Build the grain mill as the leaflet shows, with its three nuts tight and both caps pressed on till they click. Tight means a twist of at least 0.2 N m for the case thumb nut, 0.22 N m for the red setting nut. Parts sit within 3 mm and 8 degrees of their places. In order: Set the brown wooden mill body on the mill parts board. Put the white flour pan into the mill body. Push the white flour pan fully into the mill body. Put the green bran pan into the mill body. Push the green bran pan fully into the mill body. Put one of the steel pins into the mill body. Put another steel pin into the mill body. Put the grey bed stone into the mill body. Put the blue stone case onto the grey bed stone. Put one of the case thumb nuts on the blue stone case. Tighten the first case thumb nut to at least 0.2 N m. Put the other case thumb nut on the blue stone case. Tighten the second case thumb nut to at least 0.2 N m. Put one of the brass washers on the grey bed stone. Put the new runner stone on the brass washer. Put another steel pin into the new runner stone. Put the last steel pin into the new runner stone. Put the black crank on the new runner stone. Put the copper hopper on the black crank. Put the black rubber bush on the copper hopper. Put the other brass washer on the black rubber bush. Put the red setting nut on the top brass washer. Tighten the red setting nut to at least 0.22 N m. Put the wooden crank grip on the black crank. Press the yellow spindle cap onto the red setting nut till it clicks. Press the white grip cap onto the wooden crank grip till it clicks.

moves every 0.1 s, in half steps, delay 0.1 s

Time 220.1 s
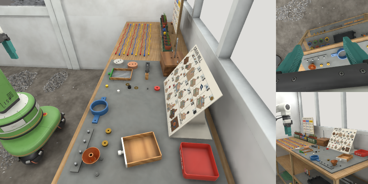C540 R371573380500600500518500598094e286531382

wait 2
R506500501500498500500
R513500501500496500500
R521500503501494502500
R531500504501490502500
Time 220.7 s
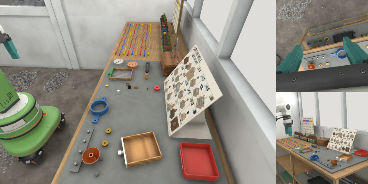C540 R373573380500600500516500599094e288531381

R539500506501488502500
R549500509501486502500e549484483
R557500511501484502500e557480482
R565498516499480503500e567482483
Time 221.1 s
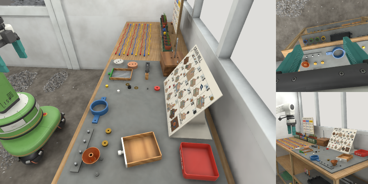C540 R382573382498600501507499600094e296529378

R572498520502478503500e581486486
R580498525502478503500e588484489
R586498530501476502500e593482493
R591496539499474503500e600478497
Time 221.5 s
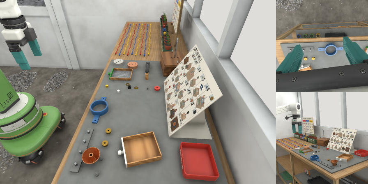C540 R397573386496600502491498600094e313525375

R597494547499472503500e608480505
R601492554500470500500e610482513
R602492563500470500500e610480520
R601490573500470500500e613474528
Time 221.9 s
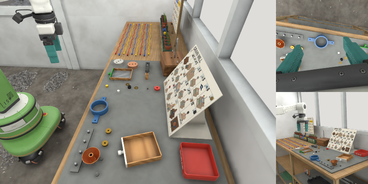C540 R418572397494600501471498596094e335521376

R599488581500470500500e611476536
R598488590500470500500e613480547
R596486595500470500500e608478554
R592484603501470497500e603476560
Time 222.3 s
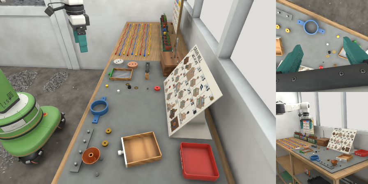C540 R439570415493600499451497587094e359516384

R583482608501470497500e597474566
R577480612501470497500e591478572
R572480616501470497500
R563478617502472496500e573478577
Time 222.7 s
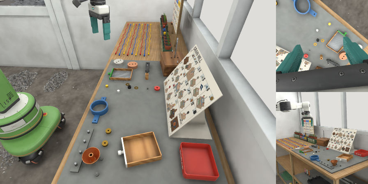C540 R456566438494600498433497574094e380511398

R553480616502474496500e567474578
R548478612501476494500e560478578
R538478608502478496500e550482575
R531480601502480496500e542484570
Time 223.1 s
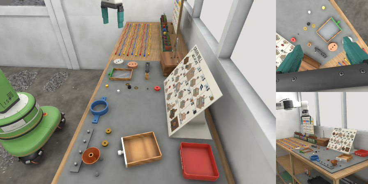C540 R467562462497600498420498560094e394507415

R524482594502482496500e534484564
R521484584501482497500e526488559
R516484573501486497500e522490553
R511486562501488497500e515492542
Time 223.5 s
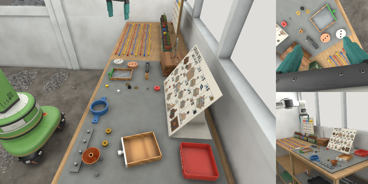C540 R472559481498600499413499549094e402504430

R506490551501490497500e512494533
R505494537502492499500e510496527
R502494522
R499496510
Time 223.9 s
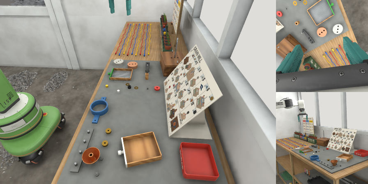C540 R473557490500600500410500543094e405502438

R499498503
hold
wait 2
R499500498
R499510498e499510498
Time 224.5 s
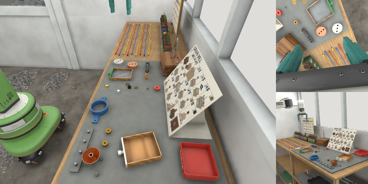C540 R473556491500600500410500543094e405502439

R500524500e500526500
R500540500e500540500
R500550500e499548498
R500554500e499550498
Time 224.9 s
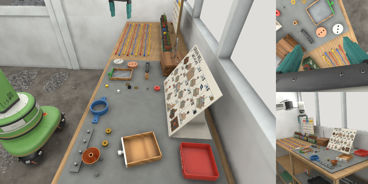C540 R473563491500600500410500543094e405507439

R500542500e499542498
R500536500e500538500
R500534500e498534501
R500540500e498540501
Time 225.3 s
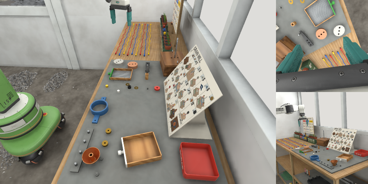C540 R473572491500600500410500543094e406516438

R498538501e499544498
R498532501e499538498
R500518500e497522499
hold
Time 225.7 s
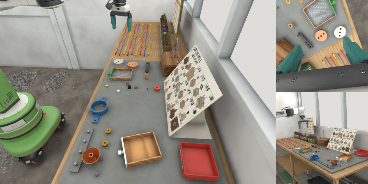C540 R473580491500600500410500543094e405525438

hold
hold
hold
hold
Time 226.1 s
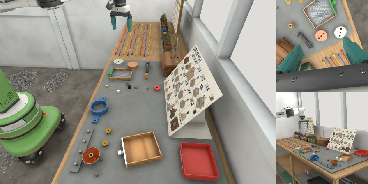C540 R473580491500600500410500543094e405525439

hold
B502499500
B506499501
B510498502
B513497502
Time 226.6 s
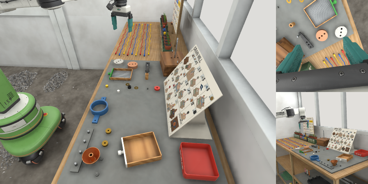C540 R475580491500600500410500543094e407526438

B517497503
B520496504
B523495504
B526495504
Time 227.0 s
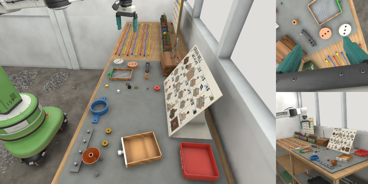C540 R482580491500600500409500542094e414526437

B529494505
B532493505
B533493506
B535493506
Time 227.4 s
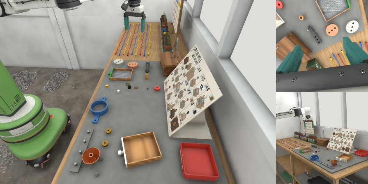C540 R495580489500600500409500541094e426526435

B536493506
B537493506
B538493506
B538492507
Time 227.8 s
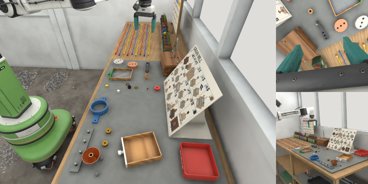C540 R509580488500600500408500539094e442526433

B537492507
B536493506
B536493506
B535493506
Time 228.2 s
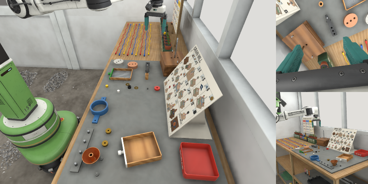C540 R525580487500600500407500537094e458526431

B533493505
B530494505
B528494505
B525495504
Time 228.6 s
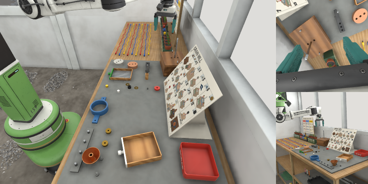C540 R538580487500600500407500536094e473526429

B522496504
R498498501 B519496503
B516496503
B513497502
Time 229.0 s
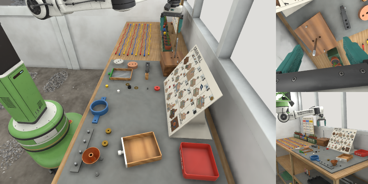C540 R547580486500600500406500535094e483526428

B509499501
hold
hold
hold
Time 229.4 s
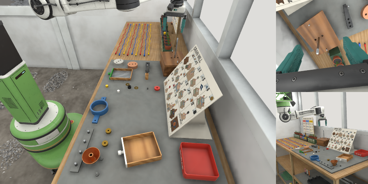C540 R549580487500600500406500534094e487526428

hold
hold
hold
R514500515500504500460
R532506531500510500460
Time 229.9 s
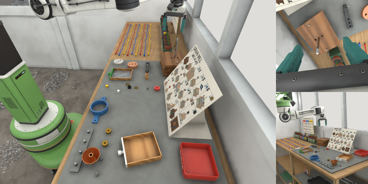C540 R549580487500600500406500534094e487526428

R544524547500514500460
R548540550499516498500
R542544542499514498460
R528538528501512497460
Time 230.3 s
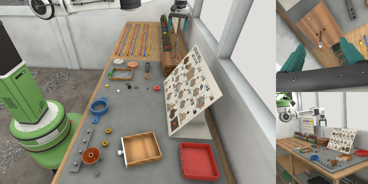C540 R556583493499600500409499541081e489529443

R515524512501506497465
hold
hold
hold
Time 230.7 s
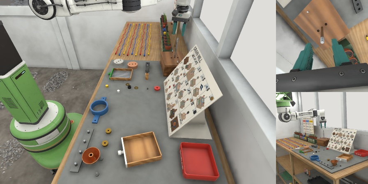C540 R561590498500600500412500547040e489532451

hold
hold
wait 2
R498522501500502500500
R498546501
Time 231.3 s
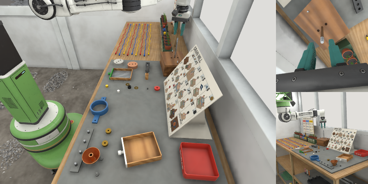C540 R561590498500600500412500547032e489532451

R500564500e503528505
R500564500
R500554500
R500540500
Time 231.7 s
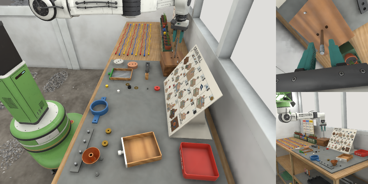C540 R561603499500600500412500548032e489538451

R500522500
hold
hold
hold
R500500500
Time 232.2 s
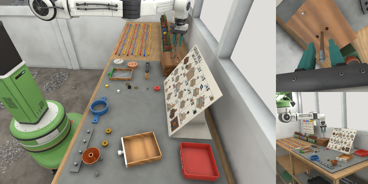C540 R561607499500600500412500548032e489541452

R498500501500500500468
hold
hold
hold
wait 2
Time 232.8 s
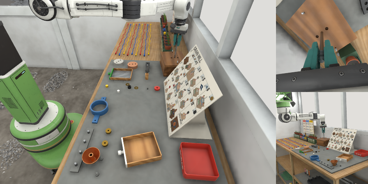C540 R561607499500600500412500548015e489541452

hold
hold
R498484501
R496460502500504500500
R487424505500512500500
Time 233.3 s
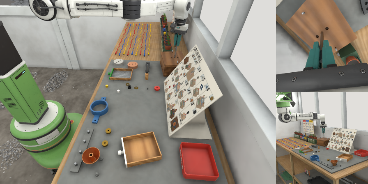C540 R561607499500600500412500548009e489541451

R472394507500524500500
R453376500502534499500e498432438
R434376485502540499500e489424413
R418392459500544500500e483434396
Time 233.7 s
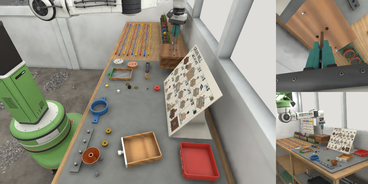C540 R557593500500600500419500558010e489532444

R405420437498544501500e470446380
R402446418498544501500e459458373
R402468404500544500500e449468369
R407490397501544502500e442482374
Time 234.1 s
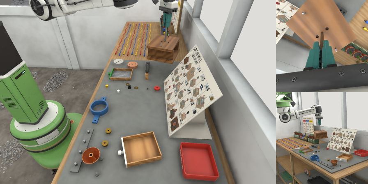C540 R537574488501600500444500583010e484521420

R411502393501544502500e433488379
R418514392499546503500e429500388
R421522390498546501500e420504393
R425528388500544500500e412506399
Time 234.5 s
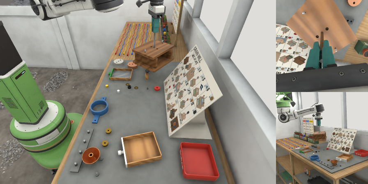C540 R519575466500600500473500596010e471519395

R430532385501544502500e403508403
R434536385501544502500e403518415
R440538387501544502500e397520422
R445540384501544502500e396522432
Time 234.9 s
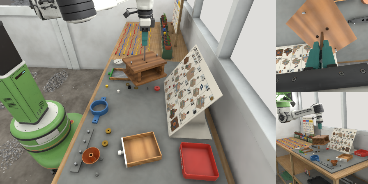C540 R505584442501600500506500600010e451522374

R451542382501544502500e394522442
R459544381501542502500e397524452
R468542381500542500500e408526464
R481536393500538500500e427520477
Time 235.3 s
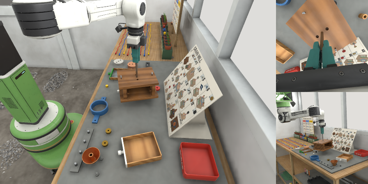C540 R495595417501600500537500593010e429528361

R495524411501532502500e450512485
R502522443501520502500e477512494
R503526476e495518498
R500526496e503520501
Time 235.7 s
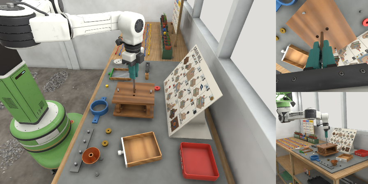C540 R493603398500600500557500582010e418533357

R501508502502500499500e500504500
hold
hold
hold
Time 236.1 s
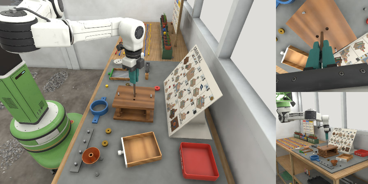C540 R493607397500600500558500582010e418535357

R499494503
R499496503
hold
hold
R500492500500500500500
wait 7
R500498500500500500525
hold
hold
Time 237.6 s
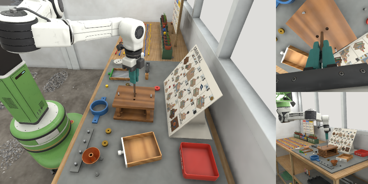C540 R493607398500600500557500582009e418535357

hold
hold
hold
hold
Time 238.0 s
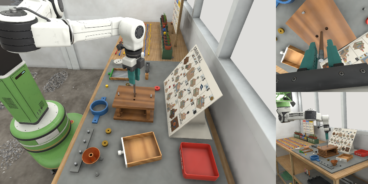C540 R493607398500600500557500582030e418535357

hold
R498500501
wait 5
R500476500502500499512
R501452502
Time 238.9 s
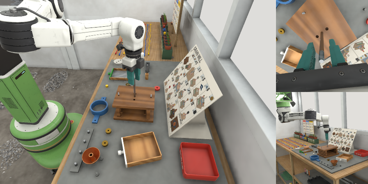C540 R493607398500600499557500582034e418535357

R501436502
R502438499
R512456485500506500500
R527482466500512500500e511486503
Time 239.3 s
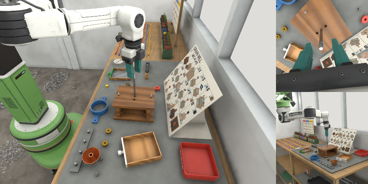C540 R493596398501600500557499582046e417529357

R533510433501520502500e507504501
R527532403500528500500e492516497
R503552384500534500500
R481562379500536500500
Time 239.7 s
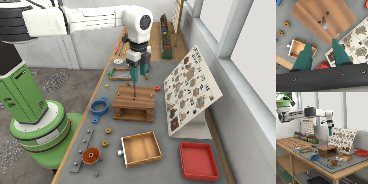C540 R499597385500600501568499573046e418529358

R463570384500536500500e449540488
R454576389499536498500
R449578391497536499500
R446580395498536501500e454544499
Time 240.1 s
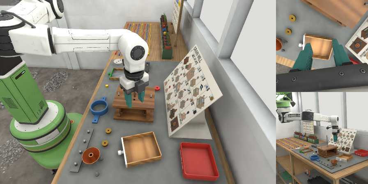C540 R493611361500600501585499553046e408538356

R448582403500534500500e462542501
R453580412499532498500e472544503
R464570431497526499500e488542504
R477552451498520501500e494530505
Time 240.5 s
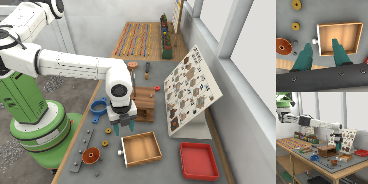C540 R483628340500600501595499531046e401548356

R490530476
hold
hold
hold
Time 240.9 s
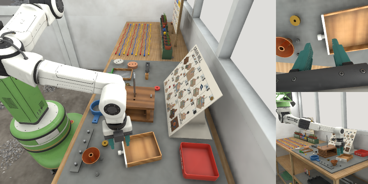C540 R480635333500600501598500522046e400552356

hold
hold
R500498500
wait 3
R500520500
R500542500499502498500
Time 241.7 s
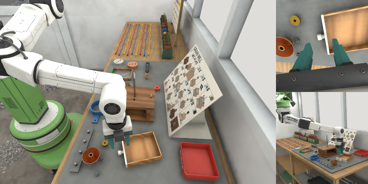C540 R480635334500600500597500522046e400552356

R500560500
R502562499e514534509
R500556500e513526507
R500540500
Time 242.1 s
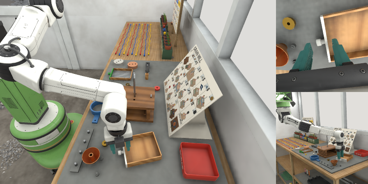C540 R480646333501600500598499521046e402559358

R498522501
hold
hold
hold
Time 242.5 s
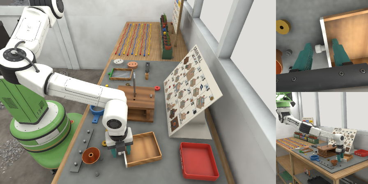C540 R480652334501600500598499521046e403561359

R500498500500500500460
R500498500500500500460
R500500500500500500460
R500500500
hold
R500498500500500500460
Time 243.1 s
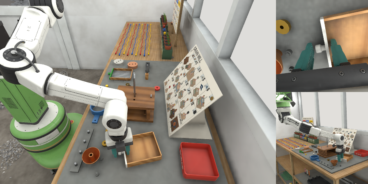C540 R480652333501600500598499521036e403561359

hold
hold
R500496500
R500476500
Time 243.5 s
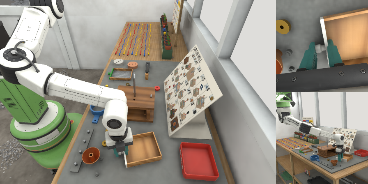C540 R480652333501600500598499521027e403561359

R500450500
R500430500
R500426500501500502500e488452490
R500432500
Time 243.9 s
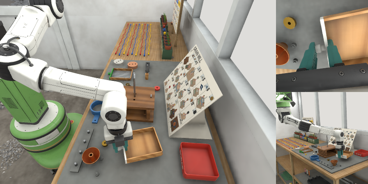C540 R480641333501600500598499521027e401557357

R500444500
R498468501
R500488500
hold
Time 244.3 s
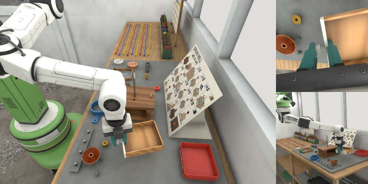C540 R480632333500600500598500521027e400550356

hold
hold
B499498500
B495493500
B490487500
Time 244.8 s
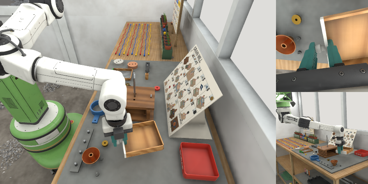C540 R480632333500600500598500521027e400550356

B485480500
B481474500
B478470500
B475467500
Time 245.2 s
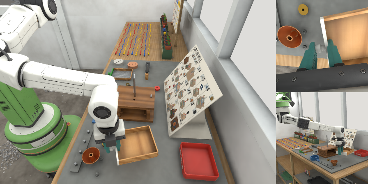C540 R473632325500600500598500521027e393550348

B474465500
B474464500
B475466500
B478469500
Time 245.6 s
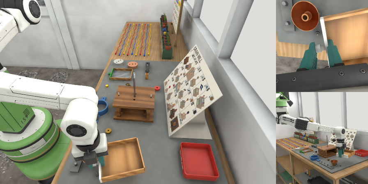C540 R461632311500600500598500521027e381550334

B481474500
B485480500
B490487499
B495494500
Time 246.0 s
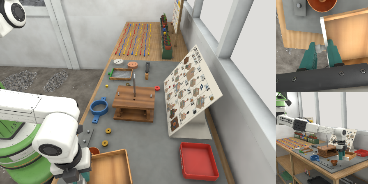C540 R451632301500600500598500521027e372550323

hold
hold
hold
R518492518500484500500
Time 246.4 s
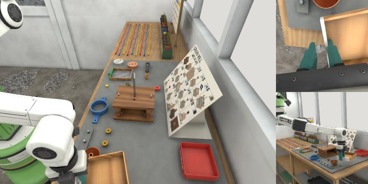C540 R450632299500600500598500521027e370550322

R537488537500466500500
R558494556500450500500
R567506565500440500500e559500506
R572516571500434500500e564506510
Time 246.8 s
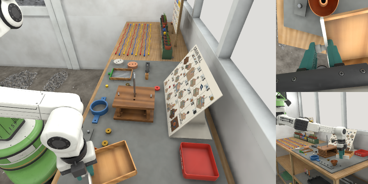C540 R457630306499600500591501542027e375550322

R572522571501432497500e567508513
R570528570501432497500
R570534570500434500500
R568538566500434500500
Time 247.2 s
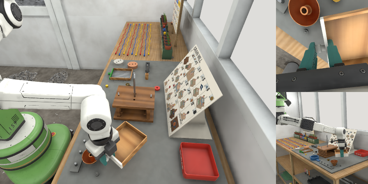C540 R472635321500600500560500580027e390551325

R562542560499436498500
R549542547501448497500e556518525
R533534535502462499500e542514521
R518518518500478500500
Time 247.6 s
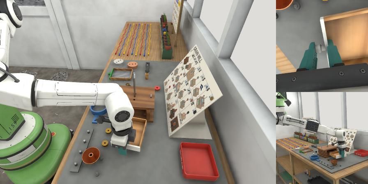C540 R485644333500600500520500598027e404556331

hold
hold
hold
hold
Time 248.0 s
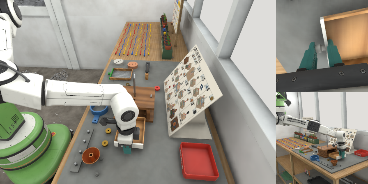C540 R487647336500600500510500599027e406557333

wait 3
R499500503
R499500507
R497498513502500499500
R497498513
R498498510
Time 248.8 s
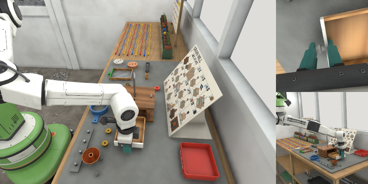C540 R487647337500600500511500599027e406558333

R502500508
R502502508
R501504506
R499504507
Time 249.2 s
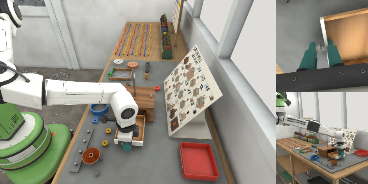C540 R487647339500600500511500599027e406558333

R500500509
R501500511
R502498513
R502498513
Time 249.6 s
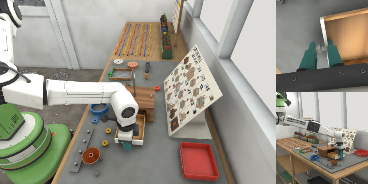C540 R487647340500600500511500599027e406558333

R501498511
hold
hold
hold
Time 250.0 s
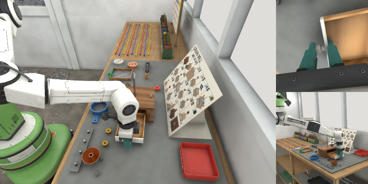C540 R487647343500600500510500599027e407559333

R502500526
R504500552e514500506
R508498568e521500510
R508498568e522502511
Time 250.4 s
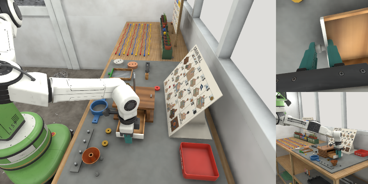C540 R488647349500600500511500599027e408559334

R507500571e520506512
R505500567e522506513
R505498554
R504498538
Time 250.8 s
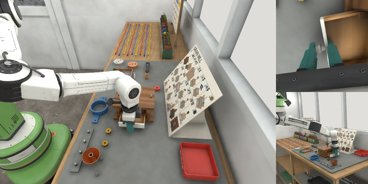C540 R489647362500600500511500599027e412559336

R502498521
hold
hold
hold
R500500500
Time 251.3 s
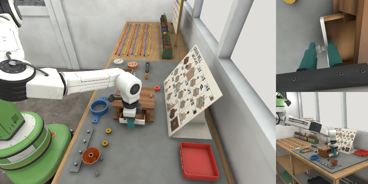C540 R489647367500600500511500599027e414560337

hold
R500500500
hold
hold
R500500500500500500510
R500500500500500500509
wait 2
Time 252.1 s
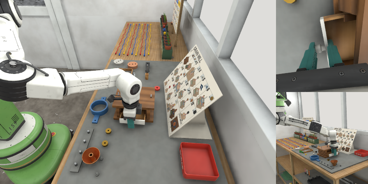C540 R490647367500600500510500599031e414560337

hold
hold
R499492498
R499478498
R500468500
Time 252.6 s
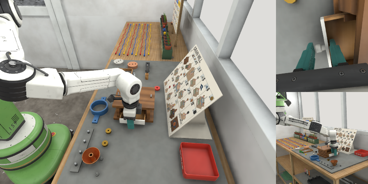C540 R489646367500600500510500599036e414560337

R500468500
R499474489
R496482471
R495492455
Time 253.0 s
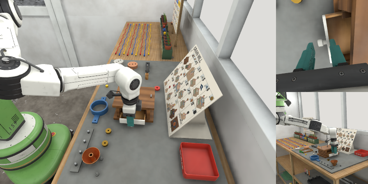C540 R489640365500600500510500599036e413557336

R492502446e486490489
R492514450
R495526464
R498532483
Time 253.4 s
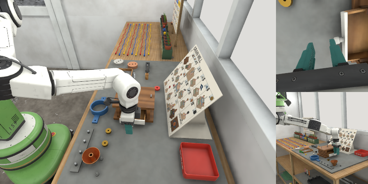C540 R488641356500600500511500599036e409555334

R501530497
R500522509
R504510521
R504502529
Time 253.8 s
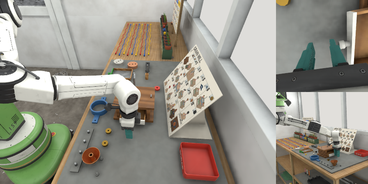C540 R488647355500600500511500599036e410559335

R505498536
R505500536
R504500534
R502500526e512496505
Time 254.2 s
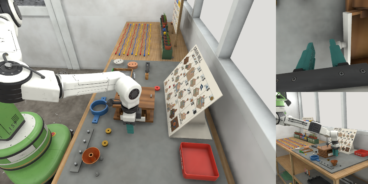C540 R489648362500600500510500599036e412561336

R503498519
R501498511
hold
hold
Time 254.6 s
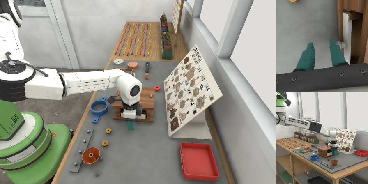C540 R490647366500600500510500599036e413560337

hold
R499490489
R498478479
R493462481500496500500
R486454491500486500500
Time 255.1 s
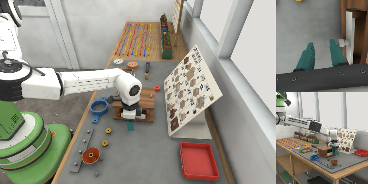C540 R489645363500600500510500599036e412559336

R470454490500466500500
R452460491501446502500e463458472
R440462497500434500500e455452469
R434462507500428500500
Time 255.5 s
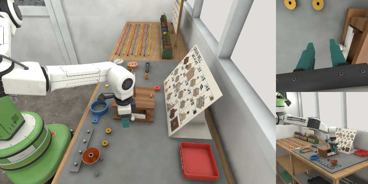C540 R482635361500600500482500598036e407552332

R434464520498428501500
R438466532499426503500
R445470546501426502500
R451476554501426502500e491470496
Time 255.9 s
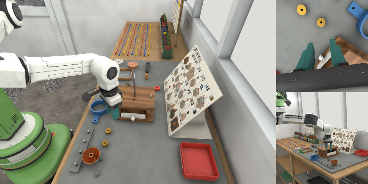C540 R469628366500600500434500575036e398544327

R458482562500426500500e504468500
R463486568500426500500
R468490573501428502500
R475490574501428502500
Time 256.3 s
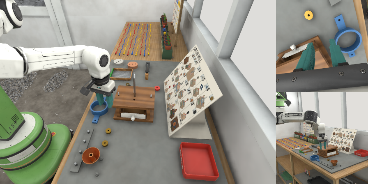C540 R460625380500600500405500530036e398538326

R477494574500426500500
R480496575500426500500
R484498578500428500500e555488524
R486500579501428502500
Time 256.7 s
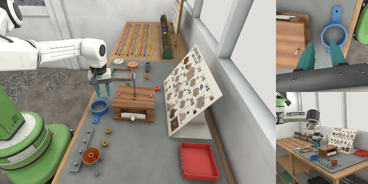C540 R456623393500600499401500484036e406536330

R488502578501426502500
R490504577500426500500
R491504579502426499500
R491504579502428499500
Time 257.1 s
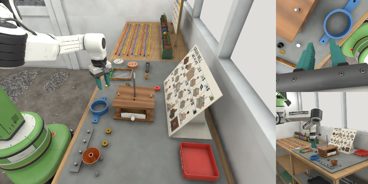C540 R453624412500600499428500430036e419535337

R493506578500428500500e568496557
R495506577500426500500e568490562
R495506579500426500500
R495508579500428500500
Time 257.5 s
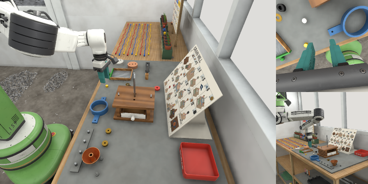C540 R451625428500600500474500403036e433534349

R495510579500428500500
R497510578501426502500
R497510578501426502500
R497510578502426499500
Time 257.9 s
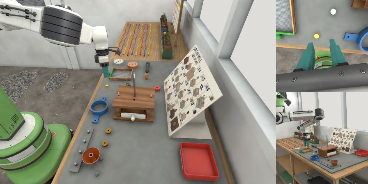C540 R451628444500600499527499404036e445534364

R497510578502426499500
R497512578500426500500
R497512578500428500500e532498585
R496514576502428499500e527494583
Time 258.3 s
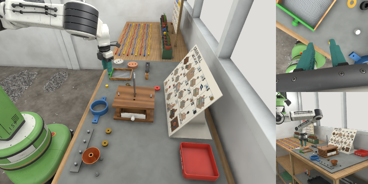C540 R450630461500600499573500431036e453535381

R495514574502428499500
R493514573500430500500
R491516561500440500500
R492512545500454500500
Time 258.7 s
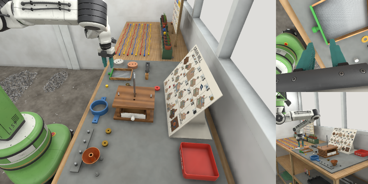C540 R448633476500600500597500476036e458534399

R494506523500474500500
hold
R500500500
hold
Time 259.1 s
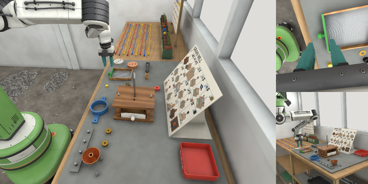C540 R447635481500600500600500492036e459535406

hold
R500522500500500500510
R502546499
R502562499
R500562500502502499500
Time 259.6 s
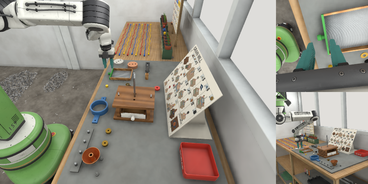C540 R448640481500600500600500492039e459539407

R498556501
R500544500e498524510
R500524500500500500500e499512512
hold
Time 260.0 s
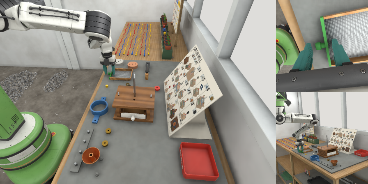C540 R448651481500600500600500491046e459547408

hold
hold
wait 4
R501498502
R501498506
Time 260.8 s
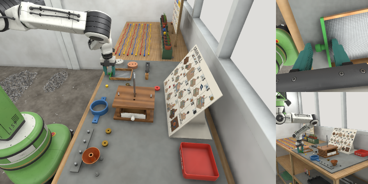C540 R448652481500600500600500491046e459548409

hold
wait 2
R500500500500500500460
R500500500500500500460
R500500500500500500460
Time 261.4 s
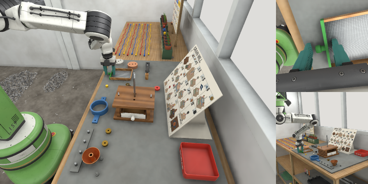C540 R448652482500600500600500491046e459548409

R500500500500500500460
R500498500500500500465
hold
hold
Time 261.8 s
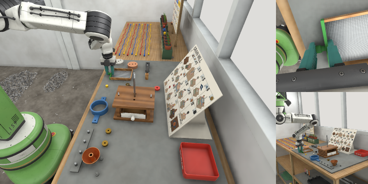C540 R448652482500600500600500491027e459548409

hold
R500486500500502500500
R499462498500506500500
R502436490500522500500
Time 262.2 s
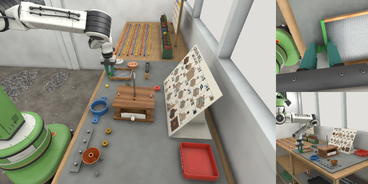C540 R448650482500600500600500490027e459547409

R507420478500546500500
R510418459500564500500
R515422441500570500500
R518432426500572500500
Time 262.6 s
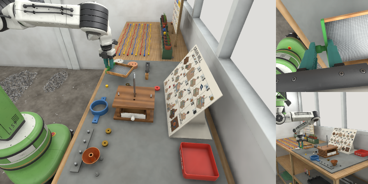C540 R450634475500600501590500456027e458539400

R521442417500574500500e474456410
R522450412498574501500
R523456409498574501500
R522462408500574500500
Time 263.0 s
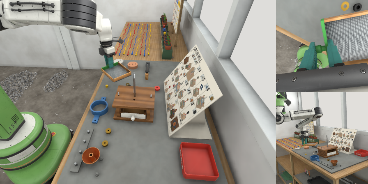C540 R454622458500600501555500416027e453530381

R523466405500572500500
R525470404498572501500e446470417
R527474403498574501500e444470425
R524474402497574499500e441472434
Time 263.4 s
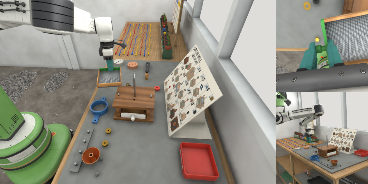C540 R460615438500600501504501400027e443525362

R523478400497572499500e438478435
R526480401500572500500e438484440
R526482401500574500500e438484444
R525486400498574501500e442486453
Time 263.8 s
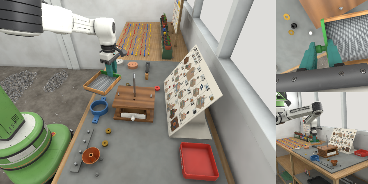C540 R465611417500600500452501412027e430521348

R525488400498572501500e442488458
R528490400500572500500e445490463
R526492401500574500500
R525494400498574501500
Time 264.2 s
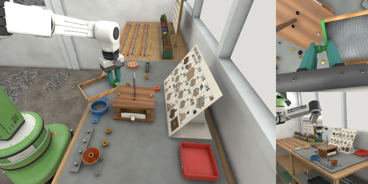C540 R471609396500600500414500449027e418518338

R525496400498572501500
R525498400500572500500e466498482
R525500400500574500500e473496487
R525504400498574501500
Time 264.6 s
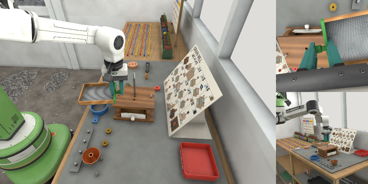C540 R476608375500600500400500501027e409519333

R526508401498572501500
R526512401499572498500
R524516402499574498500e495512496
R524520402498574501500
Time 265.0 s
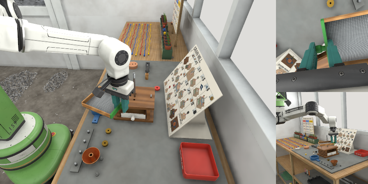C540 R481610357500600500411500546027e405521331

R525528404498572501500
R522542412500572500500
R517556424500572500500e515542503
R511572452500570500500e522544507
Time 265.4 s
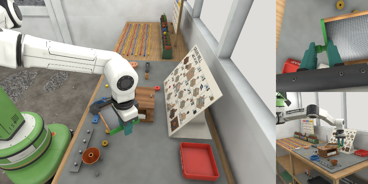C540 R487618335499600500454499589027e406527330

R504582487497568499500
R497580517497562499500
R494562532499550498500
R494538528502534499500
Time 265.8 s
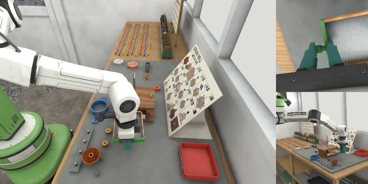C540 R487634333499600500499500600027e410536332

R497516515502516499500
hold
R498498501500500500500
hold
hold
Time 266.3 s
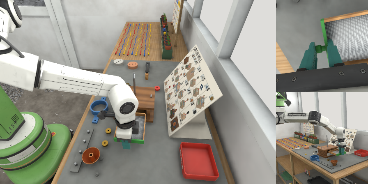C540 R487638336500600500510500599027e410540332

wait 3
R499500503
R499500507
R497500511
R495498512
R497498511
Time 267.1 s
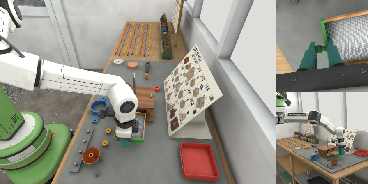C540 R486638337500600500510500599027e410539332

R499498512
R499500512e508496503
R501500511
R500500509
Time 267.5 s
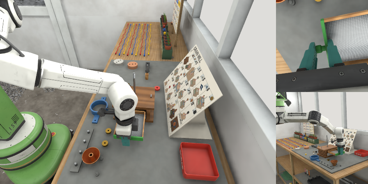C540 R486638339500600500510500599027e410539332

R499504507
R501504506
R501502506
R500500509
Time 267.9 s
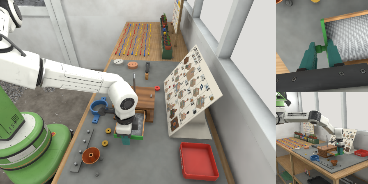C540 R486639341500600500510500599027e411539332

R501500511
R502498513
R502498513
R501498511
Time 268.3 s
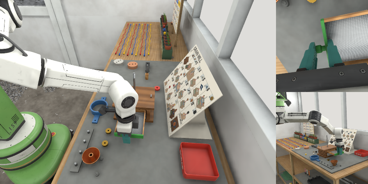C540 R486639343500600500510500599027e411539332

hold
hold
hold
R501498524
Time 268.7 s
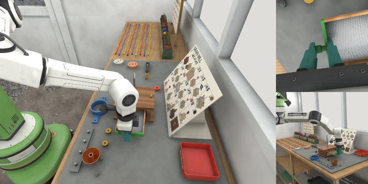C540 R486639344500600500510500599027e412539333

R505498549e516494505
R506498564e522496511
R506500564e522496513
R506498564
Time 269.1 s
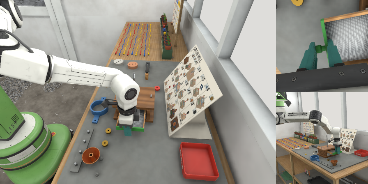C540 R487638352500600500510500599027e414538334

R507498562
R506500551
R505500536
R501500520
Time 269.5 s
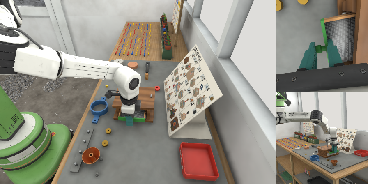C540 R489638365500600500510500599027e418539337

R499498507
hold
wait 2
R500500500500500500510
R500500500500500500509
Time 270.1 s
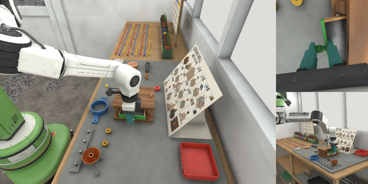C540 R489638367500600500510500599027e419539337

hold
hold
hold
hold
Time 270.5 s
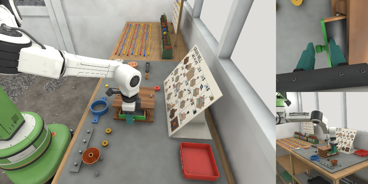C540 R489638367500600500510500599036e419539337

R500494500
R500484500
R499476498e499480498
R499476498e496478497
R499480489
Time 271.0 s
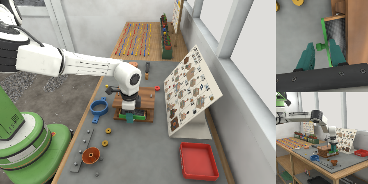C540 R489636367500600500510500599036e419537337

R497486472
R495492455
R492502446
R494512449
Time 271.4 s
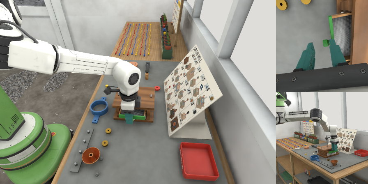C540 R488633362500600500510500599036e416535335

R495520464e495508496
R498522483
R499520498
R503516510
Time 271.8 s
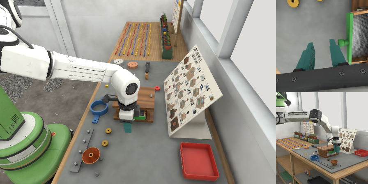C540 R487636354500600500510500599036e414537334

R507508519
R510502529
R507500535
R505500536
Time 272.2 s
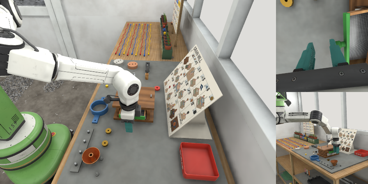C540 R489639357500600500510500599036e416539335

R503498532
R502498526
R501500520
R502500513
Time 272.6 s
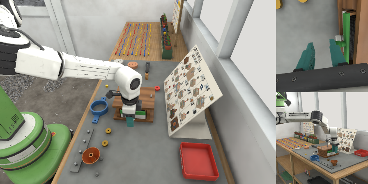C540 R489638364500600500510500599036e419539337

hold
hold
hold
R498490487500502500490e499488498
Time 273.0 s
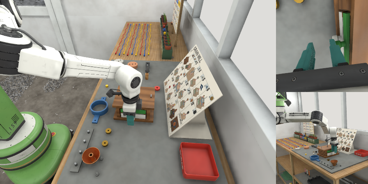C540 R490639366500600500510500599036e419539337

R496480479
R497466481
R495458494501504502500
R480462497502520504500
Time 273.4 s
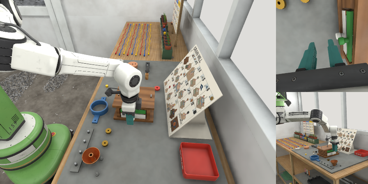C540 R489634363500600500511500599026e418536336

R461472495501540506500e478474487
R445482494502554508500e466474482
R436486494504564507500e457480477
R428494496506568508500e449486475
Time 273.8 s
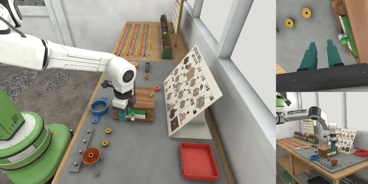C540 R482628362496600501535500594026e413531333

R429496494506568508500
R429500494506568508500
R430502495508570507500
R431506497510570506500e432498477
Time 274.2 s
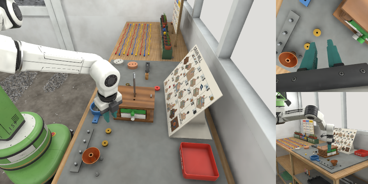C540 R466628360493599509580500560026e401528328

R433508496510568506500e429496480
R432512494509568504500e423502481
R435514495510568502500e415510483
R439516495511568499500e412512487
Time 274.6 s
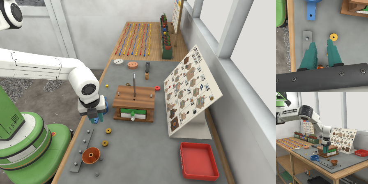C540 R453630359496598518598500521026e386529323

R442524496511564499500e412526491
R453522497509554500500e426528495
R467520497506540499500e445522499
R484514499502522499500e470514499
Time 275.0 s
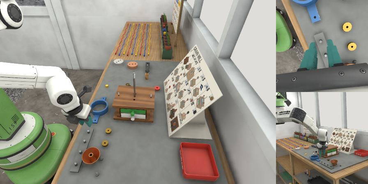C540 R441634358507597524596500472026e368533321

R495504498500508500500
R500500500
hold
hold
R501518502
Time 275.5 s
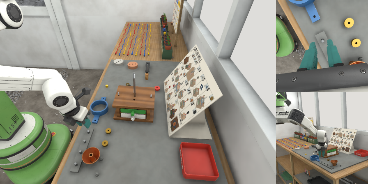C540 R440635358509597524594500466026e364534321

R501536502
R501550502
R501552502
R501546502
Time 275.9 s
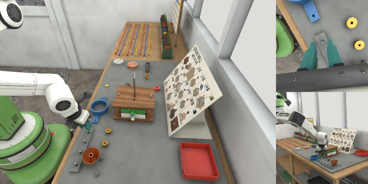C540 R440642358509597524594500466026e365540321

R500534500e505524502
R500518500e504506500
Re500504500
hold
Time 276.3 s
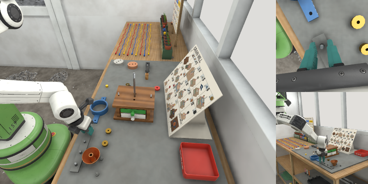C540 R440649359509597524594500466026e367545321

hold
hold
R500498500500500500474
hold
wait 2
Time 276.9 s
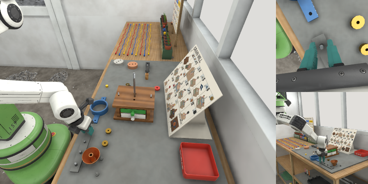C540 R440649359509597524594500466026e366546321

hold
hold
hold
hold
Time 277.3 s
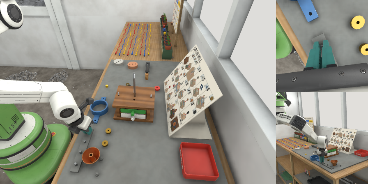C540 R440649359509597524594500466009e366546321

R500488500
R500466500
R504440503500498500500e501452497
R514420509500494500500e510436497
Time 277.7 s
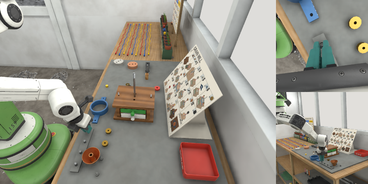C540 R440645359509597524594500466008e366543321

R534412523500490500500
R558414538500488500500
R579426549501488502500e582456507
R593442558501488502500e599472512
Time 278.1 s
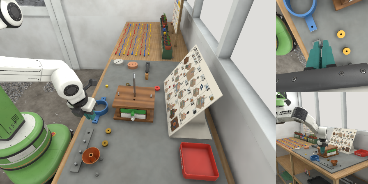C540 R449627364507597524596500473008e371532321

R602460562502488499500e607492520
R605474565502488499500e610504527
R606486567500488500500e615512536
R606496567499490498500e611518542
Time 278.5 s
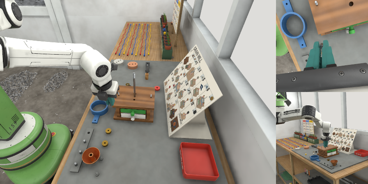C540 R470619378504596526598501481008e394528325

R599504562499490498500e600520545
R584510554499492498500
R560516539500494500500
R535520520500496500500
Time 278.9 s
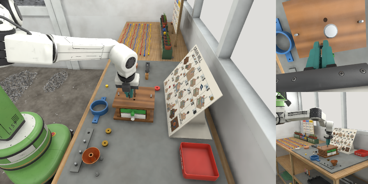C540 R489621390503597526599500488008e415533335

R515520508
R506510504
hold
hold
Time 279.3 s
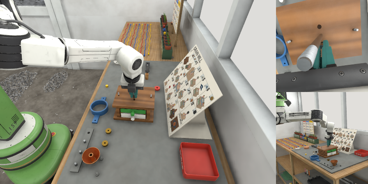C540 R493624392502597526599500489008e420536338

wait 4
R500502500
R500508500
R498510501499498498500
R498508501
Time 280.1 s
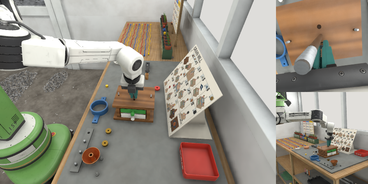C540 R492625392503597526599500489008e420537338

R499508498
R499508498
R500506500
R500506500
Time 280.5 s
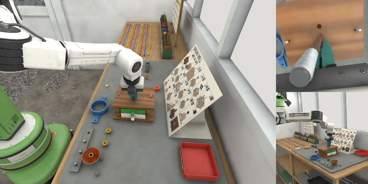C540 R492627392503597526600499490008e420538338

R500508500
R500508500
R500510500
hold
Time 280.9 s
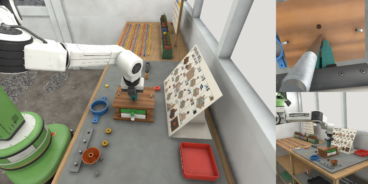C540 R492628392503597526600500490008e421539338

hold
R500500500
hold
hold
hold
hold
hold
R500500500500500500518
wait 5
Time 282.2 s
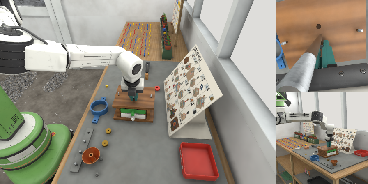C540 R492629392503597526600500490014e421540338

hold
hold
R499492498
R498476496
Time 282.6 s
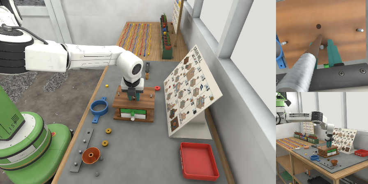C540 R492629392503597526600500490026e421540338

R500468482500498500500
R499474458500494500500
R488484432500492500500
R462490414500490500500e448488468
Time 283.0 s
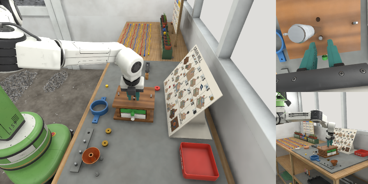C540 R492624386503597526600499493026e418537337

R436496407501488502500e431486461
R415504413501488502500e411490458
R402510422500488500500
R394516433500486500500
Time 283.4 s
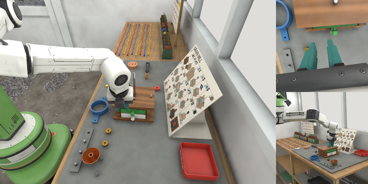C540 R478623367500597526600500501026e404535329

R392520438500486500500e405494472
R390524444500488500500e406494479
R392526447498488501500e404496484
R397532452501488502500e414504490
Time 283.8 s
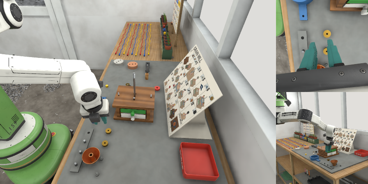C540 R456628354498597526599499510026e383534322

R412534460501490502500e427506494
R436530468500492500500e452508498
R462522479498494501500
R483514489
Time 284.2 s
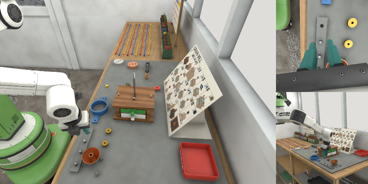C540 R439634346496597526599499517026e368535321

hold
hold
hold
R501518502
R500536504
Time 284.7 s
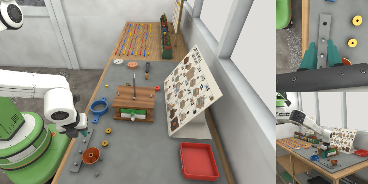C540 R438635345496597525598500518026e367536321

R500550504e514530502
R501550502
R500546500
R501536502
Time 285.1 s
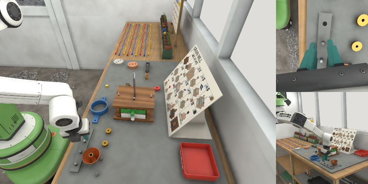C540 R438644346495597525598500518026e369541321

R500516500
hold
hold
hold
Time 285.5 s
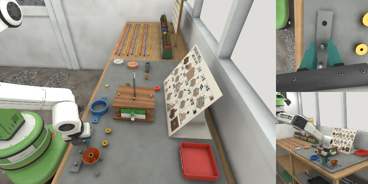C540 R438649346495597525598500518026e370545321

R500500500500500500474
hold
hold
hold
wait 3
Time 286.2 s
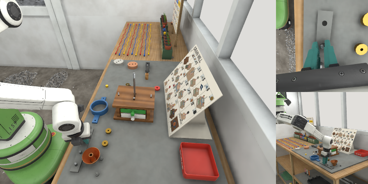C540 R438649346495597525598500518010e370545321

hold
R500496500
R500478500
R502460504500494500500
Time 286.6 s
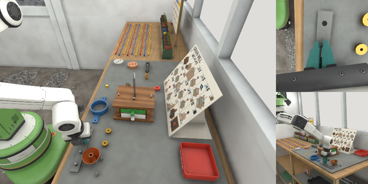C540 R438649346495597525598500518008e370545321

R507456519500478500500
R517460538500460500500e543470500
R523462558500444500500e560472503
R523458571500432500500e571470506
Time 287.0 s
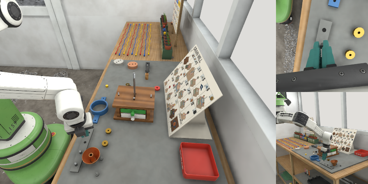C540 R441640351491597524593500537008e373539321

R522458578501428502500e576474508
R522460578501428502500
R522462578500428500500
R523464580500428500500e588478527
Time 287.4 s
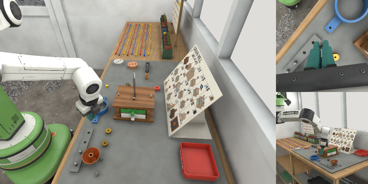C540 R445632367480597516562500578008e388534323

R528464580500428500500e591474532
R529466579501428502500
R530470577501428502500
R535470577500428500500
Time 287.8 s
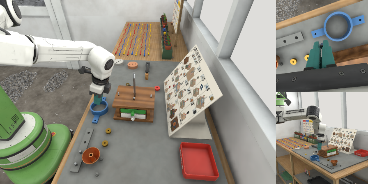C540 R451624384474597504514500599008e406529330

R539470577500428500500e586486555
R543472575500428500500e586484562
R552476570500428500500e581488566
R561480566502428499500e572492566
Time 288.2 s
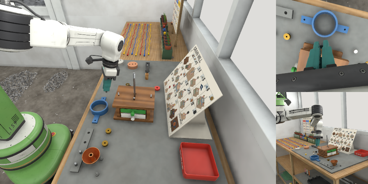C540 R459619400476596490462500592008e424527341

R572486553500428500500
R583494539500428500500
R590504513500428500500
R589514490501428497500e529512535
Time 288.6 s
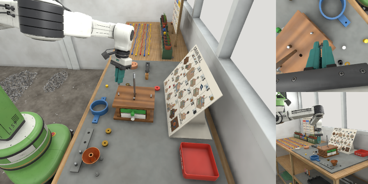C540 R475617410483596480420499561008e438527355

R581520470501432497500e513506516
R569524460499438498500
R548528466499456498500
R527526477499474498500
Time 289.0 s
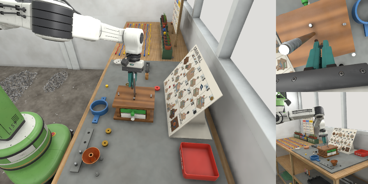C540 R491621405495597474402499518008e442529360

R510518488502488499500
hold
R499500498500500500500
hold
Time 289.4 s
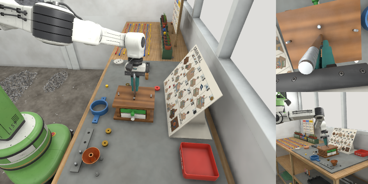C540 R493624403497597475401500510008e442532360

hold
hold
R500498500
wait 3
R500502500
R501506502
R501510502
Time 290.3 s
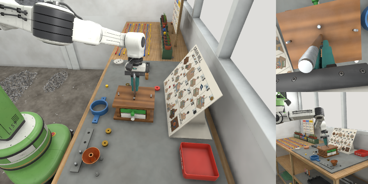C540 R493624403497597474401500510008e442532360

R501508502
R500506500
R500506500
R500508500
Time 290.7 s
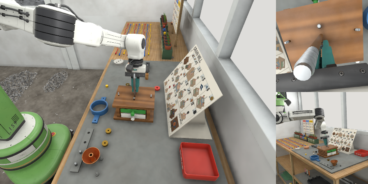C540 R494626403497597474401500510008e442533360

R498506501
R498508501
R498510501
R500510500
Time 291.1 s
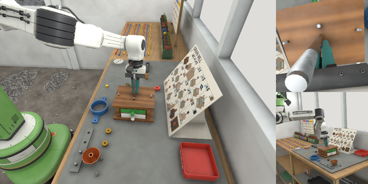C540 R494628403497597474401500510008e443534361

hold
hold
R500500500499498498540
R500500500499498498540
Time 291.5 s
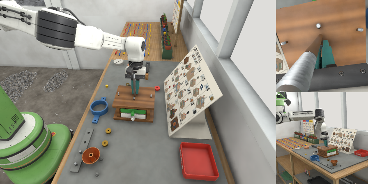C540 R494629403497597474401500510008e443535361

R500500500500500500540
R500500500500500500540
R500500500500500500540
R499500498500500500540
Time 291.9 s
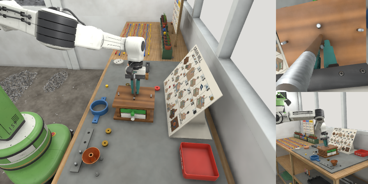C540 R494629403498597474400500510018e443535361

R499498498500500500540
R500498500500500500540
R500498500500500500540
R500500500500500500540
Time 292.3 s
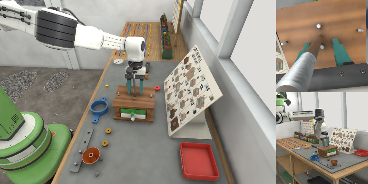C540 R494629403497597474400500510054e443535361

R500500500500500500536
hold
hold
hold
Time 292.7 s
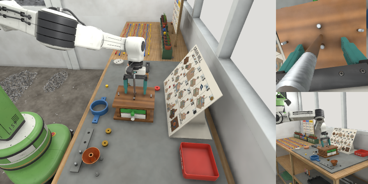C540 R494629403497597474400500510090e443535361

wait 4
R498498501
R499486503
R498470505e501474502
R492468524498490501500
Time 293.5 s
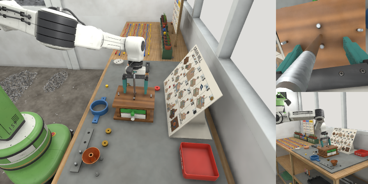C540 R494628403497597474400500510094e443535361

R484478553497478499500
R476488584496468500500
R471488605493460499500e535488560
R466494618491454500500
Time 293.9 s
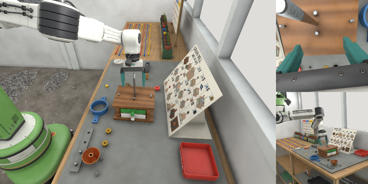C540 R491623413501596472400500496094e445531365

R464498622490452498500
R465500624492452497500
R465504626494452496500e535504594
R466506626494452496500e531506603
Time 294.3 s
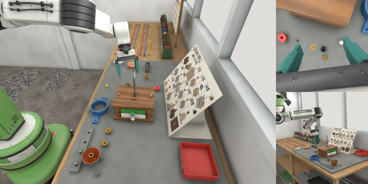C540 R483622438513594468407500463094e454531382

R466506626493452495500e525508606
R466508626493452495500e518516610
R466508627495452494500e512512611
R466514626495452494500e504516613
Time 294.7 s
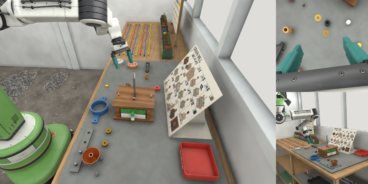C540 R476624465527592470426500433094e459532404

R466514627495452494500
R466516627496452493500
R466516627498452492500e483516608
R466520623498452492500
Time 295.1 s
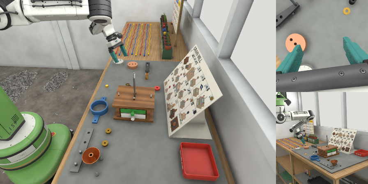C540 R469627491540589478453500412094e458537428

R468524618498454492500
R473524597499462494500
R478520572500472496500
R490512541501484497500e488506529
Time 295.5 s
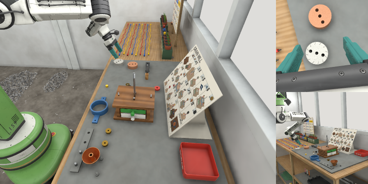C540 R463631513549587490481499402094e453541447

R497506515
R499500503
hold
hold
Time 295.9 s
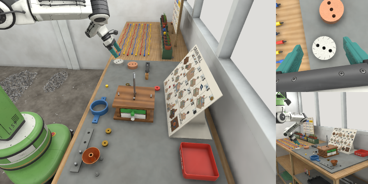C540 R460633521551586495491500400094e451542451

R502522499502502499500
R500546500502504499500
R500564500500506500500
R500564500e487542518
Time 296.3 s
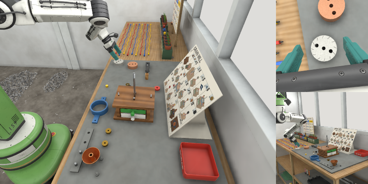C540 R460640521551586494489500401094e451546452

R500558500
R500542500
R500520500
hold
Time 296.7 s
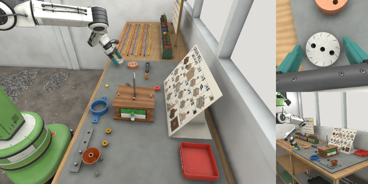C540 R461651521551586494488500401094e448553454

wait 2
R500500500500500500460
R500500500500500500460
R499500498500500500460
R499498498500500500460
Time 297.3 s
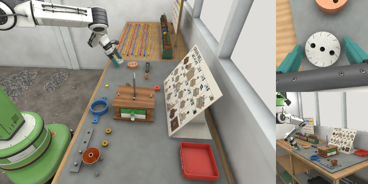C540 R461651521551586494488500401090e448554454

R500498500500500500460
R500498500500500500490
R500486500500500500490
R502462499500500500490
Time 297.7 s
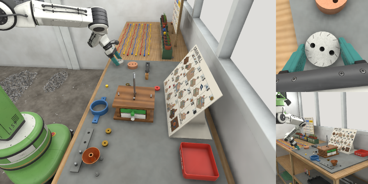C540 R461651521551586494488500401075e448554454

R506436486500496500500
R512422458500492500500e532436448
R520418429500488500500e538424424
R525420409500486500500e537418402
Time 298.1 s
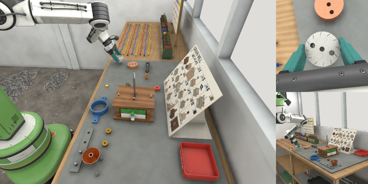C540 R462640517551586495491500400075e452546448

R528424393500486500500
R531426385500486500500
R530432383498486501500
R530434383498486501500e494422370
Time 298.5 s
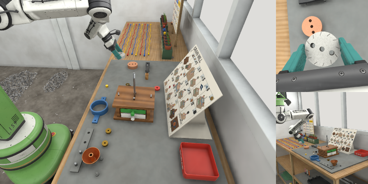C540 R468624496552586501501501400075e459530425

R532436383500486500500e481430366
R531438381500486500500e469454352
R531442381500486500500e456478336
R534444382500486500500e441476341
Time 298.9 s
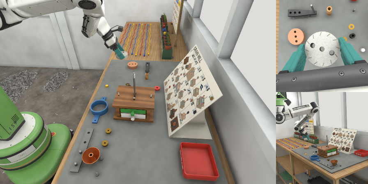C540 R474611472551586506511500401075e456516395

R533446380499486498500e427476353
R533446380499484498500e414476362
R532448378500484500500e401486369
R534452377500486500500e396474389
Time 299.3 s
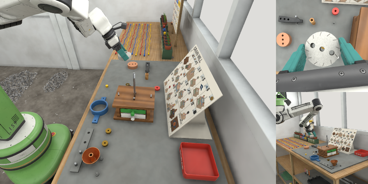C540 R481599447550586511522500402075e441511364

R533456375500486500500e393478404
R535458374500486500500e395486419
R534466377500486500500e405494432
R532476383499486498500e415502445
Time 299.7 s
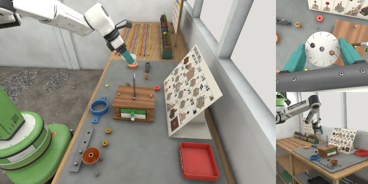C540 R488590420548586517532500405075e419507342

R526492401499488498500e438508462
R516512431500492500500
R509518461500496500500
R503512485
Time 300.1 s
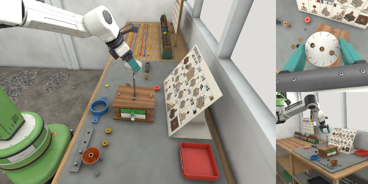C540 R494588400547586521540501408075e406508334

hold
hold
hold
R500498500500498500500
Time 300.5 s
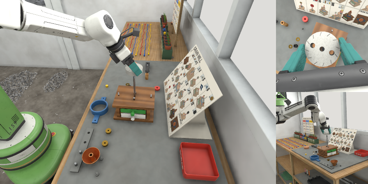C540 R495590398547586521541500409075e406510333

hold
hold
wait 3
R497500499
R497504499500502500500
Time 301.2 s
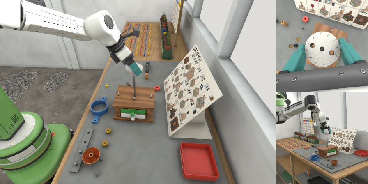C540 R495590398547586522541500409075e406509334

R497508499
R498508501
R498506501
R500504500
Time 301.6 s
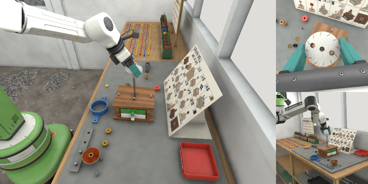C540 R494592398547586521541500409075e406511333

R500506500
R500506500
R498506501
hold
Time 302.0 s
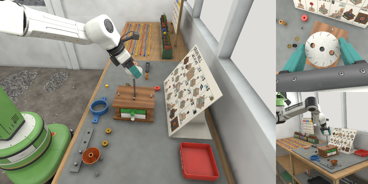C540 R494594398547586521541500409075e406513333

hold
R499498498
hold
R499500498
R500518500
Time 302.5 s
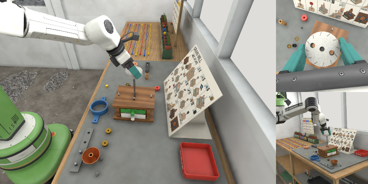C540 R494594398547586521541500409075e406513333

R500542500
R498558501
R498562501
R500562500
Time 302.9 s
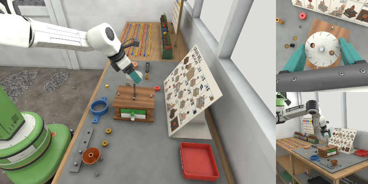C540 R494602398547586521541500409075e407520332

R500564500
R498562501
R498558501
R498546501
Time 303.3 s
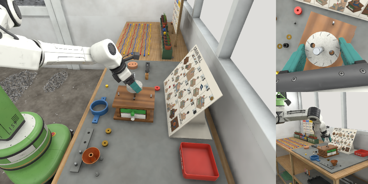C540 R494615398547586521541500409075e409533331

R500532500
R498518501
hold
hold
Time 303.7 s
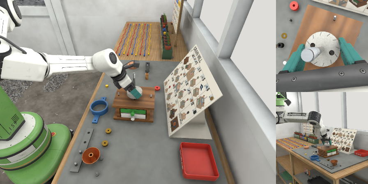C540 R494623398547586521541500409075e409540331

hold
R499498498
hold
R499500498
R500502500
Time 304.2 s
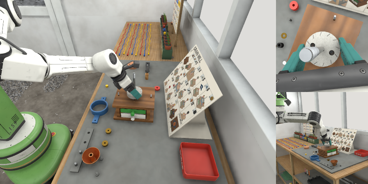C540 R494623398547586521541500409075e409541331

R500506500
R500506500
R498506501
R498504501
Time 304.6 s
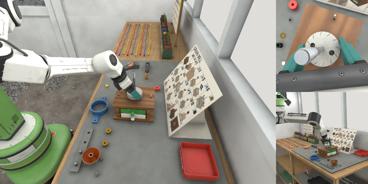C540 R494625398547586521541500409075e409542331

R500506500
R500508500
R500510500
R499508498
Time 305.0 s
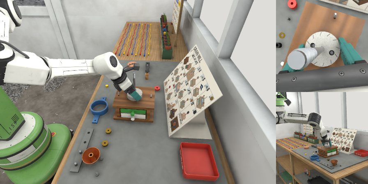C540 R494627398547586521541500409075e409543332

R499506498
hold
R498500501
hold
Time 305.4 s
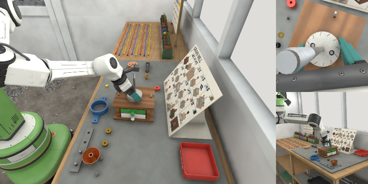C540 R494628398547586521541500409075e409545332

hold
R500500500
R500502500500500500511
hold
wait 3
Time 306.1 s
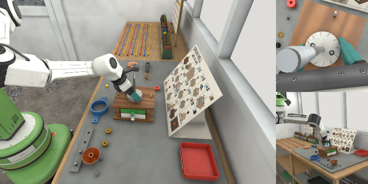C540 R494628398547586521540500409079e409545332

hold
R500488500
R500460500
R499426498
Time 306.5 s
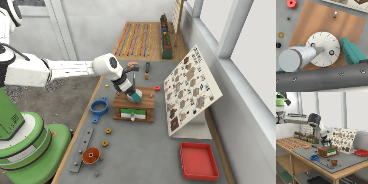C540 R494627398547586521541500409086e409545332

R497396499
R498380501
R499380503
R498396501500502500500
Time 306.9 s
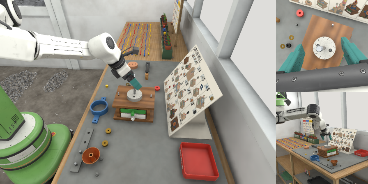C540 R494605398548585521540500409086e408526331

R491430496499510503500
R477466490498522505500
R456500480497540511500
R439522473497558515500
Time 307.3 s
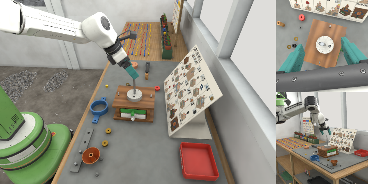C540 R492593397547586517533500406086e405511333

R430536469498568519500
R425544469501574520500
R424548469501574520500
R425550473504574521500
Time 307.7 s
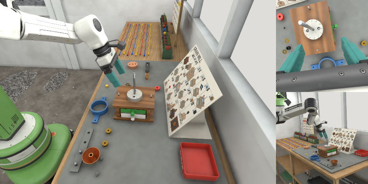C540 R476600390537593493481501402086e404515331

R426552475507574519500
R427554477511576517500
R428556478513574516500
R432558481514574515500
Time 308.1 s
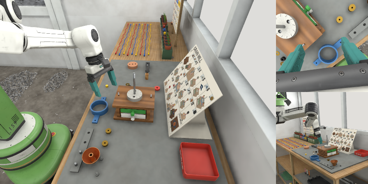C540 R463609385521597484438501421086e403523329

R437560483515574512500
R441564485516574510500
R449568488517572507500
R458568492518568504500e444572491
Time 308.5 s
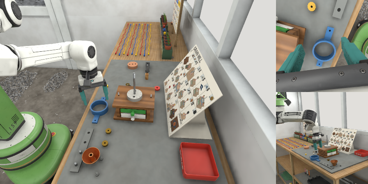C540 R448624381503599490404500471086e394537325

R474560498514558502500e453562495
R487544500512542501500
R496524500506522499500
hold
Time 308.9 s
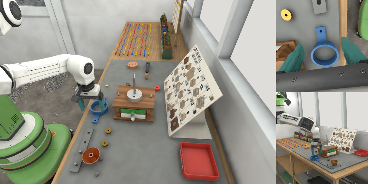C540 R443635380500600500400500508086e385550324

hold
R500522500498500501460
R502546499498500501460
R502564499501500502460
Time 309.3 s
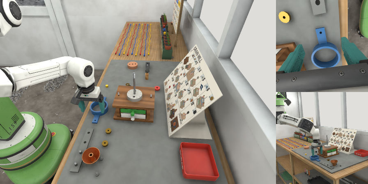C540 R443639380500600500400500509086e384552324

R502566499500500500460
R502558499
R500542500
R498522501
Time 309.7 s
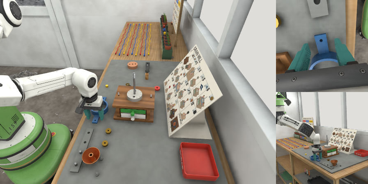C540 R444652380499600499400499509053e385561326

hold
R500500500
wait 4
R500500500500500500460
R500500500500500500460
R500498500500500500460
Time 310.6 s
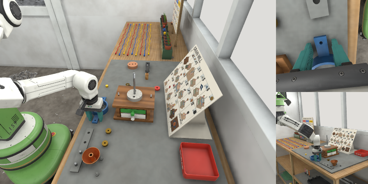C540 R444653380500600499400500509044e385563327

hold
R500500500500500500461
hold
hold
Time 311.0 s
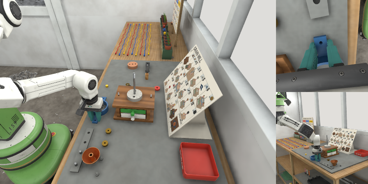C540 R444653380500600499400500509026e385563327

hold
R500486500
R500460500500496500500
R508426503500482500500
R521398505502464499500
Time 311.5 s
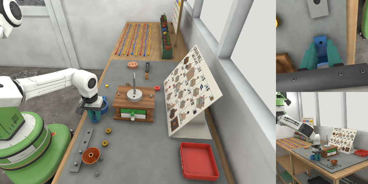C540 R444650380500600499400500508026e385560326

R539384509500452500500
R558380513501444502500
R574380518501440502500
R584384520502440499500
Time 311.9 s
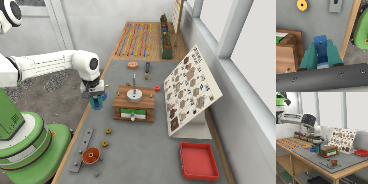C540 R451628382500600499403500477026e393541325

R591390521502440499500
R597396522500440500500e568426537
R602400524500442500500
R608406526500442500500
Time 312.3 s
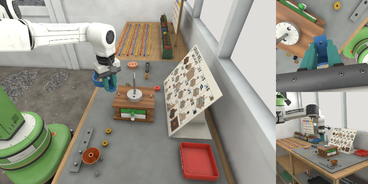C540 R470605386500600499422500437026e407524331

R612416526502440499500
R617428527500440500500e581482562
R615452527500444500500e581494566
R602484524500452500500e572512562
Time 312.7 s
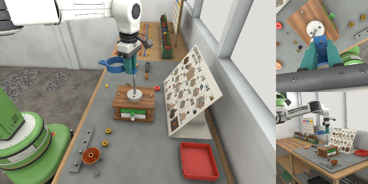C540 R493587391500600499456500410026e423517342

R575524515500460500500e555534546
R545562508499468498500e533544526
R520588503499478498500e519554511
R504596498e507554501
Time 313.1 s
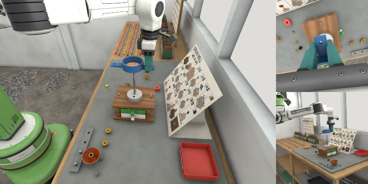C540 R510590396500600500485500401026e435523353

R499598498e504558500
R497596499e505554502
R498588501e505552506
R497576499e503546505
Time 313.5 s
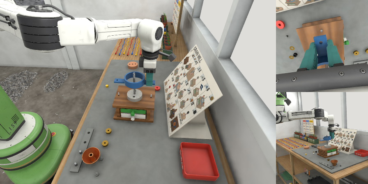C540 R511610396501600499489499401026e437534354

R497550499e503526505
R497524499
hold
R500498500
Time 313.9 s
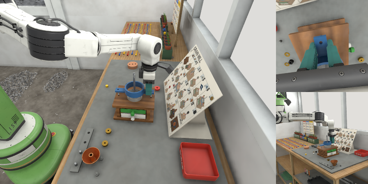C540 R510622396501600499489499401026e438541355

R500498500501500502500
hold
hold
hold
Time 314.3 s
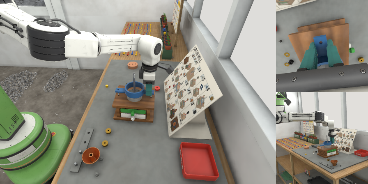C540 R510622395500600500489500401026e438541355

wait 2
R498500501
R498504501
R498506501
R498506501
R498504501
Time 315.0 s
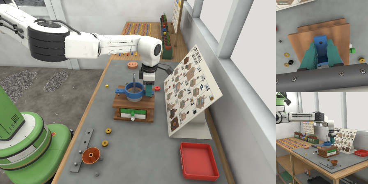C540 R510623396500600500489500401026e438541355

R500504500
R500506500
R498506501
R498506501
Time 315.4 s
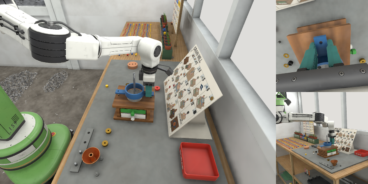C540 R510625396500600500489500401026e438542355

R499508498
R500510500
R500510500
R498510501
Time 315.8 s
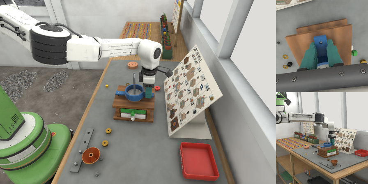C540 R510627396500600500489500401026e438544355

R497510499
R500510500
R500508500
R498506501
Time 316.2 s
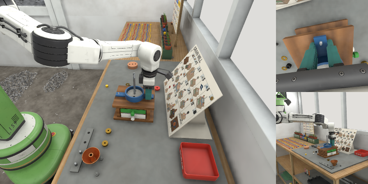C540 R510630396500600500489500401026e438545356

hold
hold
R500498500
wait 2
R498500501500500500519
hold
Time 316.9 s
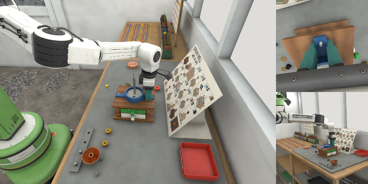C540 R510630396500600500489500401026e438546356

hold
hold
hold
hold
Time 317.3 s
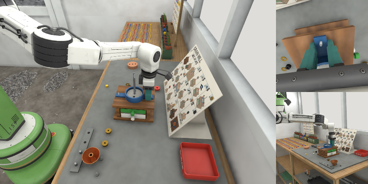C540 R510630396501600500489500401031e438546356

hold
hold
R500488500
R500466500
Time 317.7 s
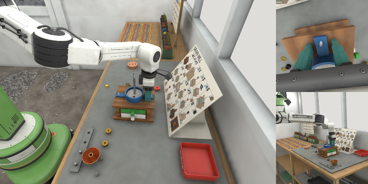C540 R510630396500600500489500401045e438546356

R503448496500502500500
R507448487500506500500e499468494
R505452470500514500500e491468487
R497456445501526502500e481470476
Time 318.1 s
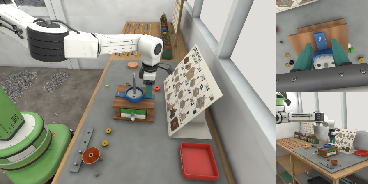C540 R511621394501600500486500401045e438541354

R477462424501536502500
R441480416500544500500
R409498419500550500500e410486420
R387518430500552500500e400494423
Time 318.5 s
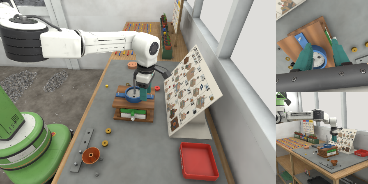C540 R503615378500600500460500409045e429536345

R381532440500552500500
R380544447501554502500
R385558456501552502500e400528454
R394568464501550502500e408532464
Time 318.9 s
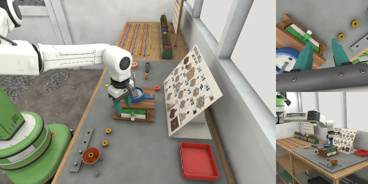C540 R479622366500600500428500431045e407538330

R412572473500546500500
R444570484500536500500
R473548491500524500500
R489528497
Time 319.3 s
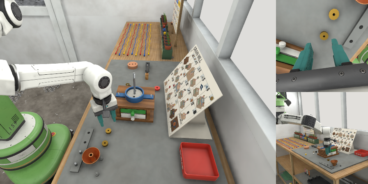C540 R463636361501600500411501455045e391546325

hold
hold
R500516500500490500500
R499534498500482500500
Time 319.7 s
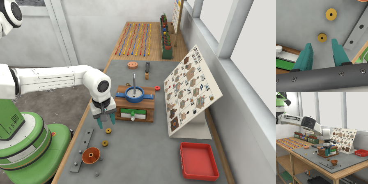C540 R463639360500600500410500457045e390549325

R497550499500482500500
R499552498500488500500
R500546500500494500500
R500532500
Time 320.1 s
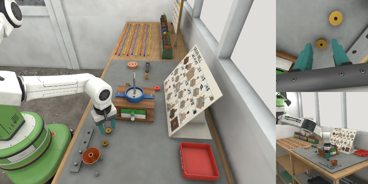C540 R462649360500600500415500447045e391554326

R498518501
R500506500
hold
hold
hold
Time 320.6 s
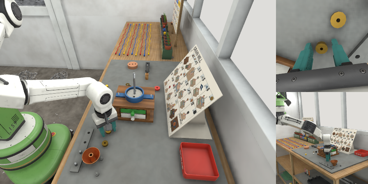C540 R462652360500600500415500447045e392557327

R500498500500500500460
R500498500500500500460
R500498500500500500460
R500500500500500500460
R500500500500500500467
hold
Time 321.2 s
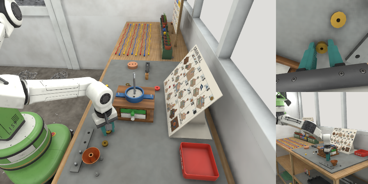C540 R462652360500600500415500447026e392557327

hold
hold
R500488500
R498466501
R500440504500498500500e498456492
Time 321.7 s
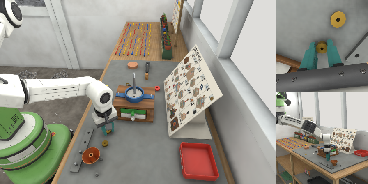C540 R462651360500600500415500447026e392556327

R501422511500494500500e503444492
R507408523500490500500e511438495
R510400542501490502500e520440499
R517400563501490502500e534440505
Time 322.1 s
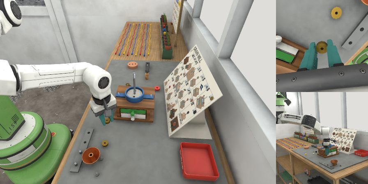C540 R463634364501600500418500443026e392546325

R520412579500488500500
R525428593500488500500
R529444604501488502500
R528470603501490502500e579488536
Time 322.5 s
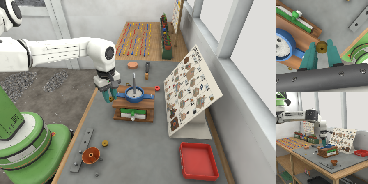C540 R468616381500600500423500436026e401535328

R525500593500490500500
R519524569500492500500
R512540541500494500500
R505534518
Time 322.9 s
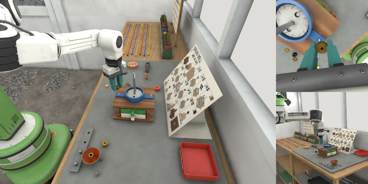C540 R472618398499600500427499431026e416536335

R501518506502498499500
hold
hold
hold
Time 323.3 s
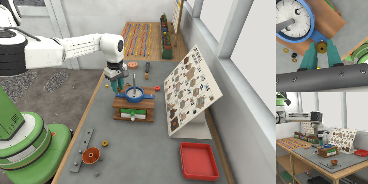C540 R473621399500600500428500430026e418540337

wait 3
R498502501
R498506501
R498508501
R500508500
R500508500
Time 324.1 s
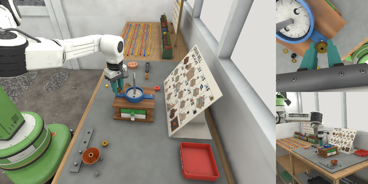C540 R472622400500600500428500430026e418541337

R500506500
R500506500
R500506500
R500508500
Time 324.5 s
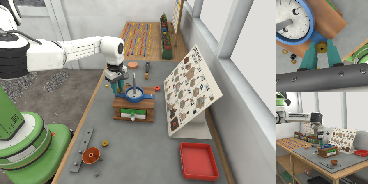C540 R473624400500600500428500430026e418542337

R498510501
R498510501
R498508501
R498508501
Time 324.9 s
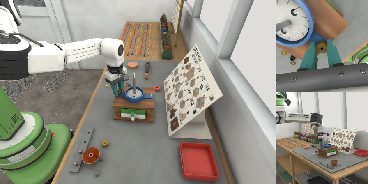C540 R473626399500600500428500430026e418543337

R500498500
hold
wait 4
R498500501500548500500
R498500501499598498500
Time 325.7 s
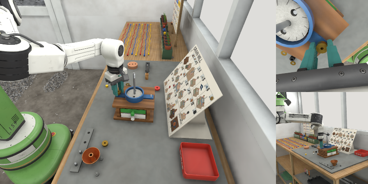C540 R473626399500600500426500433025e418543337

R498500501500618500500e491534500
R498500501500620500500
R498500501500620500500
R498500501500620500500
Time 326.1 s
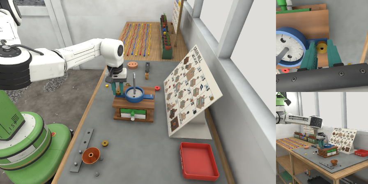C540 R473626399500600500401500511025e416550337

R498500501501620502500e490536503
R498500501501620502500
R498500501500620500500
R498500501500620500500e486544507
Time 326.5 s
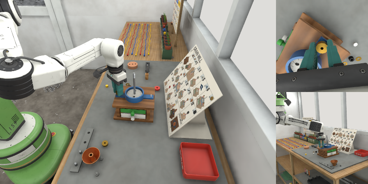C540 R473626399500600500444500583025e414558337

R498500501500620500500
R498500501500620500500e487544509
R498500501500620500500
R498500501500620500500e487546514
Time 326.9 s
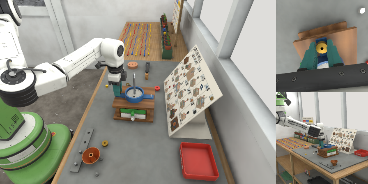C540 R472626400500600500527500596025e411568339

R498500501502620499500
R498500501500620500500e485548519
R500500500500620500500
R500500500500620500500e489550526
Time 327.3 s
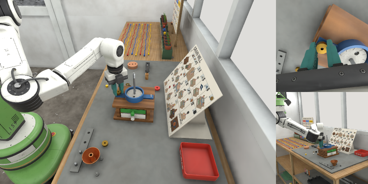C540 R472626400500600500591500542024e409578343

R500500500500620500500
R498500501500612500500e490546530
R498500501500572500500
R497500499500528500500
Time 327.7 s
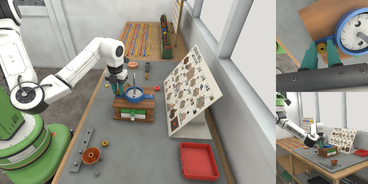C540 R473626400500600500593500463024e406588349

hold
hold
R500498500500500500500
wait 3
R500500500500500500510
R500500500500500500507
hold
hold
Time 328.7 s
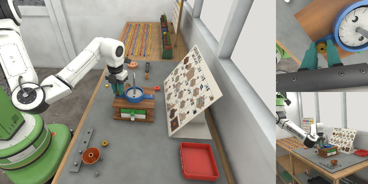C540 R473626400500600500590500457024e406590350

hold
hold
R498498501500496500500
R498498501500462500500
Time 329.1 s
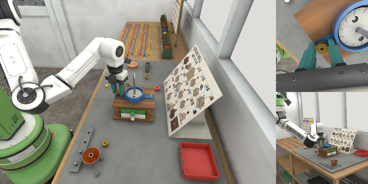C540 R473626400500600500590500457031e406590350

R499500498500418500500e508464476
R499500498500392500500
R499500498500384500500e511448469
R498500501500384500500
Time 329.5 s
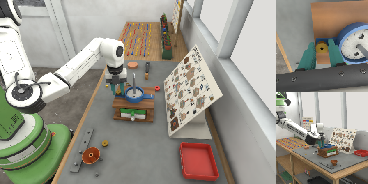C540 R473627399500600500600500505031e407584346

R500498500500384500500e513448478
R499498503501384502500
R500498500501384502500
R500500500500384500500e512454485
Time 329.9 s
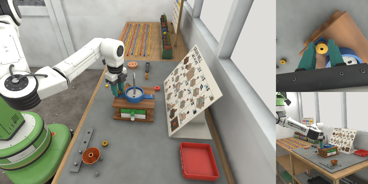C540 R472627400500600500555500584031e410573341

R500500500500386500500
R500498500500386500500
R500498500500384500500e511456490
R500500500500384500500
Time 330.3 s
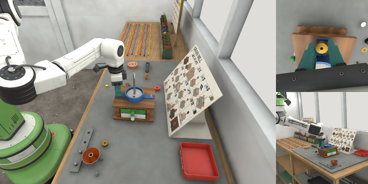C540 R473627400500600499475500597031e412565339

R500500500501384502500
R500500500501384502500e513458495
R499498498500384500500
R500498500500384500500
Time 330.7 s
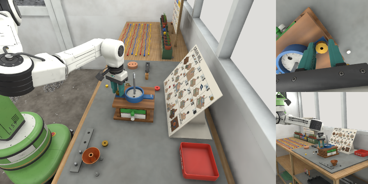C540 R473627400500600499411500545031e415556337

R498498501500386500500e511462499
R500500500502386499500
R500500500500388500500
R500498500500422500500
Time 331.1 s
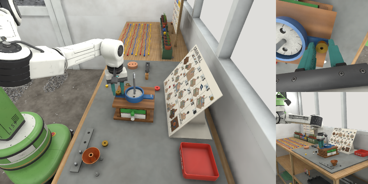C540 R472627400500600500406500465031e417548337

R500498500500466500500
hold
hold
R500500500500500500469
hold
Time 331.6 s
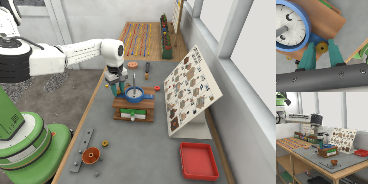C540 R473627400500600500418500443031e418545337

hold
hold
R500498500500504500500
R500498500500538500500e497508499
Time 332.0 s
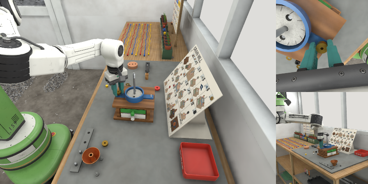C540 R473627400500600500418500443026e418545337

R500498500500582500500
R500498500500608500500e490528498
R500498500500616500500
R500498500500616500500
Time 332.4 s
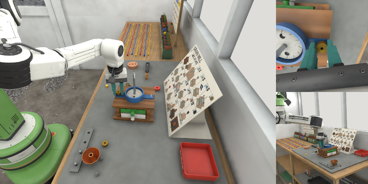C540 R473627400500600500400500498026e417549337

R498498501500616500500e489536501
R498498501500616500500
R498498501500616500500
R498498501500614500500e487538505
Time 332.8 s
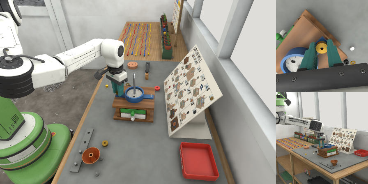C540 R473627400500600500432500573026e414557337

R498498501500614500500
R498498501500616500500
R498498501500616500500e489540510
R498500501500616500500
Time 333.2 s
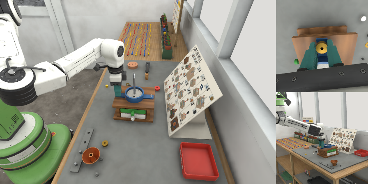C540 R473627399500600500509500600026e412566339

R498500501500616500500
R499500503500616500500e489546517
R499500503500616500500
R499500503500616500500
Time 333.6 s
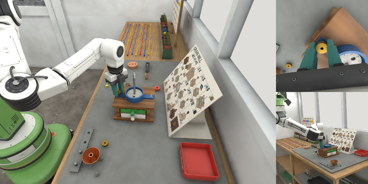C540 R473627399500600500580500560026e409575342

R499500503500614500500e489548526
R499500503500614500500
R499500503500612500500e490546530
R499500503500578500500
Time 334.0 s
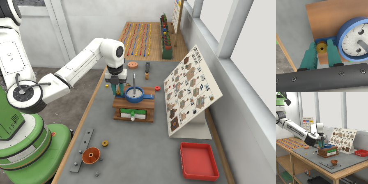C540 R473627399500600500598500481026e407585347

R499500503500534500500
hold
hold
R499500503500500500510
R499500503500500500505
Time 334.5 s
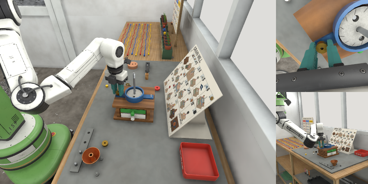C540 R472627399500600500590500457026e406590350

hold
hold
hold
R500498500
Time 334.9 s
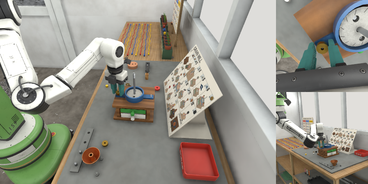C540 R472627400500600500590500457031e406590350

R500498500500496500500
R500498500500458500500
R500500500500412500500e509460473
R500500500500386500500
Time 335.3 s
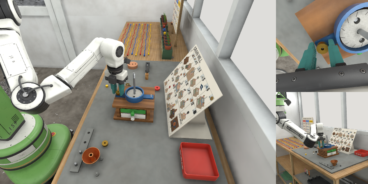C540 R472627400500600500595500468031e406589349

R500498500500378500500e512444467
R500498500501376502500
R499498498501378502500e512446476
R500500500500378500500
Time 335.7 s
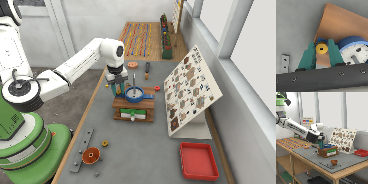C540 R473627400500600500586500550031e409577343

R498500501500376500500e511450481
R498500501501376502500
R500498500501378502500e513450486
R500498500502378499500
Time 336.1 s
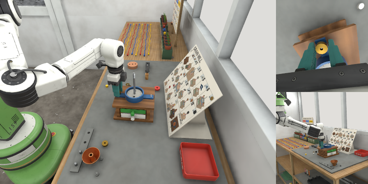C540 R472627400500600499526501597031e412567339

R500498500502378499500
R500500500500378500500e512458494
R500500500500376500500
R499498498500376500500e513452495
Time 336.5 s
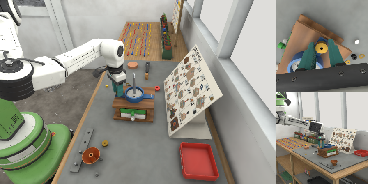C540 R473627400500600500433500574031e414558337

R499498498500378500500
R500498500500378500500
R500500500500376500500
R500498500500376500500e512458501
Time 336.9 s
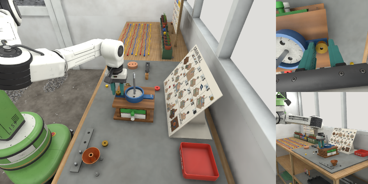C540 R472627400500600500400500495031e417549337

R500498500500380500500
R500500500500418500500
R500500500500464500500
hold
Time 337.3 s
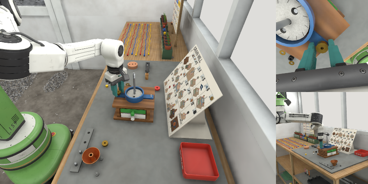C540 R472627400500600500433500426031e419543337

hold
hold
R500500500500502500469
hold
hold
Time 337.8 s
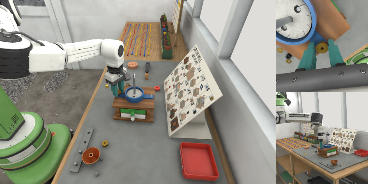C540 R473627400500600500436500424031e419542337

hold
hold
hold
R500498500500518500500
R500498500500564500500
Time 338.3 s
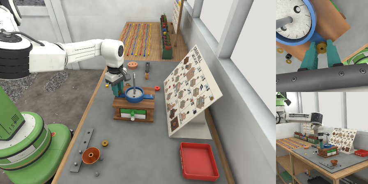C540 R472627400500600500435500424024e419543337

R501498502500604500500e488526495
R501498502500620500500
R500498500500622500500
R500498500499622498500e489538501
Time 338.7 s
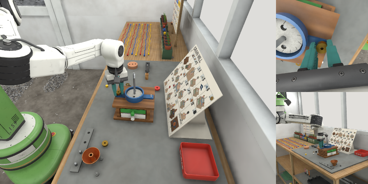C540 R473627400500600500403500476024e417548337

R498498501499622498500
R498498501500624500500e487538502
R498498501500624500500
R498498501500622500500
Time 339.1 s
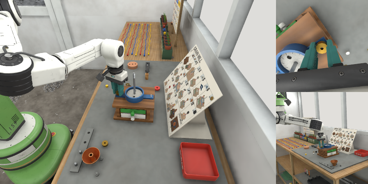C540 R473627400500600500420500560024e415556337

R499498503500622500500e488542506
R499498503500624500500
R499498503500624500500
R498498501500622500500e489544513
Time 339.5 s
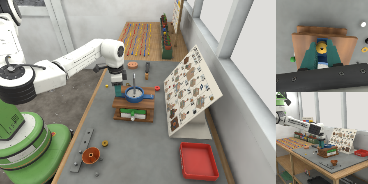C540 R473627399500600500497500600024e412565339

R499500503500622500500
R499500503500624500500
R499500503500624500500e488548520
R499500503500622500500
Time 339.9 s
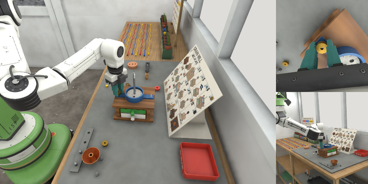C540 R473627399500600500576500565024e409576342

R499500503500622500500
R499500503500622500500e489552531
R499500503500604500500
R499500503500560500500
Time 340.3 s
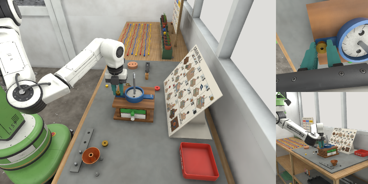C540 R473627399500600500598500483024e406586347

hold
hold
R499500503500498500510
R499500503500498500507
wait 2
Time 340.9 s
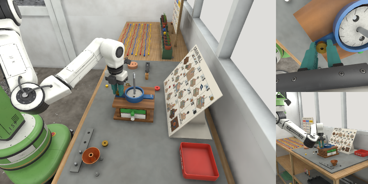C540 R472627399500600500590500457024e406590350

hold
hold
R500498500500496500500
R500498500500462500500
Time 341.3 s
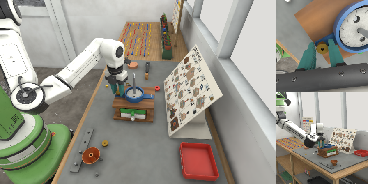C540 R472627400500600500591500458031e406590350

R500498500500416500500e510460475
R500500500500386500500
R500500500500380500500e513444469
R498500501500380500500
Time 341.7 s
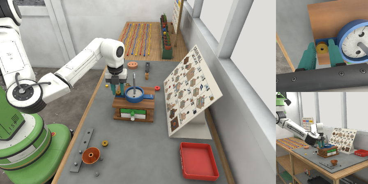C540 R473627400500600500600500507031e407583346

R499498498500380500500e512446476
R500498500500380500500
R500498500500380500500
R498500501501378502500e512452485
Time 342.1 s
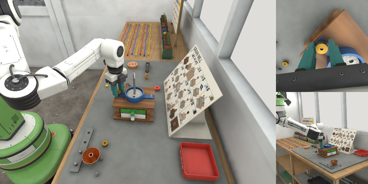C540 R473627400500600500559500581031e410572341

R500498500501378502500
R500498500500380500500e512452487
R500498500502380499500
R500498500500380500500
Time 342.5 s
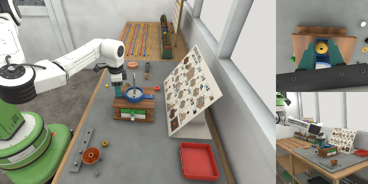C540 R472627400500600500476500597031e413562338

R500500500500380500500e513456495
R500500500500380500500
R499498498500380500500
R500498500500380500500e513460500
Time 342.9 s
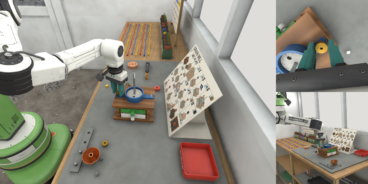C540 R473627400500600500410500544031e415554337

R500500500500382500500
R500500500500418500500
R500498500500466500500
hold
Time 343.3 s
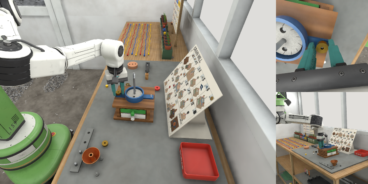C540 R473627400500600500405500469031e418547337

R500500500500500500500
hold
hold
R500498500500500500469
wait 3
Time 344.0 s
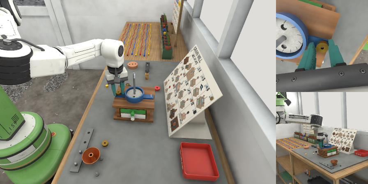C540 R473627400500600500406500466031e418547337

R500500500
hold
R500500500500518500500
R500500500500562500500
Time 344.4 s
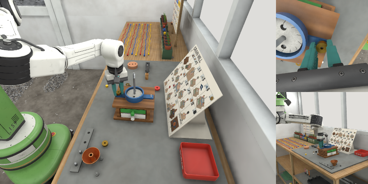C540 R472627400500600500406500466024e418546337

R500500500500602500500e490528498
R500500500500618500500
R500500500500620500500
R500500500500620500500
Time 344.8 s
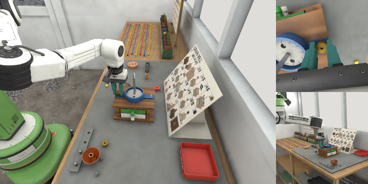C540 R473627400500600500404500526024e416552337

R498500501500622500500e488538504
R498500501500622500500
R498500501500620500500
R498500501500620500500e487544509
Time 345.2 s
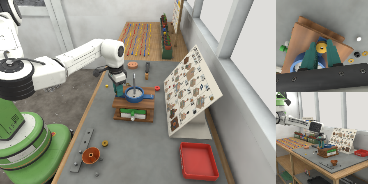C540 R473627400500600500459500591024e413560338

R498500501500620500500
R496500502500620500500
R497500504500620500500e488546515
R497500504500620500500
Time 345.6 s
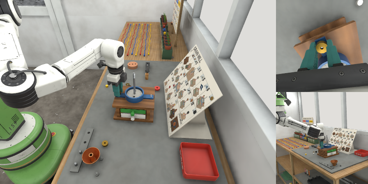C540 R473627399500600500543500590024e410570340

R497500504500620500500
R499500503500620500500e490550523
R499500503500620500500
R499500503500620500500e490550530
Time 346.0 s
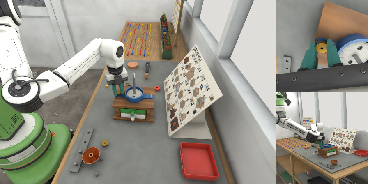C540 R473627399500600500597500525024e408581344

R500500504500602500500
R500500504500558500500
hold
hold
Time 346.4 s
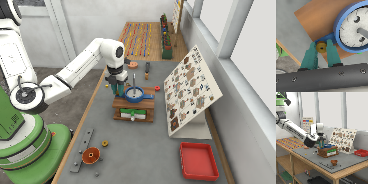C540 R472627399500600500591500458024e406589349

R500500504500500500510
R500500504500500500507
hold
hold
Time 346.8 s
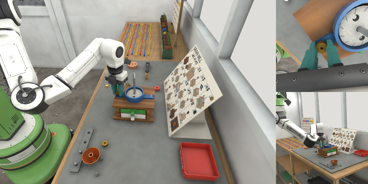C540 R472627399500600500590500457024e406589350

R501500502500494500500
R500500500500458500500e503478485
R499498498500412500500
R499498498500386500500e510446466
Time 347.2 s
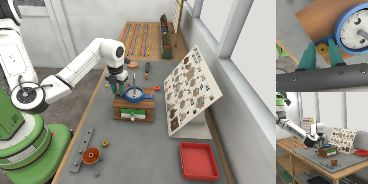C540 R473627400500600500595500468031e406588349

R500498500500378500500
R500498500500376500500e513446473
R500500500501376502500
R500500500501378502500e515448481
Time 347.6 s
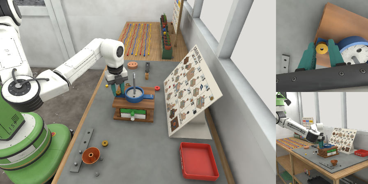C540 R473627400500600499586500550031e409577343

R500498500501378502500
R498498501502378499500e512448485
R498500501502378499500
R500500500500378500500
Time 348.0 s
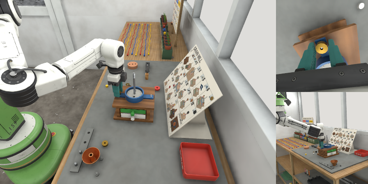C540 R472627400500600500516500599031e412566339

R500500500500376500500
R500498500500376500500e512454492
R499498498500378500500
R500498500500378500500
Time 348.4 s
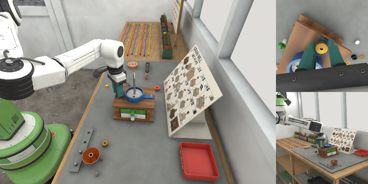C540 R472627400500600500433500574031e414557337

R500500500500376500500e513458498
R500498500500376500500
R500498500500378500500
R500498500500378500500e513460503
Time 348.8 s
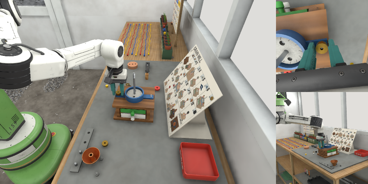C540 R472627400500600500400500494031e417549337

R500500500500380500500
R500498500500416500500
R500500500500464500500
hold
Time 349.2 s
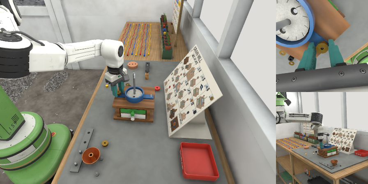C540 R473627400500600500433500425031e419542338

hold
hold
R500498500500500500469
hold
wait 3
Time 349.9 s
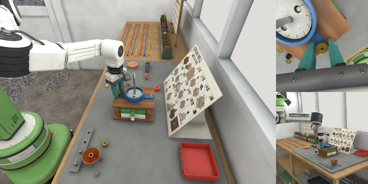C540 R473627400500600500436500423030e419542338

hold
R500500500500520500500
R500500500500564500500
R500500500500604500500e488528495
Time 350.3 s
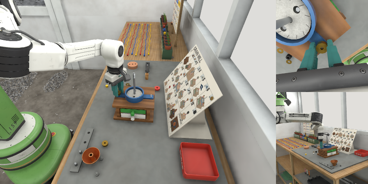C540 R473627400500600500432500427026e419542338

R498500501500620500500
R498500501500622500500
R498500501500624500500e489538501
R498500501500624500500
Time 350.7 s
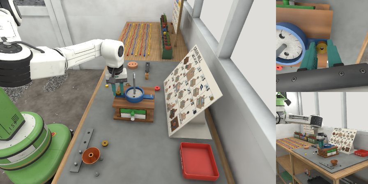C540 R473627400500600500400500498026e417549337

R498500501500622500500
R498500501500622500500e488540504
R498500501500624500500
R498500501500624500500
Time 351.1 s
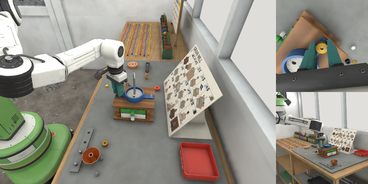C540 R473627400500600500435500576026e414557337

R498500501500622500500e486544507
R498500501500622500500
R498500501500622500500
R498500501500624500500e488546515
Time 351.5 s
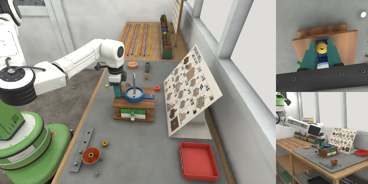C540 R473627399500600500519500598026e411567339

R498500501500624500500
R498500501500622500500
R499500503500622500500e490550523
R499500503500622500500
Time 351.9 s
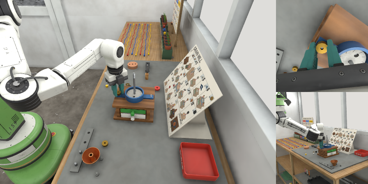C540 R473627399500600500583500556026e408578343

R499500503500622500500e490552530
R498500501500604500500
R498500501500560500500
hold
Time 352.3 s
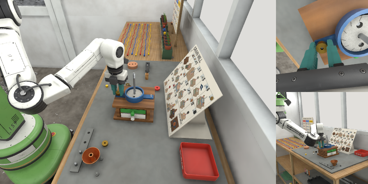C540 R472627399500600500594500466026e406588348

hold
R499500503500498500510
R499500503500498500505
hold
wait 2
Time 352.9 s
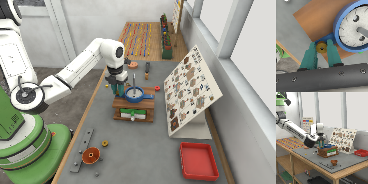C540 R472627399500600500590500457026e406589349

hold
R500500500500496500500
R500500500500460500500e506476486
R502498499500414500500
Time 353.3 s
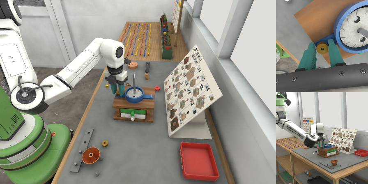C540 R472627400500600500591500458031e406589349

R501498497500386500500e511446469
R500500500500378500500
R500498500500376500500e513446473
R498498501501376502500
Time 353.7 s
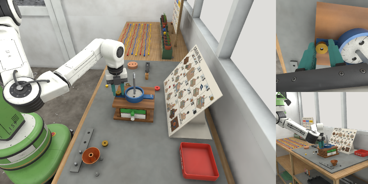C540 R473627400500600500596500529031e408579344

R500498500501378502500e515448481
R500500500500378500500
R500500500500376500500e512450485
R498500501500376500500
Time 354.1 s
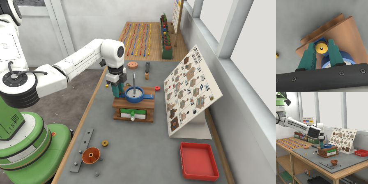C540 R473627400500600499537500593031e411569340

R500498500500378500500
R500498500501378502500e512456492
R500498500501378502500
R500498500500378500500e513454495
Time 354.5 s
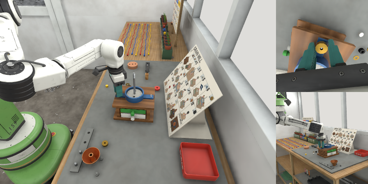C540 R473627400500600500451500587031e414559338

R498500501500376500500
R500498500500376500500
R500500500500378500500e510458497
R500500500500378500500
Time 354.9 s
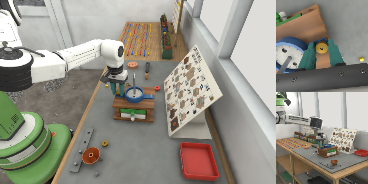C540 R473627400500600500401500517031e416551337

R500498500500376500500
R500498500500380500500
R499498498500418500500e504474500
R500500500501464502500
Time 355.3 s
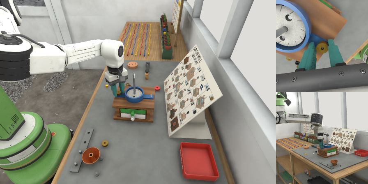C540 R473627400500600500424500435031e419543337

hold
hold
hold
R498498501500500500469
hold
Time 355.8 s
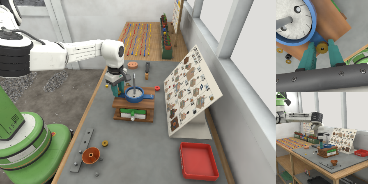C540 R473627400500600500436500423031e420541338

hold
hold
hold
R502500499
R502500499501520497500
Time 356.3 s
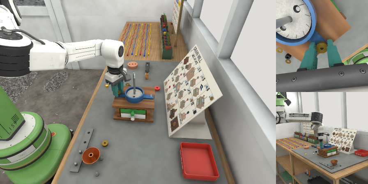C540 R472627400499600500436499423026e420541338

R502500499501566497500
R500500500500604500500e488526495
R500500500500620500500
R500500500500624500500
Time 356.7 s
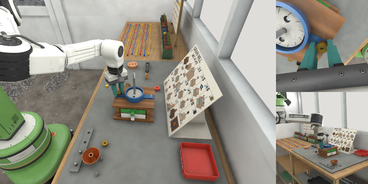C540 R472627400500600500410500455026e418545337

R500500500500624500500
R500500500500624500500e489538501
R500500500500624500500
R500500500500624500500
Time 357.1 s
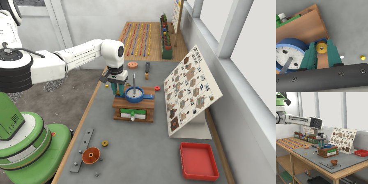C540 R473627400500600500409500542026e416553337

R500500500500624500500e487542505
R498500501500624500500
R498500501500624500500
R498500501500624500500e488544511
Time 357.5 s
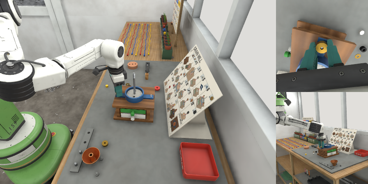C540 R473627400500600500476500597026e413562338

R498500501500624500500
R498500501500624500500
R498500501500624500500e489548517
R498500501500610500500
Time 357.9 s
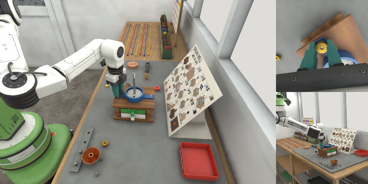C540 R473627399500600500561500579026e410572341

R499500503500578500500e496522509
R499500503500548500500e502496499
R499500503500530500500e505482493
R499500503500522500500
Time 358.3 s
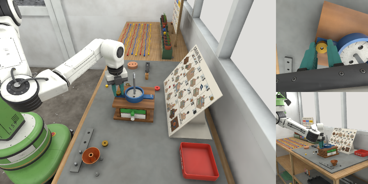C540 R473627399500600500595500530026e409577342

R499500503500520500500
R499500503500520500500
R499500503500520500500
R499500503500522500500
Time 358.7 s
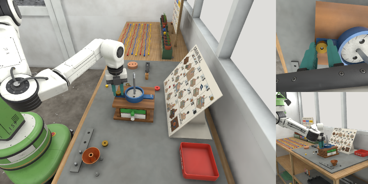C540 R473627399500600500599500514026e409577342

R499500503500522500500e499504503
R499500503500522500500
R499500503502520499500
R499500503502520499500
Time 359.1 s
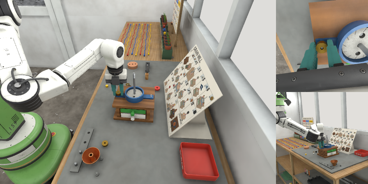C540 R473627399500600499600500498026e408578343

R499500503500522500500
R501500502501522502500
R501500502501522502500
R500500500500522500500
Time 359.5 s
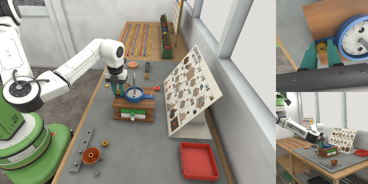C540 R473627400500600500599500483025e408580344

R500500500500520500500
R500500500500520500500e498504501
R500500500500520500500
R500500500500520500500
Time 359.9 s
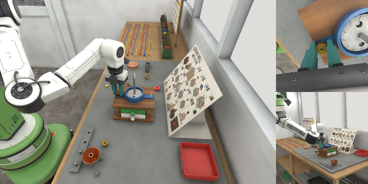C540 R473627400500600500595500468024e408582345

R500500500500516500500
R500500500500510500500
hold
hold
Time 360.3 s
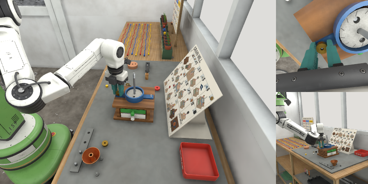C540 R473627400500600500591500458024e407583346

R500500500500502500510
R500500500500500500507
hold
hold
R500500500500484500500
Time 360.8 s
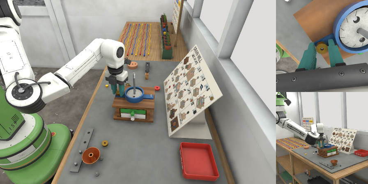C540 R473628400500600500591500458034e407583346

R500500500500438500500e505472484
R499498498500398500500
R499498498500382500500e511448474
R498498501500380500500
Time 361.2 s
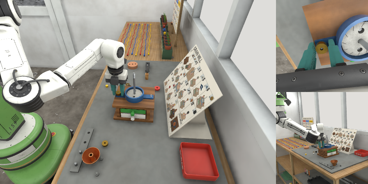C540 R473628399500600500600500496031e408579343

R498500501500380500500e512448480
R498500501500398500500
R500498500500442500500
hold
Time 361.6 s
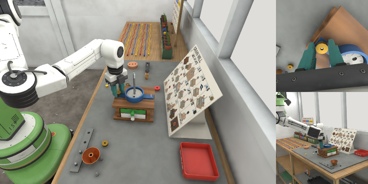C540 R473628400500600499576500565031e411568340

hold
hold
R500500500500500500469
hold
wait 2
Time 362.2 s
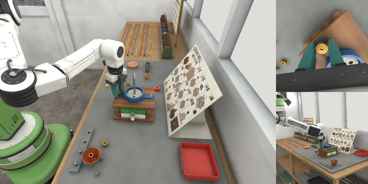C540 R473628400500600500564500577031e411568339

hold
hold
R500498500502504499500
R500498500502512499500
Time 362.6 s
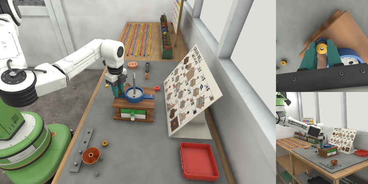C540 R472628400500600500564500577026e411568339

R500498500500518500500
R500498500500522500500
R500498500500522500500
R500498500500516500500
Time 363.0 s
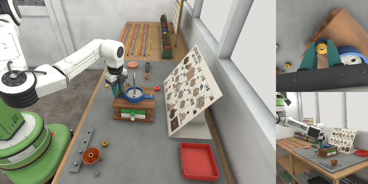C540 R472628400500600500573500568026e411569340

R500498500500510500500
R500498500500510500500
R500498500500510500500
R500498500500510500500
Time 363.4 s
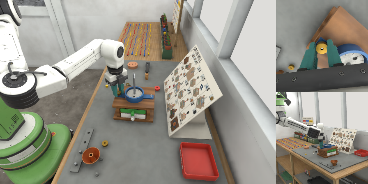C540 R472628400500600500578500563026e410570340

R500500500500496500500
R500500500500494500500
hold
hold
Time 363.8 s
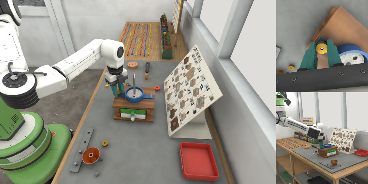C540 R473628399500600500578500563025e410571340

hold
R500500500500506500500
R500500500500512500500
R500500500500512500500
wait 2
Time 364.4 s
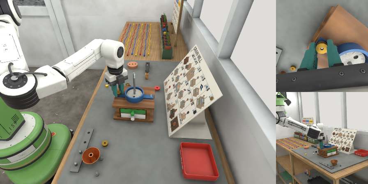C540 R473628399500600500580500560025e410571340

R500498500500504500518
hold
R500498500500502500500
hold
hold
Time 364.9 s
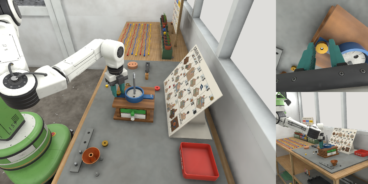C540 R473627400500600500581500559038e410571340

hold
R498498501
R497484499500498500500
R497470495500490500500
R495470478500474500500
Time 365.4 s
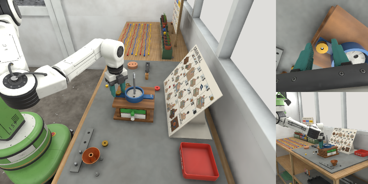C540 R472626400500600500581500559043e410571340

R492480463500456500500e480466474
R490488449500442500500e470462468
R487492439500434500500e463462467
R485496436500430500500e457466468
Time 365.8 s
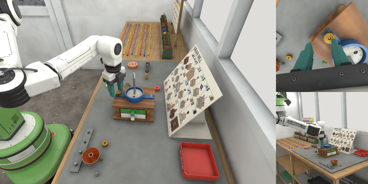C540 R471622392500600500561500579043e407564335

R485498436500428500500e459466472
R486502438500428500500e460468475
R486504438500428500500
R487506435500428500500
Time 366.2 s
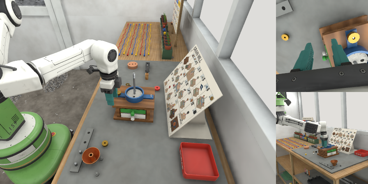C540 R468621379500600500514500599043e398557329

R487508435500428500500
R486510438498430501500
R487512439500430500500e469474487
R486516438500428500500e472478490
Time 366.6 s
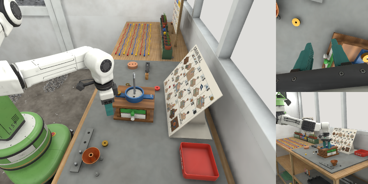C540 R465623366500600500463500593043e390553326

R486520438500428500500e473482491
R486526442500428500500e478484493
R488530446500428500500
R489538452499428498500
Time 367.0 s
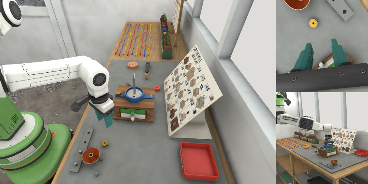C540 R463628353500600500422500562043e384548324

R492542459499432498500
R493542474500444500500
R497534486500458500500
R500520496500476500500
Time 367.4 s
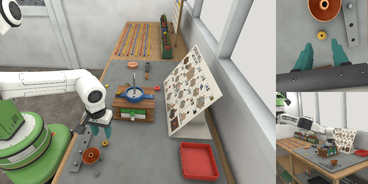C540 R461636344500600500402500519043e382549323

hold
hold
R500498500499500498500
hold
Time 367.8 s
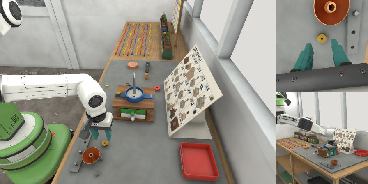C540 R461639344500600500400500509043e383550324

hold
R499518503500510500500
R499536503500518500500
R499550503500518500500e508528507
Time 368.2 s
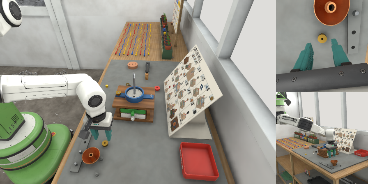C540 R461639344501600500400501509043e382551324

R500552500500512500500e509530509
R500544500
R500534500500502500500
R500518500
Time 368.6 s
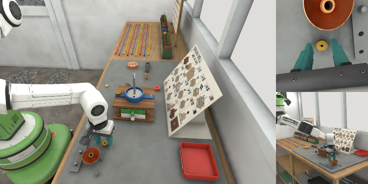C540 R461650344500600500402500520043e384558325

hold
hold
R500498500500500500460
R500498500500500500460
R500500500500500500460
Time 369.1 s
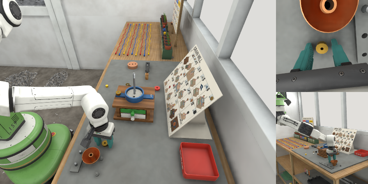C540 R461653344500600500402500521043e384559326

hold
R500500500500500500464
hold
hold
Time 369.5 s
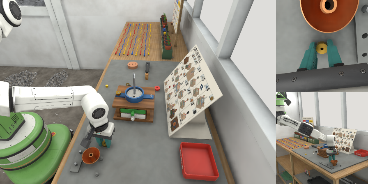C540 R461653344500600500402500521026e384559326

hold
R500496500
R500480500
R502462499500496500500
R521458498500482500500
R546462497500466500500
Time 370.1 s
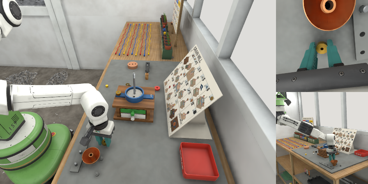C540 R461650344500600500402500520026e384557325

R567460508500448500500
R576450522500436500500
R578446539500432500500e579458518
R574446548500432500500e574460523
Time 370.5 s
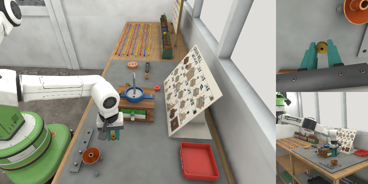C540 R474640346500600500401500485026e395551327

R569448557500432500500e572462526
R566450563500432500500
R562452569500432500500
R558454574500432500500
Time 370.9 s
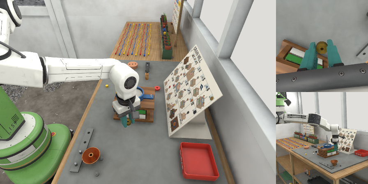C540 R488630357500600500420500440026e411543332

R557458576499430498500e560478539
R556462579500430500500e564476546
R554464583502432499500
R552472584502432499500
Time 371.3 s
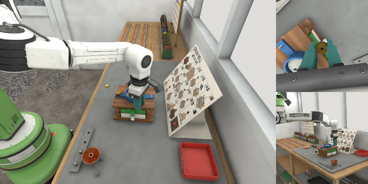C540 R500621373500600500459500409026e424538341

R549486583500434500500
R545498578500438500500e553502556
R533516560499448498500
R517528534499462498500
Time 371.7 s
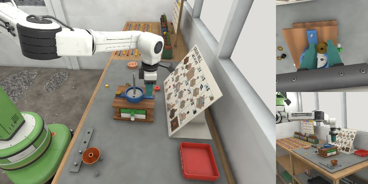C540 R511617391499600500506500400026e436538353

R507522514500480500500
R502508504
hold
hold
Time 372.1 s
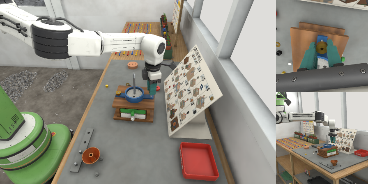C540 R513621395500600500524500403026e440541357

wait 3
R500502500
R500506500500498500500
R500510500
R500508500
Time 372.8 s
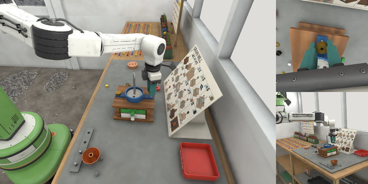C540 R513622395500600500524500403026e439541357

R500506500
R500506500
R500506500
R500506500
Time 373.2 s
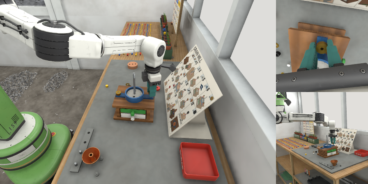C540 R513624395500600500524500403026e440542357

R500506500
R500508500
R500510500
R500510500
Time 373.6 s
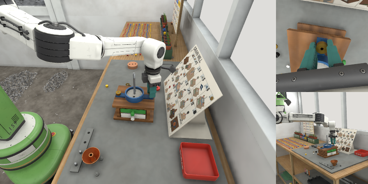C540 R513626395500600500524500403026e440543357

R500508500
hold
hold
R500502500500546500500e500498500
R500500500499592498500
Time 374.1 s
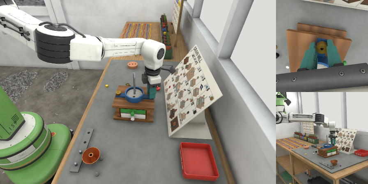C540 R513627395500600500524500403026e440544358

R500500500499612498500e499502498
R500500500500614500500
R499500498500614500500e500504500
R497500499500614500500
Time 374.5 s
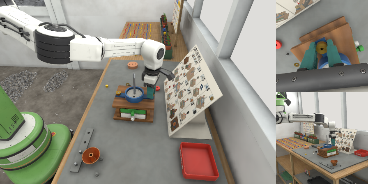C540 R513627395500600500454500411026e440545357

R497500499500614500500
R497500499500614500500e496506497
R497500499500614500500
R497500499500614500500e496506497
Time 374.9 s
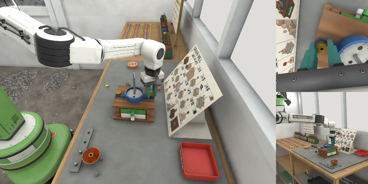C540 R513627395500600500404500473026e439547357

R497500499500614500500
R497500499500614500500e496508497
R497500499500614500500
R497500499500606500500e496504497
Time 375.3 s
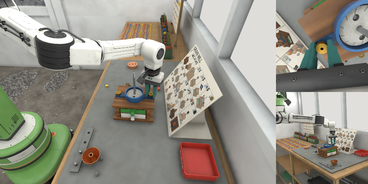C540 R513627395500600500415500553026e439548357

R497500499500568500500
hold
hold
R496500500498500501500
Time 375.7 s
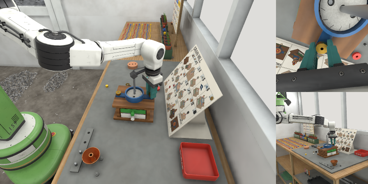C540 R513627395500600500451500587026e438549357

hold
hold
R500498500500500500500
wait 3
R500498500500498500510
R500498500500500500505
R500498500500500500500
hold
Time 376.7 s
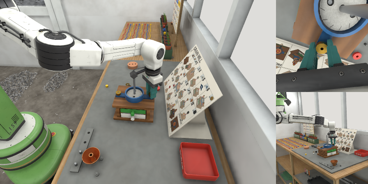C540 R513627395500600500452500588026e438549357

hold
hold
R498500501500482500500
R498502501500438500500
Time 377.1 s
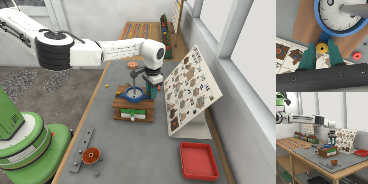C540 R513627395500600500451500587031e438549357

R498502501500398500500e503492501
R500500500500382500500
R500498500500380500500e503488501
R499500498500380500500
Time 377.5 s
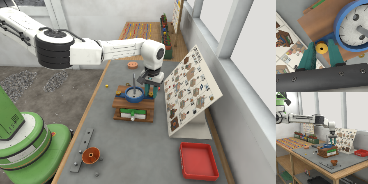C540 R513627395500600500406500533031e439548357

R500500500500378500500e500488500
R500500500500378500500
R500498500499380498500e505490502
R500500500500380500500
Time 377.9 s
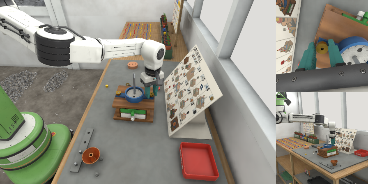C540 R513627395500600500414500449031e439546357

R500498500500380500500e500492500
R500498500500380500500
R498498501500398500500e500492500
R498500501500442500500
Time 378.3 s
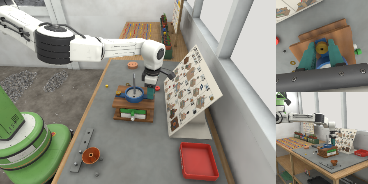C540 R513627395500600500482500402031e439545357

hold
hold
R500500500500500500469
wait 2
R500498500
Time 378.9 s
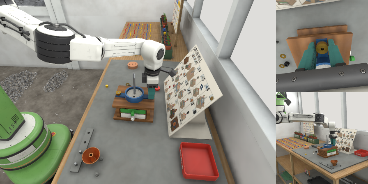C540 R513627395500600500498500400031e440544357

hold
hold
R500498500500504500500
R500498500500540500500
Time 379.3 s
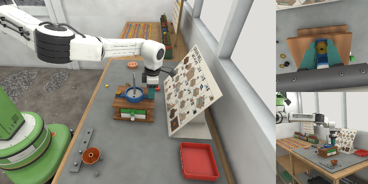C540 R513627395500600500498500400026e440544357

R500498500500584500500e496502497
R500498500500612500500
R500498500500620500500e500504500
R500498500500620500500
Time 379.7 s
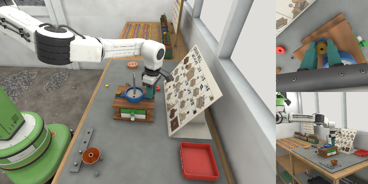C540 R513627395500600500441500419026e439545357

R500498500500620500500e500502500
R500498500500622500500
R500498500500622500500
R500498500500620500500e497508499
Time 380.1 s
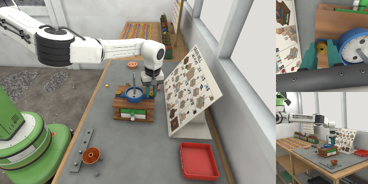C540 R513627395500600500400500494026e439546357

R500498500500620500500
R500498500500620500500e497506499
R500498500500618500500
R498498501500582500500
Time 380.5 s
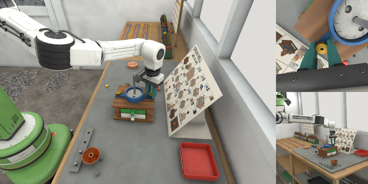C540 R513627395500600500430500572026e439549357

R498498501500536500500
hold
hold
R498498501500500500510
R498498501500500500505
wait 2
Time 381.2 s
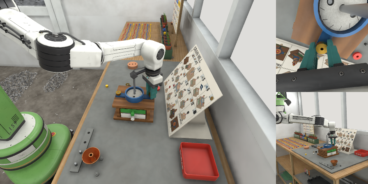C540 R513627395500600500452500588026e438550357

hold
hold
R499500498498496501500
R499500498500464500500e505490502
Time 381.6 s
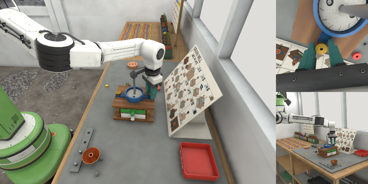C540 R513627395500600500452500588031e438550357

R500500500500424500500
R500498500500398500500
R498500501500392500500e505490502
R500500500500392500500
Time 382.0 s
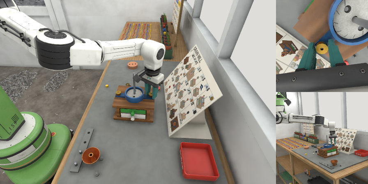C540 R513627395500600500418500557031e439549357

R500498500500392500500
R500498500500392500500e503490501
R500498500500392500500
R500498500500392500500
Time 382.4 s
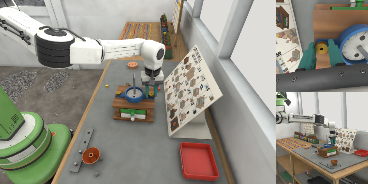C540 R513627395500600500402500482031e439547357

R500500500500392500500e500492500
R500500500500390500500
R500500500500390500500e500492500
R500500500500392500500
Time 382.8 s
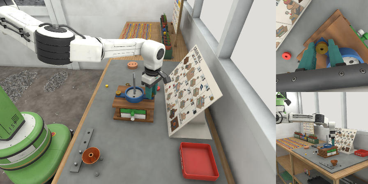C540 R513627395500600500443500418031e439545357

R500498500500392500500e500492500
R498498501500392500500
R500498500500394500500e500492500
R500500500500426500500
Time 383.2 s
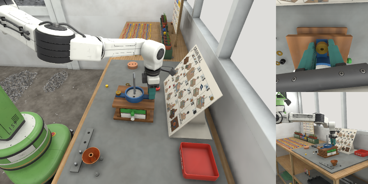C540 R513627395500600500518500402031e440544357

hold
R498500501
hold
hold
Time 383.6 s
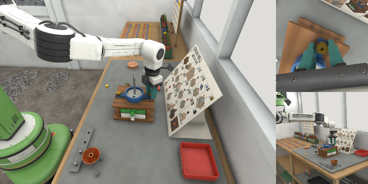C540 R513627395500600500548500413031e440544357

R500500500500500500469
hold
hold
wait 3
R500498500500518500500
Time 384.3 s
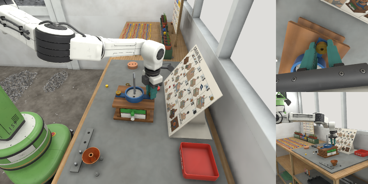C540 R513627395500600500548500412026e440544357

R500498500500564500500
R500498500502604499500e499502498
R500498500502622499500
R500498500500624500500e500502500
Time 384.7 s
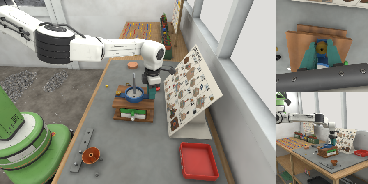C540 R513627395500600500510500400026e440544357

R500498500500624500500
R500498500500624500500e500504500
R500498500500624500500
R500498500500624500500e497506499
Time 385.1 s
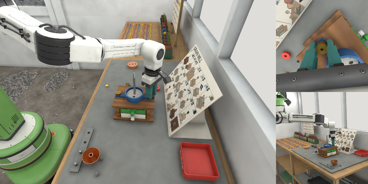C540 R513627395500600500428500430026e439545357

R500498500500624500500
R500498500500624500500e497506499
R500498500500624500500
R500498500500624500500e497506499
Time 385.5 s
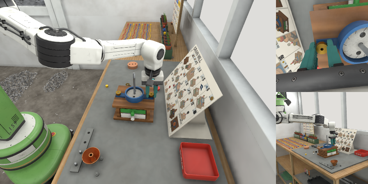C540 R513627395500600500401500512026e439547357

R500498500500624500500
R500498500500606500500e497506499
R500498500500560500500
hold
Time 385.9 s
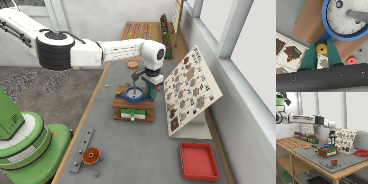C540 R513627395500600500444500583026e439549357

hold
R500498500500500500510
R500498500500500500505
hold
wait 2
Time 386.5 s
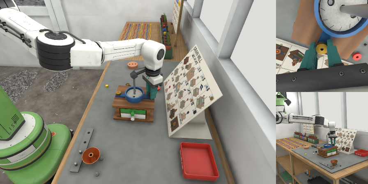C540 R513627395500600500451500587026e439549357

hold
R498500501500498500500
R498500501500466500500
R498500501500424500500e503494501
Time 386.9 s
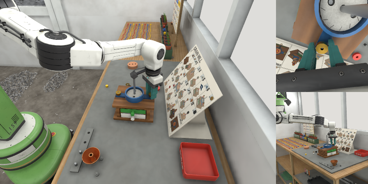C540 R513627395500600500449500586031e439549357

R500500500500398500500
R500498500500392500500e503490501
R500500500500392500500
R500498500500390500500e503490501
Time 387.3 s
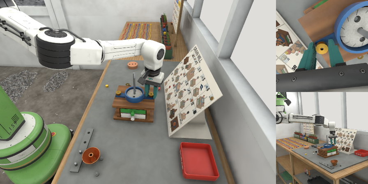C540 R513627395500600500405500531031e439548357

R500500500500390500500
R500498500500392500500e503488501
R498500501502392499500
R500498500502392499500e499492498
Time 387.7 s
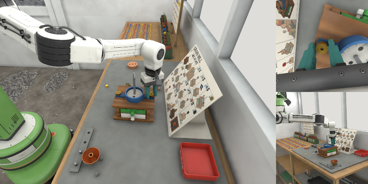C540 R513627395500600500411500454031e439546357

R500500500500392500500
R500498500499392498500e503490501
R498500501500392500500
R499498498500392500500
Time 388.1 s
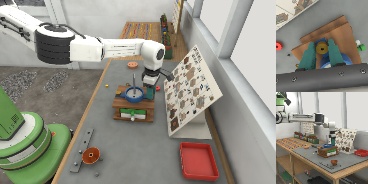C540 R513627395500600500469500405031e439545357

R500500500500392500500e500494500
R500498500500394500500
R500498500500426500500
R500500500500468500500
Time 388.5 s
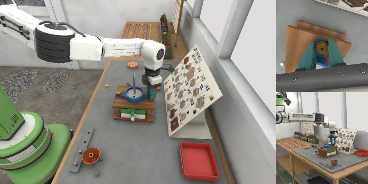C540 R513627395500600500536500407031e440544357

hold
hold
R498498501500502500469
hold
R500498500500500500500
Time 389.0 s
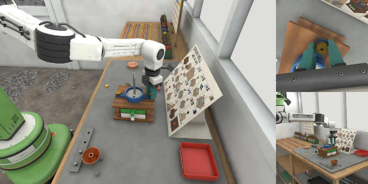C540 R513627395500600500549500413031e440544357

hold
hold
hold
R500500500500502500500
R500500500500540500500e500498500
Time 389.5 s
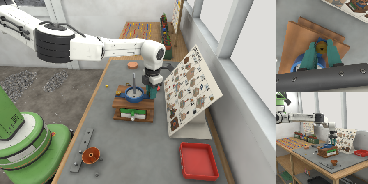C540 R513627395500600500549500413026e440544357

R500500500500588500500
R500500500500616500500e500502500
R500500500500624500500
R500500500500624500500e500502500
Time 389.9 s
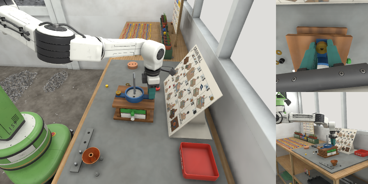C540 R513627395500600500510500401026e440544357

R500500500500624500500
R500500500500624500500
R500500500500624500500e497508499
R500500500500624500500
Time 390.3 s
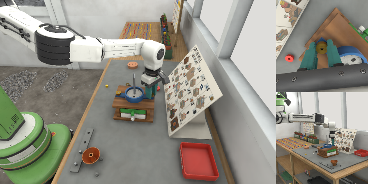C540 R513627395500600500421500439026e439546357

R500500500500624500500e497504499
R500500500500624500500
R500500500500624500500e497508499
R500500500500624500500
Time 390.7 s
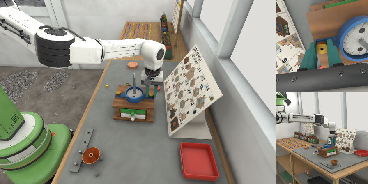C540 R513627395500600500403500523026e439547357

R500500500500622500500e497510499
R500500500500584500500
R498500501500536500500
hold
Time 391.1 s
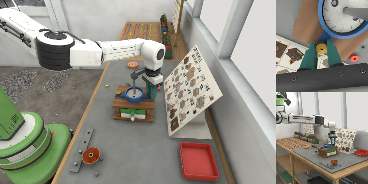C540 R513627395500600500445500583026e439549357

hold
R500500500500500500510
R500500500500500500505
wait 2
R498500501500496500500
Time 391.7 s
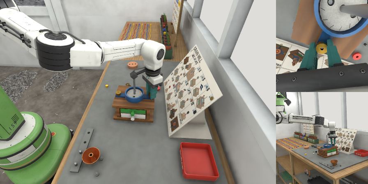C540 R513627395500600500451500587029e438549357

R498500501500464500500
R500498500500424500500e503490501
R500498500500400500500
R500498500499392498500e502488499
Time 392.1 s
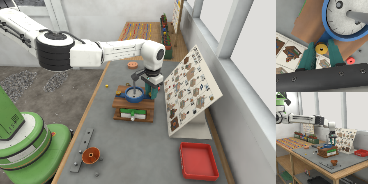C540 R513628395500600500430500571031e439549357

R499500498500390500500
R499498498500392500500e503492501
R500500500500392500500
R501500502499392498500e503490501
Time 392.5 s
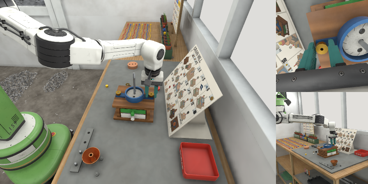C540 R513627395500600500400500501031e439547357

R500500500500392500500
R500498500500392500500e503490501
R500498500500392500500
R500498500500392500500e500492500
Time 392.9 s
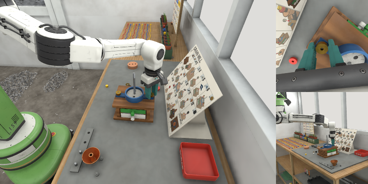C540 R513628395500600500428500430031e439545357

R500498500500392500500
R500500500500390500500e500494500
R498500501500390500500
R498498501500394500500e500496500
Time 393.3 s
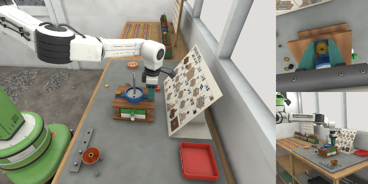C540 R513627395500600500499500400031e440544357

R500498500500428500500
R500500500500470500500
hold
hold
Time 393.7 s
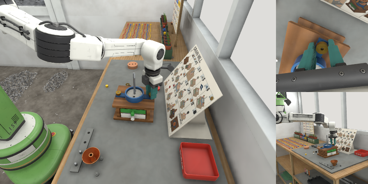C540 R513627395500600500549500413031e440544358

R500500500500500500469
hold
hold
hold
R498498501
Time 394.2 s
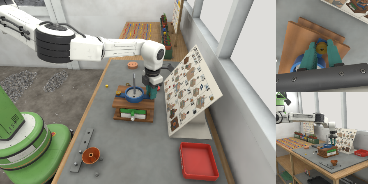C540 R513628395500600500549500413026e440544358

hold
R498498501500504500500
R498498501500540500500e503496501
R498498501500588500500
R498498501500616500500e496502497
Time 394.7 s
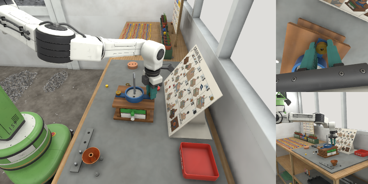C540 R513628395500600500539500408026e440544358

R498498501500624500500
R498498501500624500500e500504500
R498498501500624500500
R498498501500624500500e500504500
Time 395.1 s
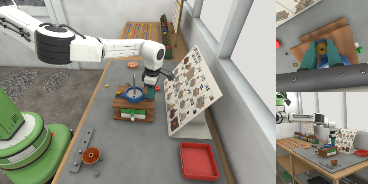C540 R513628395500600500456500410026e440545357

R498498501500624500500
R498498501500624500500e497508499
R498498501500626500500e500506500
R498498501500626500500
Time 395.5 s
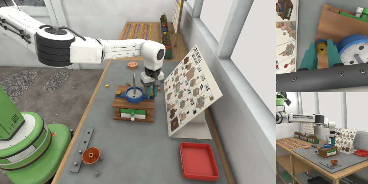C540 R513628395500600500406500467026e439547357

R498498501500624500500e500508500
R498498501499624498500
R500498500499622498500e497510499
R500498500500584500500
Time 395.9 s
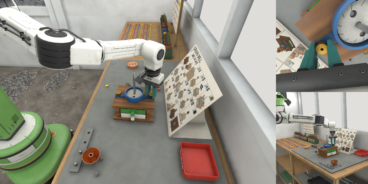C540 R513628395500600500422500563026e439548357

R500498500500536500500
hold
hold
R500498500500500500510
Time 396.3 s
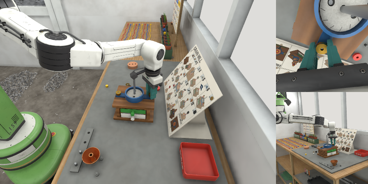C540 R513628395500600500451500587026e439549357

R500498500500500500505
hold
hold
R500498500500496500500
R498500501500464500500
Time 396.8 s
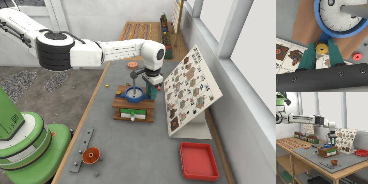C540 R513628395500600500451500587031e439549357

R498500501500424500500e502488499
R500500500500400500500
R500498500500392500500
R500498500500392500500e503492501
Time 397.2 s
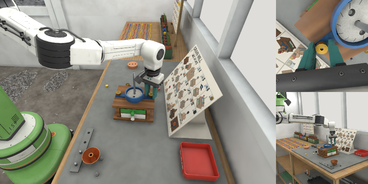C540 R513628395500600500413500549031e439548357

R500498500500392500500
R500500500500392500500e500490500
R500500500500392500500
R500498500500390500500e500490500
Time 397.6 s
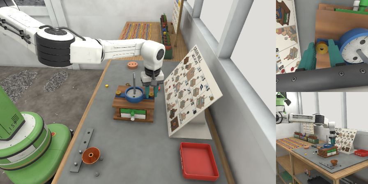C540 R513628395500600500404500473031e439547357

R498500501500390500500
R498500501500392500500e503492501
R500500500500392500500
R500498500500392500500e500492500
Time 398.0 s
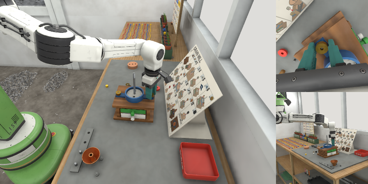C540 R513628395500600500452500412031e439545357

R500498500500392500500
R500498500500392500500e500494500
R500500500500394500500
R500498500500426500500
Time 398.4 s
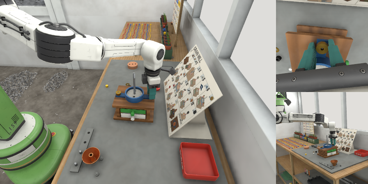C540 R513628395500600500527500404031e440544358

R500500500500468500500
hold
hold
R498498501
hold
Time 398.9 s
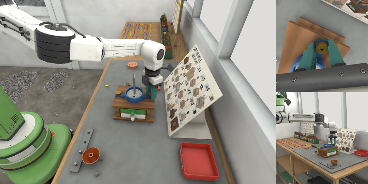C540 R513628395500600500549500413031e440544358

hold
R500500500500500500469
hold
hold
hold
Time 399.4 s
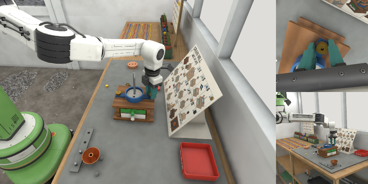C540 R513628395500600500549500413027e440544357

hold
hold
R500498500500518500500e500494500
R500498500500564500500
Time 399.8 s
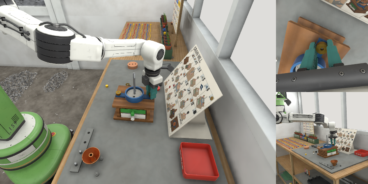C540 R513628395500600500548500412026e440544357

R500498500500606500500e500500500
R500498500500622500500
R500498500500624500500e500502500
R500498500500624500500
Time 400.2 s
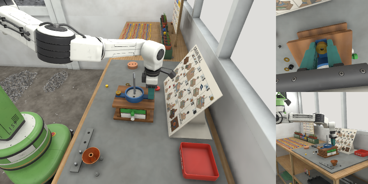C540 R513628395500600500477500403026e440545357

R500498500500624500500e497504499
R500498500500624500500
R500498500500624500500e497508499
R500498500500624500500e500504500
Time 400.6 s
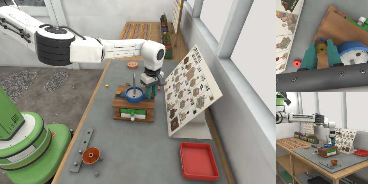C540 R513628395500600500410500457026e439546357

R500498500500624500500
R500498500500624500500e500508500
R500498500500624500500
R500498500500624500500e497508499
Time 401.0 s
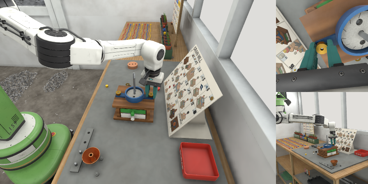C540 R513628395500600500410500544026e439548357

R500498500500606500500
R500498500500560500500
hold
hold
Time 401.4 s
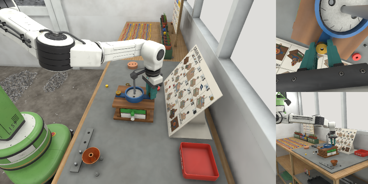C540 R513628395500600500451500587026e438549357

R500498500500500500510
R500498500500500500505
hold
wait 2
R498500501
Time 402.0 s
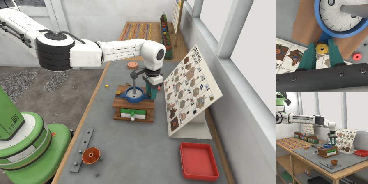C540 R513628395500600500451500587031e439549357

R498500501500498500500
R498500501500464500500e503492501
R500500500500422500500
R500500500500398500500
R500500500500394500500e503490501
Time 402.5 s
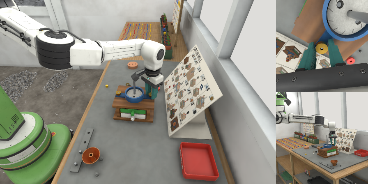C540 R513628395500600500430500571031e439548357

R500498500499392498500
R500498500499392498500
R498500501500392500500e503490501
R500500500500392500500
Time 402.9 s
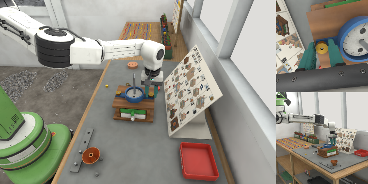C540 R513628395500600500400500501031e439547357

R500498500500392500500
R500498500500392500500e500492500
R500498500500392500500
R500500500500390500500e504492503
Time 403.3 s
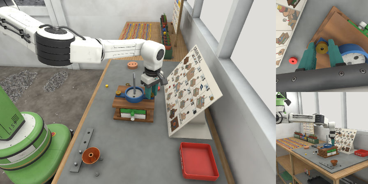C540 R513628395500600500428500430031e439546357

R500500500500390500500
R500498500500392500500e500492500
R498498501500392500500
R498500501500394500500e500494500
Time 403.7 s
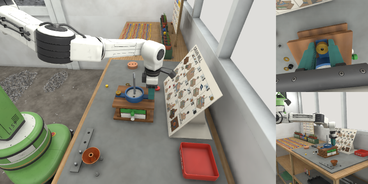C540 R513628395500600500499500400031e440544358

R500500500500426500500
hold
R500498500500494500500
hold
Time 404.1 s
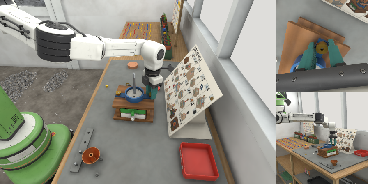C540 R513628395500600500549500413031e440544358

hold
R500500500500500500469
hold
hold
hold
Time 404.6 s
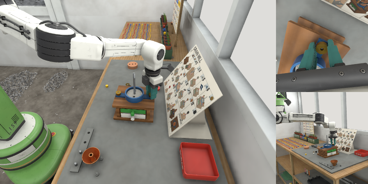C540 R513628395500600500550500413026e440544358

hold
hold
R498500501500520500500
R498500501500566500500
R498500501500604500500e496502497
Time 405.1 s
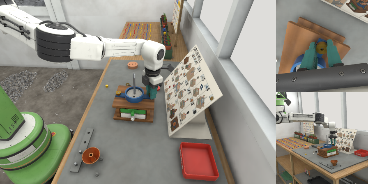C540 R513628395500600500545500411026e440544358

R498500501500620500500
R498500501500624500500e496502497
R498500501500624500500
R498500501500624500500e500504500
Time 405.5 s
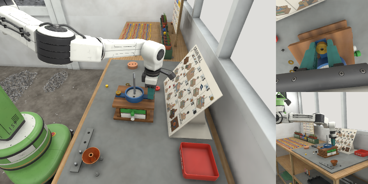C540 R513628395500600500466500406026e440545357

R498500501500624500500
R498500501500624500500e500506500
R498500501500624500500
R498500501500624500500e500506500
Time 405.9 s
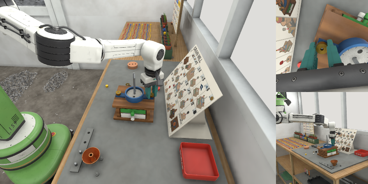C540 R513628395500600500405500467026e439546357

R500500500500624500500
R500500500500624500500e501508502
R500500500500624500500
R501500502500606500500
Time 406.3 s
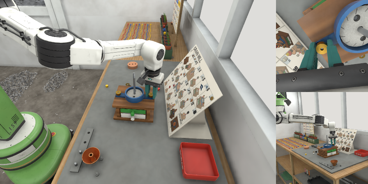C540 R513628395500600500415500553026e439548357

R501500502500560500500
R500500500500520500500e500496500
hold
hold
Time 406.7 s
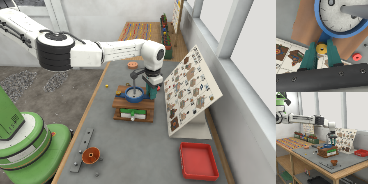C540 R513628395500600500451500587026e439549357

R501500502500500500510
R501500502500500500505
hold
hold
R500500500500496500500
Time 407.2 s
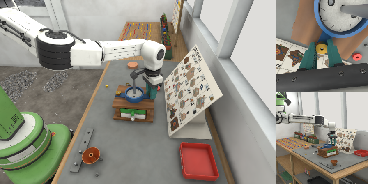C540 R513628395500600500451500587032e439549357

R499498498500464500500
R497498499500424500500
R498498501500398500500e502488499
R500500500500392500500
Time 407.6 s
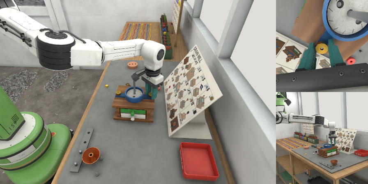C540 R513628395500600500430500571031e439549357

R500498500500392500500e503490501
R500498500500392500500
R500498500500392500500e500492500
R500500500500392500500
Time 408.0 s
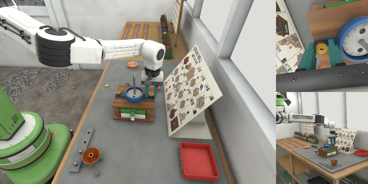C540 R513628395500600500400500501031e439547357

R500500500502392499500e502490499
R500500500502392499500
R500498500500390500500
R500498500500390500500e501492502
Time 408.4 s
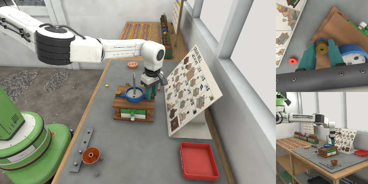C540 R513628395500600500428500430031e439545357

R500500500500392500500
R500498500500392500500e504492503
R498500501500392500500
R500498500500394500500e500494500
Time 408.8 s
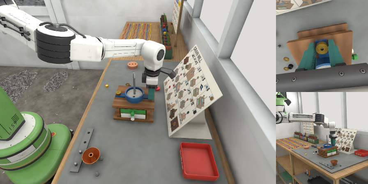C540 R513628395500600500499500400031e440544358

R500500500500428500500
R500500500500468500500
hold
hold
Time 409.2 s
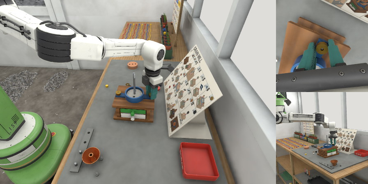C540 R513628395500600500548500413031e440544358

hold
R498498501500502500469
hold
R500498500
hold
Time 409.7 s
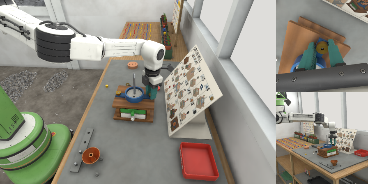C540 R513628395500600500549500413031e440544358

hold
hold
R500500500500518500500
R500500500500564500500e500502500
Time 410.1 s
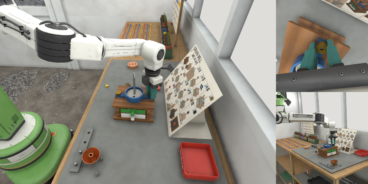C540 R513628395500600500548500412026e440544358

R500500500500604500500
R500500500500620500500e500502500
R500500500499624498500
R500500500499624498500e496504497
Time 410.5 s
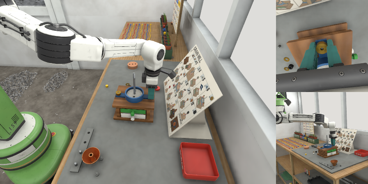C540 R513628395500600500477500403026e440544358

R500500500500624500500
R500500500500624500500e497504499
R500500500500624500500
R500500500500624500500e497506499
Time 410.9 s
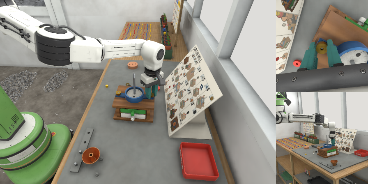C540 R513628395500600500410500457025e439546357

R500500500500624500500
R500500500500624500500e497508499
R500500500500624500500
R500500500500624500500e497506499
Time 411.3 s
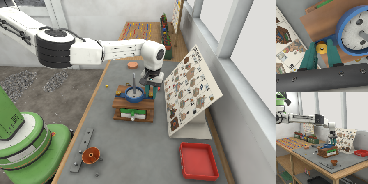C540 R513628395500600500410500543025e439548357

R500500500500606500500
R500500500500560500500
R500500500500520500500
hold
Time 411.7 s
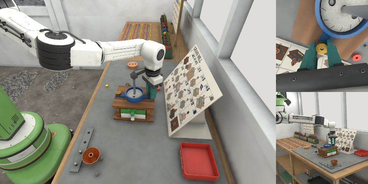C540 R513628395500600500450500587025e439549357

hold
R500500500500500500510
R500500500500500500505
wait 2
R498500501500482500500
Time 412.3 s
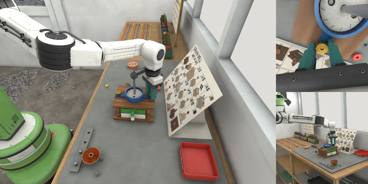C540 R513628395500600500451500587030e439549357

R498500501500436500500e499490498
R500498500500398500500
R500498500500382500500e503488501
R501498502500380500500
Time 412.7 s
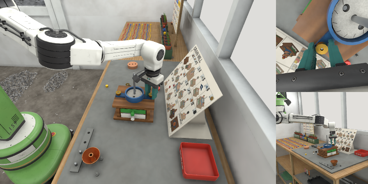C540 R513628395500600500421500561030e439548357

R500498500500380500500e503488501
R500500500500380500500
R500500500500380500500e500492500
R498500501502380499500
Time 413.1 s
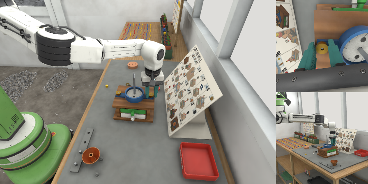C540 R513628395500600500402500479030e439546357

R500498500500378500500e503492501
R500500500500378500500
R501498502500380500500e504492503
R499498498500398500500
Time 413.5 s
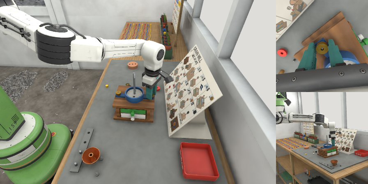C540 R513628395500600500454500411030e440545358

R500498500500442500500
hold
hold
hold
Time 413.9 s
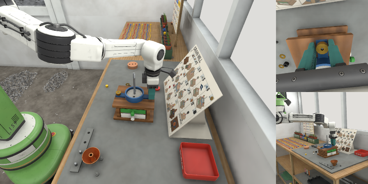C540 R513628395500600500499500400030e440545358

R498500501500500500469
hold
hold
hold
hold
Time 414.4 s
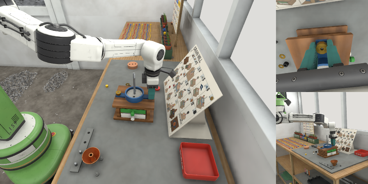C540 R513628395500600500499500400025e440545358

hold
R500498500500518500500
R500498500500564500500e500498500
R500498500500598500500
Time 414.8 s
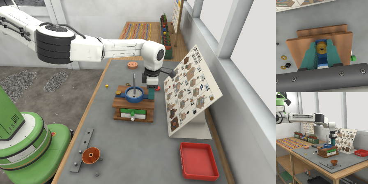C540 R513628395500600500489500401024e440545358

R500498500500600500500e500500500
R500498500500580500500
R500498500500550500500
R500498500500530500500
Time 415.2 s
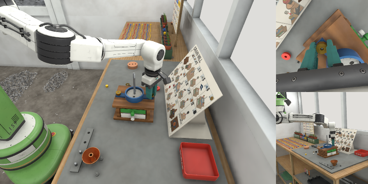C540 R513628395500600500432500427024e440545357

R500498500500524500500
R500498500500522500500
R500498500500522500500
R500498500500522500500
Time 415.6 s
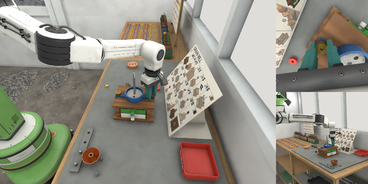C540 R513628395500600500421500439024e439546357

R500498500500522500500
R500498500500520500500
R500498500500516500500e500494500
R500498500500510500500
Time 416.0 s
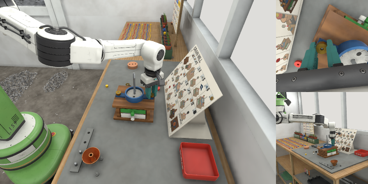C540 R513628395500600500413500451024e439546357

R500498500500508500500
R500498500500508500500
R500498500499510498500
R500498500499510498500
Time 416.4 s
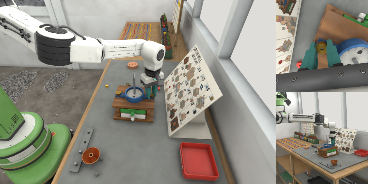C540 R513628395500600500410500456024e439546357

R500498500500508500500
R500498500500508500500
R500498500500510500500
R500498500500510500500
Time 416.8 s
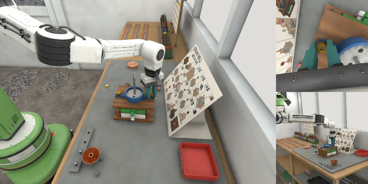C540 R513628395500600500408500460024e439546357

R500498500500508500500
R500500500500500500500
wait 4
R500498500500504500500
R500498500500510500500
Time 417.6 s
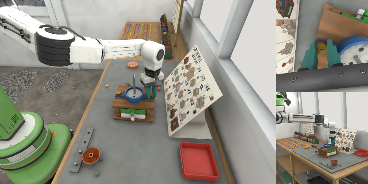C540 R513628395500600500407500463024e439546357

R500498500500510500500
hold
R500498500500504500500
hold
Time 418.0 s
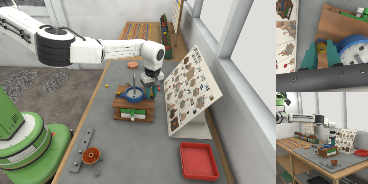C540 R513628395500600500406500467024e439546357

hold
R500498500500502500510
R500498500500502500508
hold
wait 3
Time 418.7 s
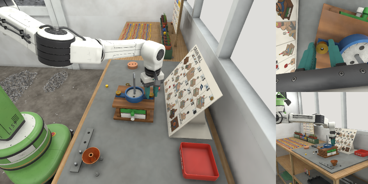C540 R513628395500600500406500467034e439546357

R498486501500498500500
R498460501497494499500
R496436506494480496500
R492424520490462494500e502444495
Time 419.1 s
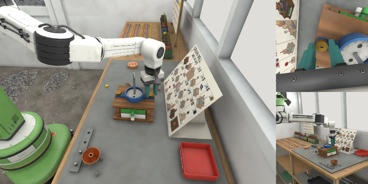C540 R513624395500600499406500466032e439544357

R483438545486446491500e504444500
R473468575484438490500
R465506594485434488500
R463534600486432485500
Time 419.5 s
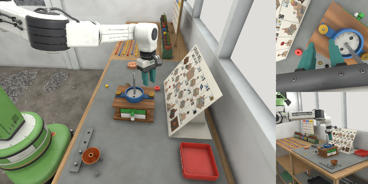C540 R510612404508599491424501435032e440535357

R464552601488430481500
R468562600490428480500e518532527
R469568597494428479500e516538528
R470572594496428479500
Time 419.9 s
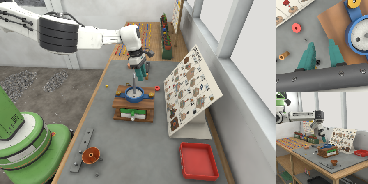C540 R503622425526596491465500406032e443539362

R472566582499436480500
R478558563501450484500
R487538540503468489500
R496518518
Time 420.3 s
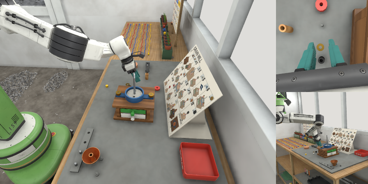C540 R497636442540592504510500400032e445549366

R499504503502496499500
hold
hold
R502518499500500500510
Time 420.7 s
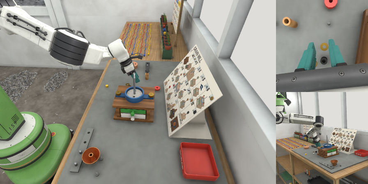C540 R496638444541591508517501401032e445551366

R502536499
R499550498
R499550498499500498500
R500544500
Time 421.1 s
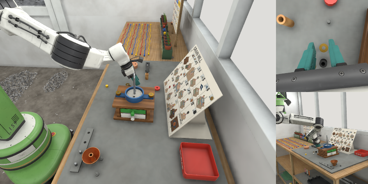C540 R496645444541591508517501401032e444556367

R500534500
R500518500
hold
hold
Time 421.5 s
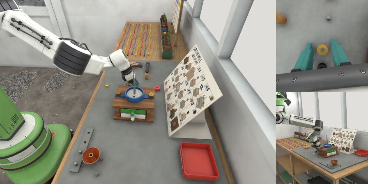C540 R496652444542591507517500401042e443561369

hold
hold
R498502501
hold
R500504500
R500500500
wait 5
R500500500500500500460
R500500500500500500460
R500500500500500500460
hold
hold
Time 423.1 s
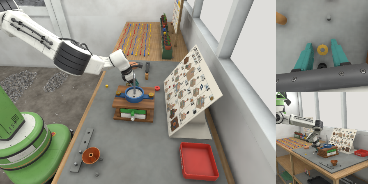C540 R496652444542591507517500401037e443561369

R500500500500500500467
hold
hold
R498490501
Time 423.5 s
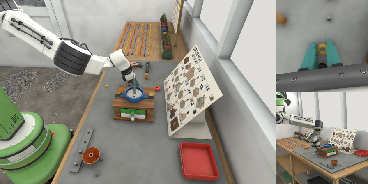C540 R496652444542591507517500401023e443561369

R500468500
R500440496500504500500
R501414488500506500500
R499396476500510500500
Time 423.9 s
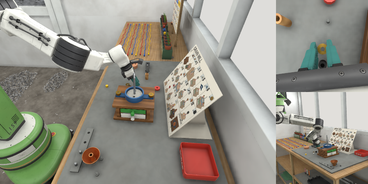C540 R496646444542590507516500401023e444557367

R500384460500512500500
R499382446500512500500
R498384434500512500500
R497388425498512501500
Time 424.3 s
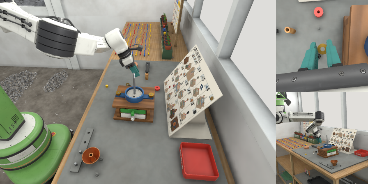C540 R496620434543590504507501400023e441541359

R496394419499512503500
R497400411501514502500e438408449
R498406404500514500500
R497420403500512500500
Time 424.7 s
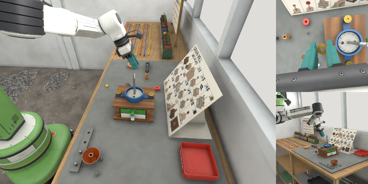C540 R496598417543590500498501400023e431522348

R496444410500510500500
R497472425500508500500
R499504449498506501500
R500522473498504501500
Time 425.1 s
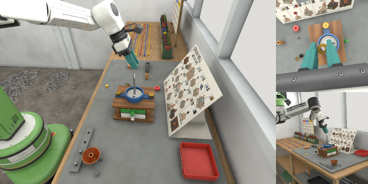C540 R495588400542590497491501400023e417512339

R501518488
hold
hold
hold
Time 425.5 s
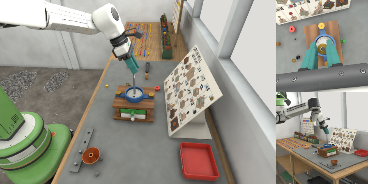C540 R495591397542591496490500401023e416514338

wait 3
R498502501
R496506502
R496508502500502500500
R499508503
R499508503
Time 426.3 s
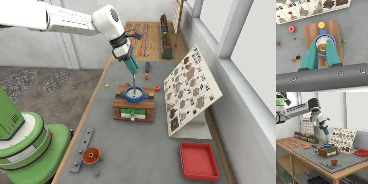C540 R495592397542591495489500401023e416514338

R500506500
R499506498
R499508498
R499508498
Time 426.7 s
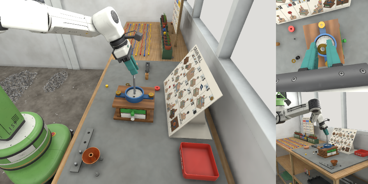C540 R495594398542591495489500401023e417516338

R500508500
hold
hold
hold
R498522501501500497500
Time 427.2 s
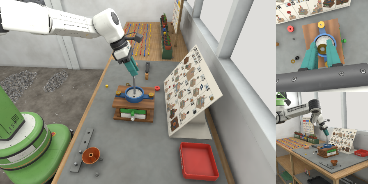C540 R495595397542591495489500401023e417517338

R498546501500500496500
R499562503500500496500
R499562503500500496500
R499564503500498496500
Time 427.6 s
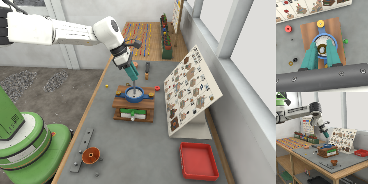C540 R495603397544590495489500401023e417524337

R498566501500498496500
R498564501500500496500
R498558501499500494500
R499546503e502540504
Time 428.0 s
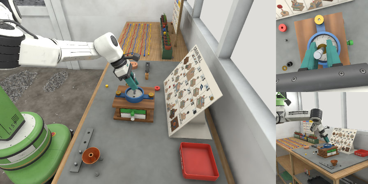C540 R495616397547588495489500401023e418536336

R499536503501500497500e502526504
R499520503e505512504
hold
hold
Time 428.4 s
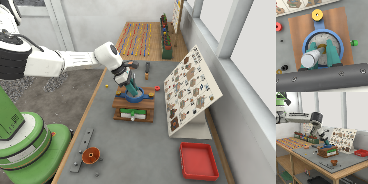C540 R495623397550587494489500401023e418542337

hold
R500500500500500500500
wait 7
R500500500500500500521
hold
hold
hold
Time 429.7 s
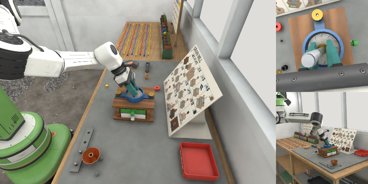C540 R495623397549587494489500401025e418542337

hold
hold
R500498500
R500480500
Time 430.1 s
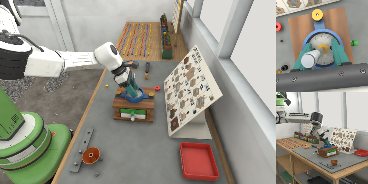C540 R495624397549587494489500401044e418542337

R498454501502500499500
R498422501
R500396500
R500384500
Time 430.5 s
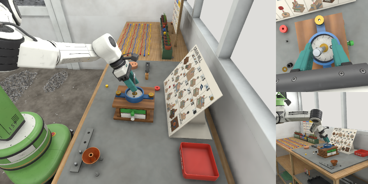C540 R495612397550587495489501401044e417536336

R500388500
R499408512500496500500
R498434528500490500500
R497464560500480500500
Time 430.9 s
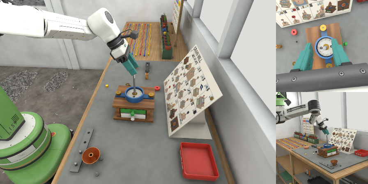C540 R495591399550586496491501400044e414518336

R497486596500470500500
R497506621500464500500
R494520633500462500500
R493530636500460500500e575524558
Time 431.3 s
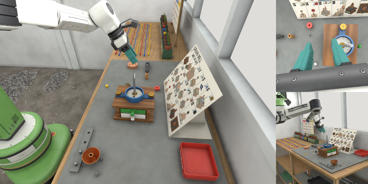C540 R494589419550586507513500401044e422515342

R493534636499460498500e574528561
R493538632501460497500e570536565
R492542632502460499500
R492546630500460500500
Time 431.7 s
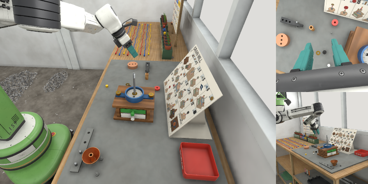C540 R492597448546586521541500409044e437521355

R491548631500460500500
R491550626502460499500
R491552626502460499500
R491558624502460499500
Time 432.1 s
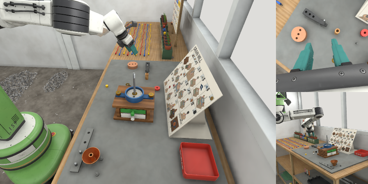C540 R490607475538586533565500424044e450530373

R491562622502460499500
R492566612502462499500
R492570603502462499500
R494568580502468499500
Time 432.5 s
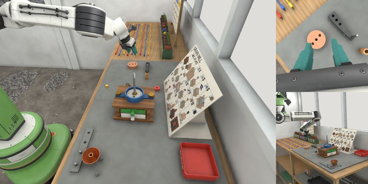C540 R488621500528586543584500446044e457539393

R497560551502476499500
R498540523500486500500
R499516507500494500500
hold
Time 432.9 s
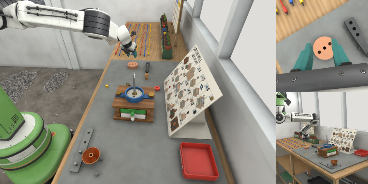C540 R487632510521586547591500460044e458545405

hold
hold
R502510499500502500540
R502520499500502500540
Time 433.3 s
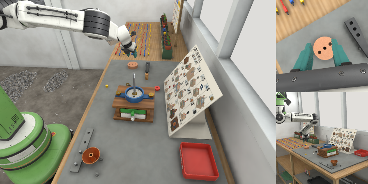C540 R487632509521586547592500460044e458546405

R500524500500502500540
R500524500500502500540
R499524498500502500540
R502524499500502500540
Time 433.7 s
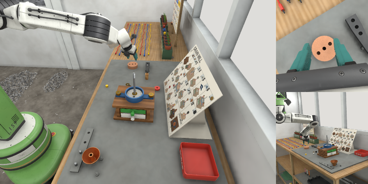C540 R487637509521586547591500458057e458550406

R500524500500502500532
R500524500
R500524500
R499526498
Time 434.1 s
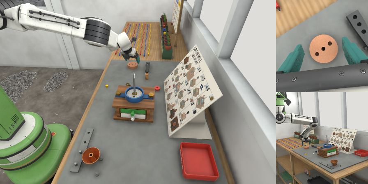C540 R487642509522586547590500457093e457554407

R500532500
R500534500
R498524501
hold
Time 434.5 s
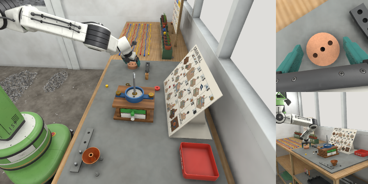C540 R487649509522586547590500457094e456559408

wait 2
R500498500500500500460
R500498500500500500460
R500500500500500500460
hold
R498500501500500500460
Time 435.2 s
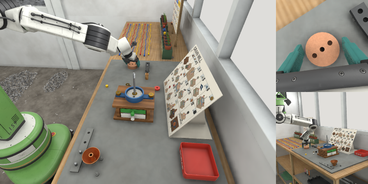C540 R487649509522586547590500457084e456560408

R499498498500500500460
R500498500500500500490
R500498500500500500490
R500488500500500500490
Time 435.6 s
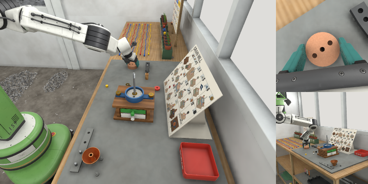C540 R487649509522586547590500457075e456560408

R499468498
R502452486500508500500
R505446461500520500500
R506440434500534500500
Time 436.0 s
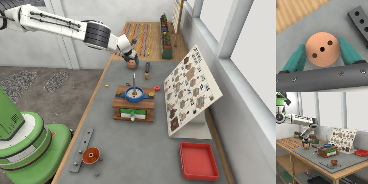C540 R487644508523586546590500456075e456556406

R510428410502544499500
R511424393500552500500
R510422385500554500500
R510422383500554500500
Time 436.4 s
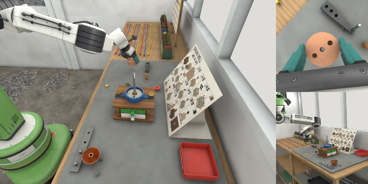C540 R489630491535586538572500431075e454553389

R510424378500556500500
R510426378500556500500
R509428376498556501500
R506428376498556501500
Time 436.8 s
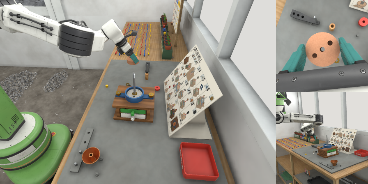C540 R491614466547585521540501408075e448546371

R506428376500556500500
R505432374500556500500
R506434371498556501500
R505436369498556501500
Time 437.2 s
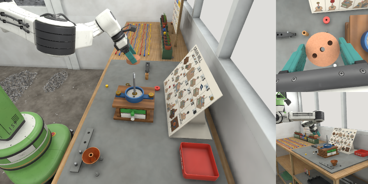C540 R493600440552586502501501400075e440538357

R504440368498556501500e453452452
R503450370498554501500e453456457
R502460377499552498500e455470460
R502482398500544500500e465488471
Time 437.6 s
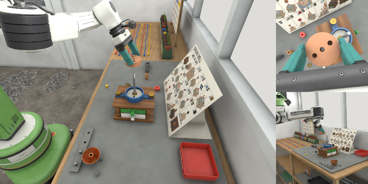C540 R494588413548586481462500407075e430529346

R501508432500532500500e480504483
R500520464498520501500
R499508485
hold
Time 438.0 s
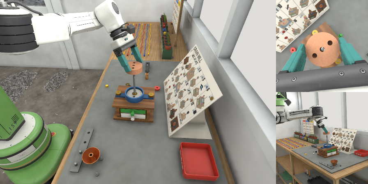C540 R494588397542586470441500419075e425529342

hold
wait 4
R500500500
R502506499
R502508499
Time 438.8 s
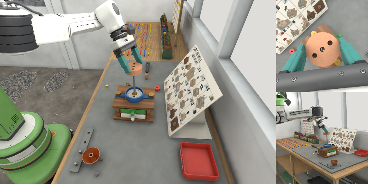C540 R494588396541586469440500420075e425529342

R500508500
R498506501
R500506500
R501504502
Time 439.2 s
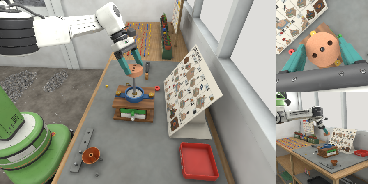C540 R494590396541586469440500420075e425530342

R500506500
R498506501
hold
hold
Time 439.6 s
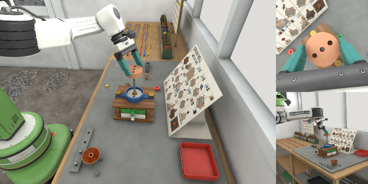C540 R495592396541586469440500420075e425531342

R500522500
R500546500
R500560500
R498558501
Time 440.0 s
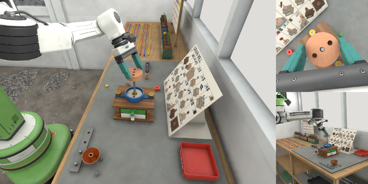C540 R495597396541586469440500420075e426535342

R500560500
R500562500
R498560501
R498556501
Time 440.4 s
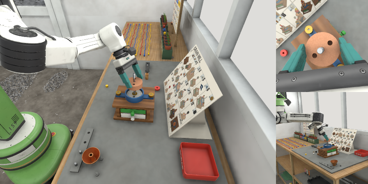C540 R495610396541586469440500420075e426543343

R499544503
R500532500
R498516501
hold
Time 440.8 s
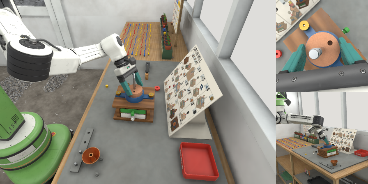C540 R495619396541586469440500420075e426550344

hold
R500500500500500500511
hold
hold
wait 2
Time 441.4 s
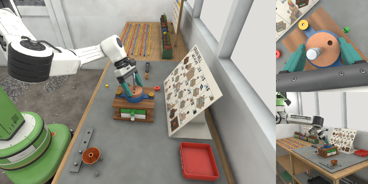C540 R494621396541586469440500420079e426550344

hold
R500484500e501484497
R500456500e503466496
R500424500
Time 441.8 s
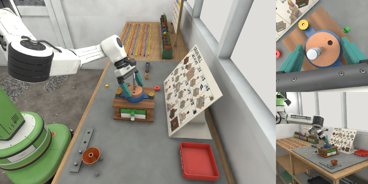C540 R495620396541586469440500420086e426549344

R500400500
R500394500
R500404500
R500432491500508500500
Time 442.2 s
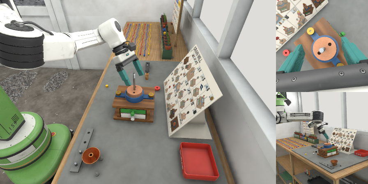C540 R495604396542585469440500420086e426537342

R502466474501522502500
R500494453504538503500
R491508430505554504500e492504493
R477516420505566504500e487510489
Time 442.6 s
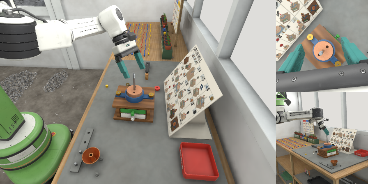C540 R495592391536586465429500429086e425533342

R464524422506572504500
R454530427506572504500
R448530430505572502500
R443534437505570502500
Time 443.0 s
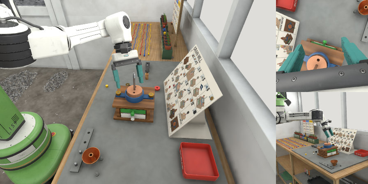C540 R490596377516589457406501466086e421537339

R441536442507570501500
R439536446506570499500
R438538449506572499500
R437538451505572497500
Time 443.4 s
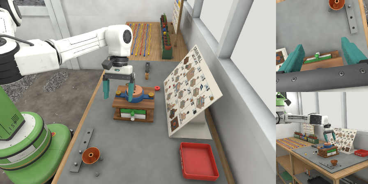C540 R476605362491591460403500523086e413545334

R436538454505570497500e467400474
R437540456505570497500e467384474
R432536451504576495500e446442474
R434542455506574495500e431520475
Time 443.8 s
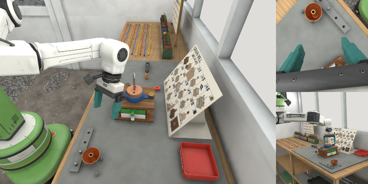C540 R464613353475593472426501567086e405537329

R440542461505570493500e427532477
R441544460503572492500
R441546460501572493500
R444544461501570493500
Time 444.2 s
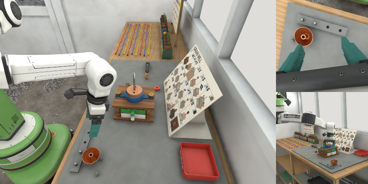C540 R450622344470595491471500596086e389542324

R447548462501568493500
R455546465499562494500e428550501
R468538472500550496500
R479526481499532498500
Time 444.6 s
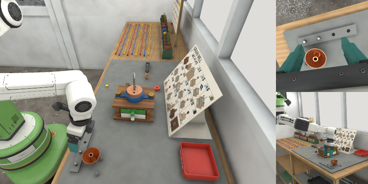C540 R440632336473596505520500598086e373551322

R491512491499514498500
hold
R500500500500500500500
hold
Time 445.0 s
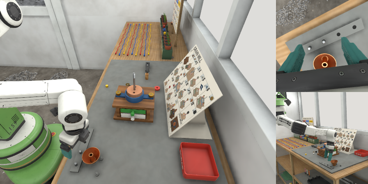C540 R437636333476597509534500594086e369555323

R500500500500500500460
R500504500500500500460
R501510502500500500460
R502514504
R501514502500500500460
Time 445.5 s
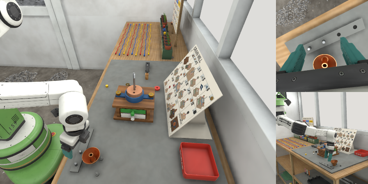C540 R437637333475597509534500594077e369555323

R501514502500500500460
R501514502500500500462
R499514503
R498514501
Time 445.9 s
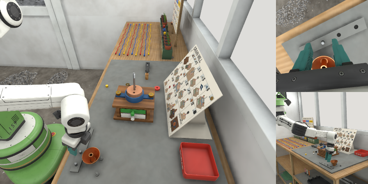C540 R437640334475597509535500594041e370557324

R500514500
R500514500
R501514502
R500518500
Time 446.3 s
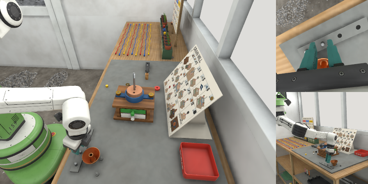C540 R437643334475596509535500594026e370559324

R500526500
R500532500
R500522500
R500508500
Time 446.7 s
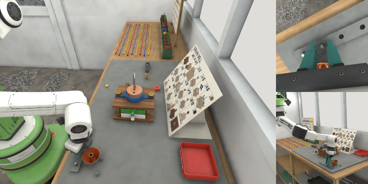C540 R437649334475596509535500594026e371562325

hold
hold
R500498500500500500474
hold
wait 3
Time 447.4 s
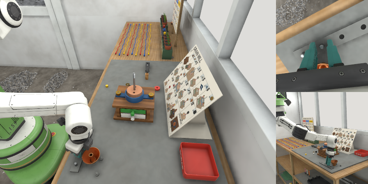C540 R437649334475596509535500594022e371563325

hold
hold
hold
R500486500
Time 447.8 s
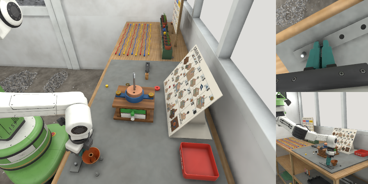C540 R437649334475596509534500594008e371563325

R501460502500504500500e496476493
R513434516500518500500e500468491
R533418539500536500500e512468492
R559414562500550500500e534478496
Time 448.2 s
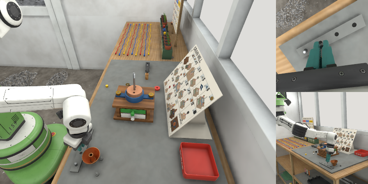C540 R439640336477597511543500590008e370559324

R575420581501558502500e552484500
R585430591501560502500e564492506
R590440596500562500500e570494509
R593446598502562499500e574496514
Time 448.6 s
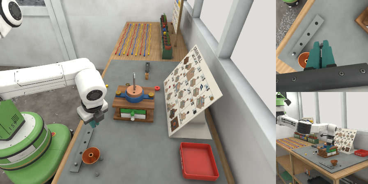C540 R455624353482597519575501566008e380555324

R597452601502562499500e579494518
R597456601500562500500
R597462601499562498500
R594470596499558498500
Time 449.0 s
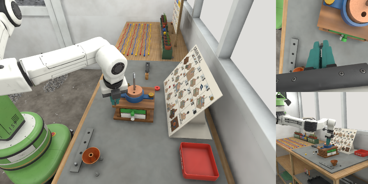C540 R475614374492597525596501526008e397554328

R586480589502552499500
R567494569502542499500e559504532
R542510542499526498500e532502519
R520516517499512498500
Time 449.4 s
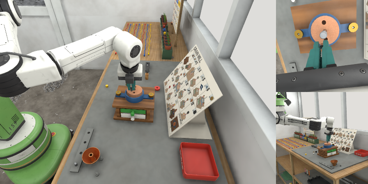C540 R491611391501596526600501493008e413554336

hold
R500502500
hold
hold
R500500500
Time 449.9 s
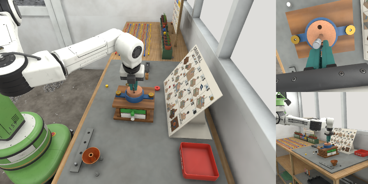C540 R492613392502597526599500490008e415555337

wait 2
R500502500500502500500
R500506500
R499510498
R499508498
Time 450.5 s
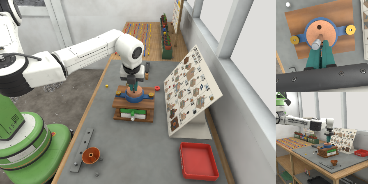C540 R493614392502597526599500489008e415556337

R500506500
R500506500
R498506501
R498506501
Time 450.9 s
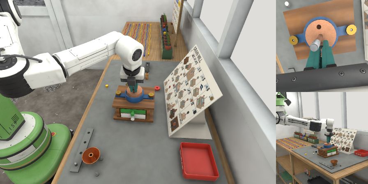C540 R493615392503597526599500489008e415557337

R500508500
R500510500
R500510500
R500508500
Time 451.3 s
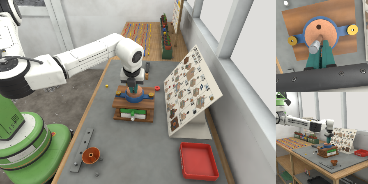C540 R492617392502597526599500489008e414558338

hold
R500502500
hold
hold
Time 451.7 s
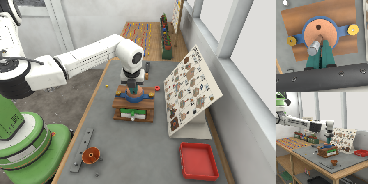C540 R493618392502597526599500489008e414558338

R500502500500500500518
hold
hold
hold
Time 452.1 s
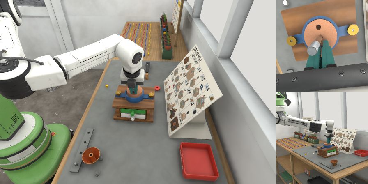C540 R493618392502597526599500489012e414558338

hold
hold
R500496500
R497482499
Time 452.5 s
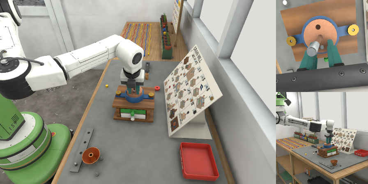C540 R493618392502597526599500489026e414559338

R495468494499502498500
R480472474499506498500
R463486454500510500500
R443498428501514502500e422500461
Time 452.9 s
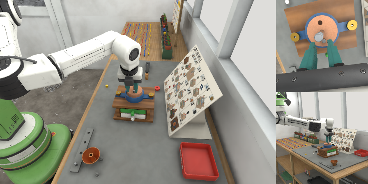C540 R490613389504597525599500486026e412557336

R429508410500518500500e402500458
R421514403500518500500e390504462
R420520402500518500500e388508470
R420524402501520502500
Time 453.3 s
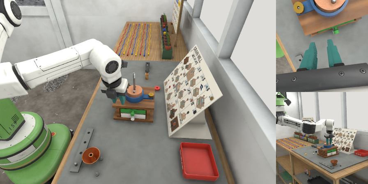C540 R475615370507597525597499474026e393557328

R420528402501520502500
R420530402500520500500
R421534403500520500500e403508500
R423536402498520501500
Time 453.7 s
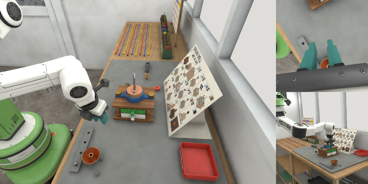C540 R459621349511596524592500460026e370561325

R424538404498518501500
R426542408500518500500
R432544416500518500500e440514515
R447540433500514500500e456508511
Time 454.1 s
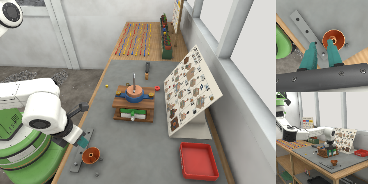C540 R443630329514596523585500448026e352563326

R462530452498510501500
R478518475498506501500
R493506490
hold
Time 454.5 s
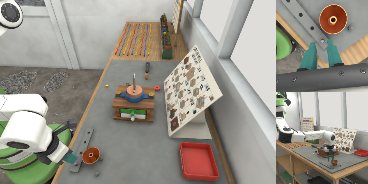C540 R436636321515597521582500443026e345565328

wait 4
R501500502
hold
hold
hold
R502516504
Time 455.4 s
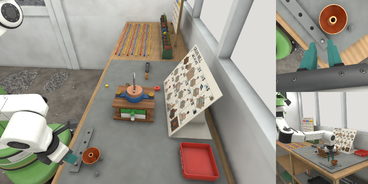C540 R437636321515597521582500443026e345565328

R503534505
R501550506
R499552503
R500546500
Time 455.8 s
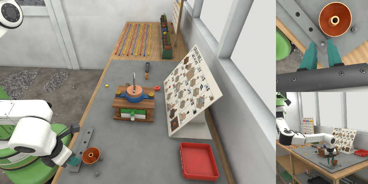C540 R437643322515597521582500443026e346569330

R500534500
R500518500
hold
hold
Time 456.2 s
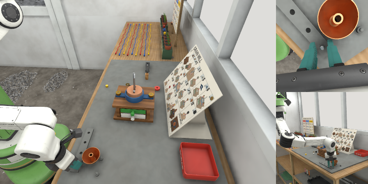C540 R437649322515597521582500443026e347573331

hold
R500498500500500500473
hold
hold
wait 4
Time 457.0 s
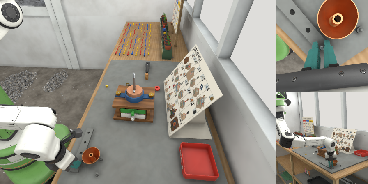C540 R437649322515597521582500443014e347573331

hold
R498490501
R499470503e498480492
R492458511500488500500e492468488
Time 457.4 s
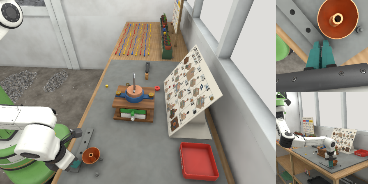C540 R437649322515597521582500443008e347573331

R480456526501470502500
R475456547501450502500
R476452564502438499500
R483452576502430499500
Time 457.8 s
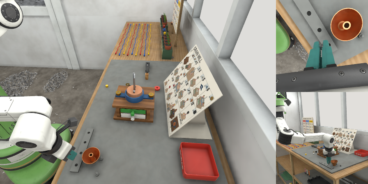C540 R434640327510597523592500460008e345566329

R490452581501428502500e522458482
R498454584501426502500e536458479
R504456583501426502500e548462480
R511460582500428500500
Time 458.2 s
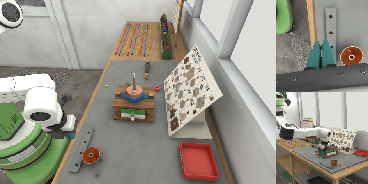C540 R431630343497597525599500510008e348558326

R515460582500428500500
R520462582501428502500
R523464580501428502500
R527466578503428501500
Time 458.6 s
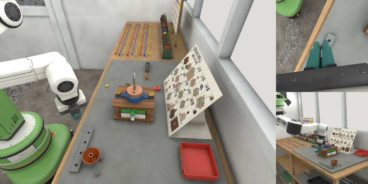C540 R434622361485597520580500559008e362552323

R531468578502428499500e603476503
R535468577500428500500
R540468574500428500500
R542472573500428500500
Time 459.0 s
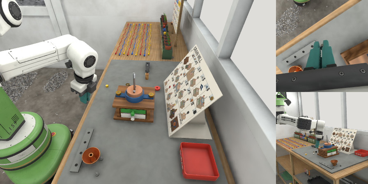C540 R440615377476597510539500592008e383547323

R548474572500428500500
R553476569500428500500
R559478566500428500500
R563480562502430499500e602476558
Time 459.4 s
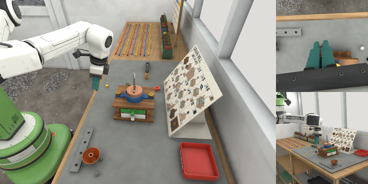C540 R450609392474597496487500599008e407544331

R571482556500430500500e591480559
R578488547500428500500e585482564
R584494538500428500500e574456561
R591502523501428497500e562460556
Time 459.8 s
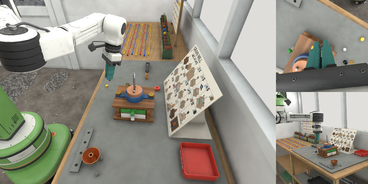C540 R465606404479596484440500580008e427540344

R596506507501428497500e546480546
R591516489502430499500e530502532
R584520475500434500500
R564524472499446498500
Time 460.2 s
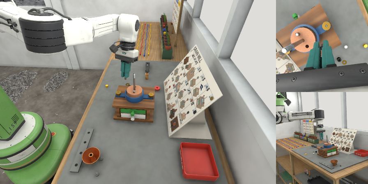C540 R484607407489597476408499539008e438535354

R538528478501464497500
R518522486501482497500
R506512495
hold
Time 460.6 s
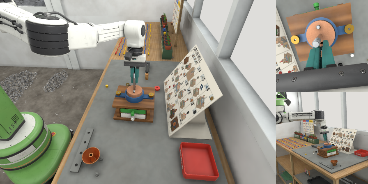C540 R494612402497597474401500512008e439538355

hold
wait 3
R497500499
hold
hold
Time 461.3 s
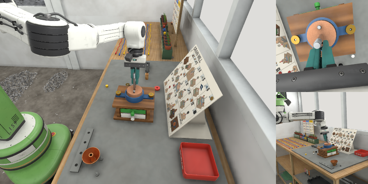C540 R494613402497597474401500512008e439538355

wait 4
R500500500500498500500
R499504498500494500500
R499508498
R499508498
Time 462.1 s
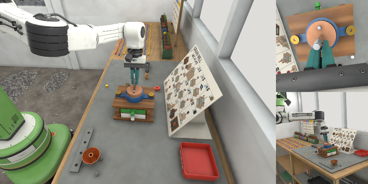C540 R493613402498597474400500509008e438538355

R500508500
R498506501
R498506501
R500506500
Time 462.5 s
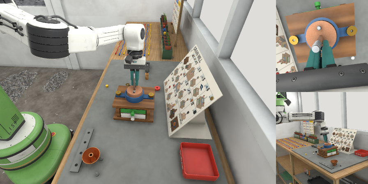C540 R493615402498597474400500509008e438539355

R500508500
R500510500
R500510500
R500508500
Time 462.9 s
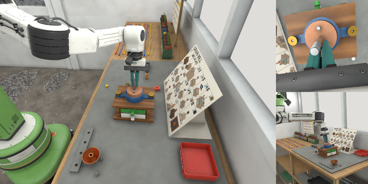C540 R493617402498597474400500509008e438540355

hold
hold
R500500500
hold
hold
R498500501500500500518
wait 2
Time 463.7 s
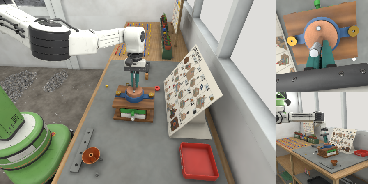C540 R493618402498597474400500509008e438541355

R500500500
hold
hold
R501490502
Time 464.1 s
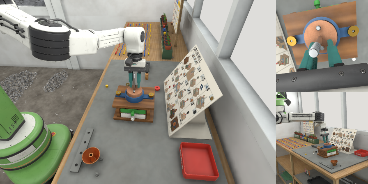C540 R493618402498597474400500509026e438541355

R500472504500502500500e504480503
R505466522502512499500e514478515
R511476553504528500500
R520490587508546498500
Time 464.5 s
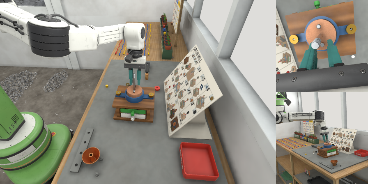C540 R494614404497597475401500512026e439538356

R524496613510560497500e547522575
R528506629511568495500e549526587
R529514636510570493500e545528592
R531520635510572493500e539532593
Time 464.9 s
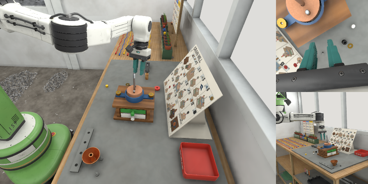C540 R499613426491598484414500550026e448542371

R533520634509572491500e534526597
R532526632506572490500e526528599
R534528631505572488500e522524604
R532534628505570488500e516524606
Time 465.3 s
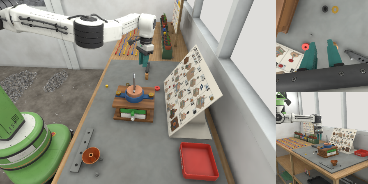C540 R505617454491599494450500587026e456548392

R533536620504568487500
R527538601503558487500
R522534574502544490500
R514524545501528493500
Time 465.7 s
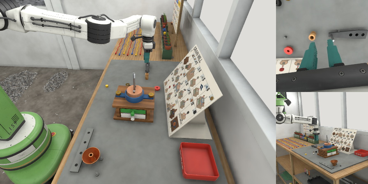C540 R511625479497600500496500600026e458554414

R507510519500514496500
hold
hold
hold
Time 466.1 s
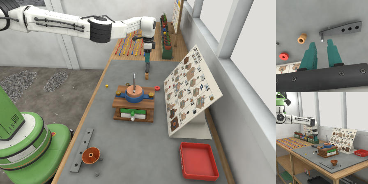C540 R513628485500600500510500600026e457556421

R502522499
R502546499
R500564500e492526520
R502566499
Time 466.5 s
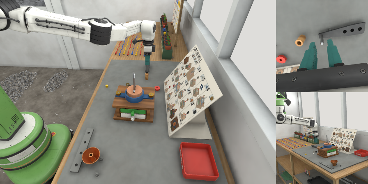C540 R513635485499600500509500600026e456558422

R500556500
R500542500
R500522500
hold
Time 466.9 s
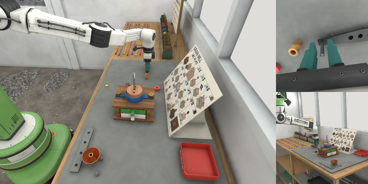C540 R513646484499600500509500600026e454564426

hold
hold
R500498500500500500473
hold
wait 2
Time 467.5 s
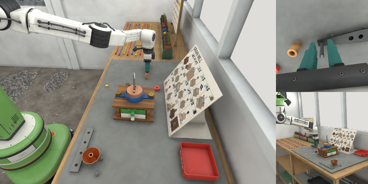C540 R513646485500600500509500600022e454564427

hold
hold
hold
hold
R499486498
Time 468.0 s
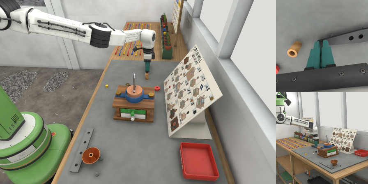C540 R513646485500600500509500600007e454564427

R499462498
R500436482
R499420454e515460425
R499414424e515452402
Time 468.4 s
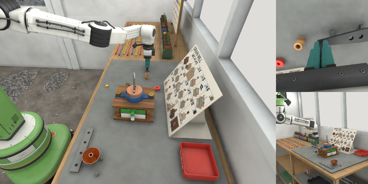C540 R513637482500600500509500600007e455561423

R497414403e505456387
R494418388e496460383
R493422382e489458387
R493426380e480460391
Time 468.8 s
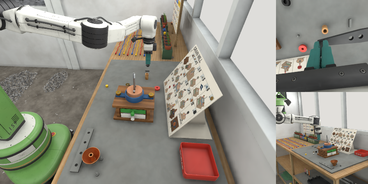C540 R513619462500600500509500600007e457552400

R492430378e474462397
R490434375e466462398
R488436376501502502500
R487436374
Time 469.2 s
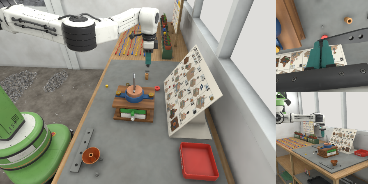C540 R511605436500600500509500600007e452544377

R484440373e452468415
R482444372e447468419
R479446371e442468422
R475450371500502500500e438474426
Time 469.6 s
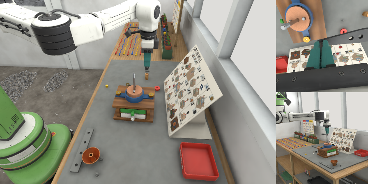C540 R508594413500600500510500600007e441538359

R468456372e436476432
R460464379e430482435
R447480388e425490437
R443496415
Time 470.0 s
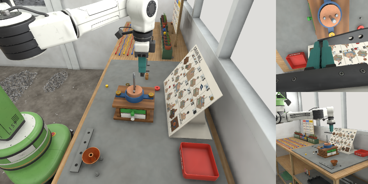C540 R501585384500600501511499599007e427533344

R444514452
R460518483
R480512497
hold
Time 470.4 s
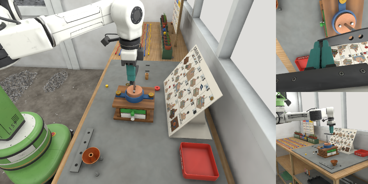C540 R491587374500600500511500599007e415534335

hold
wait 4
R498500501
R497506499500502500500
R497508499
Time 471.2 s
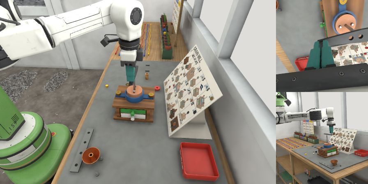C540 R491588375500600500511500599007e415535334

R498508501500502500500
R500506500
R500506500
R500506500
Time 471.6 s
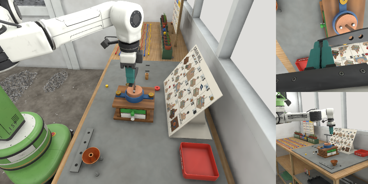C540 R491590374500600500512500599007e415536334

R498508501
R500506500
hold
hold
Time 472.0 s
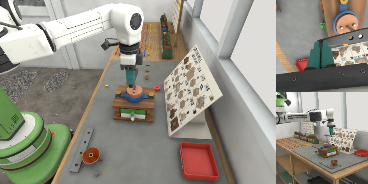C540 R491591374500600500512500599007e414537334

hold
R498518501
R498538501
R500552500e501524502
R500552500
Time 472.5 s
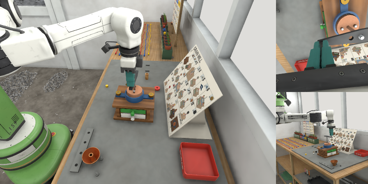C540 R490595375500600500512500599007e414539334

R500550500
R498548501
R500536500
R500526500
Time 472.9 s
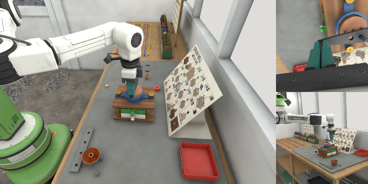C540 R490606375500600500512500599007e414545335

R500512500
hold
hold
hold
R500500500
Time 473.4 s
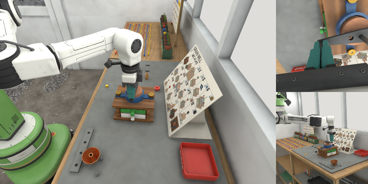C540 R490609375500600500512500599007e414547335

R500502500
R500504500
R498504501
R498506501
R500506500
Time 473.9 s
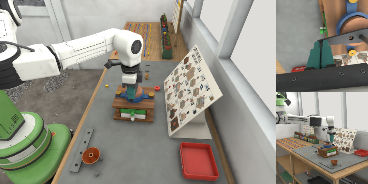C540 R490610374500600500512500599007e414548335

R500506500
R500506500
R500506500
R500508500
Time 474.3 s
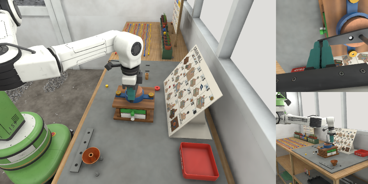C540 R490612374500600500512500599007e414549335

R498508501
R498506501
R500502500
hold
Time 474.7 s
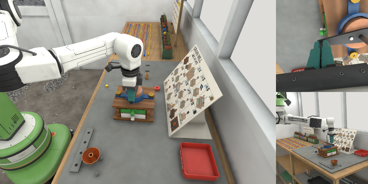C540 R490614375500600500512500599007e414550335

R500500500
hold
hold
R500500500498500501540
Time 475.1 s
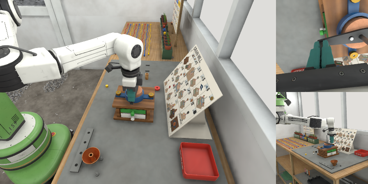C540 R491614374500600500512500599007e414550335

R500500500498500501540
R500500500500500500540
R498500501500500500540
R498500501500500500540
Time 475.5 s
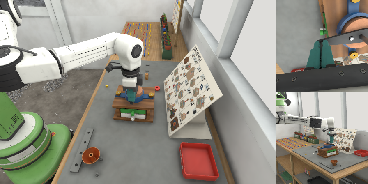C540 R491614374500600500512500599011e414550335

R500498500500500500540
R500498500500500500540
R500500500500500500540
R500500500500500500540
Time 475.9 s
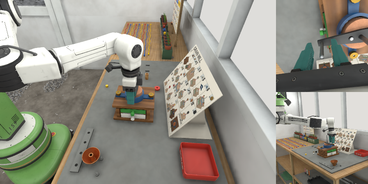C540 R490614375500600500512500599046e414550335

R500500500500500500537
hold
hold
hold
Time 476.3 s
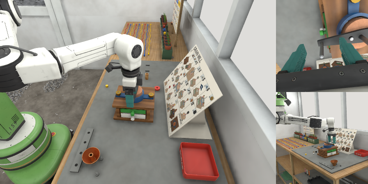C540 R490614375500600500512500599082e414550335

hold
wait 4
R500484500e498484496
R500460500e500470496
R499440498
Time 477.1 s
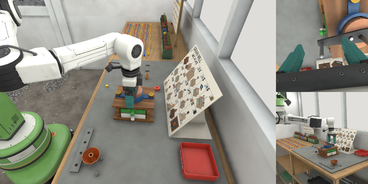C540 R491613375500600500512500599087e414549335

R496432497500502500500
R485438483500504500500
R465454457500506500500
R442482431500508500500e430488464
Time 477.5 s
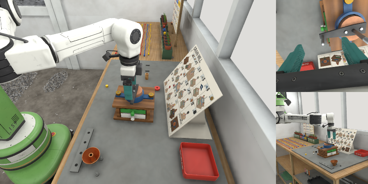C540 R489600373500600500513500599087e413542334

R425512410500510500500e405502459
R416534402500512500500e392514461
R415550400500512500500
R419560402500512500500
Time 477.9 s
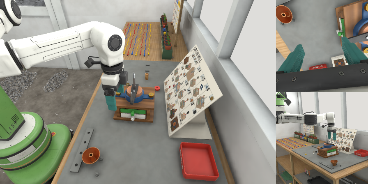C540 R475601356500600500520500598087e394542325

R420568406498512501500
R426578412499510503500e417536495
R433586422500510500500e427538502
R448584439500510500500e445540506
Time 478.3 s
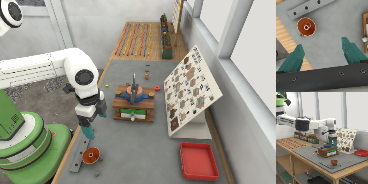C540 R459615336500600500528500596087e374550322

R467574463500508500500e471540508
R485550483e488526506
R495524494498502501500
hold
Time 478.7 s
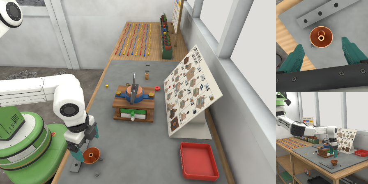C540 R451631327500600500533500594087e366558324

hold
hold
R500516500
R502536499
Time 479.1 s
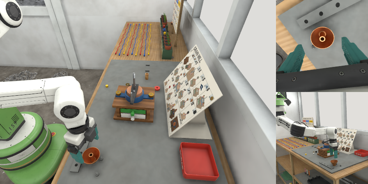C540 R451631327499600500534501594087e367558324

R502550499
R502552499
R500546500
R500532500
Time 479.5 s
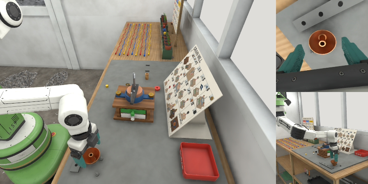C540 R451639326499600500534500594087e368563325

R500516500
R500506500
hold
hold
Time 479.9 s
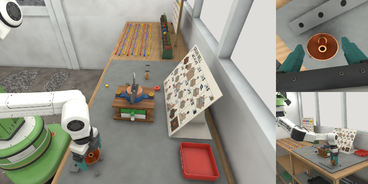C540 R451645326499600500534501594087e368566326

R500498500502500499460
R500498500502500499460
R500500500500500500460
R498500501500500500460
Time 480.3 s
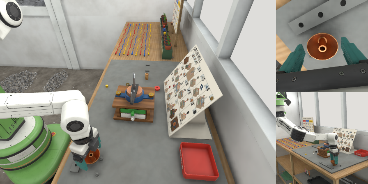C540 R451645326500600500534500594081e368566326

R498500501500500500460
R500498500500500500460
R500496500500500500490
R500476500500500500490e501480493
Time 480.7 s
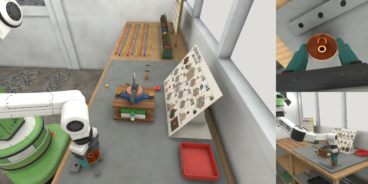C540 R451645326500600500534500594066e368566326

R501450502500498500490
R508424512500490500500
R515408524500482500500
R525398544500478500500e522442486
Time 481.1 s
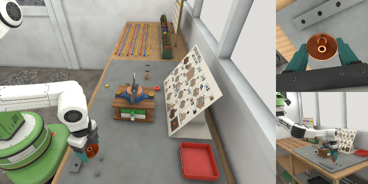C540 R452634328500600500529500596066e368561324

R535398559500476500500e537440488
R543402570501474502500e553446493
R546408577501474502500e564450498
R550414584500474500500e569450503
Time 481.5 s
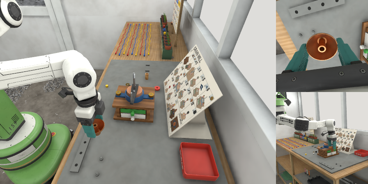C540 R460613341500600500512500599066e374549322

R552420588500474500500
R554426592500474500500
R555430593500474500500
R556434597502474499500e588462527
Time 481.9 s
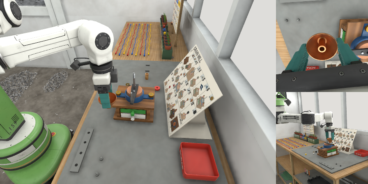C540 R471596359500600499493501600066e390539324

R557438599502476499500
R560444600500476500500
R560452600500474500500e593470549
R559466598500476500500e588476554
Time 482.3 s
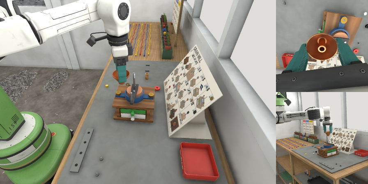C540 R483584380500600499475501597066e409532331

R552484588500480500500e577486553
R537506564502484499500
R521522536502488499500
R508518516
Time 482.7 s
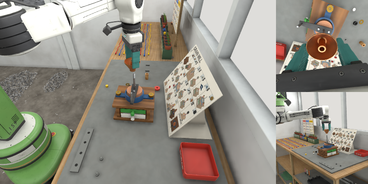C540 R492582396500600500462500592066e425529342

R503508505500498500500
hold
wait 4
R500502500
R499506498500498500500
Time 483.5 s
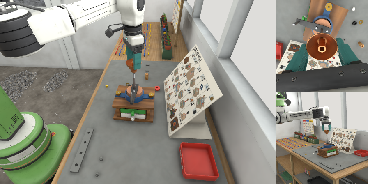C540 R493584397500600500460500592066e427531343

R497508499
R497508499
R498508501
R500506500
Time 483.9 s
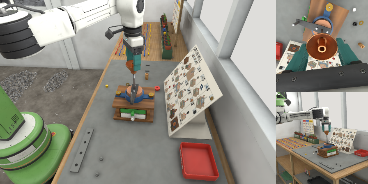C540 R493586397500600500459500591066e426532343

R500506500
R500506500
R500506500
hold
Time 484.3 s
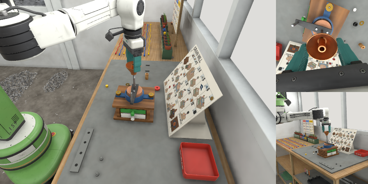C540 R493587397500600500459500591066e426533343

hold
hold
R499522498
R499544498
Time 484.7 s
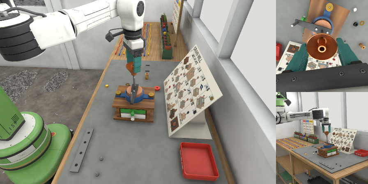C540 R493588397500600500459500591066e426533343

R498558501
R498558501e501524502
R500558500
R500554500
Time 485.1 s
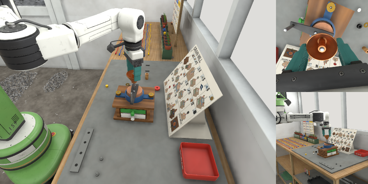C540 R493600397500600500459500591066e426539343

R498544501
R498530501499500498500
R500514500
hold
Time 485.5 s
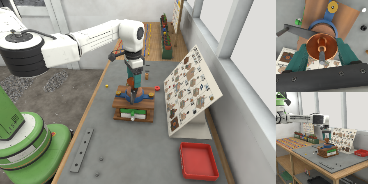C540 R493609397500600500459500591066e426545343

hold
hold
R498500501500500500512
hold
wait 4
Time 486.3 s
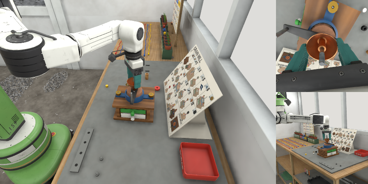C540 R493609397500600500459500591066e426545343

hold
hold
R500484500
R502460499
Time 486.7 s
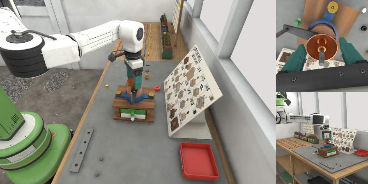C540 R493609397500600500459500591078e426545343

R502440499
R500434500e501458497
R507444505500494500500
R522466516500482500500
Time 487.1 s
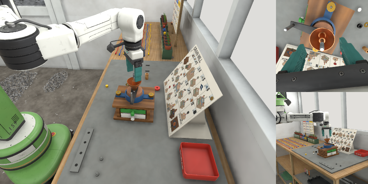C540 R493597397500600500459500591078e426539343

R532498540500466500500
R536526565500446500500
R522550583500432500500e549526551
R500566588500428500500e539530545
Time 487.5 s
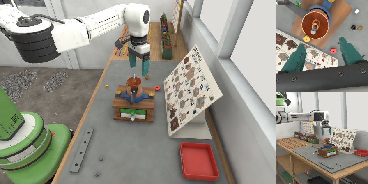C540 R499598407500600500434500575078e433538349

R478574585500426500500e528536537
R466578583500426500500e521540532
R461580576500426500500e518540531
R456580572502426499500e516542532
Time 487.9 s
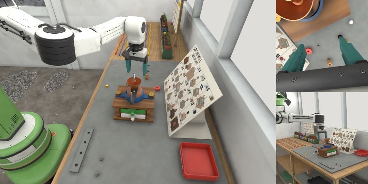C540 R494614425500600500405500530078e440545358

R455582570502426499500e514542531
R457584565502428499500e513542534
R464578557500436500500e514536536
R474566542500448500500e512528532
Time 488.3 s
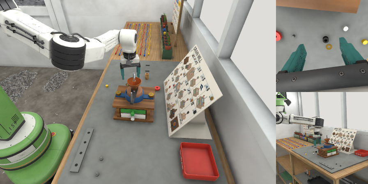C540 R486631439500600500403500478078e443554365

R485544528500464500500
R495520512
hold
hold
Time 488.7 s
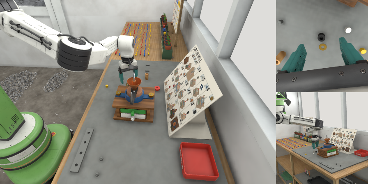C540 R483639444500600500410500457078e445558370

hold
R502516499500500500462
R502534499
R500550500
R502552499
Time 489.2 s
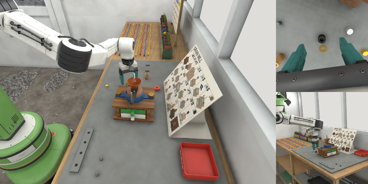C540 R483643444500600500409500457077e445560371

R500544500
R500532500
R501518502
R500506500
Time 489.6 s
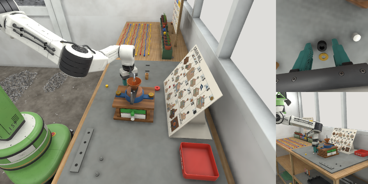C540 R483652444500600500409500457041e444566373

hold
hold
hold
R500498500500500500497
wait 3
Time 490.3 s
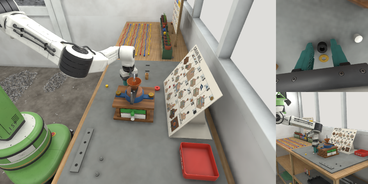C540 R483653444500600500409500458040e444567373

hold
R500500500500500500497
hold
R498500501500500500497
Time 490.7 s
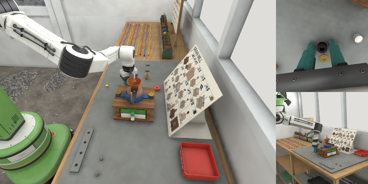C540 R483653444500600500409500458034e444567373

hold
R500500500500500500497
hold
R500498500500500500497
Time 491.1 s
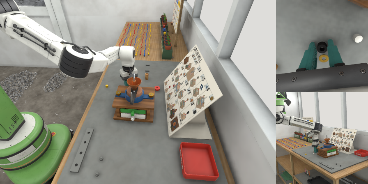C540 R483653444500600500409500458028e444567373

hold
R500500500500500500497
R500500500
R498500501502500499497
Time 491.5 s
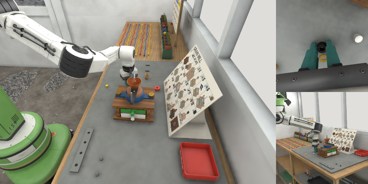C540 R483653444500600500409500458022e444567373

hold
R499500498500500500497
hold
hold
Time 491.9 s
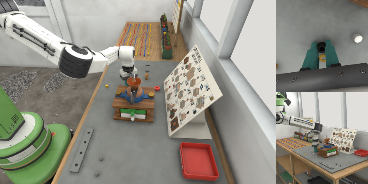C540 R483653444500600501409500457019e443567372

R500488500
R501468497e505476493
R502446490500502500500
R505434475500506500500
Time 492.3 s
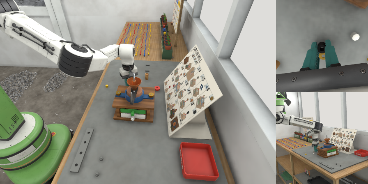C540 R483649443500600500409500458018e444565372

R508420458500510500500
R511402443500512500500
R514390432500512500500e481428445
R515386425500514500500e476420445
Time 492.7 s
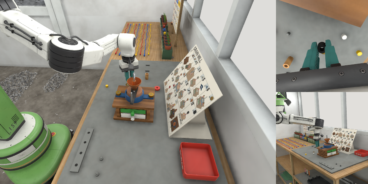C540 R485631434501600501407501464018e442555363

R514386423500514500500
R514390421501514502500
R516394418499514503500
R517396415498514501500
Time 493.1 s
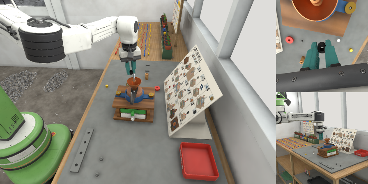C540 R489607417501600501403501474018e435540352

R516408418498512501500e466444468
R514430423500510500500e468454473
R512464440500508500500e477472482
R508500462500506500500e488496490
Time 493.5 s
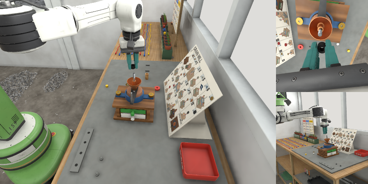C540 R492590401501600500402501482018e428529344

R503518480e495510496
Re499510498
hold
hold
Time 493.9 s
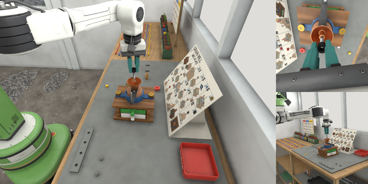C540 R493592397500600500401500484018e426529343

hold
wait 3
R500502500
R501506502501502502500
R501510502
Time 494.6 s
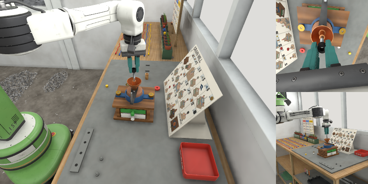C540 R493593397500600500401500484018e426529343

R500508500
R500506500
R500506500
R500508500
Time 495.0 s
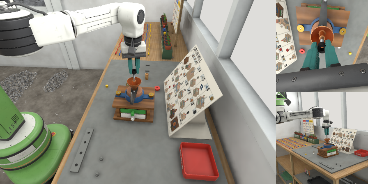C540 R493594397500600501401500485018e426531343

R500508500
R500510500
R500500500
R500494500500500500497
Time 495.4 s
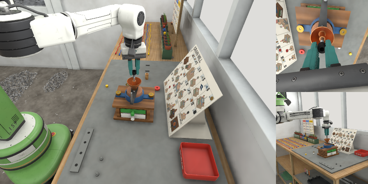C540 R493596397499600501401499485018e426531343

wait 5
R501498502
hold
hold
R500496500
R500492500
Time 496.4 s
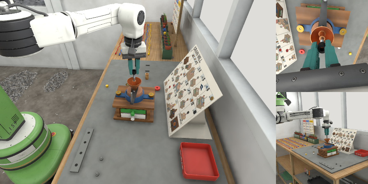C540 R493595397499600500401499485018e426531343

R500492500
hold
R500500500
hold
R500502500
R500506500
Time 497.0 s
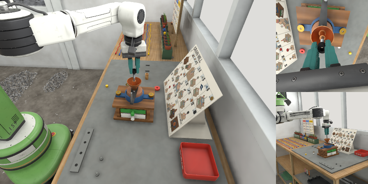C540 R493594397500600501401500485018e426531343

R500508500
R500508500
R500508500
hold
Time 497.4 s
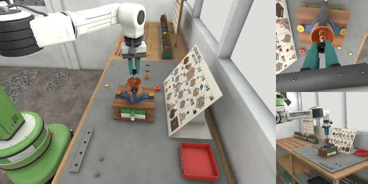C540 R493595397500600500401500485018e426531343

hold
R500500500
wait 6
R498504501
hold
R498506501
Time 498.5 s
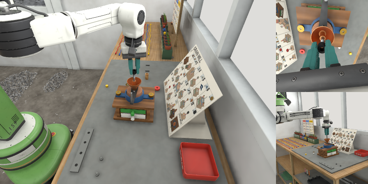C540 R493595397500600500401500485018e426531343

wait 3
R497506499
hold
R497506504
R499506503
hold
R500506500
R501506502
R503506501
R502506499
R501506497
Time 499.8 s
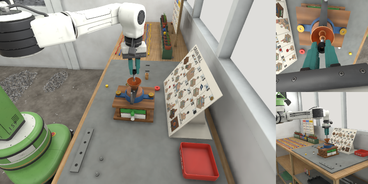C540 R493595397499600500401499485018e427531343

hold
R498506496
hold
R496506497
hold
R495506498
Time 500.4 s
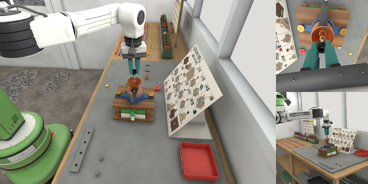C540 R493595397500600501401500485018e426532343

R493506499
R494506501
R498504501
R500504500
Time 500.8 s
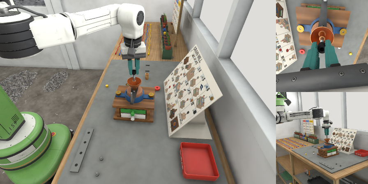C540 R493595397500600501401500485018e426532342

R499504498
R500504500500500500500
R500504500
R500504500
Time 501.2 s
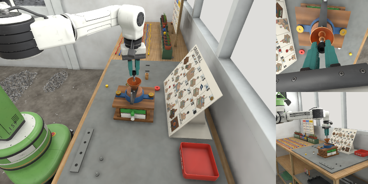C540 R493596397500600501401500485018e426532343

R500504500499500498500
R500506500
R500508500
R500508500500500500508
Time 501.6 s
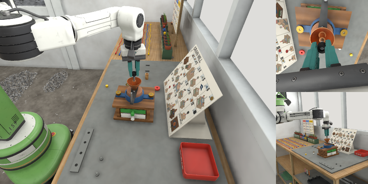C540 R493597397501600500401501485019e426533342

R500506500
R500506500
R500508500
R500508500
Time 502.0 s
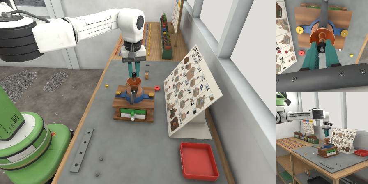C540 R493599397501600500401501485020e426534343

R497508499
R498508501
R500508500
R500506500
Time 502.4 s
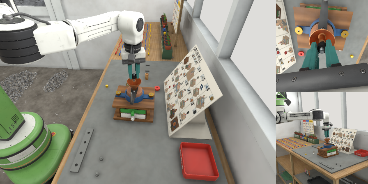C540 R493601397501600500401501485020e426535342

R500506500
R500508500
R500508500500500500508
R500508500
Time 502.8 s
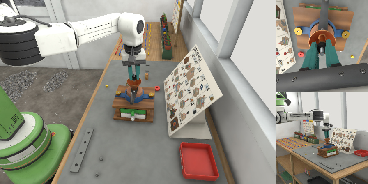C540 R493603397500600500401500485020e426537343

R500506500
R500506500
R498508501
R498508501
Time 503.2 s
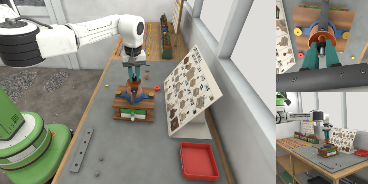C540 R493604397500600500401501485020e426538343

R500508500
R500508500
R500508500
R500510500
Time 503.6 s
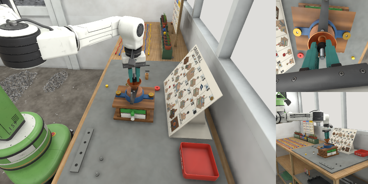C540 R493605397501600500401501485020e426538343

hold
R498510501
R498508501
R498508501501500502500
R498506501
R500500500500500500500
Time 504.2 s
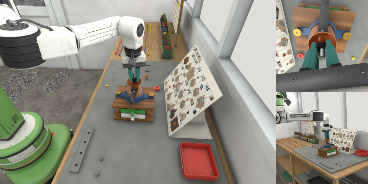C540 R493605397500600500401500485020e426539343

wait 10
R500500500500500500522
hold
hold
hold
hold
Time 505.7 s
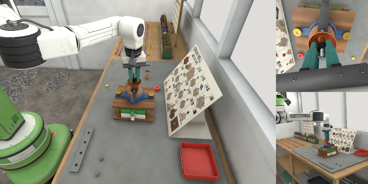C540 R493605397500600500401500485024e426539343

hold
hold
hold
R498486501
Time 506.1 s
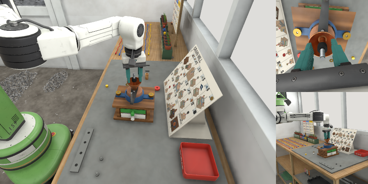C540 R493605397500600500401500485042e426539343

R498464501
R500444500
R500436500500498500500
R497444511500496500500
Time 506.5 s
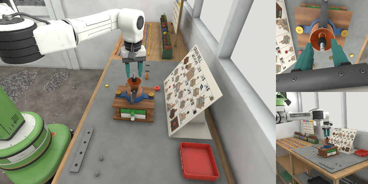C540 R493597397500600500401500485042e426535343

R492464529500492500500e513474512
R489494553500486500500e521486519
R483528576500482500500
R479556591498478501500
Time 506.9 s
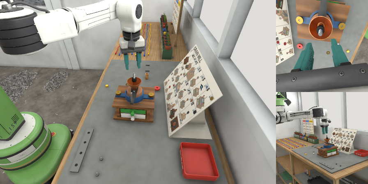C540 R491592405501600500403501477042e428530344

R476574598500476500500
R476584598500474500500
R477588595500474500500e543550554
R479590594500474500500e541548558
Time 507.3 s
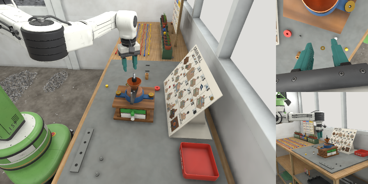C540 R486608425500600500408500460042e437540353

R479594590500474500500
R480594584502474499500
R482592579502476499500
R485580566502480499500
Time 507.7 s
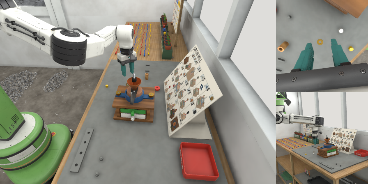C540 R482628443500600500417500444042e444551366

R487564549500484500500
R492540529500490500500e510516529
R497518513e505506513
Re501500502
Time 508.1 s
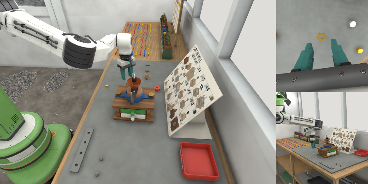C540 R480640453499600500423499436042e448559376

hold
hold
R500516500
R500534500
R498550501
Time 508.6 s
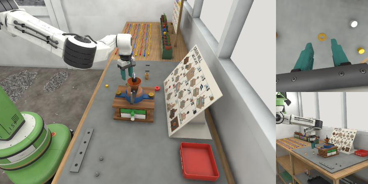C540 R480641453500600500423500436042e448560376

R498552501
R500546500
R500534500
R500516500
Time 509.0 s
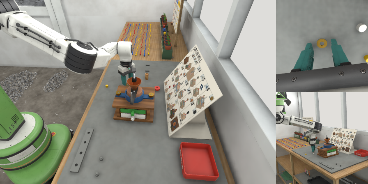C540 R480651453499600500423499436042e446566378

hold
hold
R500500500
R500502500
hold
R500500500
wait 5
R500500500500500500460
R500500500500500500460
R500500500499500498460
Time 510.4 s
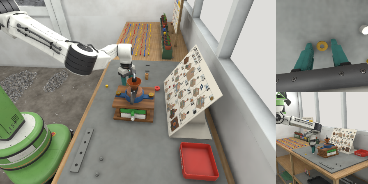C540 R480653453500600500423500436042e446568379

hold
R500500500500500500467
hold
hold
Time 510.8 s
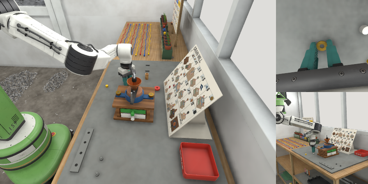C540 R480653453500600500423500436023e446568379

R498488501
R499468498
R502450490500502500500
R504442478500504500500
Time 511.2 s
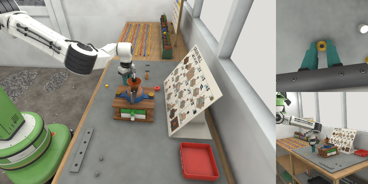C540 R480651453500600500423500436023e446566378

R510432459500506500500
R514416444500510500500
R516406431500512500500e482436439
R515402425500512500500e478434439
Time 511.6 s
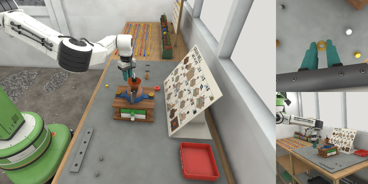C540 R482636445501600500420501440023e445558369

R518400421501512502500e475432443
R517402419501512502500
R519404418498512501500
R518406417498512501500
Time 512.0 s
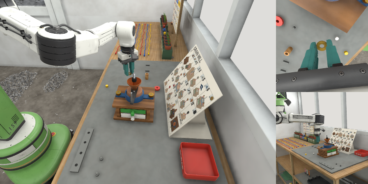C540 R486616429501600501415501447023e439545357

R519410414500510500500
R520414411501512502500
R520428416500510500500e466454468
R518448426498508501500e472464476
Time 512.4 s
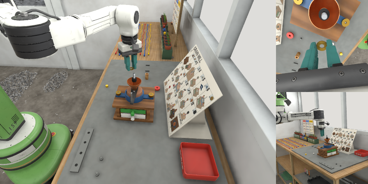C540 R490597411500600501411501454023e431534347

R513478442498506501500e481480485
R509508464500506500500
R504518482
hold
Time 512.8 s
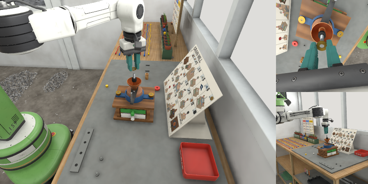C540 R493591398500600500409500459023e426530343

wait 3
R500500500
hold
hold
R498502501
R498506501
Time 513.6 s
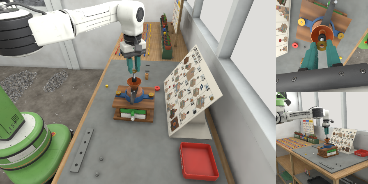C540 R493593397500600500409501459023e426531343

R500510500498502501500
R500510500
R500508500500500500500
R500506500
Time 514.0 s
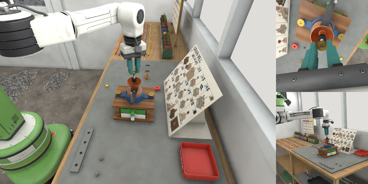C540 R493594398500600500408500460023e427531343

R500506500
R500506500
R498506501
R498508501
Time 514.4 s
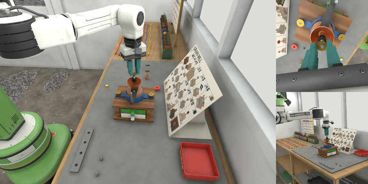C540 R493596397500600500409500460023e426532343

R500510500
R500512500
R500512500
R500512500
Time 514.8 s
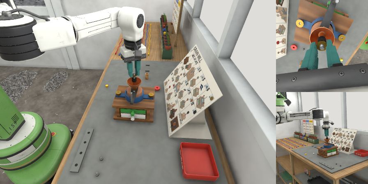C540 R493598397500600500409500460023e426534343

R500510500
R498510501
R498510501
R499510498
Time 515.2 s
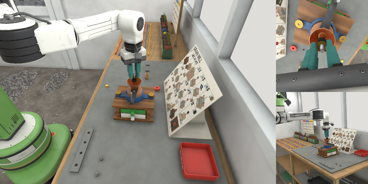C540 R493600398500600500409500460023e427535343

R499508498
R500504500
hold
hold
R500502500500500500531
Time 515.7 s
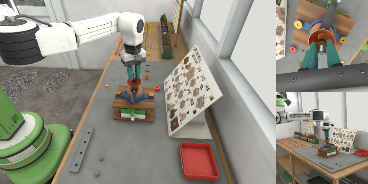C540 R493602397500600500409500460023e426536343

hold
hold
hold
hold
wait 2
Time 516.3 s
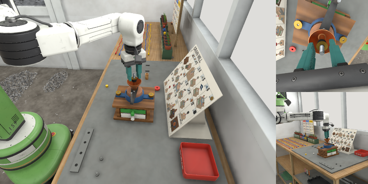C540 R493603397500600500409500460039e427537343

hold
R500496500
R498476501
R498452501
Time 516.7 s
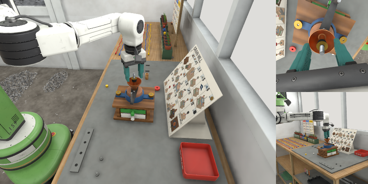C540 R493602397500600500409500460054e427537343

R501436502500496500500e501456502
R505432506500492500500
R515444520500490500500
R527468536501488502500
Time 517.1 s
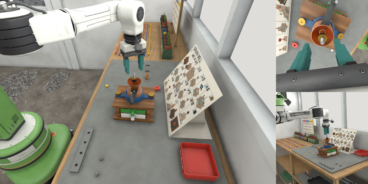C540 R493591398500600500410500457054e427529343

R543506552501484502500
R553542565500482500500
R557572572500480500500e561538567
R557586572499476498500
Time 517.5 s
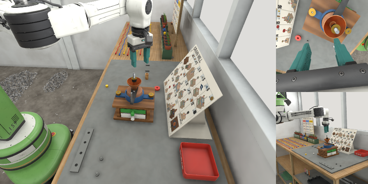C540 R501591408500600500415500448054e436531352

R556596570499476498500
R554600567499476498500
R553604565500476500500e541554585
R550604562501474497500
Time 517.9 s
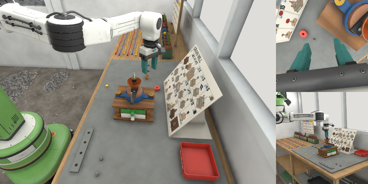C540 R513610423499600500425499434054e447542369

R548602559501476497500
R543598554501478497500
R535582543499482498500
R524560528499486498500
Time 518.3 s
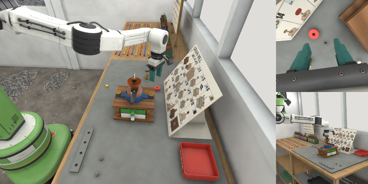C540 R523631435499600500438500422054e454553388

R514532513
R505512504
hold
hold
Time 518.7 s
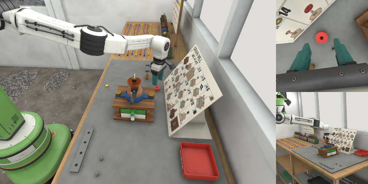C540 R526639439499600500442499418054e455558397

hold
R502516499500510500500
R502534499500518500500e498514514
R500550500500518500500e497522520
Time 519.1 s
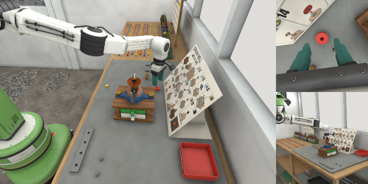C540 R526641439500600500439500421054e455559397

R500552500500512500500e494526523
R498546501500506500500e493526522
R500534500e496518518
R500518500
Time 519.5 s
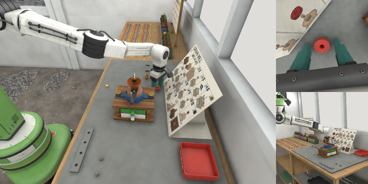C540 R526651439499600500433499426054e454564402

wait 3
R500498500500500500460
R500498500500500500460
R500498500500500500460
hold
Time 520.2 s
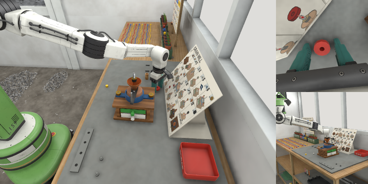C540 R526653439499600500433500426054e454565404

R500500500500500500460
R500500500500500500460
hold
hold
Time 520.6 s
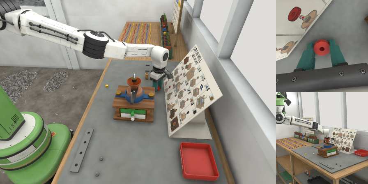C540 R526653439499600500433500426035e454565404

R498486501
R498462501502496499500
R495432494502486499500
R488406486500472500500
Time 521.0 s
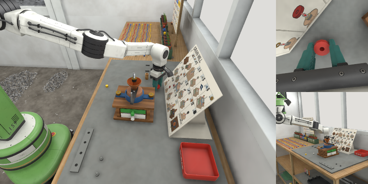C540 R526648439500600500435500424034e454563401

R479390472500458500500e498434422
R468380460501450502500e491424412
R457380446499448503500e478426404
R448384439499448503500e469428404
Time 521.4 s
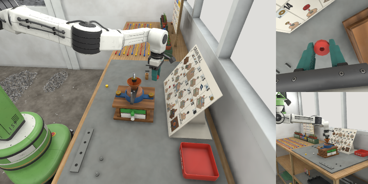C540 R521625433501600500460501408034e453551385

R443392433499448503500e461432407
R440398427501448502500e453436409
R436404423501448502500
R433410417501448502500
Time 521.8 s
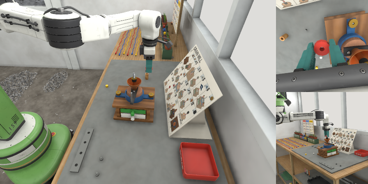C540 R510603418501600500497500400034e446537365

R432426416499450503500
R434446419499454503500e433464431
R447478435499462503500
R465510457501472502500
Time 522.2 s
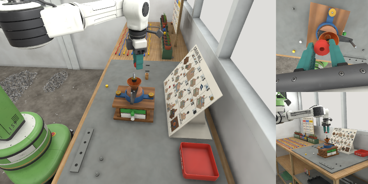C540 R496589401500600500531500405034e432528348

R483524480501484502500
R494514492500494500500
hold
hold
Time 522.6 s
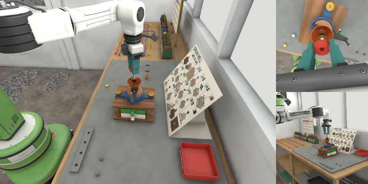C540 R493592397500600500540500408034e426529343

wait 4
R500500500500498500500
R500504500
R501508502
R501508502
R500508500
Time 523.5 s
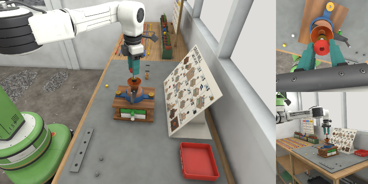C540 R493593397500600500541500409034e426530343

R500506500
R500506500
R498506501
R498508501
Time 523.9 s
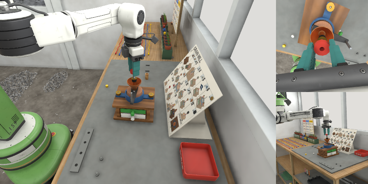C540 R493595397500600500541500409034e427531343

R500508500
R500510500
R500510500
R500512500
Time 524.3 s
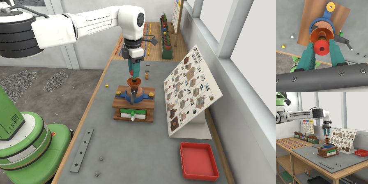C540 R493597397500600500541500409034e427532343

R500512500
R498512501
R498508501
R500506500
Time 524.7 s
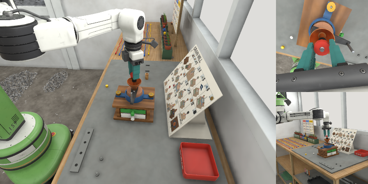C540 R493600397500600500541500409034e427534343

R500504500
hold
hold
R500502500500546500500e500498500
R500500500500594500500e500496500
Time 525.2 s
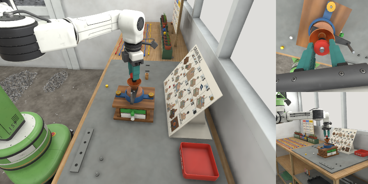C540 R493600397500600500538500408034e427534343

R500500500500616500500
R500500500500618500500e499502498
R500500500500616500500
R500500500500616500500e499500498
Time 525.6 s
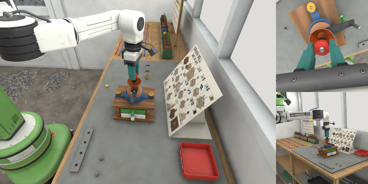C540 R493600397500600500458500409034e427534343

R500500500500618500500
R500500500500618500500e501498497
R500500500500616500500
R500500500500616500500
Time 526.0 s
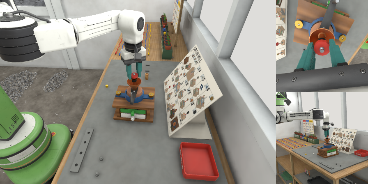C540 R493600397500600500404500471034e426534343

R500500500500618500500e499502498
R500500500500618500500
R500500500500616500500e503498501
R500500500500616500500
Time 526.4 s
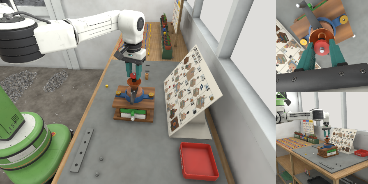C540 R493600397500600500415500552034e426535343

R500500500500618500500
R500500500500618500500e503500501
R500500500500616500500
R500500500500616500500
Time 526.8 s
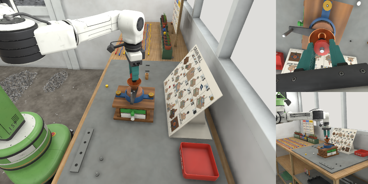C540 R493600397500600500483500598034e426536343

R500500500500618500500e500506500
R500500500500618500500
R500500500500616500500e500500500
R500500500500616500500
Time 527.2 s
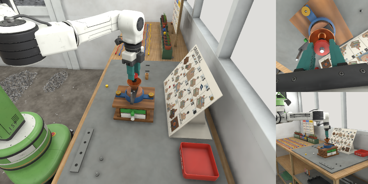C540 R493600397500600500562500578034e426537343

R500500500500618500500e500500500
R500500500500618500500
R500500500500616500500
R500500500500608500500e500502500
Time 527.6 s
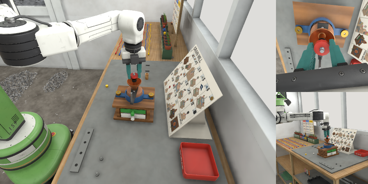C540 R493600397500600500600500505034e426537343

R500500500500570500500
R500500500500528500500
hold
hold
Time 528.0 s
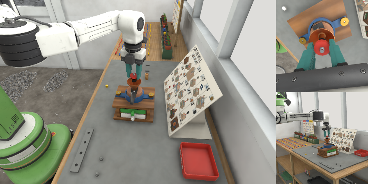C540 R493600397500600500593500464034e426537343

R500500500500500500510
R500500500500500500506
hold
hold
R500498500500492500500
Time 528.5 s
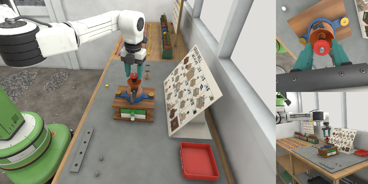C540 R493600397500600500593500464044e426537343

R500498500500450500500
R500500500500406500500e500496500
R498500501500384500500
R498500501500378500500e500496500
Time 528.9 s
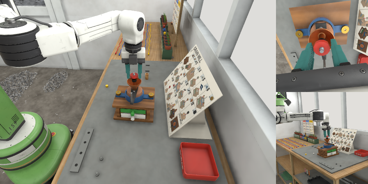C540 R493600397500600500600500508040e426537343

R500500500500378500500
R500498500500378500500e504492503
R500500500501378502500
R500500500500378500500e500496500
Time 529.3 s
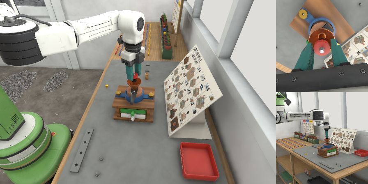C540 R493600397500600500557500582040e426537343

R500500500500378500500
R500498500500376500500e502490499
R500498500500376500500
R498498501500378500500
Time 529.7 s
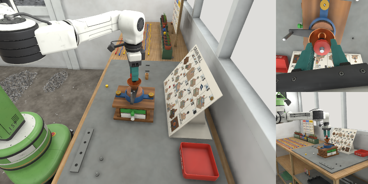C540 R493600397500600500472500596040e427536343

R498498501500378500500e503496501
R500500500500378500500
R500500500500378500500e500494500
R500500500500378500500
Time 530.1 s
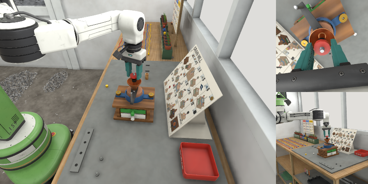C540 R493600397500600500408500539040e427535343

R500500500500378500500e499496498
R500500500500378500500
R500498500500378500500e500496500
R500498500500376500500
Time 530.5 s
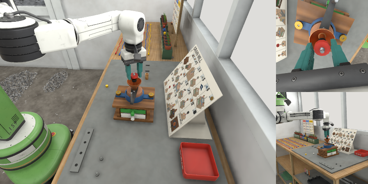C540 R493600397500600500411500453040e427535343

R500498500500376500500e496494497
R498500501500378500500
R498500501500378500500e500498500
R500498500502378499500
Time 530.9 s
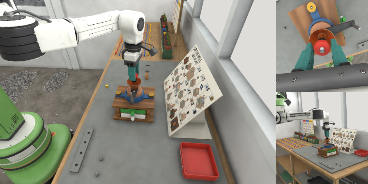C540 R493600397500600500480500402040e427534343

R500498500502378499500e496494497
R500500500500386500500
R500500500500426500500
hold
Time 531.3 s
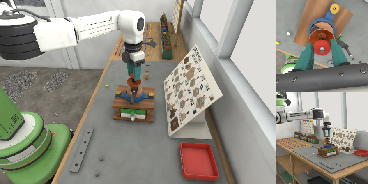C540 R493600397500600500559500419040e427534343

R500498500500496500500
hold
hold
R499500498500500500460
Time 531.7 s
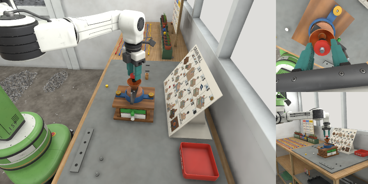C540 R493600397500600500563500423040e427534343

hold
hold
hold
hold
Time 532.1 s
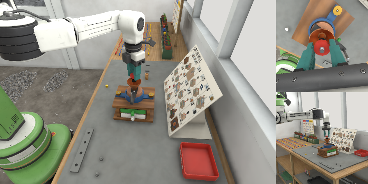C540 R493600397500600500563500423035e427534343

hold
R500500500500528500500
R500500500500574500500e500498500
R500500500499608498500
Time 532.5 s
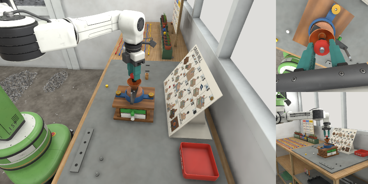C540 R493600397500600500552500414034e427534343

R500500500499620498500e500500500
R500500500500622500500
R500500500500622500500e502500499
R500500500500624500500
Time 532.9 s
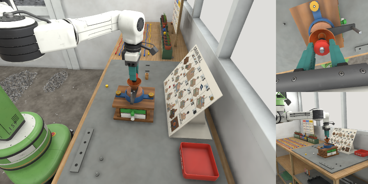C540 R493600397500600500469500405034e426534343

R500500500500624500500e502500499
R500500500500622500500
R500500500500622500500e503500501
R500500500500622500500
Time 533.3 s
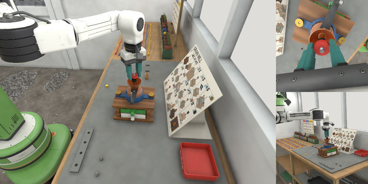C540 R493600397500600500407500464034e426535343

R500500500500622500500e503500501
R500500500500622500500
R500500500500624500500e503498501
R500500500500624500500
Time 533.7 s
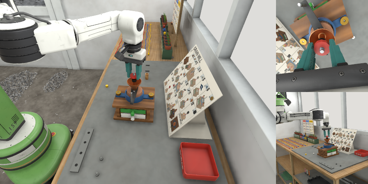C540 R493601397500600500413500549034e426535343

R500500500500622500500
R500500500500622500500e500504500
R500500500500622500500
R500500500500622500500e500500500
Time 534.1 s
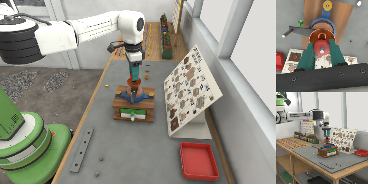C540 R493601397500600500483500599034e426536343

R500500500500624500500
R500500500500624500500e500502500
R500500500500622500500
R500500500500622500500e500502500
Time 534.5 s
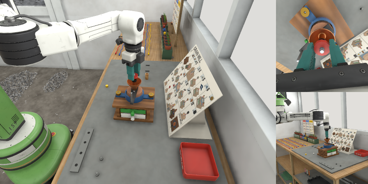C540 R493601397500600500566500575034e426537343

R500500500500622500500
R500500500500622500500e500504500
R500500500500622500500
R500500500500596500500
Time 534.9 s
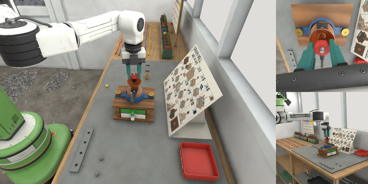C540 R493601397500600500600500497034e426537343

R500500500500550500500
hold
hold
hold
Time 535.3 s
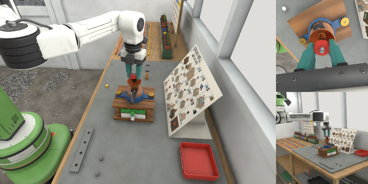C540 R493601397500600500593500464034e426539343

R500500500500500500510
R500500500500500500506
hold
hold
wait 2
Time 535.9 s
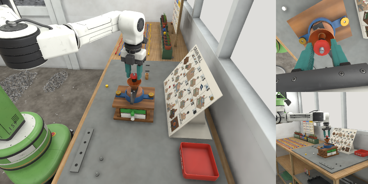C540 R493601397500600500593500464040e426539343

R500498500500474500500e500494500
R500498500500426500500
R500498500500392500500e500492500
R498500501500380500500
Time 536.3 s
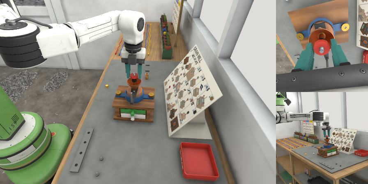C540 R493601397500600500600500498040e426538343

R500500500500378500500e499488498
R500502500500378500500
R500498500500378500500e500494500
R498496501500376500500
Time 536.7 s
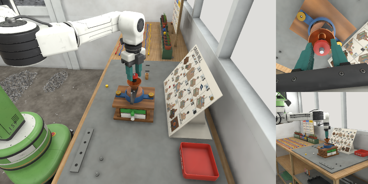C540 R493601397500600500566500576040e427537343

R498500501500376500500e500496500
R500502500500378500500
R500498500500378500500e503490501
R500500500500378500500
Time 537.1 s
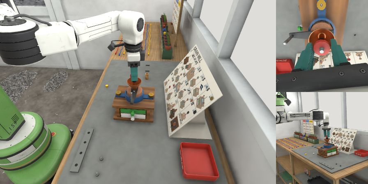C540 R493601397500600500483500598040e426536343

R500498500500378500500
R500498500500378500500e500496500
R500500500500378500500
R500500500500378500500e503494501
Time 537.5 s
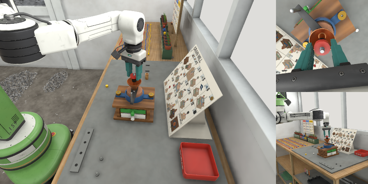C540 R493601397500600500413500549040e426535343

R500500500500378500500
R498498501500378500500e499496498
R498498501500376500500
R500498500499376498500e500496500
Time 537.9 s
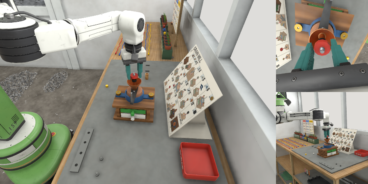C540 R493601397500600500407500464040e427535343

R500500500499378498500
R500500500500378500500e500492500
R500500500500378500500
R500498500500378500500
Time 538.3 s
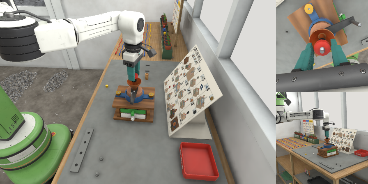C540 R493601397500600500470500405040e427534343

R497500499500378500500
R500500500500378500500
R500500500500404500500
R500498500500450500500
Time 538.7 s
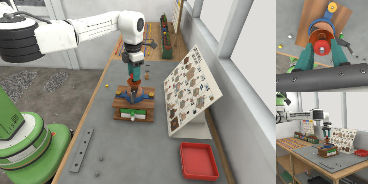C540 R493601397500600500553500415040e427535343

R500498500
hold
hold
R500500500500500500460
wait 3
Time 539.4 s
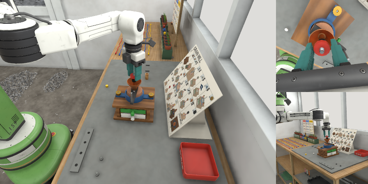C540 R493601397500600500563500423040e427535343

hold
hold
hold
hold
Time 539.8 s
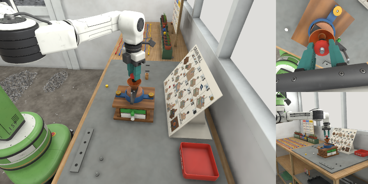C540 R493601397500600500563500423033e427535343

R500498500500528500500
R500498500500574500500
R500498500500608500500
R500498500500620500500e502482499
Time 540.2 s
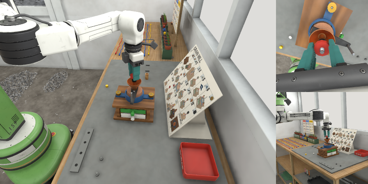C540 R493601397500600500534500406032e427536343

R498498501500622500500
R498498501500624500500e502490499
R498498501500624500500
R498498501500622500500e502498499
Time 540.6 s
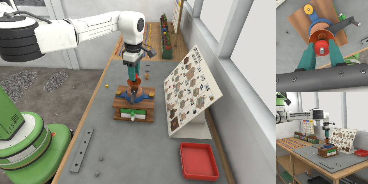C540 R493601397500600500448500414032e427535343

R498498501500622500500
R499498503500622500500e502500499
R499498503500622500500
R501498502500622500500e500500500
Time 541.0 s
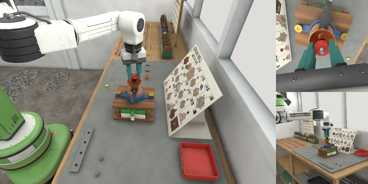C540 R493601397500600500401500486032e427535343

R501498502500622500500
R501498502500624500500e500500500
R501498502500624500500
R501498502500622500500e504500503
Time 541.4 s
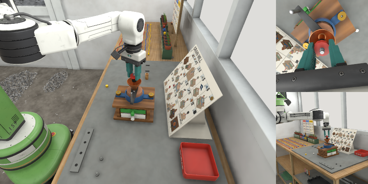C540 R493601397500600500426500568032e426535343

R501498502500622500500
R503498501500622500500e500500500
R503498501500622500500
R503498501500622500500
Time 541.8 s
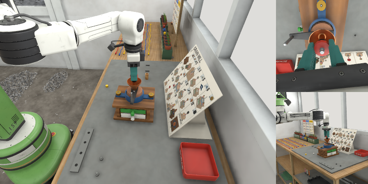C540 R493601397500600500505500600032e426536343

R503498501500624500500e500502500
R502498499500624500500
R502498499500622500500
R502498499498622501500e500502500
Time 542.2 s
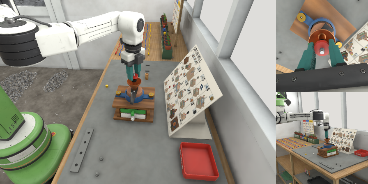C540 R493601397500600500581500559032e426537343

R502498499498624501500
R502498499500624500500
R500498500500596500500e500500500
R500498500500548500500
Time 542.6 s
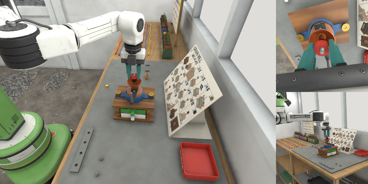C540 R493601398500600500597500476032e426539343

R500498500500514500500
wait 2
R499498498500500500510
R499498498500500500508
hold
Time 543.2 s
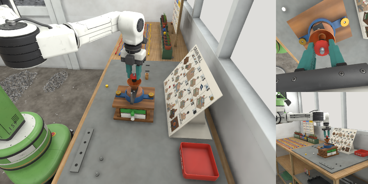C540 R493601398500600500593500464032e426538343

hold
hold
hold
R501500502500492500500
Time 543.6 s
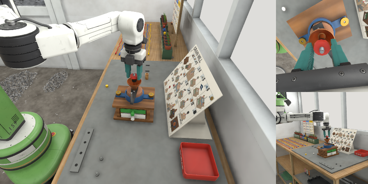C540 R493601397500600500593500464040e426538343

R500500500500456500500
R500500500500416500500
R498498501500396500500e504492503
R498498501500392500500
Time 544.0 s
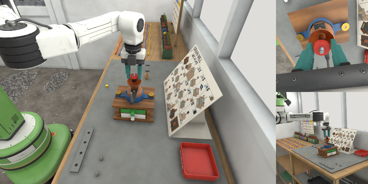C540 R493601397500600500600500494040e426539343

R500498500500392500500
R500502500500392500500e504494503
R500500500500392500500
R500498500500392500500
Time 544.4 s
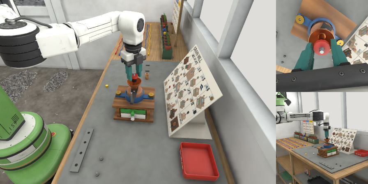C540 R493601397500600500575500566040e426537343

R500498500500392500500e500496500
R500500500500392500500
R498500501500392500500e502490499
R500500500500392500500
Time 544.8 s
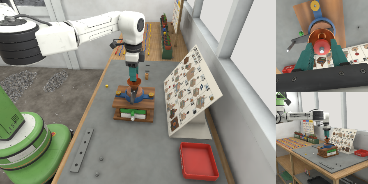C540 R493601397500600500507500600040e426536343

R500498500500390500500
R500498500500390500500e500494500
R498500501500392500500
R498498501500400500500
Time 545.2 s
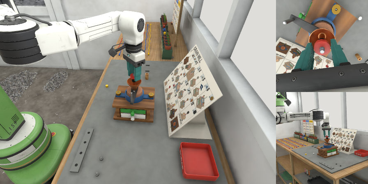C540 R493601397500600500434500575040e427536343

R500500500500436500500
R500500500499474498500
hold
hold
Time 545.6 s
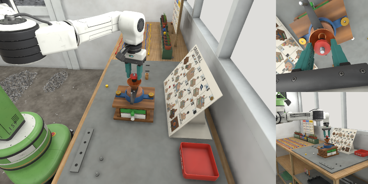C540 R493601397500600500406500535040e427536343

hold
R500498500500502500460
hold
hold
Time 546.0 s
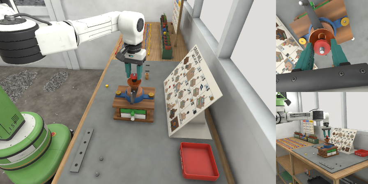C540 R493601397500600500407500536040e427536343

hold
hold
hold
hold
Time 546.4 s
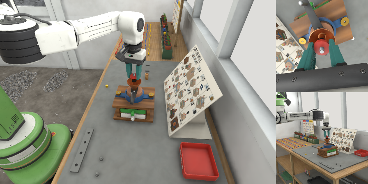C540 R493601397500600500407500536032e427536343

hold
R499500498500526500500e502492499
R499500498500574500500
R499500498500610500500
R500500500500622500500e500504500
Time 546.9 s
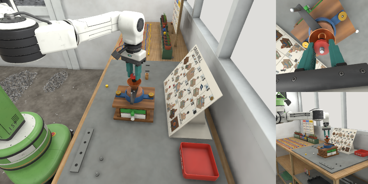C540 R493601397500600500424500565032e427535343

R500500500500624500500
R500500500500624500500e500500500
R500500500500624500500
R500500500500624500500e500500500
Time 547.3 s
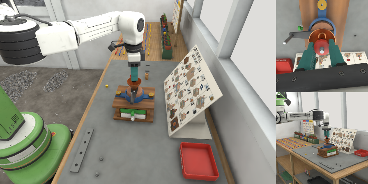C540 R493601397500600500503500600032e427536343

R498500501500604500500
R498500501500568500500
R498500501500542500500
R498500501500534500500
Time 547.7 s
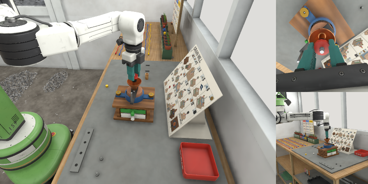C540 R493601397500600500562500578032e427537343

R500500500500532500500
R500500500500530500500
R500500500500526500500
R498500501500520500500e500496500
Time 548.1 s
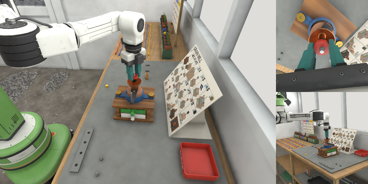C540 R493601397500600500578500563032e426538343

R498500501500514500500
R499500503500512500500
R499500503500512500500
R501500502500512500500
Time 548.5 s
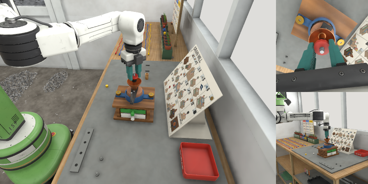C540 R493601397500600500584500555032e426537343

R500500500500510500500
R500500500500512500500
R500500500500512500500
R499500503500512500500
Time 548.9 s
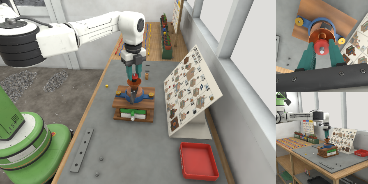C540 R493601397500600500587500548032e426538343

R499500503500512500500
R499500503500512500500
R500500500500500500500
hold
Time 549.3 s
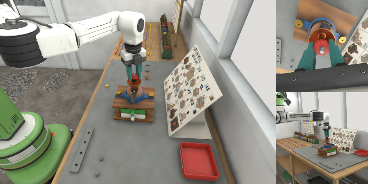C540 R493601397500600500590500543032e426538343

hold
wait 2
R500500500500504500500
R500500500500510500500
R500500500500510500500
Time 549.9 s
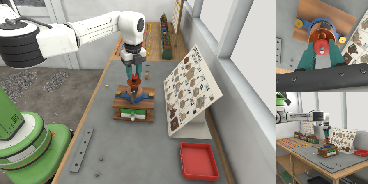C540 R493601397500600500590500543032e426538343

hold
R500500500500504500500
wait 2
R500500500500502500514
hold
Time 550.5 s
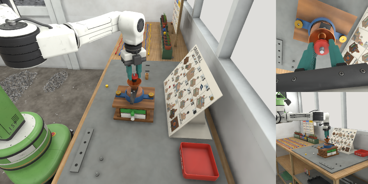C540 R493601397500600500592500540032e426538343

hold
hold
hold
hold
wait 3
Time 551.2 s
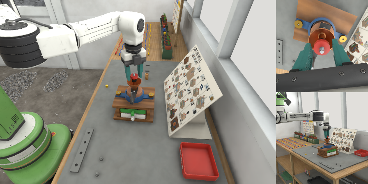C540 R493601397500600500592500539046e426538343

hold
R498484501
R498460501
R502444504500490500500
R504448512500470500500
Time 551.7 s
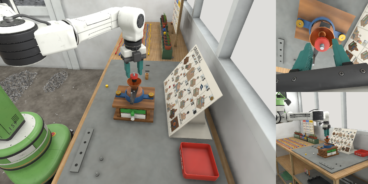C540 R493596397500600500592500540046e426536343

R507460528500448500500
R512474545500434500500e530478527
R515488555500426500500e535484534
R515498560500424500500e536500535
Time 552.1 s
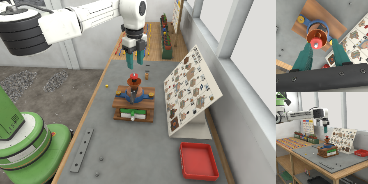C540 R495589404500600500569500572046e430532346

R516506562500424500500e538506539
R516512562500424500500e536506540
R516518562500424500500
R517518559500424500500
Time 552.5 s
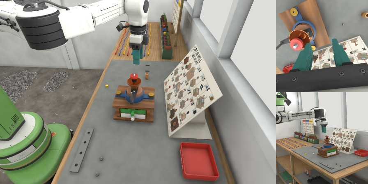C540 R498591417500600500521500598046e438532354

R515520560500424500500
R516524557502424499500e530510541
R516526557502424499500
R515526555500424500500
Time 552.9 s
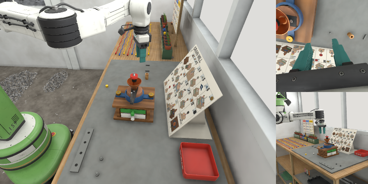C540 R502595429500600500466500594046e444535363

R513528556500424500500
R514530554499424498500e523512544
R514532554501424497500e520512544
R514532554502424499500e522512547
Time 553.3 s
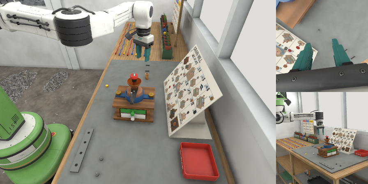C540 R504601441500600500422500562046e450538373

R513536552500424500500e521514550
R512536550500424500500
R513534547502424499500
R512544545500424500500
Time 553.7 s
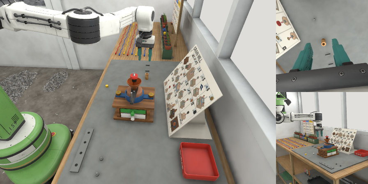C540 R507609452499600500401499512046e454541383

R512544545499424498500e510520546
R511546544501424497500e509518545
R511548539502424499500e506520542
R509550536500424500500e504522543
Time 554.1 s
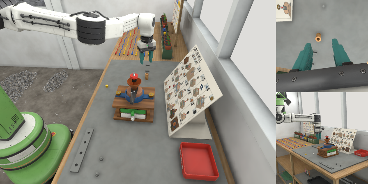C540 R510619461500600500409500458046e456546393

R507552532500424500500e503524541
R506556524499424498500e499528534
R505554518502432499500e498526526
R503544510502444499500e497520517
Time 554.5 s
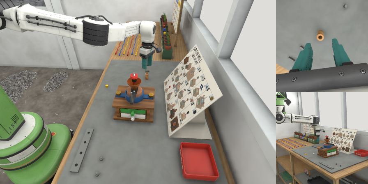C540 R511630467500600500445500417046e457551402

R502528504500462500500e499512512
R501512502
hold
hold
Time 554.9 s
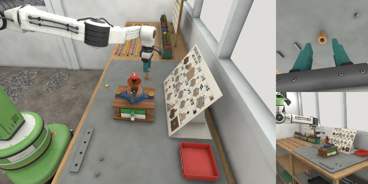C540 R512635468499600500465500406046e457554406

hold
R499518498499498498494
R499536498
R498550501
R500550500
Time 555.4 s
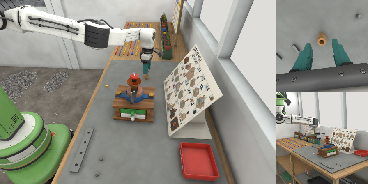C540 R512639468500600500465500406046e457556406

R500546500
R500532500
R500516500
hold
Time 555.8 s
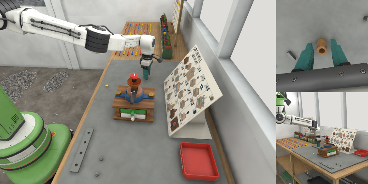C540 R512648468500600500465500406040e455562409

R500500500
hold
hold
R500500500502500499460
hold
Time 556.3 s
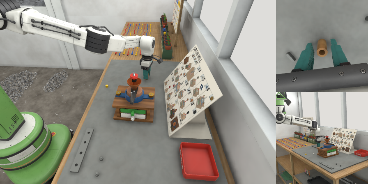C540 R512649468500600500465500406040e455562409

R500498500500500500500
R498498501
hold
hold
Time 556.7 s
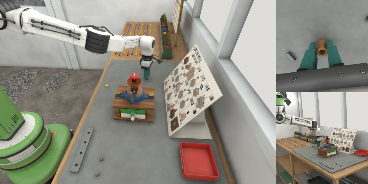C540 R512649468500600500465500406022e455563409

hold
hold
R501490497e504488498
R501470497
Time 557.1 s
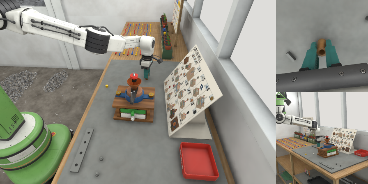C540 R512649468500600500465500406020e455563409

R509456486500504500500
R520458469500506500500
R530454444500510500500
R531442421500514500500e500464444
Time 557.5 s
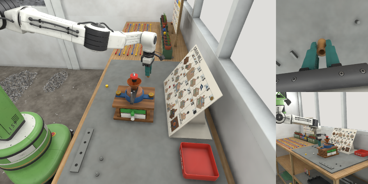C540 R514641463500600500463500407020e456558406

R524434402500516500500e495460424
R515430393500516500500e490458415
R507430391501516502500e485456413
R502428389501516502500
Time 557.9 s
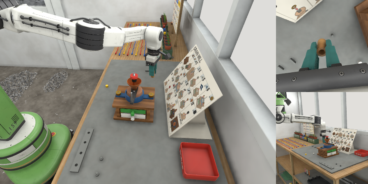C540 R519627443501600500452501412020e455550391

R493432389498518501500
R488432389498518501500e462460414
R482434390501516502500e460458417
R477436388501516502500e454460418
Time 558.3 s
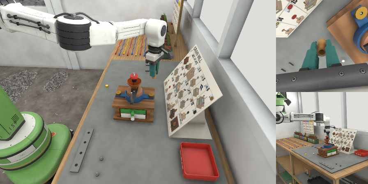C540 R518613420501600500442501419020e449542372

R469438388500516500500e450458420
R465440388498518501500
R457444390498518501500
R449454391501516502500
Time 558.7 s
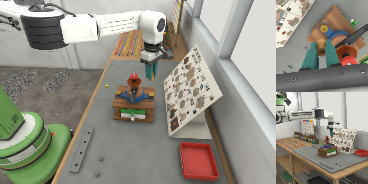C540 R511600396501600500432500427020e438533355

R437464400501516502500e421474428
R427482414500516500500e419480434
R427500441498514501500e428490447
R436516472501510502500e448504464
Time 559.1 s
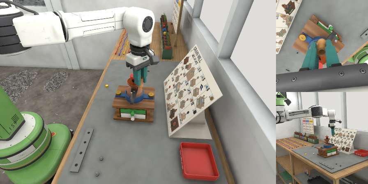C540 R498594376501600500424501435020e422528340

R458518492501506502500
R479512499
hold
hold
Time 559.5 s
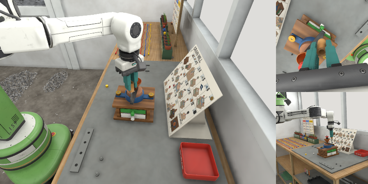C540 R490597374500600500421500438020e414529334

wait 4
R500502500
R501506502
R499508503
R499508503
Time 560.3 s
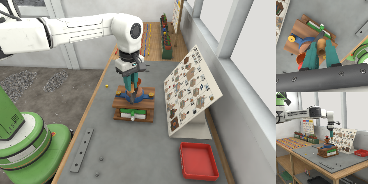C540 R491598374500600500422500438020e415530334

R500506500
R500506500
R500506500
R500508500
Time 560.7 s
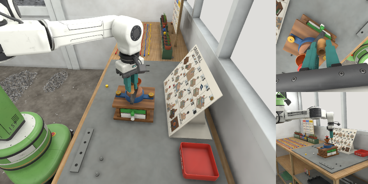C540 R491600375500600500422500438020e415531334

R500506500
hold
hold
R500518500
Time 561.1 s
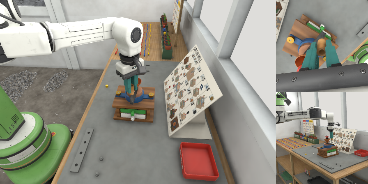C540 R491601375500600500422500438020e415532334

R500538500
R500546500
R500542500e504516503
R500534500e504514503
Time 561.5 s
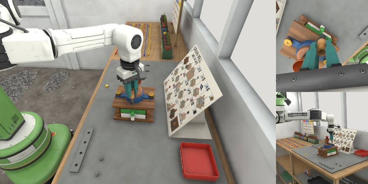C540 R491607375500600500422500438020e415536335

R500526500
R498514501
hold
hold
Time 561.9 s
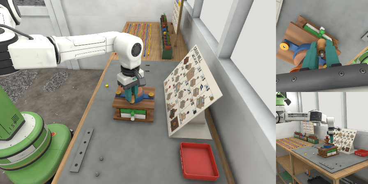C540 R491613375500600500422500438020e416538335

R500500500
hold
R500500500500498500515
hold
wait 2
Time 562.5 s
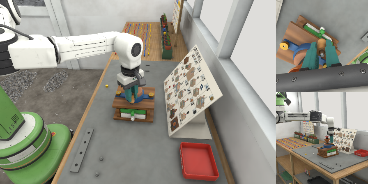C540 R491613375500600500422500437020e416538335

hold
hold
hold
hold
R500486500
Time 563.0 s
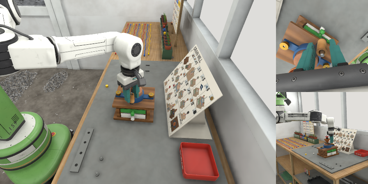C540 R491613375500600500422500437035e416538335

R500460500500502500500
R498438501500500500500
R496428502498496501500
R485432514500492500500e495452498
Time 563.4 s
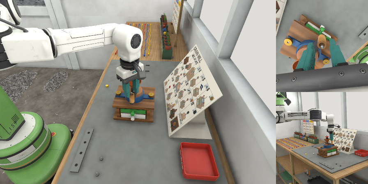C540 R490604375500600500422500437035e415535335

R465442533500490500500
R443468556500486500500
R423500578500482500500
R413530589501480502500
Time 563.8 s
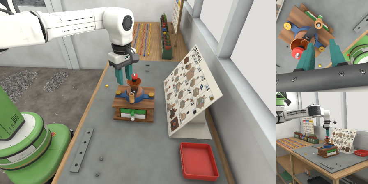C540 R482595383501600499428500431035e412527333

R413548594501480502500e504524500
R419560596501480502500e522530511
R421568597500480500500
R428572596500480500500
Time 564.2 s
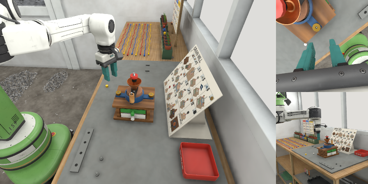C540 R464605403500600499439500421035e413531334

R433574597500478500500
R440578598501478502500
R448580601503480501500
R460580601502480499500
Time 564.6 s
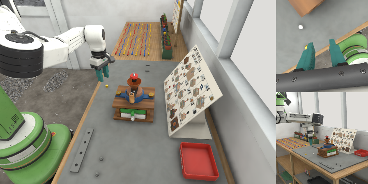C540 R452619420500600499450499413035e423545341

R475578600500480500500
R492566590500482500500
R505550572500486500500
R509530545
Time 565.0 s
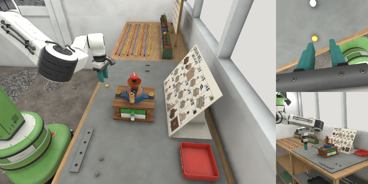C540 R446636443500600500464500407035e436560358

R506512520502496499500
hold
hold
hold
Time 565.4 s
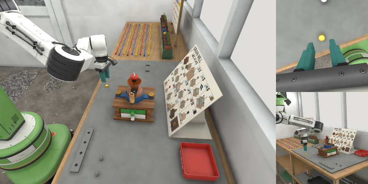C540 R447639447500600500466500406035e439563363

R500516500
R501534502
R501548502
R500552500
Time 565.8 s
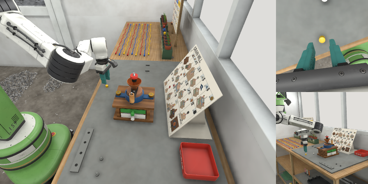C540 R447644447500600500466500406035e438565364

R500546500
R498534501
R500516500
R500506500
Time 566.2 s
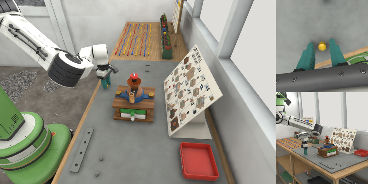C540 R447652447500600500466500406035e437570365

R500500500
hold
hold
R500498500500500500465
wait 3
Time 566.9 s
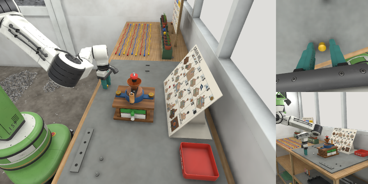C540 R447653447500600500466500406035e437570365

hold
hold
hold
hold
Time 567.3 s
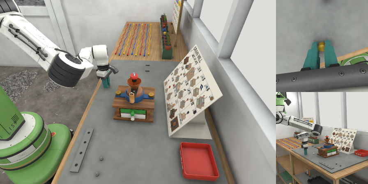C540 R447653447500600500466500406016e437570365

R500490500
R500470500
R507452492500506500500
R519444477500512500500
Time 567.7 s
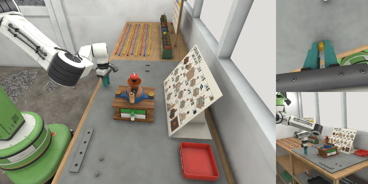C540 R447649447500600500466500406016e437569365

R535432462500520500500
R546416449498526501500
R556406438498532501500
R560402433500534500500e480428452
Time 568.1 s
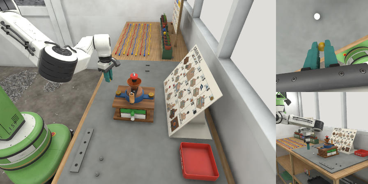C540 R455633438500600500452500413016e436560358

R563402430500534500500
R565404429500532500500
R565408429500532500500
R565410426498534501500
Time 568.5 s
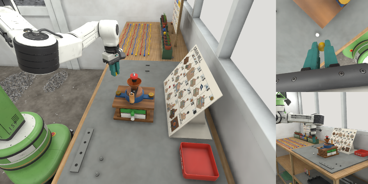C540 R469613424501600500432501427016e431546348

R567412425498534501500
R571414423500534500500
R569426424500532500500
R563444430500528500500e493462495
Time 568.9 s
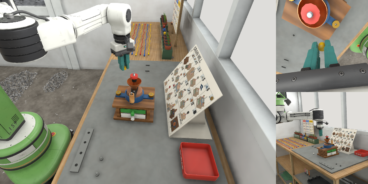C540 R483595408500600500416500446016e427535343

R550474445500522500500e501474502
R534504465499516498500e500500500
R518518482499510498500e504508503
R507512492e504506503
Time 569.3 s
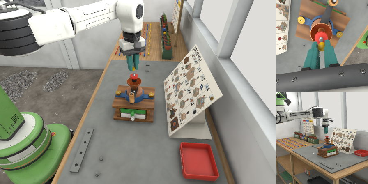C540 R493591398500600500409500459016e426530343

hold
hold
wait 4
R498502501
R498506501
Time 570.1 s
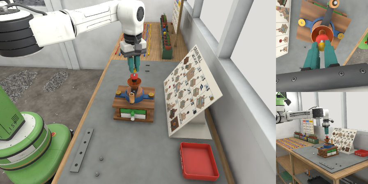C540 R493592397500600500409500460016e426531343

R498508501
R498508501
R498506501
R500506500
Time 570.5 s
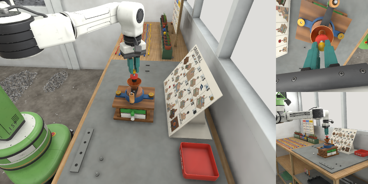C540 R493594398500600500409500460016e426532343

R500506500
R500508500
R500508500
R500510500
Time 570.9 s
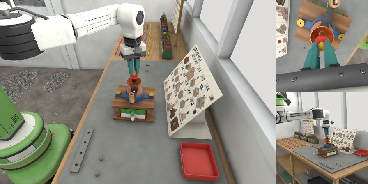C540 R493595397500600500409500460016e426533343

R498510501
R498510501
R498512501
R498512501
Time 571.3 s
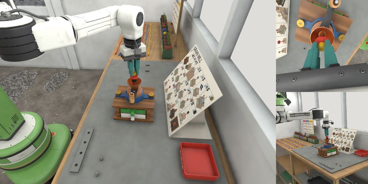C540 R493596397501600500409501460016e426534343

hold
hold
R500500500
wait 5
R499500503500500500517
hold
hold
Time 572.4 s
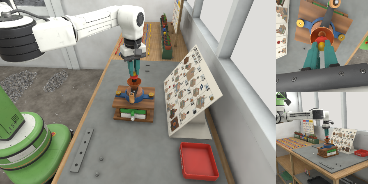C540 R493596397500600500408500460016e426534343

hold
hold
hold
hold
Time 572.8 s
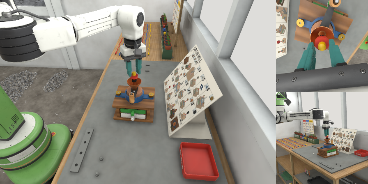C540 R493596398500600500409500460033e426534343

hold
R500486500
R498462501500498500500
R490454512500496500500
R477472530500494500500
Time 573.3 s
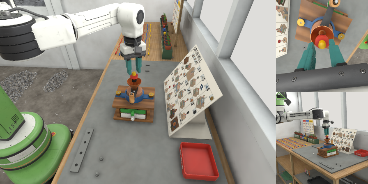C540 R493593398500600500409500459033e426532343

R464508552498492501500
R452546572501488502500e515520512
R443576581501486502500
R441592582500486500500
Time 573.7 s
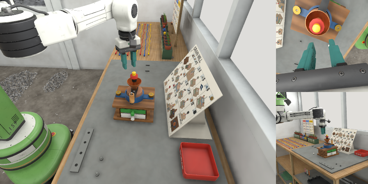C540 R486594408500600500411500454033e428533344

R444602580500484500500
R448608574500484500500
R453610567500484500500e518572531
R459612559502484499500e516570535
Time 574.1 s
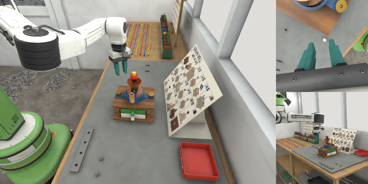C540 R474615424500600499417499444033e433546350

R468602543502488499500e509562531
R480584526500490500500
R489554514
R496524505
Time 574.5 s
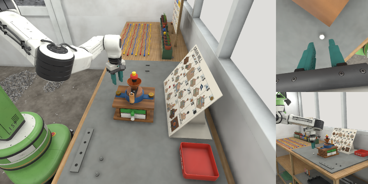C540 R467636433500600500423499436033e435559356

hold
hold
hold
R500516500
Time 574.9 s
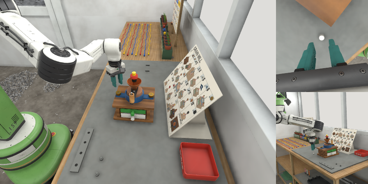C540 R467639434500600499423499436033e435561357

R500536500502498499500
R500550500
R499552498500500500500
R498544501
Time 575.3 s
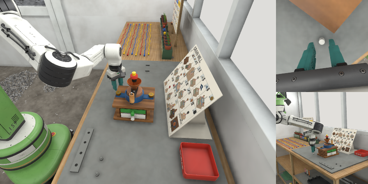C540 R467647434500600500424500435033e434564358

R500532500
R500518500
hold
hold
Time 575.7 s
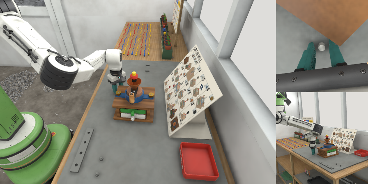C540 R467653434500600500424500435033e433569359

R500498500
hold
R500498500500500500467
hold
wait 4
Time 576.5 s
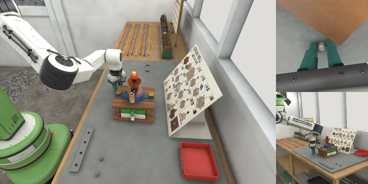C540 R467653434500600500424500435020e433569359

hold
hold
R498488501
R497466499
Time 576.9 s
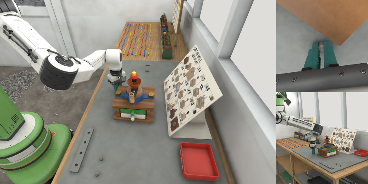C540 R467653434500600500424500435014e433569359

R490442494500504500500
R478424484500510500500
R472408472500516500500e482450455
R475392456501520502500e476434449
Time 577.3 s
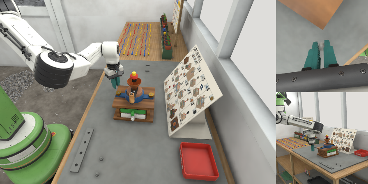C540 R464640432501600500421501439014e432564355

R488388441499522503500
R502390429499522503500
R518398421501520502500
R530406413500520500500
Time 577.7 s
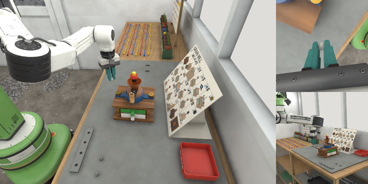C540 R462617419500600500412500452014e426550344

R542418407498522501500
R551428402498522501500
R561442399500522500500e468454478
R569454397500520500500
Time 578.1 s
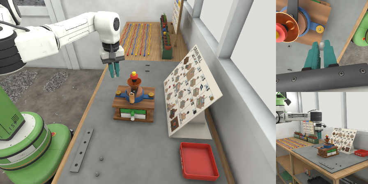C540 R470602402500600500407500464014e416538335

R572470400500520500500
R571492405500520500500
R557514423499518498500
R538534451497512499500
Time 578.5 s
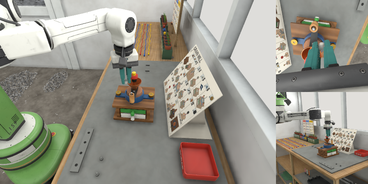C540 R485595381499600501402500479014e413534334

R519534477497508499500
R508520494
hold
hold
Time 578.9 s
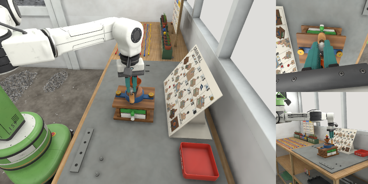C540 R491601375500600500401500485014e415537334

R498500501
hold
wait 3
R504498500500496500500
R509498500500490500500e506490504
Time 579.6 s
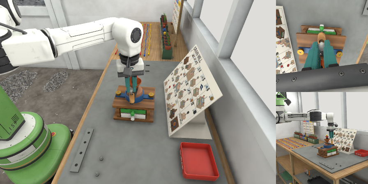C540 R490601375500600500401500485014e415537334

R509498500500488500500
R508498498500490500500
hold
hold
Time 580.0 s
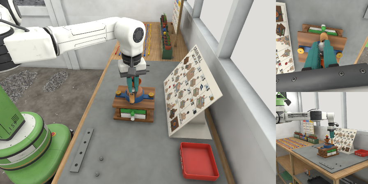C540 R492601375500600500403500477014e416536335

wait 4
R498502501
R496504502500504500500
R494508501502508499500
R494508501
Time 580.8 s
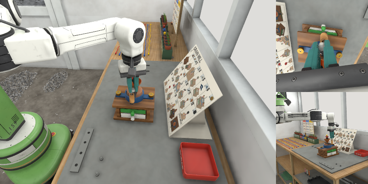C540 R492601375500600500402500478014e416536335

R496508500500502500500
R500506500
R500506500
R500506500
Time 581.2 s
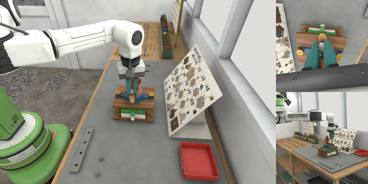C540 R491603375500600500402500481014e415538335

R500510500
R500514500
R500518500
R500500500
hold
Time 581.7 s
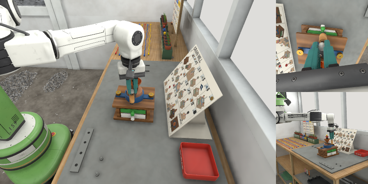C540 R491603375500600500402500481014e415538335

hold
hold
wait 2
R498492501
R498486501
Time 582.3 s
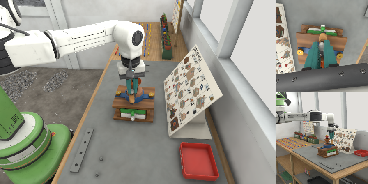C540 R491603375500600500402500481014e415538335

R500488500
hold
hold
R500498500
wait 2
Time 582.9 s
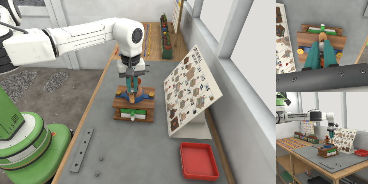C540 R491601375500600500402500481014e415537335

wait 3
R500502500
R500506500
R500510500
R500508500
R500506500
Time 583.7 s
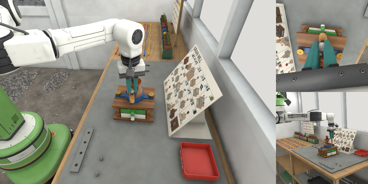C540 R491603375500600500402500481014e415538335

R500506500
R500508500
R498510501500502500500
R498514501
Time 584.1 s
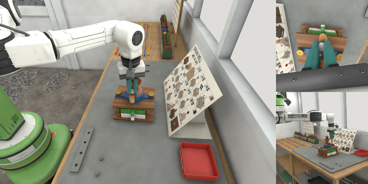C540 R491603375500600500402500481014e415538335

R498518501
R500500500
hold
hold
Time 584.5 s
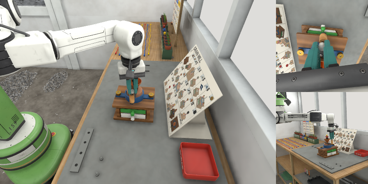C540 R492603375500600500402500482014e415538335

hold
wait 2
R498492501
R498486501
R498488501
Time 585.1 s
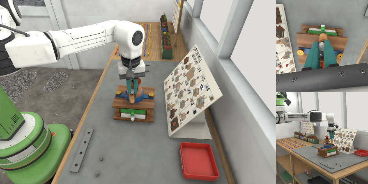C540 R491603375500600500402500482014e415538335

hold
R500498500
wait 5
R500502500
R500506500500498500500
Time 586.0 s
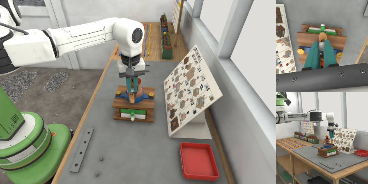C540 R491601375500600500402500482014e415538335

R500510500
R500508500
R500506500
R500506500
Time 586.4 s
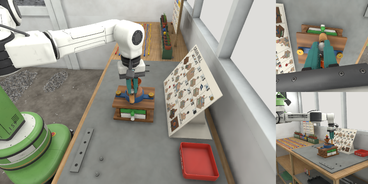C540 R491603375500600500402500481014e415539335

R500508500
R498510501
R498514501
R498518501
R498524501
R500500500
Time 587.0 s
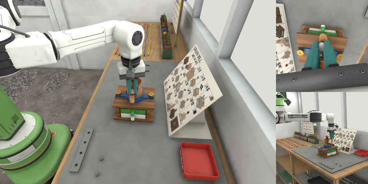C540 R492603375500600500402500481014e415539335

hold
hold
hold
hold
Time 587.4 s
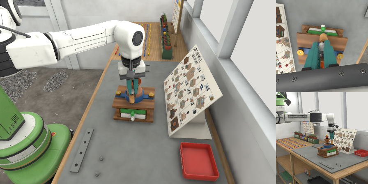C540 R492603375500600500402500481014e415539335

hold
R498492501
R498486501
R497486499
hold
R500498500
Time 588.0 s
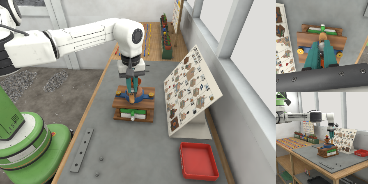C540 R491601375500600500402500481014e415538335

hold
hold
R500500500
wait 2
R497502499500502500500
R496506500500506500500
R494508501500508500500
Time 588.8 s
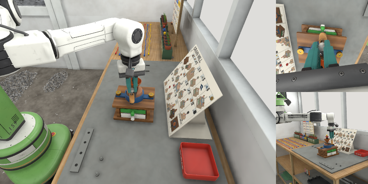C540 R491602375500600500402500482014e415538335

R496508500
R497506499
R500506500
R500506500
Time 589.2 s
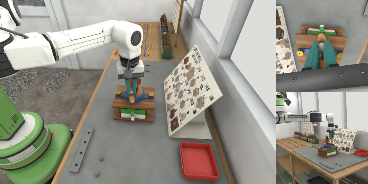C540 R490603375500600500401500485014e414540334

R500506500
R500508500
R500510500
R500510500
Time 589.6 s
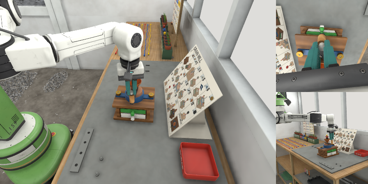C540 R490605375500600500401500485014e414541334

R500510500
R500512500
R500512500
R500500500
hold
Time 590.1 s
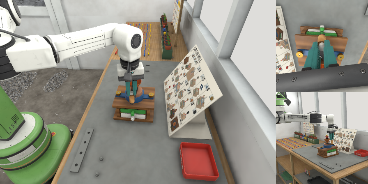C540 R491606375500600500401500485014e414541335

hold
hold
hold
hold
R500500500500500500519
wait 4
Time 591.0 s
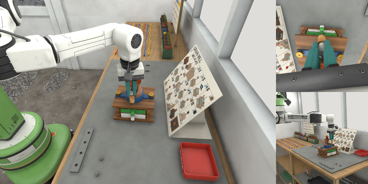C540 R491606375500600500401500485014e414541335

hold
hold
hold
hold
R498480501
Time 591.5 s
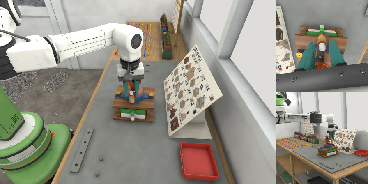C540 R491606375500600500401500485033e414541335

R498450501
R500418500
R500398500
R500400500e501440502
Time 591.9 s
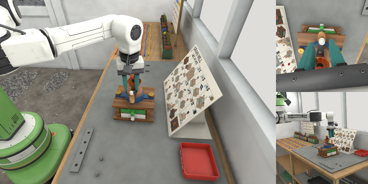C540 R491596375500600500401500485033e414537334

R500416500e499444503
R500446500
hold
R500496500
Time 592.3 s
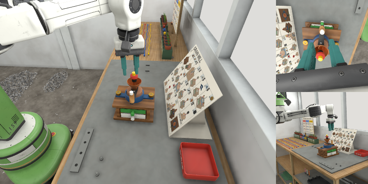C540 R491579375500600500401500485033e414526335

hold
hold
hold
hold
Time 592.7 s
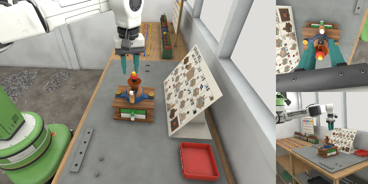C540 R491579375500600500401500485033e414526335

hold
hold
hold
hold
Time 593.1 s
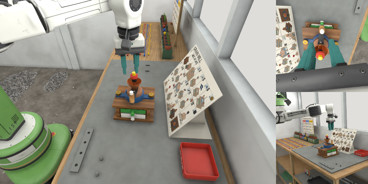C540 R491579375500600500401500485033e414526335

done
